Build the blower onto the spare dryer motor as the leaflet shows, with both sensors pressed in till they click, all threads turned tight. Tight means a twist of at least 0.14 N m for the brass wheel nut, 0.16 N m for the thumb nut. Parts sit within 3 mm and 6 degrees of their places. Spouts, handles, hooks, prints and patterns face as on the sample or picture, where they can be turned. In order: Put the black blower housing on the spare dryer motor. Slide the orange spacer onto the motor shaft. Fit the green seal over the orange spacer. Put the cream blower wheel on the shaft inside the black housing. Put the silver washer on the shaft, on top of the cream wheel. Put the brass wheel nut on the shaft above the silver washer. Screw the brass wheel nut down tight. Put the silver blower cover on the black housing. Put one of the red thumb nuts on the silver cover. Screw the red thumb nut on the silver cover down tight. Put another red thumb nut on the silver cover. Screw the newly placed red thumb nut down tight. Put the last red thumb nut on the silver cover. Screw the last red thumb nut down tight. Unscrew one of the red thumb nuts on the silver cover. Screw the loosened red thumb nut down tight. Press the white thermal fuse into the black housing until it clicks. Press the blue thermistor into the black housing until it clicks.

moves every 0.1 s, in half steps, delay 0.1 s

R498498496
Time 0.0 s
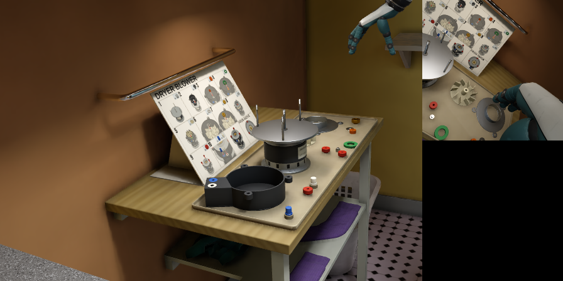C521 R612581610500600500415500552096t515488623i521606624m504606625r487607622l472604602e678472625

R499496498
R499494503501500502500
R497490508503502503500
R494486516506502504500
R493482525507502506500
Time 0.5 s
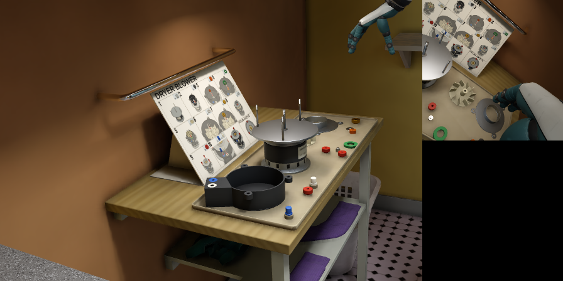C521 R612580611499600500415499553096t515488623i521606624m504606625r487607622l472604602e680473626

R492476532508504508500
R494472540510504507500
R494468546512504508500
R497466552513506510500
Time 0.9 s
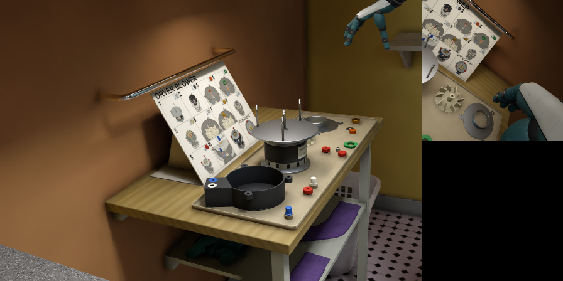C521 R610576618495600506416492554096t515488623i521606624m504606625r487607622l472604602e686474628

R499464557513508510500
R504462564513510510500
R509462566515510509500
R515464568514512507500
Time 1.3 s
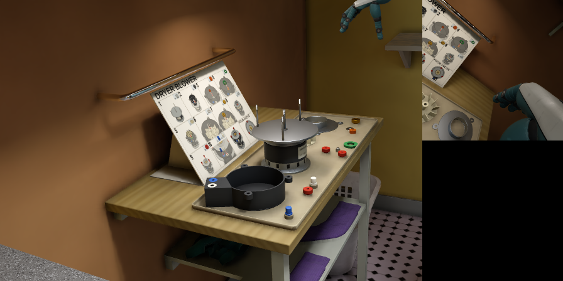C521 R610569631488598516420481557096t515488623i521606624m504606625r487607622l472604602e699480631

R517466569513512505500
R523468571513512505500
R528472568512514503500
R534480566509514500500
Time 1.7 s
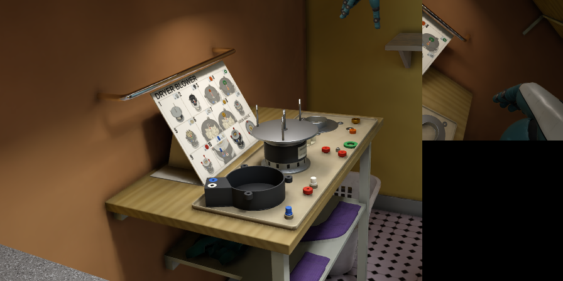C521 R614562646486596526426473562096t515488623i521606624m504606625r487607622l472604602e713492633

R534488562506514499500
R536496556504514498500
R535504550503512497500
R534512542500510496500
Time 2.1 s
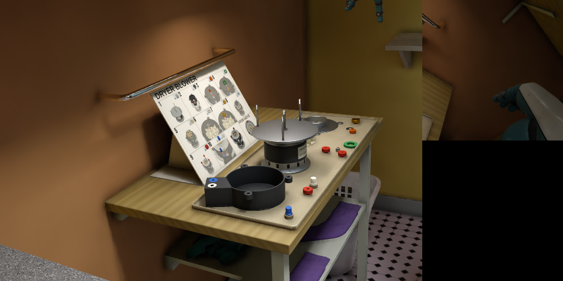C521 R621560660489594531433470568096t515488623i521606624m504606625r487607622l472604602e724508634

R531518535495506493500
R527526525492504492500
R519532518490502493500
R511536510490500493500e491598480
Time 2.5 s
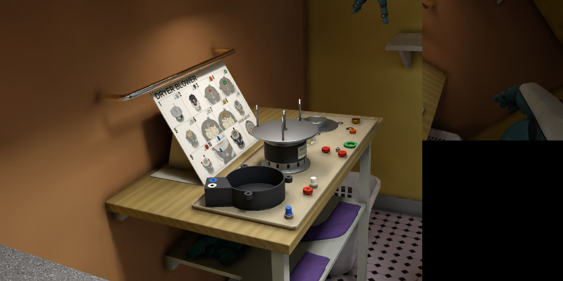C521 R629564668494596529435474572096t515488623i521606624m504606625r487607622l472604602e729530631

R505538502489496494500e484594483
R498540495488494492500e477590477
R491538489486490493500e471582478
R486540484487488495500e469576479
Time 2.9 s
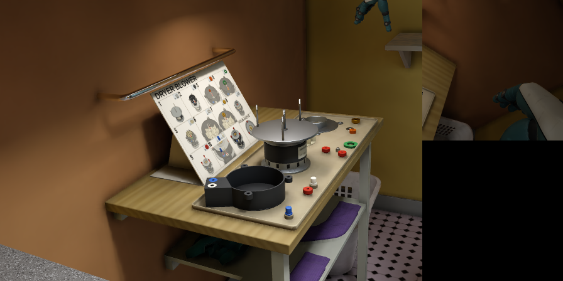C521 R631572669498598520433484572096t515488623i521606624m504606625r487607622l472604602e726550627

R480534480488488497500
R478534475488486497500
R475528474489484496500
R473524473490484498500
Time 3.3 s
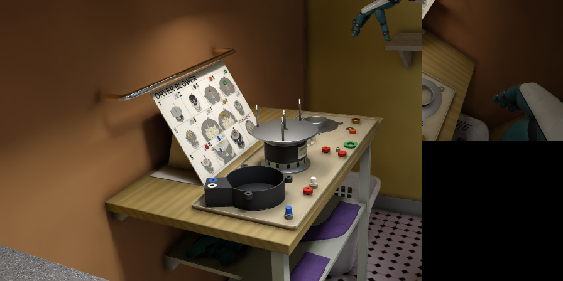C521 R628581665500599511426493567096t515488623i521606624m504606625r487607622l472604602e718565623

R473520473491486500500
R475516474491486500500
R479512477493488499500
R480510480496490500500
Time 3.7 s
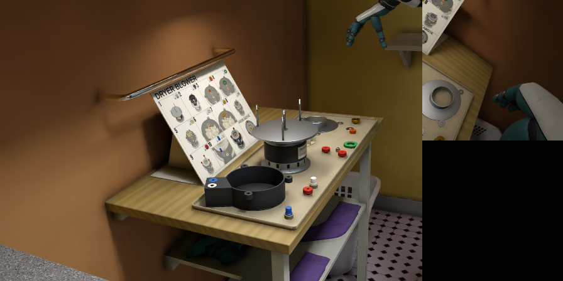C521 R623586660500600504419498559096t515488623i521606624m504606625r487607622l472604602e710574618

R484508483496492500500
R487504486496494500500
R491500491498496501500
R496498495
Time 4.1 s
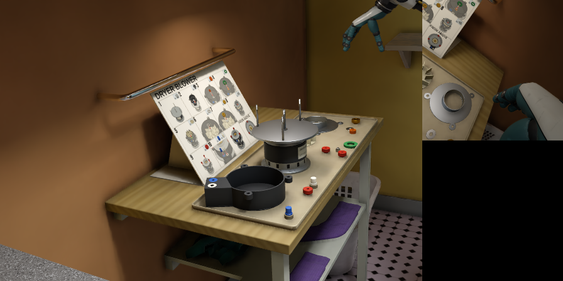C521 R620588656500600500415500553096t515488623i521606624m504606625r487607622l472604602e705578616

hold
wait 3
R498494496
hold
R498494496
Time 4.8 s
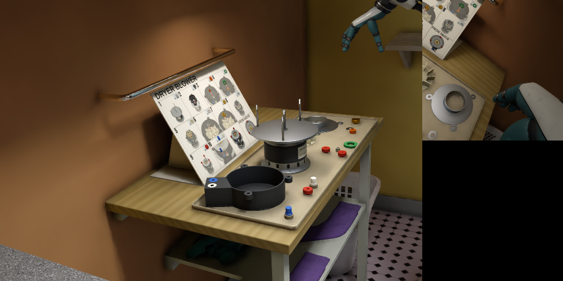C521 R619588656500600500415500553096t515488623i521606624m504606625r487607622l472604602e705578616

R498496496
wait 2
E493499
E471495
E442491
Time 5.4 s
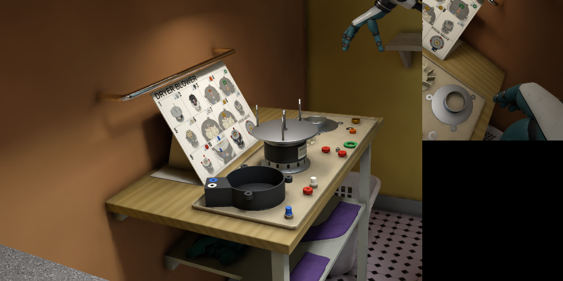C521 R619588656500600500415500553096t515488623i521606624m504606625r487607622l472604602e704578616

E420487
E417486
E436489
hold
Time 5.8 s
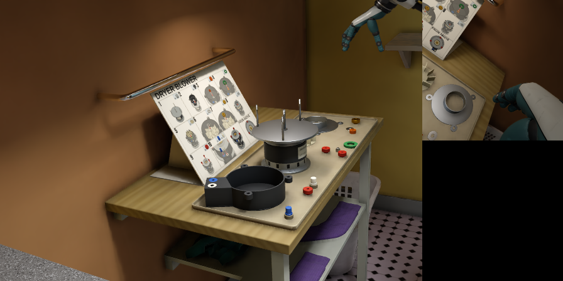C521 R619588656500600500415500553096t515488623i521606624m504606625r487607622l472604602e704578616

hold
hold
hold
hold
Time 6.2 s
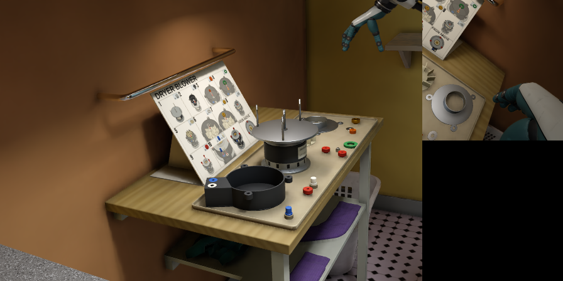C521 R619588656500600500415500553096t515488623i521606624m504606625r487607622l472604602e704578616

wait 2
B500501503
B501504510
B502507519
B503511529
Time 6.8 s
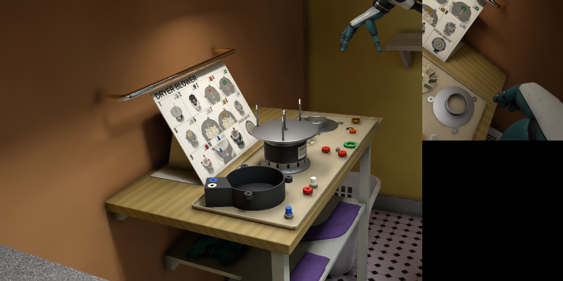C521 R616588654500600500414500551096t515488623i521606624m504606625r487607622l472604602e703578616

B503514538
B503518547
B504521555
B505523562
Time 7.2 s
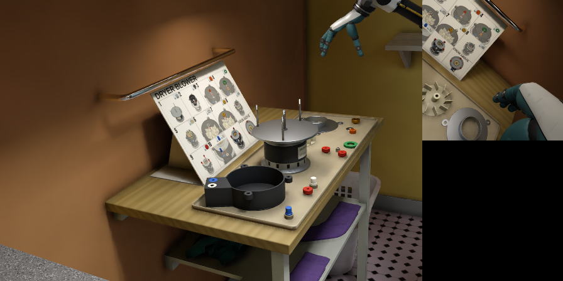C521 R595588641500600500408500540096t515488623i521606624m504606625r487607622l472604602e688578614

B505525568
B505527573
B505529576
B505530581
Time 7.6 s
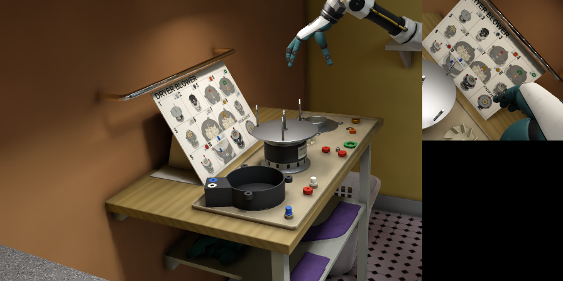C521 R564588615500600500402500520096t515488623i521606624m504606625r487607622l472604602e661578608

B505531582
B505530581
B505530580
B505529579
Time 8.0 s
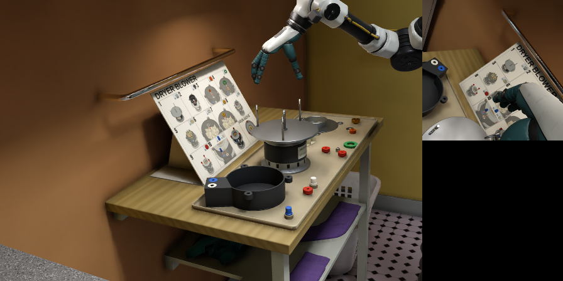C521 R535588576500600500400500496096t515488623i521606624m504606625r487607622l472604602e632578593

B505528576
B505526570
B505525565
B504522558
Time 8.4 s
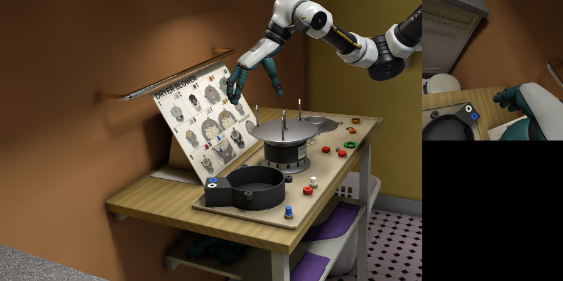C521 R518588536500600500403500474096t515488623i521606624m504606625r487607622l472604602e608578573

B504519551
B503516543
B503513535
B502509525
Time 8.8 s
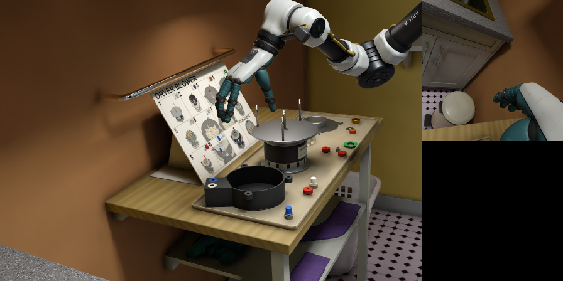C521 R512588507500600500408500460096t515488623i521606624m504606625r487607622l472604602e595578556

B501505515
hold
hold
hold
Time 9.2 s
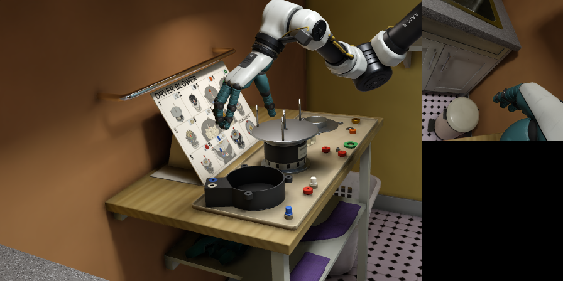C521 R511588500500600500410500457096t515488623i521606624m504606625r487607622l472604602e591578551

hold
hold
hold
hold
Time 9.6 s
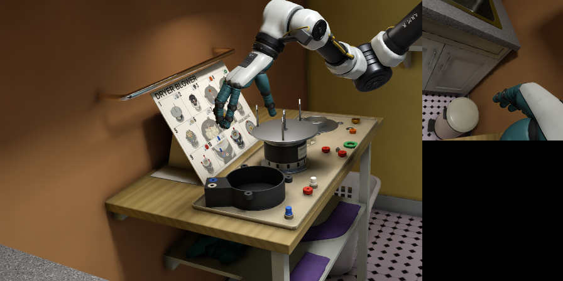C521 R511588500500600500410500457096t515488623i521606624m504606625r487607622l472604602e591578550

hold
R502498498500498500500t500501500i500499500m500499500r500499500l500499500
R506508503502488500500t500512501i500488501m500488500r500488500l500491505
R509518508502478502500t500511501i500487501l500492504
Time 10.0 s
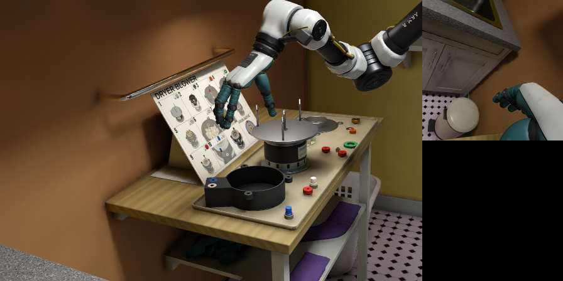C521 R511588500500600500410500456096t515489623i521604625m504606625r487606622l472603603e591578551

R513532516504464503500t500515501i500486501m500488500r500489500
R519542521506452503500t500513500i500488500m500488500r500489500l501490504
R520546524506448503500t500513500i500488500m500488500r500488500l500487502
R520548524506446501500t500512500i500490500m500488500r500488500l500487501
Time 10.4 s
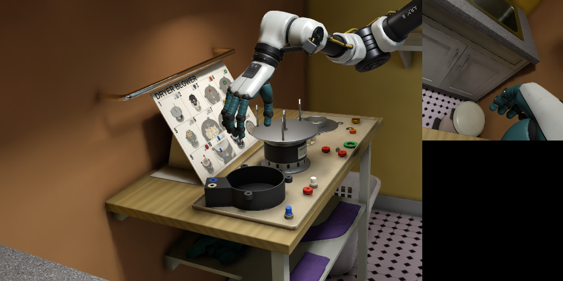C521 R514596504498600503426500432066t515506624i521586626m504589625r488590622l473591609e595569563

R519548521506446501500t500512500i500489500m500488500r500488500l500490500
R517548521506446501500t500510500i500488500m500488500r500488500l500490499
R519548521508446501500t500509500i500494500m500489500r500489500l500495500
R518548523508446499500t500502500i500495500m500495500r500495500l500495500
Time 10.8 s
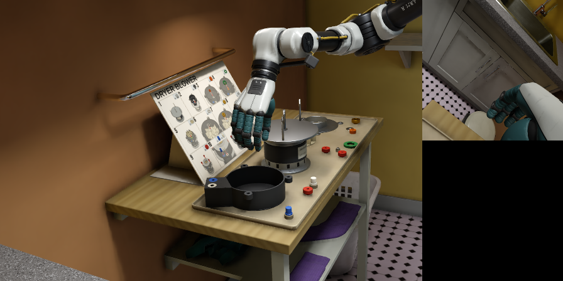C521 R518606510495600506457504410039t515520624i521572626m504574625r488575622l473575609e596561571

R520550524508446499500t500503500m500497500r500497500l500498500
R518548523508446499500i500497499
R518548523511444498500t501510498i500493499m500496499
R519548521511444498500t500503499i500498499m500499499
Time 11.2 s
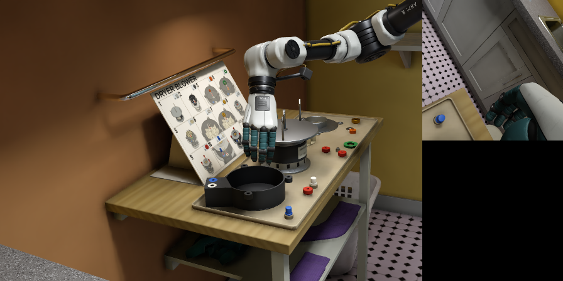C521 R522617515493599510495510401031t515523624i521569625m504570625r488570622l473572609e596565568

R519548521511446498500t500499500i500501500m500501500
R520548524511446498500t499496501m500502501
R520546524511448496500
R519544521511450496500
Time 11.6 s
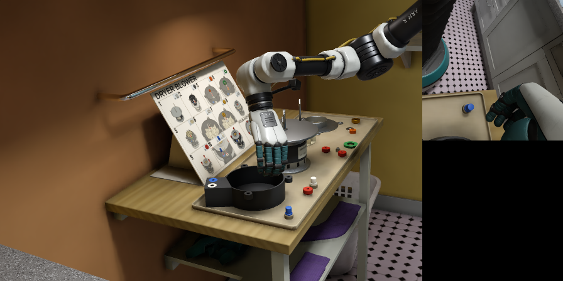C521 R525628521490599514533516407030t515524624i521568625m504570625r488570622l473572609e595574559

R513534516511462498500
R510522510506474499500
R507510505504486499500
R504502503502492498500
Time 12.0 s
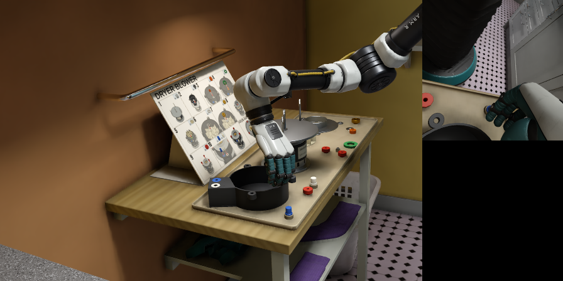C521 R528635524488598516555520419030t515524624i521569625m504570626r488570622l473572609e594579551

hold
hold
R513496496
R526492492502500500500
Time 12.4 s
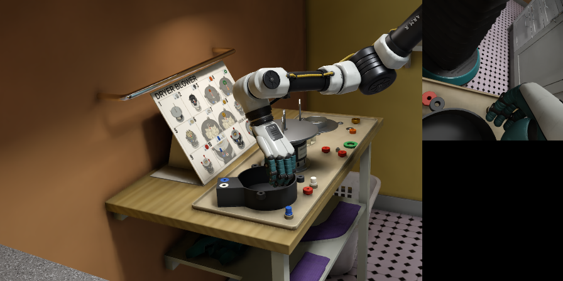C521 R528635524488598516557520421030t515524624i521569625m504570626r488570622l473572609e593580550

R530490493
R523492494
R515494496
R509494495
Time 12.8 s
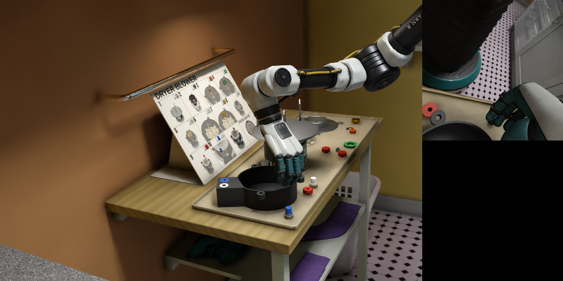C521 R533634523488598517557521421030t515524624i521569625m504570626r488570622l473572609e597579554

hold
R502498498
hold
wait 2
R502512498
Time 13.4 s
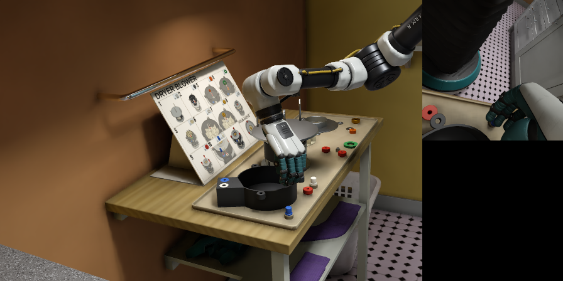C521 R534634523488598517557521421030t515524624i521569625m504570626r488570622l473572609e598579555

R502530498500498502500
R502540498
R500542498
R500540498
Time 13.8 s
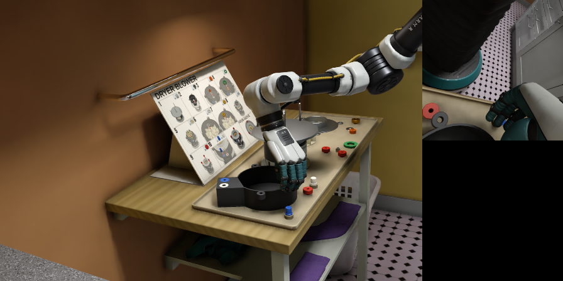C521 R534640523487598517558521421030t515524624i521569625m504570626r488570622l473572609e599582552

R500536498
R500532500
R500526498
R502514498
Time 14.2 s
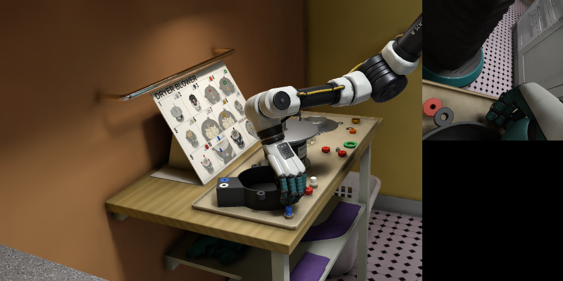C521 R534648523487598517558521421030t515524624i521569625m504570626r488570622l473572609e599585547

hold
hold
Rr499503501
Rr499504501
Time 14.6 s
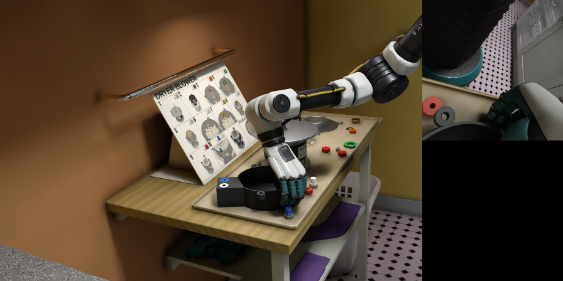C521 R534649523487598515558520421030t515524624i521569625m504570626r488568621l473572609e599585547

Rt500505500i500497501m500494500r500497501l500495500
hold
Rt500505500i500496500m500494499r500496500l500495500
R500506500t500505500i500493500m500494500r500496500l500495500
Rt500504500m500494500r499496500l500495500
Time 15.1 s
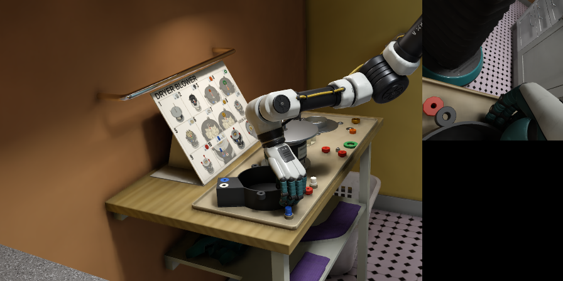C521 R534650523487598516558520421022t515529624i521566626m504564626r488563621l472568609e599586547

Rt500504500i500494500m500495500r500496500l500495500
Rt500504500i500493500m500494500r500496500l500495500
Rt500504500i500494500m500494500r500495500l500495500
Rt500505500i500493500m500495500l500495500
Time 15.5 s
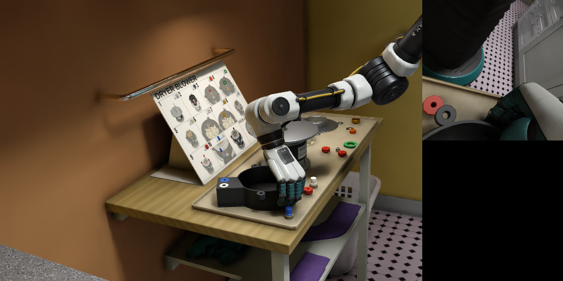C521 R534650523487598517558521421010t515533624i521559626m504558626r488559621l472562609e599586546

Rt500505500i500494499m500495499r500495500l500495500
Rt500505500i500498499r500495500l500495500
Rt500503500
Rt502515494i499490496m500497498r500494500l501493500
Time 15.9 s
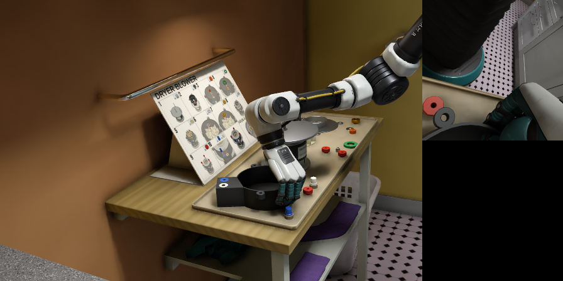C521 R534650523487598517558521421000t515537625i521553626m504552625r488553622l472555609e599586546

Rt504530485i498481492m501492496
Rt506539476i498475488m501489494
Rm501489494
Ri496475487m500488493r501494497
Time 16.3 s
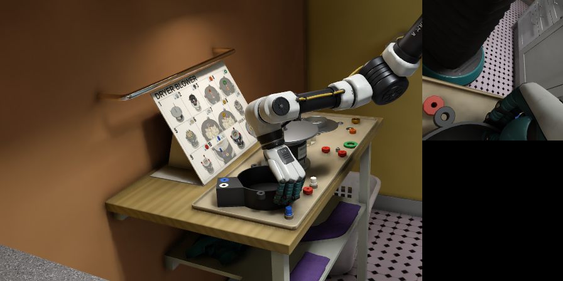C521 R534650523487598517558521421000t516541624i522552626m505551625r487548622l473549609e599586546

R502494498
R500478498t505537478
R498456498502504500500
R491428494502516502500
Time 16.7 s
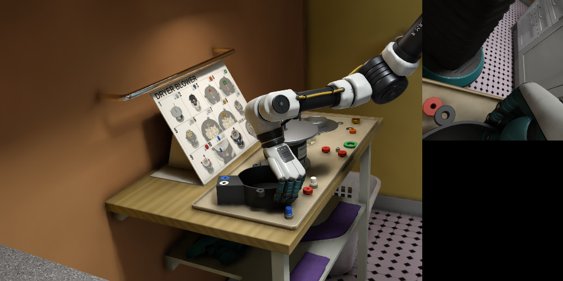C521 R534648523488598517558521421000t515541624i521552626m502550624r487546621l473548609e599586546

R486404489500528502500
R476390486500540502500
R470384487500550500500
R466382488500554500500
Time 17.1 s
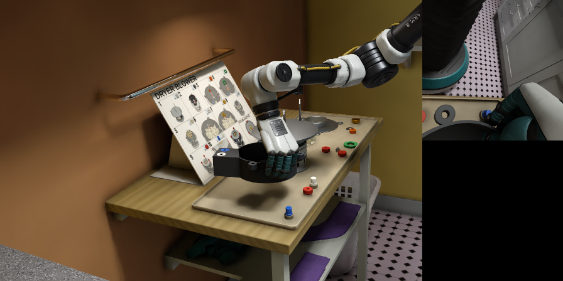C521 R530629521491598519538521410000t515541624i521552626m502550624r487546621l473548609e597578556

R465384490500554500500
R463398494502554502500
R462414498502554502500
R462438500500554500500
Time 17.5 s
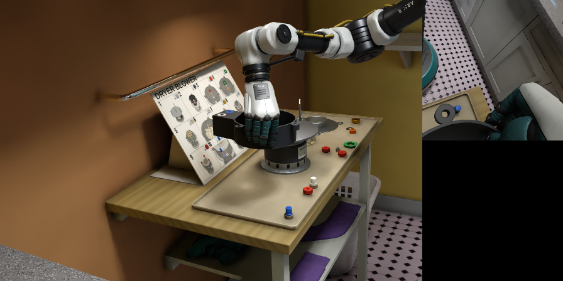C521 R522607520499598521501521402000t515541624i521552626m502550624r487546621l473548609e591564565

R461454503500554500500
R460470507502554500500
R460480511502554500500
R463488514502554500500r501498499
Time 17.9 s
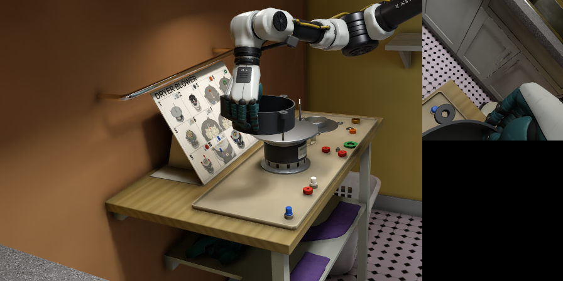C521 R514599521507598519464520409000t515541624i521552626m502550624r487546621l473548609e589560567

R465492516502554500500
R466494521502554502500
R468496523502552500500
R471496527502554500500
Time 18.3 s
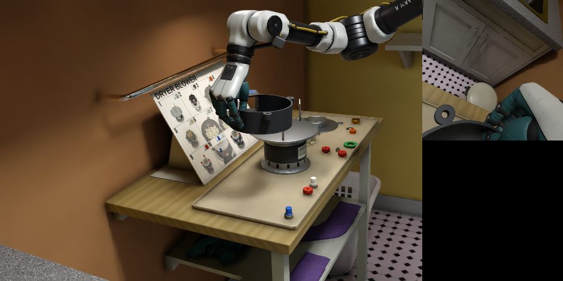C521 R506598525513598515432520429000t515541624i521552626m502550624r488546621l473548609e588561565

R475496528502554500500
R479496529502554500500
R480496531502554500500
R484494532502554500500
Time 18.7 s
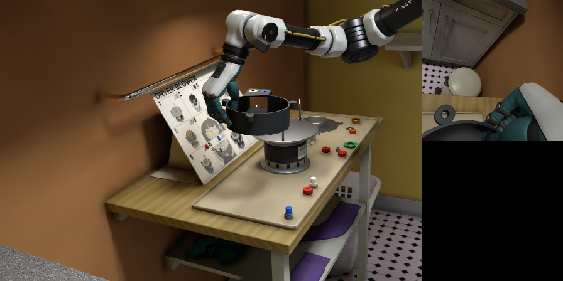C521 R501598531518598508410520461000t515541624i521552626m502550624r488546621l473548609e588563563

R488494533502554498500
R492496533500554498500
R494496534500554498500t504538478i497474487m503489494
R499494530502548500500
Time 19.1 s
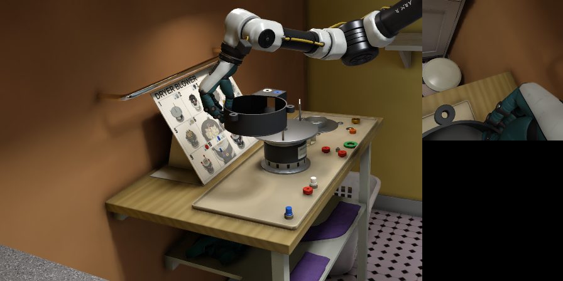C521 R498598538520598500402520498000t515541624i521552626m502550624r488546621l473548609e587564562

R502494525502538500500
R504494513500522498500t504538477m500490494
R503496505
hold
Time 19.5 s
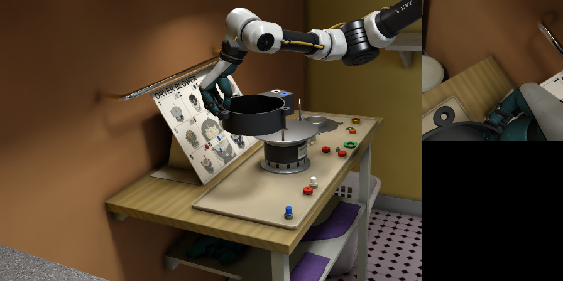C521 R498598542520598496404520521000t515540624i521552626m504551625r488546621l473548609e588565562

hold
Ri497474486m502489494
B498498495
B493494482
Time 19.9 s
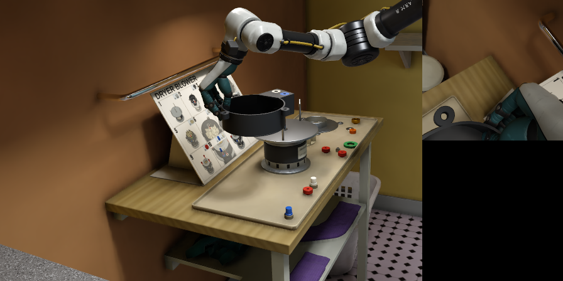C521 R498598542520598496404520521000t515540624i521552626m502550624r488546621l473548609e588565562

B486489464
B480484449
B476481440
B476481439
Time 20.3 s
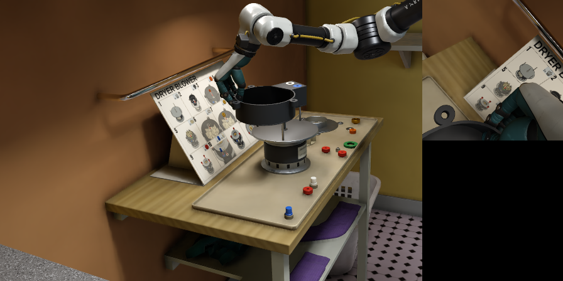C521 R511598568519598494407520532000t515540624i521551626m502550624r488546621l473548609e600564575

Rm503489493r500498499 B478483445
B484487458
R497494488502500498500 B491493477
Rm499491495
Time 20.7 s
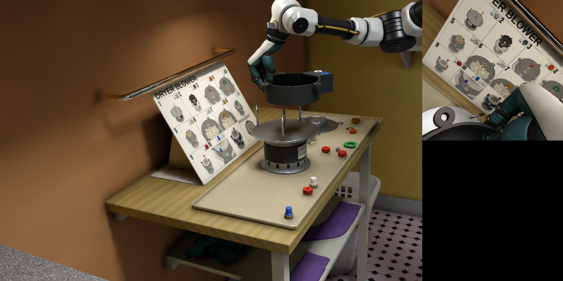C521 R533598598518598491413520545000t515540624i521551626m506551625r487546621l473548609e623565592

Rm498492496
hold
Rm501490495
hold
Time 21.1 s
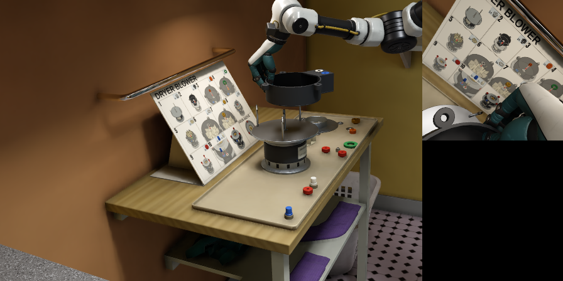C521 R532598597518598492413520545000t515540624i521551626m504551625r487546621l473548609e624565592

hold
hold
hold
hold
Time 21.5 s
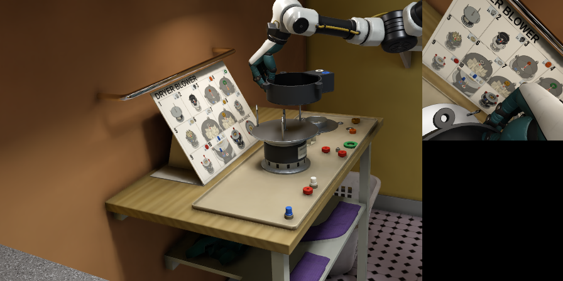C521 R533598598518598491413520545000t515540624i521551626m506551625r487546621l473548609e625565592

hold
R503496506500514498500
R506498516498528500500
R508498519498538500500
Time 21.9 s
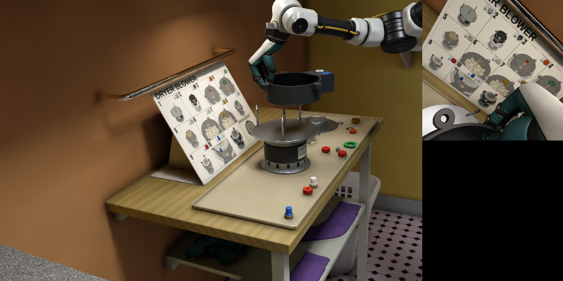C521 R533598599518598490416520551000t515540624i521551626m506551625r487546621l473548609e624565592

R512498521498542498500
R512498519498544498500
R514500519498546500500
R516500517498546500500
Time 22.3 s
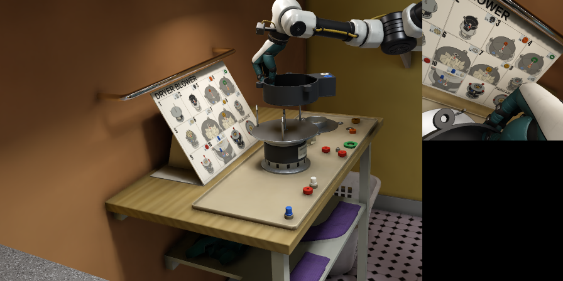C521 R534599603513598484435521573000t515540624i521551626m506551625r487547621l473548609e624566591

R519500514498546498500
R519498512498544498500
R517498510498542498500
R515498507498536498500
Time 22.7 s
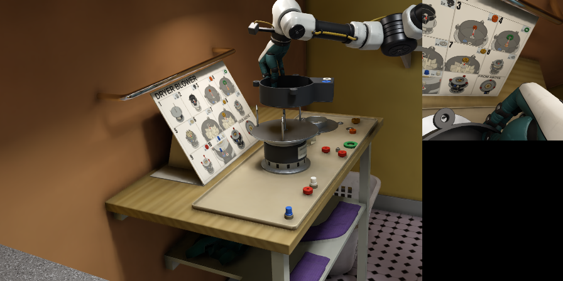C521 R538600606507598479462522590000t515540624i521551626m506551625r487547621l473548609e624567591

R512498503498528498500
R510496499498518498500
R508496499
R504496498500502500500
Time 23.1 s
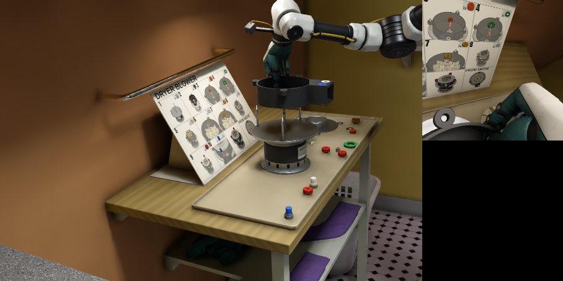C521 R539600607503597477479523595000t515540624i521551626m506551625r487546621l473548609e623568589

hold
hold
R502494498498500498500
hold
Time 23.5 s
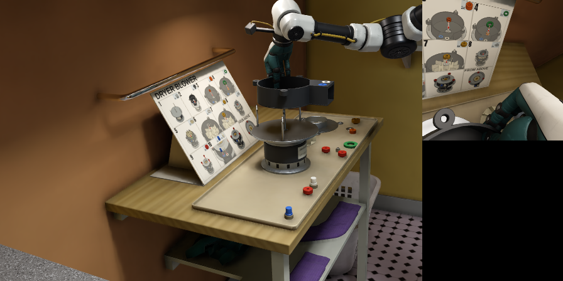C521 R540601607503598478479522595000t515540624i521551626m506551625r487546621l473548609e623568589

hold
R500508498500502498500
R500524498502506496500
R500540498501504494500
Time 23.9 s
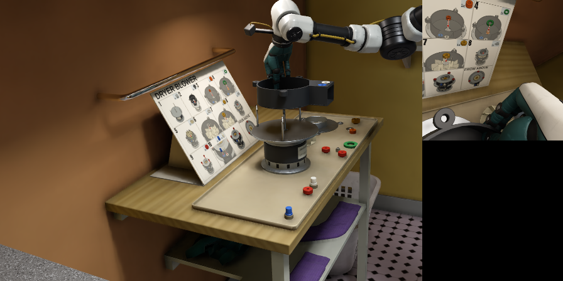C521 R540602607504597478481522596000t515540624i521551626m506551625r487546621l473548609e622569588

R502546498502502496500
R502542498
R502534498t505538477i497475486r501496498
R502516500
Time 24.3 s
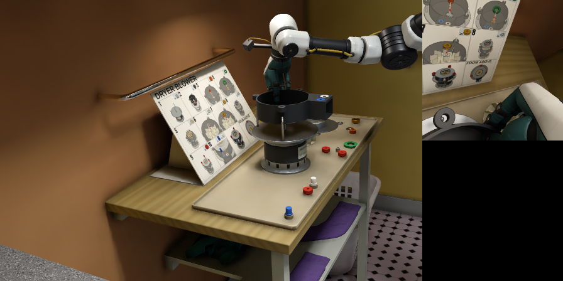C521 R539612607506598479483522596000t515540624i521551626m506551625r487546621l473548609e621574583

hold
hold
hold
hold
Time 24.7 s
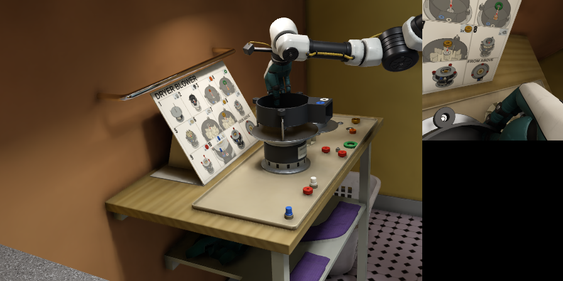C521 R539614607505598479483521596000t515540624i521551626m506551625r487546621l473548609e621575582

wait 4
R502496498
R502500500500498500500
R502504500
R502506498
R502506498
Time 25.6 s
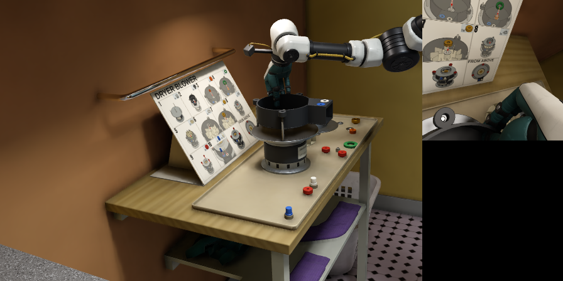C521 R539615608505598480482521596000t515540624i521551626m506551625r487546621l473548609e622575582

R502504498
R502500498
hold
R502496498
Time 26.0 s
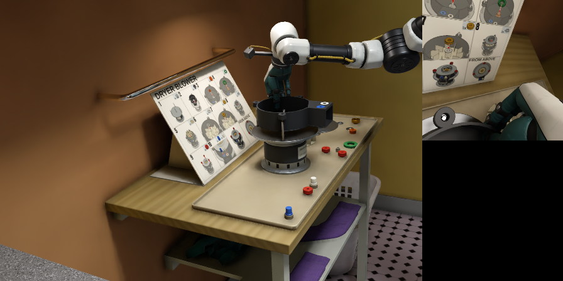C521 R540617607505598480482521596000t515540624i521551626m506551625r487546621l473548609e622576581

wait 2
R502506498
R502516498
R502522498
R502520498
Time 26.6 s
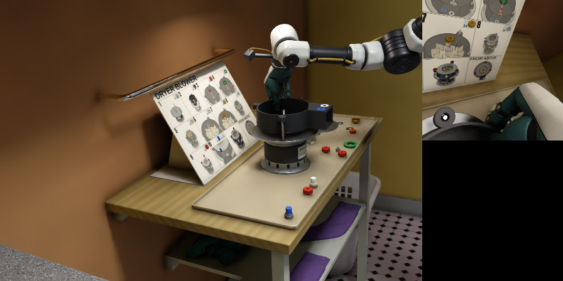C521 R540619607505598480482521596000t515540624i521551626m506551625r487546621l473548609e622577580

R502510498
Rt506538478i497476487m499489494
hold
hold
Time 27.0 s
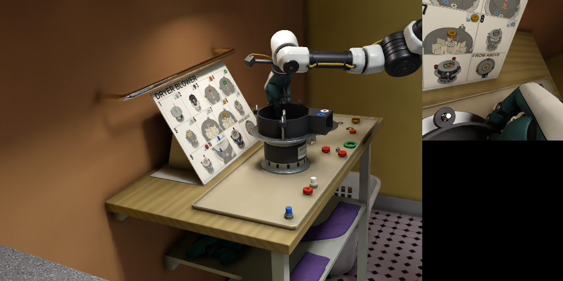C521 R540622607505598480482521596000t515540624i521551626m505550625r487546621l473548609e622578579

R502496498
R502498498t506538477m503491495
hold
hold
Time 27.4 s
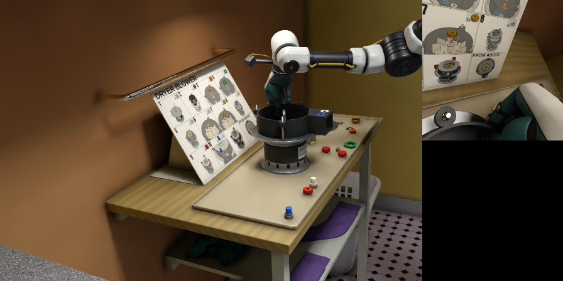C521 R540622607505598480482521596000t515540624i521551626m503550625r487546621l473548609e622578579

hold
R502498498500498500500t502521491i498487494m500495497r501498499
Rt499500500i499500500m499500500r500501500
Rt500498500i500502500m500502500r500502500l500502500
Rt500496500i502504500m500504500r499505500l500505500
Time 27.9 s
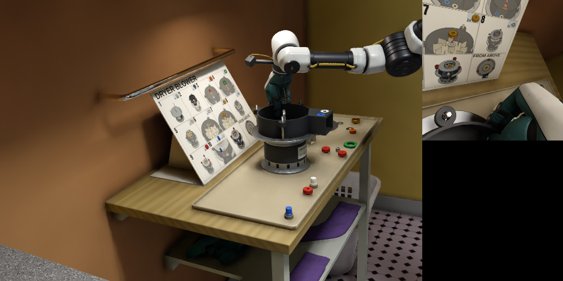C521 R540622607505598480481520596000t515539624i520552626m504551625r487546621l473548609e623578579

R502498498500502500500t500491500i501512500m500513500r499519502l499512500
R500498498500502500500t500487499i501515499m500514500r499515500l499516501
Rt500492500i500511499r501510500l500511500
Rt500498500i500504500m500504500r501505499l500508500
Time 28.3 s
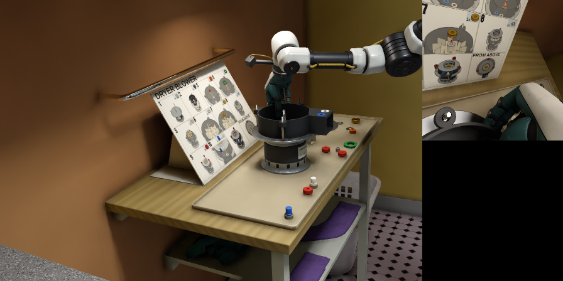C521 R540623607505598480482521596016t515530624i521562626m504561625r486560622l472559609e622578579

Rl500504499
R502488498l500503500
R502472498
R502454500
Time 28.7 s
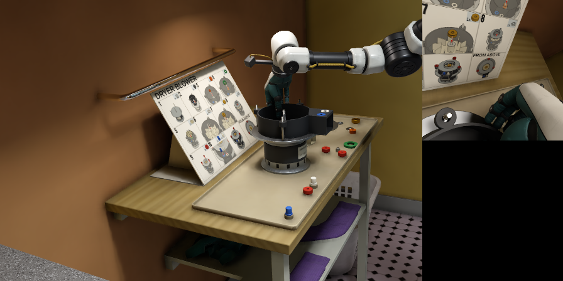C521 R539622607505598480482521596023t515528624i521566626m504565625r487565621l472567609e622578579

R502436500
R502434498
R502446498
R502468498
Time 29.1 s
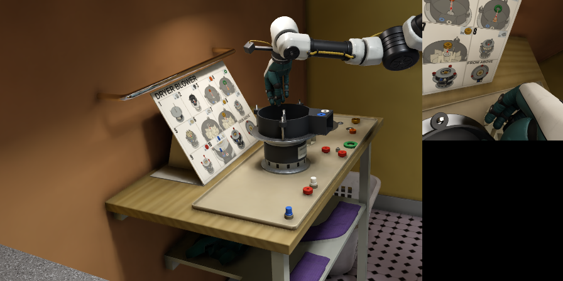C521 R540611607505598480482521596022t515528624i521566626m504565625r487565621l472568609e622574583

R502484498
hold
hold
hold
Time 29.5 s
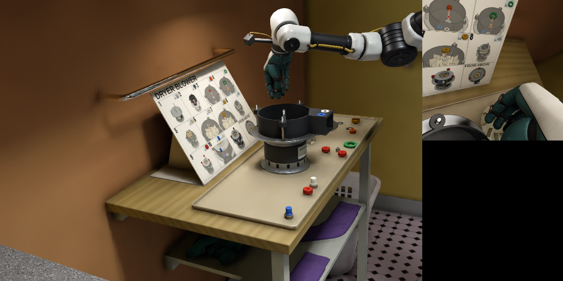C521 R540607607505598480482521596022t515528624i521566626m504565625r487565621l472568609e621573585

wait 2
Rt500496501i499506501m500497498
Rt500484502i498519502m501485486r501489493l501496499
Rt500470501i496531500m501480469r502478476l505480488
Rt500466498i495533497m502481460r503475457l508470468
Rt500473497m501493465r502487457l506477458
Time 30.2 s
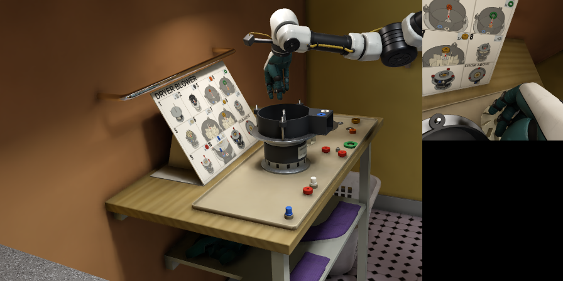C521 R540607607505598480482521596045t515508626i519589627m505547603r488548606l476555603e621573585

Rm501498482r501496470l502491463
Ri499503499m500499493
Rm500500497r500500495l500500495
Rr500500498l500500498
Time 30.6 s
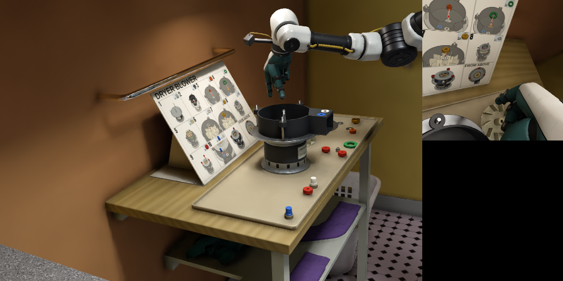C521 R540607607505598480482521596071t515488623i515606624m506542577r490540568l479538561e621573585

hold
Rr500500499l500501498 B498497497
B495492493
R502496502 B492487489
B489483485
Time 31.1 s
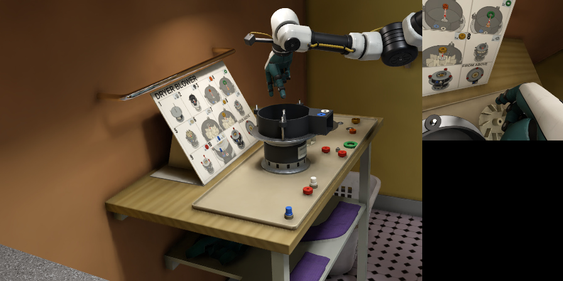C521 R541607609505598480483521596072t515488623i515606624m506543575r490540566l479539560e623573586

B486478481
B483474477
B481471475
B479469472
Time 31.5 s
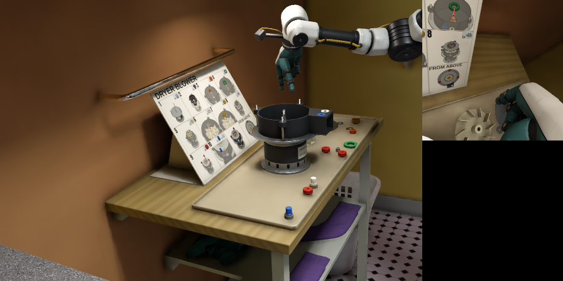C521 R552607627504598479488521597072t515488623i515606624m506543575r490540566l479539560e633572599

B478467471
B477466470
B477465469
B477466469
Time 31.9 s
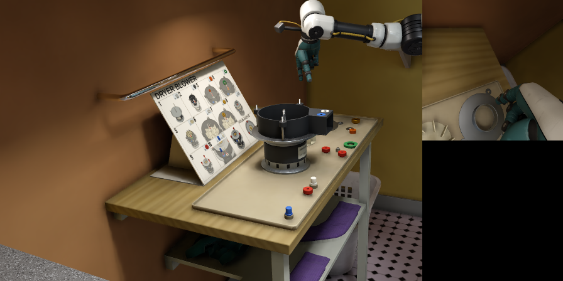C521 R572607651502598479496521598072t515488623i515606624m506543575r490540566l479539560e649572616

B478467470
B480469473
B481471475
B483474478
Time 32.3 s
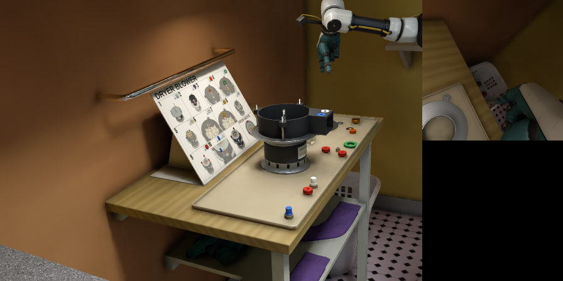C521 R594607674500598479505521598072t515488623i515606624m506543575r490540566l479539560e668573632

B486478481
B489483484
B492488488
B495492493
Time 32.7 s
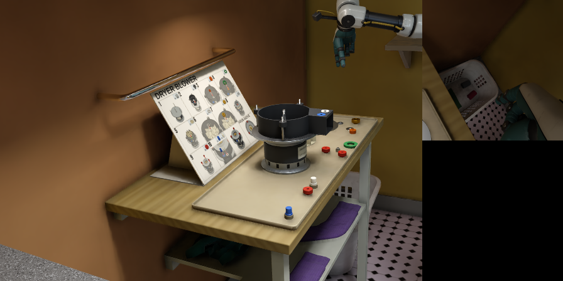C521 R610607689499598479511521597072t515488623i515606624m506543575r490540566l479539560e682573643

hold
hold
hold
hold
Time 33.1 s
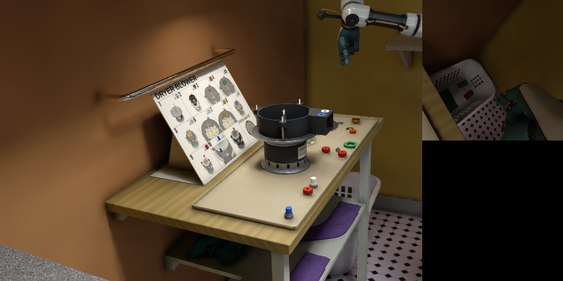C521 R614607691499598479512521597072t515488623i515606624m506543575r490540566l479539560e684573645

hold
hold
hold
hold
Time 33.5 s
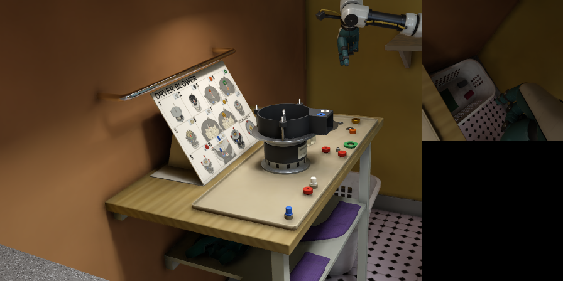C521 R613607691499598479512521597072t515488623i515606624m506543575r490540566l479539560e684573644

hold
R500506485501494502500t500512502i500494502
R499518468502484506500t500517502i500489502
R497532449503474507500t500515501i500489501
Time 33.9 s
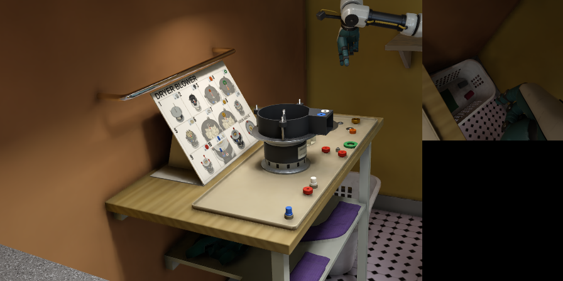C521 R613608690499598479510521597070t515490623i515605624m506543575r490540566l479539560e685573644

R496542432505464511500t500510500i500488500
R495552417506456513500t500510499i500490499
R493558409507452512500t500513500i500488500
R492560407507452512500t500513500i500488500
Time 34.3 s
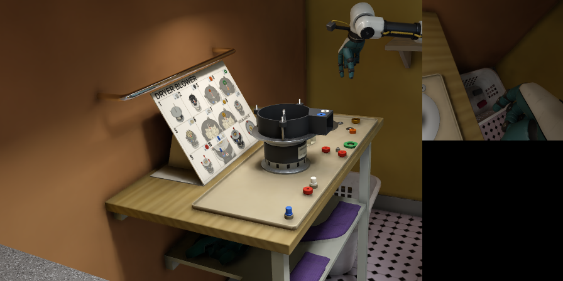C521 R612617678497598482485517597044t515507625i515589625m506543575r490540566l479539560e696578641

R492562406507450512500t500511500i500487500
R492562407507450512500t500508500i500488500
R493562409507452512500t501507499i501491499m500500499r500501499l500500499
R494556415507456512500t500501500i500497500r500501500l500501500
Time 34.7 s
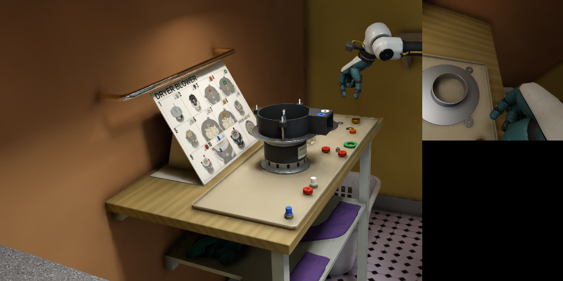C521 R611630659494599486451509587023t515521625i515574625m506543575r490540566l479539560e705588628

R494548426508460509500t500505499i500493499l500500499
R494534446505470507500t501519495i502480495m500500497r500500498l500500498
R496522465504482505500t500506499i500494499m500501500r500500499l500499500
R496510482502492504500t500495501i499506501m500500501r500499500l500500501
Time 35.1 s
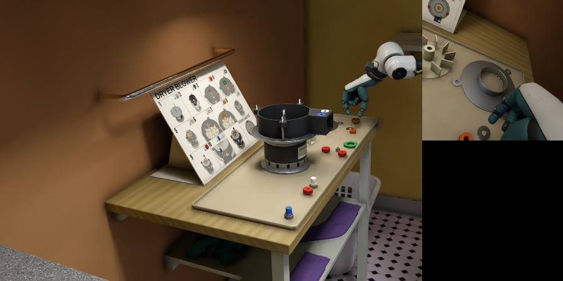C521 R610641644492599489428501570010t515528623i516564624m506543573r490541566l479539559e710595615

R500506489500496500500i498513503m500500502
Rr500500501
R499498498
hold
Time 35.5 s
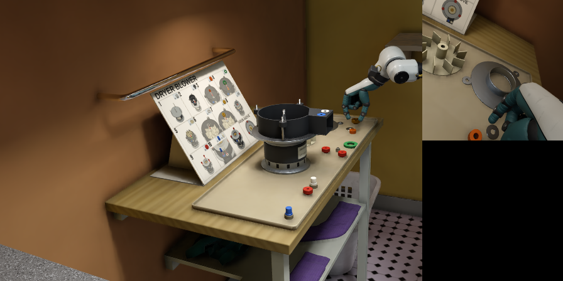C521 R609643642491599490425500566017t515524624i515569625m506543574r490540566l478539559e711596612

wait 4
R497498499
hold
hold
hold
R497512497
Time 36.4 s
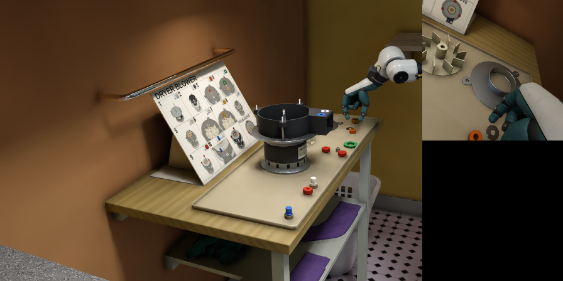C521 R609643642491599490425500567018t515523624i515569625m506543574r490540566l478539560e710596612

R496528495
R494536496501498502500
R494534496
R496530495500500500500
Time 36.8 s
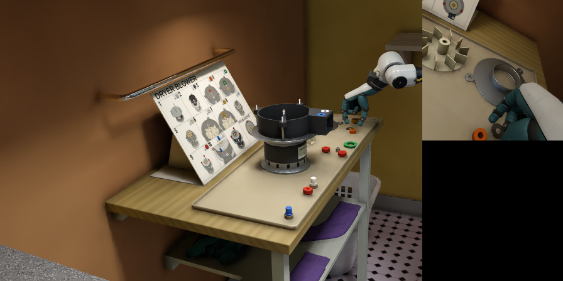C521 R608648641491599490425500566018t515523624i515570625m506543574r490540566l478539560e709597610

R498526494
R498514496
hold
hold
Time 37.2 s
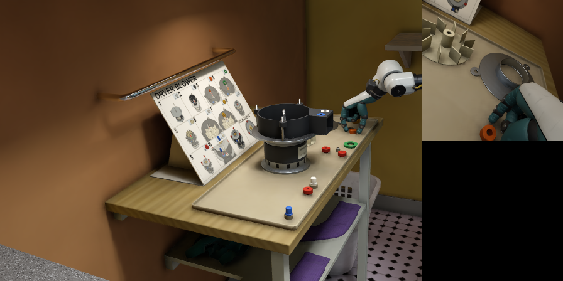C521 R608653641491599490425500566018t515523624i515570625m506543574r490540566l478539560e708598607

Rt500506500i500496500
hold
Ri500496500
Rt500505500i500495500
hold
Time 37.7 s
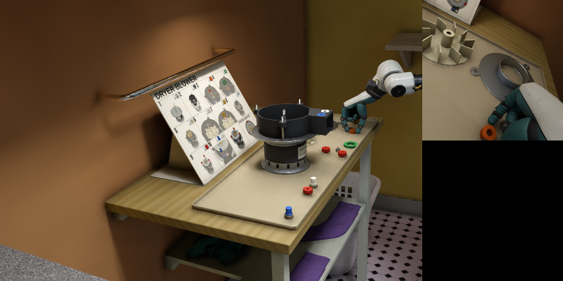C521 R608653641491599490425500566011t515529624i515566625m506543574r490540566l478539560e708598607

Rt500504500i500495500
Rt500501499i500498499
Rt501505498i501494498m500500499r500500499l501500499
Rt501510497i502491497m500500497r500500497l501500497
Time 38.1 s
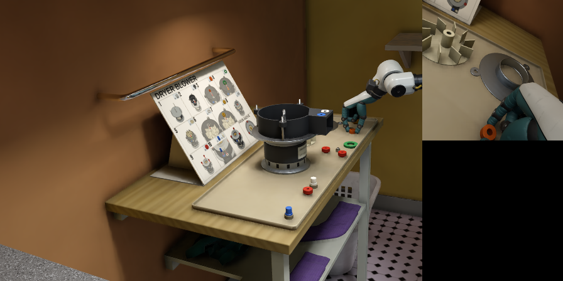C521 R608653641491599490425500566008t515530625i515563626m506543574r490540566l478539560e708598607

hold
Ri501492498m500500497r500500497
Rm500500497r500500497l501500498
Rm500500497l501500498
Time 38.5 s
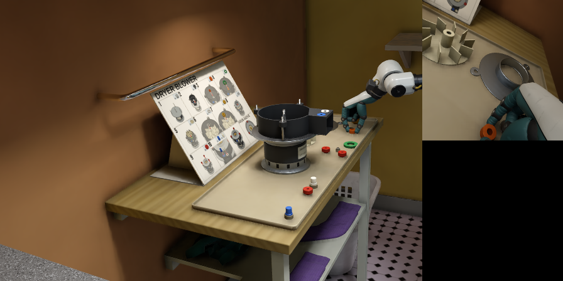C521 R608653641491599490425500566006t515532624i516563625m506543571r490540563l479539557e708598607

Rm500500497r500500497l500500498
Rm500500497r500500497l500500498
hold
R499488498m500500497r499501497l500501498
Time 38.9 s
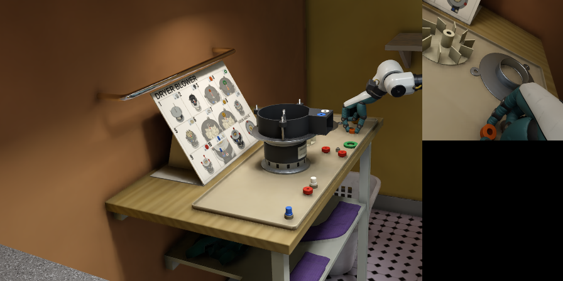C521 R608653641491599490425500566006t515532624i516563625m506544567r491540560l479539554e708598607

R499470498500498500500
R499442498500496500500
R500414500500492500500m500501498r500501499l500501499
R492394491500488500500
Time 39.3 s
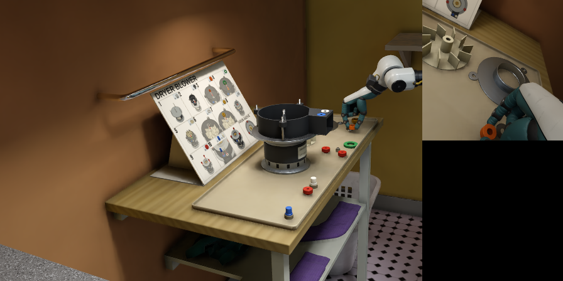C521 R608648641491599490424500565006t515532624i516563625m506544565r490541557l479540552e709597609

R476392480502482499500
R455402463502478499500r500502499l500501499
R436420447501474497500
R421436434499472498500
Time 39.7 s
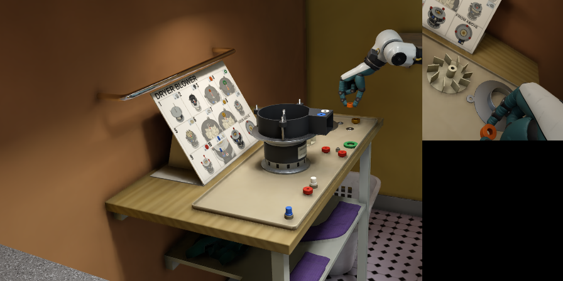C521 R604627638492599490417499556007t515532624i516563625m506545563r490542556l478541552e706595616

R415450430500472500500
R412456427500472500500
R414458428500472500500
R415456430500472500500
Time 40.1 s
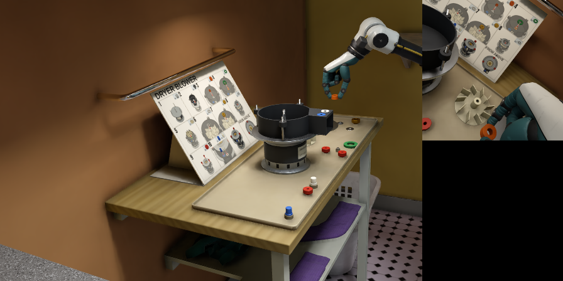C521 R586616623495599488408500538007t515532624i516563625m506545563r490543556l478542551e683599602

R415456430500472500500
R415456430500474500500
R417456429500474500500
R417456429500472500500
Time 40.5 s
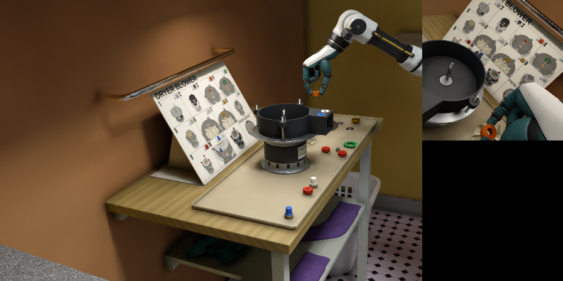C521 R568607609498599487402500519007t515532624i516563625m506545563r490543556l478542551e661594589

R417456429499472503500
R418466431499472503500
R423484433498470501500
R440500448498474501500
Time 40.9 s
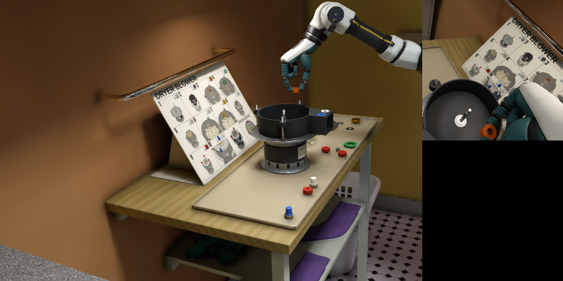C521 R551600595500599487400500499007t515532624i516563625m506545563r490543556l478542551e644583582

R470516472499484503500
R494522492
R501516497501498502500
R501506497
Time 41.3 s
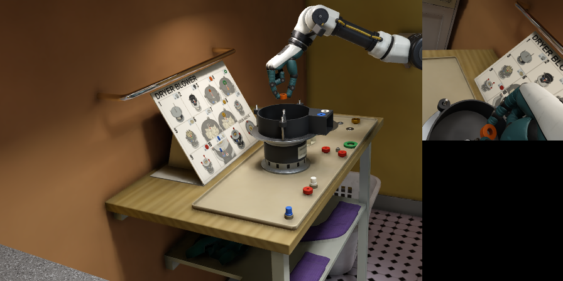C521 R542602588502599486401500486007t515532624i516563625m506545563r490543556l478542551e638578580

R501500497
hold
hold
hold
hold
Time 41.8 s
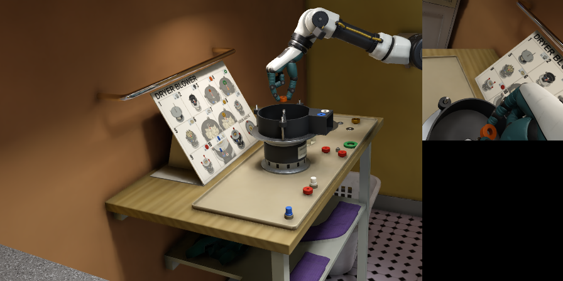C521 R542603588502599487401500485007t515532624i516563625m506545563r490543556l478542551e639578580

R506496498
hold
hold
hold
R501510497
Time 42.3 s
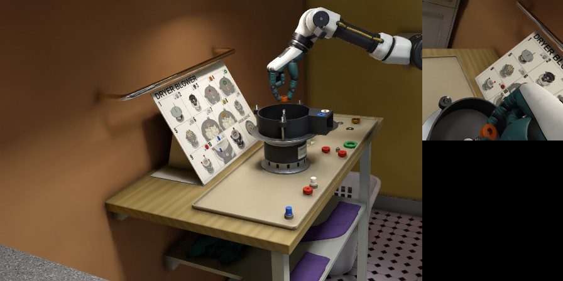C521 R543603588502599487401500485007t515532624i516563625m506545563r490543556l478542551e639578580

R501520497
R504524498
R502516499
R502514499
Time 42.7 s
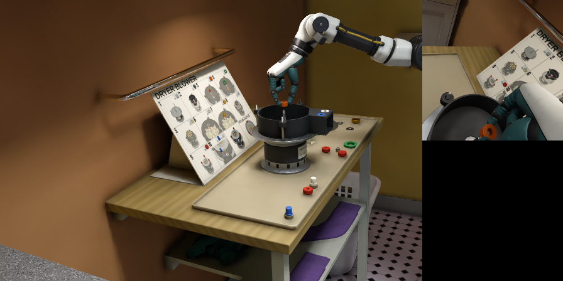C521 R543608588502599486401500485007t515532624i516563625m506545563r490543556l478542551e640579580

R501510497
R501510497
R503510497
hold
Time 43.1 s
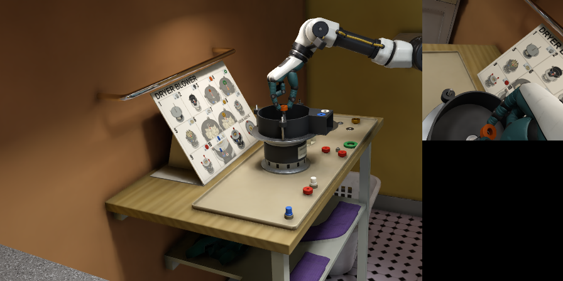C521 R543611588502599486401500485007t515532624i516563625m506545563r490543556l478542551e640580580

hold
hold
R502508499
R502520499
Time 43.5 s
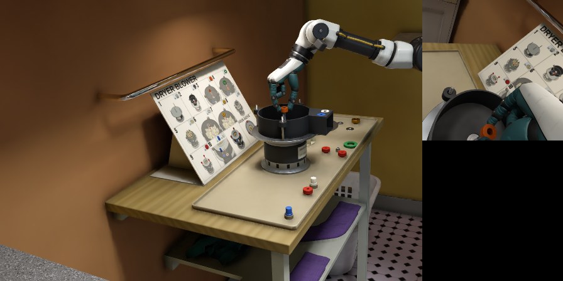C521 R543611588501599486401499485007t515532624i516563625m506545563r490543556l478542551e641580580

R502530499
R501532497
R501534497
R501532497
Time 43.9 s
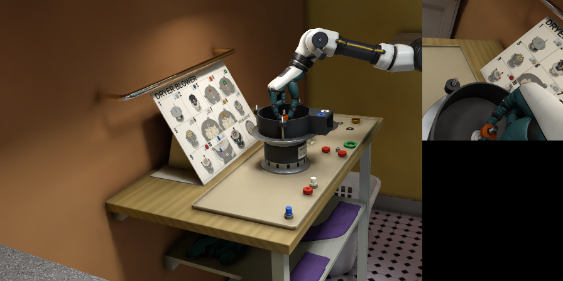C521 R543618588502599486401500485007t515532624i516563625m506545563r490543556l478542551e642581580

R504530498
R504524498
R503514497
R501502497
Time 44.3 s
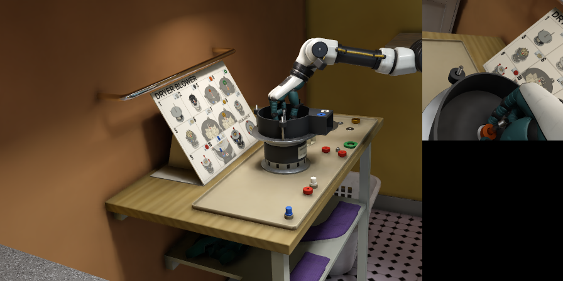C521 R543625588502599486401500485007t515532624i516563625m506545563r490543556l478542551e643582580

hold
hold
Rt501504499i500495499
R501500497500502500500t500501500i500501500
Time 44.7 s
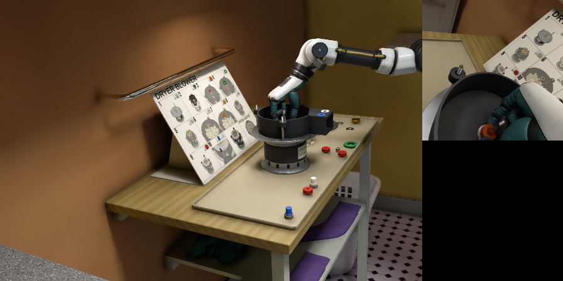C521 R543625588502599487401500485007t515532624i516563625m506545563r490543556l478542551e642582580

Rt500498500i500502500
Rt500496500i500504500
Rt500496500i500503500
Ri500503500
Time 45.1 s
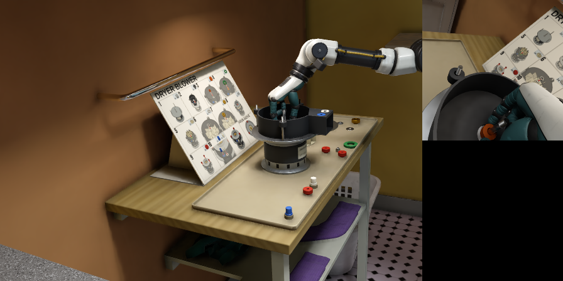C521 R543625588501599486401499486010t515530624i515565625m506545563r490543556l478542551e642582580

Rt500497500
Rt500496500i500502500
R504496498t500491500i500507500m500499502r500499502l500499501
R504480498t500480501i500518500m500499506r500498504l501498503
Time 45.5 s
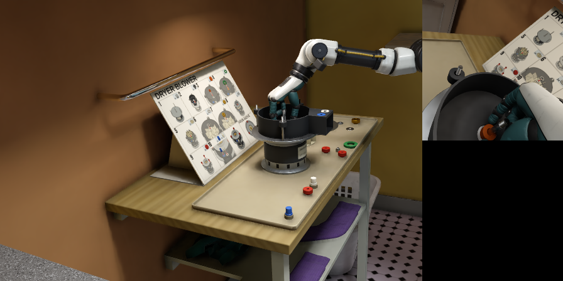C521 R543625588501599486401499486013t515528623i516567625m506545563r490543556l478542551e642582580

R503456497t500479500i500518500r500499503l501498506
R501424497500498500500t500490500i500508500m500500506r500499506l500499504
R504404498500494500500t500499500m500500506l500499503
R521400508500486500500t500504500i500497500l500500502
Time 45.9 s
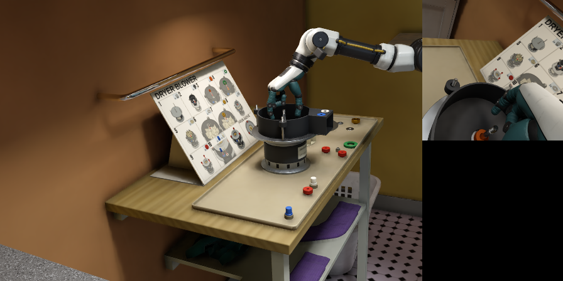C521 R543614588502599486401500485040t515509624i515584625m506544570r490541561l478540556e642581580

R543420518502476499500r500500502
R570466531502470499500r500500502l501500502
R591508539500470500500
R602534545499470498500r500500502
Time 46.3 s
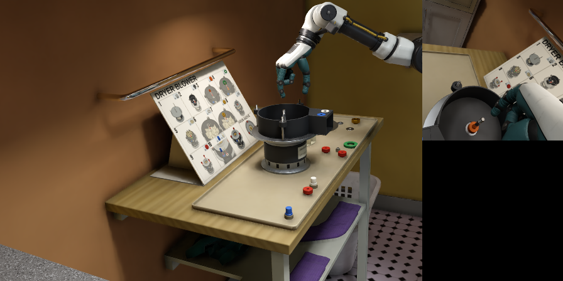C521 R553603593503599488405500469035t515512624i515581625m506543574r490541565l479539558e643582585

R602540545499470498500r500499501l500500501
R600544544499472498500
R600546544499472498500
R597546543499472498500
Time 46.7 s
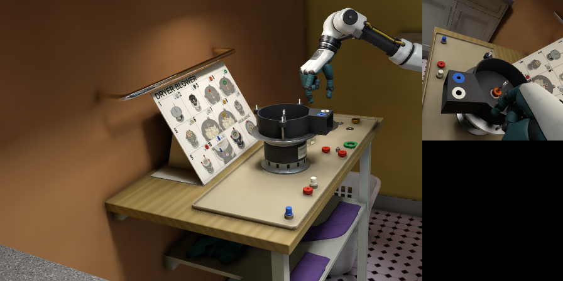C521 R574611603506599489413500451035t515513624i515581625m506543574r490540566l479539559e659591599

R594550542500472500500
R584564538497474499500
R572580530497474499500
R546590519499478498500
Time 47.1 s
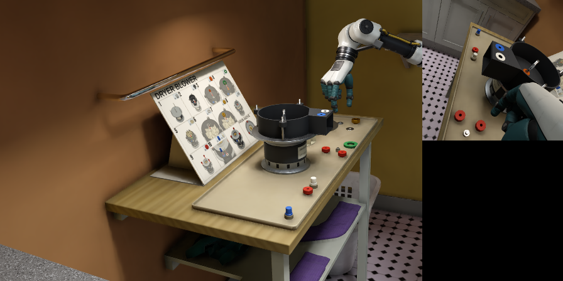C521 R592624611509599490424500434035t515513624i515581625m506543574r490540566l479539559e678593615

R526590509500482500500
R509570500500486500500
R504544498500492500500
R500522500
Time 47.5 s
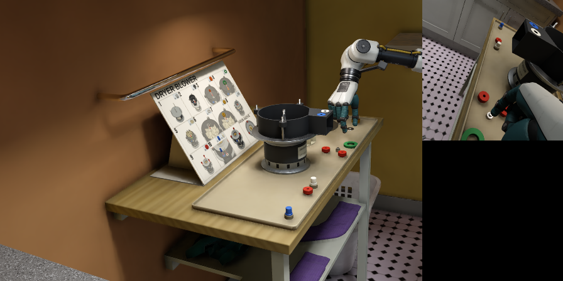C521 R597641613510599490433500426035t515513624i515581625m506543574r490540566l479539559e683594616

R502510499
R501502497
hold
hold
hold
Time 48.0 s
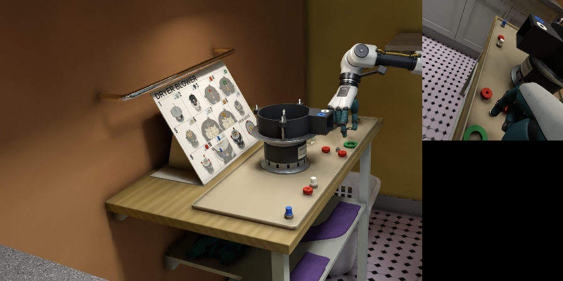C521 R597643613510599491433500425035t515513624i515581625m506543574r490540566l479539559e682594615

hold
R499498498500498500500
hold
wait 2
R501510497
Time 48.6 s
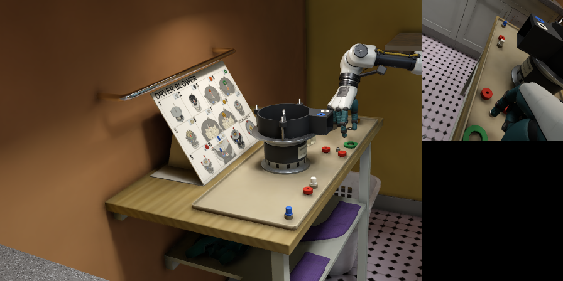C521 R597643613510599491434500425035t515513624i515581625m506543574r490540566l479539559e682594615

R503524497
R505534496
R503534497
R503532497
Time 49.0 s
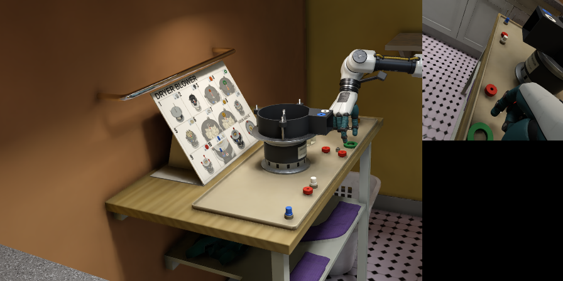C521 R598649613510599490434499425035t515513624i515581625m506543574r490540566l479539559e681595613

R503524497
R503512497
hold
hold
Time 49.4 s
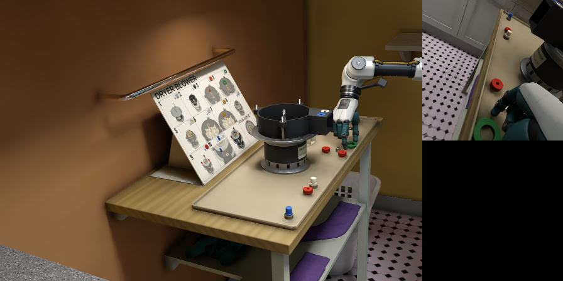C521 R598653613510599491434500425035t515513624i515581625m506543574r490540566l479539559e681595612

Rt500505500i500495500
hold
Ri499495500
Rt500505500i499495500
Ri500495500
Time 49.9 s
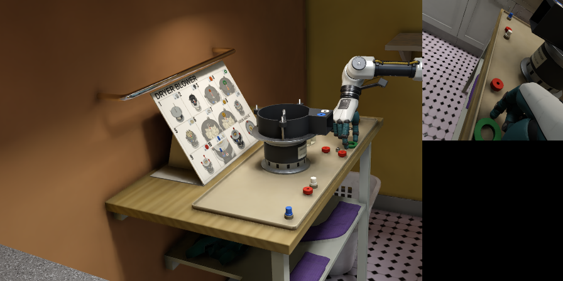C521 R598653613510599491434500425031t515514624i515577625m506543574r490540566l479539559e681595612

Rt500500501i500495500
Rt500499500i500495500
Ri500495500
Ri500495500
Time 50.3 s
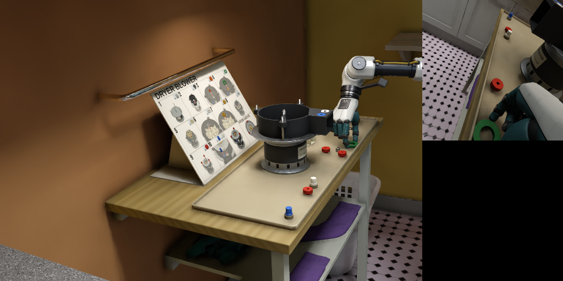C521 R598653613510599491434500425028t515514625i515571625m507543574r490540566l479539559e681595611

Ri500495500
Ri500495500
Rt500503500i500498499
Rt501508499i501494498m500500499r500500499l500500499
Rt501513499i502490497m500500497r500500497l501500497
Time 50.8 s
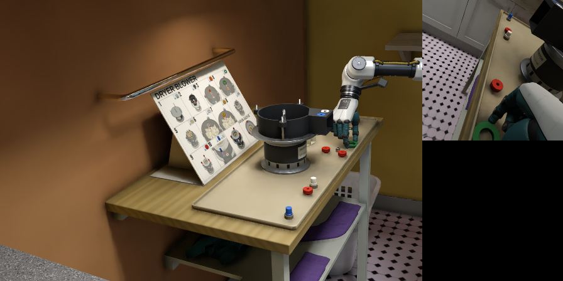C521 R598653612510599490434499425028t515513624i515568625m507543574r490540566l479539559e681595611

hold
Ri501491498m500500497r500500497
Rm500500497r500500497l501500498
Rm500500497l500500498
Rm500500497r500500497l500500498
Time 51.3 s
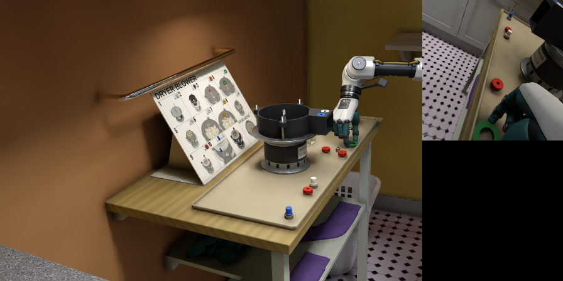C521 R598653613510599491434500425026t515515624i515567625m507544570r490540562l479539556e681595612

R501496497500502500500m500500497r500500497l500500498
R501480497
R499458498500502500500m500500497r500501498l500501498
R499428498500504500500
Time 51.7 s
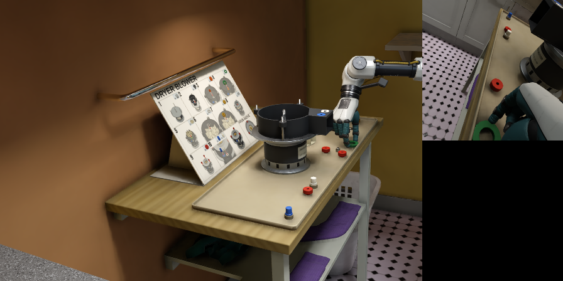C521 R598652613510599491433500425025t515515624i515567625m507544566r491540559l479539554e682595612

R501406497500508500500
R502390499500510500500m500501498r499501499l500501499
R499384498499512498500
R493384494499512498500
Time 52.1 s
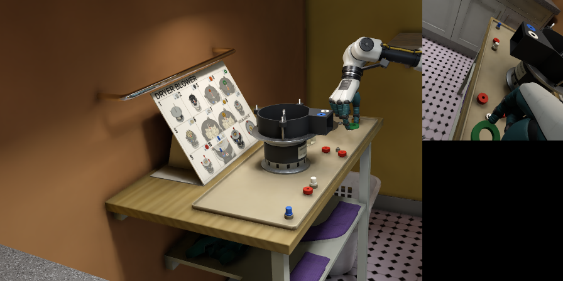C521 R598635613510599491430500429025t515515624i515567625m507544564r490541558l479541552e685594617

R480388489500514500500r500501499l500501499
R453402477500516500500
R428424466499520498500
R409454457499522498500r500502499
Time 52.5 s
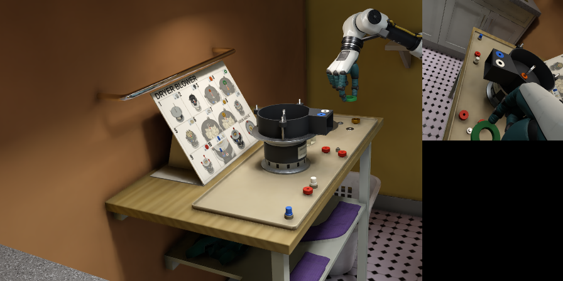C521 R594612611509599490423500436026t515515624i515567625m507545563r490542557l478542551e680591621

R399476454500520500500
R396488451502520499500
R396490451502520499500
R399490452502520499500
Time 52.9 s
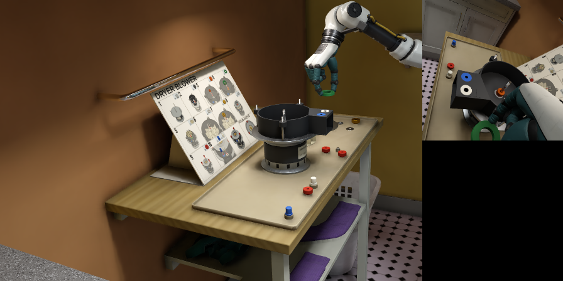C521 R573606602508599488414501449026t515515624i515567625m507545563r490543556l478542551e658590602

R399492454501520502500
R402492455501518502500
R410494458503518501500
R434494470503514501500
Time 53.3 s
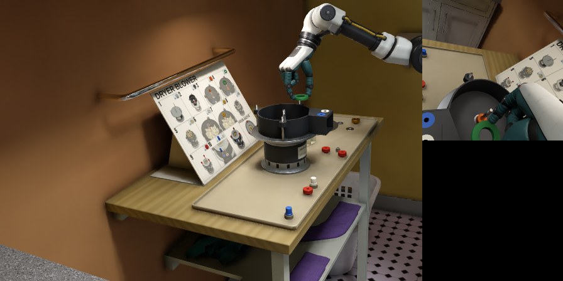C521 R552605592508599486408502461026t515515624i515567625m507545563r490543556l478542551e642581589

R461496480501508502500
R481498491501504502500
R491498493
hold
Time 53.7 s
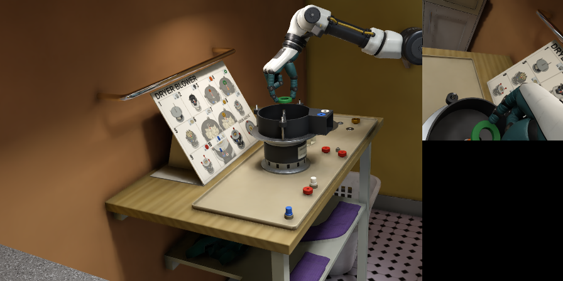C521 R541604588507599486405502467026t515515624i515567625m507545563r490543556l478542551e635574584

hold
hold
R502512499
R502528499
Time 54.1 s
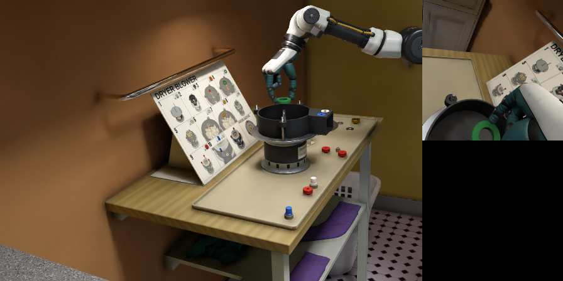C521 R541604587506599486405501468026t515515624i515567625m507545563r490543556l478542551e635574584

R502546499
R501550497501500497500
R503552497
R501544497
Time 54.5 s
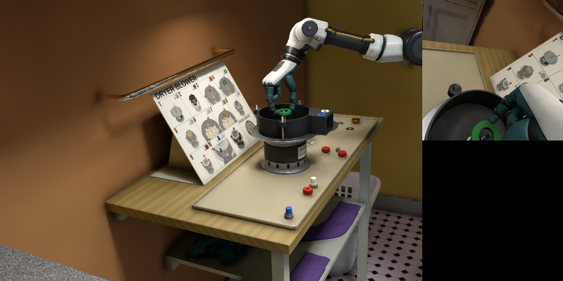C521 R541614588508599487405503468026t515515624i515567625m507545563r490543556l478542551e636575584

R501532497
R502518499
R501512497
R503512497
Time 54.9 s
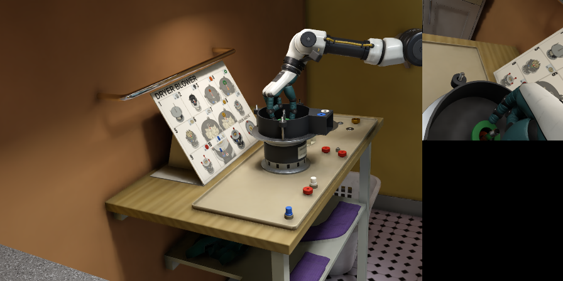C521 R541621588508599487405503468026t515515624i515567625m507545563r490543556l478542551e636575584

R503510497
R504510498
hold
Rt499511499
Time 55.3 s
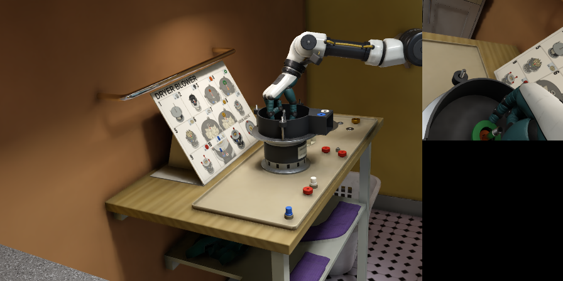C521 R541623588507599487405503468026t515515624i515567625m507545563r490543556l478542551e636575584

hold
hold
R504502498t500505499i501495499
R504496498t501500500i500499500
R503496497t500498500i500502500
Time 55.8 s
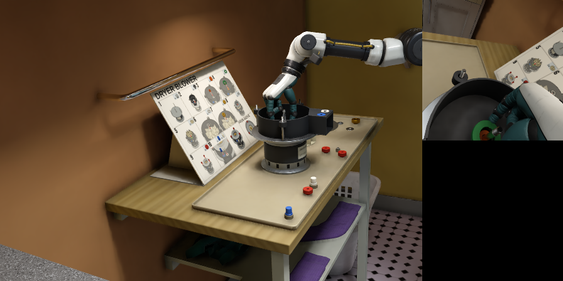C521 R541622588508599487405503468026t515515624i515568625m507545563r490543556l478542551e636575584

R503494497t500496500i500504500
R503490497i500503500
R504486498t500498500
R501484497t500503500i500505500m500499505r500498504l500498504
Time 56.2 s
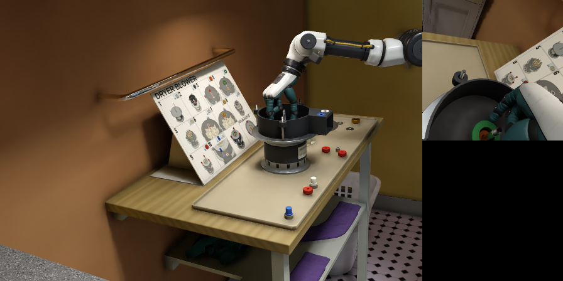C521 R541622588508599487405503468032t515511624i515571625m507545563r490543556l478542551e636575584

R501484497t500505500i500505500m500498507r500499503l500499503
R501488497i500505500m500498508r500498507l501498506
Rm499500506r500499504l500500503
R502496499m499501505r500500504l500500503
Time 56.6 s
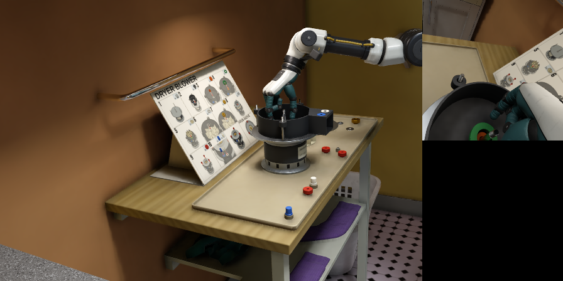C521 R541620587508599487405503468029t515515624i515576625m507542570r490541561l478540555e636575584

Rr500500502l500500502
Rr500500502
Rt500501500
R503496497t500506500i500494500r500499502l501499502
R507496497t500504500i500497500
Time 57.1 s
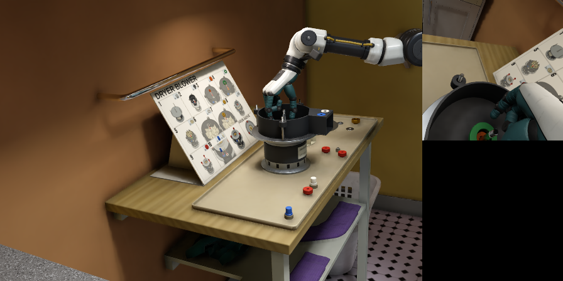C521 R541620588508599487405503468029t516516624i515577625m506544574r490541564l478540558e636575584

R512494497503500501500t501517497i502483497m500500498r500500499l501500499
R510494498t500504500i500495500m501500500r500500501l500500501
Rt499502500m500500501l500500501
Rt499499501i499501501l500500501
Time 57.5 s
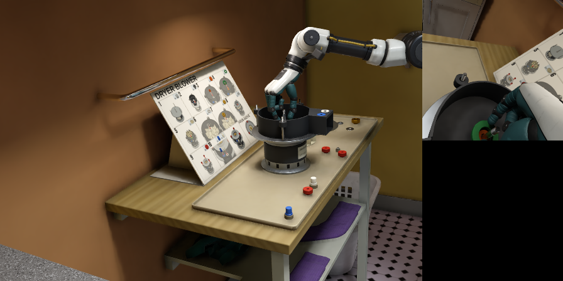C521 R542619587507599488405503468013t516527623i516566624m506543573r490541565l479539559e637577584

hold
Rt501512497i502487496m500500499r500500499l500500499
Rt500501500i500499500m500501500r499500500
Rt501513497i501488497m500500498r500500498l500500499
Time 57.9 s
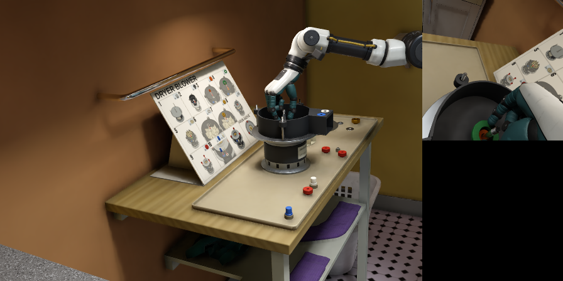C521 R542619587507599488405503468007t516531623i516561623m506543574r490540566l479539559e637577584

Rt500496502i499506502m500500501r500500501l501500500
Rt501508498i501492498m500500499r500500499l500500499
Rt499492502i499508502m500500501r500500501l500500501
Rt499494501
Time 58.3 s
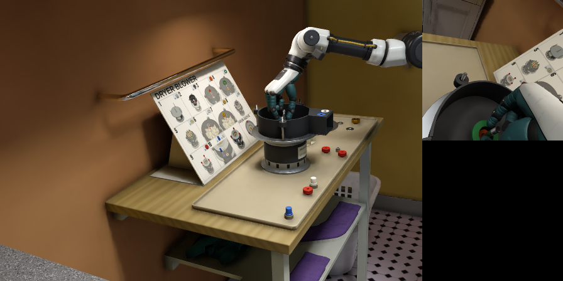C521 R542619588507599488405503468002t516534623i516559624m506544573r490540565l479539559e637577584

hold
hold
R502502499
R504506500
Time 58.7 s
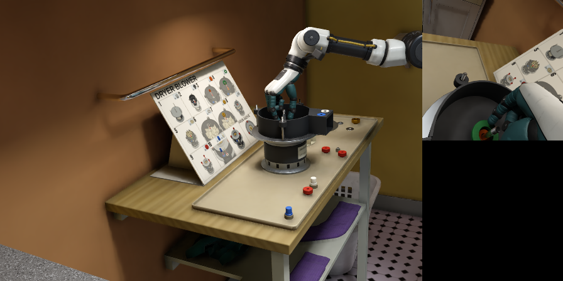C521 R542619588507599488405503468013t515527624i516566625m506544574r490540566l478539560e637577584

R504510500
R502510499
R503514497i499500500
R503518497t500501500
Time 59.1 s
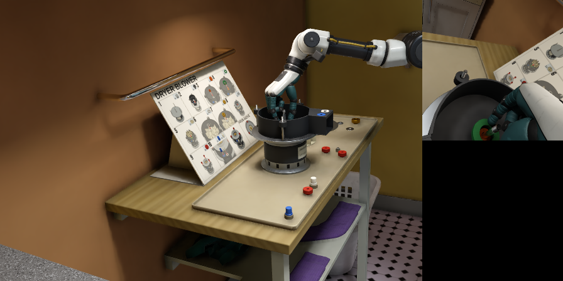C521 R542620588507599488405502468013t515527624i516566625m506544574r490540566l478539560e638577584

R504520498t500503500i500498500
Rt501508499i501494499m500500498r500500498l501500498
Rt501513497i502489497m500500497r500500497
Ri501490497m500500497l501500497
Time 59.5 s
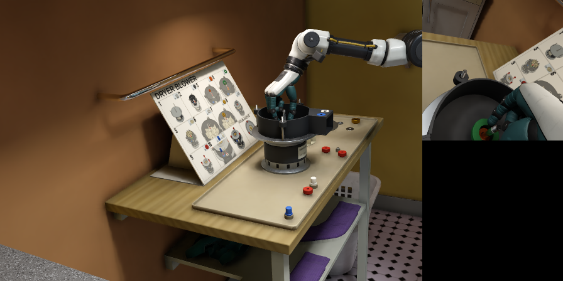C521 R542620588506599488405502468011t516527624i516563625m506544573r490540565l479539559e637576584

Rt499509498i500495499m500500497r500500497l501500497
Rt499503500i499502501m500500497r500500497
R501518493t498501500i499503501m500500497r500500497l500500498
R502524495i499503501m500500497r500500497l500500498
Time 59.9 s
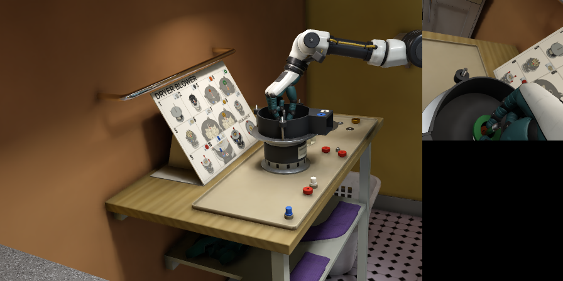C521 R542621588507599488405503468003t517532623i516557623m506544569r490540562l479539556e637577584

R502528495t498499501i499504501r500501499l500501499
R505534496t498498501i499504501m500500501l500501500
R505538496i499505501r500501502l500500501
R503544497t498497502m500500503l500500502
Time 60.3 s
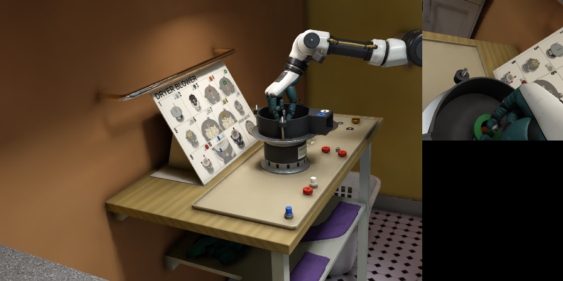C521 R542621588506599488405502468002t517534622i516558624m506544568r490541560l479540555e637576584

R502544495r500500502l500499502
R504544494t497496502m500500502r500500502l500500502
Rm500500502
Ri499504501r500500502
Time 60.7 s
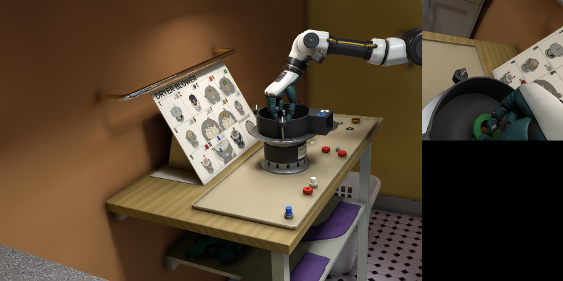C521 R542621589506599488405502468003t518534622i516559624m506544570r491541563l478540557e636576584

Rm500500502l500500501
hold
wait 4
R508538492
R508530492
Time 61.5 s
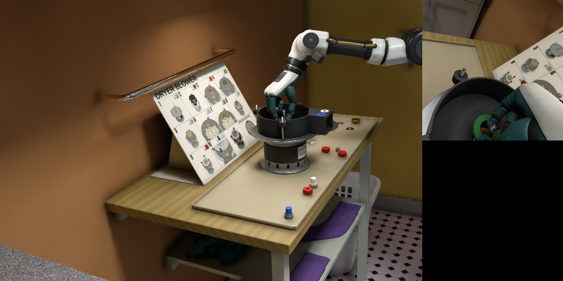C521 R542621588506599488405502468003t518533622i516559624m506543573r491541564l478540558e636575584

R506520493t497496502
R506512493
R506502493
R506494493
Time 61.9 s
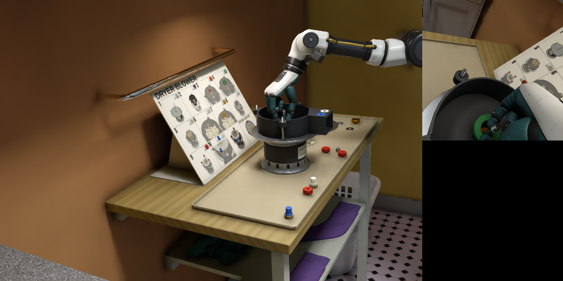C521 R542621588507599488405503468003t517534622i516560624m506543573r491541564l478540558e637576584

R505486496t498494501i499505501
R503482497t499496501
R503484497t500497501i500503501m500500502r499500502l500500501
hold
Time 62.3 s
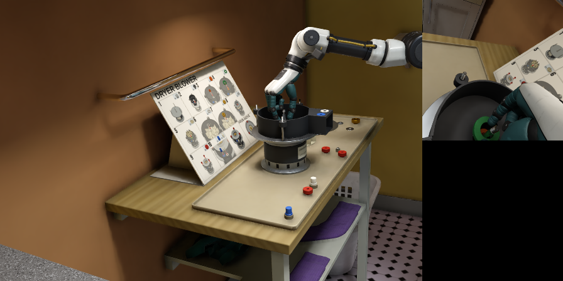C521 R542619588507599488405503468011t515528624i515565625m506544573r491541564l478540558e637577584

Rt500499500r500499501
R502498499
Rl501499501
R501496497t500493500i500507500
R501494497500500504500t500485500i500516500
R501492497499500507500
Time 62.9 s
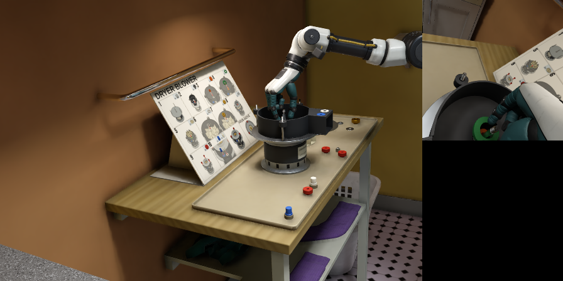C521 R542619588507599488405503468014t515526624i515567626m507544575r490540566l479539560e638577584

hold
R502494499t500496500
hold
hold
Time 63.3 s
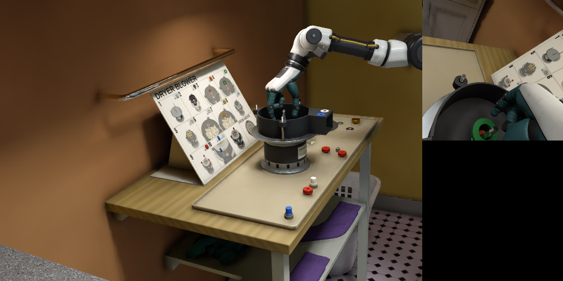C521 R542618588504599487405500468035t515513624i515582626m507544575r490540566l479539560e639578584

R494502496501500497500
R489508494502500495500
R490512491502500495500
R495514493
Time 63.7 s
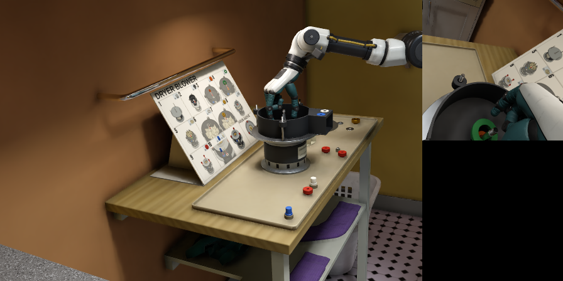C521 R541619588506599488405502468036t515512624i515582626m507544575r490540566l479539560e637576584

R499514498
R502512499
hold
hold
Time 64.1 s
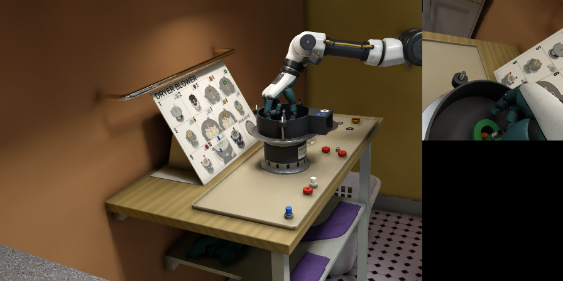C521 R540622587507599488405503468036t515512624i515582626m507544575r490540566l479539560e636575584

R501498497
hold
hold
Rt500506500i500495500
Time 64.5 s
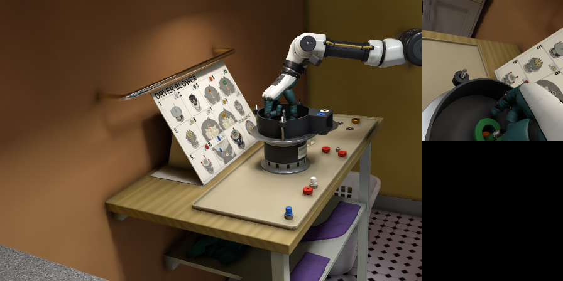C521 R540623587507599488405503468036t515512624i515582626m507544575r490540566l479539560e636575584

hold
hold
R502496499t500504500i500494500
Rt500504500
Ri500494500
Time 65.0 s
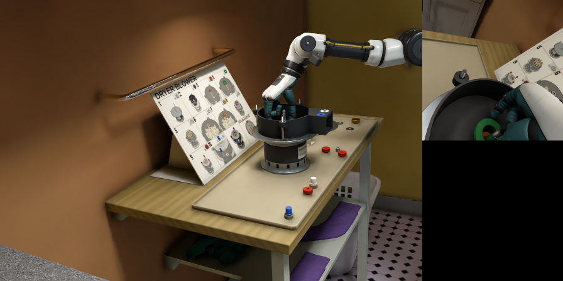C521 R540623587507599488405503468028t515517625i515576626m507544575r490540566l479539560e636575584

Rt500498500i500494500
R501496497t500498500i500494500
Rt500504499i500496499m500500499
Rt500511498i500494498m500500498r500501498l500501498
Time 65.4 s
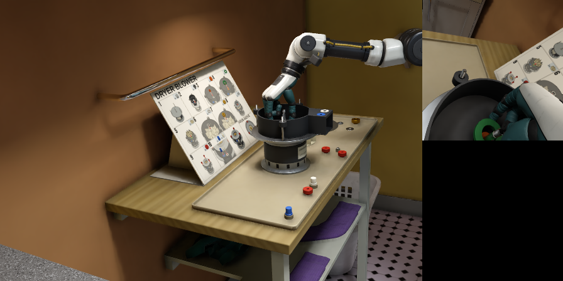C521 R540623587507599488405503468026t515516625i515570626m507544575r490540566l479539560e636575584

Rt501516497i501491497m500500497r500500497l501500497
Rt501514498i501490498m500500497
Ri502489498m500500497r500500497l501500497
Rm500500497r500500497
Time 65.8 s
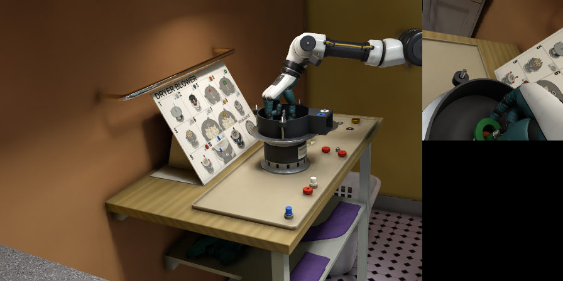C521 R540623587507599488405503468023t515519624i515570625m507544572r490540563l479539557e636575584

Rm500500497l500500498
Rm500500497r500500497l500500498
hold
Rm500500497r500500497l500501498
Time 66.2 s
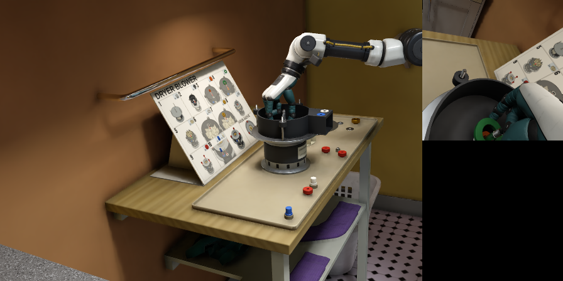C521 R540623587507599488405503468023t515519624i516570625m507544568r491540560l479539555e636575584

R504492498
R508490499499500503500
R511492500498500505500m500501497r499501499l500501498
R513496501497500508500
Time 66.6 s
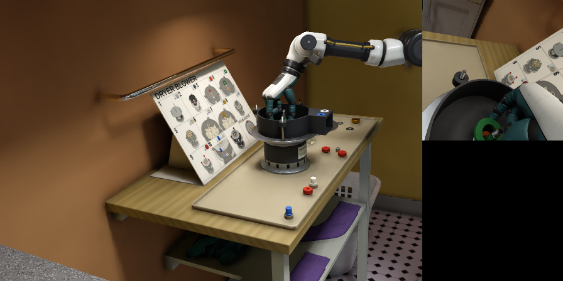C521 R540622587507599488405502468023t515520624i516571626m507544565r491540558l479540553e636576584

R511496500
Ri501488497r500502499l500501499
hold
hold
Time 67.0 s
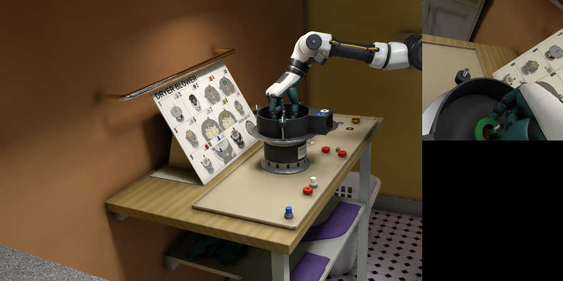C521 R542622588503599486405499468023t515520624i516571626m507545563r490541557l478541551e639579584

hold
R504496498
hold
R504498500
hold
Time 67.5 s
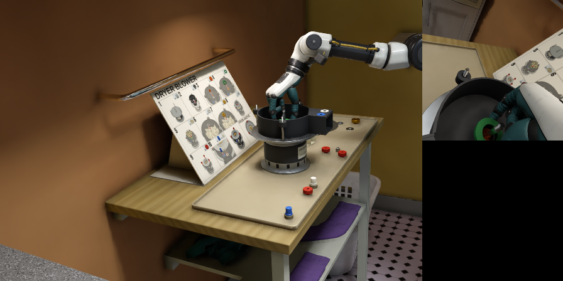C521 R542622588503599486405499468023t515520624i515570625m507545563r490542556l478542551e639579584

hold
hold
R501500497
R501506497
R501508497
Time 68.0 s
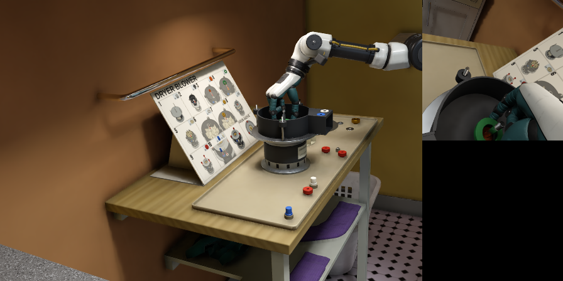C521 R542622588503599486405499468023t515520624i515570625m507545563r490542556l478542551e640579584

R501508497
hold
hold
hold
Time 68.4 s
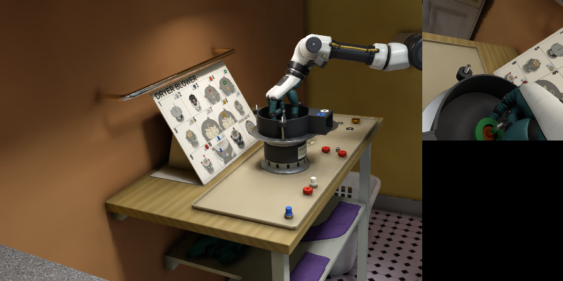C521 R542624588503599486405499468023t515520624i515570625m507545563r490542556l478542551e639579584

R501498497t500506499i500494499
R503496497t499500500i500500501
R504494498t500498500i500502500
R504494498t500496500i500504500
R502490499
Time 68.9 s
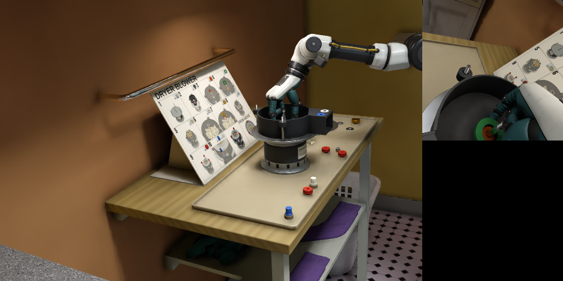C521 R542624588503599486405499468025t515518624i515572626m507545563r490542556l478542551e639579584

R501484497i500502500
R501478497t500501500i500502500m500499505r500500503l500498504
R501476497i500502500m500498507r500499504l500499503
R501482497m500499509r500498507l501498506
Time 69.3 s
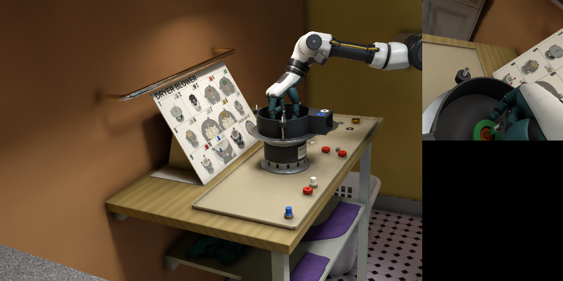C521 R542621588503599486405499468029t515515624i515575626m507544564r490542557l478541551e639579584

Rl500499503
Rm500501504r500500504l500500503
Rr500500502l500500502
Rm500500502r500500502
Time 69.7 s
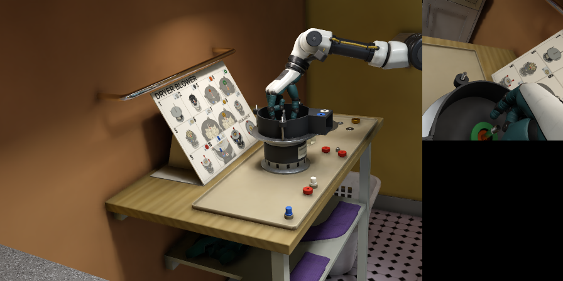C521 R542620588503599486405499468028t515517624i515577626m507543572r490540563l478540557e639579584

R501496497501500497500t500511500i500495500r500500502l501499502
R503494497502500495500
R503492497503500492500t500505500i500495500r500500501
R501494497t500503500i500494500l500500501
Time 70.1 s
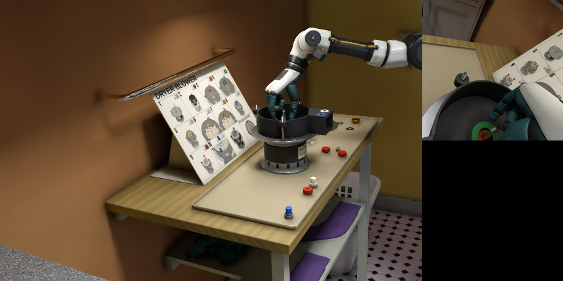C521 R542619588506599487405502468017t515526624i515572626m507543574r490541566l479539559e638578584

Ri500494500
Rt500505499i500495499
Rt501517495i502484495m500500497r500500497l500501498
Rt499500500i500499500m499500500r499500500l501500500
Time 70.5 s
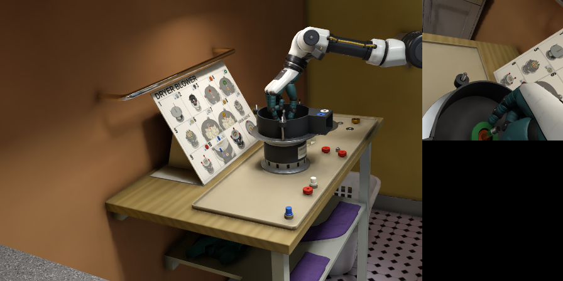C521 R542619588508599488405503468012t515528624i515566625m507543574r490540566l479539560e637577584

R503502497
R501506497t499491502r500500501l500500501
R501510497t500496501
R502510499
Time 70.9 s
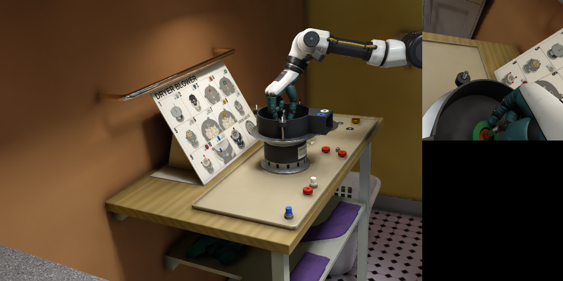C521 R542620587508599488405503468012t515527624i515565625m506543574r490540566l479539560e638577584

R504512498
R504514498i499502500
R504514498
Ri499503500
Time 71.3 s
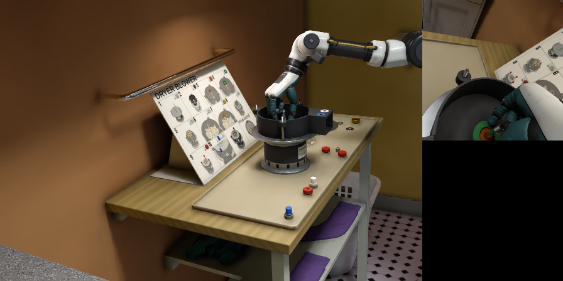C521 R542622587507599488405503468012t515527624i515565625m506544574r490540566l478539559e637577584

Rt500501500
Ri499503501
Ri499503501
R504508498i499503501
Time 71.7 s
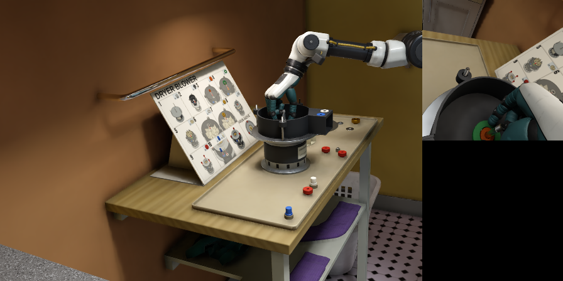C521 R542622588507599488405503468012t516527624i515565625m506544574r490540566l478539559e637577584

R504514498t499500500
R504514498
hold
hold
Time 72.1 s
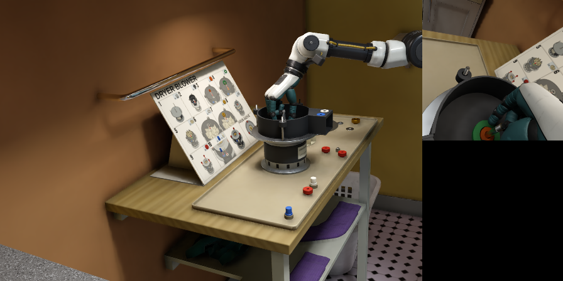C521 R542623588507599488405502468013t516527624i515566625m506544574r490540566l478539559e637577584

R504516498
R504520498t498501500
R506522498t498501500
Ri499504501
hold
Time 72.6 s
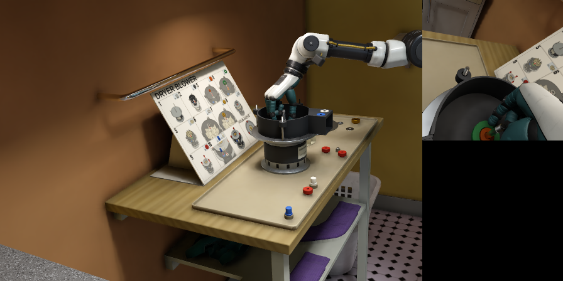C521 R542623588506599488405502468013t516526625i515565625m506544574r490540566l478539559e637577584

Rt498502499
Rt498503499i500505501
R506512498t498499499i500509501
R506496498i499510501
R506468498t498498500i499511501
R503430497t500498501
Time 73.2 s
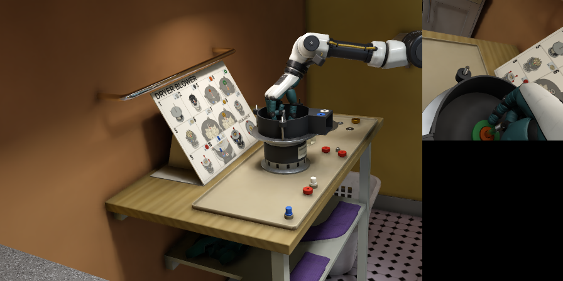C521 R542623588507599488405503468016t514526624i515570625m506544574r490540566l478539559e638577584

R506410508503500501500i500498500
R518418531503500503500t501499500i500495499
R528442560503500503500t501500500i500494500
R536468583505500502500
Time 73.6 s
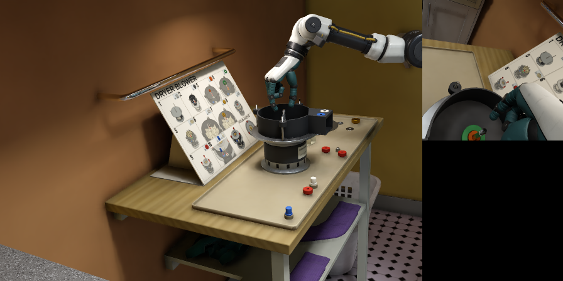C521 R543608590506599489405502468020t514524625i515574626m506543574r490540566l478539559e637577585

R541486594505500502500i500498500
R541494595505500502500
R541500595505500502500
R541504594506500504500
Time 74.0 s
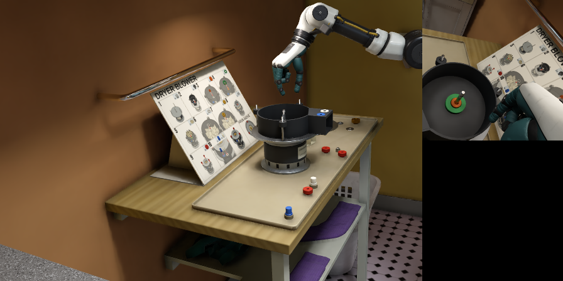C521 R551605610504600493405502468018t515524625i515570626m506543574r490540566l478539559e643580598

R538522588506500504500
R532548573
R525576552505500502500
R515590529
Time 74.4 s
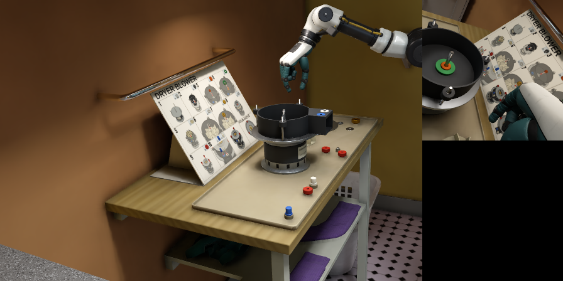C521 R558610628502600496405501468018t515524625i515570626m506543574r490540566l478539559e651582611

R507596510503500503500
R503592501503500503500
R503574497503500503500
R503548497
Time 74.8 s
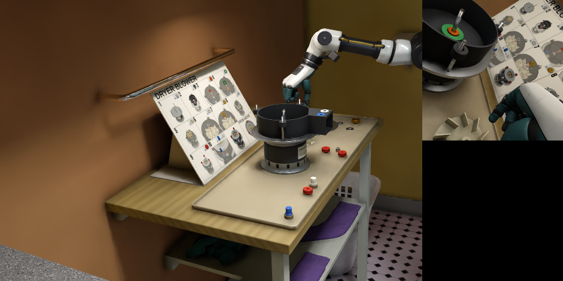C521 R560630632501600499405500468018t515524625i515570626m506543574r490540566l478539559e655584611

R503526497503500501500
R501512497
hold
hold
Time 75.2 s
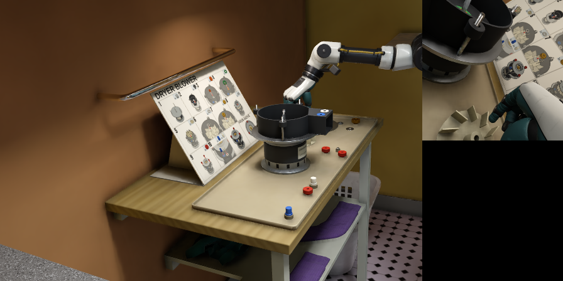C521 R560638632500600500405500468018t515524625i515570626m506543574r490540566l478539559e655585610

hold
R502510499
R504524500
R504534498
R504534498
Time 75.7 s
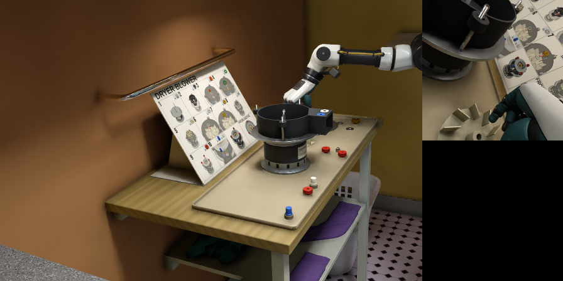C521 R560641633500600500405500468018t515524625i515570626m506543574r490540566l478539559e654585609

R501530497
R503524497
R503512497
hold
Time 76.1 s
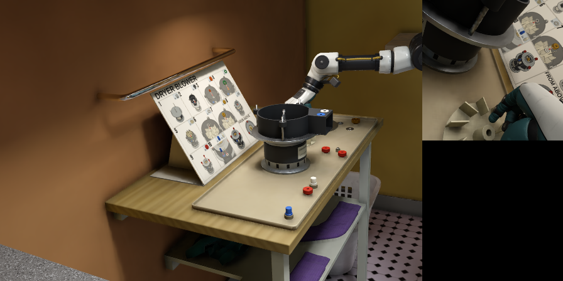C521 R560648632500600500405500468018t515524625i515570626m506543574r490540566l478539559e653584609

R502496499
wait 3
Rt500505500i500495500
hold
R501496497t500505500i500494500
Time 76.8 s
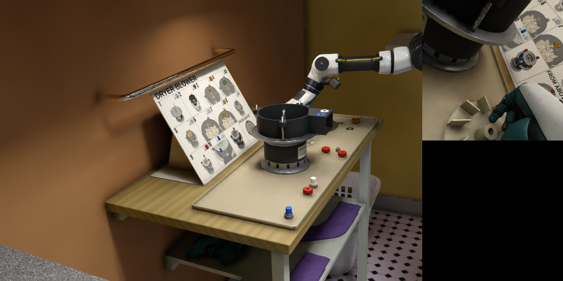C521 R561649633500600500405500468017t515525625i515570626m506543574r490540566l478539559e653584609

Rt500505500i500494500
Rt500505500i500494500
Rt500500499i500496500
Rt501505498i501494498
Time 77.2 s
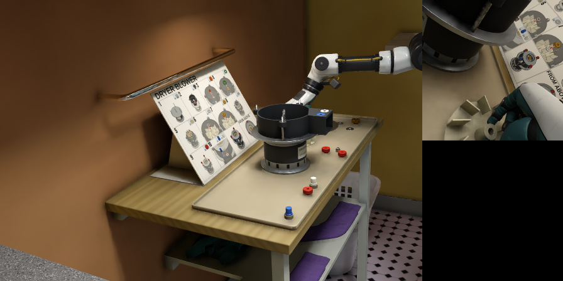C521 R560649633500600500405500468009t515530625i515564626m506543574r490540566l478539559e653584609

Rt501510497i501490497m500500497r500500497l501500498
Rt502515496i502488495
Rt501514496r500500497l501500497
Rt501514496i502488496m500500497r500500497
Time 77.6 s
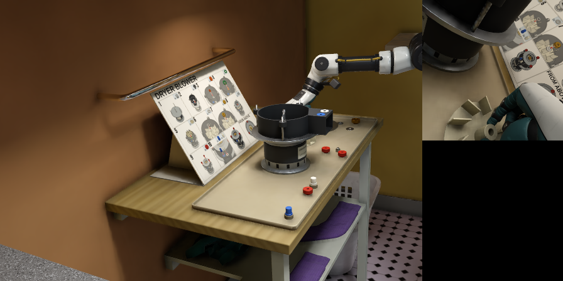C521 R560649633500600500405500468008t515530624i515562625m506544572r490540563l479539558e653584608

Rm500500497r500500497l501500498
Rr500500497l500500498
Ri502487496m500500497r500500497l500500498
R502488499
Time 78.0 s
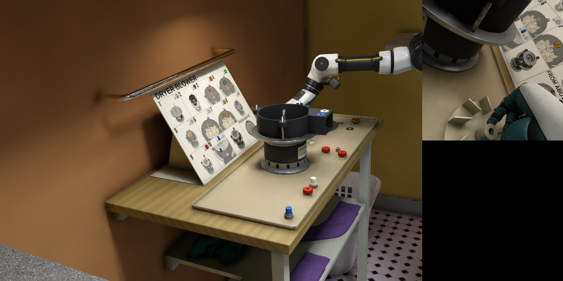C521 R560649633500600500405500468007t515531624i516562625m506544569r490540560l479540555e653584608

R502472499m500500497r500501497l500501498
R502448499
R501422497m500500497l500501498
R503406497
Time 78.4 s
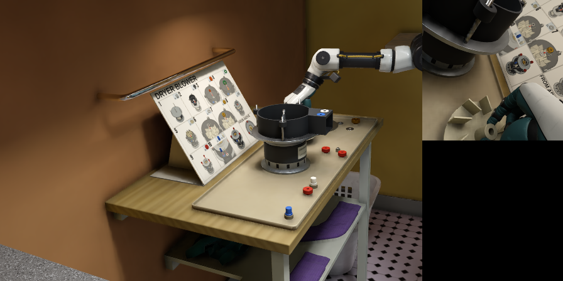C521 R560642633500600500405500468007t515531624i516562625m506544566r490541557l479540553e654585609

R502394499m500501498r499501499l500501499
R502390499
R501390497
R499390492m500501499r500502499l500501499
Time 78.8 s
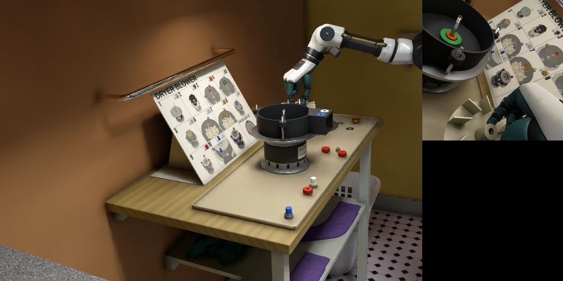C521 R561621633500600500405500468008t515531624i516562625m506545563r490542556l478541552e656585612

R494392481
R486408458500500500500
R476430434
R469456413
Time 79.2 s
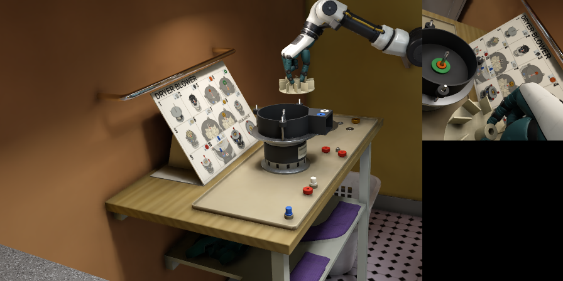C521 R558601627500600500405500468008t515531624i516562625m506545563r490543556l478542551e651581612

R464480402
R462498399
R461502399
R465504404
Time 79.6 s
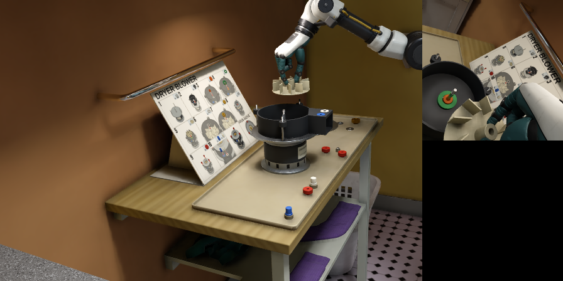C521 R550598607500600500405500468008t515531624i516562625m506546563r490543556l478542551e642580596

R467502410
R473502427
R482500449
R492498471
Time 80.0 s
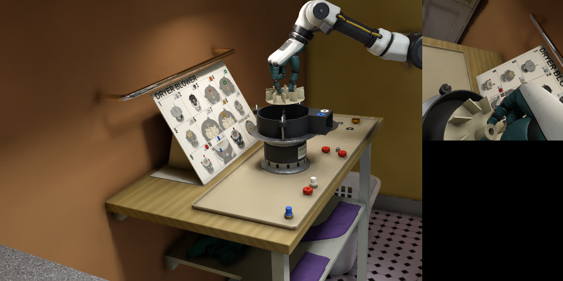C521 R544599591500600500405500468008t515531624i516562625m506546563r490543556l478542551e638577581

R495498485
R499498492
hold
hold
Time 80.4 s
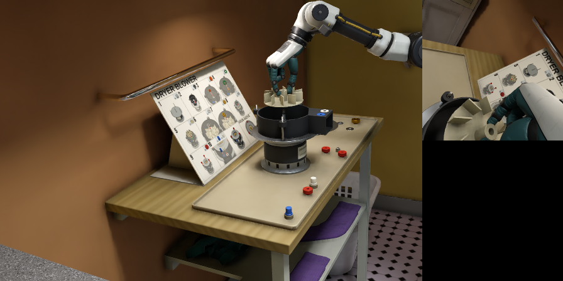C521 R542599588500600500405500468008t515531624i516562625m506546563r490543556l478542551e637576578

hold
R501508497
R501518497
R503522497
R501514497
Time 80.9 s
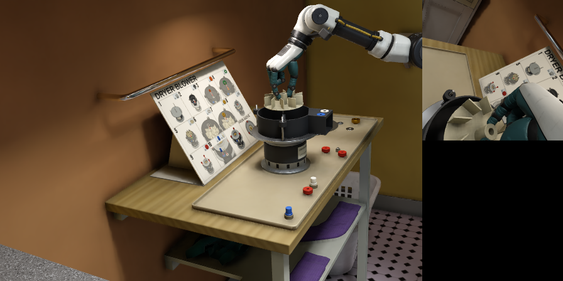C521 R542602588500600500405500468008t515531624i516562625m506546563r490543556l478542551e637577578

R501512497503500501500
R502510499
R503510497
R502508499
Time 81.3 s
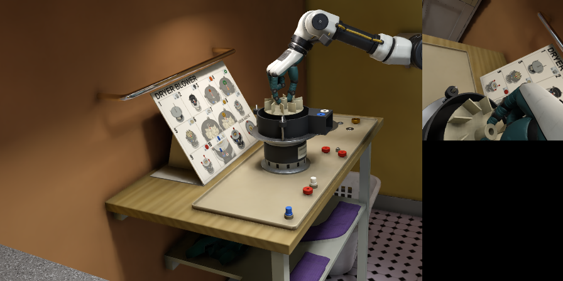C521 R542606588500600501405500468008t515531624i516562625m506546563r490543556l478542551e638578578

R501504497
R502500499
hold
hold
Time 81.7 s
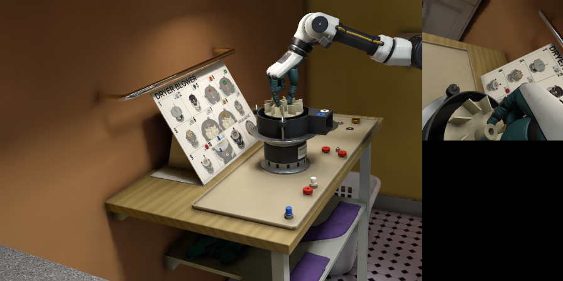C521 R542607588500600501405500468008t515531624i516562625m506546563r490543556l478542551e639578578

hold
R501508497
R501522497
R503532497
R504534498
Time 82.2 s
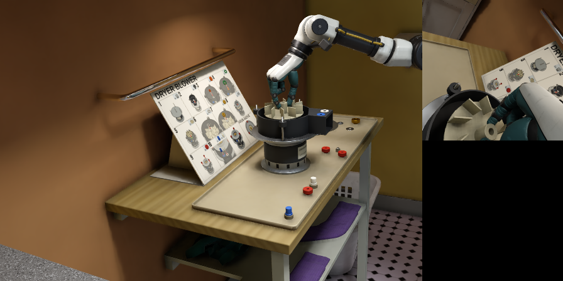C521 R542610588500600501405500468008t515531624i516562625m506546563r490543556l478542551e639579578

R502532499
R501526497
R501514497
hold
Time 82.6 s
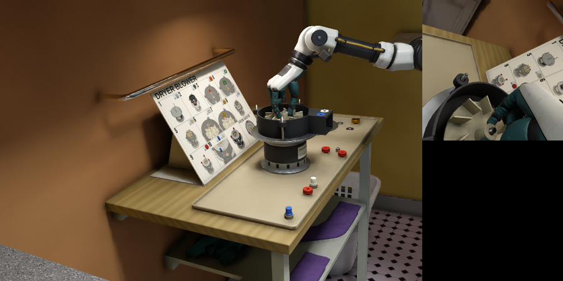C521 R542617588500600501405500468008t515531624i516562625m506546563r490543556l478542551e641580578

hold
Rt500510497i501490497
R501498497500498500500t500503499i500497499
Rt500499500i500501500
Rt500497500i500503500
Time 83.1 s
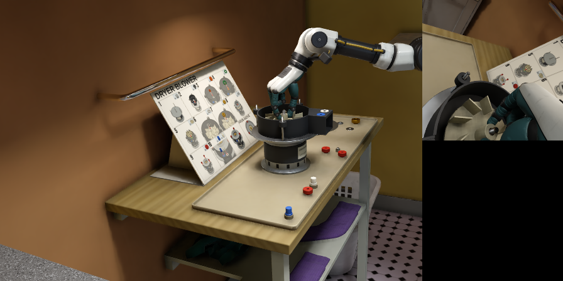C521 R542617588500600501405500468009t515530624i515563625m506545563r490543556l478542551e641580578

Rt500496500i500504500
Rt500497500
Ri500503500m500500502r500499502l500499501
R504490498m500499505r500498504l500499502
R504478498m500500506r500496505l501498506
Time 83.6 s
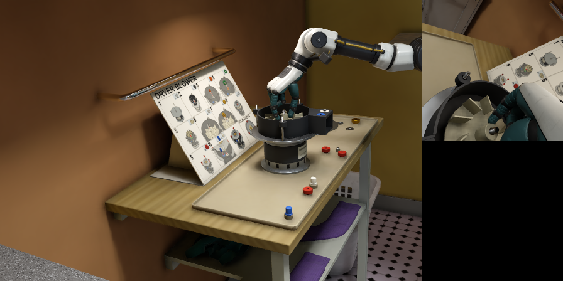C521 R542618588500600501405500467015t515526624i515567625m506545563r490543556l478542551e641580579

R501464497m500499504r500498506l501499503
R501452497m500498505r500500504l501498505
R501452497m500498504r500500504l500499504
R501460497m500500505r500500502l501498503
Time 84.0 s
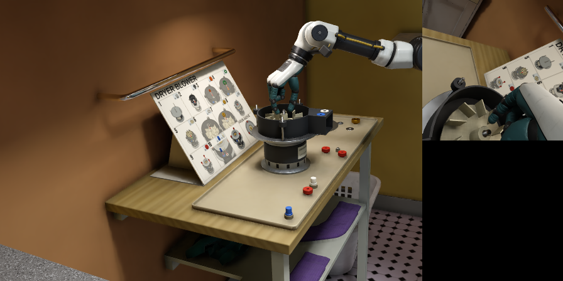C521 R542612588500600501405500468015t515526624i515568625m506544569r490540562l478540556e640579578

R501472497m500500502r500500502l500500502
Rm500500502r500500502
Rm500500501
hold
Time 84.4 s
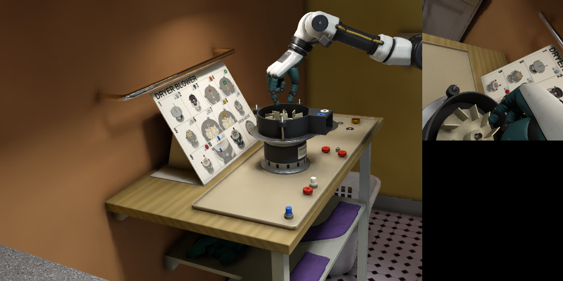C521 R542606588500600501405500468015t515526624i515568625m506543573r490540565l478539559e639578578

hold
Rt500498501i499502501
Rt500491502i499511502
Rt500478502i499524501
Rt500469499i500531498
Rt500471497i501526496
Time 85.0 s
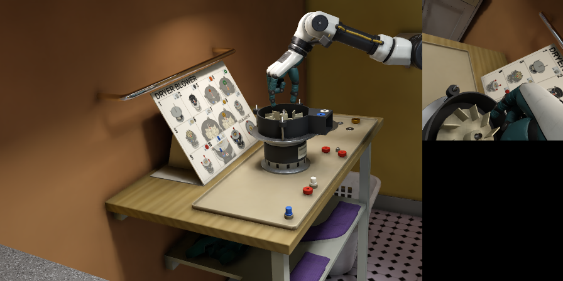C521 R542606588500600501405500468037t515512626i514585627m506543574r490540566l478539559e639578578

Ri501515497
Rt500491498
hold
hold
R504478500t500511502i500489502
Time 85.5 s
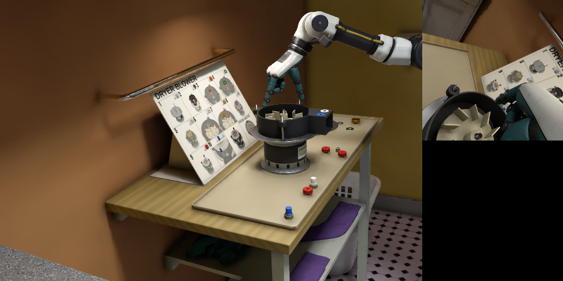C521 R542606588500600501405500468072t515488623i515606624m506543574r490540566l478539559e639578578

R512464508500504500500
R535468531498516501500t500513501i500488501
R560490552498528501500t500509497i500489493
R575512568497534503500t500509493i500489490
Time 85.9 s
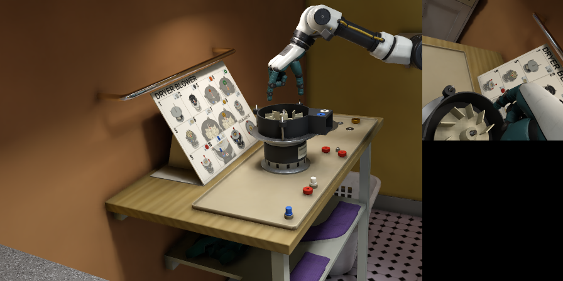C521 R545602591499600501404500472055t515499625i515594626m506543574r490540566l478539559e640579579

R580526574497538503500t500510487i501488483
R579534570496538502500t501511484i501490487
R579536570498538501500t501512488i501491492
R579538570498538501500t500502498i500500499
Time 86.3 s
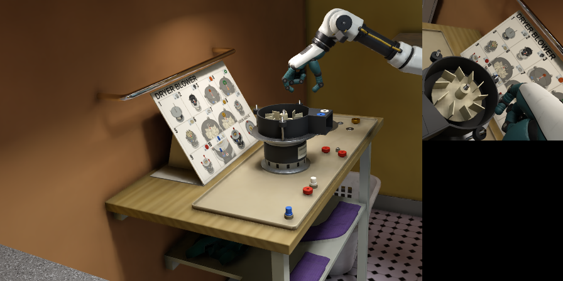C521 R561607606497600499400497498033t516512613i516578610m506543574r490540566l478539559e655591586

R578536573496538502500t500504498i500497499m500500499r500500498l501500499
R578536573496536500500t500503499i500499500m500500501r500501500l501500500
R578536573496536500500t500504497i500496499m500501500r500500499
R579536571498538501500t501505498i501494499m500500497r500500498l500500498
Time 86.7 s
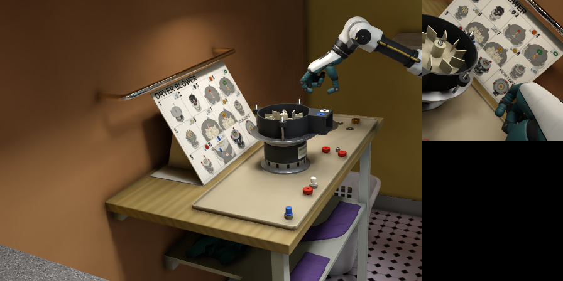C521 R577615621496600497403497525025t516519608i516574607m506543574r490540565l479539559e674598597

R579536571498538501500t500500499i500499500m500501500r500500501l500500501
R579536570496538502500t500502499i500497499m500500499r500500499l500500499
R578540573496538500500t500499501i500502501m500500502r500500502l500500502
R573546568496538500500
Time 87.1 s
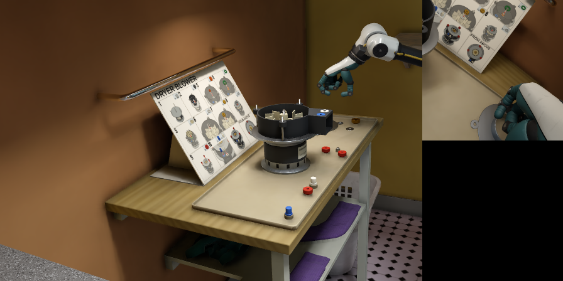C521 R593623637494600496414497550021t516521606i517571607m506544573r490540565l479539559e693598610

R567556563496538500500l500500501
R553570547496534500500
R535578531497528499500
R517564514498520501500
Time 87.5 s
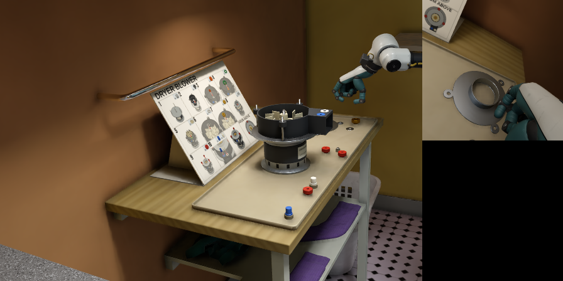C521 R607635650492599494430499571022t516521607i517572608m506544574r490540566l479539560e707593619

R504540505500512500500
R499520498500506500500
R499510498
R499502498
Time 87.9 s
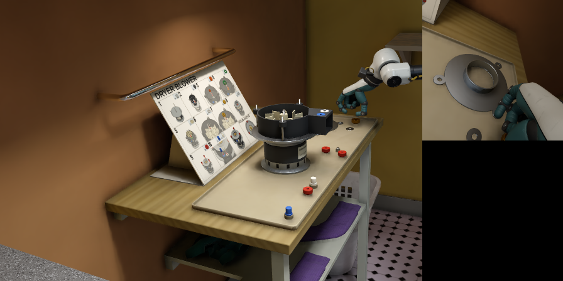C521 R610646652492599493437500578022t516521607i517572608m506544574r490540566l479539560e707595615

hold
hold
hold
R498514496
R497532497
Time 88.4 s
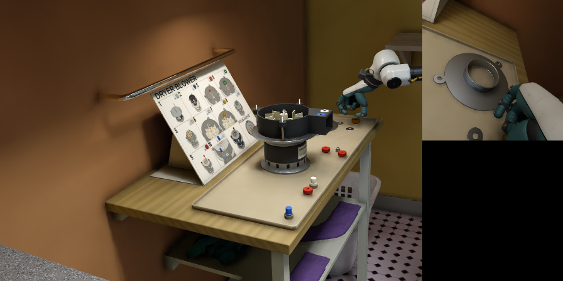C521 R609646652491599493437500578022t516521607i517572608m506544574r490540566l479539560e707595614

R496540495
R496538495
R496534495
R497530497
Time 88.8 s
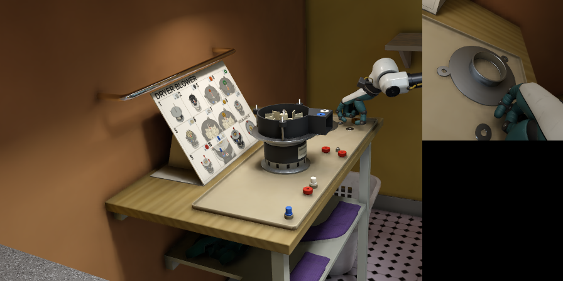C521 R609654651492599493437500578022t516521607i517572608m506544574r490540566l479539560e705597611

R498516496
R501504497
Rt501500500
hold
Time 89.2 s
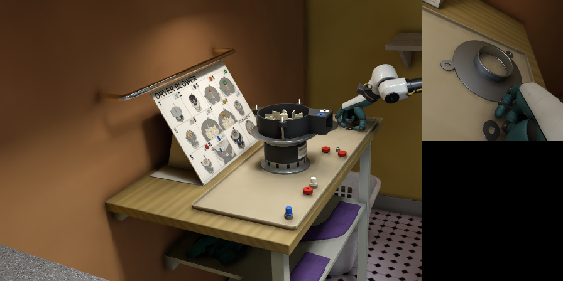C521 R608658651491599493437500578021t516521607i517572608m506544574r490540566l479539560e704598609

Ri499501500
Rt501505500i500495500
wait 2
R499500498i500495500
Ri501495500
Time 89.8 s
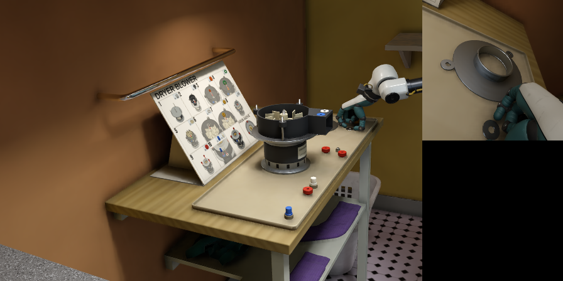C521 R609658651491599493437500578016t517524606i517568608m506544574r490540566l479539560e704598609

Rt500498500i501495500
Ri501495500
Ri500495500
Ri500495500
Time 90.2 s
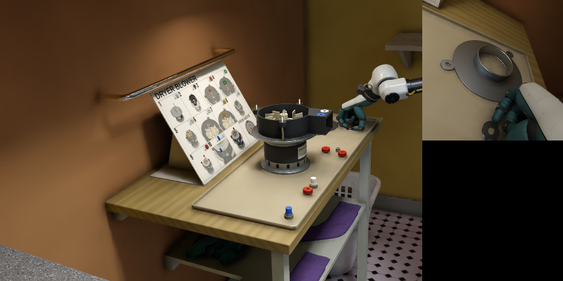C521 R608658651491599493437500578014t517524606i518562608m506544574r490540566l479539560e703598609

Ri501495500
Rt500501500i500499499
Rt500505499i500498498m500500498r500500498l500500498
Ri500498498m500500497r500500497l501500497
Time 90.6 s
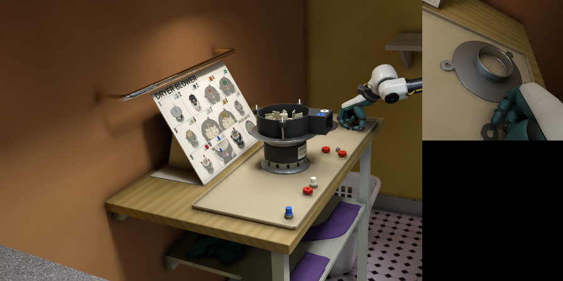C521 R608658651491599493437500578014t517523607i518559608m506544574r490540566l479539560e703598609

Ri500496499
Ri501495498m500500497r500500497l501501497
Rm500500497r500500497
R500500500m500500497l500500498
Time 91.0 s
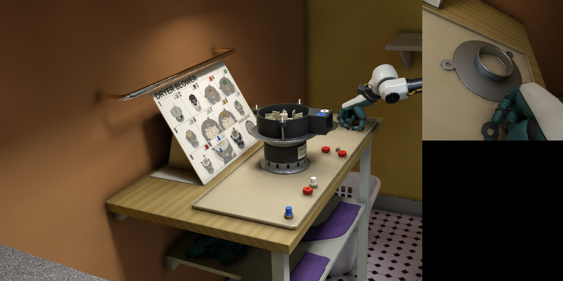C521 R608658651491599493437500578012t517525607i518561608m506544571r490540563l479539557e704598609

R499496498m500500497r500500497l500500498
R499492498
R499484498m500500497r500501498l500501498
R500474500
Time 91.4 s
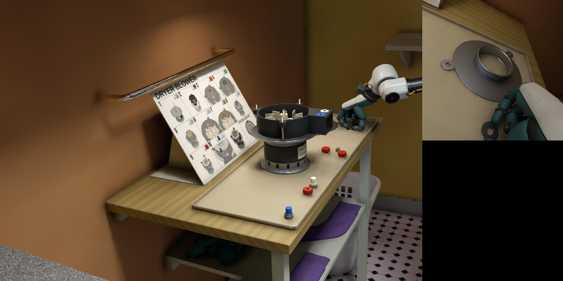C521 R608658651492599493437500578012t517526607i518561608m506544567r490540560l479540554e704598609

R500462500502498499500
R499440498502494499500m500501499r499501499l500501499
R497416497499490498500
R486400489499486498500
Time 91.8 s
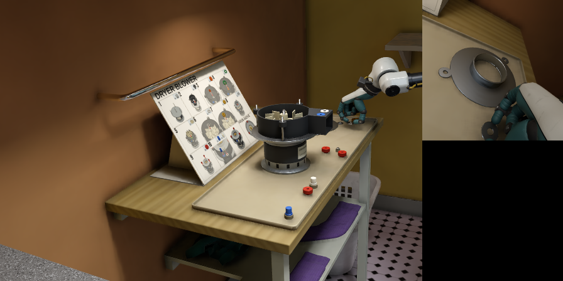C521 R609650651492599494436499577012t517526607i518561608m506544565r490541559l479541553e706597612

R474400474500480500500
R454412455500476500500
R437428440502472499500
R426444430501470497500
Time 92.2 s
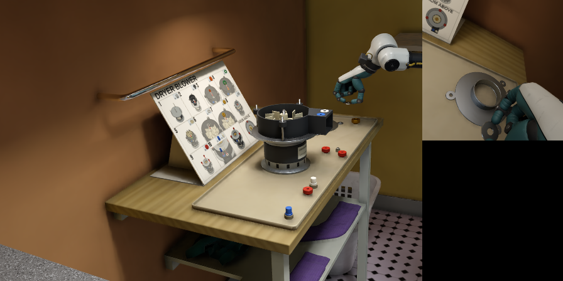C521 R604631646493599493427500568012t517526607i518561608m506545564r490542558l478542552e703595617

R422456427499468498500
R422460425500468500500
R422460425500470500500
R422460425500470500500
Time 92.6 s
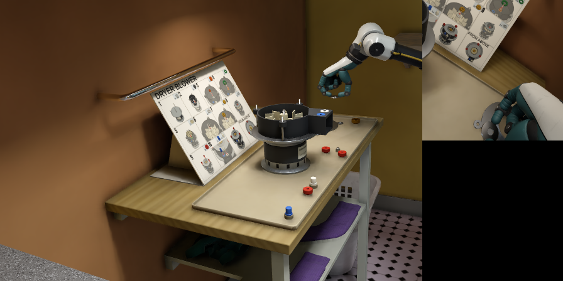C521 R588621632496600492413500550012t517526607i518561608m506545564r490542558l478542552e685598605

R422460425500470500500
R422462425498470501500
R421460423498470501500
R423460424498470501500
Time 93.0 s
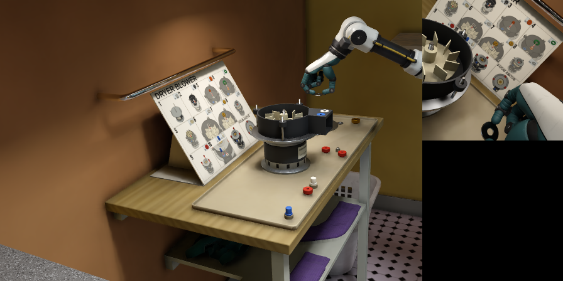C521 R571614616498600491405501530012t517526607i518561608m506545564r490542558l478542552e666596592

R424460426501470502500
R424462426499468503500
R424464426498468501500
R428478429498470501500
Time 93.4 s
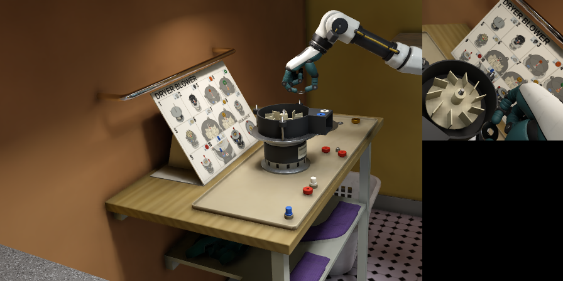C521 R555606601500600490400500508012t517526607i518561608m506545564r490542558l478542552e650587583

R437496436498470501500
R463514459498478501500
R486522482499488503500
R500518496501496502500
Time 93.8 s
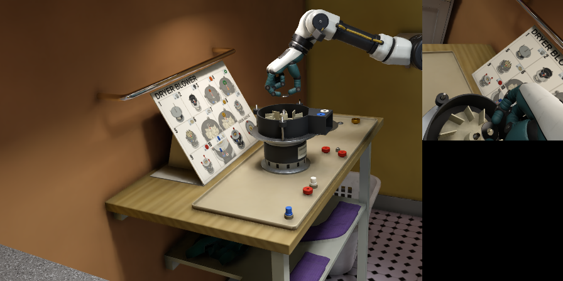C521 R542605589502599489401501487012t517526607i518561608m506545564r490542558l478542552e639578579

R504510498
R502502499
hold
hold
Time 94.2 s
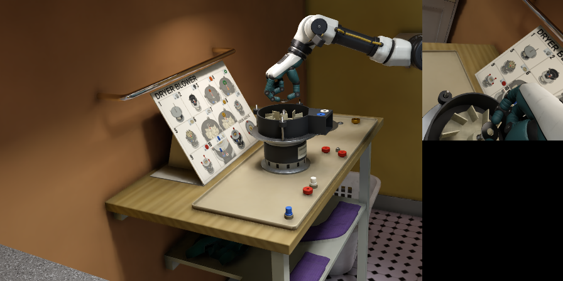C521 R542608588502599489401500485012t517526607i518561608m506545564r490542558l478542552e639579579

hold
R502508499
R504518498
R504520498
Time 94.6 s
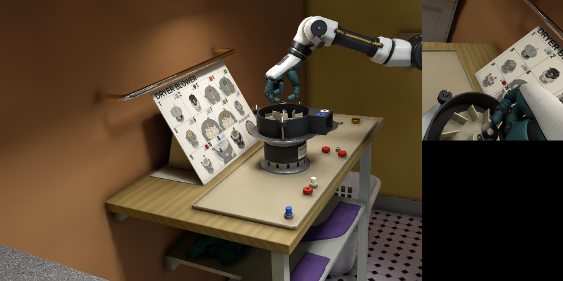C521 R542610588502599489401500486012t517526607i518561608m506545564r490542558l478542552e639579580

R501514497
R501510497
R501510497
R501510497
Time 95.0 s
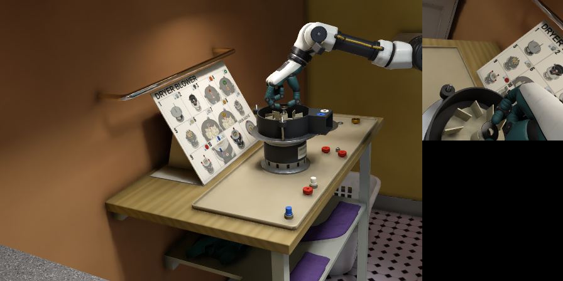C521 R542613588502599489401500486012t517526607i518561608m506545564r490542558l478542552e640580580

R502508499
R502504499
hold
hold
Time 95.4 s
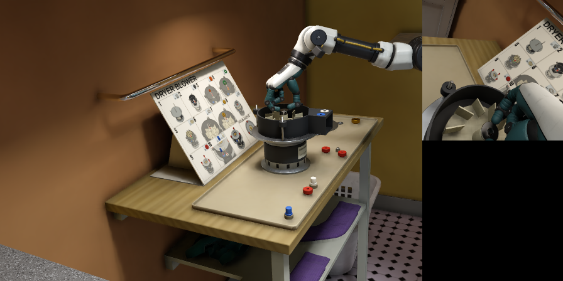C521 R542616589502599489401500486012t517526607i518561608m506545564r490542558l478542552e640580580

hold
R503506497
R503512497
R503510497
hold
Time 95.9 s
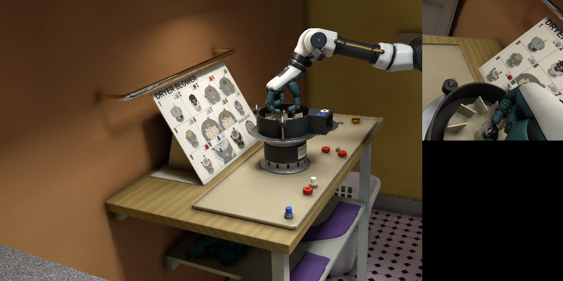C521 R542618588502599489401500486012t517526607i518561608m506545564r490542558l478542552e641580580

R502498499
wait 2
Rt500501499i500498499
R501496497500502500500t500500501i500499500
Rt500498500i500502500
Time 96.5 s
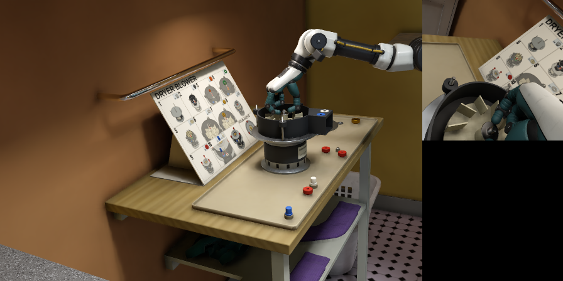C521 R542618589502599489401500486012t517526607i518561608m506545564r490542558l478542552e641580580

Rt500495500i500504500
Rt499496500i499507500m500500501r500500501l500500501
Rt500501500i499506500m500499505r500498503l500500502
Rt500503499m500499507l501498505
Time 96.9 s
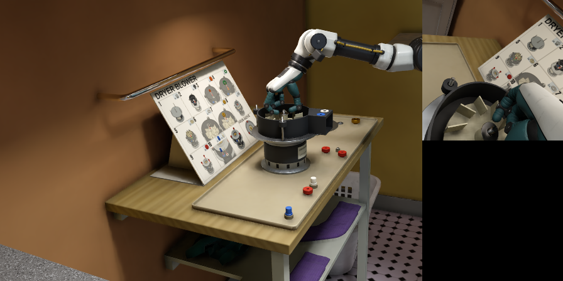C521 R542618588502599489401500487019t517521607i517566608m506545565r490541559l478542553e641580580

R501490497i500501499m500499507r501498504l501498504
R502480499m500500505r500500502l500499503
R502464499t500501500r500500502l500500502
R502452499r500500502l500500502
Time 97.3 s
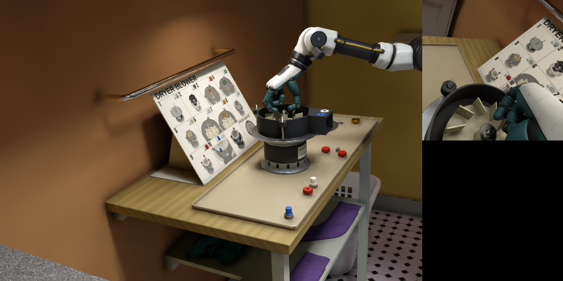C521 R542616589502599489401500486016t517525606i517568607m506543573r490539563l478540557e641580580

R503450497m500500501r500500502
R503460497r500500502
R501474497l500499501
Rr500501501
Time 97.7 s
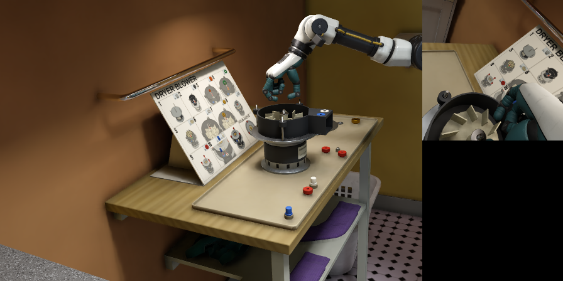C521 R542607589502599489401500486016t517525607i517568607m506543574r490539565l479540559e639579579

R501494497r500501501
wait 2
Rt500499501i499501502
Rt501494509i498509511
Rt501481516i498523517
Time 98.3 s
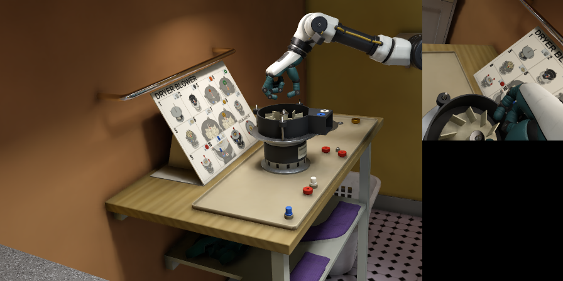C521 R542607589502599489401500486016t517525607i517569609m506543574r490540566l478539560e639578579

Rt500470516i499530514
Rt500470508i500524506
Rt498480501
Rt498491498i501506498
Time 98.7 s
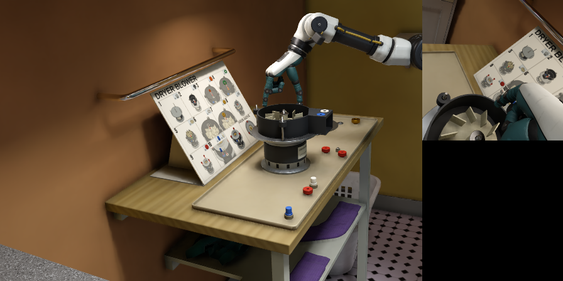C521 R542607589502599489401500486064t517494624i515601625m506543574r490540566l478539560e639578579

Rt498496499i500503499
Ri500503499
hold
R504492498t500513502i500486502
R504476500500502500500t500512502i500489502
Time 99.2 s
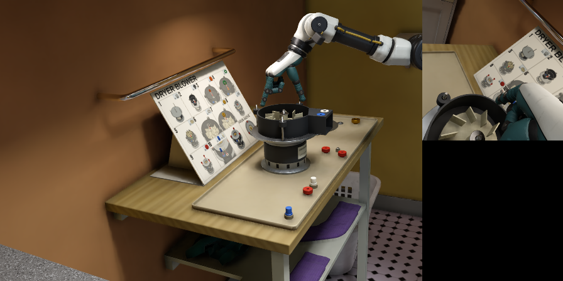C521 R542607589502599489401500486072t515487623i515606624m506543574r490540566l478539560e639578579

R513466510500506500500t500514501i500487501
R536472532502516499500t500510500i500490500
R561490556503524497500t500509500i500490500
R574510570503530497500t500511500i500489500
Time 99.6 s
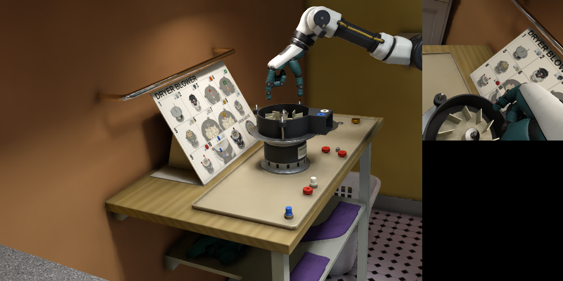C521 R545602591501599489400500492049t515503625i515590626m506544574r490540566l478539560e640580580

R577524571504532498500t500510500i500489500
R578532573506534498500t500509500i500490500
R574532570505532496500t500508500i500495500
R574532570503532497500t500500499i500497499
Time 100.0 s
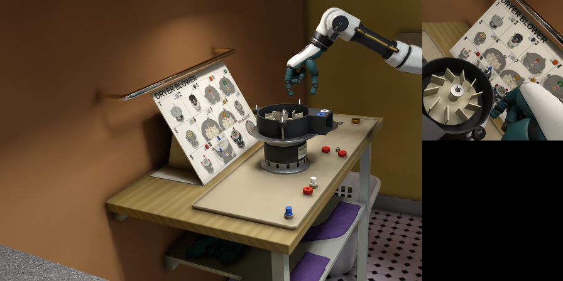C521 R560607607500600491401502515031t515515625i515577626m506544574r490540566l478539560e653590586

R577532571504532498500t500499500i500498500
R578534573504534498500t500500499i500497500
R575532572504534498500t500506499i500494499m500500498r500500498l501501499
R577532571503534497500t500501500i500499500m499500500r499500500l501500500
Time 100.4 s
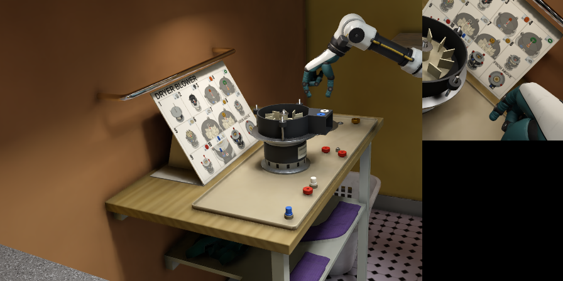C521 R576614622500600493407503537027t515516625i515573626m506543574r490540566l478539560e669596595

R577532571504532498500t500502500i500502500r500500501
R577532571504532498500m500500501r500500501
R577534571504532498500
R574532570504532498500
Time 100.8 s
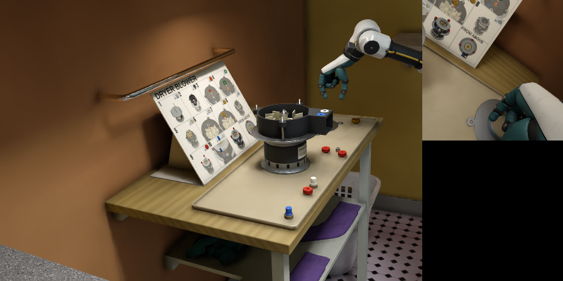C521 R592621638500600495419503558024t515519624i516573625m506543574r490540566l479539560e686598607

R574534570504534498500
R572536571504534498500
R569540568504532498500
R560548559504530498500
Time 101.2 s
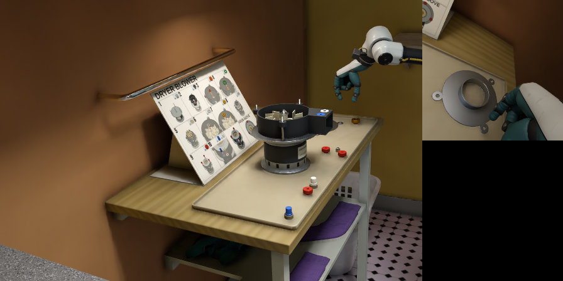C521 R607629653500600497435502576024t515520624i515574625m506543574r490540566l479539560e702593620

R547552543504528500500
R525544522503518501500
R509532507502510499500
R502518499
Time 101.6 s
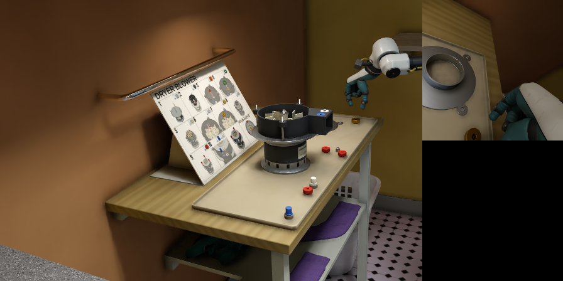C521 R617639663500600499450500587024t515520624i515574625m506543574r490540566l479539560e709591623

R499508498
hold
hold
hold
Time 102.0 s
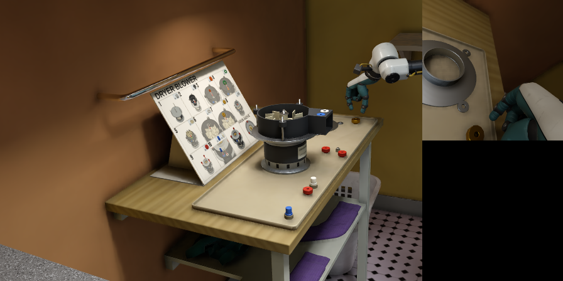C521 R618642663500600500452500588024t515520624i515574625m506543574r490540566l479539560e708592621

R497510499
R496524500
R496534500500502500500
R496534502
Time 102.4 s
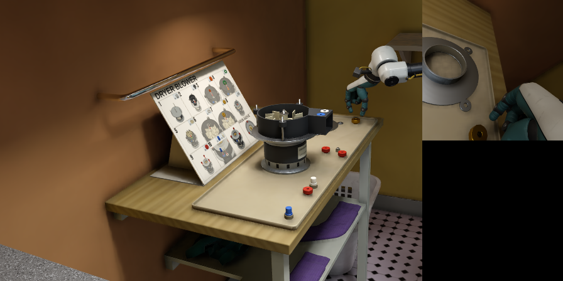C521 R617646664500600500452500588024t515520624i515574625m506543574r490540566l479539560e707593620

R498532501
R499526498
R499514498
hold
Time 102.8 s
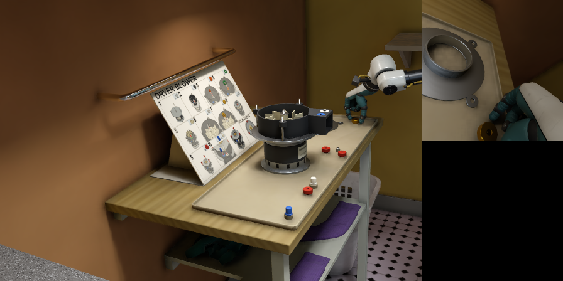C521 R617653664500600500453500588024t515520624i515574625m506543574r490540566l479539560e705595617

hold
R501496497
hold
Rt500505500i500495500
hold
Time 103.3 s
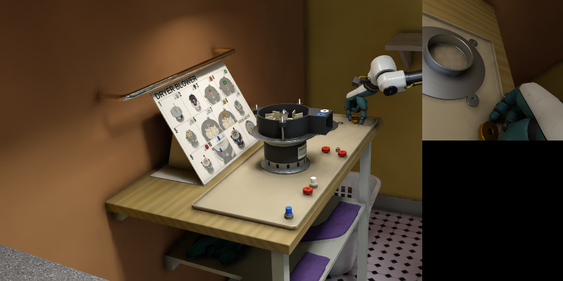C521 R617653664500600500453500588024t515520624i515574625m506543574r490540566l479539560e705595616

Ri500495500
Rt500503500i500495500
Rt499503500i499495500
Ri500495500
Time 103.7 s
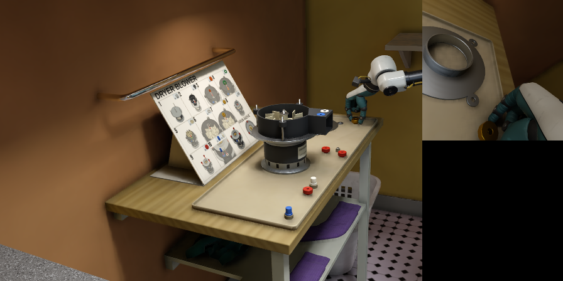C521 R617653664500600500453500588016t516525624i516568626m506543574r490540566l479539560e705595616

Rt500499500i500498499
Rt501504499i501495498m500500499r500500499l500500499
Rt501509498i501491497m500500497r500500497l500500497
Rt501511498i501491498l501500497
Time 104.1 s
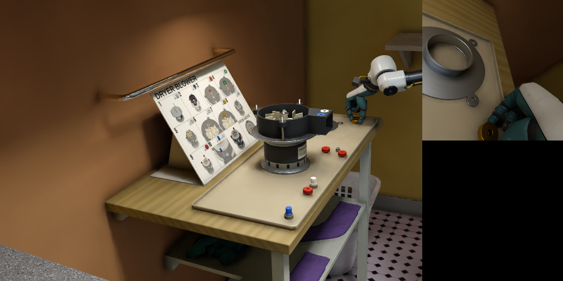C521 R617653664500600500453500588015t515524624i515565625m506543574r490540566l479539560e705595616

Rm500500497r500500497
Rm500500497r500500497l501501497
Ri501491498m500500497
Rm500500497r500500497
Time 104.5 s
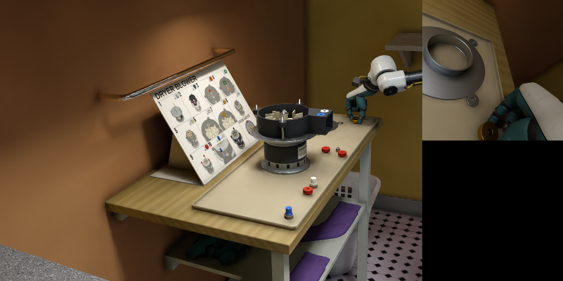C521 R617653664500600500453500588013t516527624i515565625m506544570r490540562l479539556e705595616

Rm500500497r500500497l500500498
R499494498
R499482498m500500497r500501497l500500498
R497466497500498500500
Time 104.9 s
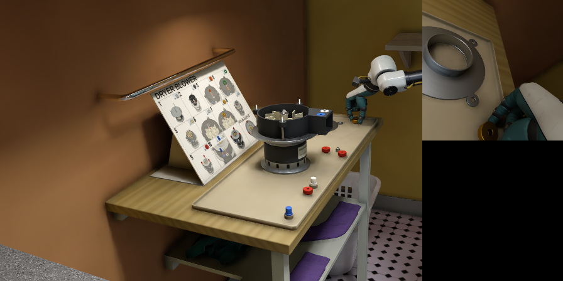C521 R617653664500600500453500588013t516526624i515565625m507544567r490540559l479540553e705595616

R485450487500492500500
R471440473500484500500t500509498m500501498r499501499l500501499
R451438458500474500500
R439446446500466500500
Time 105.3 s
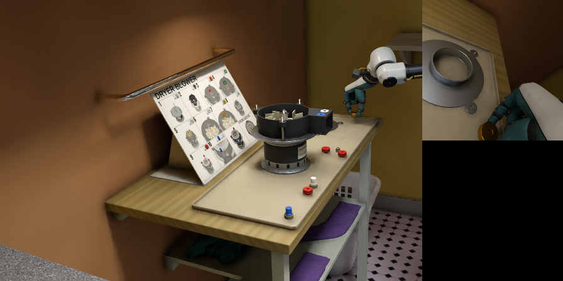C521 R614644661500600500448500585013t516526624i515565625m507544564r490541557l479540552e705594618

R432450438500462500500r500501499l500501499
R432452438500462500500
R436456443500464500500
R447464453500468500500
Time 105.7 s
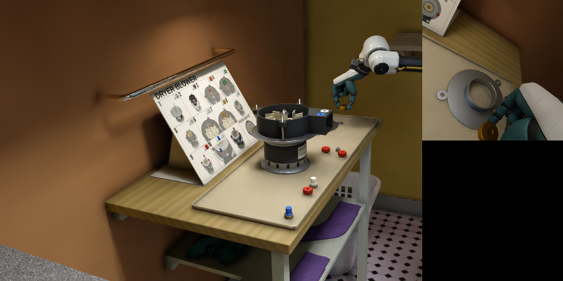C521 R601634650500600500428500569014t515526624i515565625m507545563r490542556l478541551e696597613

R460472463500476500500
R474480474500486500500
R487488486498494501500
hold
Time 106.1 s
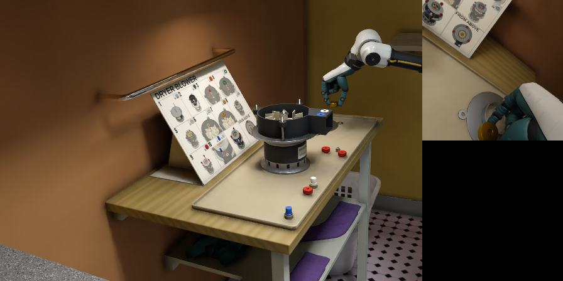C521 R592628642500600500417500555014t515526624i515565625m507545563r490542556l478542551e688598608

hold
R500496500501500502500
hold
hold
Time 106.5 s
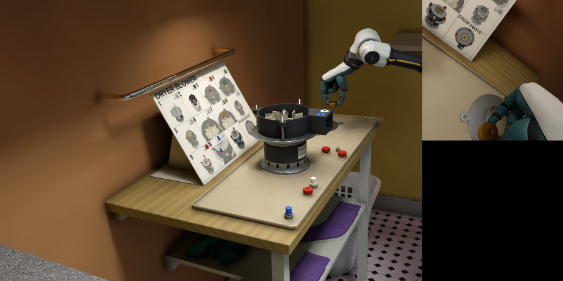C521 R591628642500600499416500555014t515526624i515565625m507545563r490542556l478542551e687598609

B501500505
B505501519
B509502537
B513502551
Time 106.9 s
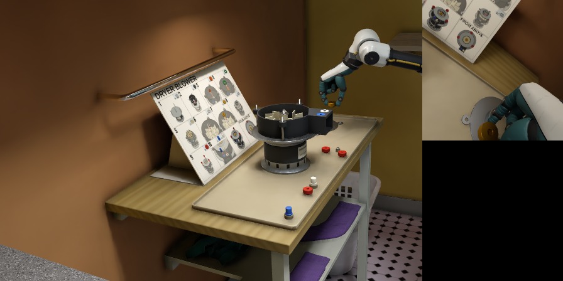C521 R589627640499600500415500553014t515526624i515565625m507545563r490542556l478542551e685598608

R494500496501500497500 B515502557
B514503554
B511502542
B506501524
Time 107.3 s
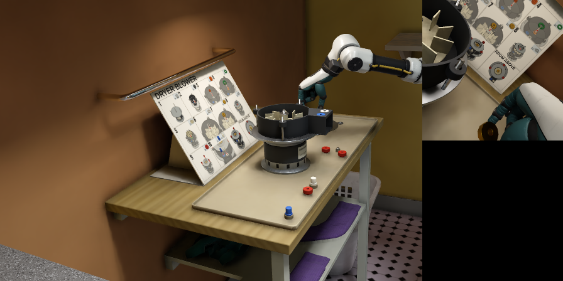C521 R567628621500600500408500539014t515527624i515565625m507545563r490542556l478542551e668598605

hold
hold
hold
hold
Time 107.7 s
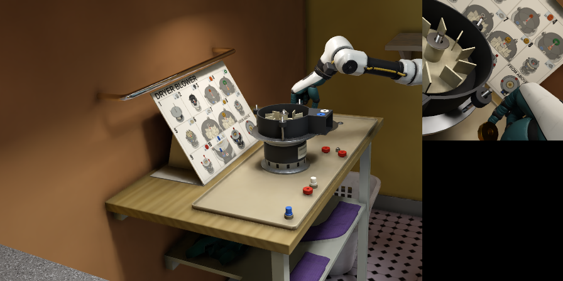C521 R563628615500600500406500535014t515526624i515565625m507545563r490542556l478542551e664598604

Rt499509498r500501500
hold
R500496498
hold
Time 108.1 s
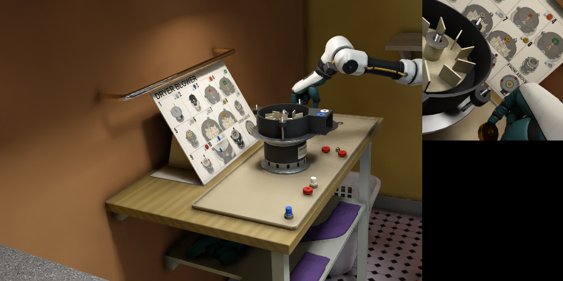C521 R562628615500600500406500535014t515527624i515565625m507545563r490543556l478542551e664598604

hold
R502478498500498500500
R502456498500494500500
R499426496500490500500
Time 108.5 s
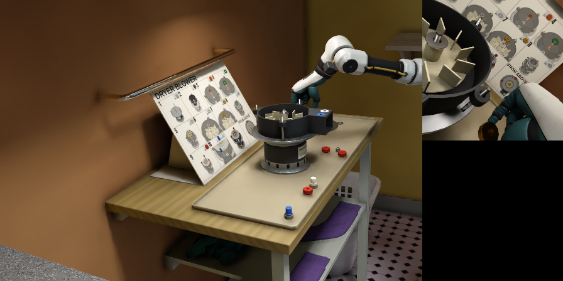C521 R563627615500600500406500534013t514527624i515565625m507545563r490543556l478542551e663597604

R496406491500486500500
R483398473500478500500
R469410453500470500500
R450440428500464500500
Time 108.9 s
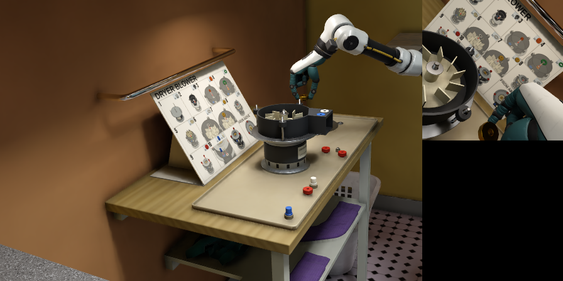C521 R561610613500600500403500524013t514527624i515565625m507545563r490543556l478542551e657595609

R439470414500464500500
R439492412500464500500
R444500419500468500500
R460502440500476500500
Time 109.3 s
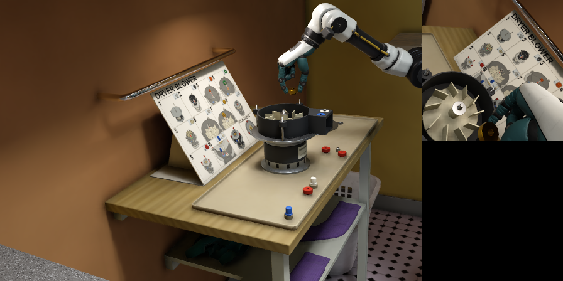C521 R549602597500600500400500499013t514527624i515565625m507545563r490543556l478542551e642593594

R477498464500486500500
R488496482500492502500
R496498489
hold
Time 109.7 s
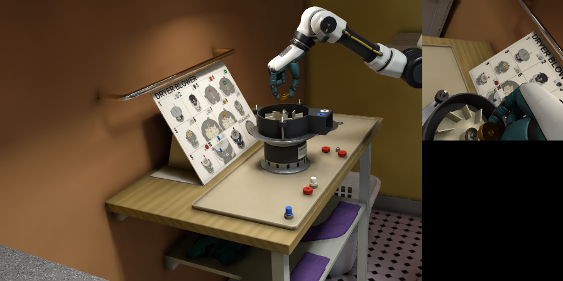C521 R543603589500600500401500486013t514527624i515565625m507545563r490543556l478542551e636590587

R501496496
hold
Rt502509498
hold
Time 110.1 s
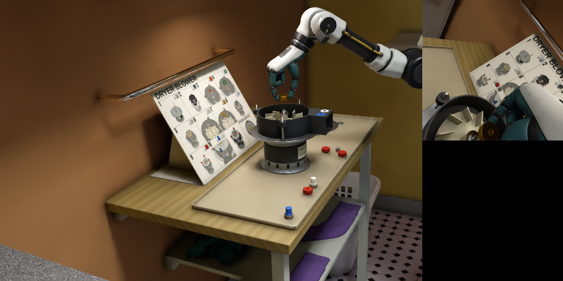C521 R542603588500600500401500486013t514527624i515565625m507545563r490543556l478542551e636590586

R502504500
R504516497
R504524497
R501520496
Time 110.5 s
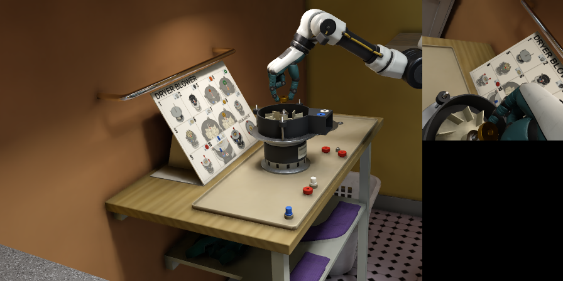C521 R542604588500600500401500486014t516527624i515565625m507545563r490543556l478542551e637591586

R502514498
R502510498
R504512497
R502510498
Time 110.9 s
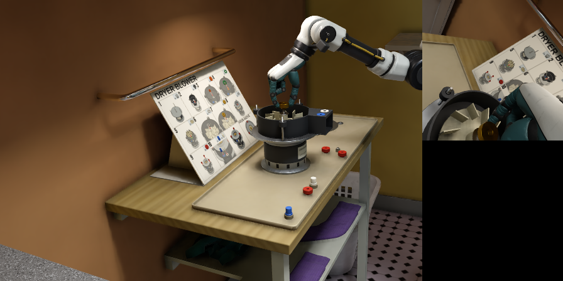C521 R542609588500600500401500486014t516527624i515565625m507545563r490543556l478542551e639592586

R502508498
hold
hold
R504498497500498500500t500507498i501493498
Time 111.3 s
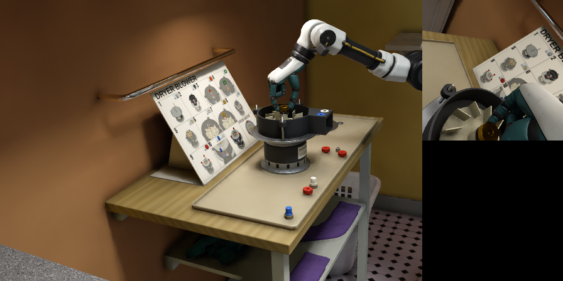C521 R542611588500600500401500486013t515527624i515565625m507545563r490543556l478542551e639592585

Rt500502500i500498500
R504498497500498500500t500499500i500501500
Rt500496500i500503500
R502498498t500496500i500504500
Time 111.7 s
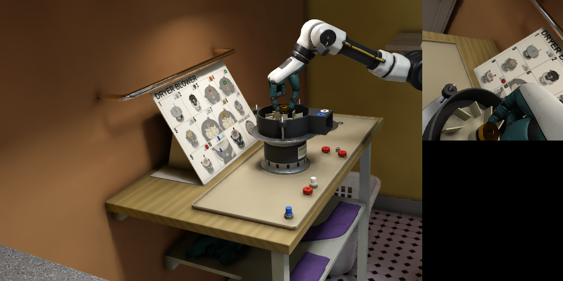C521 R543611588500600500401500484015t515526624i515567626m507545563r490543556l478542551e639592586

hold
Rt500499500i500503500m500499503r500499502l500499501
R504496491m500500506r500500504l501497503
R508496476m500500506r500499504l501498505
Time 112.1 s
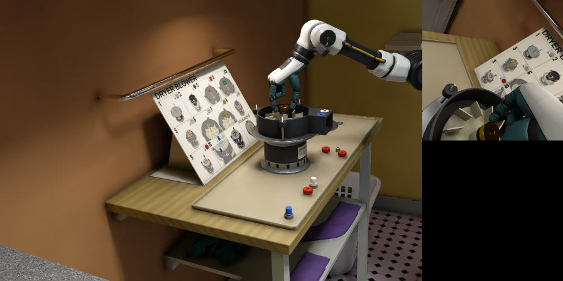C521 R542611587500600500401500484020t515523624i515571626m507544564r490542557l478541551e639592586

R518496468m500500506r500497504
R534496475m500500502r500497504
R524496499m500500502r500498504l500501503
R491498530m500500502r500500502l500500503
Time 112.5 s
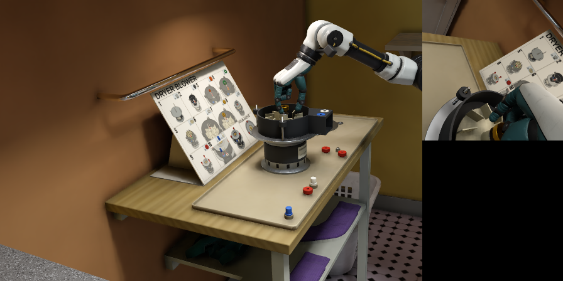C521 R547611583500600500401500484020t515523624i515572626m507544570r490540562l479539556e642594581

R481496550r500500502
R503496557m499500502
R500498543m499500502r500500502l500500501
R461498518i500495499r500501501
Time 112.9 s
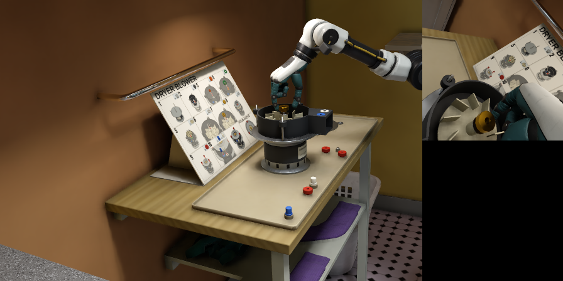C521 R545611592500600500401500484022t515523624i515574626m506544573r490539565l479539559e642593590

R452494485m500500501
R489494455500500500500i500499500
R515498442
R501496439
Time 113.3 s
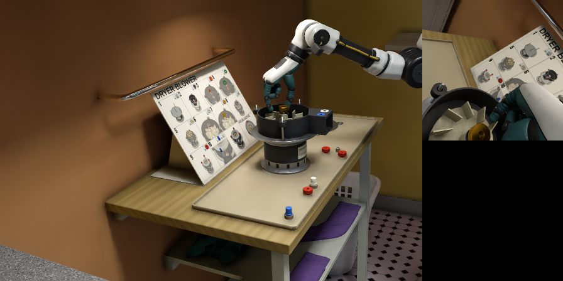C521 R540611589500600500401500484022t512521624i515571625m506544574r490540566l478539559e637590588

R506496454t505503500
R543496482t504505500
R554498514t501502500
R516496540
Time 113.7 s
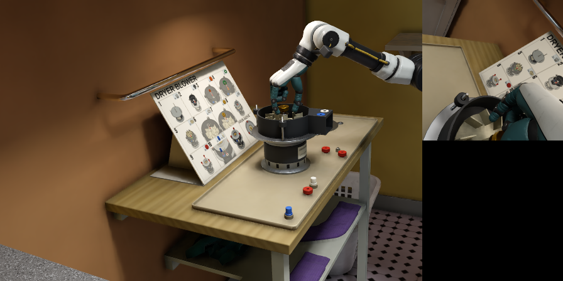C521 R545611582500600500401500484020t516523624i515572626m506544574r490540566l478539559e640593580

R490496553
R503498557
R498498543
R458496516i500495499
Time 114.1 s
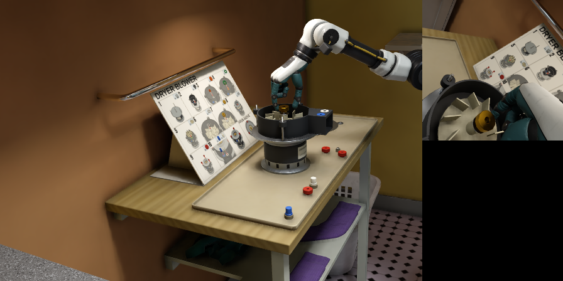C521 R545611592500600500401500484022t516523624i515575626m506544574r490540566l478539559e642593590

R450494483
R489496455i500499500
R516498444
R501496439
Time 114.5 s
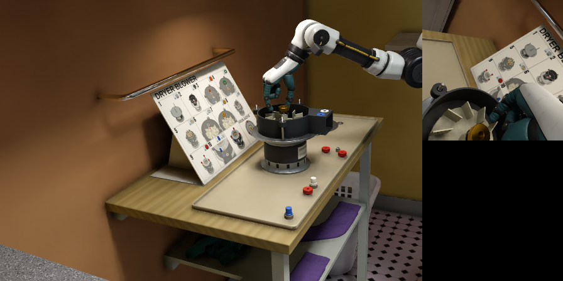C521 R540611589500600500401500484022t512521624i515571625m506544574r490540566l478539559e637590588

R505496452
R545496479t504505500
R554498514t501503500
R514496540t500501500
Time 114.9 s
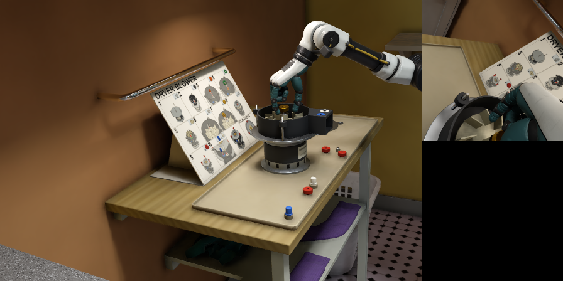C521 R545611582500600500401500484020t516522624i515571626m506544574r490540566l478539559e640593580

R490496555t499500500
R505496556
R500498543
R460498516
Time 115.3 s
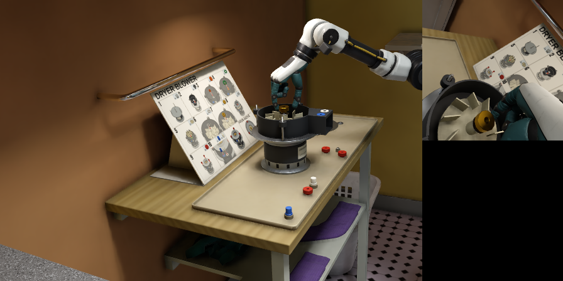C521 R545611592500600500401500484021t515523624i515575626m506544574r490540566l478539559e642593590

R450494483
R491496455
R515498442
R501496441
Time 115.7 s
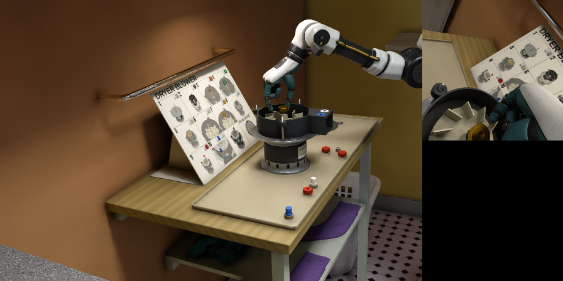C521 R540611589500600500401500484022t511521624i515571626m506544574r490540566l478539559e637591588

R504494455t505503500
R543496480
R553500512
R516498540t500501500
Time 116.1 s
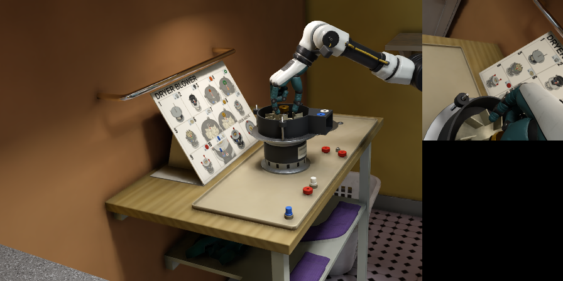C521 R545611582500600500401500484021t516522625i515571626m506544574r490540566l478539559e640593580

R490494555t499500500
R503496557
R510498533
R493498485i500495499
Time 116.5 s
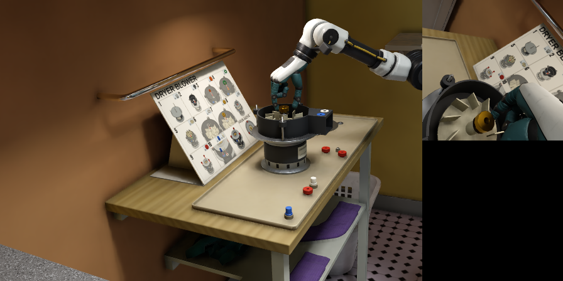C521 R545611592500600500401500484022t515523625i515575626m506544574r490540566l478539559e642593590

R480494461i500495499
R486494468
hold
Ri499500500
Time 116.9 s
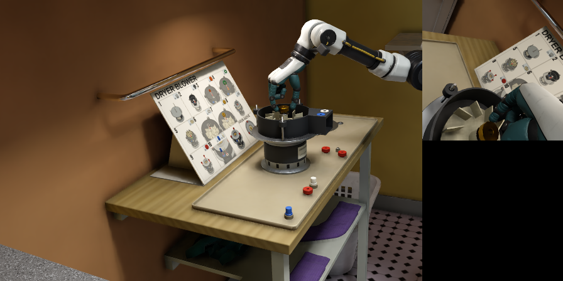C521 R543611587500600500401500484020t515522625i515570625m506544574r490540566l478539559e639592586

Ri500501501
hold
hold
R505496481
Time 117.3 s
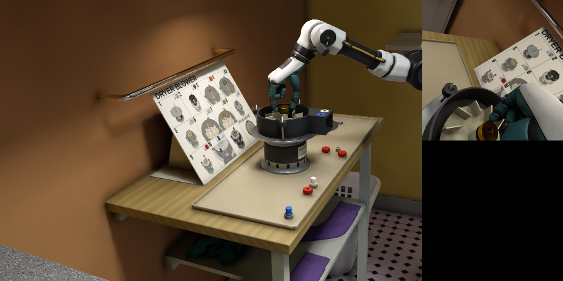C521 R543611588500600500401500484020t515522625i515572626m506544574r490540566l478539559e639592586

R510496468
R525498469
R534498485
R511496514
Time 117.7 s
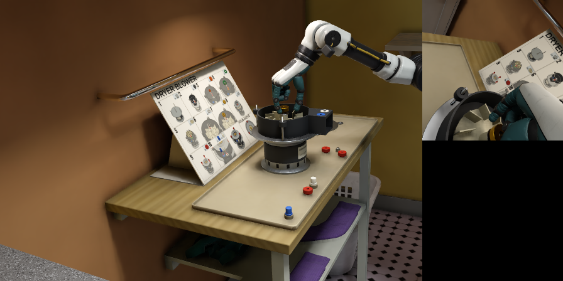C521 R546611583500600500401500484020t515522625i515572626m506544574r490540566l478539559e641593582

R483496542
R488496555
R506498556i499498499
R484498532
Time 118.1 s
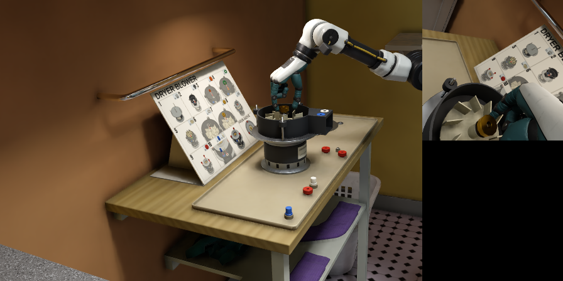C521 R545611591500600500401500484022t515522625i515575626m506544574r490540566l478539559e641593589

R449496499i500496499
R465494466i500499500
R508496448
R511496441
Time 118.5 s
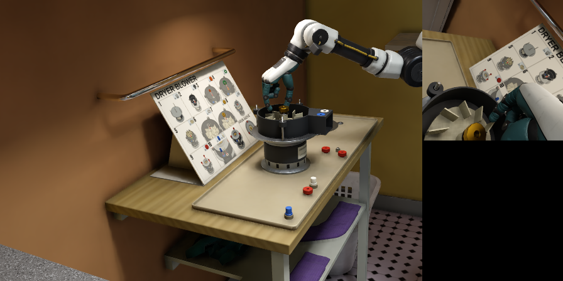C521 R539611590500600500401500484021t512522624i515571625m506544574r490540566l478539559e636590589

R497496443t504502500
R522496467t505504500
R556498495t503505499
R538498529t501501500
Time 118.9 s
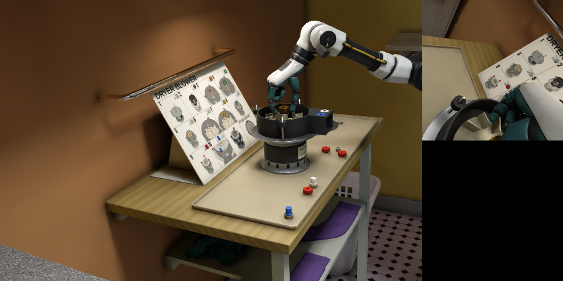C521 R543611582500600500401500484021t515522625i515571626m506544574r490540566l478539559e638592580

R497496547t499500500
R492496554
R508498553
R481498530i499496499
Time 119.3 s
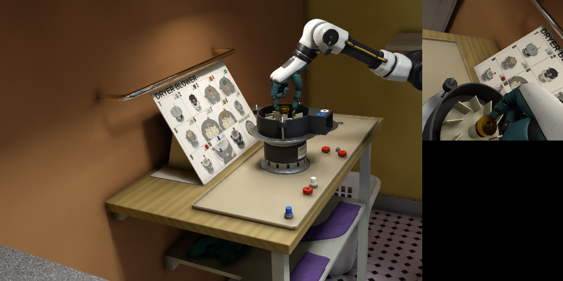C521 R545611591500600500401500484022t515522625i515575626m506544574r490540566l478539559e641593589

R447496502i500495499
R465494468i500499500
R508496448
R511496441
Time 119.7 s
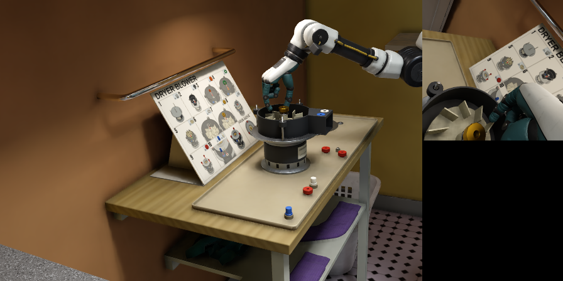C521 R539611590500600500401500484021t513522624i515571625m506544574r490540566l478539559e636590589

R497496443t504502500
R522496465t505504500
R556498495t503505499
R538498529t501501500
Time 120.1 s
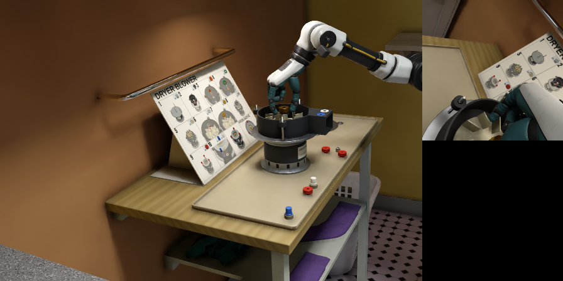C521 R543611582500600500401500484021t516522625i515571626m506544574r490540566l478539559e638592580

R497496549t499500500
R492496554
R506498554
R481498530
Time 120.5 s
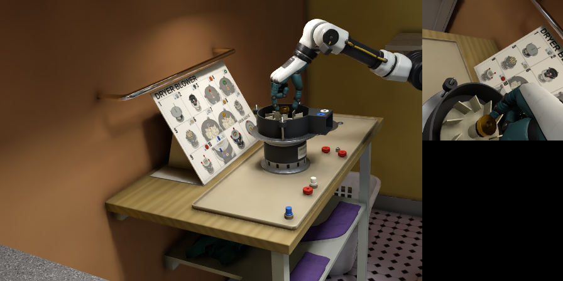C521 R545611591500600500401500484022t515522625i515575626m506544574r490540566l478539559e641593589

R447496502i500495499
R465494468i500499500
R508496448
R513496441
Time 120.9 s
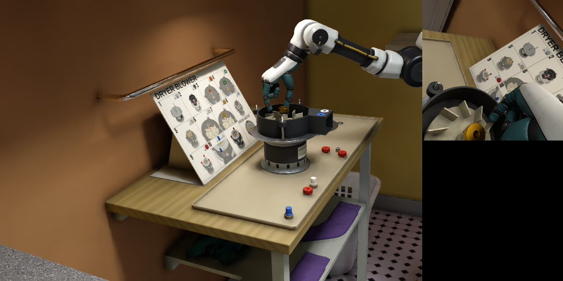C521 R539611590500600500401500484021t513522624i515571625m506544574r490540566l478539559e636590589

R497496443
R522496465t504504500
R556498495t503505499
R538498529t501501500
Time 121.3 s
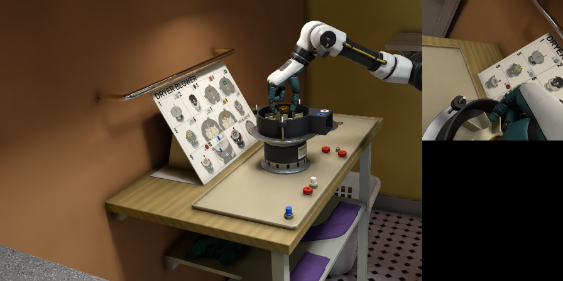C521 R543611582500600500401500484021t515522625i515572626m506544574r490540566l478539559e638592580

R495494550
R492496554t499499500
R511498549
R503498507i499496499
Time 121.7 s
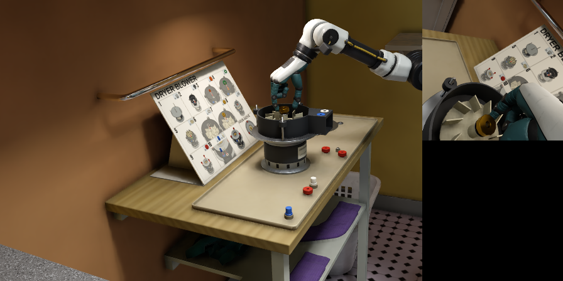C521 R545611591500600500401500484022t516522625i515575626m506544574r490540566l478539559e641593589

R484496468i500495499
R480494461i500496499
Ri500496499
Ri500499500
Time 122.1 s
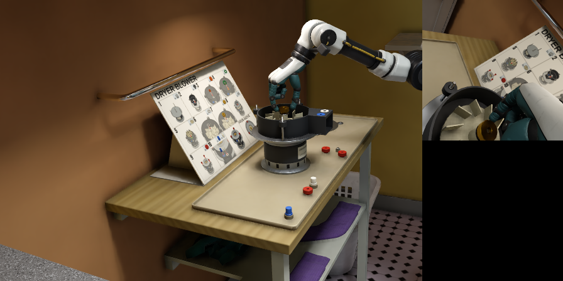C521 R543611588500600500401500484020t515522624i515571625m506544574r490540566l478539559e640592586

hold
Ri500501500
R502496498i500501500
hold
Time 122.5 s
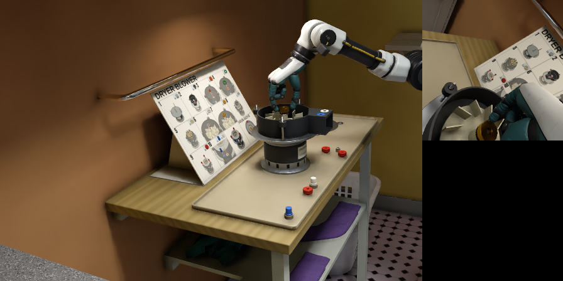C521 R543611588500600500401500484020t515522624i515571625m506544574r490540566l478539559e640592586

hold
hold
hold
R505496483
R510496468
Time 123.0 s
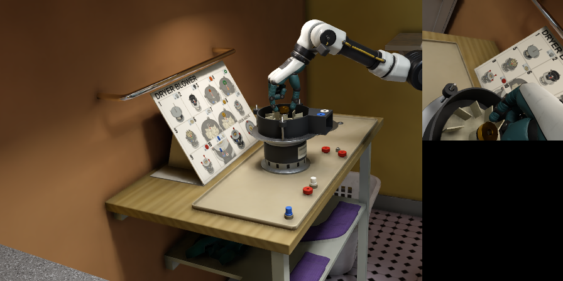C521 R543611588500600500401500484020t515522624i515571625m506544574r490540566l478539559e639592586

R524496467
R534496483
R511496514
R484498544
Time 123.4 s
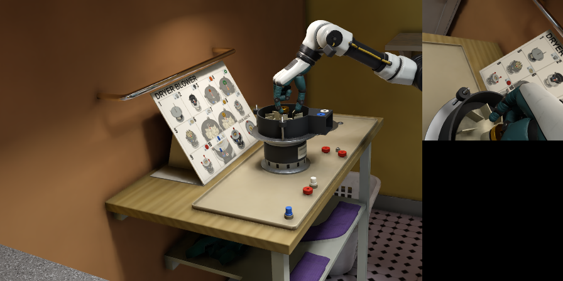C521 R547611583500600500401500484020t515522624i515572625m506544574r490540566l478539559e643594581

R490496555
R508498553
R483498530i499496500
R447496500i500495500
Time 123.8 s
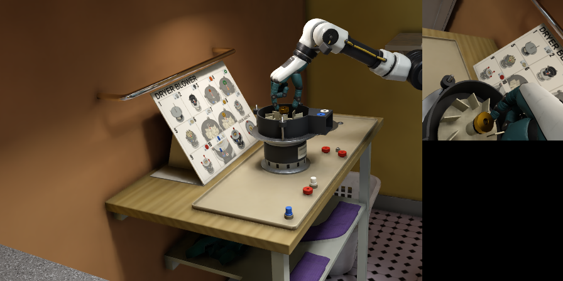C521 R545611592500600500401500484022t515522624i515575626m506544574r490540566l478539559e642593591

R465494466i500498500
R508496448
R513496441
R494496446
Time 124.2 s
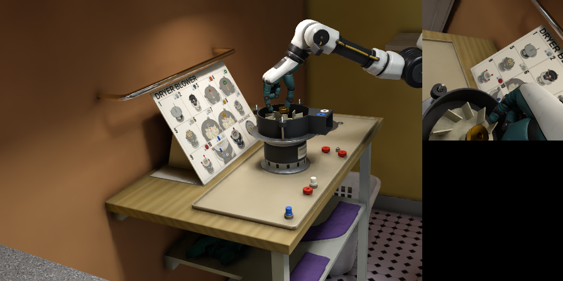C521 R540611589500600500401500484022t511520624i515571625m506544574r490540566l478539559e637591587

R499496486t505504500
R522498528t503506500
R525498536t501502500
R516496517t498501500
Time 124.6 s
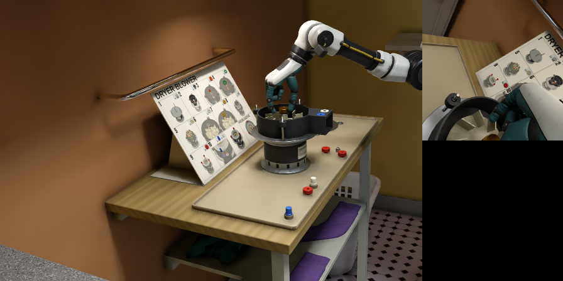C521 R541611585500600500401500484020t517522625i515571625m506544574r490540566l478539559e638592584

Rt498499500
hold
hold
R502500498t500505500i500495500
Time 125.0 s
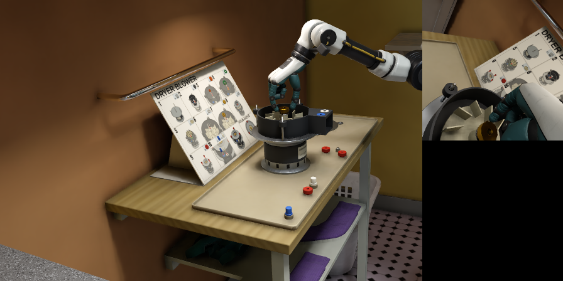C521 R543611588500600500401500484020t515523625i515571625m506544574r490540566l478539559e639592586

R502504500
Rt500506500i500495500
Rt500505500i499500500
Rt500504499i500494499
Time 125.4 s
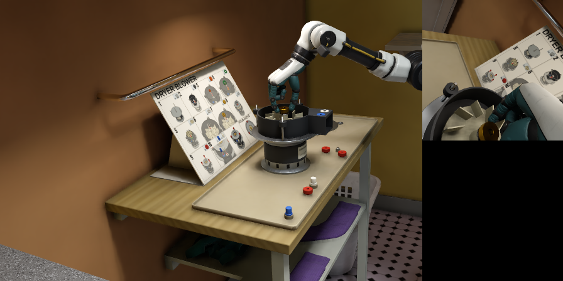C521 R543612588500600500401500484014t515527625i515568626m506544574r490540566l478539559e640592586

Rt501512496i502485496m500500498r500500498l501500498
Rt502520493i504477492m500500497r500500497
Rt502521493i504476492m500500497l501500497
Rt501522493m500500497r500500497
Rm500500497r500500497l500500498
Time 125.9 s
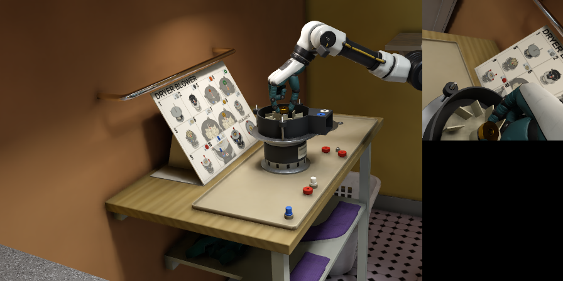C521 R543612588500600500401500484011t516529624i516566625m506544571r490540563l479539557e640592586

Rm500500497l500500498
Rm500500497r500500497l500501498
hold
Rm500500497r500501497l500501498
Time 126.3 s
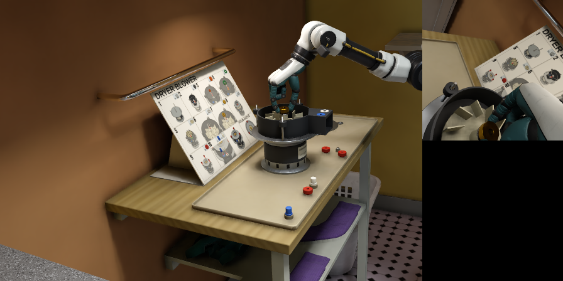C521 R543612588500600500401500484011t515529624i516566625m506544567r490540560l479540554e640592586

hold
R504496499m500500497l500501498
Rm500501498r499501498l500501498
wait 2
R504496499500522500500m500500499r500502499
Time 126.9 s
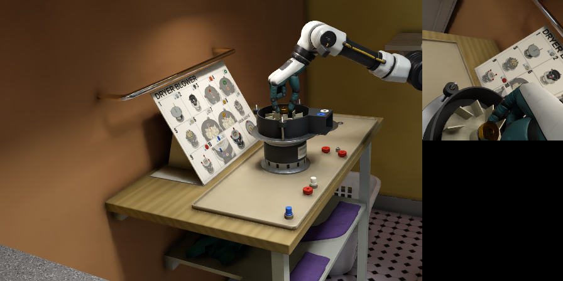C521 R543612588500600500401500484012t515529624i516566625m506545563r490541556l478542551e640592586

R504496499500546500500
R504496497500556500500
R502496500500556500500
R502496500502556500500t506520493
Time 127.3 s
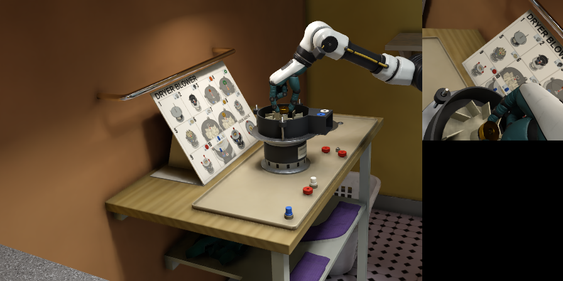C521 R543612587500600499400500510011t513530624i516567625m506545562r490543556l478542551e641593580

R502496502502558500500
R504496501502558500500
R504496501502556500500
R504496501502544500500t509521493
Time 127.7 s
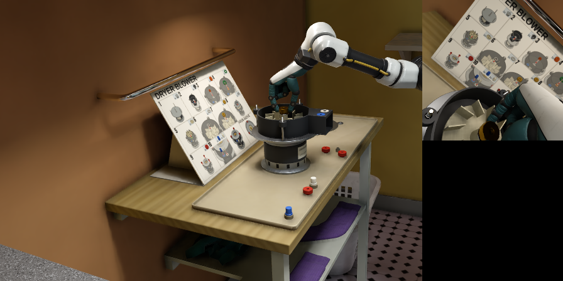C521 R543612587500600499412500547011t512530624i517566625m506545562r490543556l478542551e639592571

R504496501502530500500
R506496501500522500500
R504496499500498500500
Rt511521493
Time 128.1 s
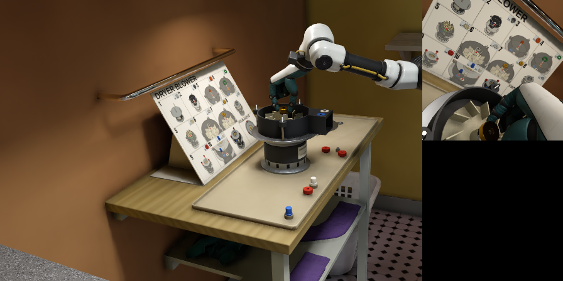C521 R543612588499600500426500567011t511530624i517566625m506545562r490543556l478542551e637590567

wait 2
Rt511522493
Rt510518495i501482494
R502496500500500500500t504507498i500493498
R502496500500498500500t500499500i500501500
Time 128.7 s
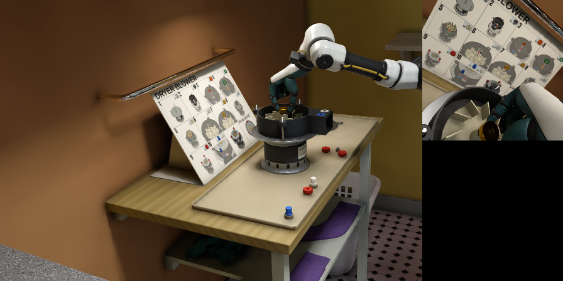C521 R543612588499600500423500563011t512529624i517566625m506545562r490543556l478542551e638590568

Rt500497500i500503500
R504496497t500495500i500505500
Rt502493500i499506500m500499505r500499502l500499501
Rt503495500m500498507r500498506l501498505
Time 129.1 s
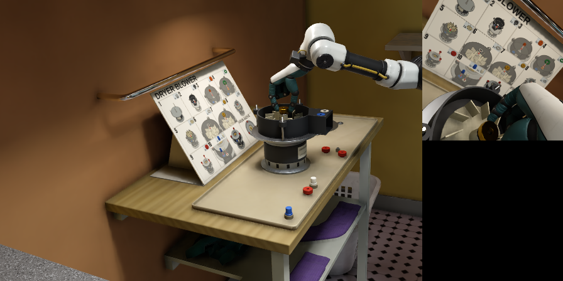C521 R543612588499600500422500562016t511526624i517569626m506545562r490543556l478542551e638590568

Ri498502500m500498508r500498505l500499504
R502488498t502490501i499509500m500500506r500500505l500499503
R502470498t501479501i499520500m500501505r500499505l501498503
R505450505500502500500t501474500i500525500r500499505l501498503
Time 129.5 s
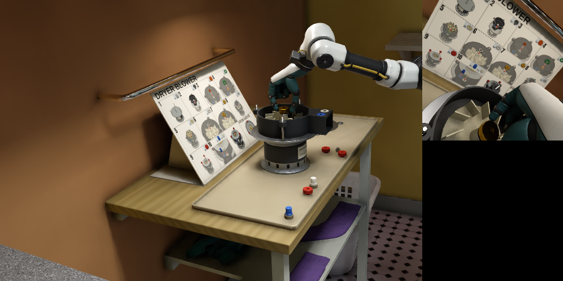C521 R543612588499600500422500563024t514520624i515574626m506543571r490541561l478540555e638590568

R512436522500508500500
R525446546500514500500m500500501
R538478574500520500500t500497500l500501501
R550508592500522500500
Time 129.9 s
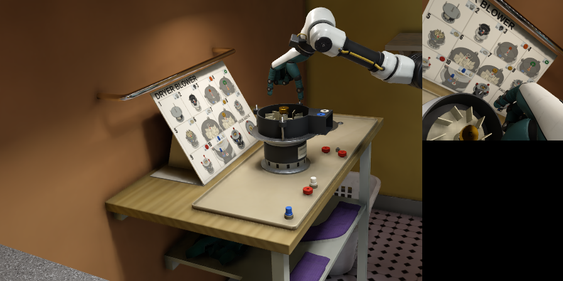C521 R545601592499600500425500567062t515495624i515599626m506544574r490540566l479538558e635589570

R553524598502524500500
R553528598502524500500l500500501
R550530594500524498500
R550530592500524498500
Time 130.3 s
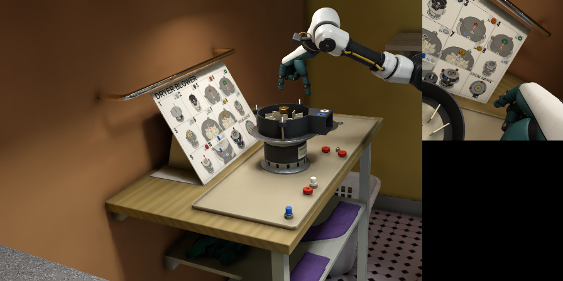C521 R555605613499600500438499578062t515494625i515599626m506543574r490540566l479539559e642594587

R550530594500524500500
R551528596502524500500
R551528596502524500500
R550530594500524500500
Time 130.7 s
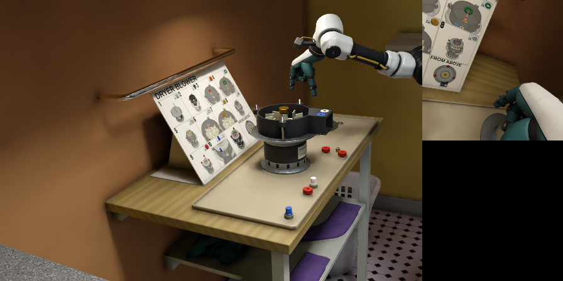C521 R565612633500600500452500588062t515494625i515599626m506543574r490540566l478539559e653594607

R550530594500524500500
R548534595502524500500
R548542591502526500500
R541556576500524500500
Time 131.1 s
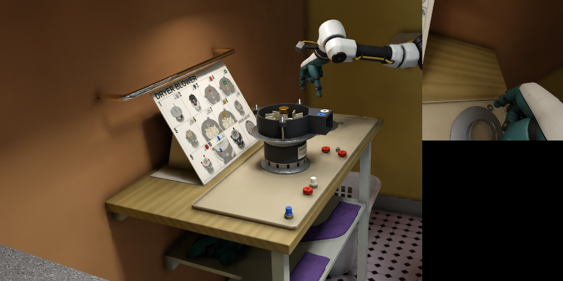C521 R576620653500600500468500595062t515494625i515599626m506543574r490540566l478539559e663588625

R531570557500522500500
R518570533502516500500
R508554513502510500500
R500532500
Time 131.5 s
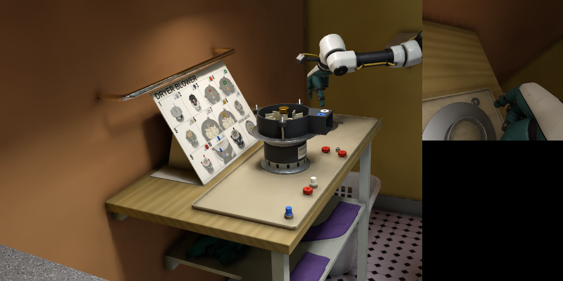C521 R582633666500600500483500599062t515494625i515599626m506543574r490540566l478539559e667586629

R499516496500502500500
R502506498
hold
hold
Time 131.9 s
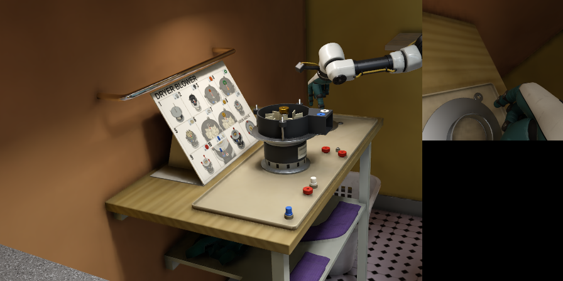C521 R582639666500600500485500599062t515494625i515599626m506543574r490540566l478539559e666588626

hold
hold
R498498498
hold
hold
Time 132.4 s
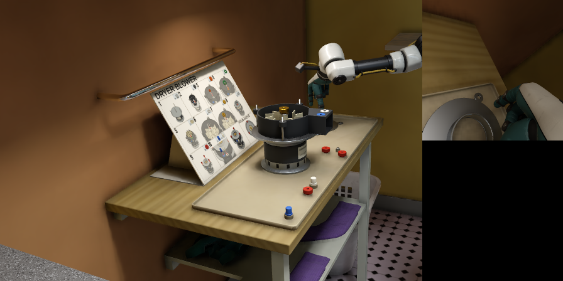C521 R582639666500600500485500599062t515494625i515599626m506543574r490540566l478539559e666588626

hold
R500514498
R500532498
R500542498
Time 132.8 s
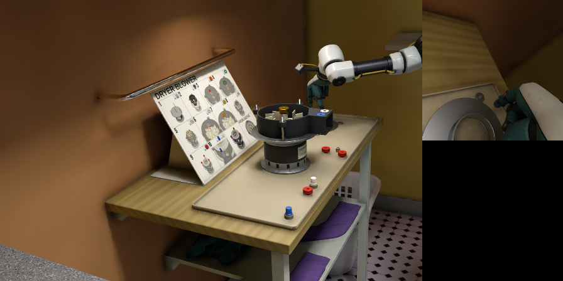C521 R582641666500600500485500599062t515494625i515599626m506543574r490540566l478539559e666588626

R500538498
R500536498
R500530498
R500518498
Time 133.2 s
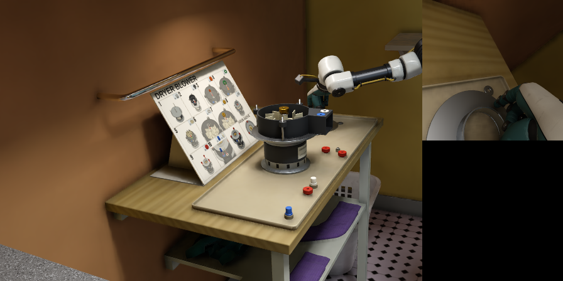C521 R582650666500600500485500599062t515494625i515599626m506543574r490540566l478539559e664590621

R502504498
R502496500
hold
hold
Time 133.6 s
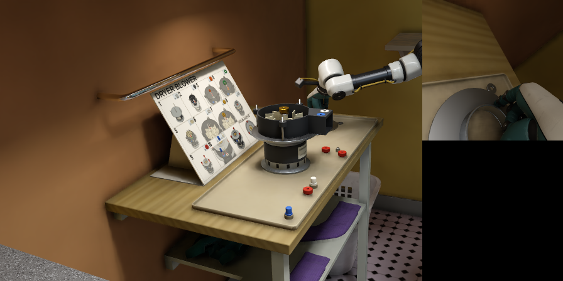C521 R582652666500600500485500599062t515494625i515599626m506543574r490540566l478539559e663591620

hold
Rt500504500i499496500
hold
Rt500504500i500496500
Rt500503500i500497500
Rt500504500i500497500
Ri500497500
Rt500503500i500497500
Rt500501500i500499500
Rt500507501i500493501m500500498r500500499l500501499
Rt501514501i501487501m500500497r500500497l501500497
Rt501516501i501485501m500500497l501501497
Rm500500497r500500497
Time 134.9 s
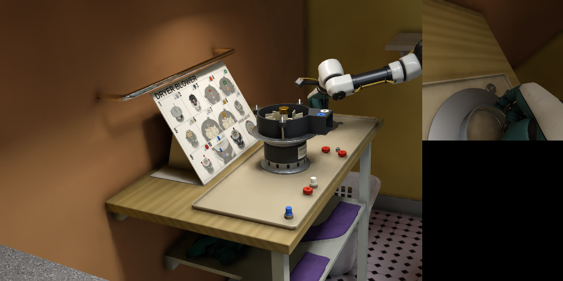C521 R582652666500600500485500599050t515502625i515591626m506544572r490540564l479539558e663591620

Rm500500497r500500497l501501498
Rm500500497l500500498
Rm500500497r500500497l500500498
hold
R500488498m500500497r500500497l500501498
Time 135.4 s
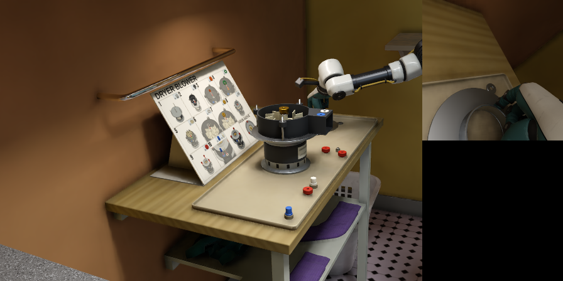C521 R582651666500600500485500599050t515502625i515591626m506544568r490540561l479540555e663591620

R500472498500496500500
R500444500500488500500m500500497r500501498l500501498
R500416500500478500500
R500394498500470500500
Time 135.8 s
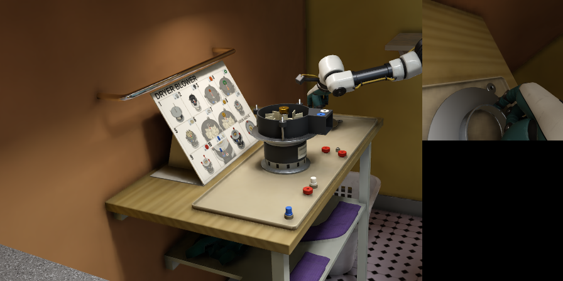C521 R582647666500600500482500598050t515503625i515591626m506544565r490540558l479541553e666590623

R500384498500464500500t500514500i501485500m500501499r499501499l500501499
R496386491500458500500
R490390478500452500500
R482406459500446500500t500515500i500486500m500501499r500501499
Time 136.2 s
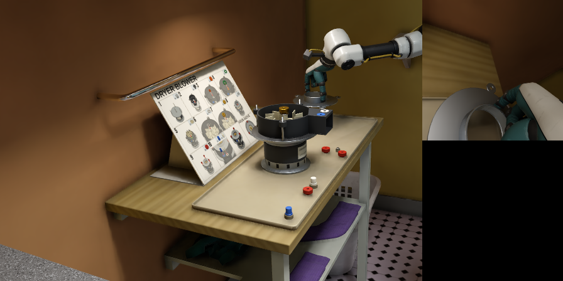C521 R582625666500600500458500591050t515502625i515591626m506544563r490541557l478542551e674577640

R473426446500444500500
R467446435500444500500
R464460427498442500500
R461470424498442500500
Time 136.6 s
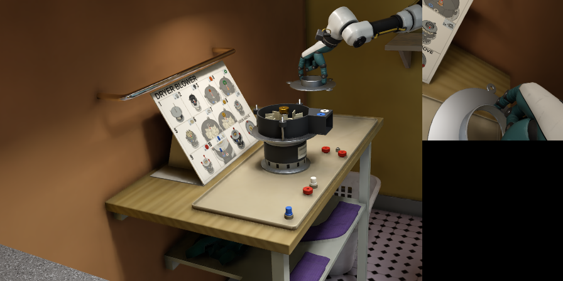C521 R577610656500600501427499568051t515503625i515591626m506545562r490542556l478542551e676561653

R461474424500444500500
R461476422500444500500
R460478420500442500500
R460478420500442500500
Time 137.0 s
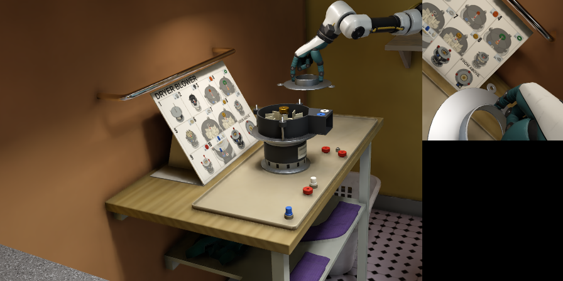C521 R569605641500600500405500533051t515503625i515591626m506545562r490542556l478542551e671568648

R460478420500442500500
R461476422500444500500
R463476422500444500500
R463476422500442500500
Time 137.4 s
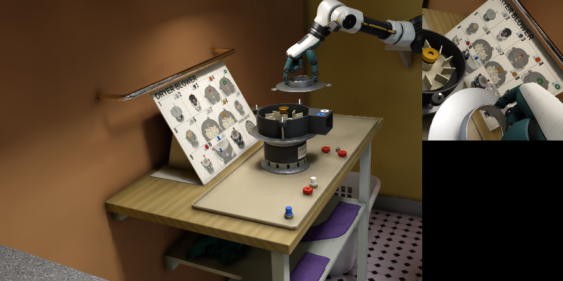C521 R561602625500600500400501492051t515503625i515591626m506545562r490542556l478542551e660578636

R463478422500442500500
R463476422500442500500
R463476422500442502500
R463478424500444502500
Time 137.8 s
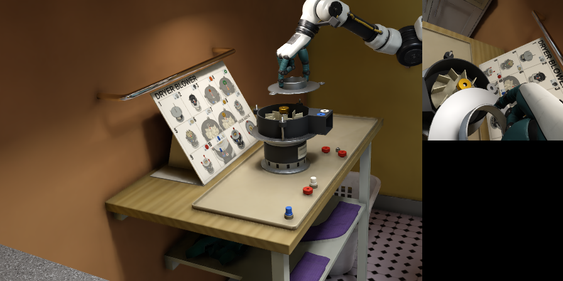C521 R553598609501600501412501452051t515503625i515591626m506545562r490542556l478542551e645583622

R465482425500444500500
R469492431500444500500
R474506438500444500500
R481518455500454500500
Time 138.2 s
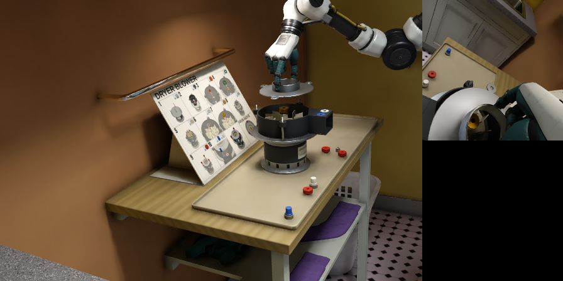C521 R545596594500600501438501421051t515503625i515591626m506545562r490542556l478542551e629580607

R494520477500472502500
R500516492500484502500
R504508497
R502502498500498500500
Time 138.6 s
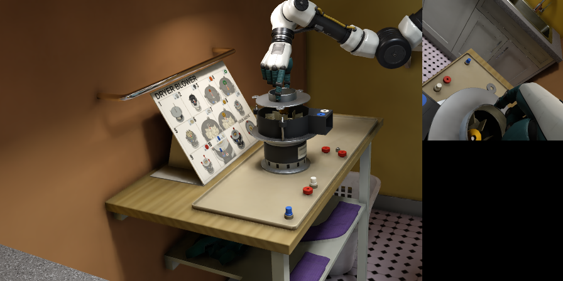C521 R542601588500600501459501409051t515503625i515591626m506545562r490542556l478542551e623578601

hold
hold
hold
hold
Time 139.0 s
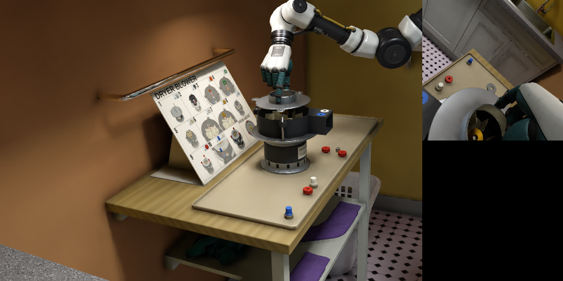C521 R542602587500600501460501408051t515503625i515591626m506545562r490542556l478542551e623578600

R504494499
hold
R504498499
R506508499500498502500
R506514501
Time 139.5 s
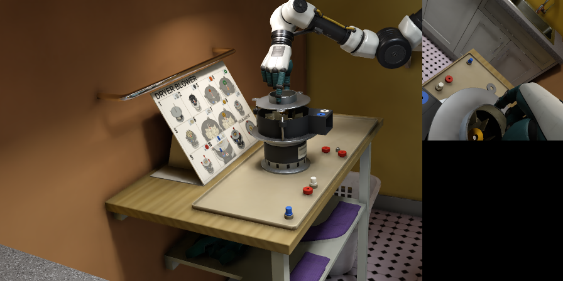C521 R542602588500600501460501408051t515503625i515591626m506545562r490542556l478542551e623578600

R506514499502500502500
R504510497
R504510497
R502506500
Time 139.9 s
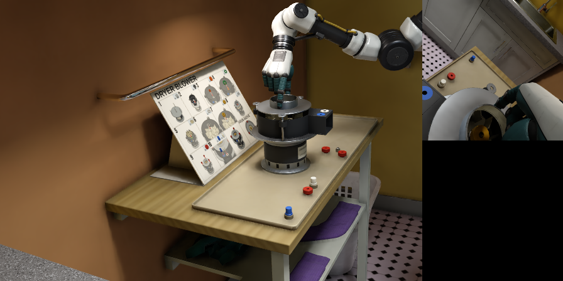C521 R543606588499600502460501408051t515503625i515591626m506545562r490542556l478542551e625579600

hold
hold
hold
hold
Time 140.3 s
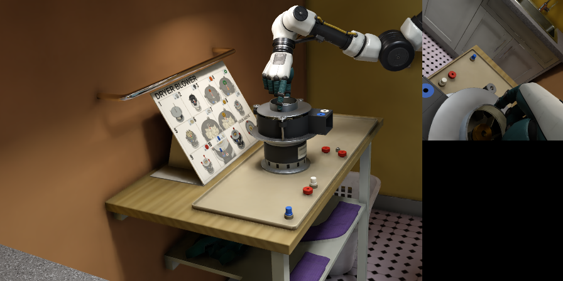C521 R543608588499600502460501408051t515503625i515591626m506545562r490542556l478542551e625580600

hold
R504494497
hold
hold
hold
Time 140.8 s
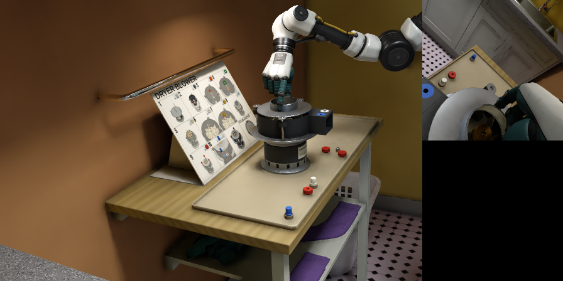C521 R543608588499600502460501408051t515503625i515591626m506545562r490542556l478542551e626580600

R504502497
R504510497
R504508499
hold
hold
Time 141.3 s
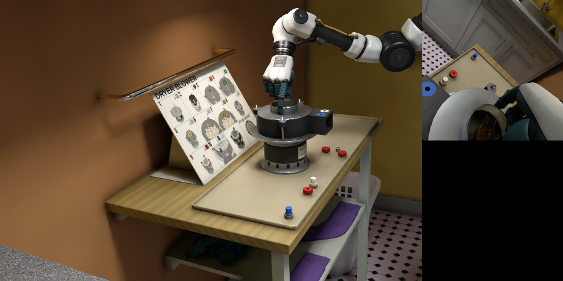C521 R543610588499600502460501408051t515503625i515591626m506545562r490542556l478542551e626580600

R502494498
hold
R502496498t500507500i501493500
R502498498500502500500t499500500i500501500
R502496498t500498500i500502500
R504494497500500500500t500497500i499503500
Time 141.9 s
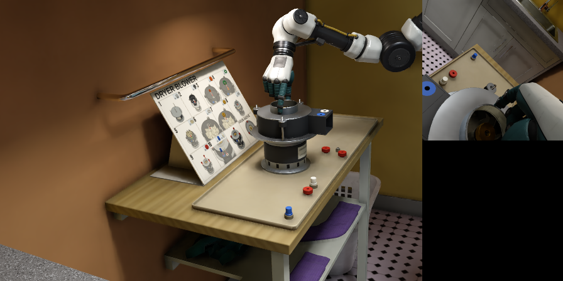C521 R543610588499600501460501408052t515502625i515592625m506545562r490542556l478542551e626580600

R504490497500498500500i500502500
R502484500
R502480500t500499500i500502500m500499504r500500503l501498502
R502478500t500498500i500502500m500498507r500499504l500499503
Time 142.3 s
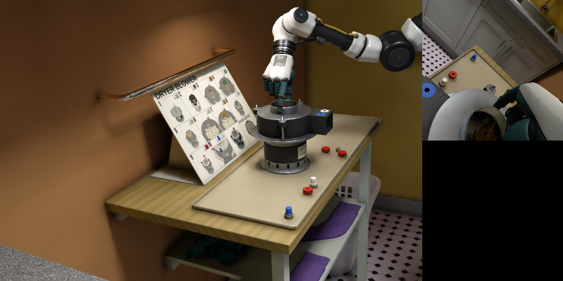C521 R543608588499600501460501408056t515499625i515595626m506545562r490542556l478542551e626580600

R504484497i500502500m500499508r500497505l501498506
R504490497m500499507r500499505l500499504
Rm500500505r500499505
R502496498r500501503l500500502
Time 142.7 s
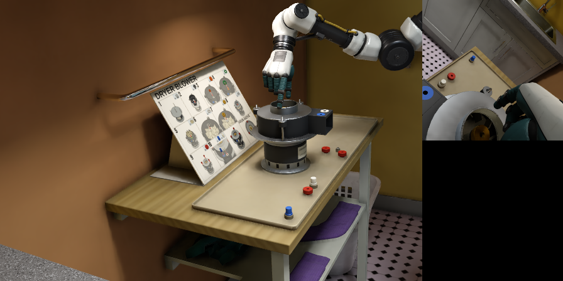C521 R543606588499600501460501408058t515497625i515597626m506544571r490540562l479540556e625579601

Rm500500502r500500502
R502494498t500504500i500495500r500500502l501499503
R502480498t500510500i500489500
R508464499t500510500i500489500
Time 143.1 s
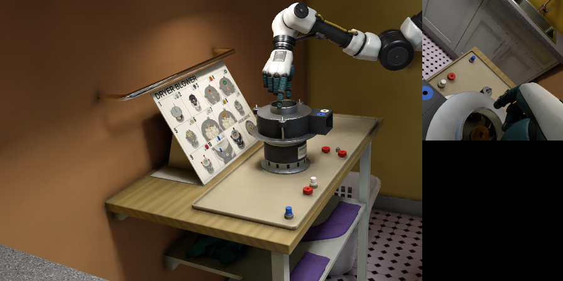C521 R543606588499600501460501408057t515498625i515596626m506543574r490540565l478539558e625579601

R535462504500504500500t500510500i500490500
R569472507500508500500t500509500i500489500
R594490511500510500500t500509500i500489500
R606506512500510500500t500509500i500489500
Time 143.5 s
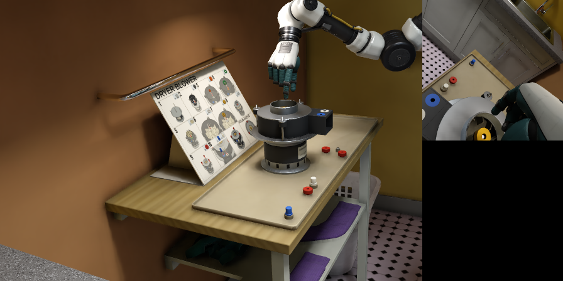C521 R549600589499600501458501409038t515510625i515582626m506543574r490540566l479539560e630582605

R608516512500512498500t500508500i500494500
R606518510498512498500t500499499
R606518510498512498500t501505499i501491499m500500499r500500498l500501499
R606518510498512498500t500501499i500497499m500501500r500500499
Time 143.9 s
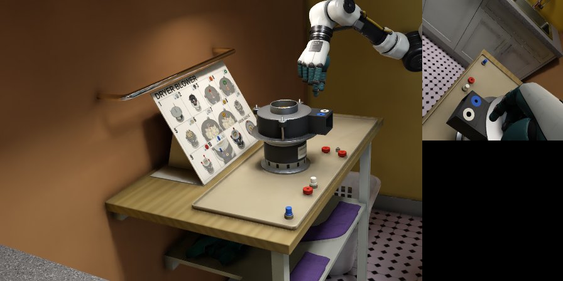C521 R571602592499600501450501413024t515519625i515572626m506543574r490540566l479539560e653586623

R598522510500510498500t501508499i501493498m500500499r500500499
R587528508500510500500t500502500i500504500m500500501r500500501l500500501
R568548503498512500500
R542574498498512498500i499505501
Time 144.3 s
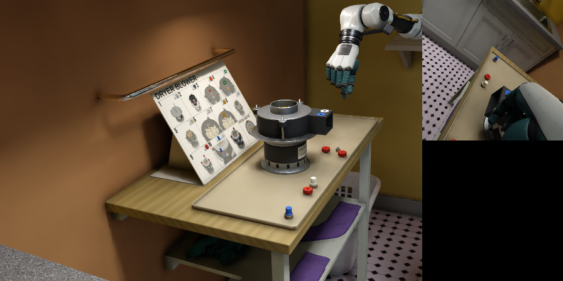C521 R592607594499600501443501418017t515523624i516567624m506543574r490540565l479539559e676569647

R508590499498512498500
R479592496500508500500
R462586493502506500500
R458584492502506500500
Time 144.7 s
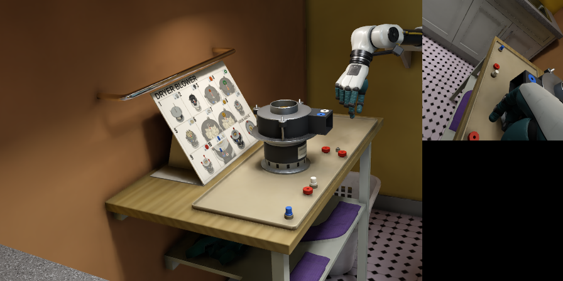C521 R595624595499600500437499422021t515522624i515571625m506543574r490540566l479539560e685581637

R462574491500506500500
R472552493
R483528497500502500500
R492512500
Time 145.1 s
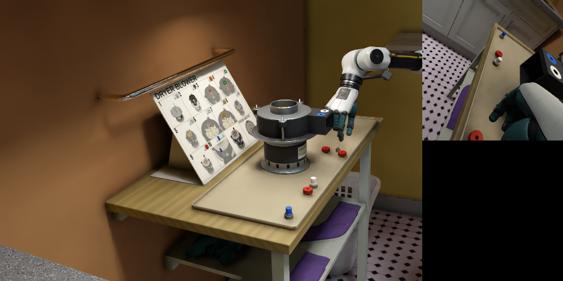C521 R588640593500600499434500424021t515522624i515571625m506543574r490540566l479539560e681593619

R498506498
hold
R500498498
hold
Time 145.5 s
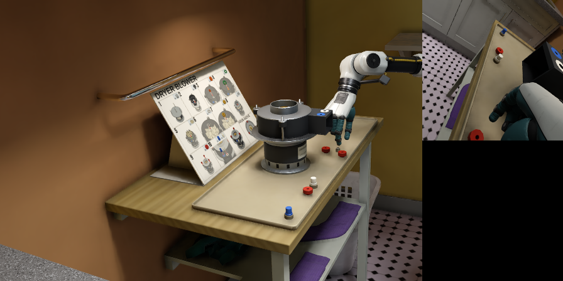C521 R587642593500600500434500425021t515522624i515571625m506543574r490540566l479539560e680594617

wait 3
R498498498
hold
hold
R500498498
hold
hold
R500512498
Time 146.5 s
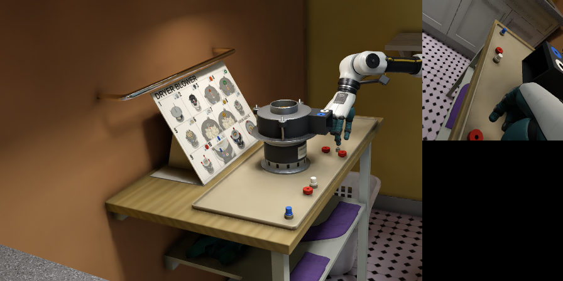C521 R587642593500600500434500425021t515522624i515571625m506543574r490540566l479539560e680594617

R500526498
R500534498
R500534498
R500532498
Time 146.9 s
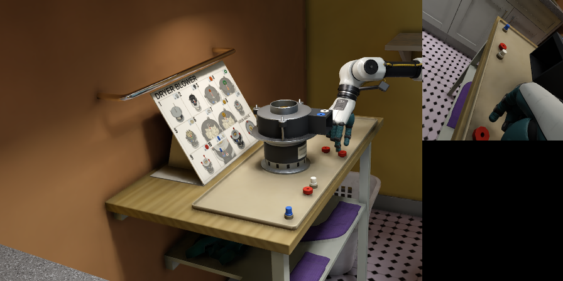C521 R587648593500600499434500425021t515522624i515571625m506543574r490540566l479539560e680595615

R502526498
R502514498
hold
hold
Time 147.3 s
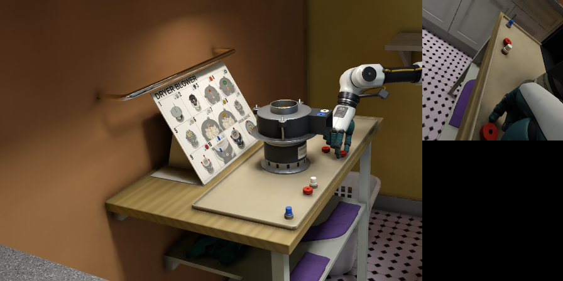C521 R587653593500600499434500425021t515522624i515571625m506543574r490540566l479539560e679596612

hold
Rt500504500i500496500
hold
Rt500504500i500495500
Rt500504500i500495500
Ri500495500
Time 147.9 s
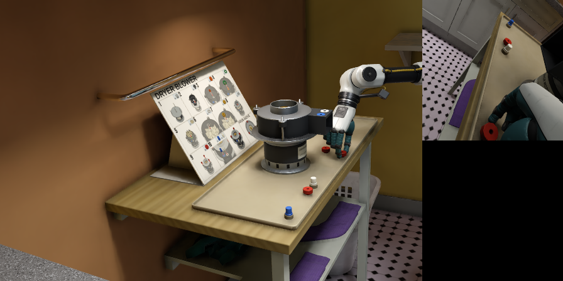C521 R587653593500600500434500425015t515526624i515567625m506543574r490540566l479539560e680596612

Rt499503500i500495500
Rt499503500i500495500
Rt500503499i500497499m500500499l500500499
Rt501507498i501493497m500500497r500500497l500500497
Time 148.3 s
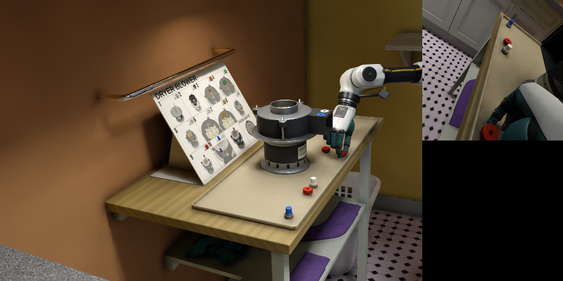C521 R587653593500600500434500425011t515527624i515564626m506543574r490540566l479539560e680596612

Rt502510498i502491497l501500497
Rm500500497r500500497
Rt501510498m500500497r500500497l501501497
Rm500500497r500500497
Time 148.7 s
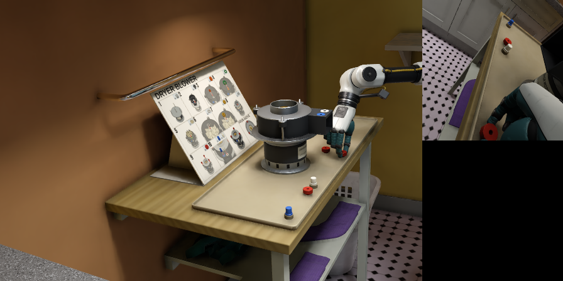C521 R587653593500600500434500425010t515529624i516563625m507544571r490540563l479539557e680596612

Rm500500497
Rm500500497r500500497l500500498
R500494498
R500480498502502500500m500500497r500501497l500500498
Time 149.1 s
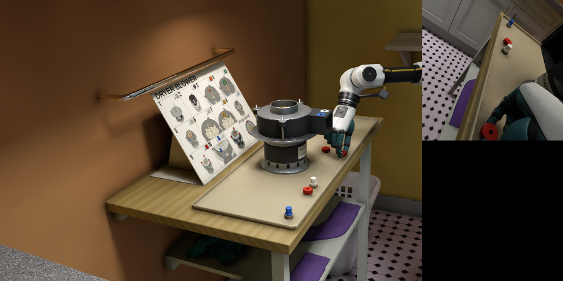C521 R587653593500600500434500425010t515529624i516563625m507544567r490540560l479540554e680596612

R500460498
R500432498500504500500t501509498m500500497l500501498
R500412500500504500500m500501498r499501498
R500396500500506500500
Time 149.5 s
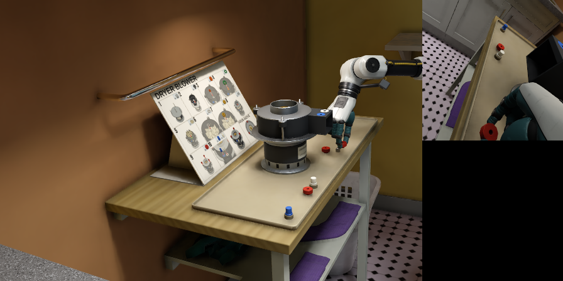C521 R587643593500600500432500426010t515529624i516563625m507544564r490541557l478541552e680595615

R500390498500506500500
R499388496500508500500t502509498m500501499r500502499l500501499
R495390497500508500500
R482392499500508498500
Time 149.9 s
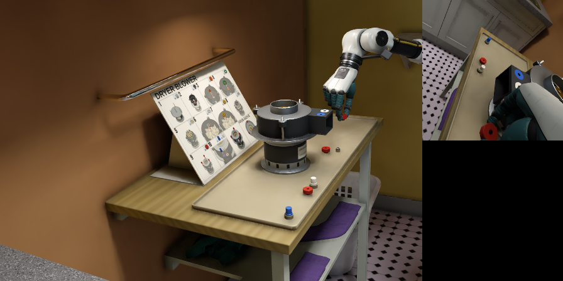C521 R587621593500600500429500430010t516529624i516563625m507545563r490542556l478542551e679589626

R464400501498510498500
R436422504498512500500
R412446507500512500500
R395472506500512500500
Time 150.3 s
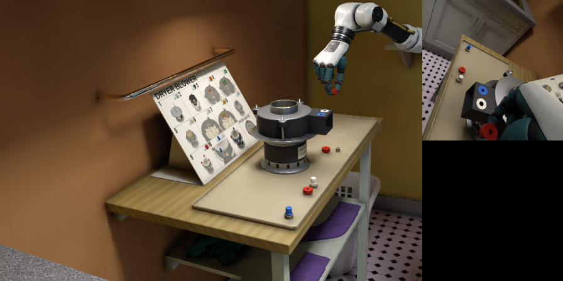C521 R577602595500600499424499435011t516529624i516563625m507545563r490543555l478542550e668584632

R389488505500512500500
R391496506502512500500
R394498508502512500500
R394498510500512502500
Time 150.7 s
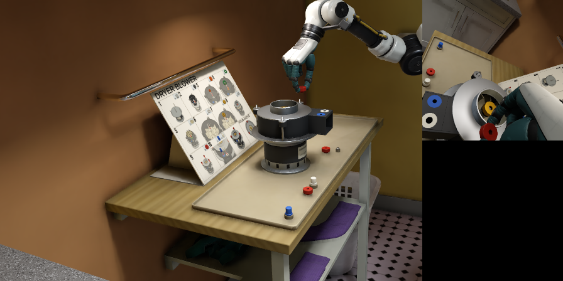C521 R554600596501600499418500442011t516529624i516563625m507545563r490543555l478542550e646588615

R392498510500512502500
R398498509502512502500
R408498507502512502500
R434498504
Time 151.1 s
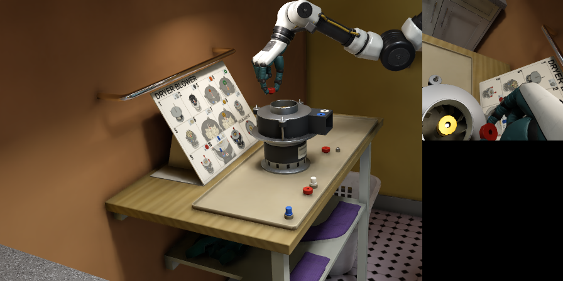C521 R532600598501600499414500449011t516529624i516563625m507545563r490543555l478542550e627580603

R460498504503506504500
R480498504
R492498501
R498498498
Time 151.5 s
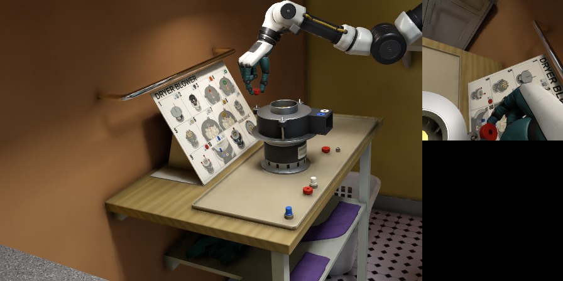C521 R524600599500600500412500452011t516529624i516563625m507545563r490543555l478542550e619574598

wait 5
R504496499
hold
R504496499
hold
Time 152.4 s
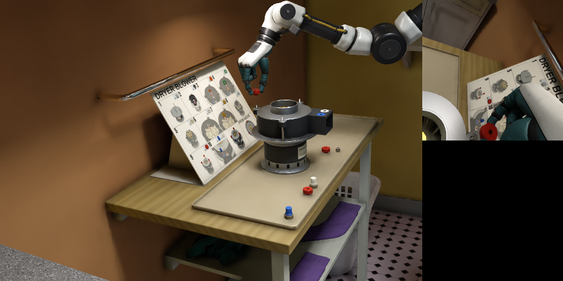C521 R524600599500600500412500452011t516529624i516563625m507545563r490543555l478542550e619574598

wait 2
R503510495
R503526495
R505530495
R504522497
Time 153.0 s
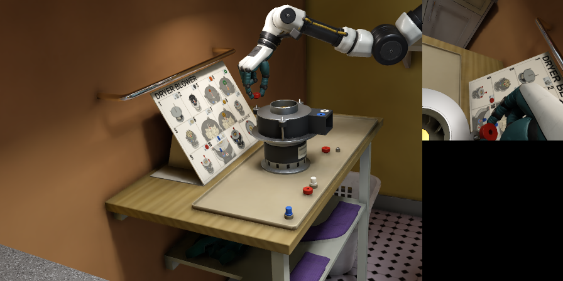C521 R524604599500600500412500452011t516529624i516563625m507545563r490543555l478542550e620574598

R502514498
R502512498
R502512498
R504510497
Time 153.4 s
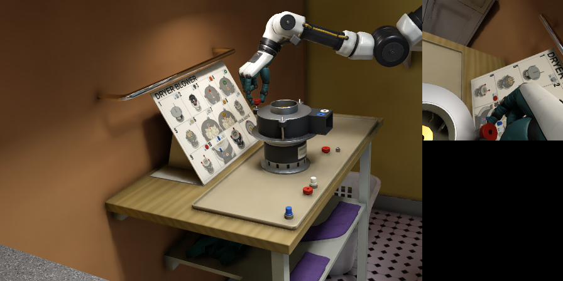C521 R524608599500600500412500452011t516529624i516563625m507545563r490543555l478542550e620576597

R504504499
hold
R504498497
hold
hold
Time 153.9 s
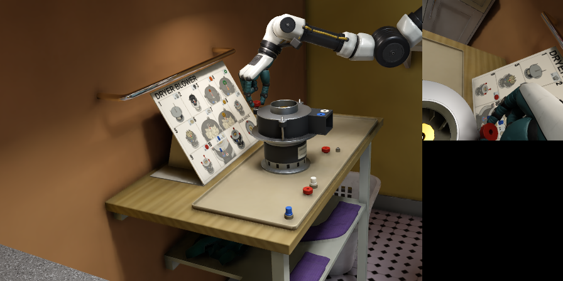C521 R524609599500600500412500452010t516529624i516564625m507545563r490543555l478542550e621576597

Rt500504499i500495499
R502496498500498500500t501500500i500499500
Rt500498500i500502500
Rt500496500i500504500
hold
Ri500503500
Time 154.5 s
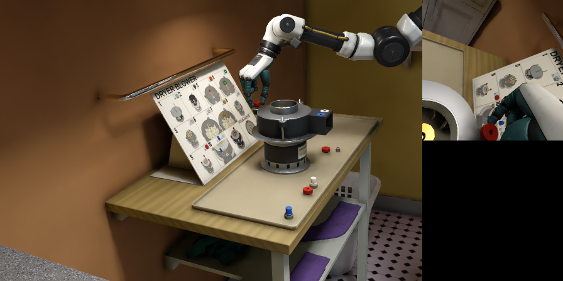C521 R524609599500600500413500451014t516527624i516566625m507545563r490543555l478542550e621576597

Rm500499505r500498504l500498503
R507496493i500501500m500498507l501497504
R514496479m500499508r500498507l500499504
R526496477m500500506r500500504l501499503
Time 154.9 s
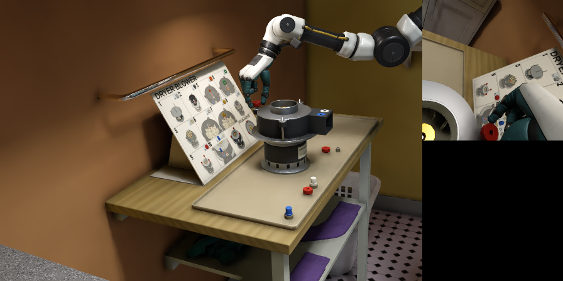C521 R524609599500600500413500451017t515525624i515569626m507544567r490541558l478540553e621576597

R538496487m500500502r500500503
R522496506m499500502r500500502l500500502
R484496523m499500502r500500502l500500502
R469496539r500500502
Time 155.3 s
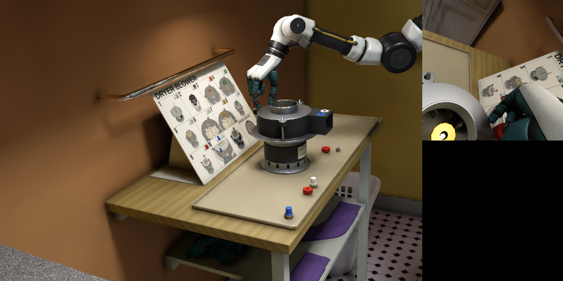C521 R529609596500600500413500452017t515525624i515569626m507544572r490541563l478539556e626581598

R485496548i499500500m500500502r500500502l500500502
R487496537
R462496503r500499501
R464494470l501500501
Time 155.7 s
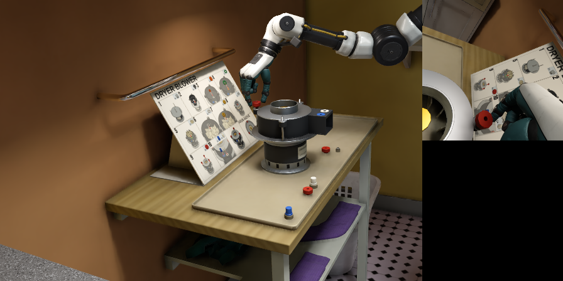C521 R524610605500600500413500451017t515525624i515571626m506544574r490541565l478540558e621575601

R508494456
R532496453
R519498448
R517496462
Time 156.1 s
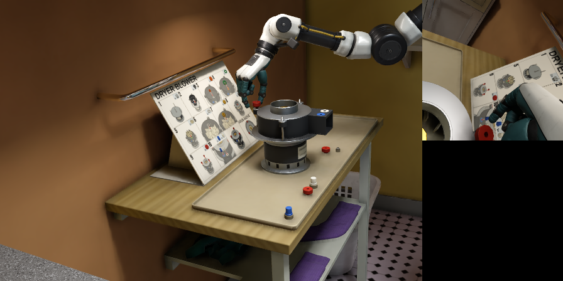C521 R523609598500600500413500452019t513522624i515570626m506543574r490540566l479540559e620575596

R542496496t502503500
R542498527
R501498538t499500500
R475496541t499500500
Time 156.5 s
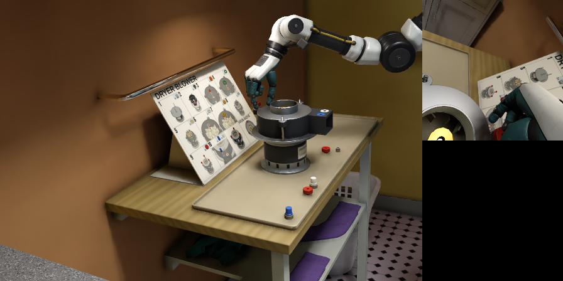C521 R529609596500600500413500452017t516525624i515570626m506543574r490540566l479540559e625580597

R485496548
R486496535
R462496503i500495499
R464494470i500498499
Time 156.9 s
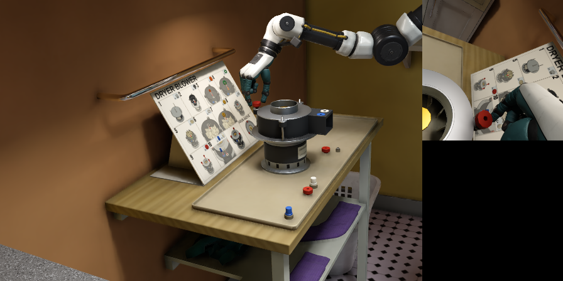C521 R524610605500600500413500451018t515525624i515571626m506544574r490540566l479540559e621575601

R506494456
R532496453
R519496448i500501500
R517496462t504503500
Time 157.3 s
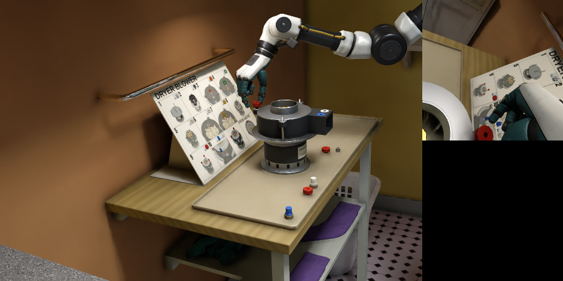C521 R523609598500600500413500452019t512522625i515569625m506544574r490540566l479540559e620575597

R542498494
R542500527
R501496538
R475494541t499500500
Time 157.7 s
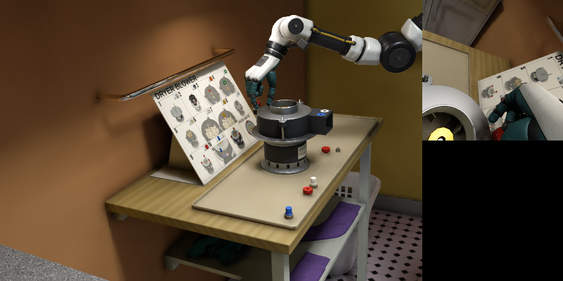C521 R529610596500600500413500452017t516525625i515569625m506544574r490540566l479540559e625580597

R485496548
R486498535i499496500
R460496502
R464494470i500498500
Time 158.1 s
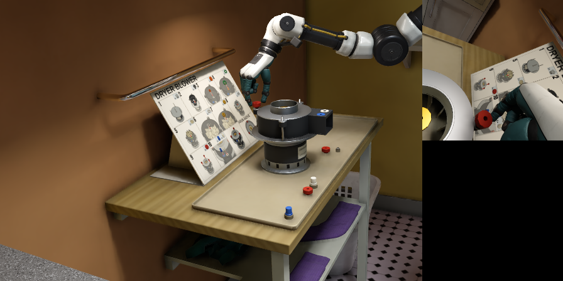C521 R524610605500600500413500451018t515525625i515571625m506544574r490540566l479540559e621575601

R506494458
R532498455
R519496448t502500500
R517496460t504503500
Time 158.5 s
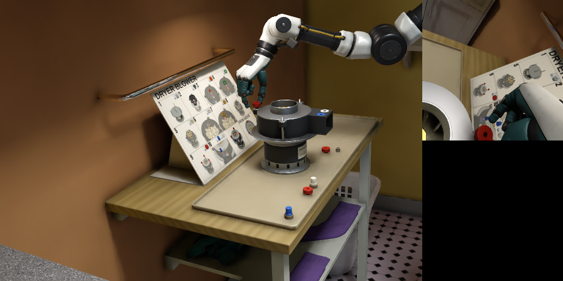C521 R523609598500600500413500452019t512522625i515569625m506544574r490540566l479540559e620575597

R542496494t503503499
R542498527
R501496538t500500499
R475494541t499500500
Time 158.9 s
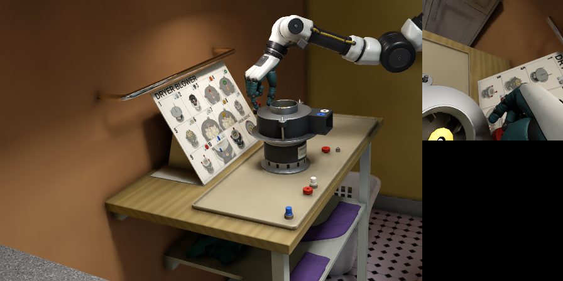C521 R529610596500600500413500452017t516525624i515569625m506544574r490540566l479540559e625580597

R485496548
R500498531
R499496486
R496494460i500496499
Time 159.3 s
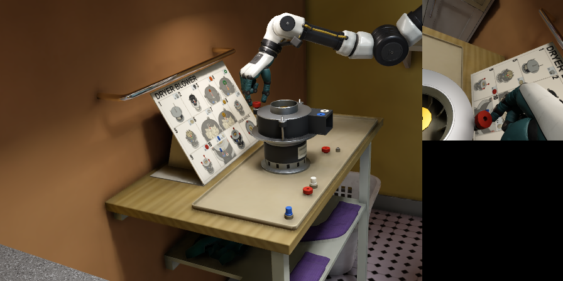C521 R525610604500600500413500451018t515525624i515571626m506544574r490540566l479540559e622576601

R498494466
R500496488i500497500
Ri500500501
hold
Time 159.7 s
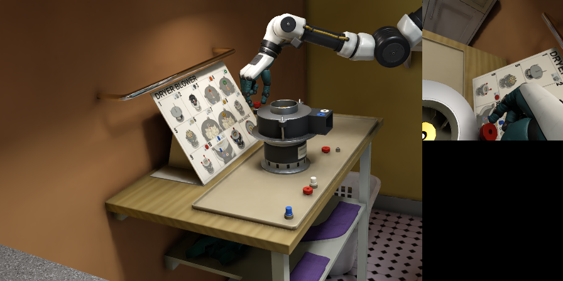C521 R524609599500600500413500451016t515525624i515568625m506544574r490540566l479540559e621576598

R502496500i500501500
hold
R506496489
R514496477
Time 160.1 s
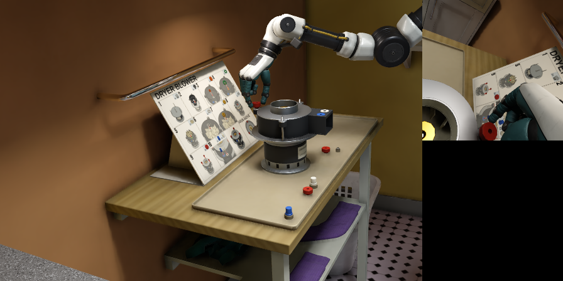C521 R524609599500600500413500451017t515525624i515569626m506544574r490540566l479540559e621576598

R524496477
R537496489
R522496506
R484496523
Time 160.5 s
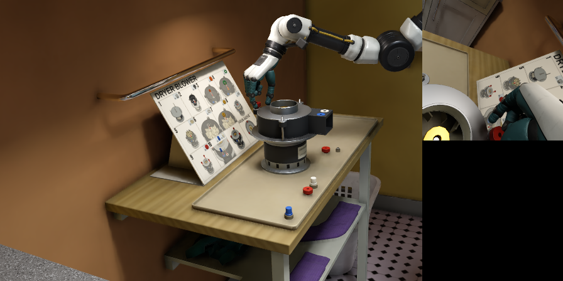C521 R529609596500600500413500451017t515525624i515569625m506544574r490540566l479540559e625580597

R468496537
R485496548
R488498535
R462498503i500496499
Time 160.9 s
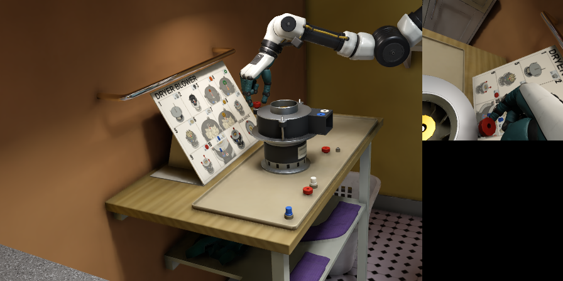C521 R525609602500600500413500451018t515525624i515572626m506544574r490540566l479540559e622576600

R464494470i500498500
R506492456
R532496453
R519496448
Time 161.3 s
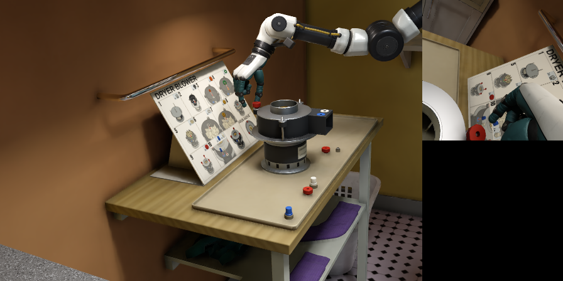C521 R521609600500600500413500452018t512524624i515569625m506544574r490540566l479540559e618573597

R517496462t504502500
R542496496t503503500
R542498527t501501500
R501498538
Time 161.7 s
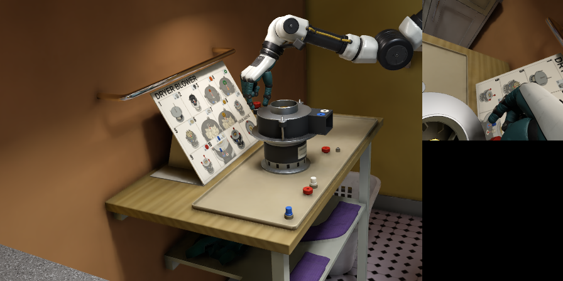C521 R526609594500600500413500451017t516524624i515569626m506544574r490540566l479540559e623579595

R475496539t499500500
R485496548i499500500
R486498535
R460496503i500496499
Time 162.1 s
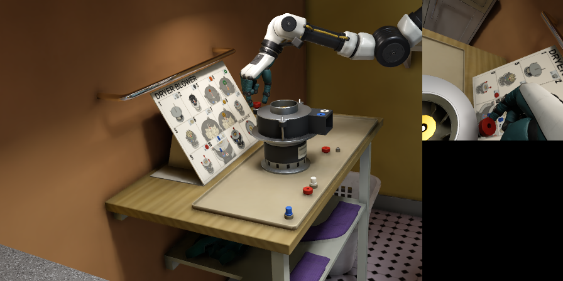C521 R525609602500600500413500451019t515525624i515572626m506544574r490540566l479540559e622576600

R464494470
R506494456i500499500
R532498453
R519496448
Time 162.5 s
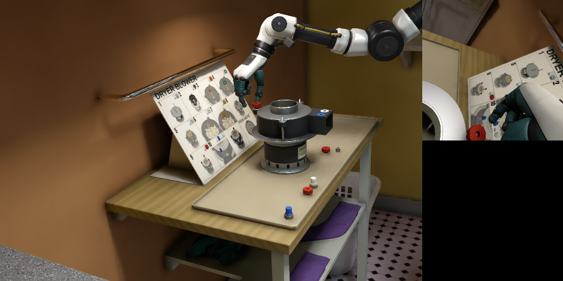C521 R521609600500600500413500452018t513524624i515569625m506544574r490540566l479540559e618573597

R517496462t503502500
R542496496t503503500
R542498527t501501500
R501496538
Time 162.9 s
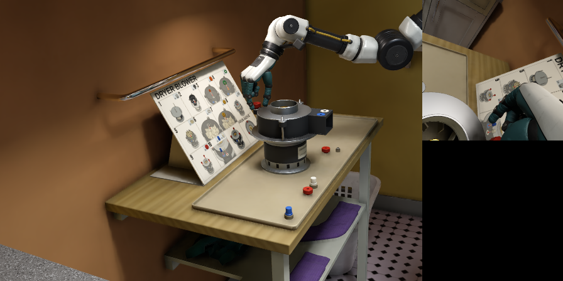C521 R526609594500600500413500451018t515524624i515570626m506544574r490540566l479540559e623579595

R475494539
R485496548
R484498536
R460496503i500496499
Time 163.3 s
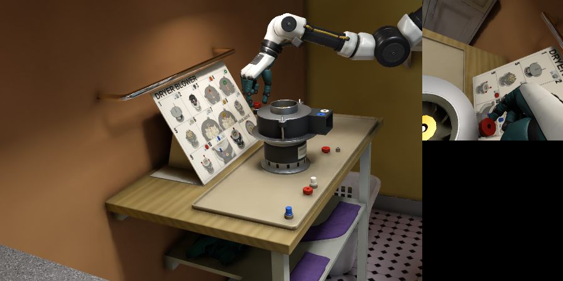C521 R525609602500600499413500451019t516524624i515573626m506544574r490540566l479540559e622576600

R464494470
R506494458
R532498455
R520496445
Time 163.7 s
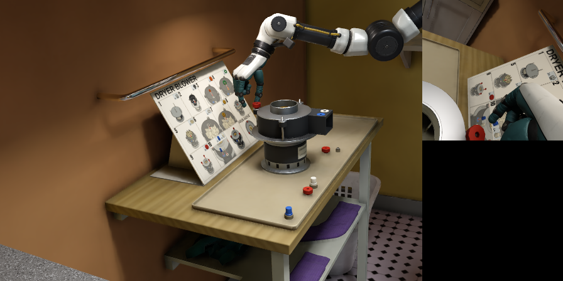C521 R520609600500600500413500452017t512524624i515569625m506544574r490540566l479540559e618572597

R520496457t507500500
R545496489t509504500
R541498523t504504500
R501498536t500501500
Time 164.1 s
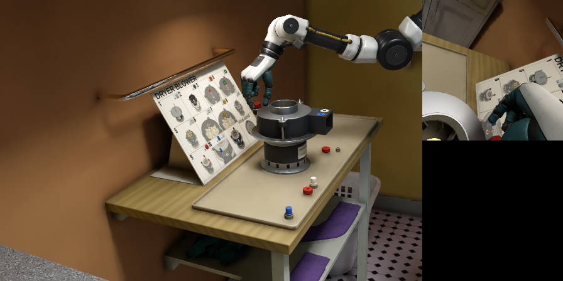C521 R527609594500600500413500451018t515523624i515569625m506544574r490540566l479540559e623579595

R473496542
R485496550
R500496533t499500500
R499496492
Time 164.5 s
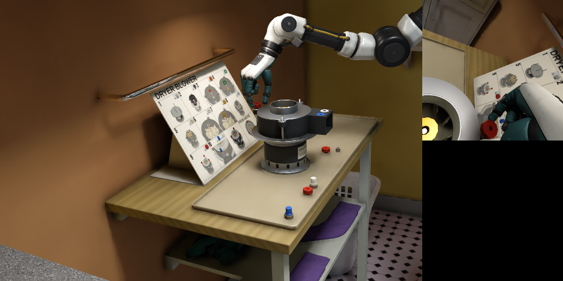C521 R525609601500600499413499451019t516524624i516572626m506544574r490540566l479540559e622576600

R495496464i499495499
R498496470i500495499
Ri500498500
Ri500500501
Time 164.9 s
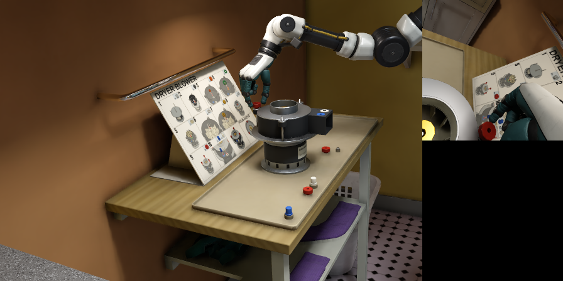C521 R524609599500600500413500451017t515524624i515569625m506544574r490540566l479540559e621576598

Ri500501500
R502494500t500498500i500502500
R502480498
R503466495i500502500
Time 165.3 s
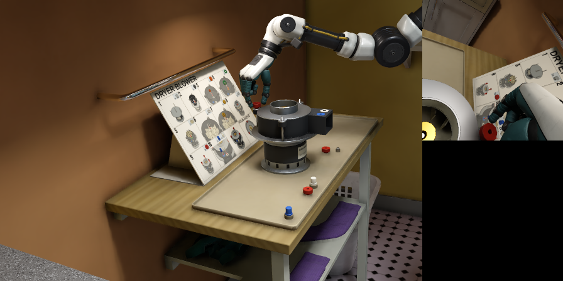C521 R524609599500600500413500451018t515524624i515570625m506544574r490540566l479540559e621576598

R508452486500504500500
R514448477500508500500
R515460473500510500500
R516478475500510500500
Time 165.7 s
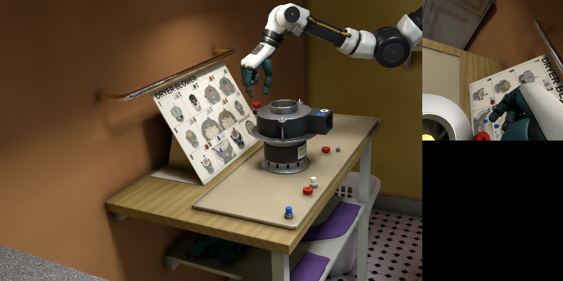C521 R526600596500600500411499455020t515522624i515571625m506544574r490540566l479540559e621576597

R511490484500508500500
hold
hold
hold
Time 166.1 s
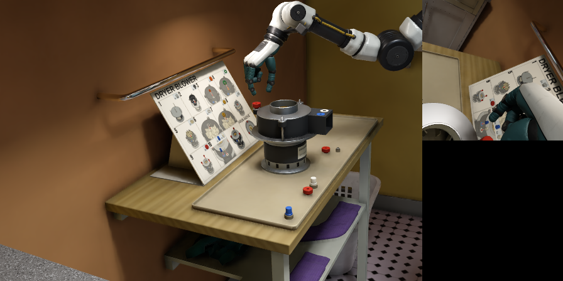C521 R527599594500600500409499459020t515522624i515571625m506544574r490540566l479540559e622578594

B498503503
B492511511
B484522522
R508492488502500500500 B478531530
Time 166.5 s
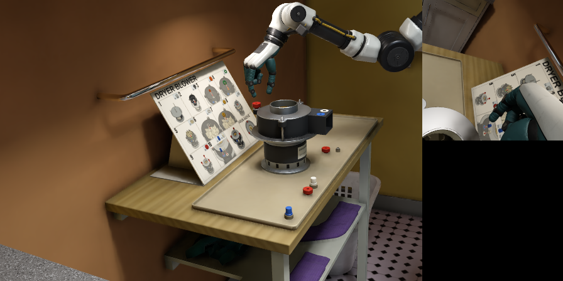C521 R528600589500600499410500457020t515522624i515571625m506544574r490540566l479540559e623578592

B475536534
B475535533
B479529529
B486519519
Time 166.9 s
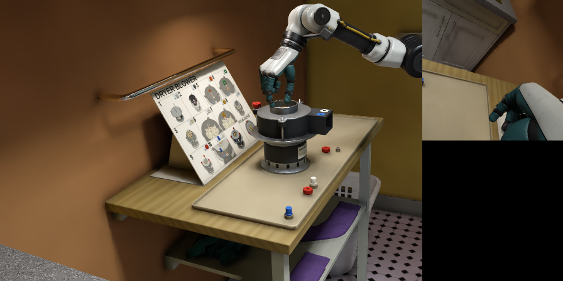C521 R537598557500600500414500448020t515522624i515571625m506544574r490540566l479540559e629578572

hold
hold
hold
hold
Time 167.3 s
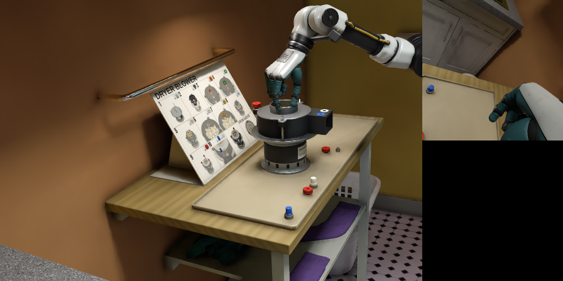C521 R538599553500600500416500446020t515522624i515571625m506544574r490540566l479540559e632578566

hold
hold
hold
hold
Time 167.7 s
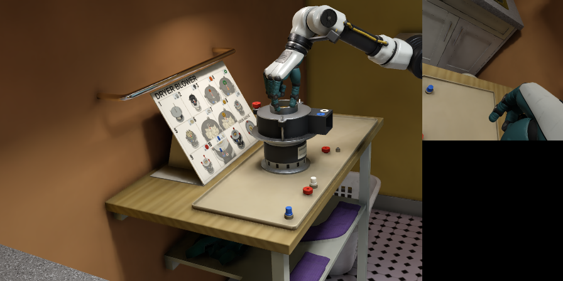C521 R538599552500600500416500446020t515522624i515571625m506544574r490540566l479540559e632578566

hold
hold
R502498498
R508510492500502500500
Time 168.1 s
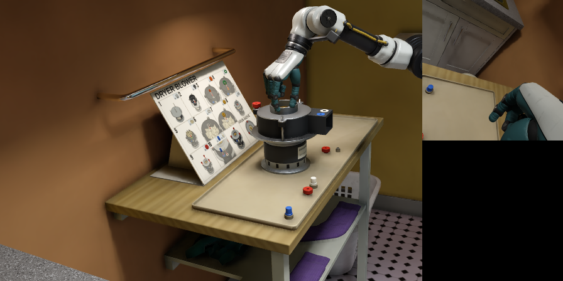C521 R538599552500600500416500446020t515522624i515571625m506544574r490540566l479540559e632578566

R511526485500504500500
R517550479500508500500
R521568473500512500500
R525584469500514500500
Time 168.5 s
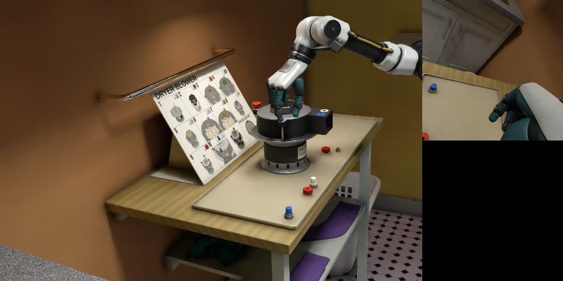C521 R540607549500600500413500450020t515522624i515571625m506544574r490540566l479540559e635581564

R527588467500516502500
R527592467500516502500
R527592467502514500500
R525584469502514500500
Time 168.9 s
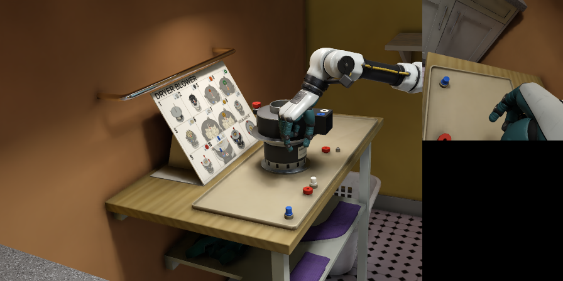C521 R545626543500600500408500460020t515522624i515571625m506544574r490540566l479540559e644588558

R523574471500512500500
R517554479500510500500
R509532486500506502500
R506514494
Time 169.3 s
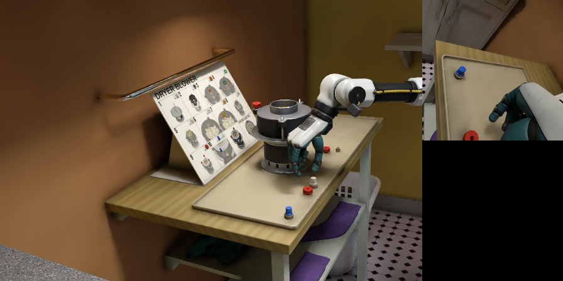C521 R549640538501600500405500467020t515522624i515571625m506544574r490540566l479540559e650591552

R504506496
R504500498500502500500
hold
R502496498500500500500
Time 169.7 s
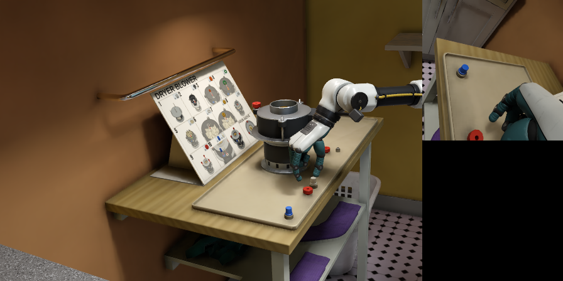C521 R549642537500600500405500469020t515522624i515571625m506544574r490540566l479540559e651592551

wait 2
R502510500
R502524500
R502532500
R502532500
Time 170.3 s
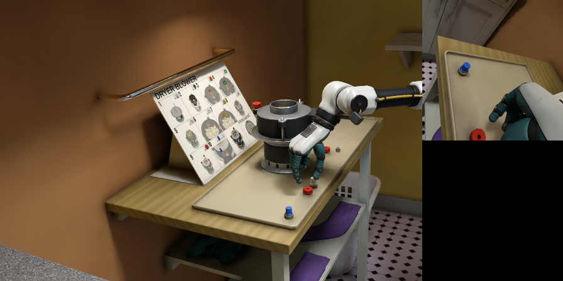C521 R549645537500600500405500468020t515522624i515571625m506544574r490540566l479540559e651592551

R504530500
R504524498
R502514498
hold
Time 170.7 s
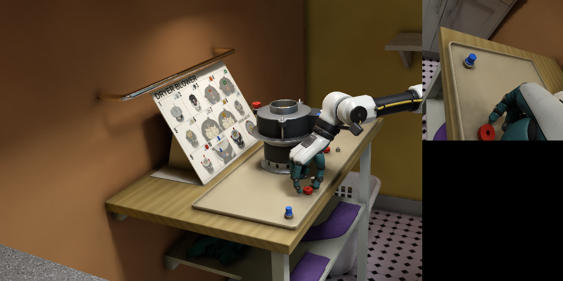C521 R549652537500600500405500468020t515522624i515571625m506544574r490540566l479540559e650591551

hold
hold
Rt500506500i500495500
hold
hold
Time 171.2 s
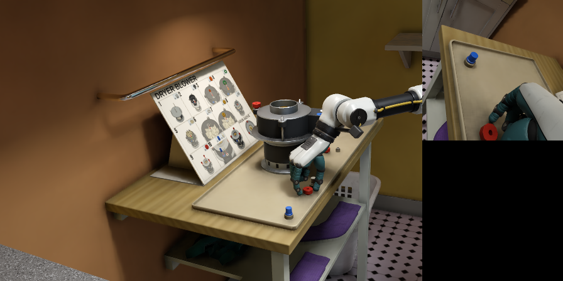C521 R549653537500600500405500468017t515525624i515569625m506544574r490540566l479540559e650591551

Rt500505500i500495500
Rt500504500i500495500
Rt500501500i500499500
Rt500504498i500496498m500500499
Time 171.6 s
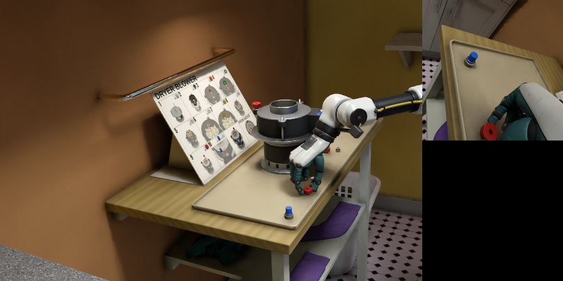C521 R549653537500600500405500468011t515528625i515566626m506544574r490540566l479540559e650591551

Rt501509497i501492497m500500497r500500497l500500498
Rt501510497i501491497
Rm500500497r500500497l501500497
Rm500500497r500500497
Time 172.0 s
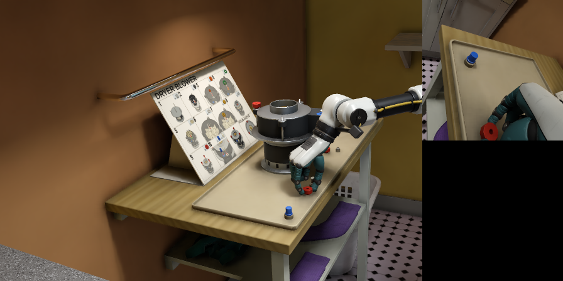C521 R549653537500600500405500468010t515529624i515565625m506544572r490540563l479540557e650591551

Rm500500497r500500497l501501498
Rt501506499i501495499m500500497l500500498
R502494500t500503500i500497500m500500497r500501497l500500498
R502478500r500501498l500501498
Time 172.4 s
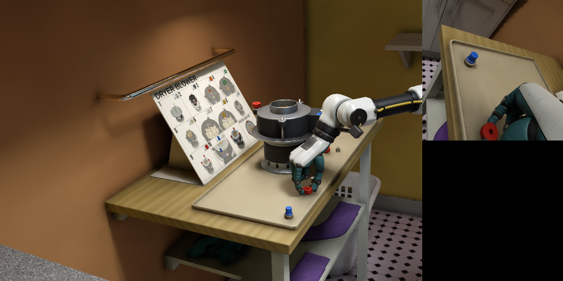C521 R549653537500600500405500468010t515529624i516565625m506544568r490540560l479540555e650591551

R502458500500502500500l500501499
R502428498500504500500t501504499r500501500
R502406498500508500500
R496390510500512500500m500500501r499501501l500499501
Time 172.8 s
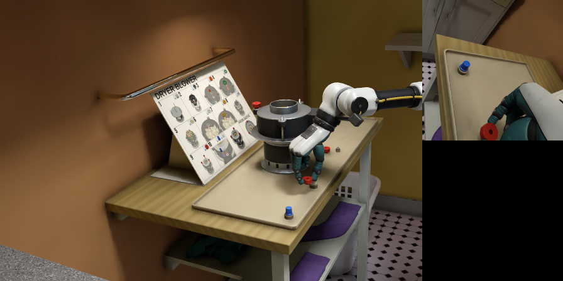C521 R549642537500600500405500470011t515529624i515566625m506544567r490541559l479541553e651592551

R493390524500514500500t501505499i501495499
R484394543500516500500t501506498i501494498m500500499r500501500l500500499
R479406559502520500500t501507498i501493498r500501498
R473414573502522500500t501508498i501493498m500500497
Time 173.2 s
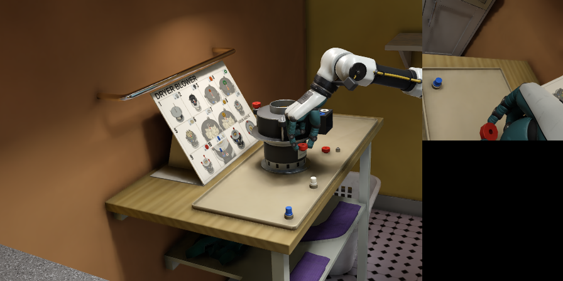C521 R547621544500600500402500481010t515529624i515565625m506544567r490542559l478540554e649591553

R474422577500522500500i501493498m500501498r500501497l500501498
R474426577500520498500t500506499i500494499m500501498
R477434569500518498500t500504499i500497499m500501500r499500500l501500500
R482450551500514500500m500500502r500499502l501499502
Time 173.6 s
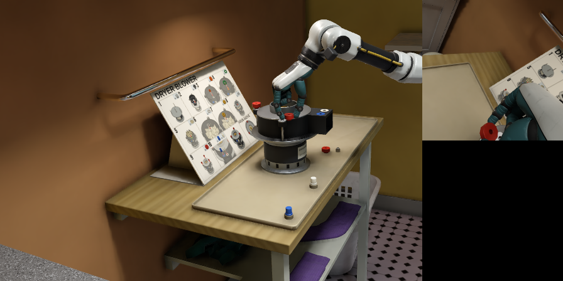C521 R541606560500600500400500496011t515529624i515565625m506545564r490543557l478541551e641586562

R491470530500510500500m500499503
R497480514r500499502
R498488506
R500494502
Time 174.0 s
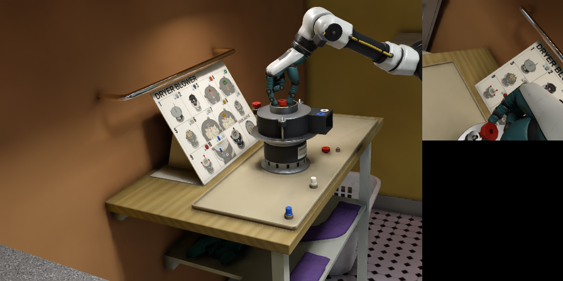C521 R538600566500600500400500502010t515529624i515566625m506544567r490542559l479540553e636582567

hold
hold
hold
R504512498
R504526496
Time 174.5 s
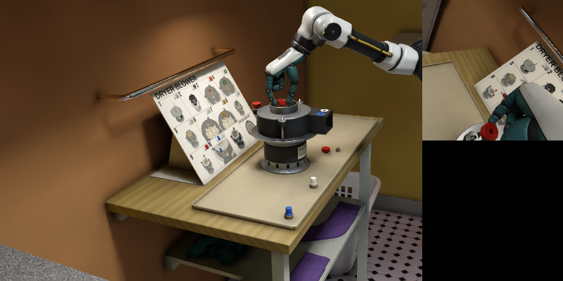C521 R538600567500600500400500502010t515529624i515566625m506544567r490541559l479540554e636582567

R502530496
R502522496
R502516498
R502512498
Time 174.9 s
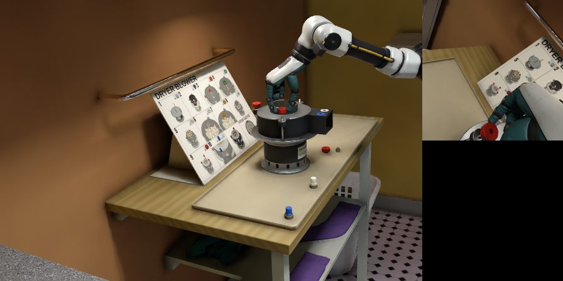C521 R538606566501600500400501502010t515529624i515566625m506544567r490541559l479540554e638583567

R502512498
R504510498
R504506498
hold
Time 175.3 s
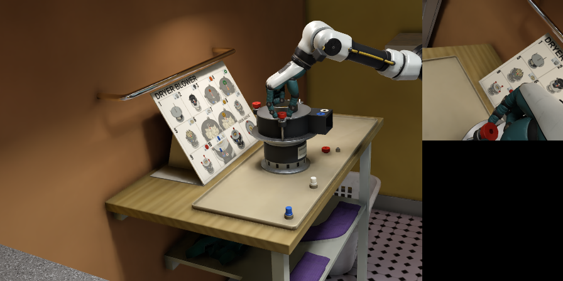C521 R538609566500600500400500502010t515529624i515566625m506544567r490541559l479540554e639584566

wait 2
R502496498500502500500t500502500i500498500
Rt501500500i500499500
R502496498500502500500t500498500i500502500
Rt500498500i500502500
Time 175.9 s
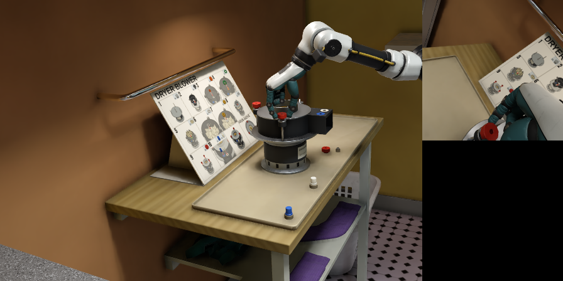C521 R538609566500600500400500503011t514529624i515566625m506544567r490541559l479540554e639584566

hold
Rt500498500m500500501r500500501l500500501
Rt500498500m500500502r500500502l500499502
R502496492t501498500m500500502r500501503l501498503
R501496478i500501500m500500502r500501503l501498503
R509496470502500502500m500500502r500500502
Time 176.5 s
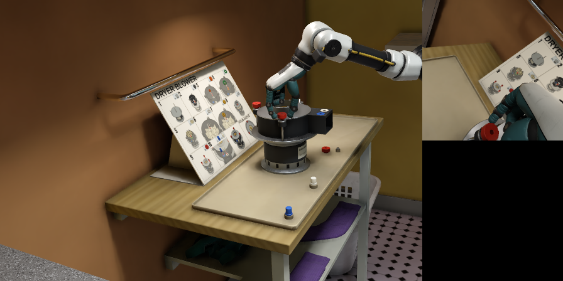C521 R538609566501600500400501503015t514526624i515569625m506544568r490542561l478539555e639584566

R525496473t500499500m500500502r500500502l500500502
R524496497m500500502
R501496530m500500502r500500501
R494496548m500500502r500499501l500501501
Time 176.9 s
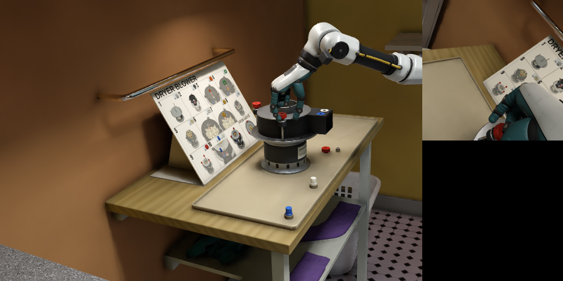C521 R541609562500600501400500503017t515525624i515570625m507543570r490542564l479538558e641586563

R512496551m500500502
R508498540i500497500m500500502r500499501
R469496521m500500502r500499501
R454494492
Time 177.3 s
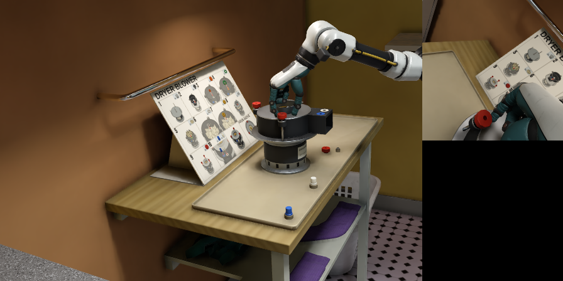C521 R541610571500600500400500503017t515525624i515570625m507543573r490541565l478539559e642586571

R486494463
R506498446i499500500
R492496446
R496494460t504503500
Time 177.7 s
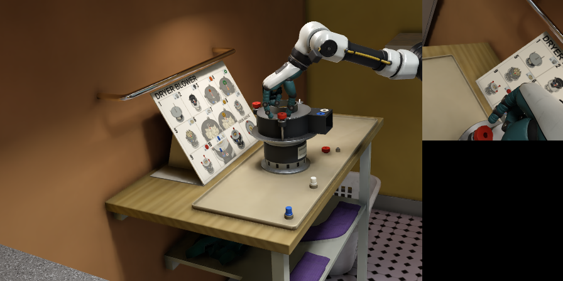C521 R536610567500600501400500503019t512522624i515569626m507543574r490540566l478539559e637583565

R535496476
R550498504t501502500i501500500
R522498533
R500494548t499500500
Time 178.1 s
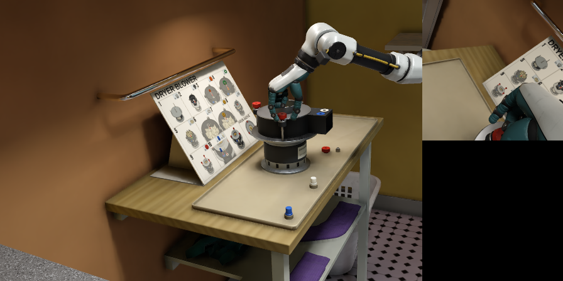C521 R540609562500600501400500503017t516524624i515569626m507543574r490540566l478539559e641586563

R514496549i499500500
R508498538
R469496523i500496499
R454494494i500498499
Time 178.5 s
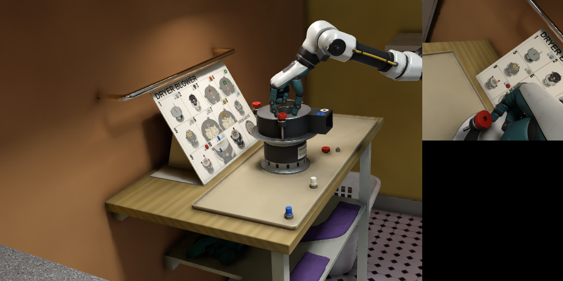C521 R541610571500600500400500503017t515525624i515571626m507543574r490540566l478539559e642586571

R484496463
R506498446
R492496446
R496494458t504503500
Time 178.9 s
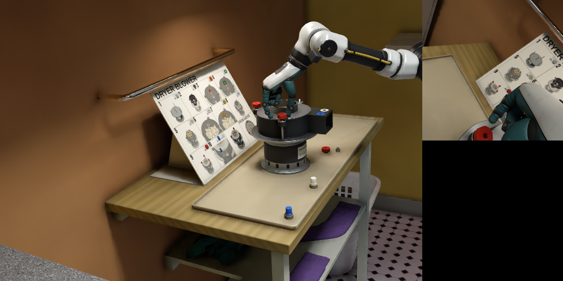C521 R536609567500600501400500503019t512522624i515569625m507543574r490540566l478539559e637583565

R535496474t503505500
R550498504t501502500
R522498533
R502494550
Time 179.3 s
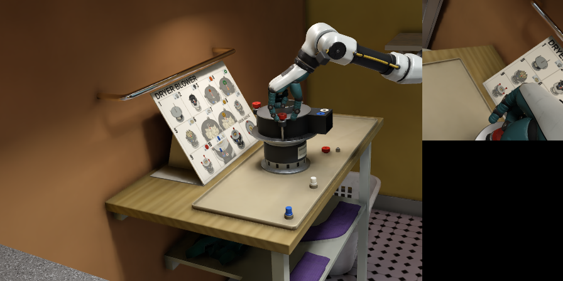C521 R540610561500600501400500503016t516525625i515569625m507543574r490540566l478539559e641586563

R514496549
R508498538t499500500i500498500
R467496522i500496500
R454494494i500499500
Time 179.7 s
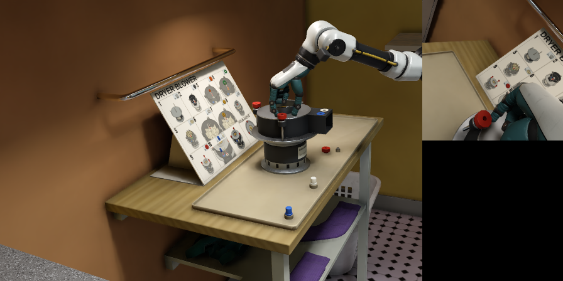C521 R541610571500600500400500503017t516525625i515570625m507543574r490540566l478539559e642586571

R484494463
R506498446
R492496448t503501500
R496494460
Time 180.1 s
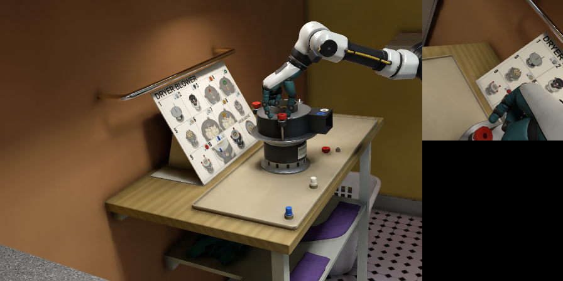C521 R536609567500600501400500503020t512522625i515569625m507543574r490540566l478539559e637583565

R535496474t503505499
R550498502t501502499
R522498533
R502494550t499499500
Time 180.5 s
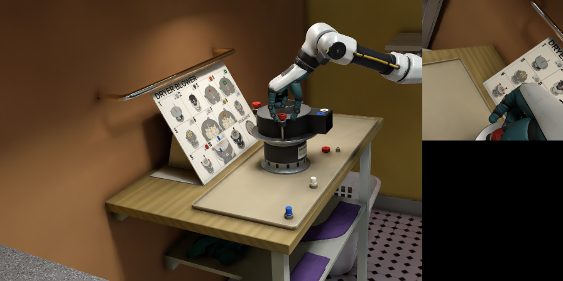C521 R540609561500600501400500503017t516525624i515569625m507543574r490540566l478539559e641586562

R514496551
R515498525
R491496488i500496500
R474494467
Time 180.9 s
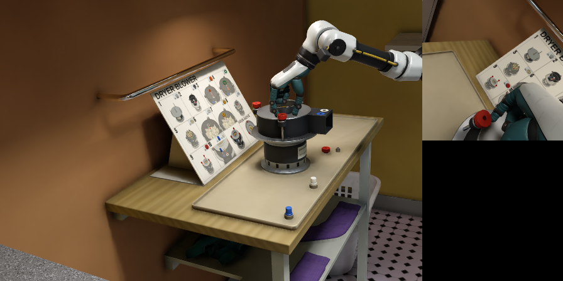C521 R542610571500600500400500503018t515524624i515571625m507543574r490540566l478539559e642586570

R483496475
hold
hold
hold
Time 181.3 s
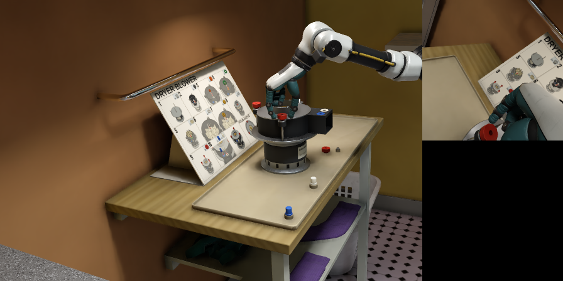C521 R538609566500600501400500503018t515524624i515569626m507543574r490540566l478539559e639584566

hold
hold
R501496482
R503496468
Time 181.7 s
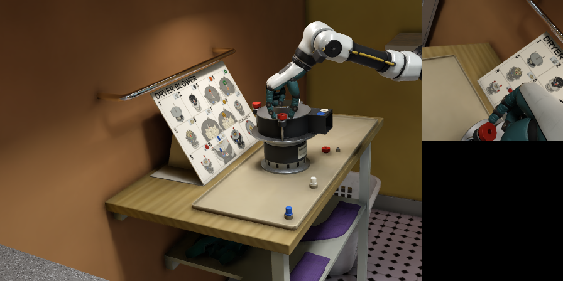C521 R538609567500600500400500503017t515524624i515569626m507543574r490540566l478539559e639584566

R517496467
R529496481
R515496513
R494496542
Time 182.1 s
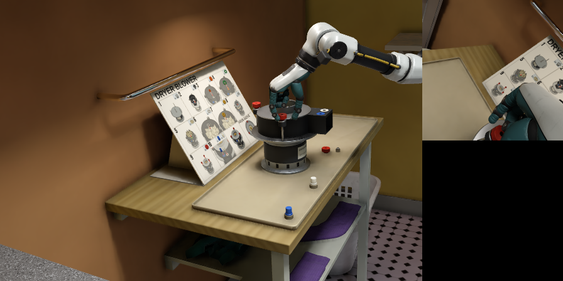C521 R541609561500600501400500503017t515524624i515569626m507543574r490540566l478539559e641586562

R500496552
R518498547i500499499
R491498528i500497499
R454494508
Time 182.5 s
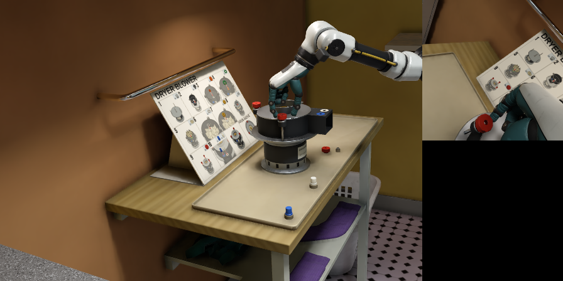C521 R541610570500600500400500503018t515524624i515571626m507543574r490540566l478539559e642586570

R467494477
R500496452
R502498446
R488496453t503502500
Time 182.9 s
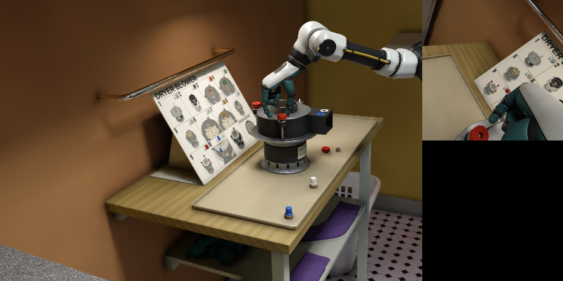C521 R536609568500600501400500503019t512522624i515569625m507543574r490540566l478539559e637583566

R513496467t503504500
R549498488
R541498518t500501500
R508494544
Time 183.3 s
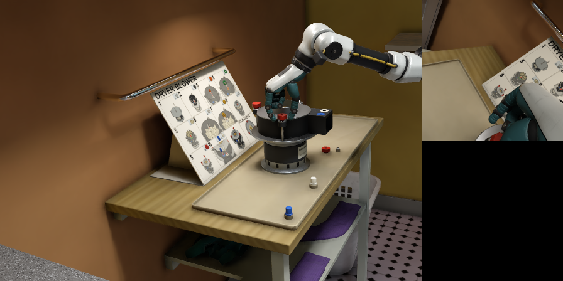C521 R539610561500600501400500503016t515525624i515569625m507543574r490540566l478539559e640585562

R504494552i500501500
R516498547i500498500
R491498530i500497500
R454494510
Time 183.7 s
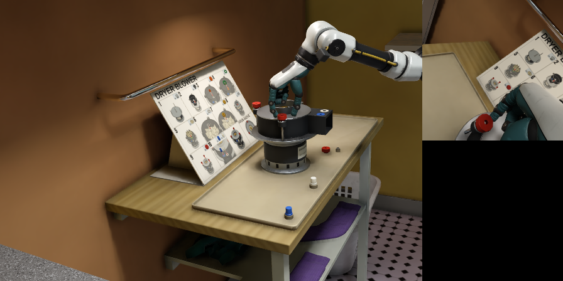C521 R541610570500600500400500503018t515525624i515571625m507543574r490540566l478539559e642586570

R465494478
R500496452
R502498446
R488496451t504502500
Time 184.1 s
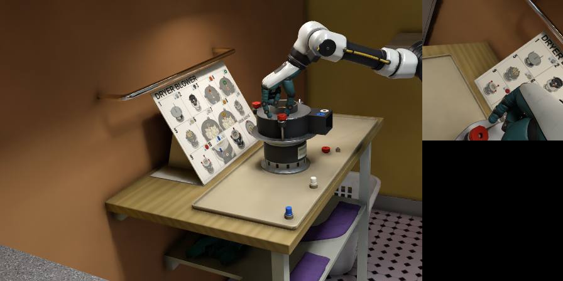C521 R536609568500600501400500503019t511522624i515569626m507543574r490540566l478539559e637583567

R513496467t504503500
R549498488t502503500
R539498520t500501500
R508494544
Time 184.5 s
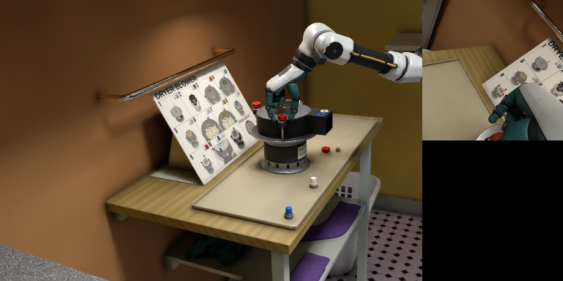C521 R539610561500600501400500503017t516524624i515569626m507543574r490540566l478539559e640585562

R504494550
R516498547
R492498540
R457496518i499494499
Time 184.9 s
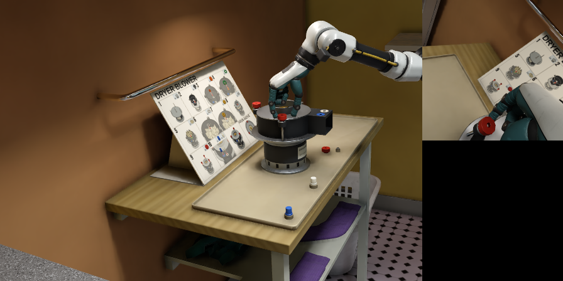C521 R541609569500600500400500503019t515525624i515574626m507543574r490540566l478539559e642586570

R467494479i500499500
R500496450
R501498442
R488496451
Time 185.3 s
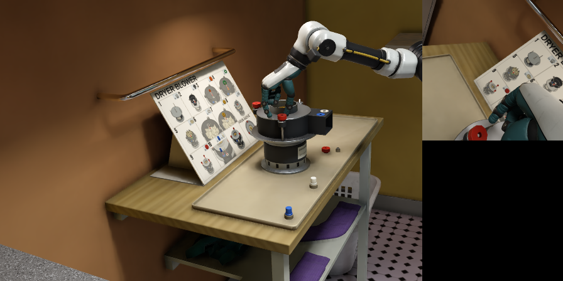C521 R536609568500600501400500503017t511524624i515569626m507543574r490540566l478539559e637583567

R512494463t508503500
R549496484t507506500
R539498518t502502500
R506496544t500501500
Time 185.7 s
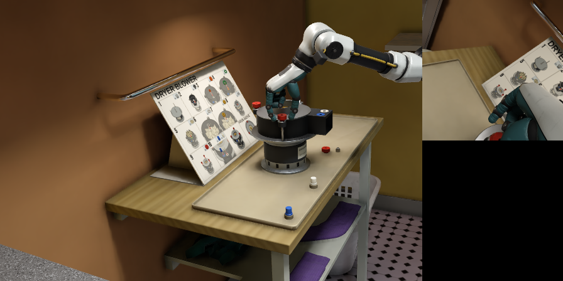C521 R539609561500600501400500503018t516524624i515569626m507543574r490540566l478539559e640585562

R504494552t498500500
R520498543
R507498514i499496499
R481496479
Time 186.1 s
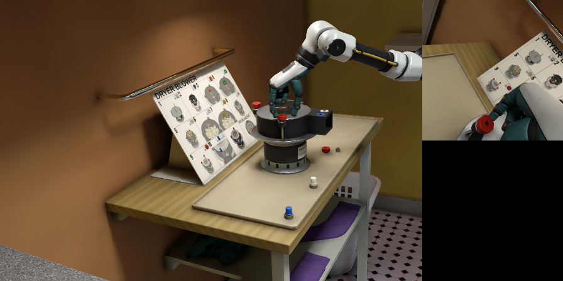C521 R541609569500600500400500503019t515525625i515574626m507543574r490540566l478539559e642586570

R477494469
hold
hold
hold
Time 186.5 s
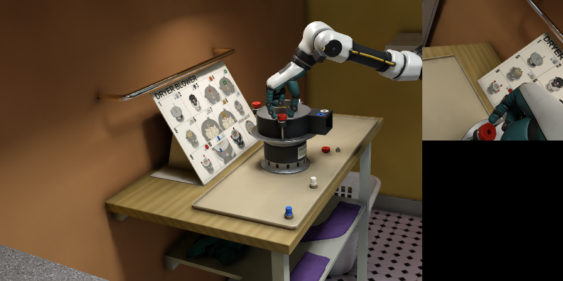C521 R538609566500600500400500503017t515525625i515569625m507543574r490540566l478539559e639584566

Ri500501500
hold
R502496494
R501496482
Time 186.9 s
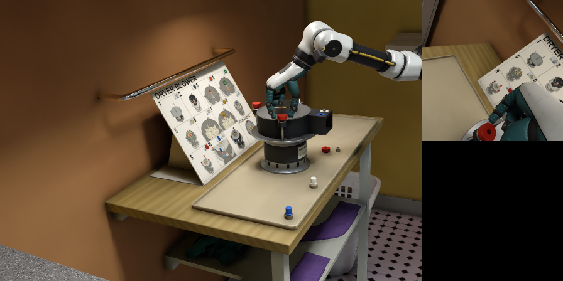C521 R538609567500600500400500503017t515525625i515570625m507543574r490540566l478539559e639584566

R505496470i500499500
R519496471
R529496481
R513498513
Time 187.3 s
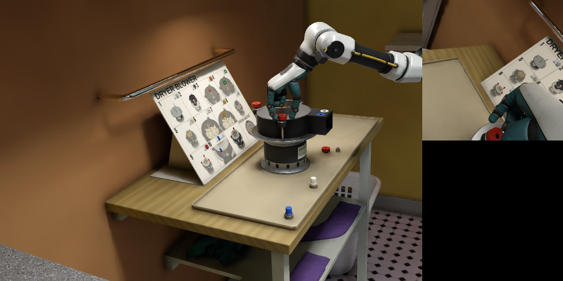C521 R539609562500600500400500503017t515525625i515569625m507543574r490540566l478539559e640585563

R492496540
R500496552
R518498547
R494498534
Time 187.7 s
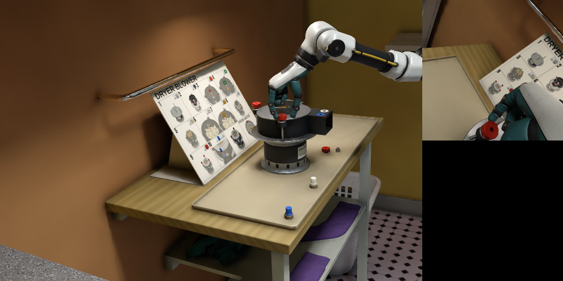C521 R540609567500600500400500503018t515525625i516572626m507543574r490540566l478539559e640585568

R457496514
R465494480
R500496450
R501496442
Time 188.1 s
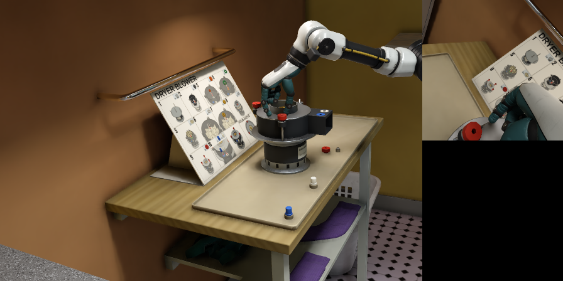C521 R535609571500600500400500503017t515525625i515569625m507543574r490540566l478539559e637582569

R488494451t504501500
R512494463t508503500
R549496482t507506499
R539498518t502502500
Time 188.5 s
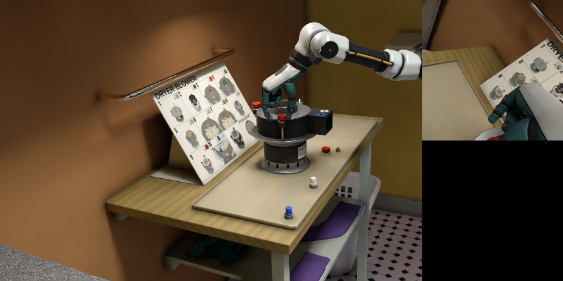C521 R536609562500600501400500503019t514523625i515569625m507543574r490540566l478539559e637583562

R506496546t500501500
R502496552t498500500
R520498545
R509498514
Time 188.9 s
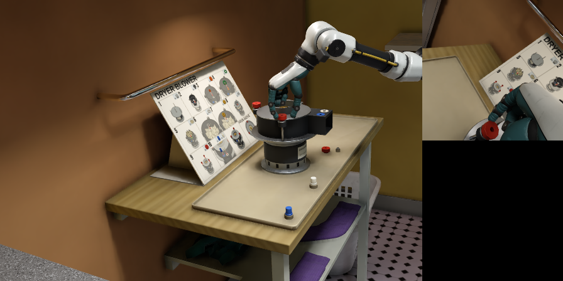C521 R540609567499600500400499503018t516525624i516572626m507543574r490540566l478539559e640585568

R483496479
R477494469
hold
hold
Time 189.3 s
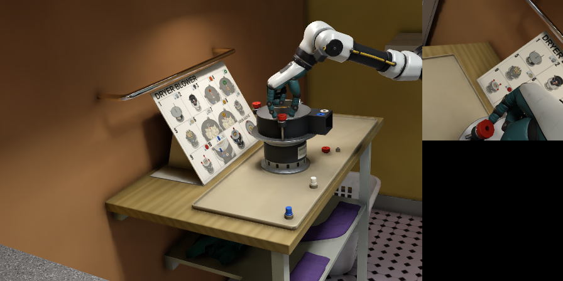C521 R539609567500600500400500503017t515525624i515570625m507543574r490540566l478539559e639584566

hold
hold
hold
R502480498t500498500i500502500
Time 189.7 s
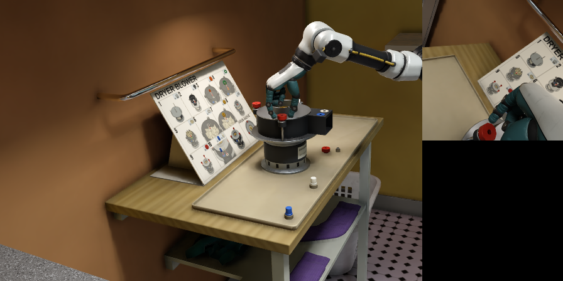C521 R538609567500600500400500503017t515525624i515569625m507543574r490540566l478539559e639584566

R506464500
R523456517498506500500t500498500
R544460540498512500500
R565474559498516502500
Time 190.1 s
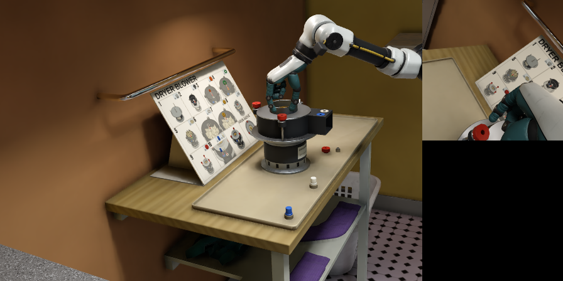C521 R540604568500600500400500505019t515523624i515571625m507543574r490540566l478539559e639584568

R575488569498518502500
R579498574496520500500
R578498577496520500500
R577502575496520500500
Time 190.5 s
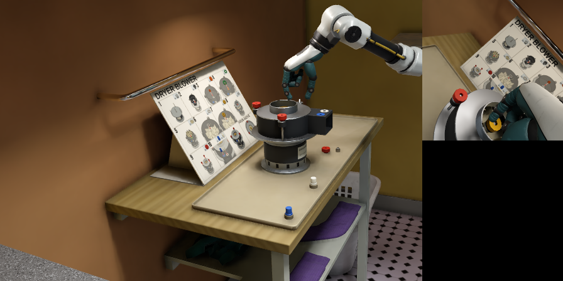C521 R554601582498600498402499518020t515522624i515571625m507543574r490540566l478539559e651588585

R577506571496522500500
R575520569496522500500
R569538561496522500500
R552566546496520500500
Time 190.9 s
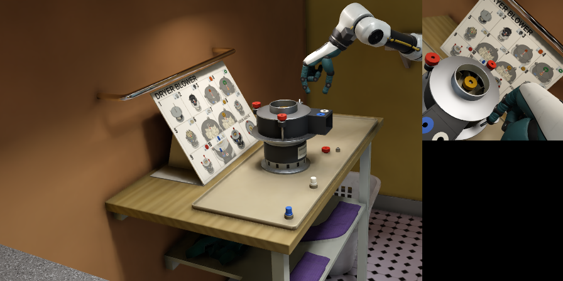C521 R570604597497600496405499533020t515522624i515571625m507543574r490540566l478539559e668581611

R531586527496518500500
R515602511498516500500
R504602502498514500500
R500598498500512500500
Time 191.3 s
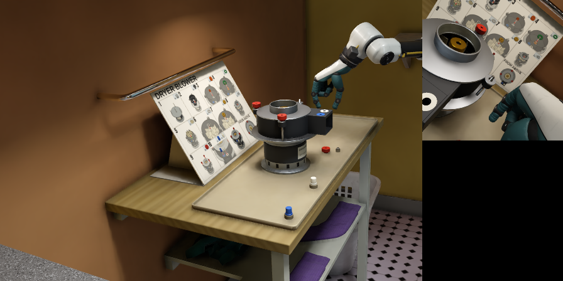C521 R577620604496600494411499545020t515522624i515571625m507543574r490540566l478539559e680581615

R500588498500510500500
R500566498500508500500
R500540500
R500518500500502502500
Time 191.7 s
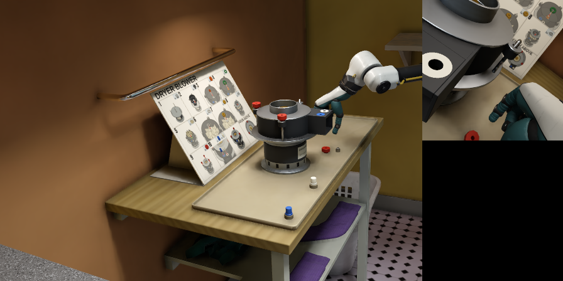C521 R577639604496600493414500551020t515522624i515571625m507543574r490540566l478539559e681591603

R502506498
R502500498
R500498498
hold
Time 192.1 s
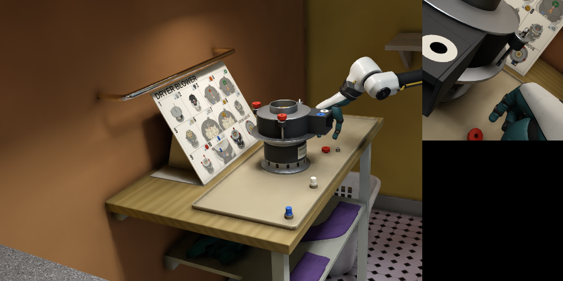C521 R577642604495600493415500552020t515522624i515571625m507543574r490540566l478539559e682592601

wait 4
R498496498
hold
hold
hold
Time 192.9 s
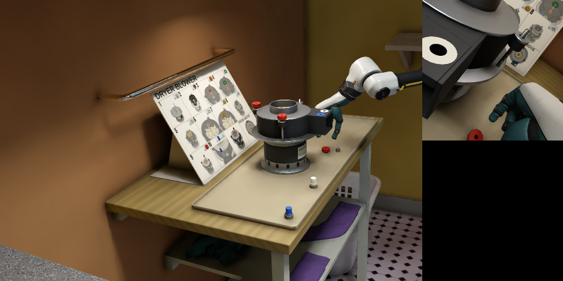C521 R577642604495600493415500552020t515522624i515571625m507543574r490540566l478539559e681592601

R500512498
R498528496500502500500
R498536496
R498534496
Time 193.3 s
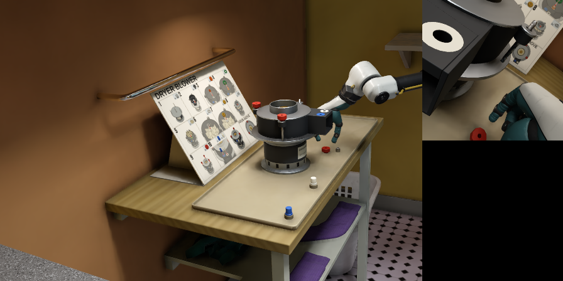C521 R577646604495600493415500553020t515522624i515571625m507543574r490540566l478539559e681593599

R500532496
R500526496
R500514496500500500500
hold
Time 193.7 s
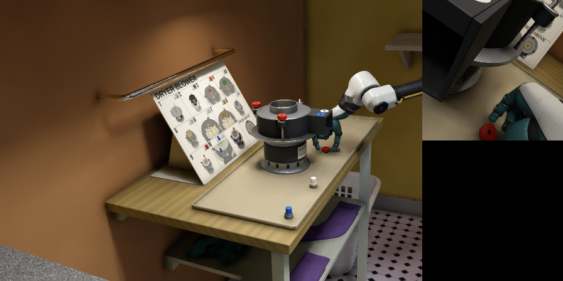C521 R576653604495600493415500553020t515522624i515571625m507543574r490540566l478539559e680594595

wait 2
Rt500505500i500495500
hold
R500496500t500505500i500495500
Rt500504500i500495500
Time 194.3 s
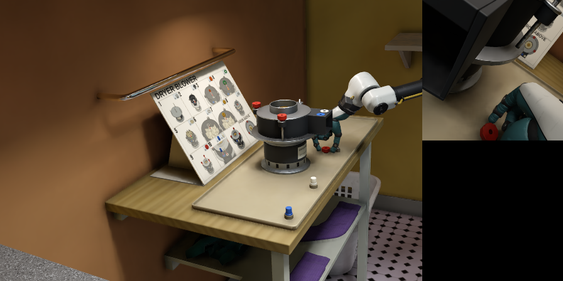C521 R576653604495600493415500553015t515526624i515568626m507543574r490540566l478539559e680595594

Rt500504500i500495500
Rt500501500i500497500
Rt500504499i500496499
Rt501508497i501492497m500500497r500500497l501500498
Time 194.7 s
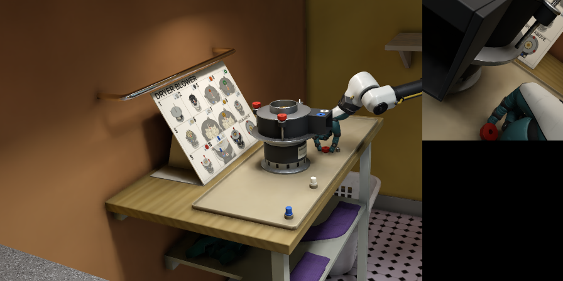C521 R576653604495600493415500553012t515528625i515565626m507543574r490540566l478539559e680595595

Rt501510497i502490497
Rt501511497i502489497m500500497r500500497l501501497
Rm500500497r500500497
Rm500500497l501500498
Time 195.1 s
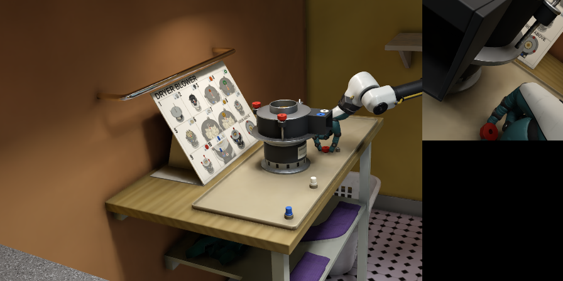C521 R576653604495600493415500553010t515529624i516564625m507544571r490540563l479539557e680595595

Rm500500497r500500497l500500498
hold
Rm500500497r500501497l500500498
R500494498
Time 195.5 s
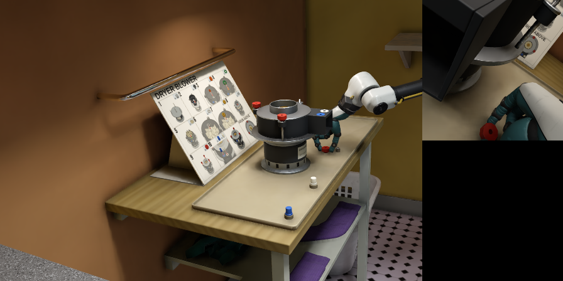C521 R576653604495600493415500553010t515529624i516564625m507544568r490540560l479540554e680595595

R502482498m500500497r500501497l500501498
R502462498
R500436498m500501497r500501498l500501498
R498414498
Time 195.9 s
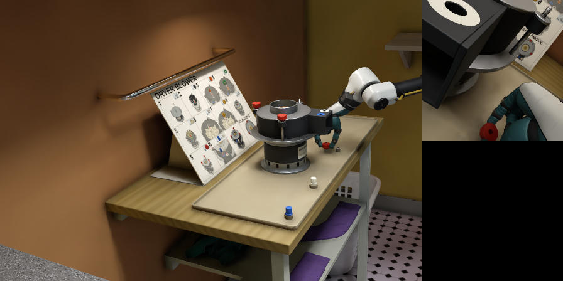C521 R576648604495600493415500553010t515529624i516564625m507544565r490541557l478541552e681594596

R500400498
R500394498r499502499l500501499
R490392498
R478394499
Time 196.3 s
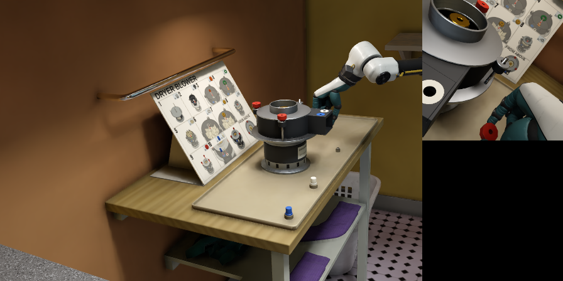C521 R576628604495600493415500553010t515529624i516564625m507545563r490543556l478542551e680589606

R462400500
R448410498
R438420499
R436438499
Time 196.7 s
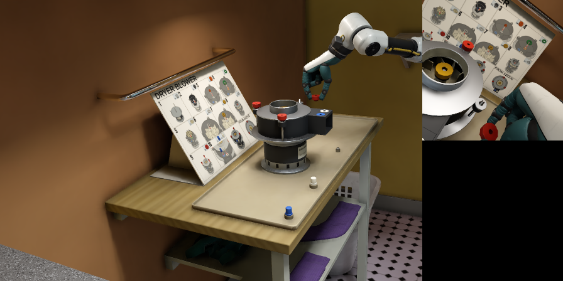C521 R567608604495600493415500553010t515529624i516564625m507545563r490543555l478542550e669583610

R450456498
R468474497
R484484499
R494490500
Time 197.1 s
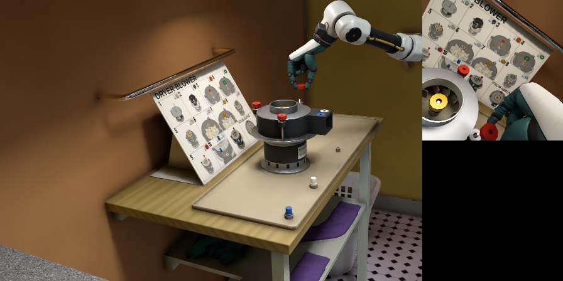C521 R558600604496600493415500553010t515529624i516564625m507545563r490543555l478542550e657582604

hold
R500496498
hold
hold
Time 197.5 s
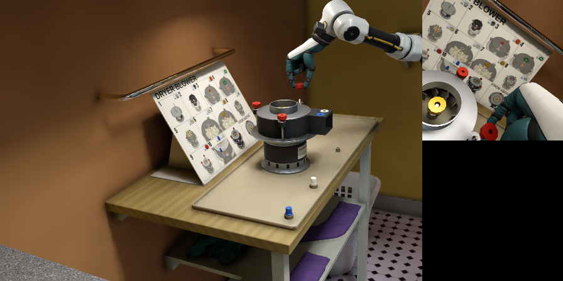C521 R557600604495600493415500553010t515529624i516564625m507545563r490543555l478542550e655582603

hold
R500512498
R500528496
R500530496
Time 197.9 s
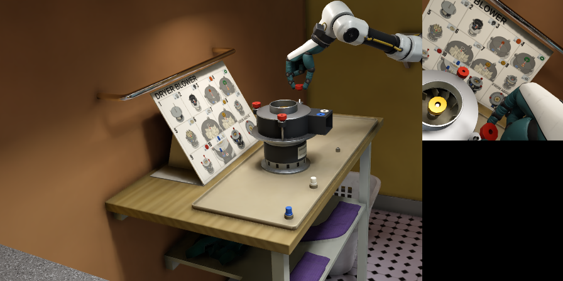C521 R557602604496600493415500553010t515529624i516564625m507545563r490543555l478542550e655582602

R500522496
R502516498
R502514498
R502512498
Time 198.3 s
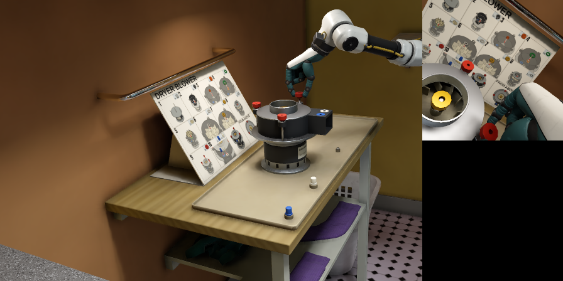C521 R557607604496600493415500553010t515529624i516564625m507545563r490543555l478542550e657584600

R502510498
hold
R502500498
hold
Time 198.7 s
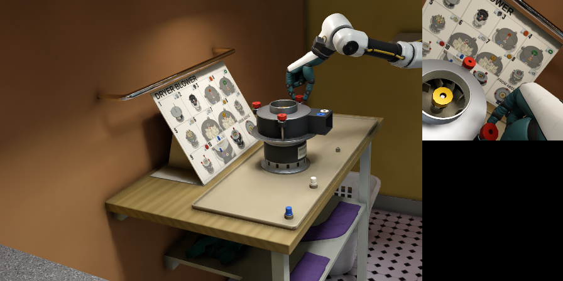C521 R557609604495600493415500553010t515529624i516564625m507545563r490543555l478542550e657585600

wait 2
Rt501508498i501492498
R500496498500498500500t500503499i500497499
Rt500499500i500501500
Rt500497500i500503500
Rt500497500i500504500
hold
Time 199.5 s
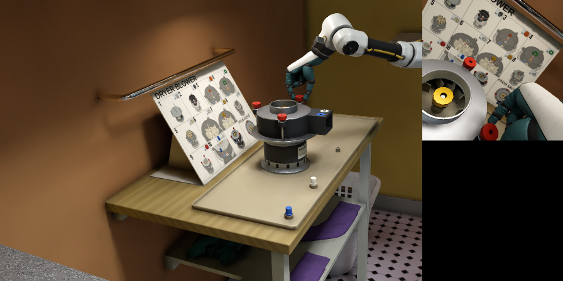C521 R557609604495600493415500552013t515527624i515565625m507545563r490543555l478542550e657585600

Rm500499502r500499502l500499501
R498498492504500498500i500501500m500499506r500499504l500499503
R489498478512500493500i500501500m500499508r500498507l501498506
R492496466514500491500m500499507r500499504l501499504
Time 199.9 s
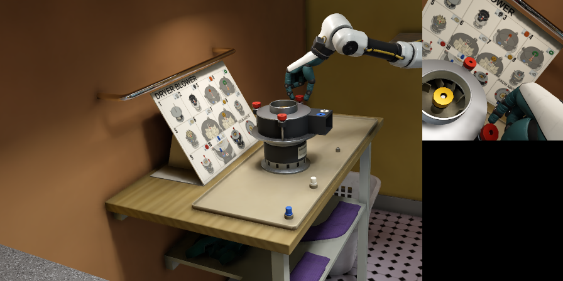C521 R556609604496600493415500552016t515525624i515568625m507544565r490543557l478541552e657585599

R508496460m499500503
R517496485504500498500m499500502r500500502l501499503
R515498527m500500502
R520496549m500500502
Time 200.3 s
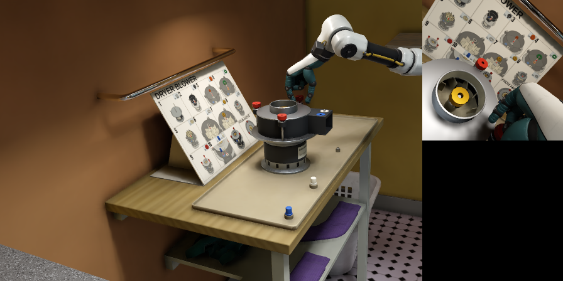C521 R557610598500600500415500552016t515525624i515569625m506543571r490542562l478540556e654588590

R538498538m500500502r500500502l500500502
R525496527m500501502
R483496533m500501501
R457494516r500499501
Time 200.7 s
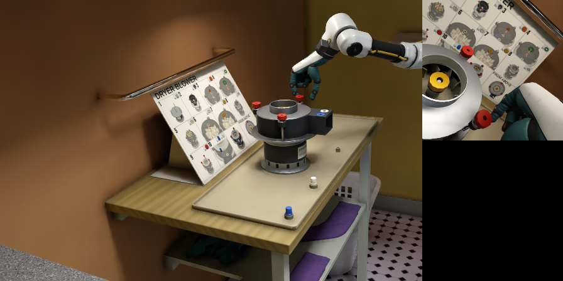C521 R562610607500600500415500552017t515525624i515570625m506543574r490541565l479539559e660585601

R469496475t500499500
R478498451
R466496460
R476496467t504504500
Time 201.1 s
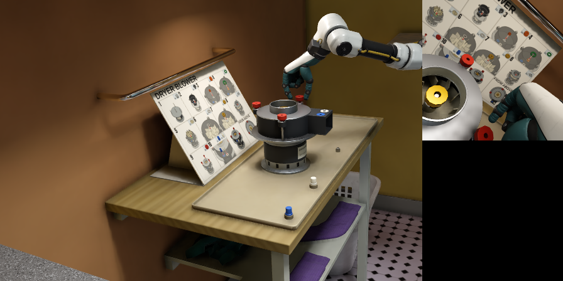C521 R555610605501600500415501552021t512521624i515570625m506544574r490541566l478539559e653585595

R520498461t503505500
R545498478t501503500
R535496520t500501500
R526494545t499500500
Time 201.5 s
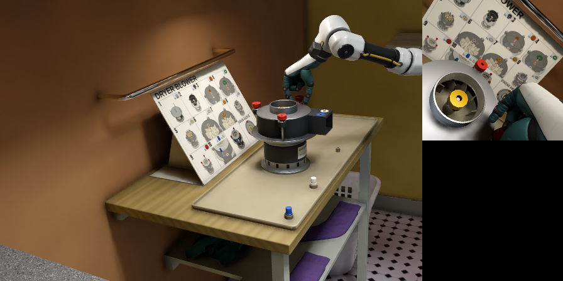C521 R556610599500600500415500552017t516525624i515570625m506544574r490541566l479539559e654588590

R538496536
R525498529
R481496533i500497499
R457494516i500499500
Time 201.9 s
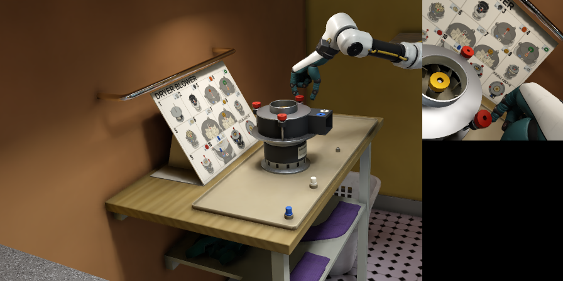C521 R562610607500600500415500552017t515525624i515570625m506544574r490541566l479539559e660585601

R469496475
R478498451
R466496460
R476496467t505503500
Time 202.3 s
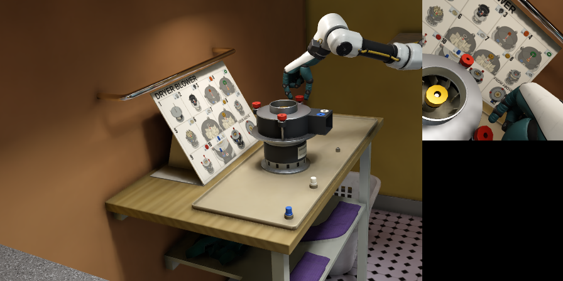C521 R555609605500600500415500552020t512521624i515570625m506544574r490541566l479539559e653585595

R518498461t503504500
R545498478t501502500
R535496520
R526494545t499500500
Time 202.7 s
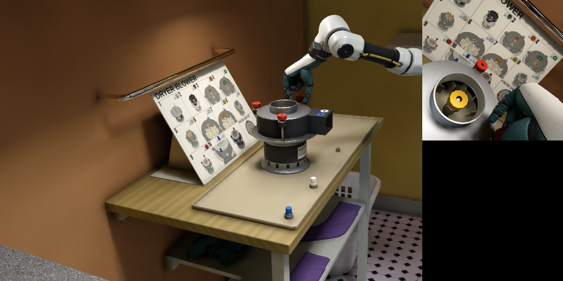C521 R556610599500600500415500552017t516525625i515570626m506544574r490541566l479539559e653588590

R538498536
R525498529
R484496535
R457494518
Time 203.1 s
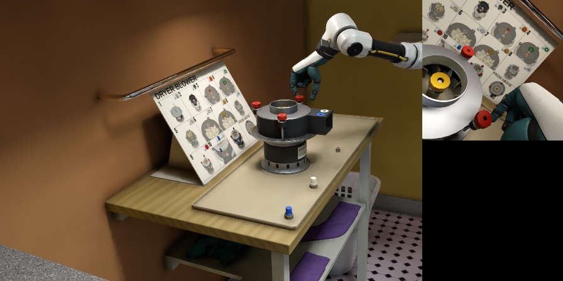C521 R562610607500600500415500552018t515525625i515570626m506544574r490541566l479539559e660585601

R469496475
R478498451
R466496460
R476496467t504503500
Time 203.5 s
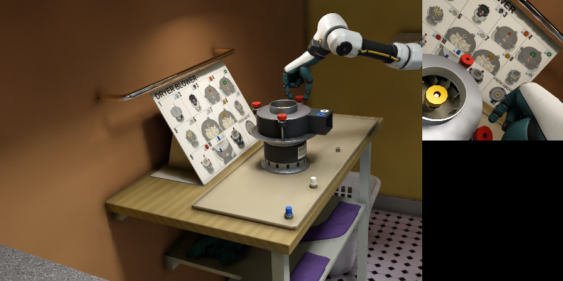C521 R555609605500600500415500552020t512521625i515570626m506544574r490541566l479539559e653585595

R520498461t503505499
R545498478t501502500
R535496518
R526494545t499500500
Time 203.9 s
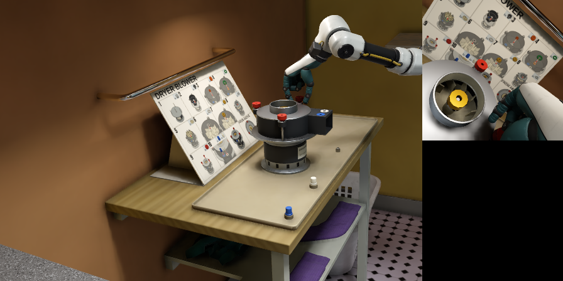C521 R556610599500600500415500552017t516525624i515570626m506544574r490541566l479539559e654588590

R538498538t499500500
R527498513
R486496493
R463494484
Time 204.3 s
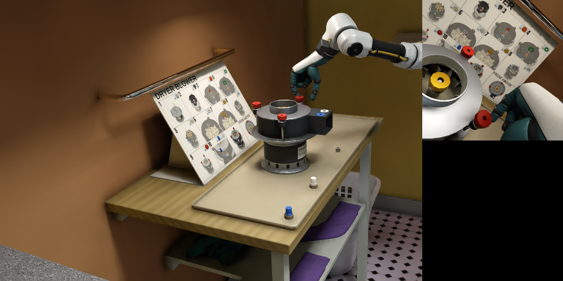C521 R562610606500600500415500552018t515525625i515571626m506544574r490541566l479539559e660586600

R471496487i500498500
R492498494
Ri500499500
hold
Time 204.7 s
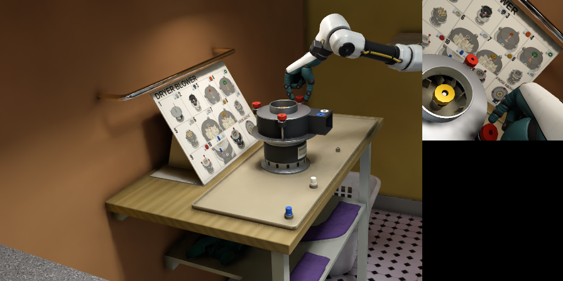C521 R557610604500600500415500552017t515525625i515569626m506544574r490541566l479539559e655586595

Ri500501500
hold
R496496490
R489496478
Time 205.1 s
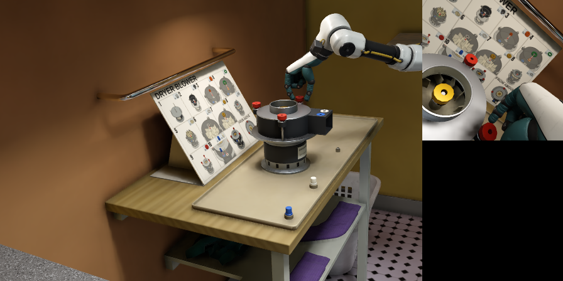C521 R557610604500600500415500552017t515525625i515569626m506544574r490541566l479539559e655586595

R495496468
R510496463
R517496487
R515496527
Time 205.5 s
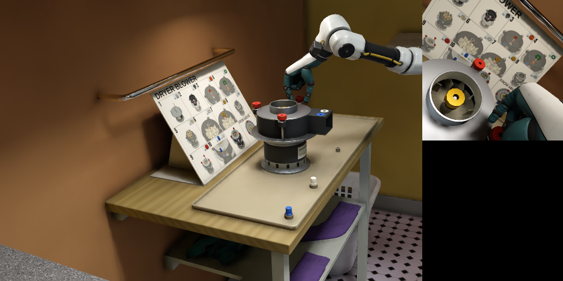C521 R556609599500600500415500552017t515525625i515570626m506544574r490540566l479539559e653588590

R518496547
R538498538
R527498529
R484496535i500497499
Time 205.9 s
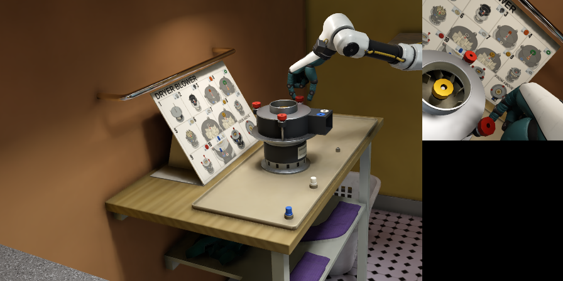C521 R560610605500600500415500552018t515525625i515572626m506544574r490541566l479539559e659586599

R457494518
R469496475
R478498451
R464496460
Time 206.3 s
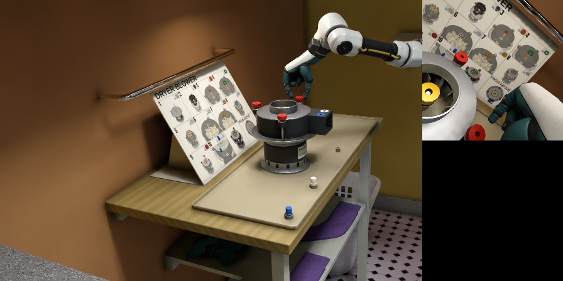C521 R556610608500600500415500552017t513524625i516569625m506544574r490541566l479539559e654585598

R476496467t504503499
R520496461t502505499
R547498478
R535496520t499500500
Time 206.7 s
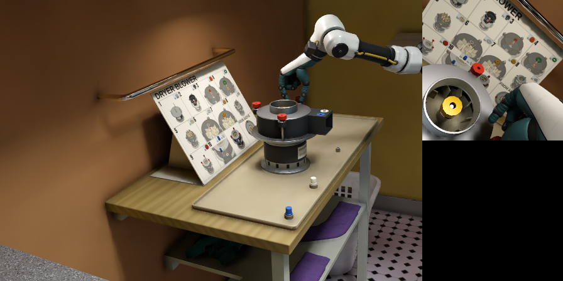C521 R553609600500600500415500552017t515524624i516569625m506544574r490540566l479539559e651587589

R526494545
R538496536i499500500
R525498529
R482496535i499497500
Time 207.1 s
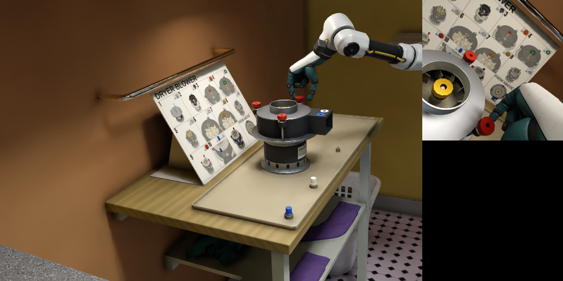C521 R560609605500600500415500552018t515525624i515572625m506544574r490540566l479539559e659586599

R457494518i500498500
R471496475i500499500
R478498451
R466496460t502500500
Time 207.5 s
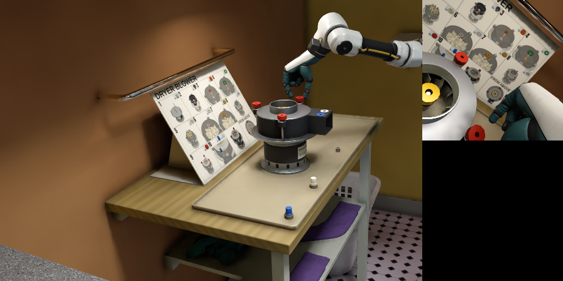C521 R556609608500600500415500552018t513524624i515569625m506544574r490541566l479539559e654584598

R476496467t504503500
R518498461t503506500
R545498478t501503500
R535496520
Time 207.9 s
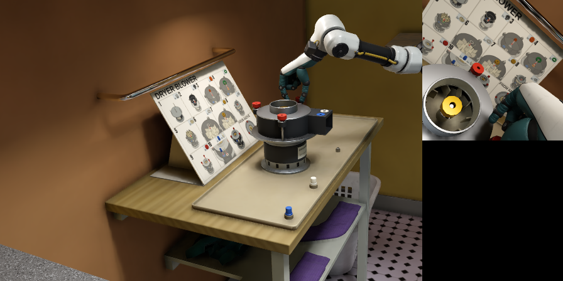C521 R554609600500600500415500552018t515524624i515569625m506544574r490540566l479539559e651587589

R526494545t499499500
R538496536
R525498529
R482496535
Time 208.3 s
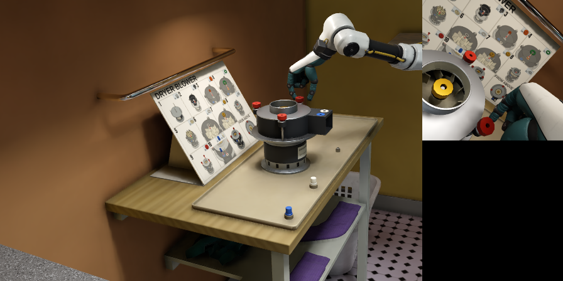C521 R560609605500600500415500552018t515524624i515572626m506544574r490540566l479539559e659586599

R457494518
R469496475
R478498451
R466496460
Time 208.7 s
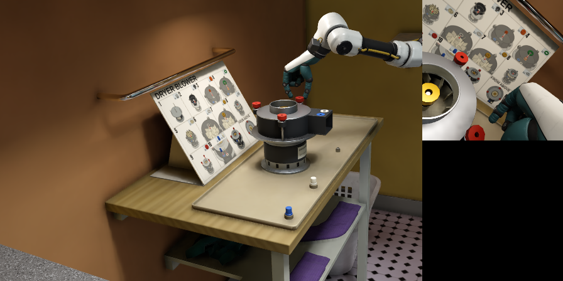C521 R556609608500600500415500552018t513524624i515570625m506544574r490540566l479539559e654585597

R476496465t506503500
R518496459t507507500
R543498476
R533498521t500501500
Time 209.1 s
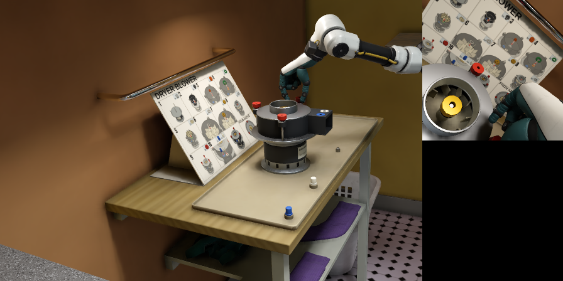C521 R554609600500600500415500552018t515523625i515569625m506544574r490540566l479539559e651587589

R526496545
R538496538
R529498517
R490496494
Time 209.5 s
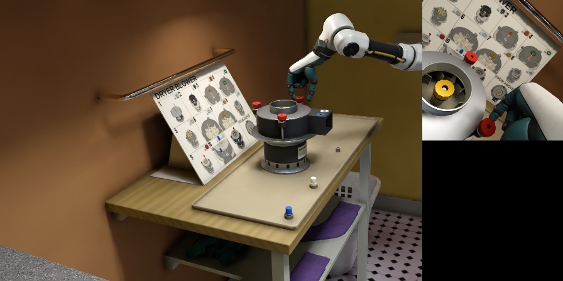C521 R560610605500600500415500552018t516525625i515572626m506544574r490540566l479539559e658586599

R465494484i500497500
R473494485
hold
R500498500i500500499
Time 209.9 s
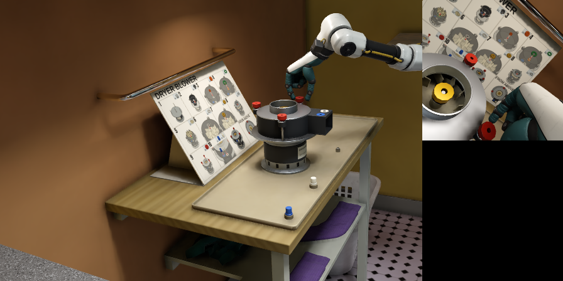C521 R557609604500600500415500552017t515524625i515569626m506544574r490540566l479539559e655586595

Ri500501500
R502496498i500501500
R495496486
R489496472
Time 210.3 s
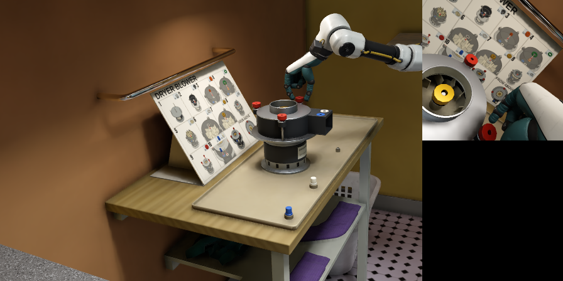C521 R557609604500600500415500552017t515524625i515570625m506544574r490540566l479539559e655586595

R500496464
R515496469
R518498505
R514496541
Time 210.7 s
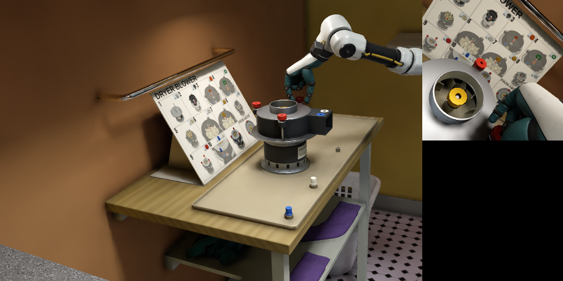C521 R557609598500600500415500552017t515524625i515570625m506544574r490540566l479539559e654588589

R528496547
R540498536
R510498534
R465494532i500497500
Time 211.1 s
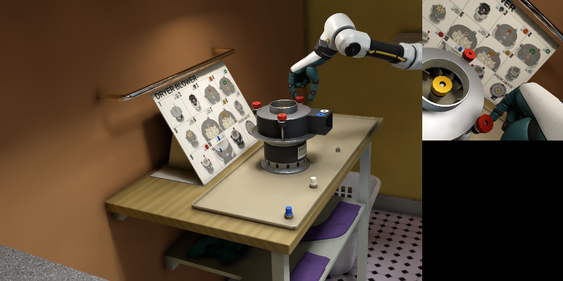C521 R561610606500600500415500552018t515524625i515572626m506544574r490540566l479539559e659586600

R460494498
R478498457i500499500
R474498451
R464496462
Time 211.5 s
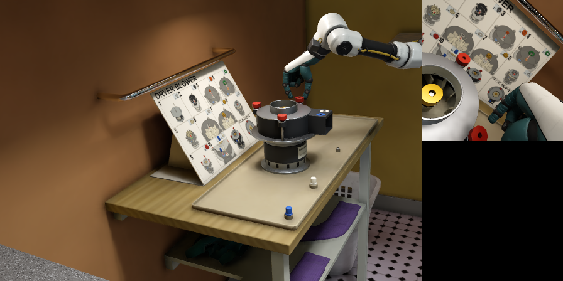C521 R556609607501600500415500552016t509525624i515569626m506544574r490540566l479539559e654585596

R494496456t513501501
R530496451t519507501
R535498488t515507500
R524498535t502502500
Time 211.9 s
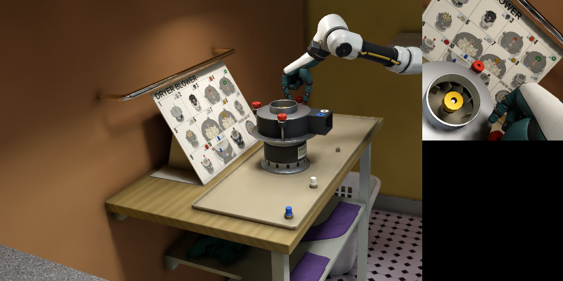C521 R555609599500600500414500552019t515523625i515569626m506544574r490540566l479539559e653588589

R530498549t497500500
R541498530
R514498507
R473496489i500495499
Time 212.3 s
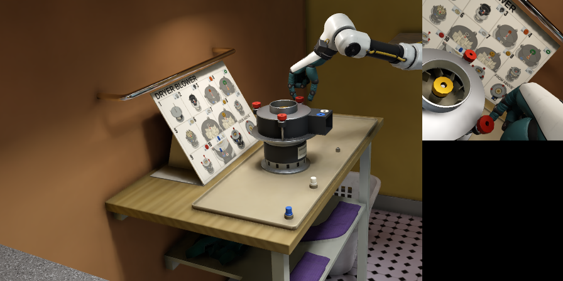C521 R561610605500600500414500552019t516525624i515573626m506544574r490540566l479539559e659586600

R465494484
R481496487
Ri499500500
Ri500501500
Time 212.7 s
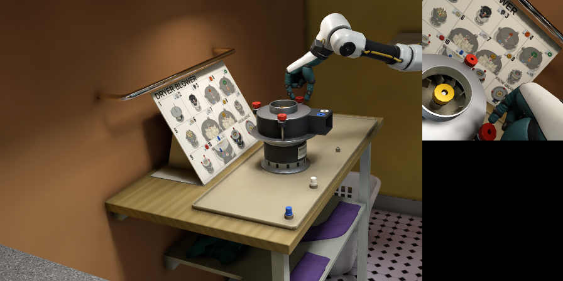C521 R557609604500600500415500552017t515525624i515569625m506544574r490540566l479539559e655586595

hold
hold
hold
R504496500
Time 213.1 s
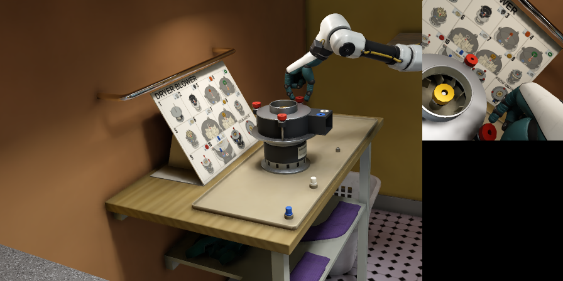C521 R557609604500600500415500552017t515525625i515570625m506544574r490540566l479539559e655586595

hold
hold
hold
R502500498t500505500i500496500
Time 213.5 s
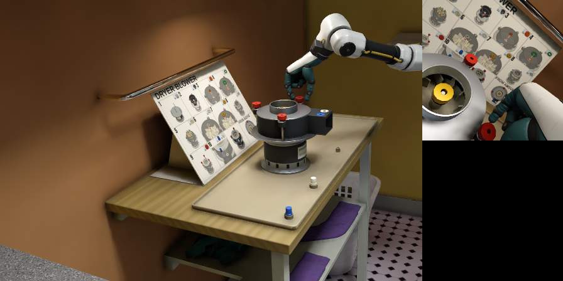C521 R557609604500600500415500552017t515525625i515570625m506544574r490540566l479539559e655586595

R502502498
R502502498t500505500i500496500
Rt500505500i500496500
Rt500501500i500499500
Rt500509498i501492498m500500499r500500499l500500499
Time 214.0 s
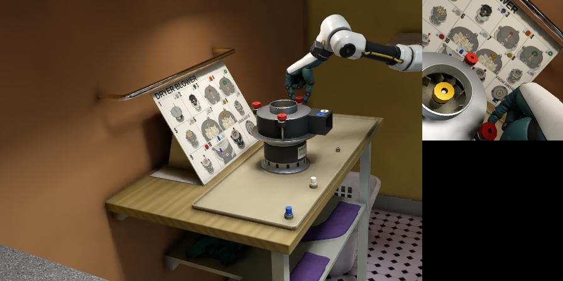C521 R557610604500600500415500552011t515529625i515566626m506544574r490540566l479539559e655586595

Rt501517494i502483494m500500497r500500497l501500497
Rt502522492i503478492
Rm500500497r500500497
Rt502522492i504479493m500500497r500500497l501501498
Rm500500497l501501498
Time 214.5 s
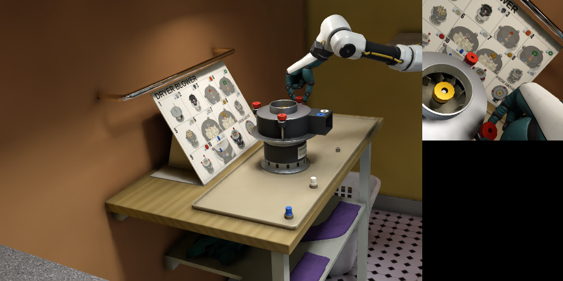C521 R557610604500600500415500552008t516531624i515564625m506544571r490540562l479539557e655586595

Rt501522492m500500497r500500497l500500498
Rm500500497r500501497l500500498
R500496498500510500500
R500496498500530500500i502478492m500500497r500501497l500501498
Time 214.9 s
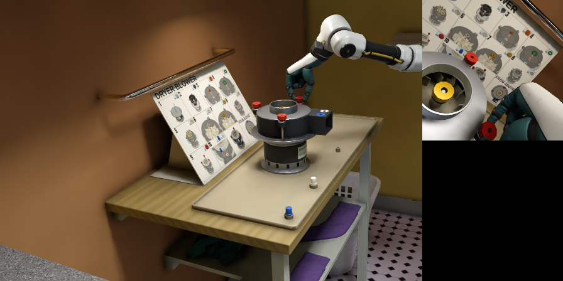C521 R557610604500600500415500553008t516531624i517565625m507544567r490541559l479540554e655586595

R500496498500546500500
R500496498500552500500t503522492m500500497r500501498l500501498
R502496500502554500500
R504496500502554500500
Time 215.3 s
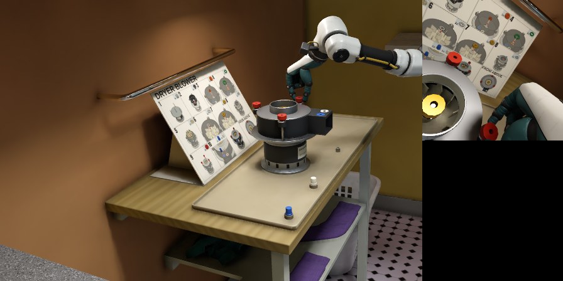C521 R557610604500600499436500577008t511531624i515563625m507544564r490542557l478541552e651587587

R504496500500546500500t510522492i504480493m500501499r500501499l500501499
R506496500500532500500
R504496500500498500500
R502496498500486500500t513523492
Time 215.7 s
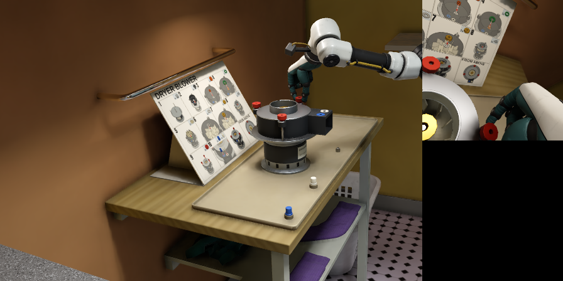C521 R557610604499600500459500591008t509531623i518563625m507545563r490543556l478542551e645586580

hold
hold
hold
R502496498500502500500t511520494i500483494
R502496498500504500500t505508498i500493498
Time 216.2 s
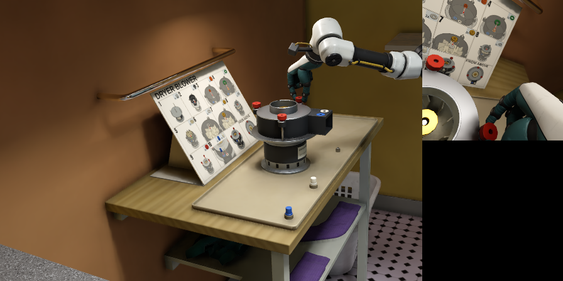C521 R557610604500600500453500588008t511531624i518563625m507545563r490543556l478542551e646587581

Rt500499500i500501500
Rt500497500i501503500
Rt501495500i501505500
Rt504493500i499506500m500499504r500499504l500499503
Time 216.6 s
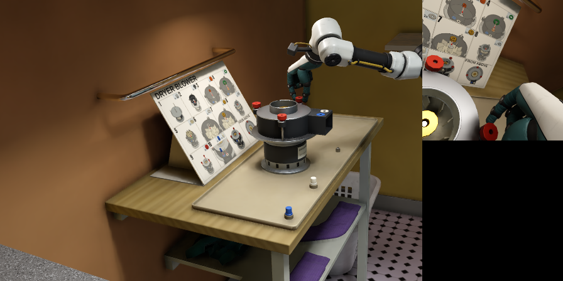C521 R557610604500600500454500589012t509528624i519565625m507545563r490543556l478542551e646587580

Rt504495500i497506500m500499506r500499503
Ri497502500r500498507l501498506
R502496498500478500500t502500500m500500506r500499504l500499503
R502496500500444500500i499499500m500500506l501498504
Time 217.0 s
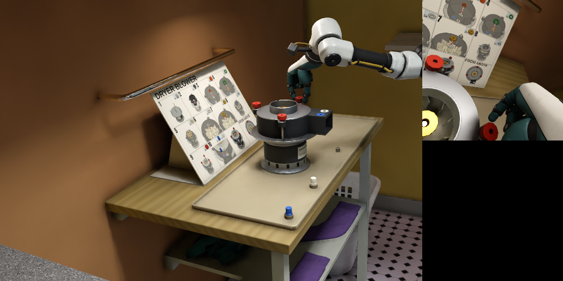C521 R557610604500600500453500588019t514523624i516571625m507544568r490541561l478540555e646587580

R504496500500420502500r500500502l501499503
R504496500500414502500
R502494498500434502500r500500502
R502494496500466502500r500500502l500500501
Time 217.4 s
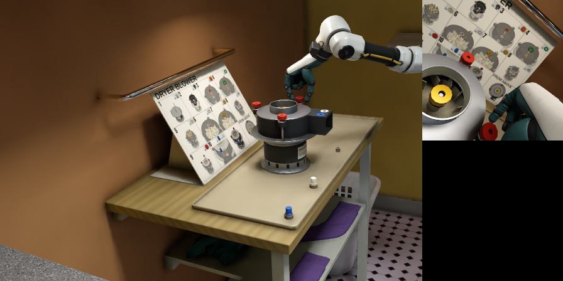C521 R557610604500600500415500552019t514523624i515570625m507544573r490541564l479539558e654587593

hold
hold
Rr500500501
Rm500500501
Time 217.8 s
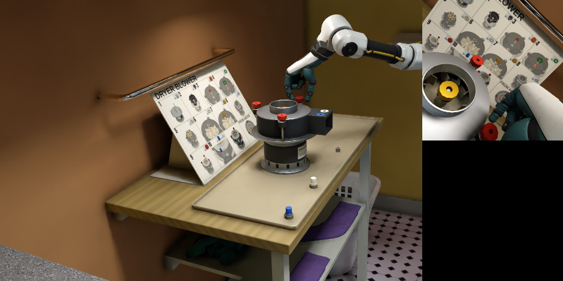C521 R557610604499600500410499544019t514523624i515570625m507544573r490541565l479539559e657586598

hold
R500498500
R500498500
hold
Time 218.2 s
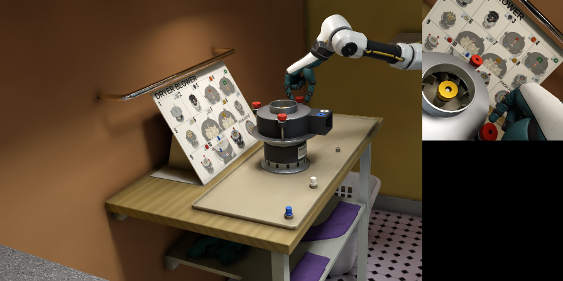C521 R557610604499600500411499545019t514523624i515570625m507544574r490541566l479539559e657586598

hold
Rt501504500i500496500
hold
Ri500496500
Rt500503500i499496500
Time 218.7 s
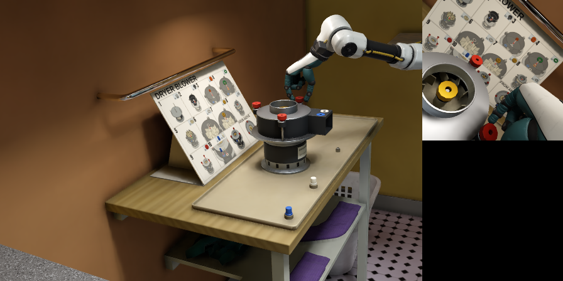C521 R557610604499600500411499545014t515526624i515567625m507544574r490541566l479539559e657586598

Rt500498500i500496500
Ri500495500
Rt501504499i501495498
Rt501514497i502487496m500500497r500500497l500501498
Rt502522494i503480492l501500497
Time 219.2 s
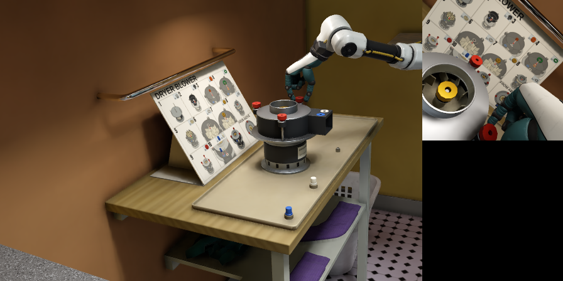C521 R557610604499600500411499545013t515526624i515564625m507544574r490541566l479539559e657586598

Rt502522494i504480493m500500497
Rt501518495i503482494m500500497r499500497l501501498
Rt500510498i502489497m500500497l501500498
Rt500512497i501486496m500500497r500500497l500500498
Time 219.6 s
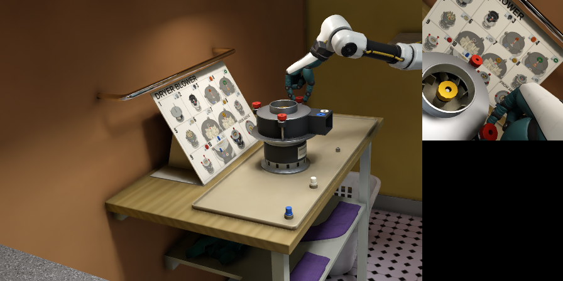C521 R557610604499600500411499545010t516529624i516563625m507544570r490541562l479540556e657586598

Rt500507498i501490497m500500497r500500497l500500498
Rt500508498m500500497l500500498
Rm500500497r500501497l500501498
Ri501491497m500500497l500501498
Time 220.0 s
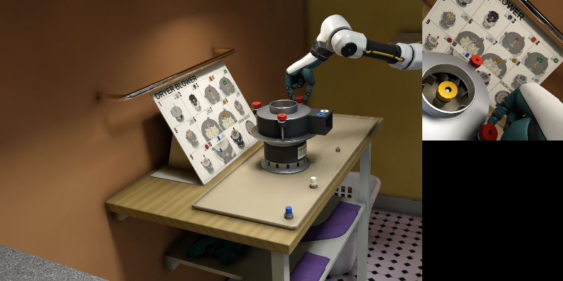C521 R557610604499600500411499545011t515528624i515563625m507544567r490541559l479540553e657586598

hold
Rm500501498r500501498l500501499
R502496496
hold
hold
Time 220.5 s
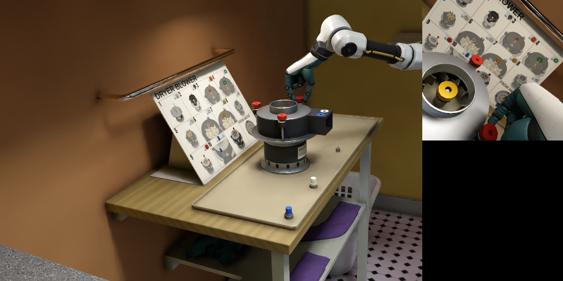C521 R557610604499600500411499545011t515528624i515564625m507545564r490542556l478541551e657586598

hold
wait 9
R504496498500522500500
R504496498500544500500
R502496498500556498500t501509498i502489497r499501500l500501499
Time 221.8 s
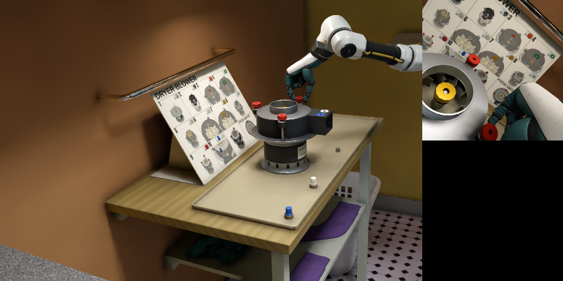C521 R557610604499600500415499553011t514529624i515564625m507545563r490542556l478541551e656586596

R502496498500558498500t503511497i502487496
R502496498500556500500t504513496i502485495
R504496498500556500500t506516496i502483495
R504494498502558500500t508518495i502482494
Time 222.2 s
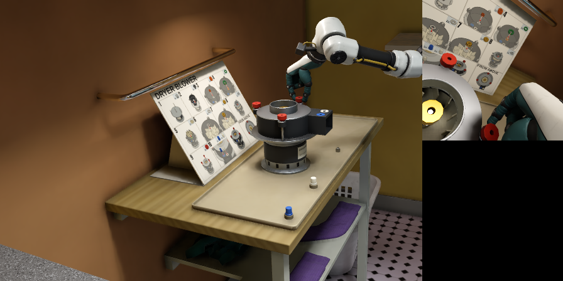C521 R556610604499600499442500582009t510530623i516563625m507545563r490543556l478542551e649587585

R504494498502556500500t510519494i503480493
R506494498500542500500t512520494m500500499
R506494498500528498500i503481493
R506496498500522498500t514519494
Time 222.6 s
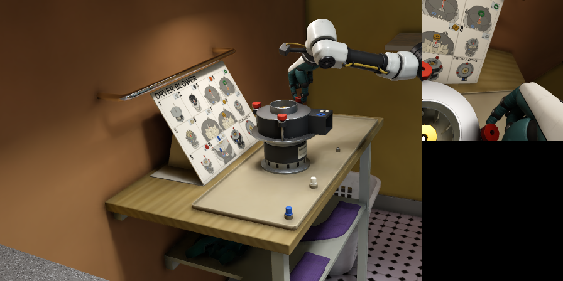C521 R556610604499600500472500596008t508530623i517562625m507545563r490543556l478542551e642585577

R506496498500522500500
R506494498500520500500
R502496498500498500500t515519494
hold
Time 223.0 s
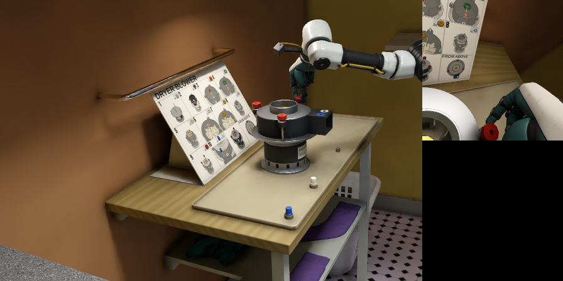C521 R556610604499600500484500599008t508531623i518562625m507545562r490543556l478542551e639583575

Rt516520493
hold
Rt516520493
Rt513516495i500484494
R502496498500500500500t505506499i499494498
Rt500499500i500501500
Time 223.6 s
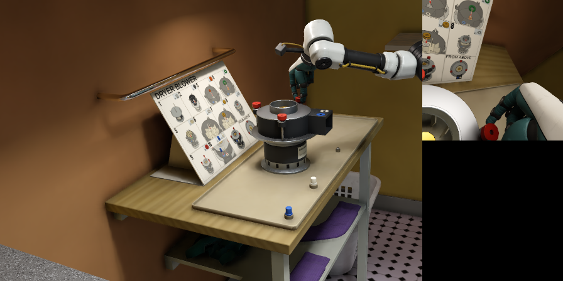C521 R556610604499600500479500598008t510530623i518562625m507545562r490543556l478542551e640584575

R504496498500500500500t500497500i501503500
Rt501495500i501505500
Rt502496500
hold
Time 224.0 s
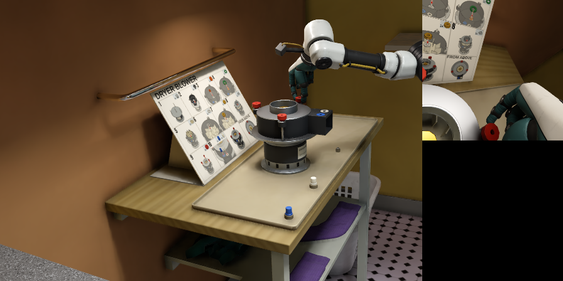C521 R556610604499600500478500598013t509527623i518566625m507545562r490543556l478542551e640584575

Rt502498500i499501500m500499504r500498502l500499501
Rt504498501i498502500m500499506r500499504l501498505
Rr501497505l500498504
R502494500t503499501i498502500m499500506r500499506l501498506
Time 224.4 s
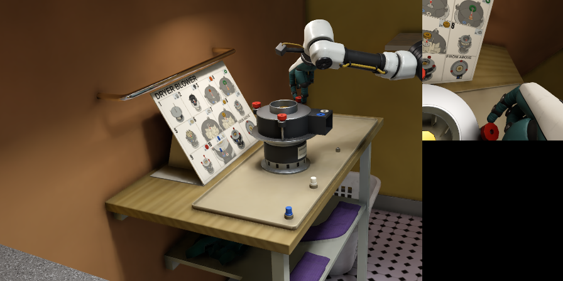C521 R556610604499600500479500598017t511524623i517568625m507544566r490541558l478541552e640584575

Rt502500500m499500506r500500504
Rr500500504l501499504
Rt501500500
Rm500500502r500500502
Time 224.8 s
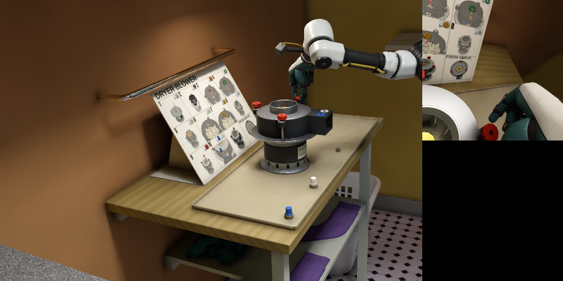C521 R556610604499600500479500598019t514523624i516570625m506544573r490541564l479539558e640584576

Rm500500501
R502490498r500500501
R502474498
R502460500500492500500
R500456504500476500500
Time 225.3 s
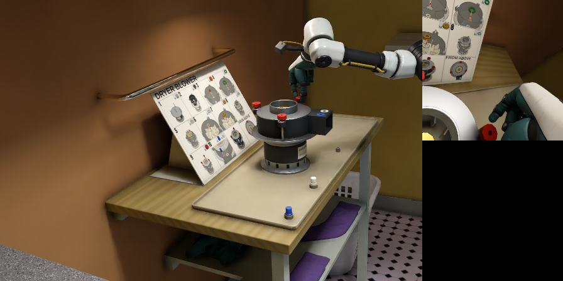C521 R556608604499600500479500598019t515523624i515570625m506544574r490540566l479539559e640583576

R500466508500462500500
R500478510500452500500
R501488512502446500500
R499492512502446500500
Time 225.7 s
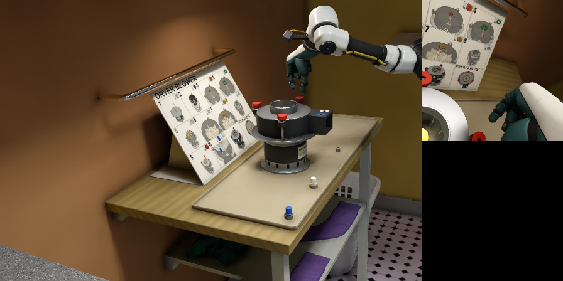C521 R556602606499600500456500590019t515523624i515570625m506544574r490540566l479539559e643584582

R498494510500446500500
R498494510500444500500
R498496510500444502500
R499496512500444502500
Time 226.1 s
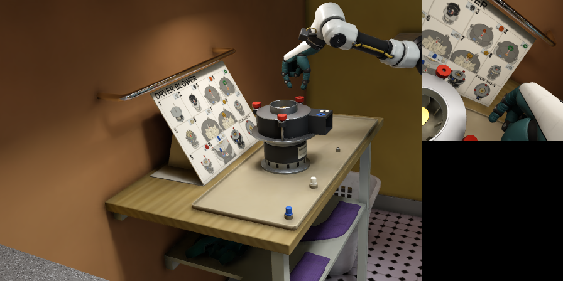C521 R555601608500600500425500566019t515523624i515570625m506544574r490540566l479539559e649583594

R499496512498446500500
R499496512498446500500
R499496512500446500500
R498496510500446500500
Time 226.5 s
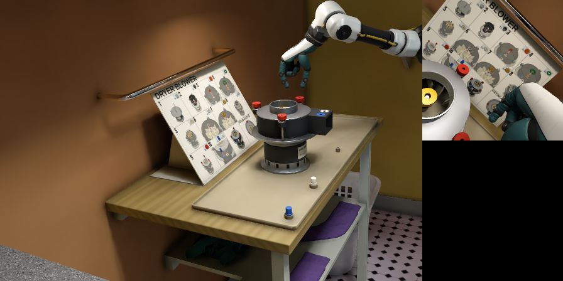C521 R554601611500600500405500531019t515523624i515570625m506544574r490540566l479539559e655577608

R498496510500446500500
R499496512500446500500
R498496510500450502500
R498496508498456502500
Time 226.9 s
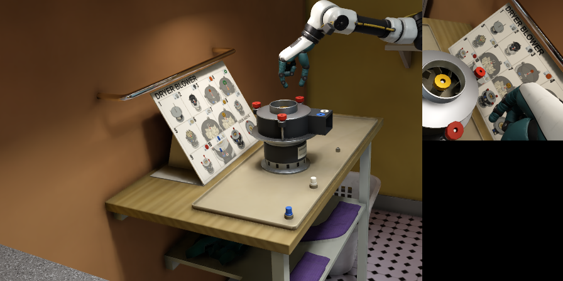C521 R554602614500600501400500492019t515523624i515570625m506544574r490540566l479539559e657569618

R498496506498468500500
R500496502500484500500
hold
hold
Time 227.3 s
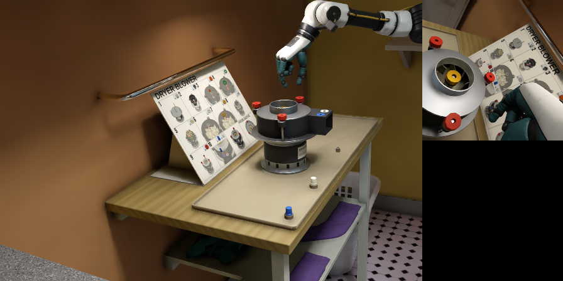C521 R553601615499600500405499469019t515523624i515570625m506544574r490540566l479539559e655565620

R502496498500500500500
hold
hold
B506497509
B517492523
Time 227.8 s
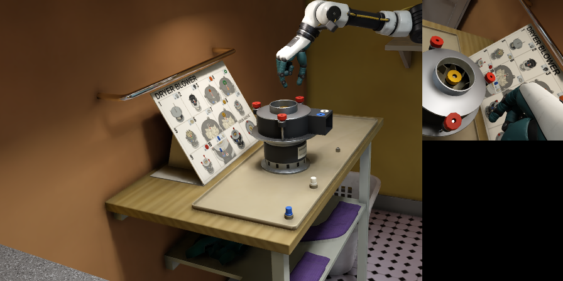C521 R553601615500600500405500469019t515523624i515570625m506544574r490540566l479539559e655565620

B527487537
B532485543
B529487540
B519491526
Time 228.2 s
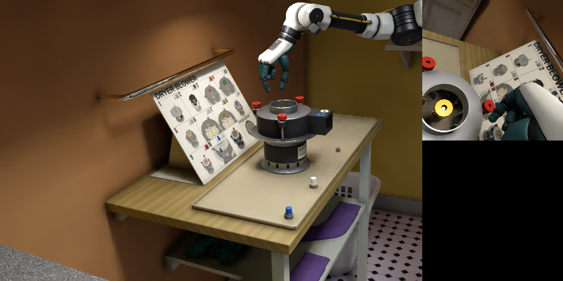C521 R534601603499600500408499460019t515523624i515570625m506544574r490540566l479539559e634566616

hold
hold
hold
hold
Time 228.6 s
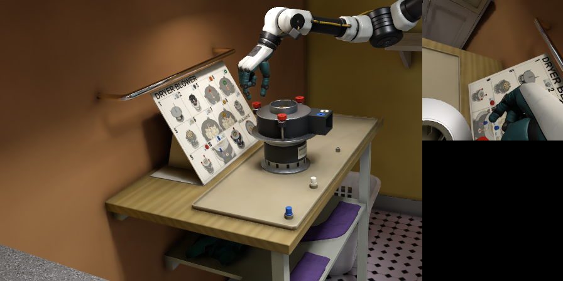C521 R525601596500600500410500456019t515523624i515570625m506544574r490540566l479539559e626565617

hold
hold
hold
hold
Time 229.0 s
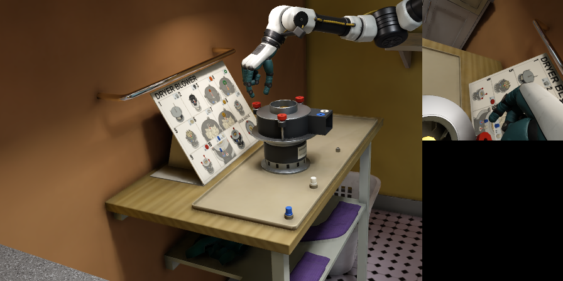C521 R525601596500600500410499456019t515523624i515570625m506544574r490540566l479539559e626566615

hold
hold
R502498500500488500500
R498500504500474500500
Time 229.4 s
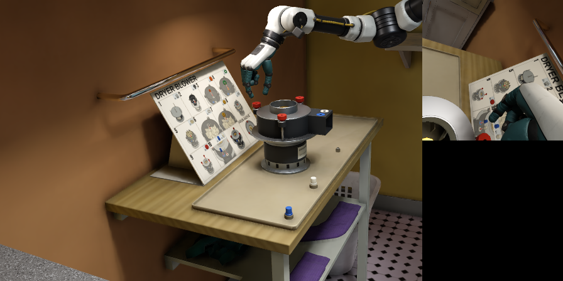C521 R525601596500600500410500456019t515523624i515570625m506544574r490540566l479539559e626565615

R497502506500462500500
R497502508500456500500
R497502508500452500500
R499502508500454500500
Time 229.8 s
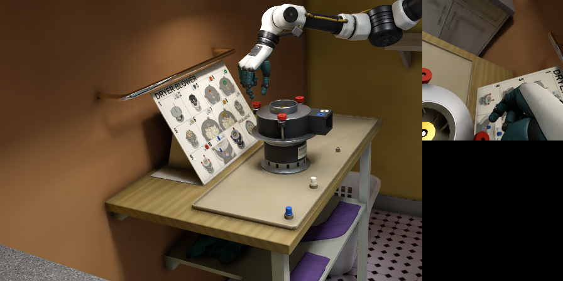C521 R525602598500600500424500435019t515523624i515570625m506544574r490540566l479539559e621564613

R500502504500462500500
R502500502502472500500
R502498500502482500500
R502496502500490500500
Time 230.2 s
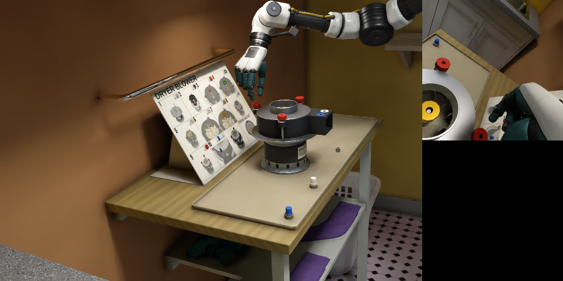C521 R524604599500600500444500417019t515523624i515570625m506544574r490540566l479539559e613561607

hold
R504496498
hold
hold
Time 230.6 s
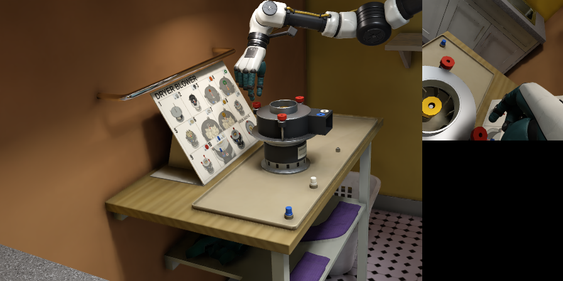C521 R524604599500600500448500415019t515523624i515570625m506544574r490540566l479539559e612560605

hold
R506508499
R506522499
R506528499502500500500
R504526498
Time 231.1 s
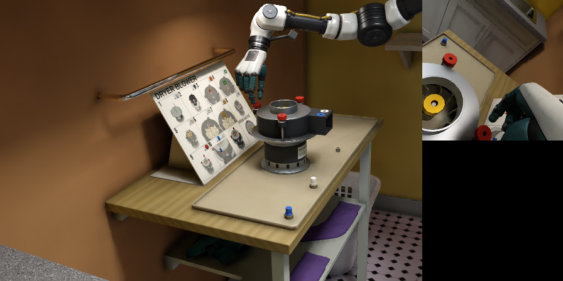C521 R524607599500600500448500415019t515523624i515570625m506544574r490540566l479539559e612561605

R504514498
hold
hold
hold
Rt500504500i499497500
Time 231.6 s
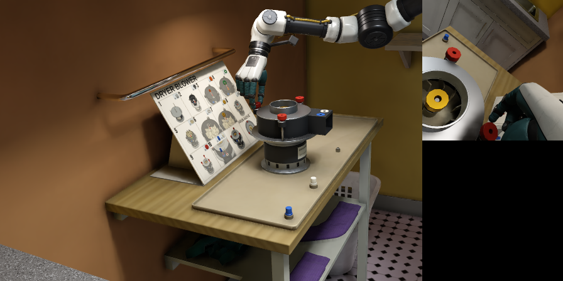C521 R524610599500600501448501415019t515523624i515570625m506544574r490540566l479539559e612562604

hold
Rt501504500i500496500
Rt500504500i500496500
Rt500504500i500496500
Ri500496500
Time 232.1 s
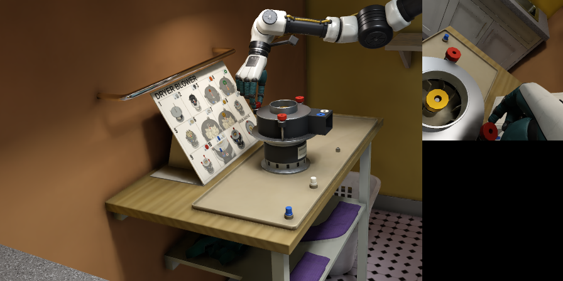C521 R524610599500600501448501415013t515528624i515567625m506544574r490540566l479539559e612562604

Rt500501500i500501500
Rt501507498i501492498m500500499r500500499
Rt502515495i503484495m500500497r500500497l500501498
Rt502521492i503477492l501500497
Rt502520493m500500497r500500497l501501497
Rt502520493m500500497r500500497l501501498
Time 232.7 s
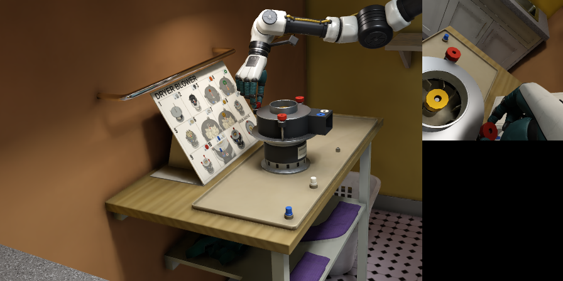C521 R524610599500600500448501415008t515531624i515564625m506544571r490540563l479539557e612562604

Rm500500497r500500497l501500498
Rt502521493m500500497r500500497l500500498
Rm500500497r500500497l500500498
R502496498500504502500
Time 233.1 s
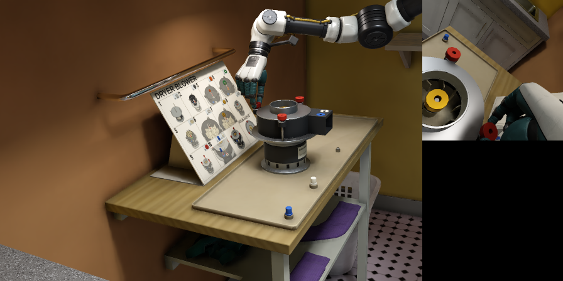C521 R524610599500600500448500415008t515531624i515564625m506544568r490540560l479540554e612562604

R502496498500524502500m500500497r500501497l500501498
R504496498500544500500
R504496500500556500500i504480493m500500497l500501498
R502496500500558500500
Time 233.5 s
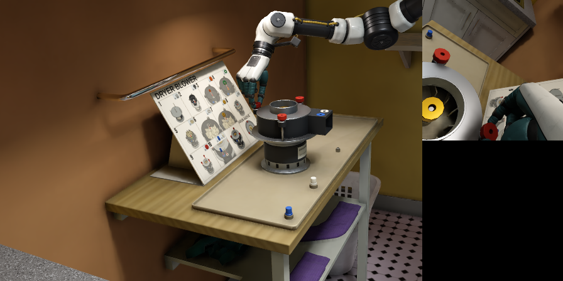C521 R524610599500600500431500427008t512531624i515564625m506544565r490541557l479541552e617564608

R502496500500560502500t507521493m500501498r499501499l500501499
R502496500500556502500
R502494500500544502500t511521493r499502499
R500496500500530500500
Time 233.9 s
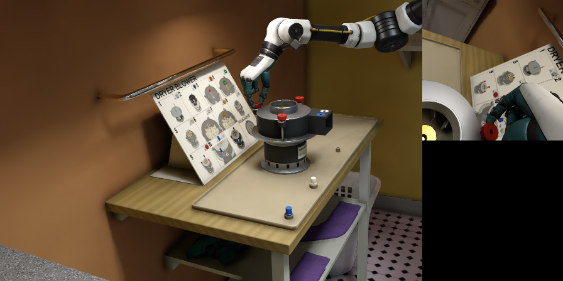C521 R524610599499600500409499459007t508532623i519563625m506545563r490542556l478542551e626568612

R500496500500522500500t514521493i500480492
R502494500502522500500
R502496502502522500500t515522493
R502496498500496500500
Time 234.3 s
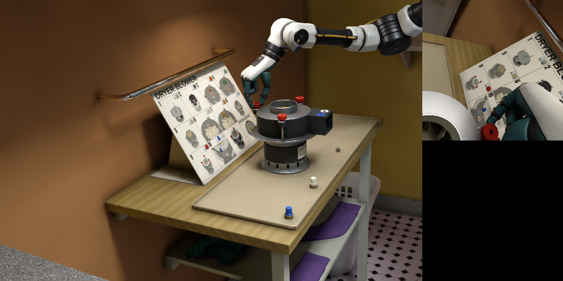C521 R524610599499600500403499475008t509531623i517563625m506545562r490543556l478542551e627571612

Rt516522492i502481493
R502496500
hold
hold
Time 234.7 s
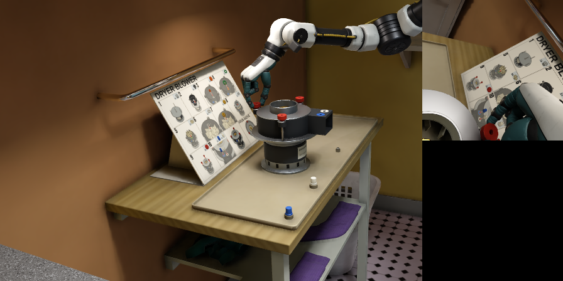C521 R524610599499600500404499470009t511530624i517563625m506545562r490543556l478542551e627570612

Rt511517495i501486495
R502496498500500500500t504506499i500495499
Rt500499500i500501500
Rt500497500i500503500
Rt501495500i500505500
Rt504493500i499506500m500499505r500500503l500498504
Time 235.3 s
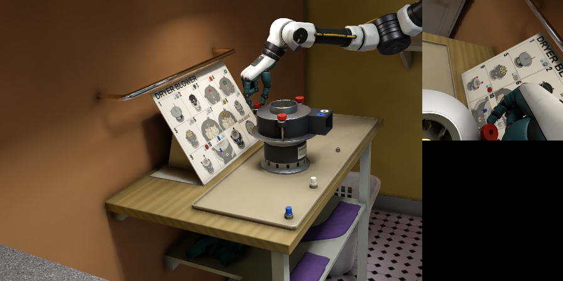C521 R524610599499600500405499470012t509528624i517566625m506545562r490543556l478542551e627570612

Rt504495500i498505500m500499506r500499504l500499503
Rt504498500i499502500m500501507r500498507l501498506
Ri499500500m500500506r500499504l501500503
R502498496m500500505r500501504l500500503
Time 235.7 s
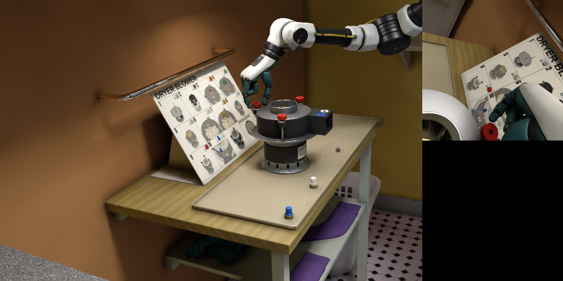C521 R524610599499600500404499470020t514523624i515571625m506544569r490541561l478540556e627570612

Rm500499504r500500502l500500502
Rt500500501r500500502
hold
Rr500499501l501500501
Rr500499501
R502486498
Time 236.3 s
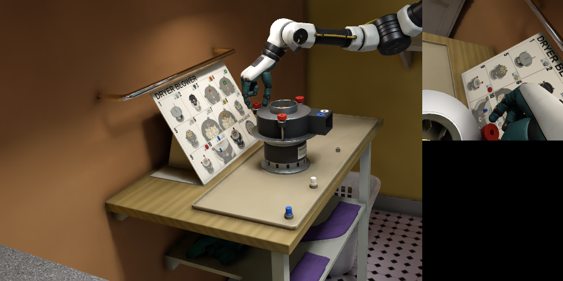C521 R524610599499600500404499470019t515523625i515571625m506543574r490541565l479540559e627570612

R502472498r500500501l500499501
R507458487500494500500r500500501
R517450465500486500500
R528452440500476500500
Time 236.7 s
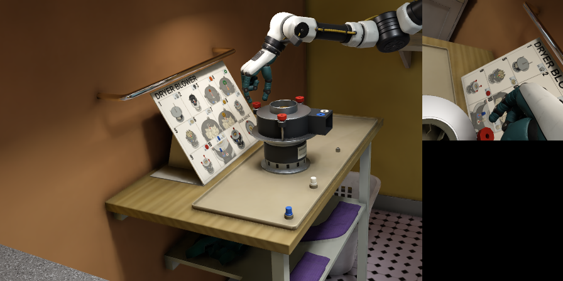C521 R525605597499600500405499468019t515523625i515571625m506543574r490540566l478539560e627569613

R536462419500468500500
R541474407500462500500
R541480403500460498500
R539492409500460498500
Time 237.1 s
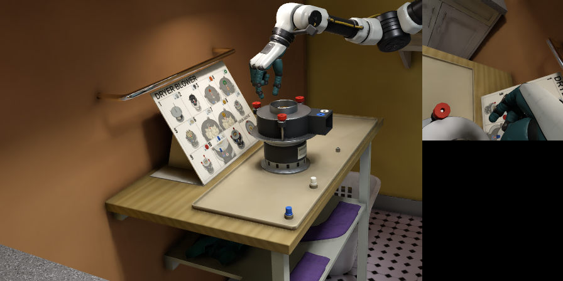C521 R532598581499600500415499447019t515523625i515571625m506543574r490540566l478539560e628569614

R534510419500460498500
R523524444500470500500
R513524473500482500500
R505520492500490500500
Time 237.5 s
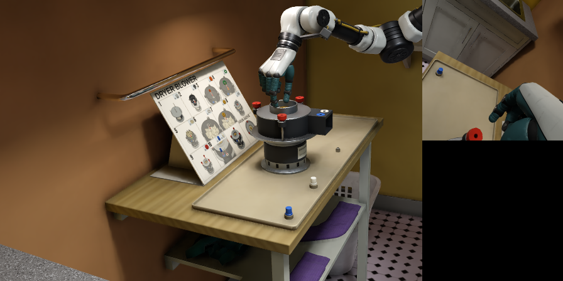C521 R538601566499600500431500428019t515523625i515571625m506543574r490540566l478539560e627575606

R502512498
R502504498
hold
hold
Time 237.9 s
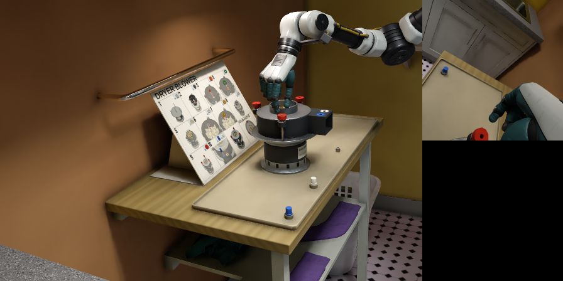C521 R538604566500600500433500426019t515523625i515571625m506543574r490540566l478539560e627576605

hold
R500510500500498500500
R500522502
R502528500
R502526500
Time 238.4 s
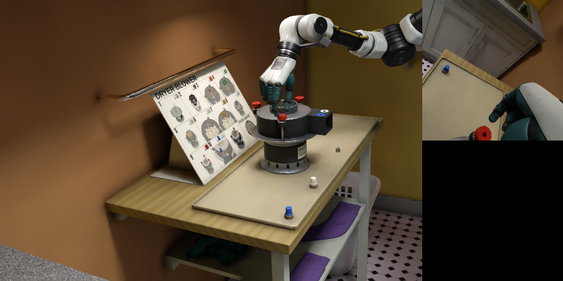C521 R538607567500600500434500425019t515523625i515571625m506543574r490540566l478539560e627577604

R502516498
hold
R502496498500500500500
hold
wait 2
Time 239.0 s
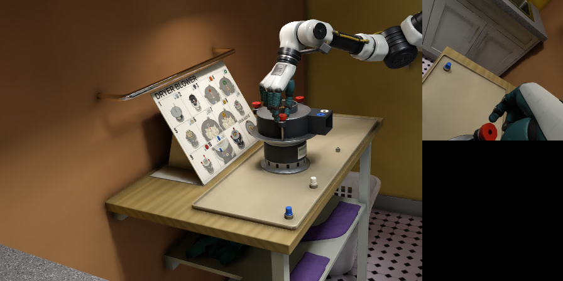C521 R538610567500600500434500425019t515523625i515571625m506543574r490540566l478539560e628578603

Rt501506500i500495500
hold
Rt500506500i500495500
Rt500506500i500495500
Rt500500499i500495500
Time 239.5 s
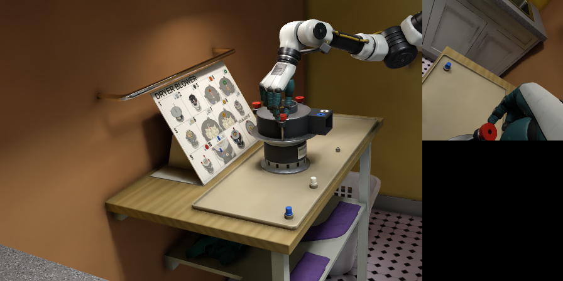C521 R538610567500600500434500425012t515528625i515566625m506543574r490540566l478539560e628578603

Rt500502499i500499500
Rt500511497i501492497m500500499r500500499l501501499
Rt502520494i503484494m500500497r500500497l501500497
Rt502525492i503478492
Rm500500497r500500497l501500497
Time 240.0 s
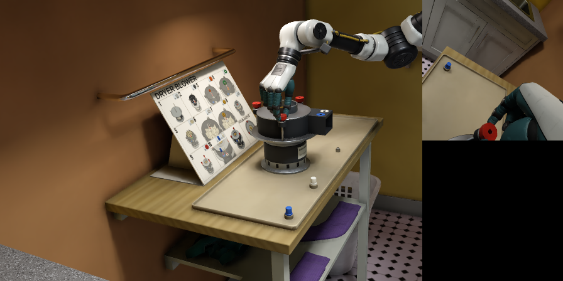C521 R538610567500600500434500425009t515530624i516563625m507544572r490540564l479539558e628578603

Rm500500497r500500497l501500497
Rm500500497
R502496498m500500497r500500497l500500498
Rm500500497r500501497l500500498
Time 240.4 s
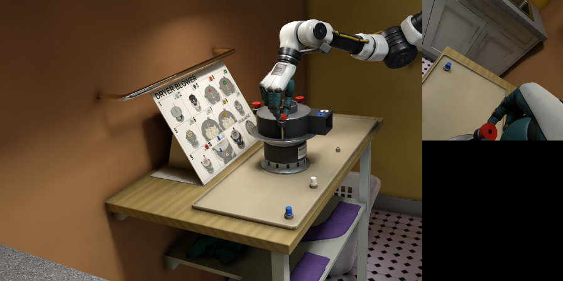C521 R538610567500600500434500425009t515530624i515563625m507544568r490540561l479539555e628578603

R502496498500512500500
R502496498500532500500i504479492m500500497r500501497l500501498
R502496498500548500500
R502496498500556500500
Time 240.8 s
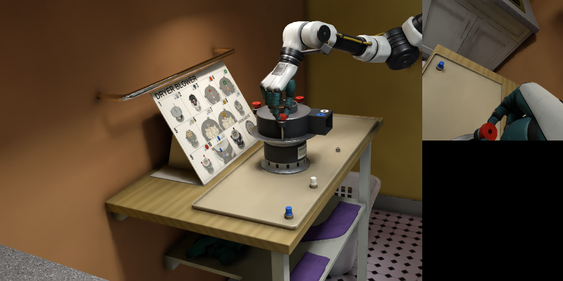C521 R538610567500600500424500435009t515530624i515563625m507544565r490541558l479540553e630579603

R502496498500556500500t503523492m500501498r500501499l500501499
R502496498500556500500
R502496496502556500500
R502496496502556500500t504523492r499501499l500501499
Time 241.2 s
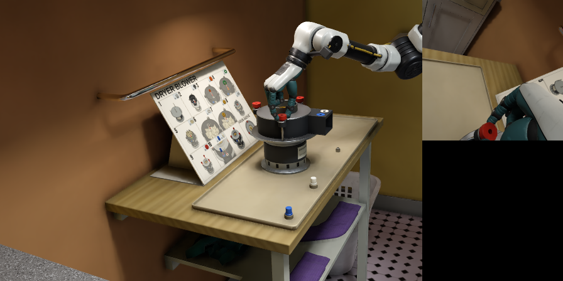C521 R538610567500600499404500471009t513530624i516564625m507545563r490542557l478541551e634585598

R502496498502556500500
R502496500500556500500t509523492
R502496500502548500500
R502496500502534500500t514523492r500501500
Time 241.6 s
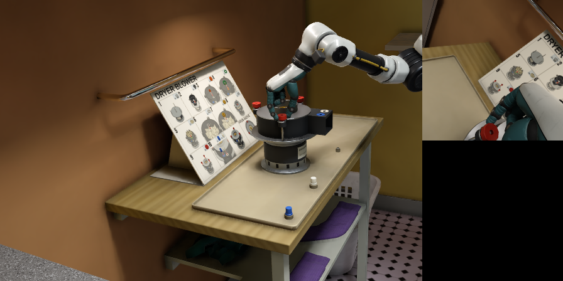C521 R538610566500600499400500509008t507531624i518563625m507545563r490543556l478542551e635591585

R502496500500492500500t516524492
hold
Rt516524491i501480492
hold
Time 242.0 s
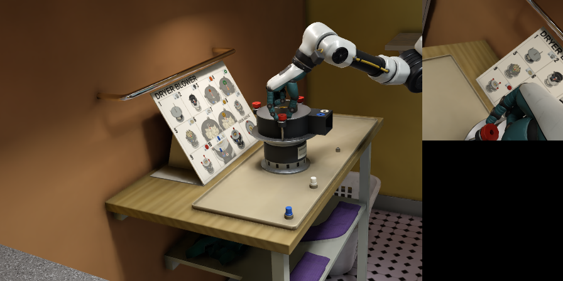C521 R538610566500600499400500509009t510530624i518563625m507545563r490543556l478542551e635592584

hold
Rt514524491
hold
hold
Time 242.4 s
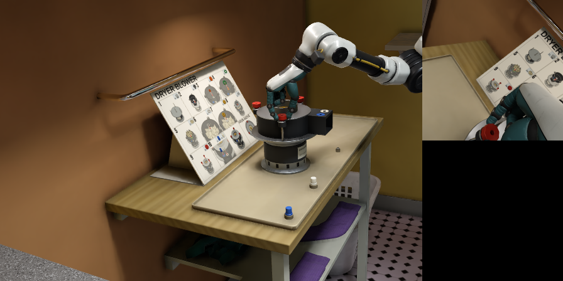C521 R538610566500600499400500509009t512530624i517563625m507545563r490543556l478542551e635592583

R504496500500480500500
R504496500500458500500
R504496502500448502500t513524491i501481493
R502496500500448502500
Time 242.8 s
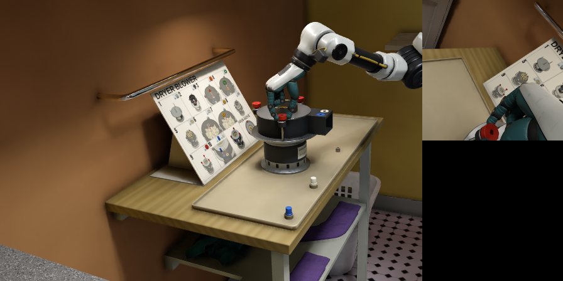C521 R538610566500600499400500490009t516530624i516563625m507545563r490543556l478542551e635590588

R502496498500448500500
R502496498500450500500t506523492
R502496498500468502500
Rt501522493
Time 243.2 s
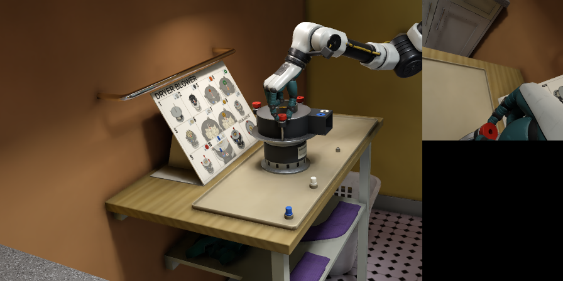C521 R538610567500600499410500457008t523531624i515563625m507545563r490543556l478542551e633584599

R503496494498498500500
Rt498521493i503480493
R502496496
hold
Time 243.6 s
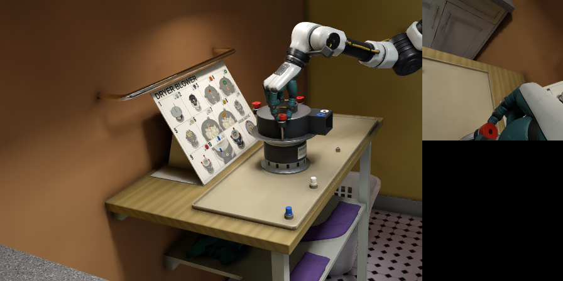C521 R538610567500600499411499454008t522531624i515563625m507545563r490543556l478542551e633583600

hold
R502496496500494500500
R502496496500482500500t499521492i504479492
R500496496500480500500
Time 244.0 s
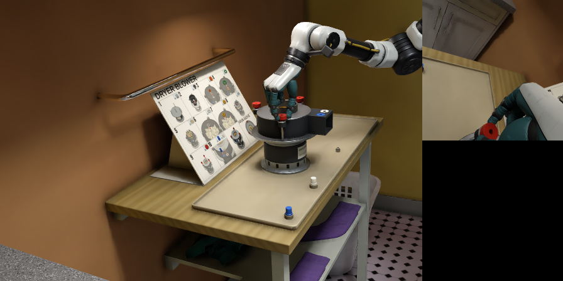C521 R538610566500600499412499452008t520531624i515564625m507545563r490543556l478542551e633583601

hold
Rt498522492
hold
hold
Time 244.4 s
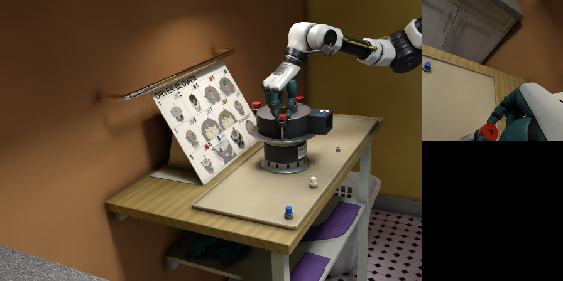C521 R538610566500600499416499446008t519531624i516563625m507545563r490543556l478542551e632582602

R500496498500498502500t500516495i502485495
Rt501505499i500496499
Rt501499500i500501500
R500494498500502500500t501497500i500503500
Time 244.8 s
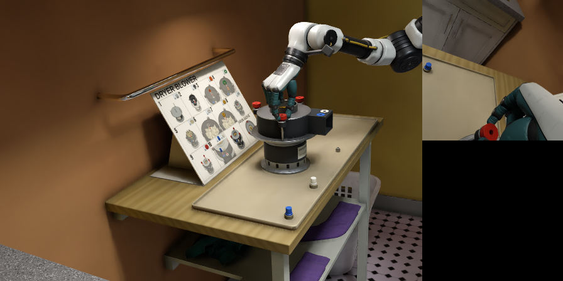C521 R538610566500600498417499445010t518529625i516564625m507545563r490543556l478542551e632581602

R502490498t501494500i500505500m500500501
R502486498t499494499i500507500m500499505r500500503l500499501
R502484498t498496499i500504500m500499506r500498506l501498506
R502484498t497499500i499501500m500500506r501496505l501498504
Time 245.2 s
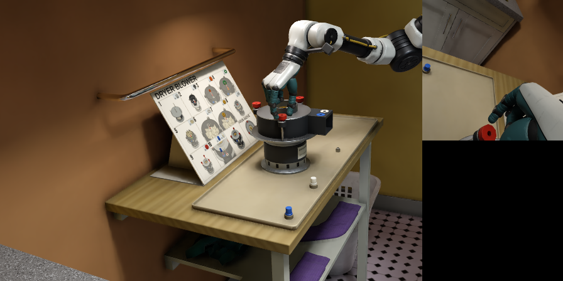C521 R538609566500600498416499445019t518523624i516570625m507544566r490543557l478541551e632581603

Rm499500506r500498505l501498504
Rm499500505r500501503l500499504
Rm500499504r500501503
Rm500500502r500500502l500501503
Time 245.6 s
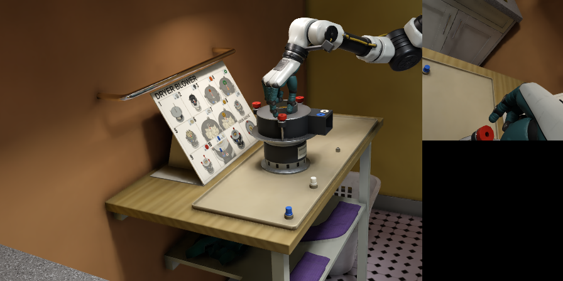C521 R538607566500600498416499446019t516523625i515570625m506544573r490541563l478539557e632580603

Rl501500501
R502488498r500499501l501500501
R502472498
R498452504r500500501
R493436515502502500500
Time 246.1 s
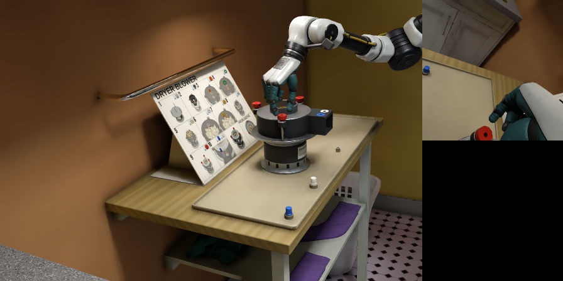C521 R538605566500600498416499446019t515523625i515570625m506543574r490540565l479539559e631580604

R484444539502504500500
R474474568500504500500
R466504587500506498500
R463520593502506500500
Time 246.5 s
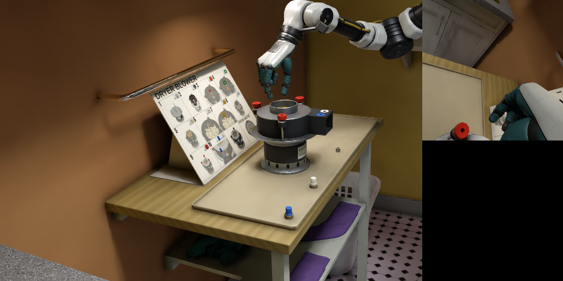C521 R535596574500600499415499447019t515523625i515570625m506543574r490540566l479539560e628571611

R466524585502506500500
R468526579502506500500
R474520562
R484512543502504502500
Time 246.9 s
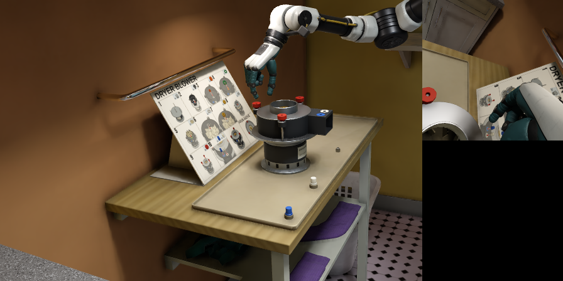C521 R527601593501600500413500451019t515523625i515570625m506543574r490540566l479539560e626566615

R492504523
R497500512
R500498504500500500500
hold
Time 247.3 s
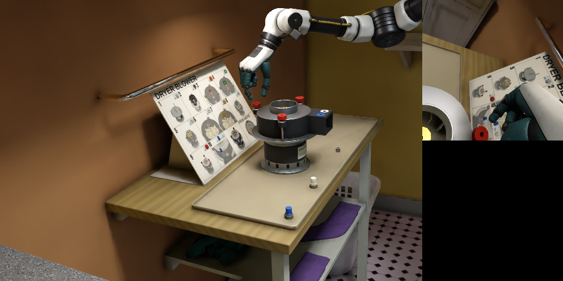C521 R524604600500600500412500452019t515523625i515570625m506543574r490540566l479539560e624565614

hold
R502508496
R500520496
R500524496
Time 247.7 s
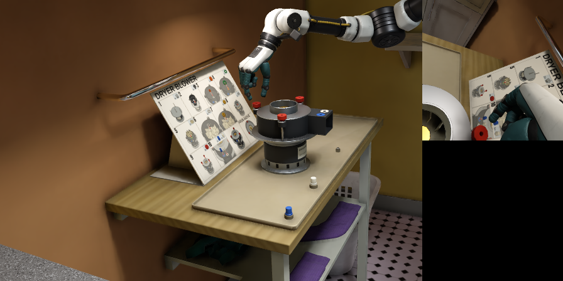C521 R524604600500600500412500452019t515523625i515570625m506543574r490540566l479539560e624565614

R500520496
R502512496
hold
hold
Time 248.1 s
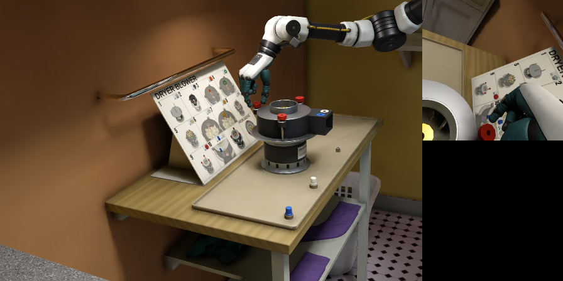C521 R524609599500600500412500452019t515523625i515570625m506543574r490540566l479539560e624568612

hold
R502498500t500506500i500495500
R502502500
Ri500495500
Rt499505500i500495500
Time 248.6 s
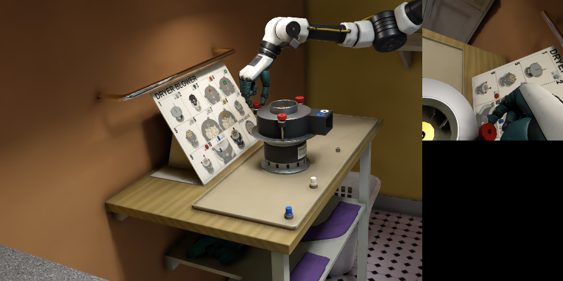C521 R524610599500600500412500452013t515527625i515567625m506543574r490540566l479539560e624568612

Rt499500500i500497500
Rt500508498i501492498m500500499r500500499l500500499
Rt502517495i503484495m500500497r500500497l500500498
Rt503524492i504478492l501500497
Rm500500497r500500497
Rt503524492i503478492m500500497r500500497l501501497
Rt503523492m500500497
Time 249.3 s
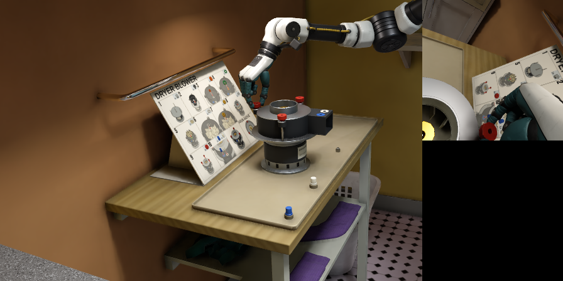C521 R524610599500600500412500452009t515530624i517564625m506544571r490540563l479539557e624568612

Rm500500497r500500497l500500498
Rm500500497r500500497l500500498
R502496498500490500500
R502496496500472500500m500500497r500501497l500501498
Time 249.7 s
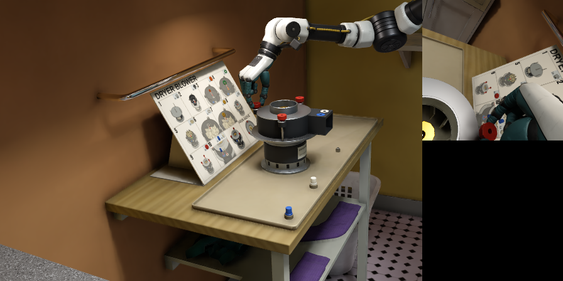C521 R524610599500600500412500452009t515530624i517564625m506544567r490540560l479539554e624568612

R502496496500468500500
hold
R504496496498494500500m500501498r499501499l500501499
R504496496
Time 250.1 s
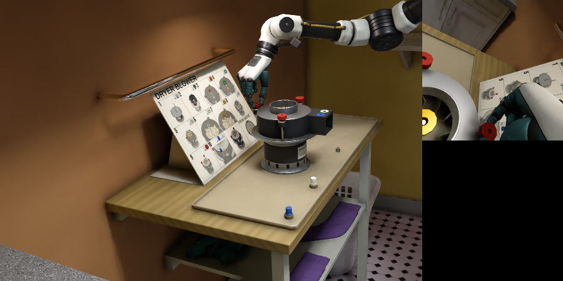C521 R524610600500600500421500439008t517530624i516564625m506544564r490541557l479540552e621566611

hold
R502496496500498500500r500501499l500501499
R502496496502486500500
R504496496502476500500
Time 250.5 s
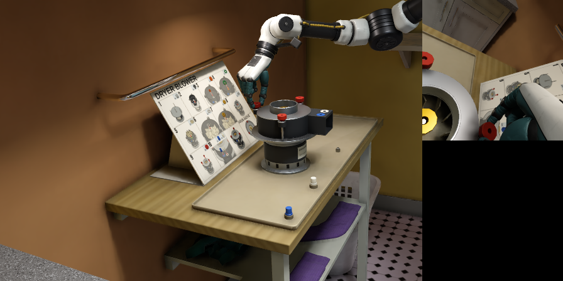C521 R524610600500600500422500438009t517530624i516564625m506545563r490542557l478541552e621566611

R504496496500482500500
hold
R504496496500498500500
Rt497522492r500501500
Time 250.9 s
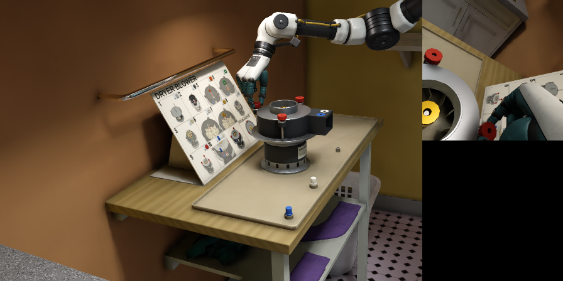C521 R524610600500600500429500429009t519531624i516564625m506545563r490543556l478542551e619565609

hold
R504496498
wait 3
R504496496500502500500t498513496i502486496
R505496494t499502499i500498499
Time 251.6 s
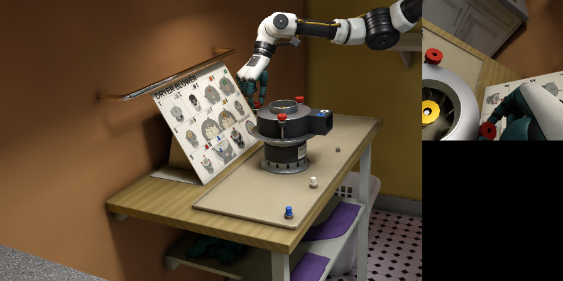C521 R524610600500600500429500429009t519531624i516564625m506545563r490543556l478542551e619565609

Rt500498500i500502500
Rt500497500i500504500
Rt500495500i501506500m500500502r500499501l500499501
Rt498495500i500505500m500499506r500500503
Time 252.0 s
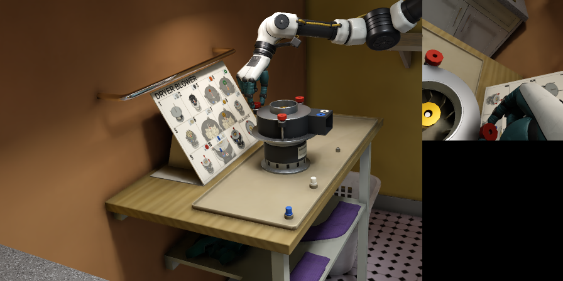C521 R524610599500600500429500430013t518527624i515567625m506545563r490543556l478542551e619565609

Ri500503500r500499505l501498505
Rt497498500m500500506r500497505l501499503
R502496500m500500506r500498506l501499506
R502496502r500500503
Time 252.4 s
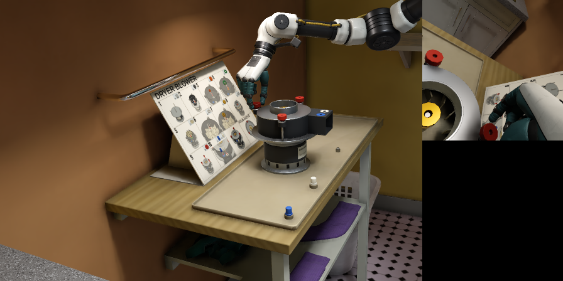C521 R524610599500600500429500430019t516523624i515571625m506544570r490541561l479540555e619565609

Rr500501503l500499504
Rm500500502r500500502l500500502
hold
hold
R504476498
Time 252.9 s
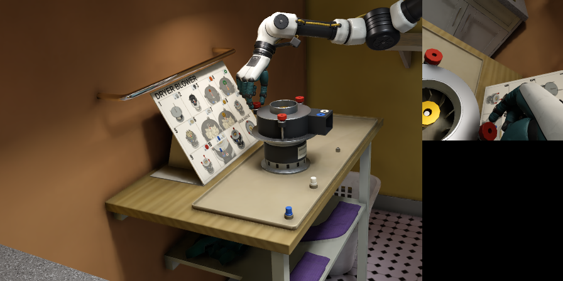C521 R524610600500600500429500430019t515523624i515571625m506543574r490541566l479539559e619565609

R504456496500504500500
R507438487500514500500
R515436469500526500500
R525456444500540500500
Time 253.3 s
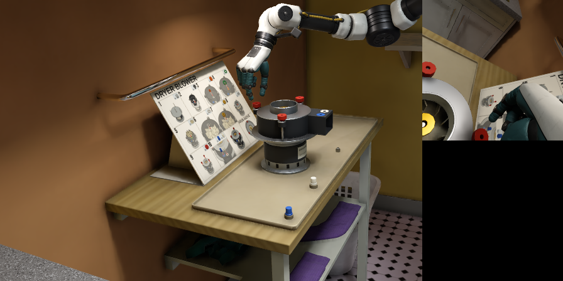C521 R525601598500600500424500435019t515523624i515571625m506543574r490541566l479539559e620563612

R533488423500552500500
R536510411500558498500
R535516409498560500500
R532518413498558500500
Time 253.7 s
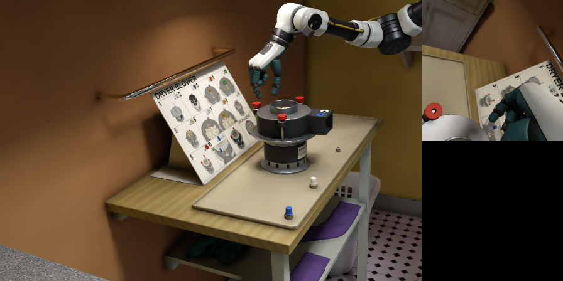C521 R531600583500600500406500466019t515523624i515571625m506543574r490541566l479539559e628570612

R531518423500552500500
R523512444502538500500
R516506463502524500500
R508500483500514500500
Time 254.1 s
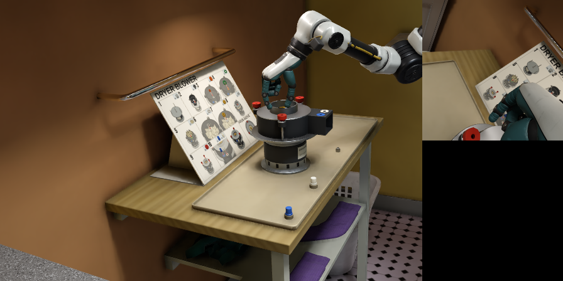C521 R536603568500600500400500498019t515523624i515571625m506543574r490541566l479539559e631587592

R505500490
R502498496500502500500
hold
hold
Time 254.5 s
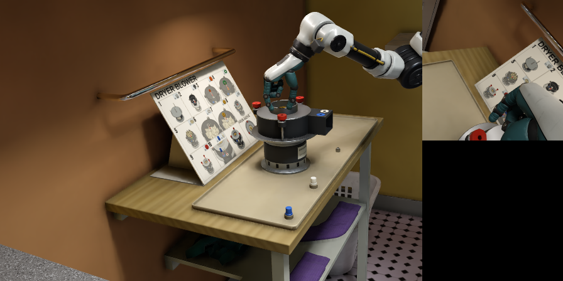C521 R537604567500600499400500503019t515523624i515571625m506543574r490541566l479539559e632589587

hold
hold
R502498498
hold
R502498496
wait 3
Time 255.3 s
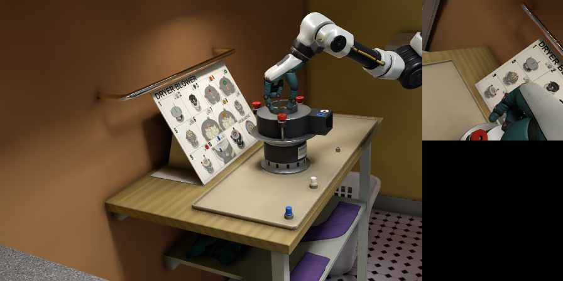C521 R537604566500600500400500503019t515523624i515571625m506543574r490541566l479539559e632589586

R504510500
R506522501502500500500
R508528499
R506524497
R504514498
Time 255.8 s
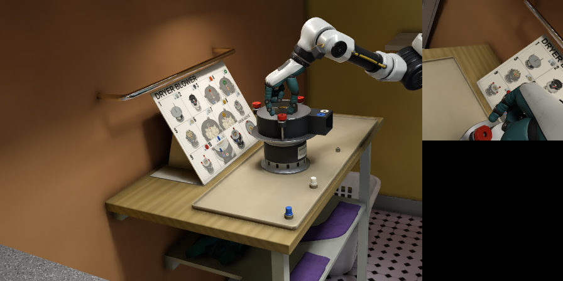C521 R538608567500600500400500503019t515523624i515571625m506543574r490541566l479539559e634591586

hold
hold
hold
Rt500505500i500496500
hold
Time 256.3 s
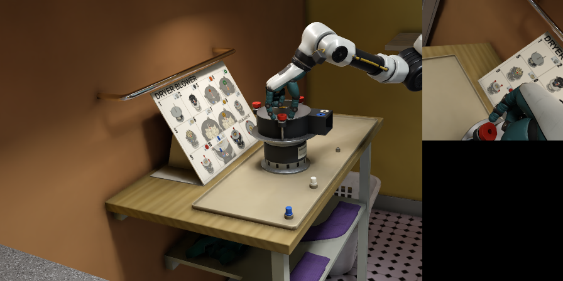C521 R538610567500600500400500503019t515523624i515571625m506543574r490541566l479539559e635591586

Ri500495500
Rt500504500i500495500
Rt500504500i500495500
Ri500495500
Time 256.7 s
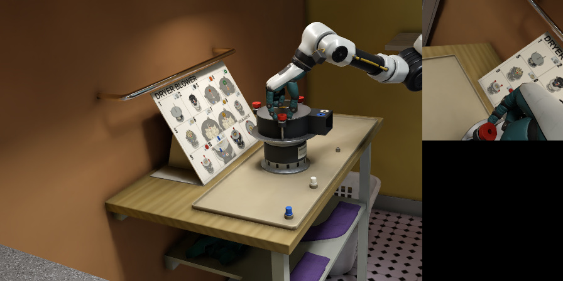C521 R538610567500600500400500503011t515528625i516565626m506543574r490541566l479539559e635591586

Rt500507498i500493498m500500499
R502498498t501515495i502485495m500500497r500500497l500500497
Rt502522492i504478491l501500497
Rm500500497
Rt502522493i503478492m500500497r500500497l501501498
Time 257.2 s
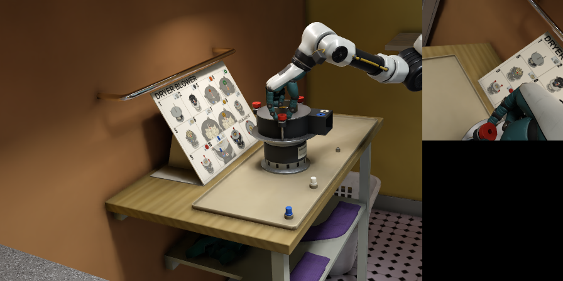C521 R538610567500600500400500503009t515530624i516563625m507544572r490541563l479540557e635591586

Rm500500497l501500498
Rm500500497r500500497l500500498
Rt502522492i504478492m500500497r500500497l500500498
hold
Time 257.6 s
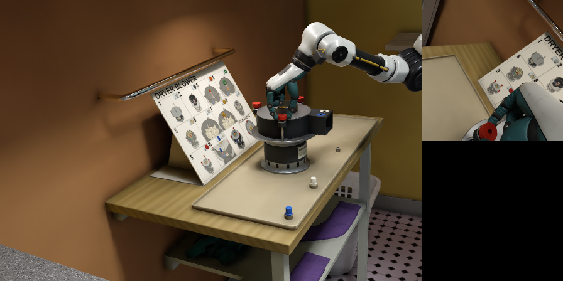C521 R538610567500600500400500503008t515530624i515563625m507544569r490541561l479540555e635591585

R502496498500496498500m500500497r500501497l500501498
R502496498500476498500
R502496498500456500500m500500497l500501498
R502496498500464502500m500501498r499501499
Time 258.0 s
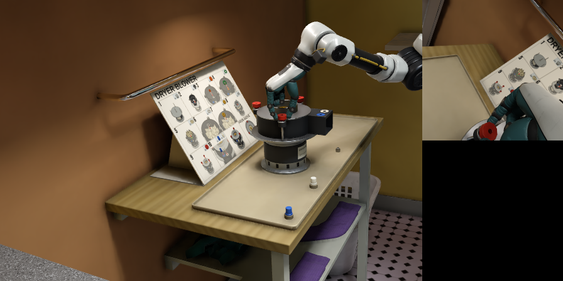C521 R538610567501600501400501496008t515531624i516564625m507544565r490541557l479541553e634590588

hold
hold
Rm500501499r500501499l500501499
hold
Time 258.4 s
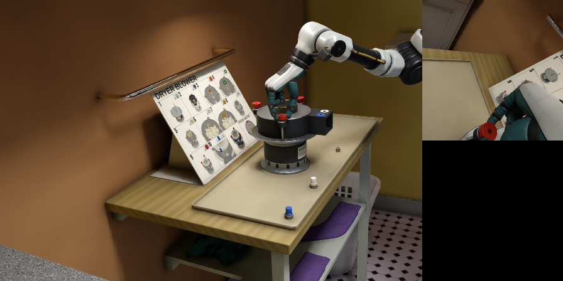C521 R538610567500600501402500480009t515531624i516564625m507545563r490542557l478541551e635588593

R502496498500494500500
R502496498500482498500
R502496498500480498500
R500496498500488500500
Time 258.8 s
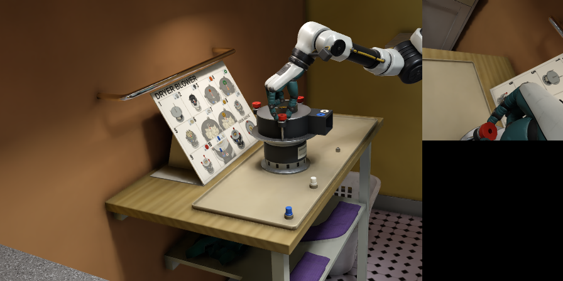C521 R538610567500600501403500475009t515531624i516564625m507546563r490543556l478542551e634587594

hold
R502496498
hold
R502496498500498500500
R502496498500488500500
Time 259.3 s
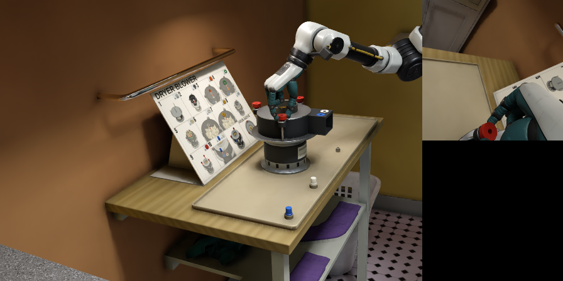C521 R538610567500600500405500470009t515530624i516563625m507546563r490543556l478542551e634586596

R502496498500480500500
R502496498500484500500
hold
hold
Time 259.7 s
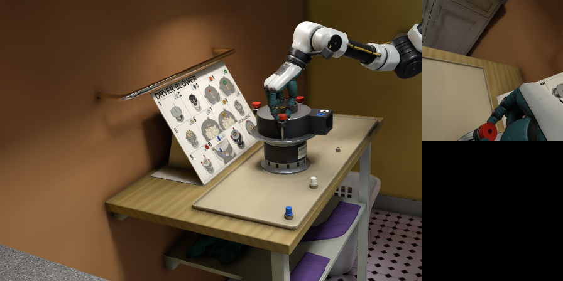C521 R538610567500600500408500461009t515530624i516563625m507546563r490543556l478542551e634585598

Rt502516495i503483494
R502496498500498500500t501506499i501494499
Rt500499500i500501500
Rt500497500i499503500
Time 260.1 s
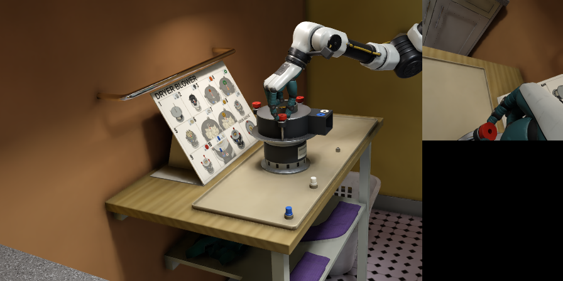C521 R538610567500600500408500460010t515530624i516564626m507546563r490543556l478542551e633585599

Rt500495500i500505500
Rt500494500i500505500m500499505r500500503l500498503
Rt500496500m500498507r500499504l500499503
Rt500499500i499500500m500498507r500498507l501498506
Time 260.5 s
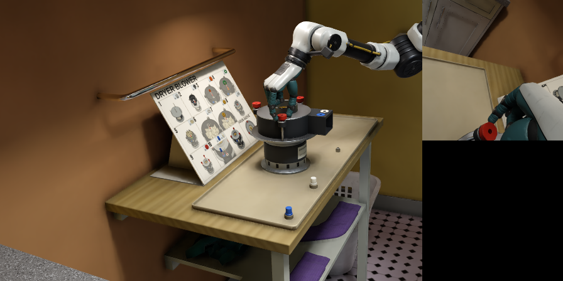C521 R538610567500600500409500459017t515525624i516569626m507545563r490543556l478542551e633584599

R500496498500510500500m499499507r500499504l501499503
R502496498500524500500r500500504l501498504
R502494498500538500500m500500502r500500502l501499503
R502494496500546500500m500501502r500500502
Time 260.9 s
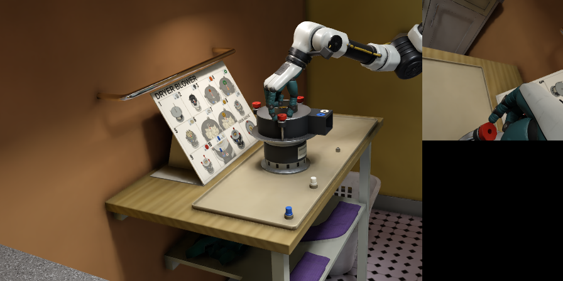C521 R538610567500600500406500467017t515524624i515569626m506543572r490541562l479540556e634586597

R500494496502546500500r500500502l500500502
R502494498502540500500r500500502
R502494498500528500500r500499501
Rr500499501
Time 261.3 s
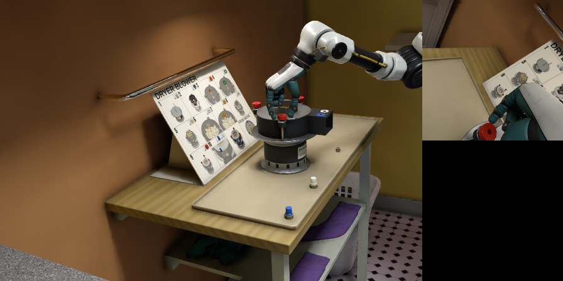C521 R538609567500600500400500497018t515524624i515569626m506544574r490541565l479539559e634590587

hold
R502498500502500500500
hold
hold
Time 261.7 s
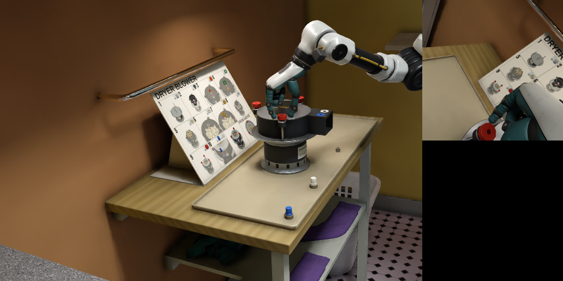C521 R538609567500600500400500503018t515524624i515569626m506544574r490540566l479539559e634591586

R501496510
R504496524
R517498528
R529498515
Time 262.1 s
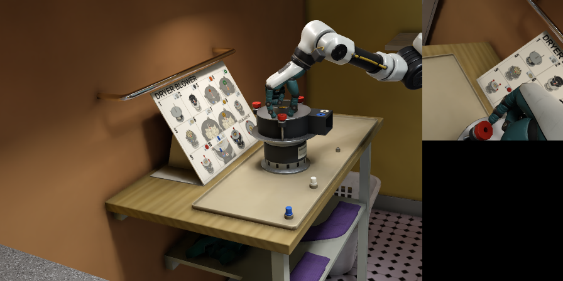C521 R538609569500600501400500503018t515524624i515569626m506544574r490540566l479539559e635590589

R511498485498500500500
R490496457
R497496445
R513496447i501498499
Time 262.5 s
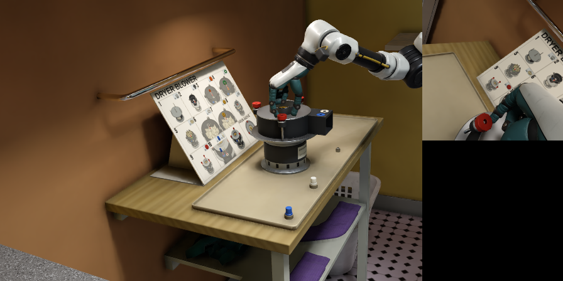C521 R540609568500600500400500503019t515524624i514571626m506544574r490540566l479539559e636591588

R487496467i501496499
R453496490
R468498523
R504498547i500501500
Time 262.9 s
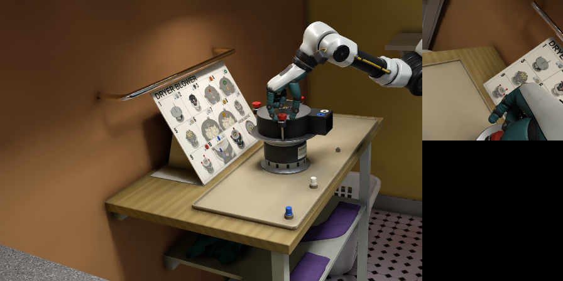C521 R536609561500600500400500503017t515524624i515569625m506544574r490540566l479539559e632592578

R505496551
R490496545
R515496528t497505499
R550498505
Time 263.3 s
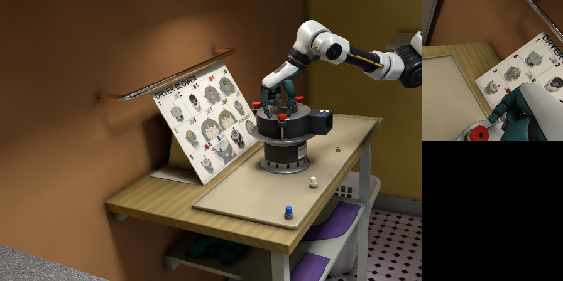C521 R535609570501600500400501503021t516521625i515570625m506544574r490540566l479539559e632589588

R538498475
R502496454t500500501
R499496446t501499500
R513496449i500497500
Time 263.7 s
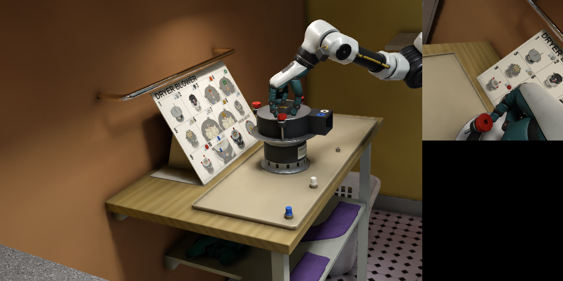C521 R540609568500600500400500503018t514525624i515572626m506544574r490540566l479539559e636591588

R487496469i500496500
R451496491
R466498521i500499500
R502498544
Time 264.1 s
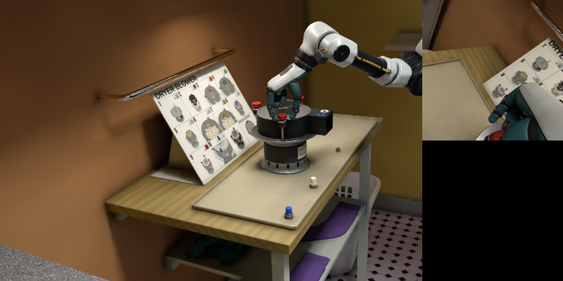C521 R536609561500600500400500503018t515524624i515569626m506544574r490540566l479539559e632592578

R505496553
R492496545t497502500
R515496528t497505500
R550498505t498505500
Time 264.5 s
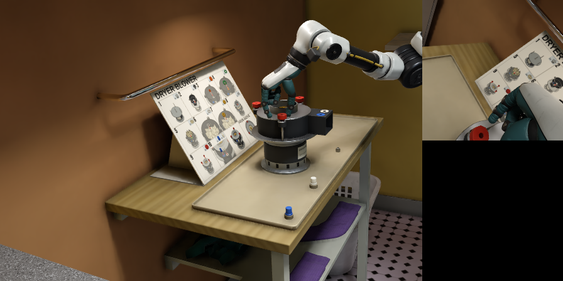C521 R535609570501600500400501503021t516521624i515569626m506544574r490540566l479539559e632589588

R538498477t500501500
R502496454
R499496446
R513496449
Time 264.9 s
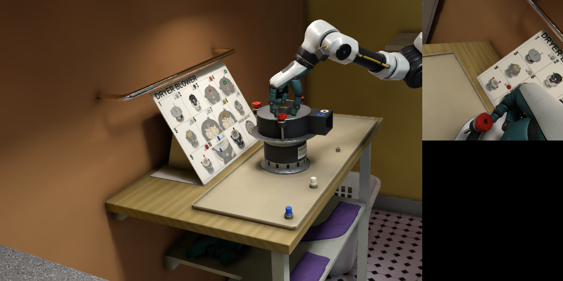C521 R540609568500600500400500503018t515525624i514572626m506544574r490540566l479539559e636591588

R487498467
R453496490i500497499
R468496521i500499500
R502498544
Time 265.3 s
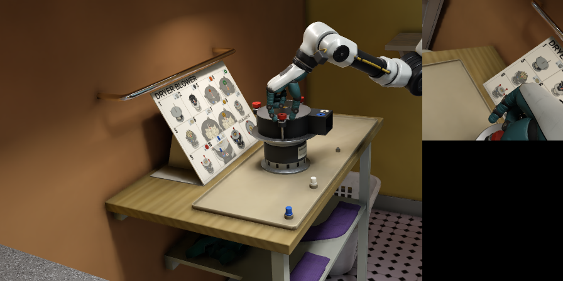C521 R536609561500600500400500503017t515524624i515569626m506544574r490540566l479539559e632592578

R503498551
R490496545
R515496528t496505500
R550498505t498505500
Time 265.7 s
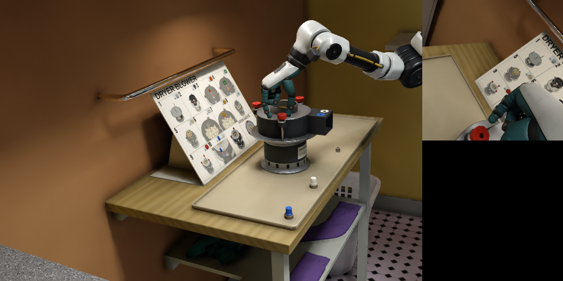C521 R535609570501600500400501503021t516521625i515569626m506544574r490540566l479539559e632589588

R538498477t500502500
R502496454t501500500
R499496444
R517498451
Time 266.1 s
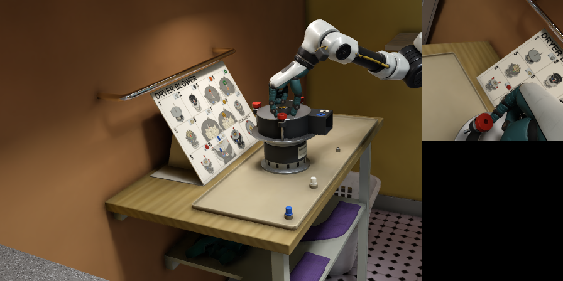C521 R540609568500600500400500503018t515525625i515571626m506544574r490540566l479539559e636591588

R505498488
R482496524i500497499
R477496530i500499500
hold
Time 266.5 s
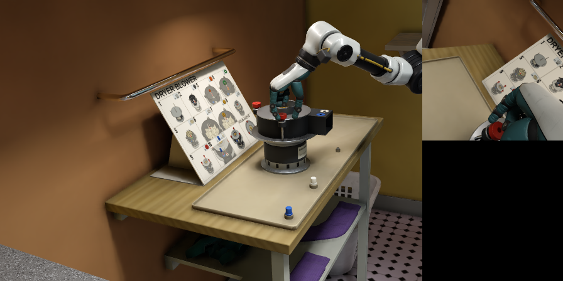C521 R540609564500600500400500503017t515524625i515569626m506544574r490540566l479539559e635592584

R500496500
hold
Ri500500499
hold
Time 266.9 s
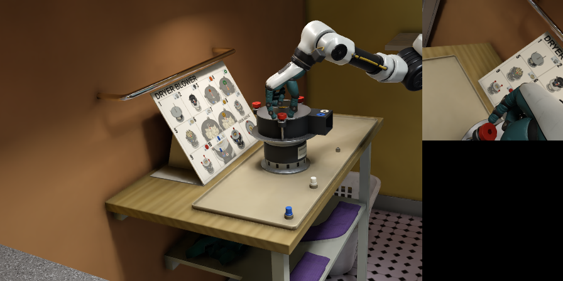C521 R538609567500600500400500503017t515524625i515569626m506544574r490540566l479539559e634591586

R502498502
R501498514
R506498527
R520496526i500501501
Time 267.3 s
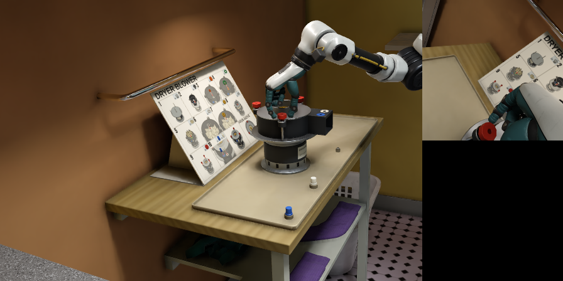C521 R538609567500600500400500503017t515524625i515569625m506544574r490540566l479539559e634590587

R529496515
R512496483
R490496455
R497496445
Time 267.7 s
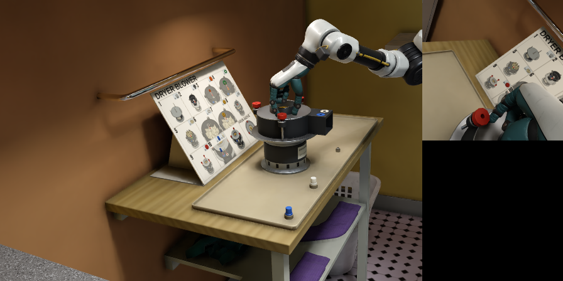C521 R541609570500600500400500503018t515524625i515570626m506544574r490540566l479539559e637590592

R513498449i500496499
R487498469
R451496491
R466496521
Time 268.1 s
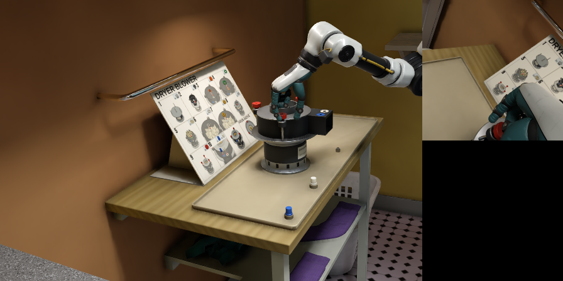C521 R540609561500600500400500503017t515524625i515569625m506544574r490540566l479539559e635593579

R502498544
R505498551i500501500
R492496547t496501499
R515496530t496505499
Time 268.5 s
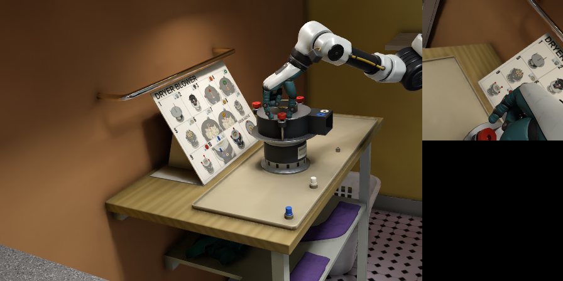C521 R536609568501600500400501503022t518520625i515569625m506544574r490540566l479539559e633590586

R550498507t498505499
R536498475t500501500i500499500
R502496452
R499496444
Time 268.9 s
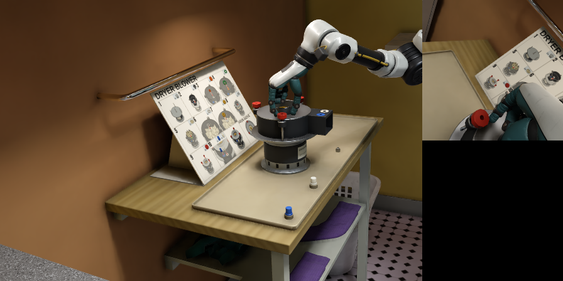C521 R541610570500600500400500503017t514525624i515570625m506544574r490540566l479539559e637590592

R513498449
R487498469
R453496492
R466496521
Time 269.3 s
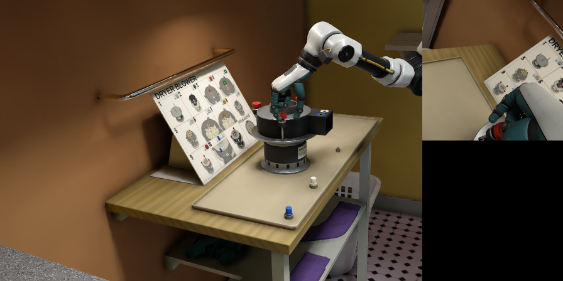C521 R540609561500600500400500503017t515525624i515570625m506544574r490540566l479539559e635593579

R502496544
R505496551
R492496547
R515498530t497504499
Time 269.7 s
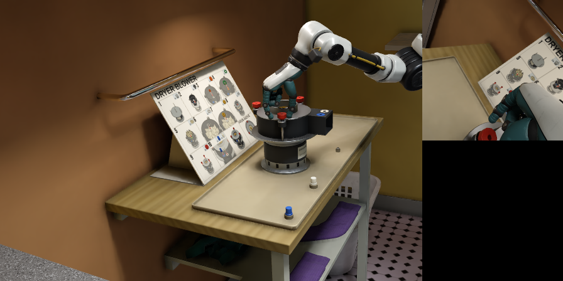C521 R536609568501600500400501503021t517521625i515569625m506544574r490540566l479539559e633590586

R550498507t499504499
R536498475t500501500
R502494452
R501496444
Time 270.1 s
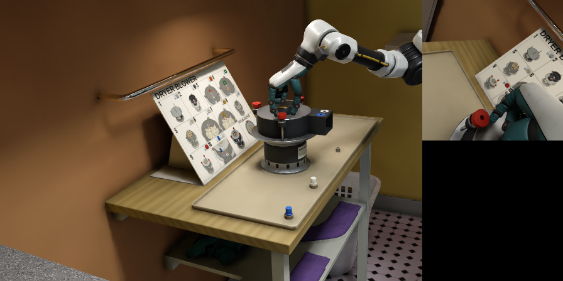C521 R541610570500600500400500503017t515525624i515569625m506544574r490540566l479539559e637590592

R513498449
R487498471
R451496491
R466496521
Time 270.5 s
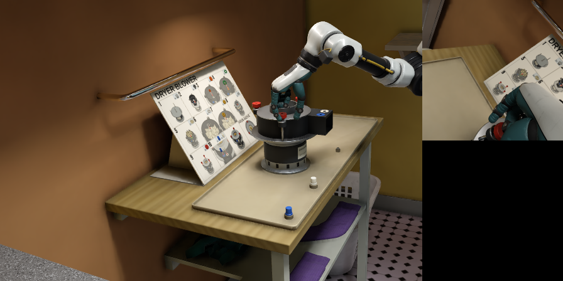C521 R540609561500600500400500503017t515524624i515569625m506544574r490540566l479539559e635593580

R502498544
R505496551
R490496545
R515496528t499504499
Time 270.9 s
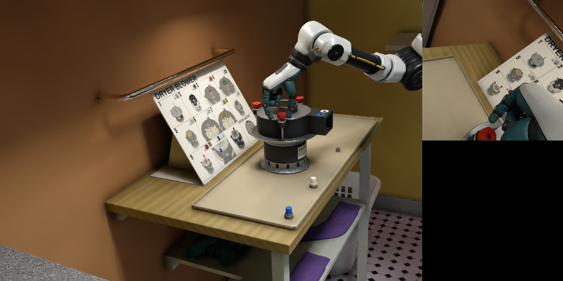C521 R536609568501600500400501503021t516521625i515569625m506544574r490540566l479539559e633590586

R550498505
R538498475t500501500
R504496452
R501496446
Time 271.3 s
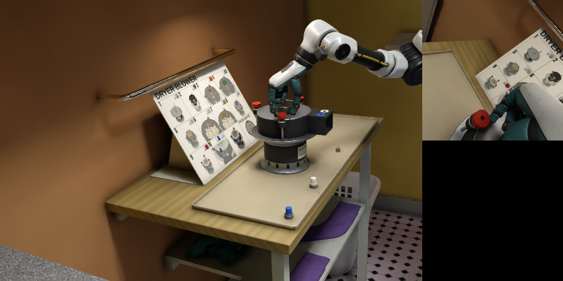C521 R541610570500600500400500503017t515525624i515569625m506544574r490540566l479539559e637590592

R516498453
R503498492
R479496526i500498500
R477496530i500499500
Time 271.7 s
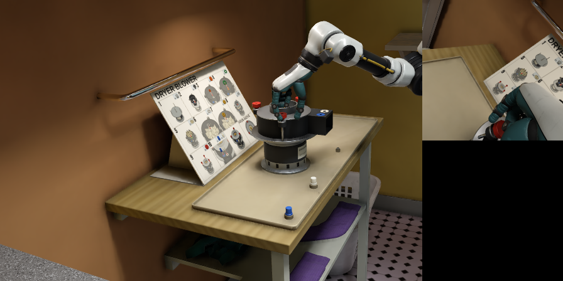C521 R541610562500600500400500503017t515525624i515570625m506544574r490540566l479539559e636593582

hold
R500496498
hold
hold
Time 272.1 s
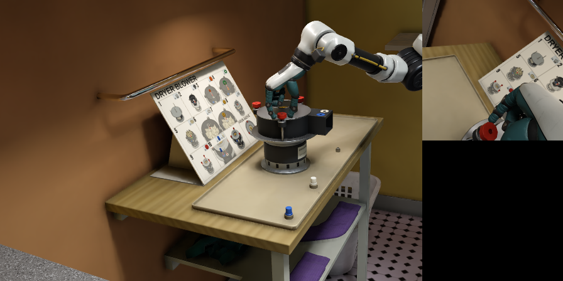C521 R538609567501600500400501503017t515525624i515569625m506544574r490540566l479539559e634591586

hold
R503498514
R505498529
R519496528
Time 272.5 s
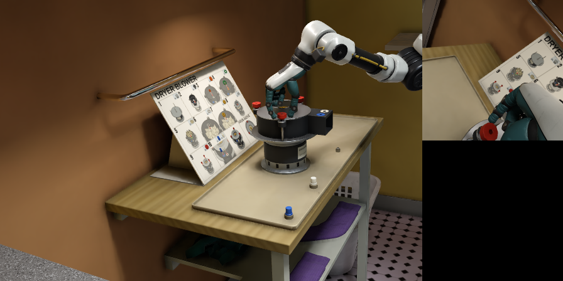C521 R538609567500600500400500503017t515525624i515569625m506544574r490540566l479539559e634591587

R529496515
R512498483
R488496455
R495496443
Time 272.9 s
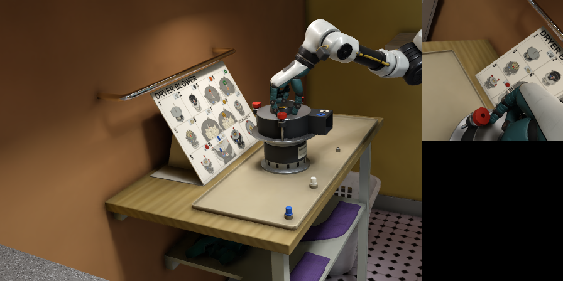C521 R542610571500600500400500503017t515525624i515569625m506544574r490540566l479539559e637590592

R512496441i501499500
R487498463
R451496489i500497499
R466496523i500499500
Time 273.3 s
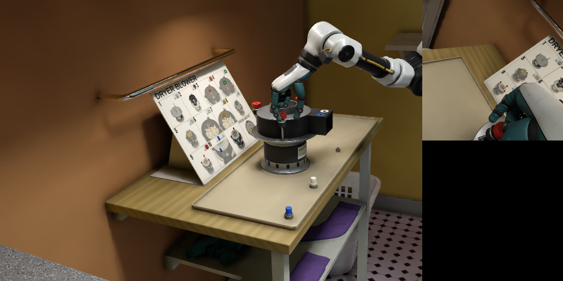C521 R540609561500600500400500503017t515525624i515570626m506544574r490540566l479539559e635593579

R504498547
R505498553
R490496545
R501496514t490502500
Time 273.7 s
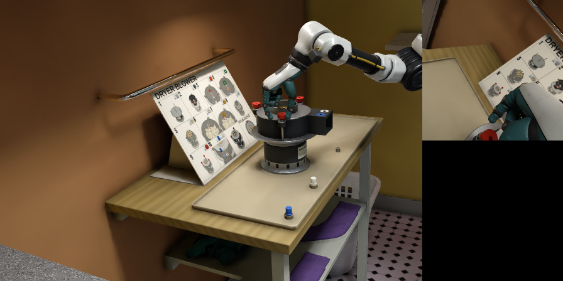C521 R536609567501600499400501503019t524522625i515569626m506544574r490540566l479539559e633590586

R524498484t485505499
R526498478t487506499
R513496485t497502499
Rt501500500
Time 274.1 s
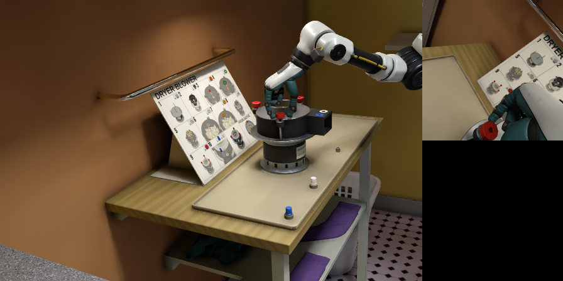C521 R538609567500600499400500503017t513524624i515570626m506544574r490540566l479539559e634591586

Rt503499500
hold
hold
R497496486t501500500i500498499
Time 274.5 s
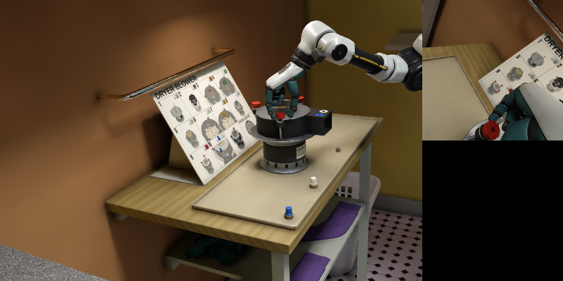C521 R538609566500600500400500503018t514524624i515570626m506544574r490540566l479539559e634591585

R496496474i500499499
R511498471
R524498482
R513498513
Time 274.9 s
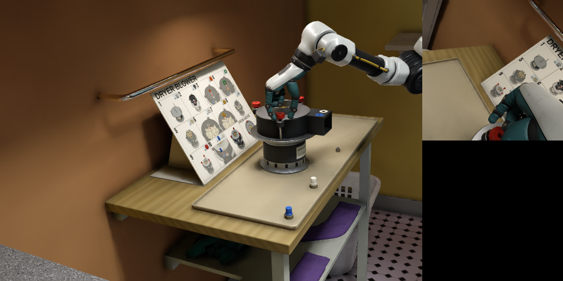C521 R538609562500600500400500503017t515524624i515569625m506544574r490540566l479539559e634592581

R492496541
R501498552
R518498546i499499500
R491496527
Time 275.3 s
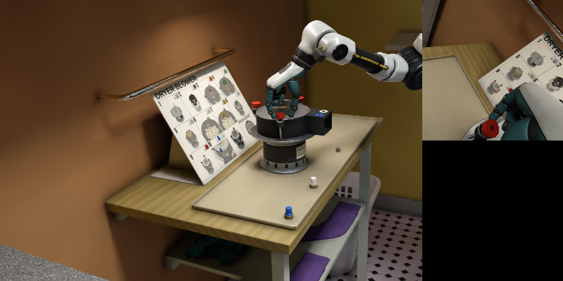C521 R539609568500600500400500503019t515524624i515572625m506544574r490540566l479539559e635590589

R455494508i500497500
R466494477i500499500
R499498452
R499498446
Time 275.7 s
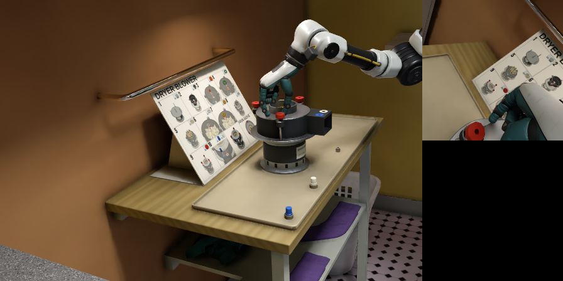C521 R534609571501600499400501503017t515524624i515569625m506544574r490540566l479539559e632588589

R486496453
R513496469t503503500
R549498489t501502500
R541498518
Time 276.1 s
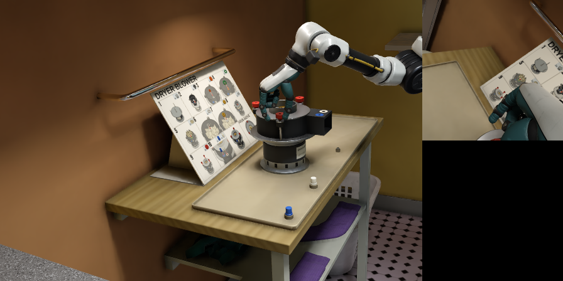C521 R535609562501600500400501503018t515524624i515569625m506544574r490540566l479539559e631591578

R508496545
R503496551
R516498546
R489498527i500496500
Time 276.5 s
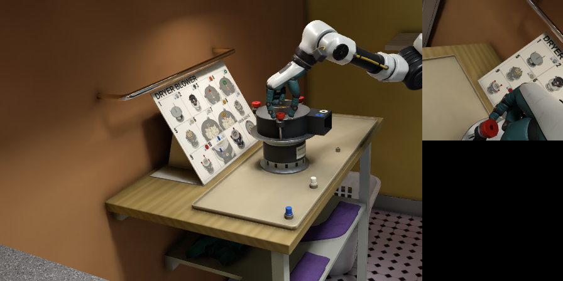C521 R539609568500600500400500503019t516525624i515573626m506544574r490540566l479539559e635590589

R455496510i500496500
R466496477i500499500
R499496452
R499496446
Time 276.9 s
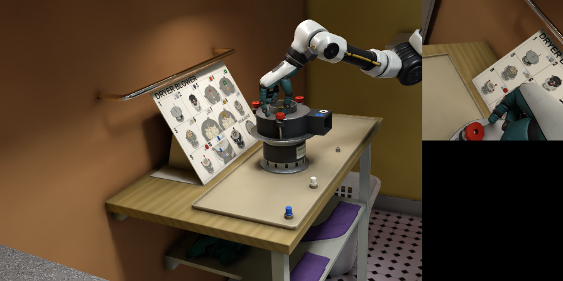C521 R534609571501600499400501503017t515525624i515569626m506544574r490540566l479539559e632588589

R486496453
R513496469
R549498487
R541498518
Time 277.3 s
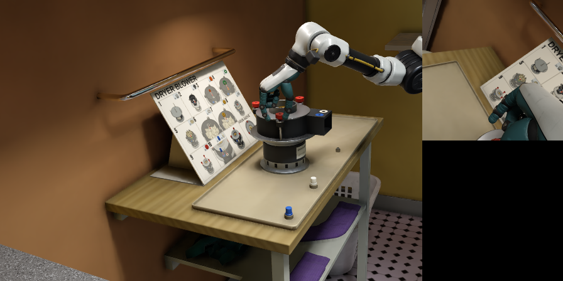C521 R535609562501600500400501503018t515524625i515569625m506544574r490540566l479539559e631591578

R506496545
R503496553
R516498546
R491498527
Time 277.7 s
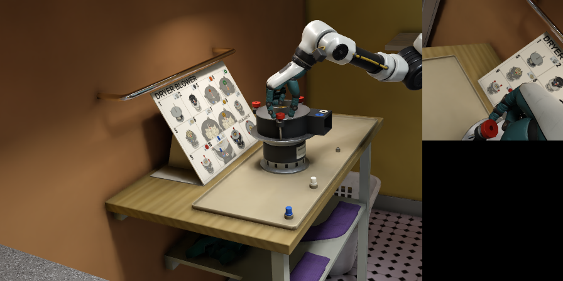C521 R539609568500600500400500503019t515524624i515572626m506544574r490540566l479539559e635590589

R455496510i500496500
R466496477i500499500
R499498452
R499498446
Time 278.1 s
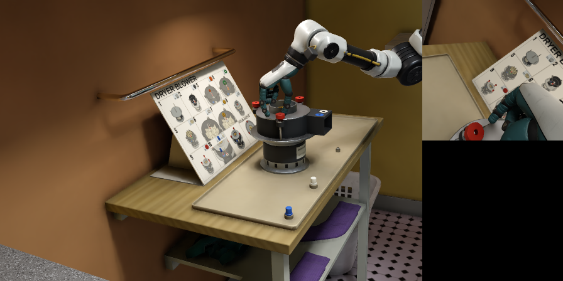C521 R534609571501600499400501503017t515524624i515569626m506544574r490540566l479539559e632588589

R486496453
R513496467
R549498487
R541498518
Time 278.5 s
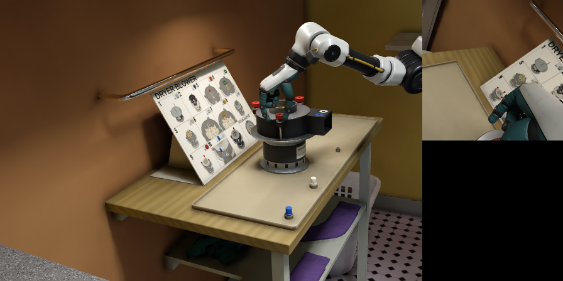C521 R535609562501600500400501503018t515524625i515569626m506544574r490540566l479539559e631591578

R506496547
R503496553
R518498542
R507498507
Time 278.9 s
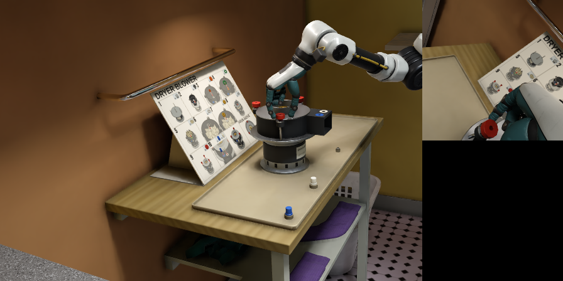C521 R539609568500600500400500503019t515524624i515572626m506544574r490540566l479539559e635590589

R481496472i500496499
R477496468
R490496481i500497499
Ri500499500
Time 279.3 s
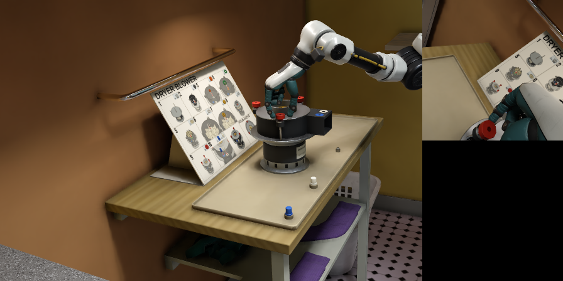C521 R537609567500600499400500503017t515524624i515569625m506544574r490540566l479539559e634591586

Ri500501500
hold
hold
R501496484
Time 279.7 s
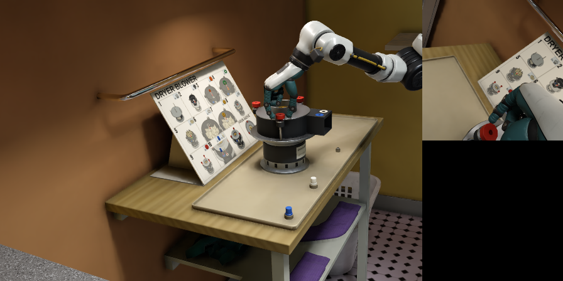C521 R537609567500600500400500503017t515525624i515569625m506544574r490540566l479539559e633591585

R503496468
R515496467
R526498480
R513498513
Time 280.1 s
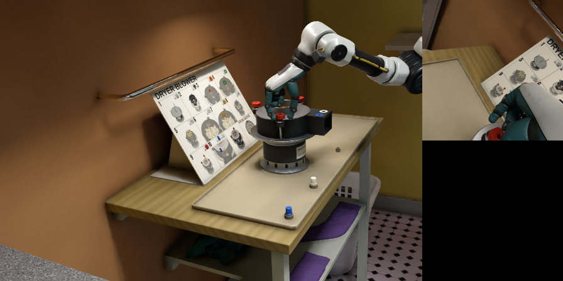C521 R538609562500600500400500503017t515525624i515570625m506544574r490540566l479539559e634592580

R492496543
R501498552
R518498546
R491496527i500497500
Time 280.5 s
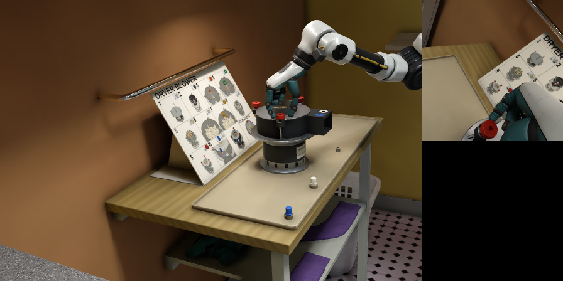C521 R539609568500600500400500503018t515525624i515572625m506544574r490540566l479539559e635590589

R455496508i500497500
R464496477
R499498452
R499496446i499500500
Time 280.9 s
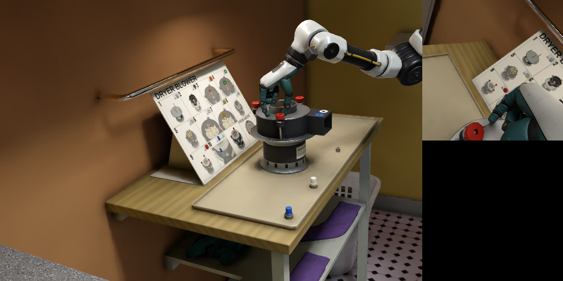C521 R534609571501600499400501503017t515525624i515569625m506544574r490540566l479539559e632588589

R486496453
R513496469
R551498489
R539498518
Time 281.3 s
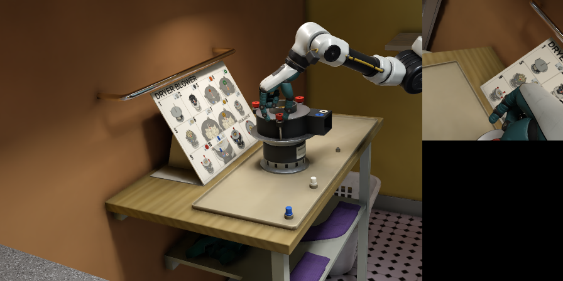C521 R535609562501600500400501503018t515524625i515569625m506544574r490540566l479539559e631591578

R506496545
R503496551
R516498546i500498500
R489498527
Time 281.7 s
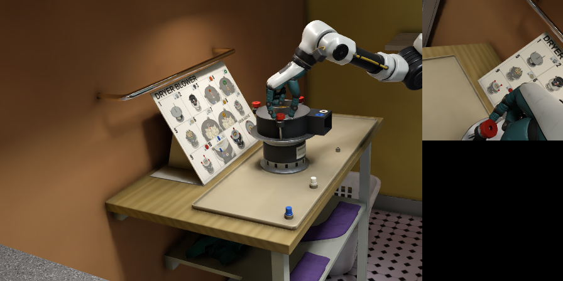C521 R539609568500600500400500503019t515524624i515572626m506544574r490540566l479539559e635590589

R455496510
R466494477
R499496452
R499498446
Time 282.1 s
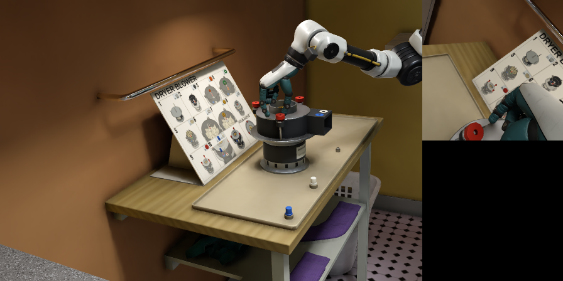C521 R534609571501600499400501503017t515524624i515569626m506544574r490540566l479539559e632588589

R486496453
R513496467
R549498487
R538498520
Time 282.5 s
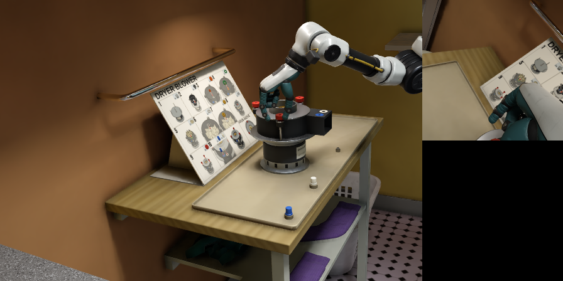C521 R535609562500600500400500503018t515524625i515569626m506544574r490540566l479539559e631591578

R506496547
R505496553
R518498544
R489498527
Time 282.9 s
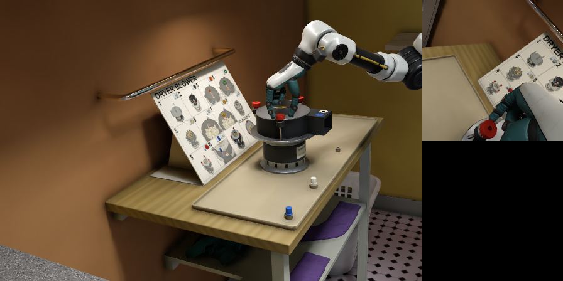C521 R539609569500600500400500503019t515524624i515572626m506544574r490540566l479539559e635590589

R453496508i500497499
R466496477
R501496452
R499496446i500501500
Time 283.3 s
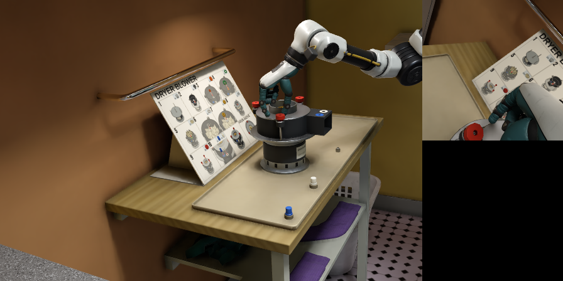C521 R534609571501600499400501503017t515524624i515569625m506544574r490540566l479539559e632588589

R487496451500500502500
R513496463t509503500
R548496478t511508500
R537498515t503503499
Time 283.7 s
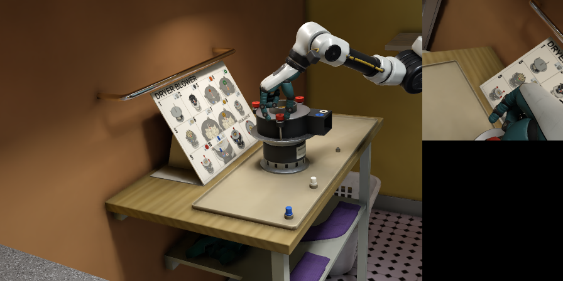C521 R535609562500600500400500503020t514522625i515569625m506544574r490540566l479539559e631591578

R504498547t499501500
R503498555
R520498544
R507498509i499497500
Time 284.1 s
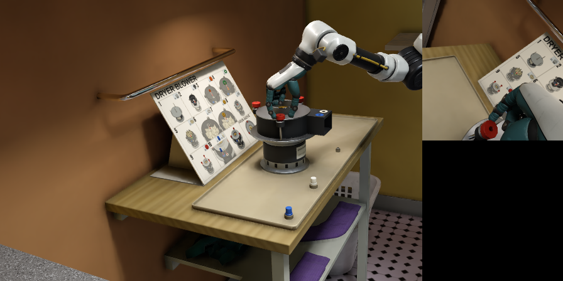C521 R539609568500600500400500503018t516525624i516572626m506544574r490540566l479539559e635590589

R480496474i500496500
R477494468i500496500
R490496483
Ri500499500
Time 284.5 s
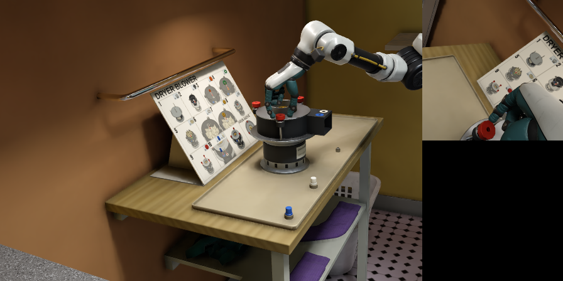C521 R537609567500600499400500503017t515525624i515569626m506544574r490540566l479539559e634591586

Ri500501500
R502496500
R501496490
R500496474
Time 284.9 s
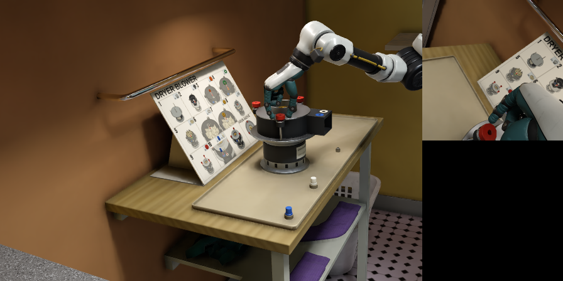C521 R537609567500600500400500503017t515525624i515569626m506544574r490540566l479539559e634591586

R509496467
R525496472
R522496498
R501498530
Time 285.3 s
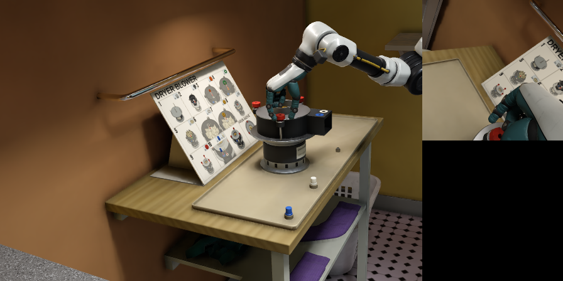C521 R539609562500600500400500503017t515525624i515569626m506544574r490540566l479539559e635593580

R493498550
R513498551
R515498530
R493496489i499496499
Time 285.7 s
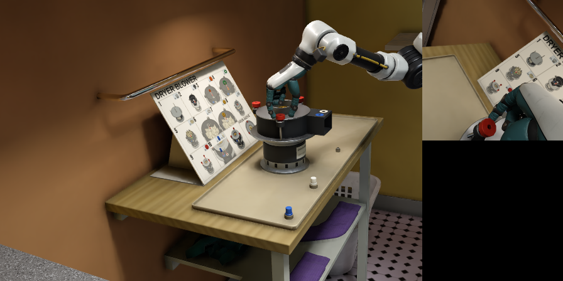C521 R539609569500600500400500503019t515525624i516573626m506544574r490540566l479539559e636590591

R477494468
R483494472i500497499
Ri500498500
Ri500499500
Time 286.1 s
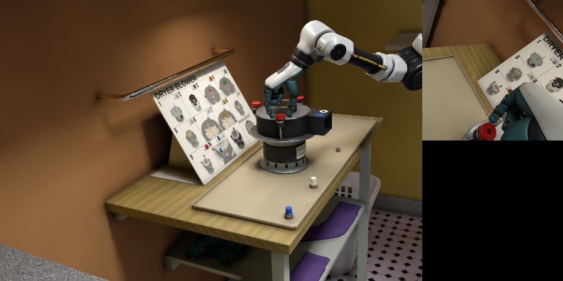C521 R537609567500600500400500503017t515525624i515569625m506544574r490540566l479539559e634591585

Ri500500501
hold
hold
R502500498t500505500i500493500
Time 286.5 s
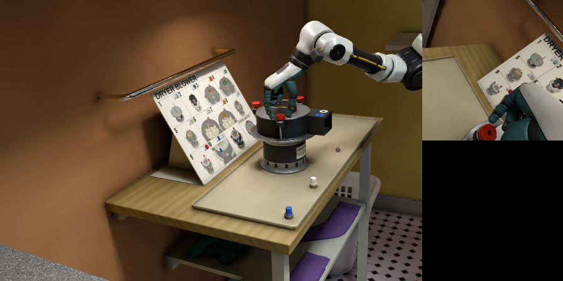C521 R537609567500600500400500503017t515525624i515569626m506544574r490540566l479539559e633591585

R502504498
Rt499505500i500492500
R502500500t500501500i501496499
Rt501509497i502489496m500500499r500500499l500500499
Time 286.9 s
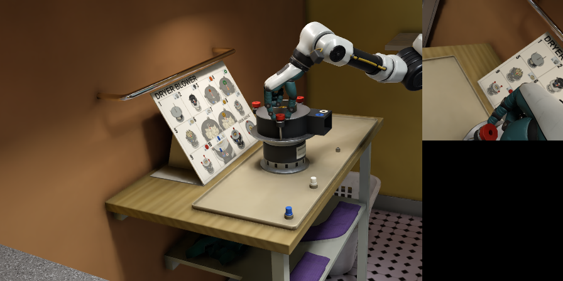C521 R537610567500600500400500503012t515528625i515565627m506544574r490540566l479539559e634591585

Rt502518494i503481493m500500497r500500497l501500497
Rt502523492i504476491
Rm500500497r500500497
Rm500500497r500500497l501500497
Ri502478491m500500497
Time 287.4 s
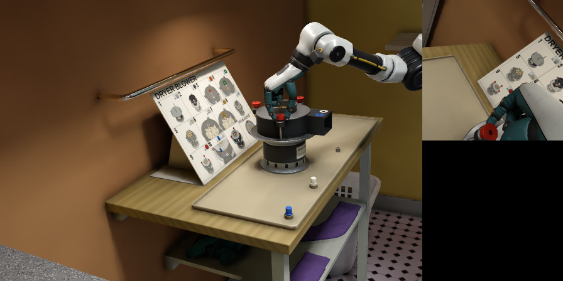C521 R537610567500600500400500503009t516529624i517563626m506544571r490540563l479539557e634591586

Rm500500497r500500497
Rm500500497r500500497l500500498
hold
R502496498500512500500m500500497r500501497l500501498
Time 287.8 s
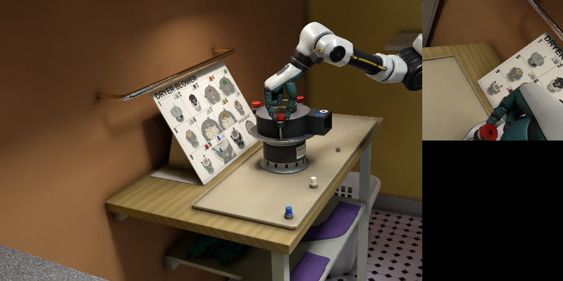C521 R537610567500600500400500503010t516529624i516563625m506544568r490540560l479539554e634591586

R502496500500532500500
R502498498500546500500t503522493m500500497l500501499
R502498498502552500500
R504496500502554500500m500501498r499501499l500501499
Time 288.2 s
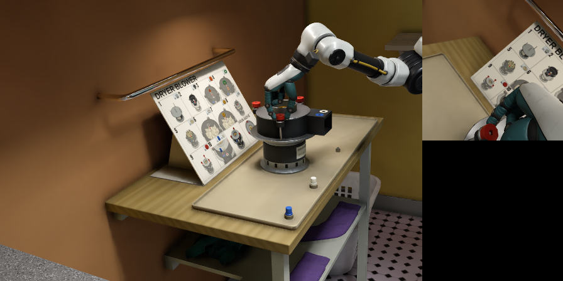C521 R537610567500600499402500521009t514529624i517562625m506544565r491541557l479540552e633592579

R504496502502554500500
R504496502500554500500t508522493r499501499
R506496501500554498500
R506496501502546498500
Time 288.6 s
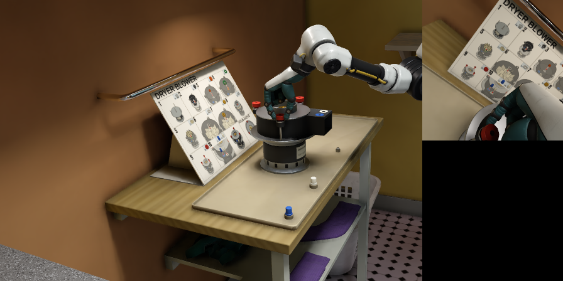C521 R536610567500600499417500556009t511529624i517562625m506545563r490541556l479541551e630593568

R506496501502532500500t510522493i502479492r500502499l500501500
R506496501500522500500
R506496501500520500500t512522493
R506496501500520498500
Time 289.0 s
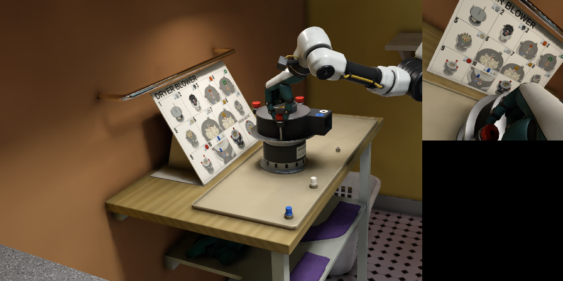C521 R536610567500600500434500575009t511530624i518562625m506545563r490543556l478542551e627591561

R506496501500518498500
R502496498500500500500t513522492
hold
hold
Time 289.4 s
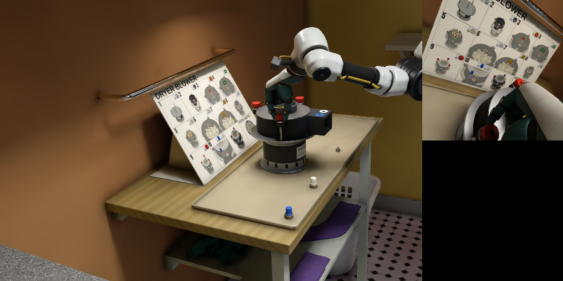C521 R536610567500600500440500580009t511530624i518562625m506545563r490543556l478542551e626591560

hold
R504496498500500500500t514522492
hold
R504496498500484500500
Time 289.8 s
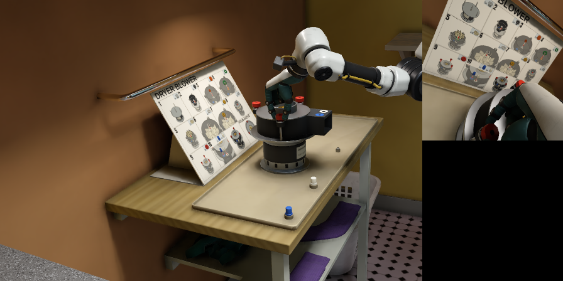C521 R536610567499600500438500579008t513531624i518562626m506545563r490543556l478542551e626591560

R502496498500464500500
R502496498500450500500
R502496498500446500500
R502496498500446500500
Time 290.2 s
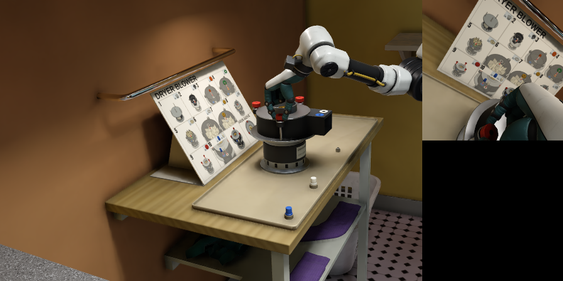C521 R537610567500600500420500560009t518530624i517562625m506545563r490543556l478542551e629592565

R502496498500446502500
R500496496498462502500t504521493i502479492
hold
Rt500520493
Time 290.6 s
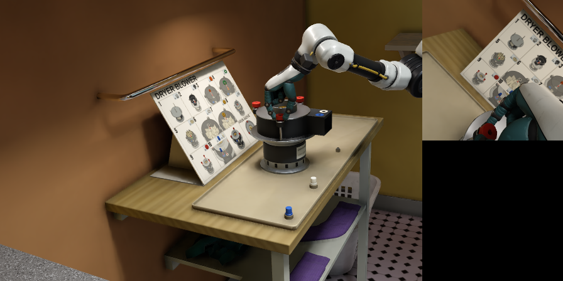C521 R537610567499600500405500532008t524531624i516562625m506545563r490543556l478542551e633593575

R501496494500500500500
hold
Rt499519493
R500496496500498500500
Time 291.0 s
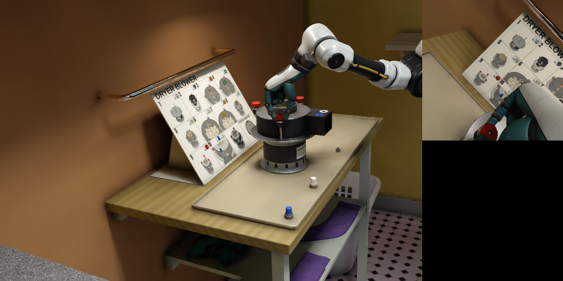C521 R537610567500600500405500531008t523531624i515562625m506545563r490543556l478542551e633593576

R500496496500488500500
R500496496500482500500
R500496496500486500500t498519493
hold
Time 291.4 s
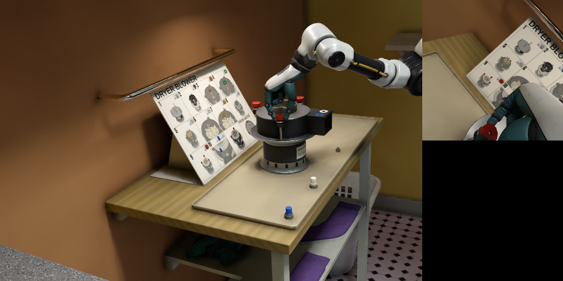C521 R537610567500600500403500522008t523531624i515562625m506545563r490543556l478542551e633593578

R500496496t496519494
hold
R502496498500500500500t495519494i504478492
hold
Rt494519493
hold
Rt493519493i504477491
Rt496510497i502488496
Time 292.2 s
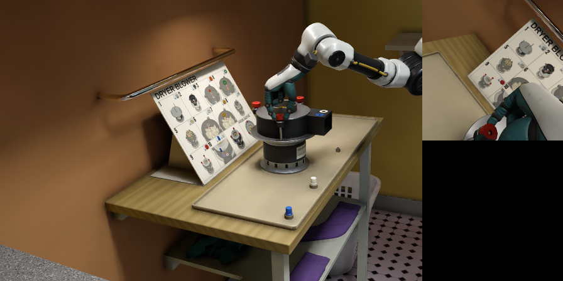C521 R537610567500600500402500521008t523531624i515563625m506545563r490543556l478542551e633592579

R500496496500502500500t501500500i501500500
Rt500498500i500502500
Rt500496500i500504500
R500496498500500502500t498493500i500507500m500500502r500499502l500499501
Rt495494500m500497504r500496503l500500503
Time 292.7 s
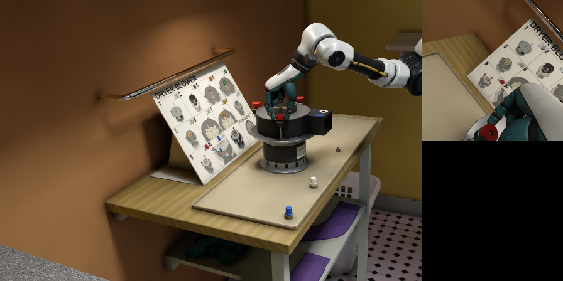C521 R537610567500600500402500522012t523529624i515565626m506545563r490543556l478542551e633592578

Rt494496500i500504500m500498507r500499505l500499504
R502494500t495499500i500501500m500498508r500499503l501497504
R502482500t497500500m500500506r500500507l501498505
R504464500500502500500t498500500m500501505r500499505
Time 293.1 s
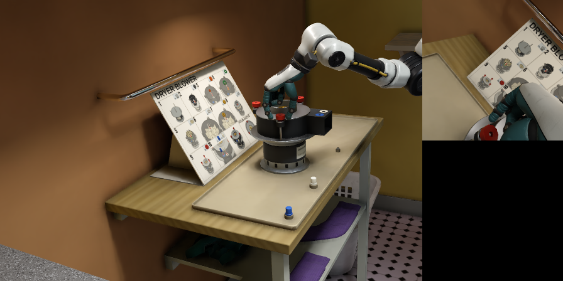C521 R536610567499600500403499522019t517523624i515571626m506543569r490541560l478540555e633592578

R508442505500508500500m500501502r500500504l500500503
R513432515500516500500m500501502r500500502
R526450541500532500500
R540478566500546498500l501500501
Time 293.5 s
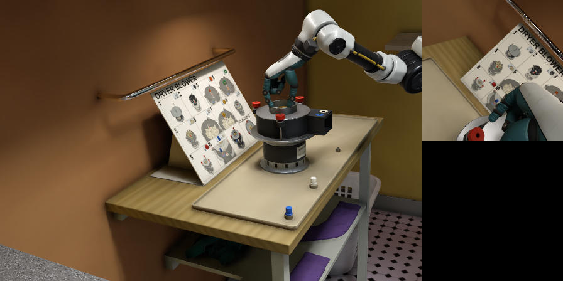C521 R538600568499600500404499528019t515523624i515571626m506543574r490540565l478539559e630590580

R549500579500552498500
R549510581500552500500
R551516581500554500500
R549516579500552500500
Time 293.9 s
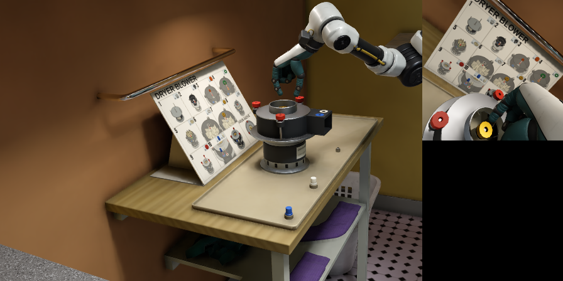C521 R546599584499600500419500559019t515523624i515571626m506544574r490540566l479539560e634588592

R545514573500548498500
R538510564500542498500
R528506545502530500500
R516504526502518500500
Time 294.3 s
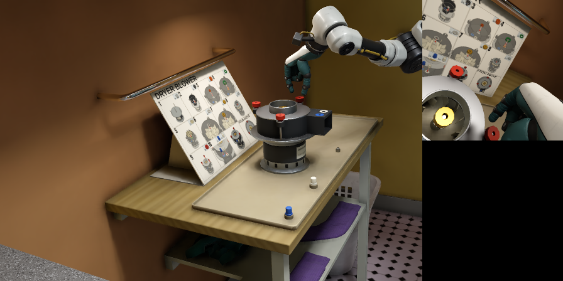C521 R555603599500600500444500583019t515523624i515571626m506544574r490540566l479539560e640582607

R509502513500510498500
R505498507500506498500
R502498500
hold
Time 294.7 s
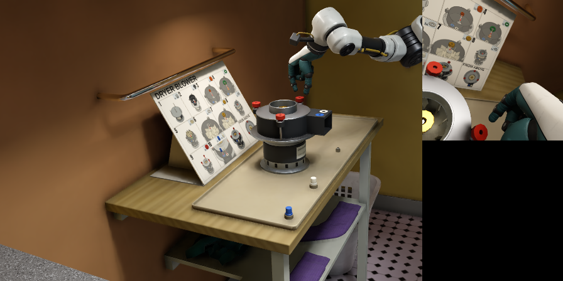C521 R558604604500600500452500588019t515523624i515571626m506544574r490540566l479539560e641580611

hold
hold
hold
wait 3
R496510498
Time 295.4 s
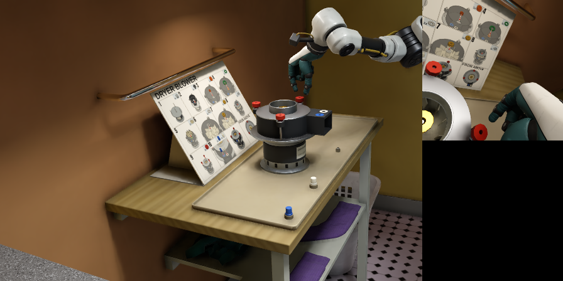C521 R558604604500600500452500588019t515523624i515571626m506544574r490540566l479539560e641580611

R492524499
R494530499
R498526500
R502514498
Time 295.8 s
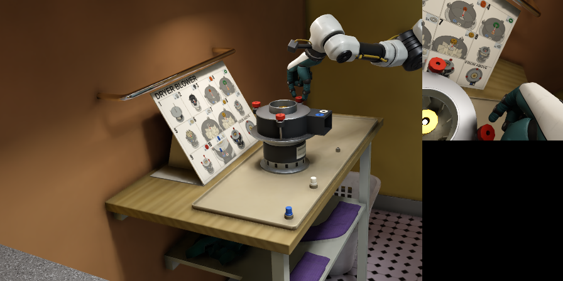C521 R557609604500600500452500588019t515523624i515571626m506544574r490540566l479539560e642582608

R502504498
hold
hold
Rt500504500i500494499
hold
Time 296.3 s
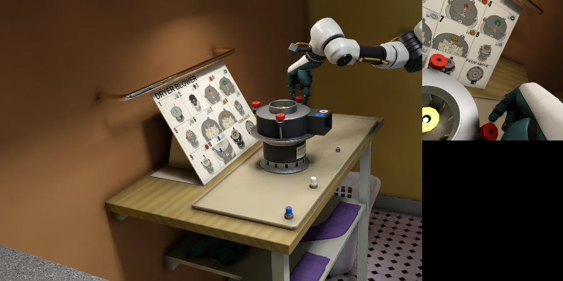C521 R557610604500600500452500588019t515523624i515571626m506544574r490540566l479539560e643583607

Ri500495500
Rt500503500i500497500
Rt500503500i500497500
Rt499503500i499500500
Rt499501500
Rt500507498i501492498m500500499r500500499l500500499
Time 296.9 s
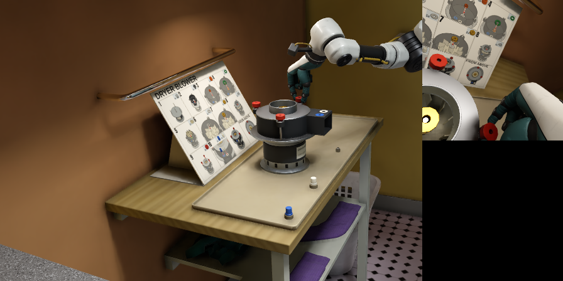C521 R557610604500600500452500588012t515528624i515566626m506544574r490540566l479539560e643583607

Rt502515496i503483495m500500497r500500497l500500497
Rt502521493i504477492
Rm500500497r500500497
Rt502521493i503478492m500500497r500500497l501501497
Rm500500497
Rm500500497r500500497
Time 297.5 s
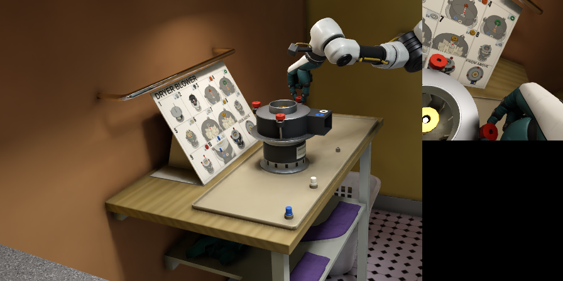C521 R557610604500600500452500588009t515530624i515563625m507544570r490540562l479540556e643583607

Rm500500497r500500497l500500498
R500496498500496500500
R500496498500478500500t503521493m500500497r500501497l500500498
R502496498500460500500
R502496498500468502500i504479492m500500497l500501498
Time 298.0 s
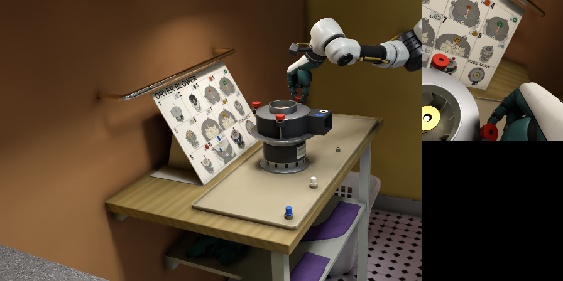C521 R557610604500600500447500585009t515530624i515563625m507544566r490540558l479540553e644582610

R500496496498486502500
Rt498521493m500501498r499501499
hold
hold
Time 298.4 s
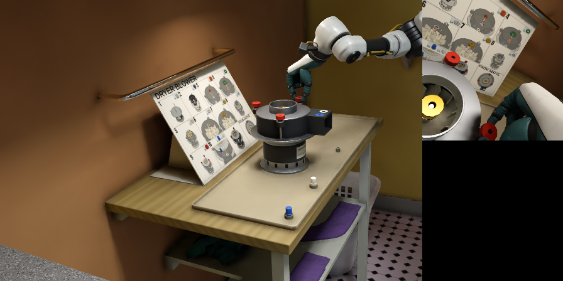C521 R557610604500600500435500576008t518530624i516563625m507544563r490541557l478541551e647576618

R498496496500498500500t499511497i502489497
Rt501500500i500499500m500499501r501500500
Rt500498500i500502500
Rt500496500i500504500
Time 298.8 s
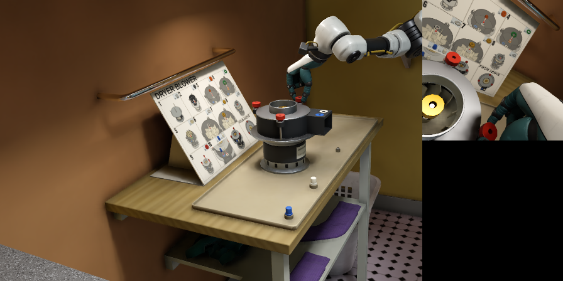C521 R557610604500600500435500576010t519529624i515565626m507544563r490542556l478541551e647576618

Rt500495500i501504500
Ri500503500
Rt499497500m500500503r500498502l500499502
Rt497498500m500500506r499499506l500498505
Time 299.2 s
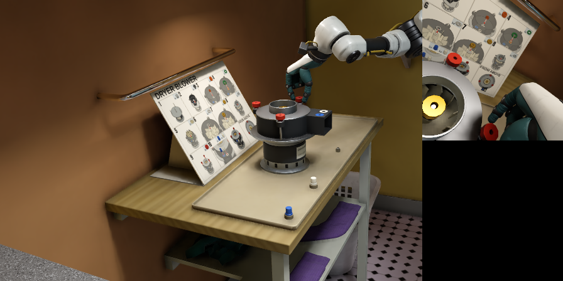C521 R557610604500600499435500576017t519525624i516569626m507544564r491542557l478541551e647576618

Rt497499500i499501500l500499504
R502498500m499500506r500500504
Rm499500505r500500502l501500502
Rm500500502r500500502
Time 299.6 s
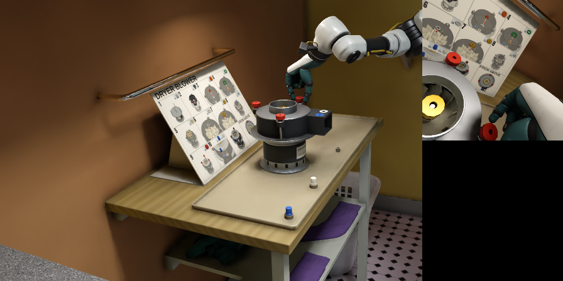C521 R557610604500600500435500576018t516524624i515570626m506544571r490540562l478540555e647575618

Rm500500502r500500502l500500502
Rm500500502r500500502l500500502
Rr500500502
R500488498t499500500l500500502
R500472498
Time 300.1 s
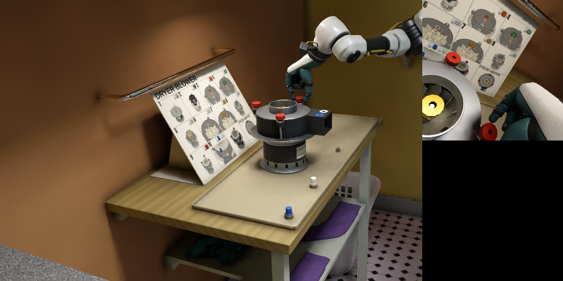C521 R557610604500600499435500576019t516523624i515571626m506543574r490540565l478539558e647575619

R500458482502494500500
R499454452502484500500
R497464421500472500500l501500500
R497478399500466500500
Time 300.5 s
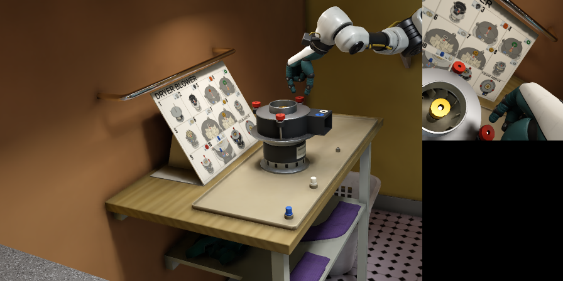C521 R557602598499600500429500571019t515523624i515571626m506543574r490540566l478539559e645574618

R496488389500462500500
R497492385500460500500
R497494387500460500500
R496494389500460500500
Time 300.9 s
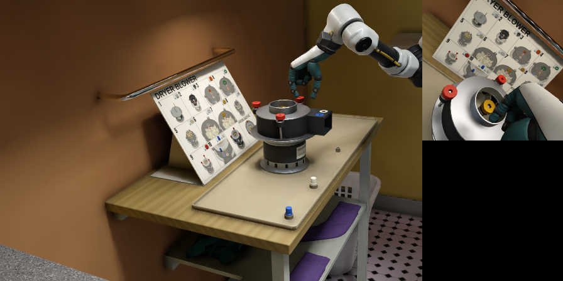C521 R556600576500600500413500549019t515523624i515571626m506543574r490540566l479539559e642591594

R496504391500460500500
R498518393500458500500
R499544407500458500500
R500570434500460500500
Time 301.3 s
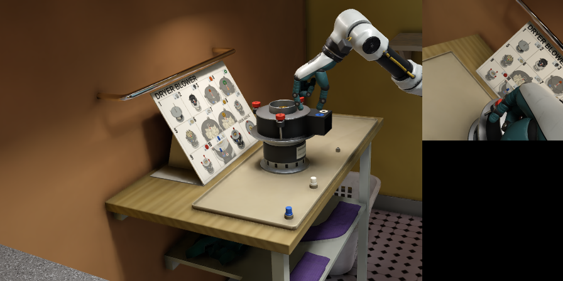C521 R555603554500600500402500521019t515523624i515571626m506543574r490540566l479539559e643598567

R502594462500466500500
R501604484500472500500
R502606496500476502500
R502600502498478502500
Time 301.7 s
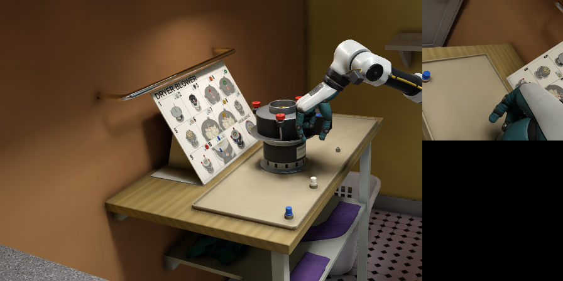C521 R555623546500600500400500498019t515523624i515571626m506543574r490540566l479539559e651601563

R502580502498482500500
R502554502500488500500
R502530500
R502514500500498500500
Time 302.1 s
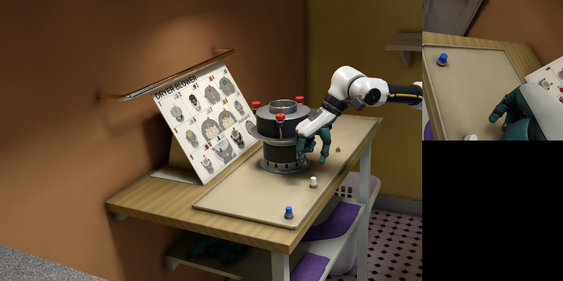C521 R555638547500600500401500486019t515523624i515571626m506543574r490540566l479539559e655601568

R502504498
hold
hold
R502512498
R502528498
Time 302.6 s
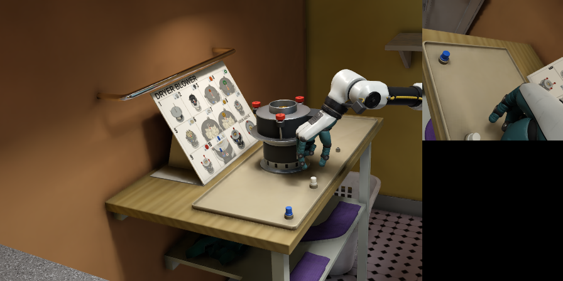C521 R555639547500600500401500486019t515523624i515571626m506543574r490540566l479539559e656601568

R502536498
R502534498500498502500
R502530498
R502526498
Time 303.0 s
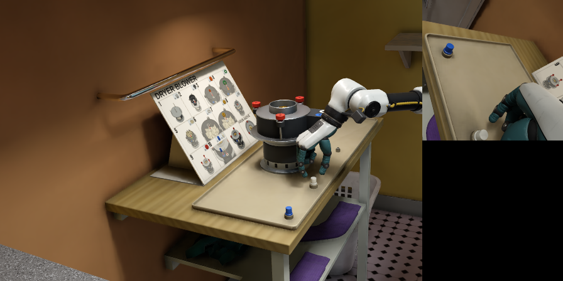C521 R555646547500600500401500485019t515523624i515571626m506543574r490540566l479539559e657601567

R500514498
hold
hold
hold
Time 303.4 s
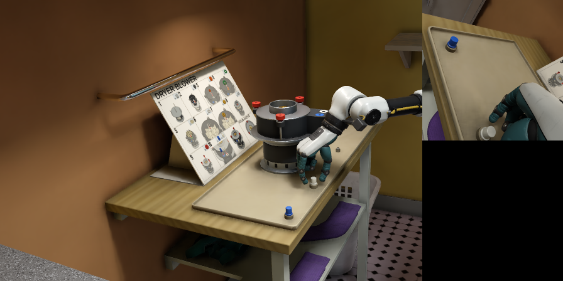C521 R555650546500600500401500485019t515523624i515571626m506543574r490540566l479539559e657602567

hold
Rt500505500i500494500
hold
Ri500494500
Rt500504500i500494500
Rt500504500i501494500
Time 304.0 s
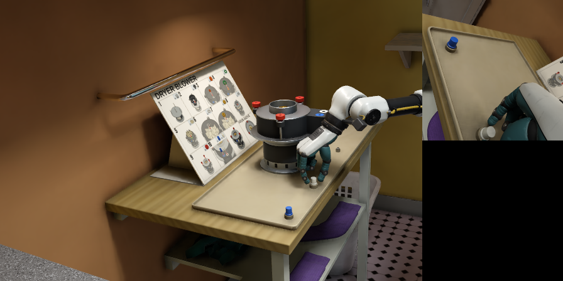C521 R555650546500600500401499485011t515528624i515565626m506543574r490540566l479539559e657602567

Rt500504500i501494500
Rt500504500i501493500
Rt500502499i500496498
Rt501506498i501492497m500500498r500500498l500500499
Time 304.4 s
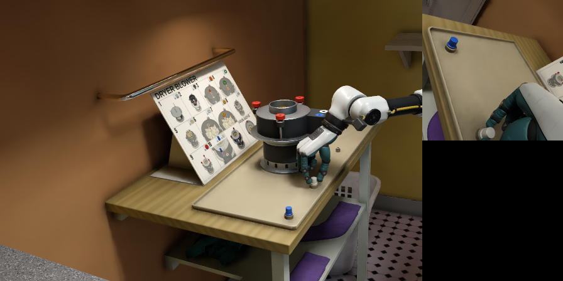C521 R555650546499600500401499485006t515530625i516560627m506543574r490540566l479539559e657602567

Rt501511496i502489495m500500497r500500497l500500497
Rt501512497
Ri502489497m500500497r500500497
Rm500500497r500500497l501501498
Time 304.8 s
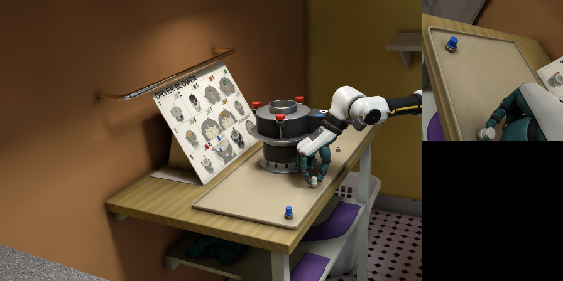C521 R555650546500600500401499485005t515531624i516559625m506544572r490540563l479539557e657602567

Rm500500497l501501498
Rm500500497r500500497l501501498
Rm500500497l500500498
R500488500502502500500t502511497i501489496m500500497r500501497l500500498
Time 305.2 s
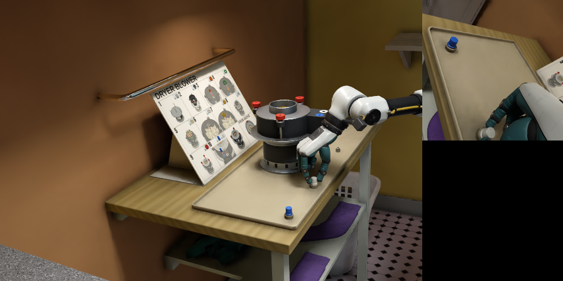C521 R555650546500600500401499485005t515531624i516559626m506544568r490540560l479540554e657602567

R500470500
R502444498500504500500m500500497r500501498l500501498
R502418498500510500500
R502398498500514500500
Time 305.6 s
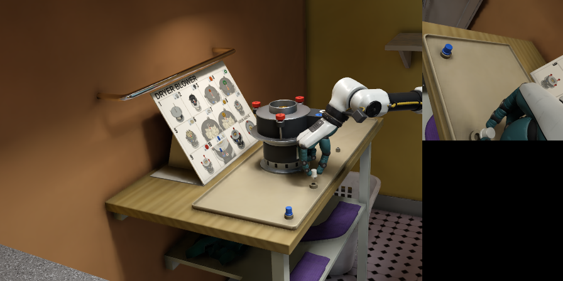C521 R555642547499600500401499487005t515531624i516559626m506544565r490541557l479541552e657602567

R500386498500514500500m500501498r499501499l500501499
R502384502500516500500
R505386509500518500500
R513396527500520500500
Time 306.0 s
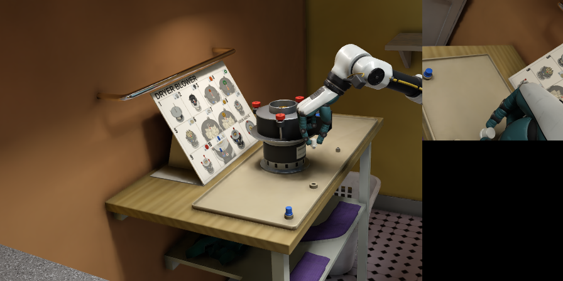C521 R555620547499600500400499499006t515531624i516559626m506545563r490542556l478542551e653601565

R525410553500526500500
R533438577500528498500
R539464594500528498500
R541482594500528500500
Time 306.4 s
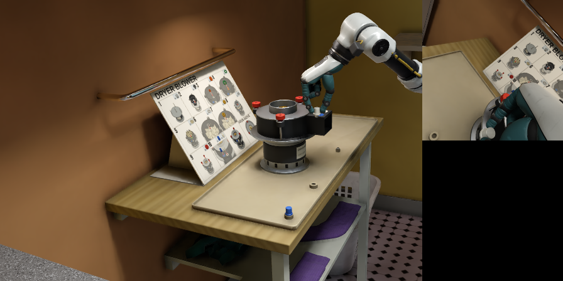C521 R560604560499600500401499517006t515531624i516559626m506545563r490542556l478542551e649599574

R538488584500524500500
R532492569500520500500
R523494550500514500500
R515496532500510500500
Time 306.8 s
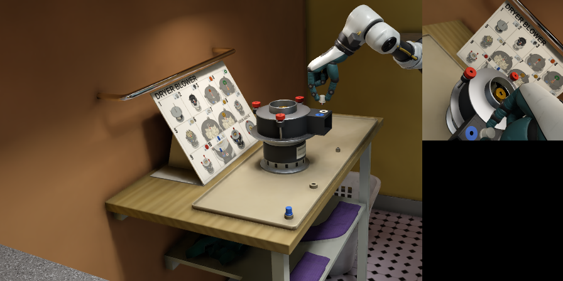C521 R568602577499600500406499533006t515531624i516559626m506545563r490542556l478542551e654587606

R507496513500506498500
R504496504
hold
hold
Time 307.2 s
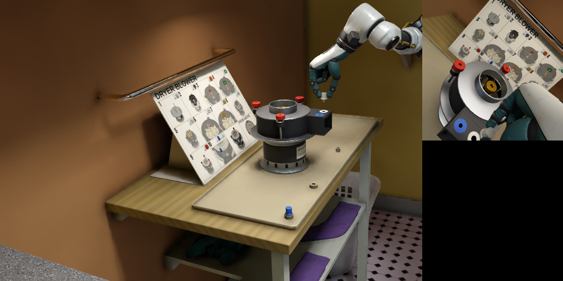C521 R570602581499600500407499536006t515531624i516559626m506545563r490542556l478542551e654576620

hold
hold
R498498496
R497498494
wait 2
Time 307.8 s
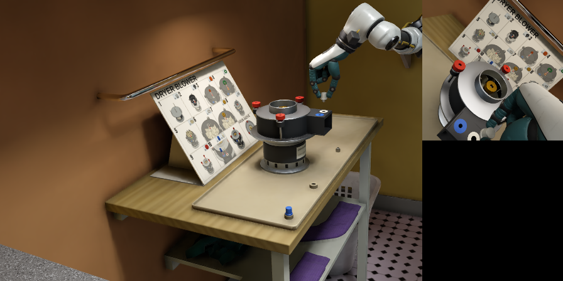C521 R569602581499600500407499536006t515531624i516559626m506545563r490542556l478542551e654576620

hold
R500512498
R500524498
R500528498
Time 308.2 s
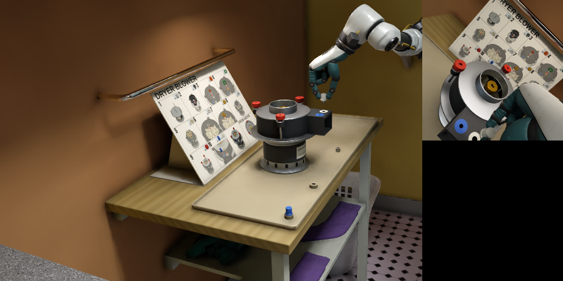C521 R569603581500600500407500536006t515531624i516559626m506545563r490542556l478542551e654577619

R500520496
R500516496
R500512496500500502500
R500512498
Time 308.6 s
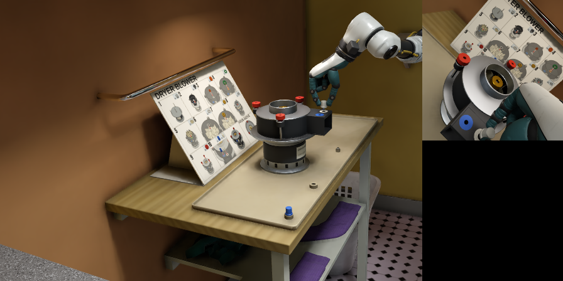C521 R569608581499600500407499536006t515531624i516559626m506545563r490542556l478542551e658582615

R500510498
hold
R498500496
hold
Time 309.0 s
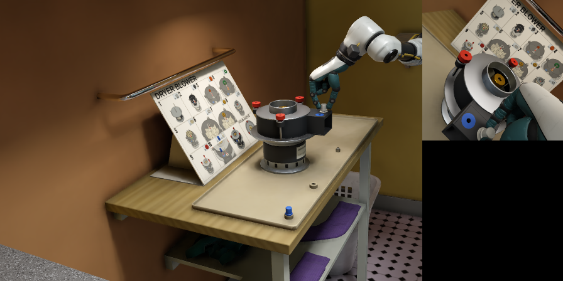C521 R569610581499600500407499536006t515531624i516559626m506545563r490542556l478542551e659583614

hold
hold
R500504498t502518494i503482493m500500501r500501500l500499501
R500510498t503528488i505473487
R500512496t504529488
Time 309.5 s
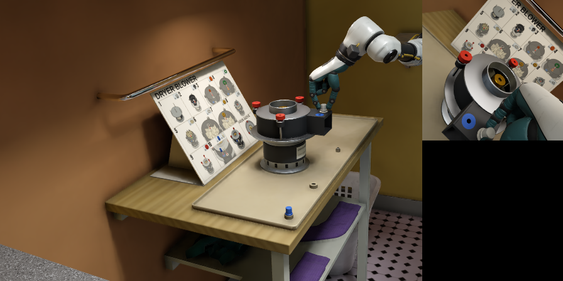C521 R569610581499600500407499536006t515531624i516559625m506545563r490542556l478542551e659583613

R500514496i506472487l500500499
Rm500500499
R498512498
hold
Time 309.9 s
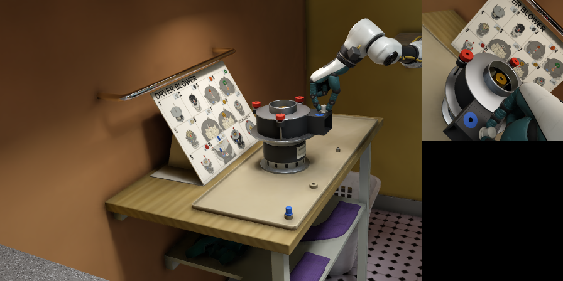C521 R569611581498600500407498536004t515533624i516559625m506545563r490543556l478541551e660585612

hold
R500502498
R500494498
R498494498
hold
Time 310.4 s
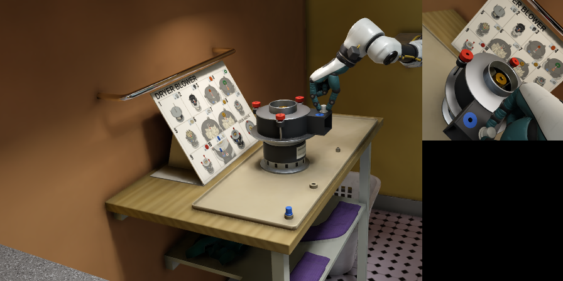C521 R569611581499600499407499536004t515532624i516559625m507545562r490543556l478541551e660584613

hold
R500494498
R500492498
hold
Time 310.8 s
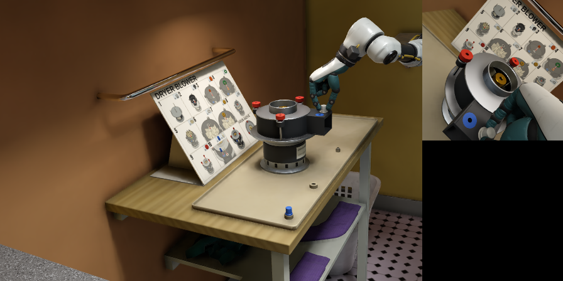C521 R569611581499600499407499536005t515532624i516558626m507545562r490543556l478541551e660584613

hold
R500498496
hold
R500496498
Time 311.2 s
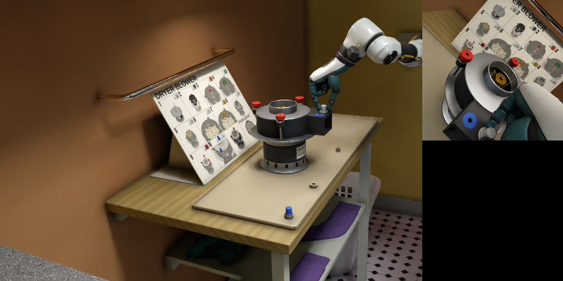C521 R569611581499600500407499536004t515532624i516558626m507545562r490543556l478541551e660584613

hold
R500498496
hold
hold
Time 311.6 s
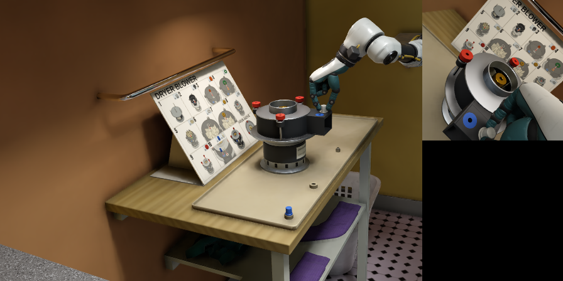C521 R569611581499600500407499536004t515532624i516558626m507545562r490543556l478541551e660584613

hold
R500494498t503521493i504480492
R500492498500502500500t501506498i501494498
Rt500499500i500501500
Rt499497500i497503500
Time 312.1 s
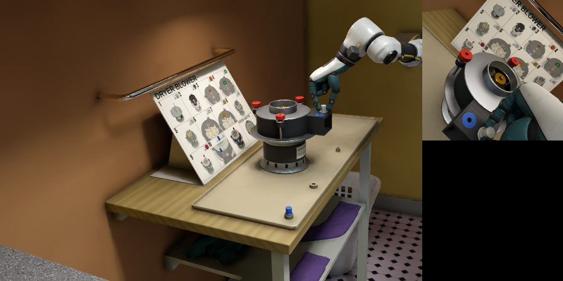C521 R569611581499600500407499537005t516532624i518559626m507545562r490543556l478541551e660583613

Rt499496500i498504500
hold
Rt500499500i500503500m500500501r500500501l500500501
Rt500501500m500499505r500499502l501499504
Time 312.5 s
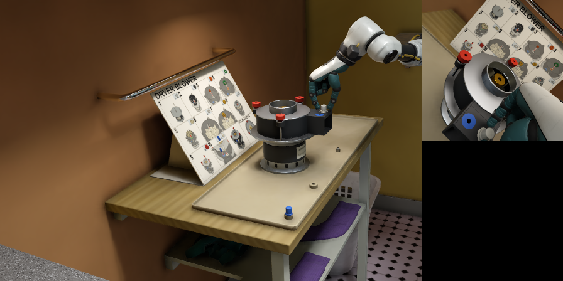C521 R569610581498600500407499537011t515528624i515563626m507545562r490543556l478541551e659584613

Rm500499504r500498506l501497504
Rm500499507r500499504l501499504
hold
Rr500500502l501500502
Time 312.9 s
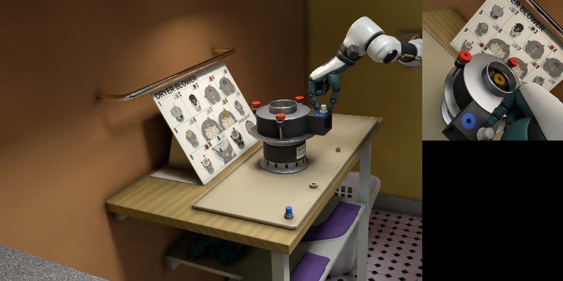C521 R569610581499600499407499537011t515528624i515565626m507544567r490541561l478539555e659583613

Rm500500502l500500502
Rm500500502r500500502
Rm500500502r500500502l500500502
R500488498t500499500i500501499m500500502r500500502
R500472496m500500502
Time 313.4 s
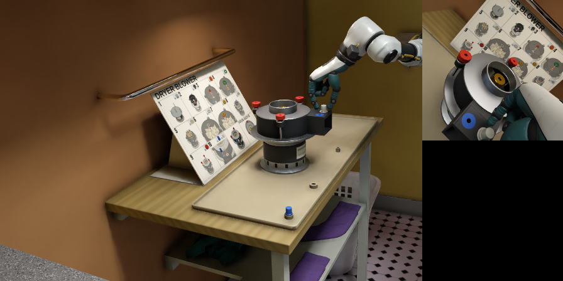C521 R569610581499600499407499537011t515529624i515565626m507543572r490541563l478539558e659583613

R492466481500496500500r500499501l501500501
R476474456502488500500r500499501
R465496428502478498500
R456518408500472498500
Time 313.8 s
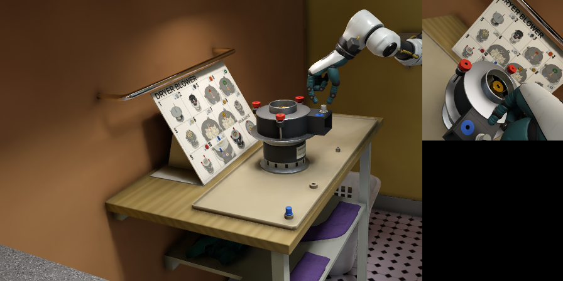C521 R567605578498600500406499534012t515528624i515566625m507543574r490541565l479539559e656587608

R453530403500470500500
R451534403500468500500
R453534405502468500500
R453536405500468502500
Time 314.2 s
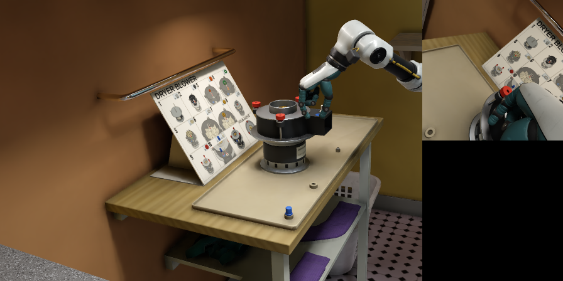C521 R558611558500600500401500513012t515528624i515566625m507543574r490540566l479539559e650599576

R452536407500468502500
R452536407500470502500
R453534405500470500500
R455534405500470500500
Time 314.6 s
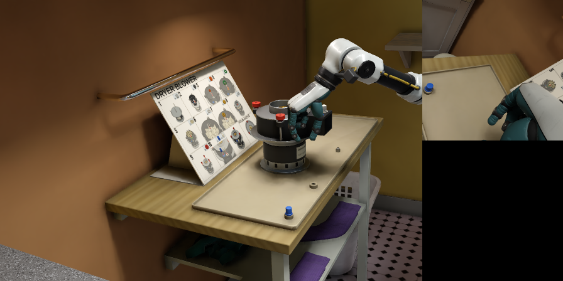C521 R547619539500600500400500490012t515528624i515566625m507543574r490540566l479539559e644599557

R454536407500468502500
R454540409500468502500
R460546418500470500500
R465554428500474500500
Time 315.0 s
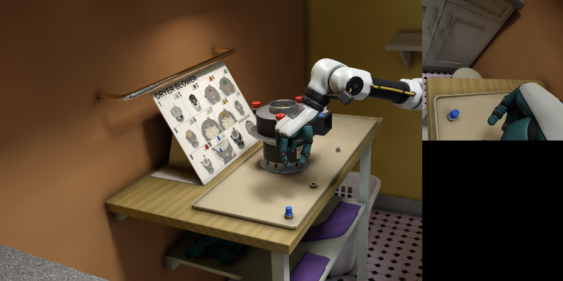C521 R537627520500600501405500468012t515528624i515566625m507543574r490540566l479539559e636594544

R477552450498478502500
R490540477498486502500
R498526496
R502514502500498500500
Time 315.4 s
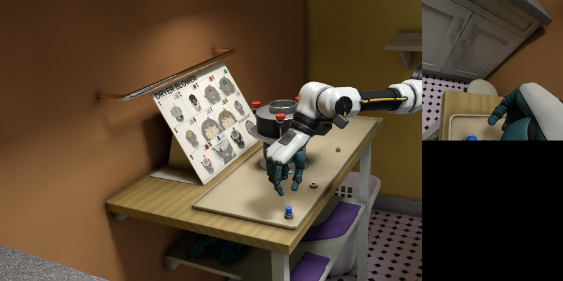C521 R532637508500600500412500453012t515528624i515566625m507543574r490540566l479539559e630589539

R502504500
R502500500
hold
hold
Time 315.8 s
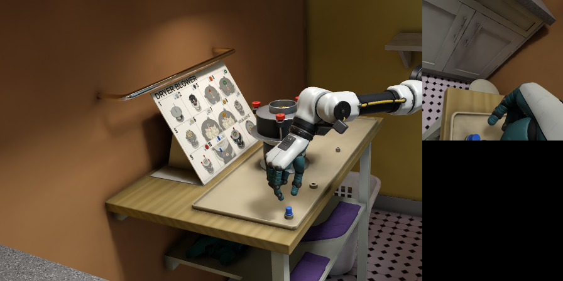C521 R532640508500600500412500452012t515528624i515566625m507543574r490540566l479539559e629589540

hold
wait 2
R504494500
hold
hold
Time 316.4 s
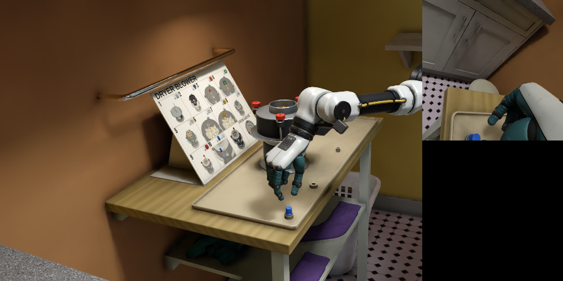C521 R532640509500600500412500452012t515528624i515566625m507543574r490540566l479539559e629589540

hold
R504510500
R504524500
R504534500
R502532500500500502500
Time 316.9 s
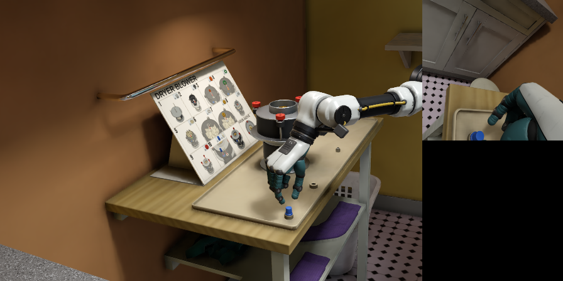C521 R532643509500600500412500452012t515528624i515566625m507543574r490540566l479539559e630590540

R502530500
R504524500
R502512500
hold
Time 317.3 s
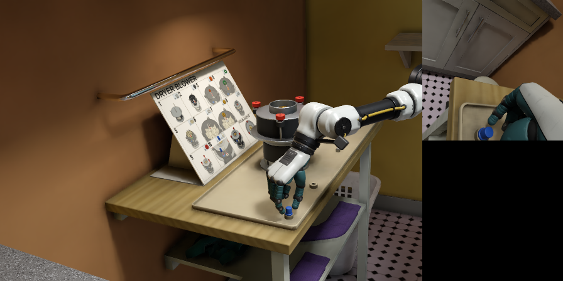C521 R532650509500600500412500452012t515528624i515566625m507543574r490540566l479539559e629589540

R502498498
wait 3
Rt500505500i500497500
hold
hold
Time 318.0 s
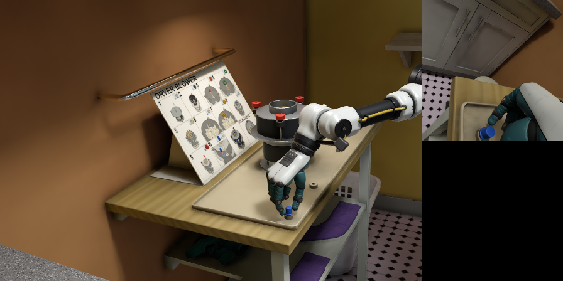C521 R532650509500600500412500452009t515530624i516565625m507543574r490540566l479539559e629589540

Rt500504500i500497500
Rt500499500i500497500
Rt500499500i499500500
Rt500504499i500497499
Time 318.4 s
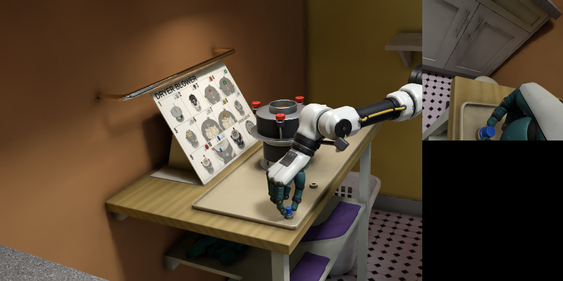C521 R532650509500600500412500452007t515531625i515562625m507543574r490540566l479539559e629589540

Rt501510497i501494498m500500497r500500498l500500498
Rt501512497i502490497r500500497
Rm500500497l501500497
Ri502490497m500500497r500500497
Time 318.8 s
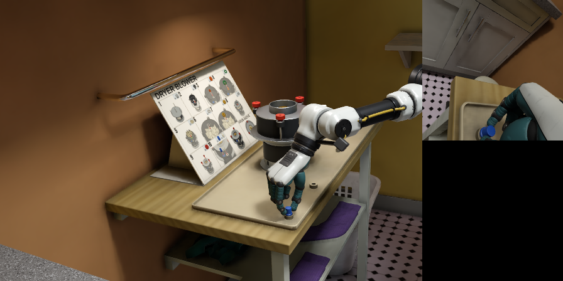C521 R532650509500600500412500452004t515533624i516562625m507543571r490540563l479539557e629589540

Ri501490497m500500497r500500497l501501498
Rm500500497l500500498
Rm500500497r500500497l500500498
R502486500
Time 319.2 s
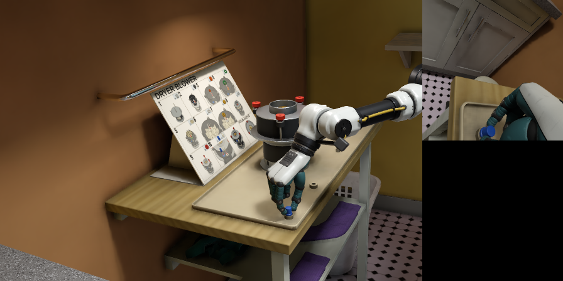C521 R532650509500600500412500452004t515533624i516561625m507544568r490540561l479540555e629589540

R502468500m500500497r500501497l500501498
R509448513500504500500
R521434536500512500500m500500497r500501498l500501498
R534430561500520500500
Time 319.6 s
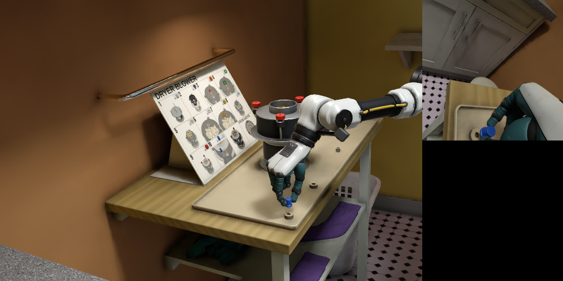C521 R533643511499600500411500454004t515533624i515561625m507544565r490541558l479540553e631590541

R543434578500524500500
R548438587500526500500m500501499r500501499l500501499
R550442591500528498500
R548444591500528498500
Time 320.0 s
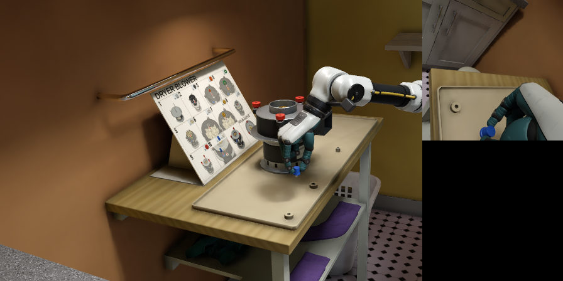C521 R542630527499600500405499470005t515533624i515561625m507544563r490542557l478541551e640597549

R548442591502528500500r499502499
R548442589502528500500
R548442589500528498500
R548444591500528498500
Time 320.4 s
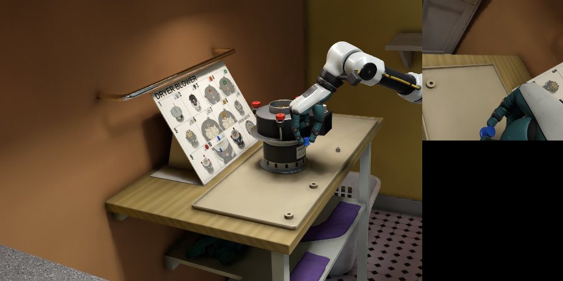C521 R551619546499600500401499490005t515533624i515561625m507545563r490543556l478542551e648600564

R548444591500528498500
R546444589500528500500
R542446582502526500500
R536456566502520498500
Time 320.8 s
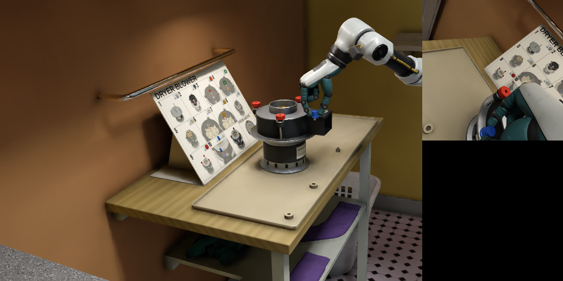C521 R561607565499600500401499510005t515533624i515561625m507545563r490543556l478542551e652596588

R524470542500514498500
R514482521500508500500
R507490509500506500500
R502492502
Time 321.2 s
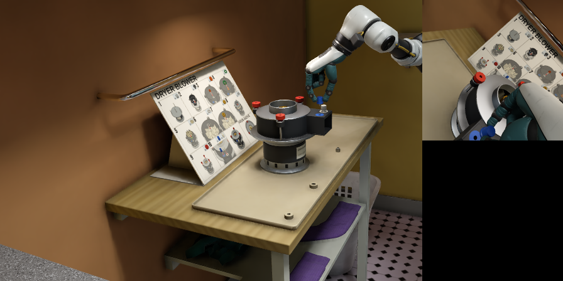C521 R566602574499600500402499519005t515533624i515561625m507545563r490543556l478542551e653585609

R500496500
hold
hold
hold
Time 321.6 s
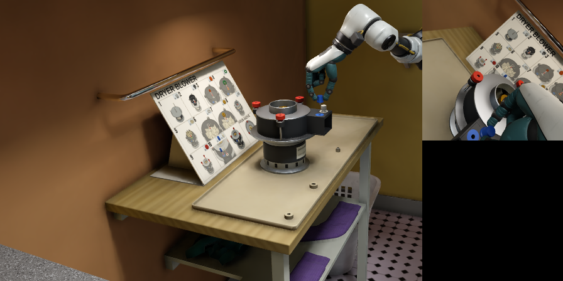C521 R566602574499600500402499520005t515533624i515561625m507545563r490543556l478542551e653583612

hold
hold
R499498494
R497500494
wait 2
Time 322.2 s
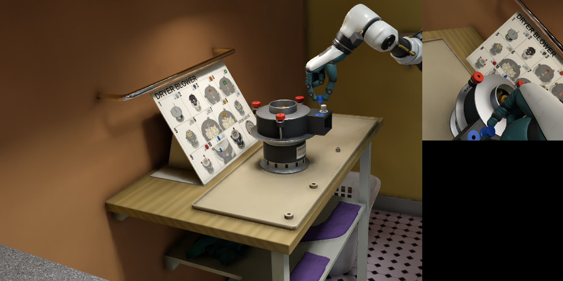C521 R566602574499600500402499520005t515533624i515561625m507545563r490543556l478542551e653584610

hold
R500508498
R500520498
R500524496
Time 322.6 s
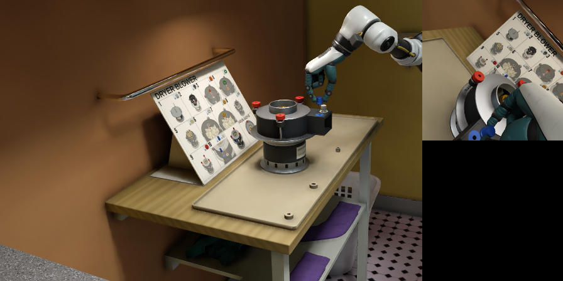C521 R565603574499600500402499520005t515533624i515561625m507545563r490543556l478542551e653585610

R500520496
R500516496
R500512496
R500512498
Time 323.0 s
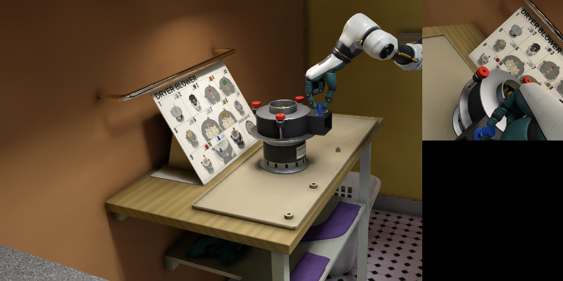C521 R566608574499600500402499520005t515533624i515561625m507545563r490543556l478542551e656587607

R500510498
hold
R500500496
hold
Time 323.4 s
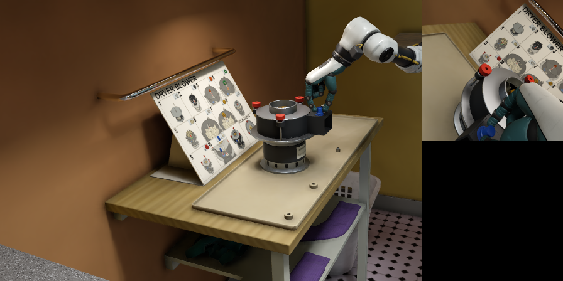C521 R566610574499600500402499520005t515533624i515561625m507545563r490543556l478542551e657589606

hold
hold
R500502498t502517494i503483494m499500501r500499501
R500508498t503527489i505474489
R500512498t503527488i505474488
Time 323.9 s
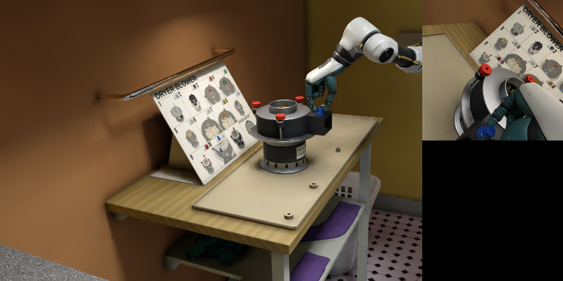C521 R565610574499600500402499520005t515533624i516561625m507545563r490543556l478542551e657589605

R500512498t503528488i505474488r500501500
R500512498i505474488m500501500
Rr500501499
hold
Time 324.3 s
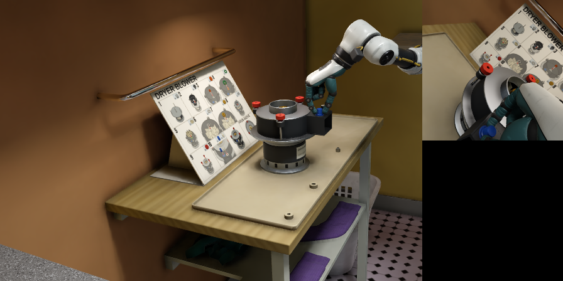C521 R566611574498600500402498520003t515534624i516561625m506545563r490543556l478542551e658589605

hold
R500500498
R500494498
R500492498
hold
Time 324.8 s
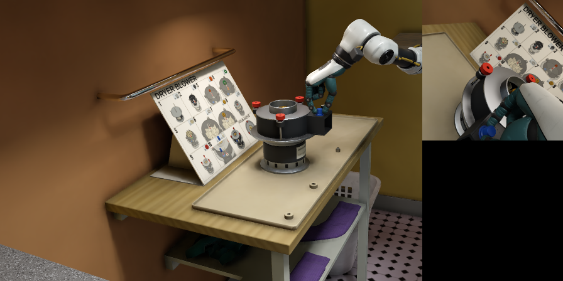C521 R565611574499600500402499520004t515534624i516560625m506545563r490543556l478542551e657589605

hold
R500494496500498500500t502521492i503480492
Rt501507498i501493498
Rt500499500i500501500
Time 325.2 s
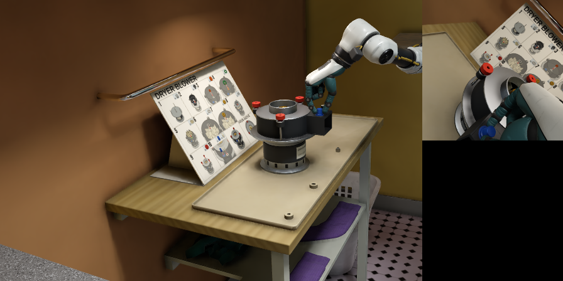C521 R565611574499600500402499519004t515534624i516561625m506545563r490543556l478542551e657589605

R500490498t500497500i500503500
R500478498502502500500
R500462498
R500442496500500500500
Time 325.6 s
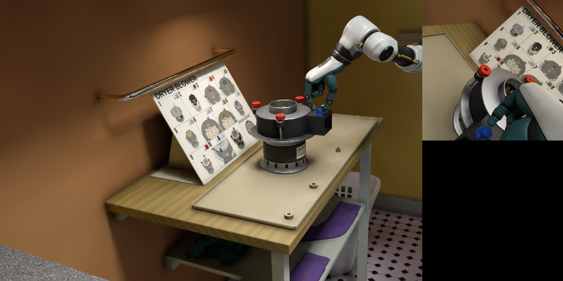C521 R565608574499600501402499520009t515531624i516564625m506545563r490543556l478542551e656588606

R500426496t500498500i500499500m500499504r500498503l500498504
R500418498i500500501m500500504r500499503l500499503
R500420496m500499505r500498507l501498506
R500434496i500501500r500499503
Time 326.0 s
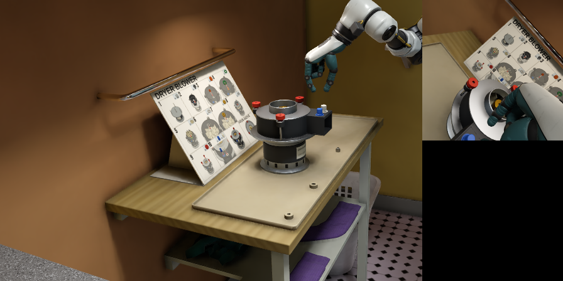C521 R565593574499600501402499520010t515529624i516564625m506545567r490542559l478540554e649580615

R500454496m500498505r500500502l500500503
R501476494r500500502l500500502
Rm500499504
R499498494
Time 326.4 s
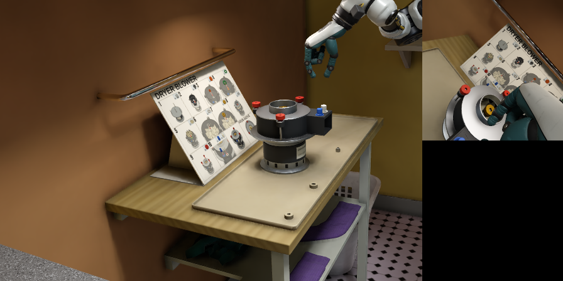C521 R566586574499600500402499520010t515529624i516565625m506543572r490541563l478540558e643567624

Rm500501502r500500502l501500501
Rl501500501
hold
Rr500499501
hold
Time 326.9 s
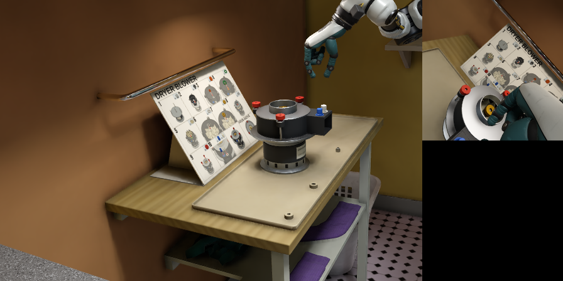C521 R566585574499600500402499520010t515529624i516565625m506543574r490541565l479539559e642567624

R499498492r500499501
hold
R499498494
hold
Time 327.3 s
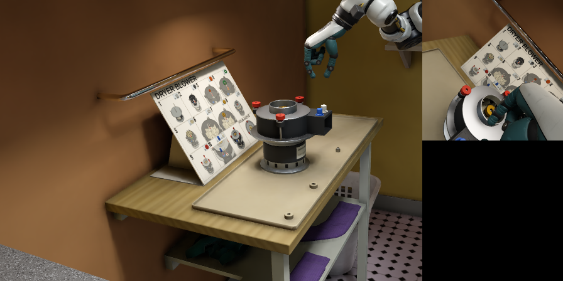C521 R566585574499600500402499520010t515529624i516565625m506543574r490540566l479539559e642570622

hold
hold
hold
hold
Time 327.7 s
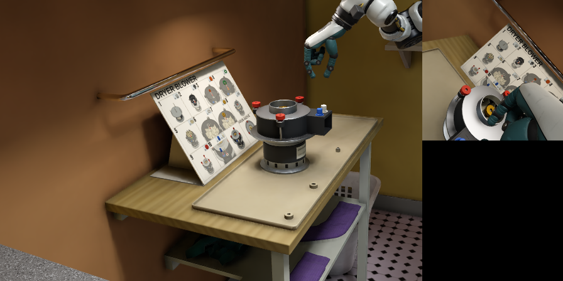C521 R566586574499600500402499520010t515529624i516565625m506543574r490540566l479539559e642569622

hold
hold
hold
hold
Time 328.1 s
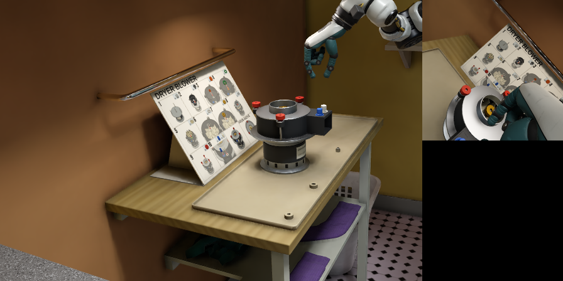C521 R566586574499600500402499520010t515529624i516565625m506543574r490540566l479539559e642569622

done
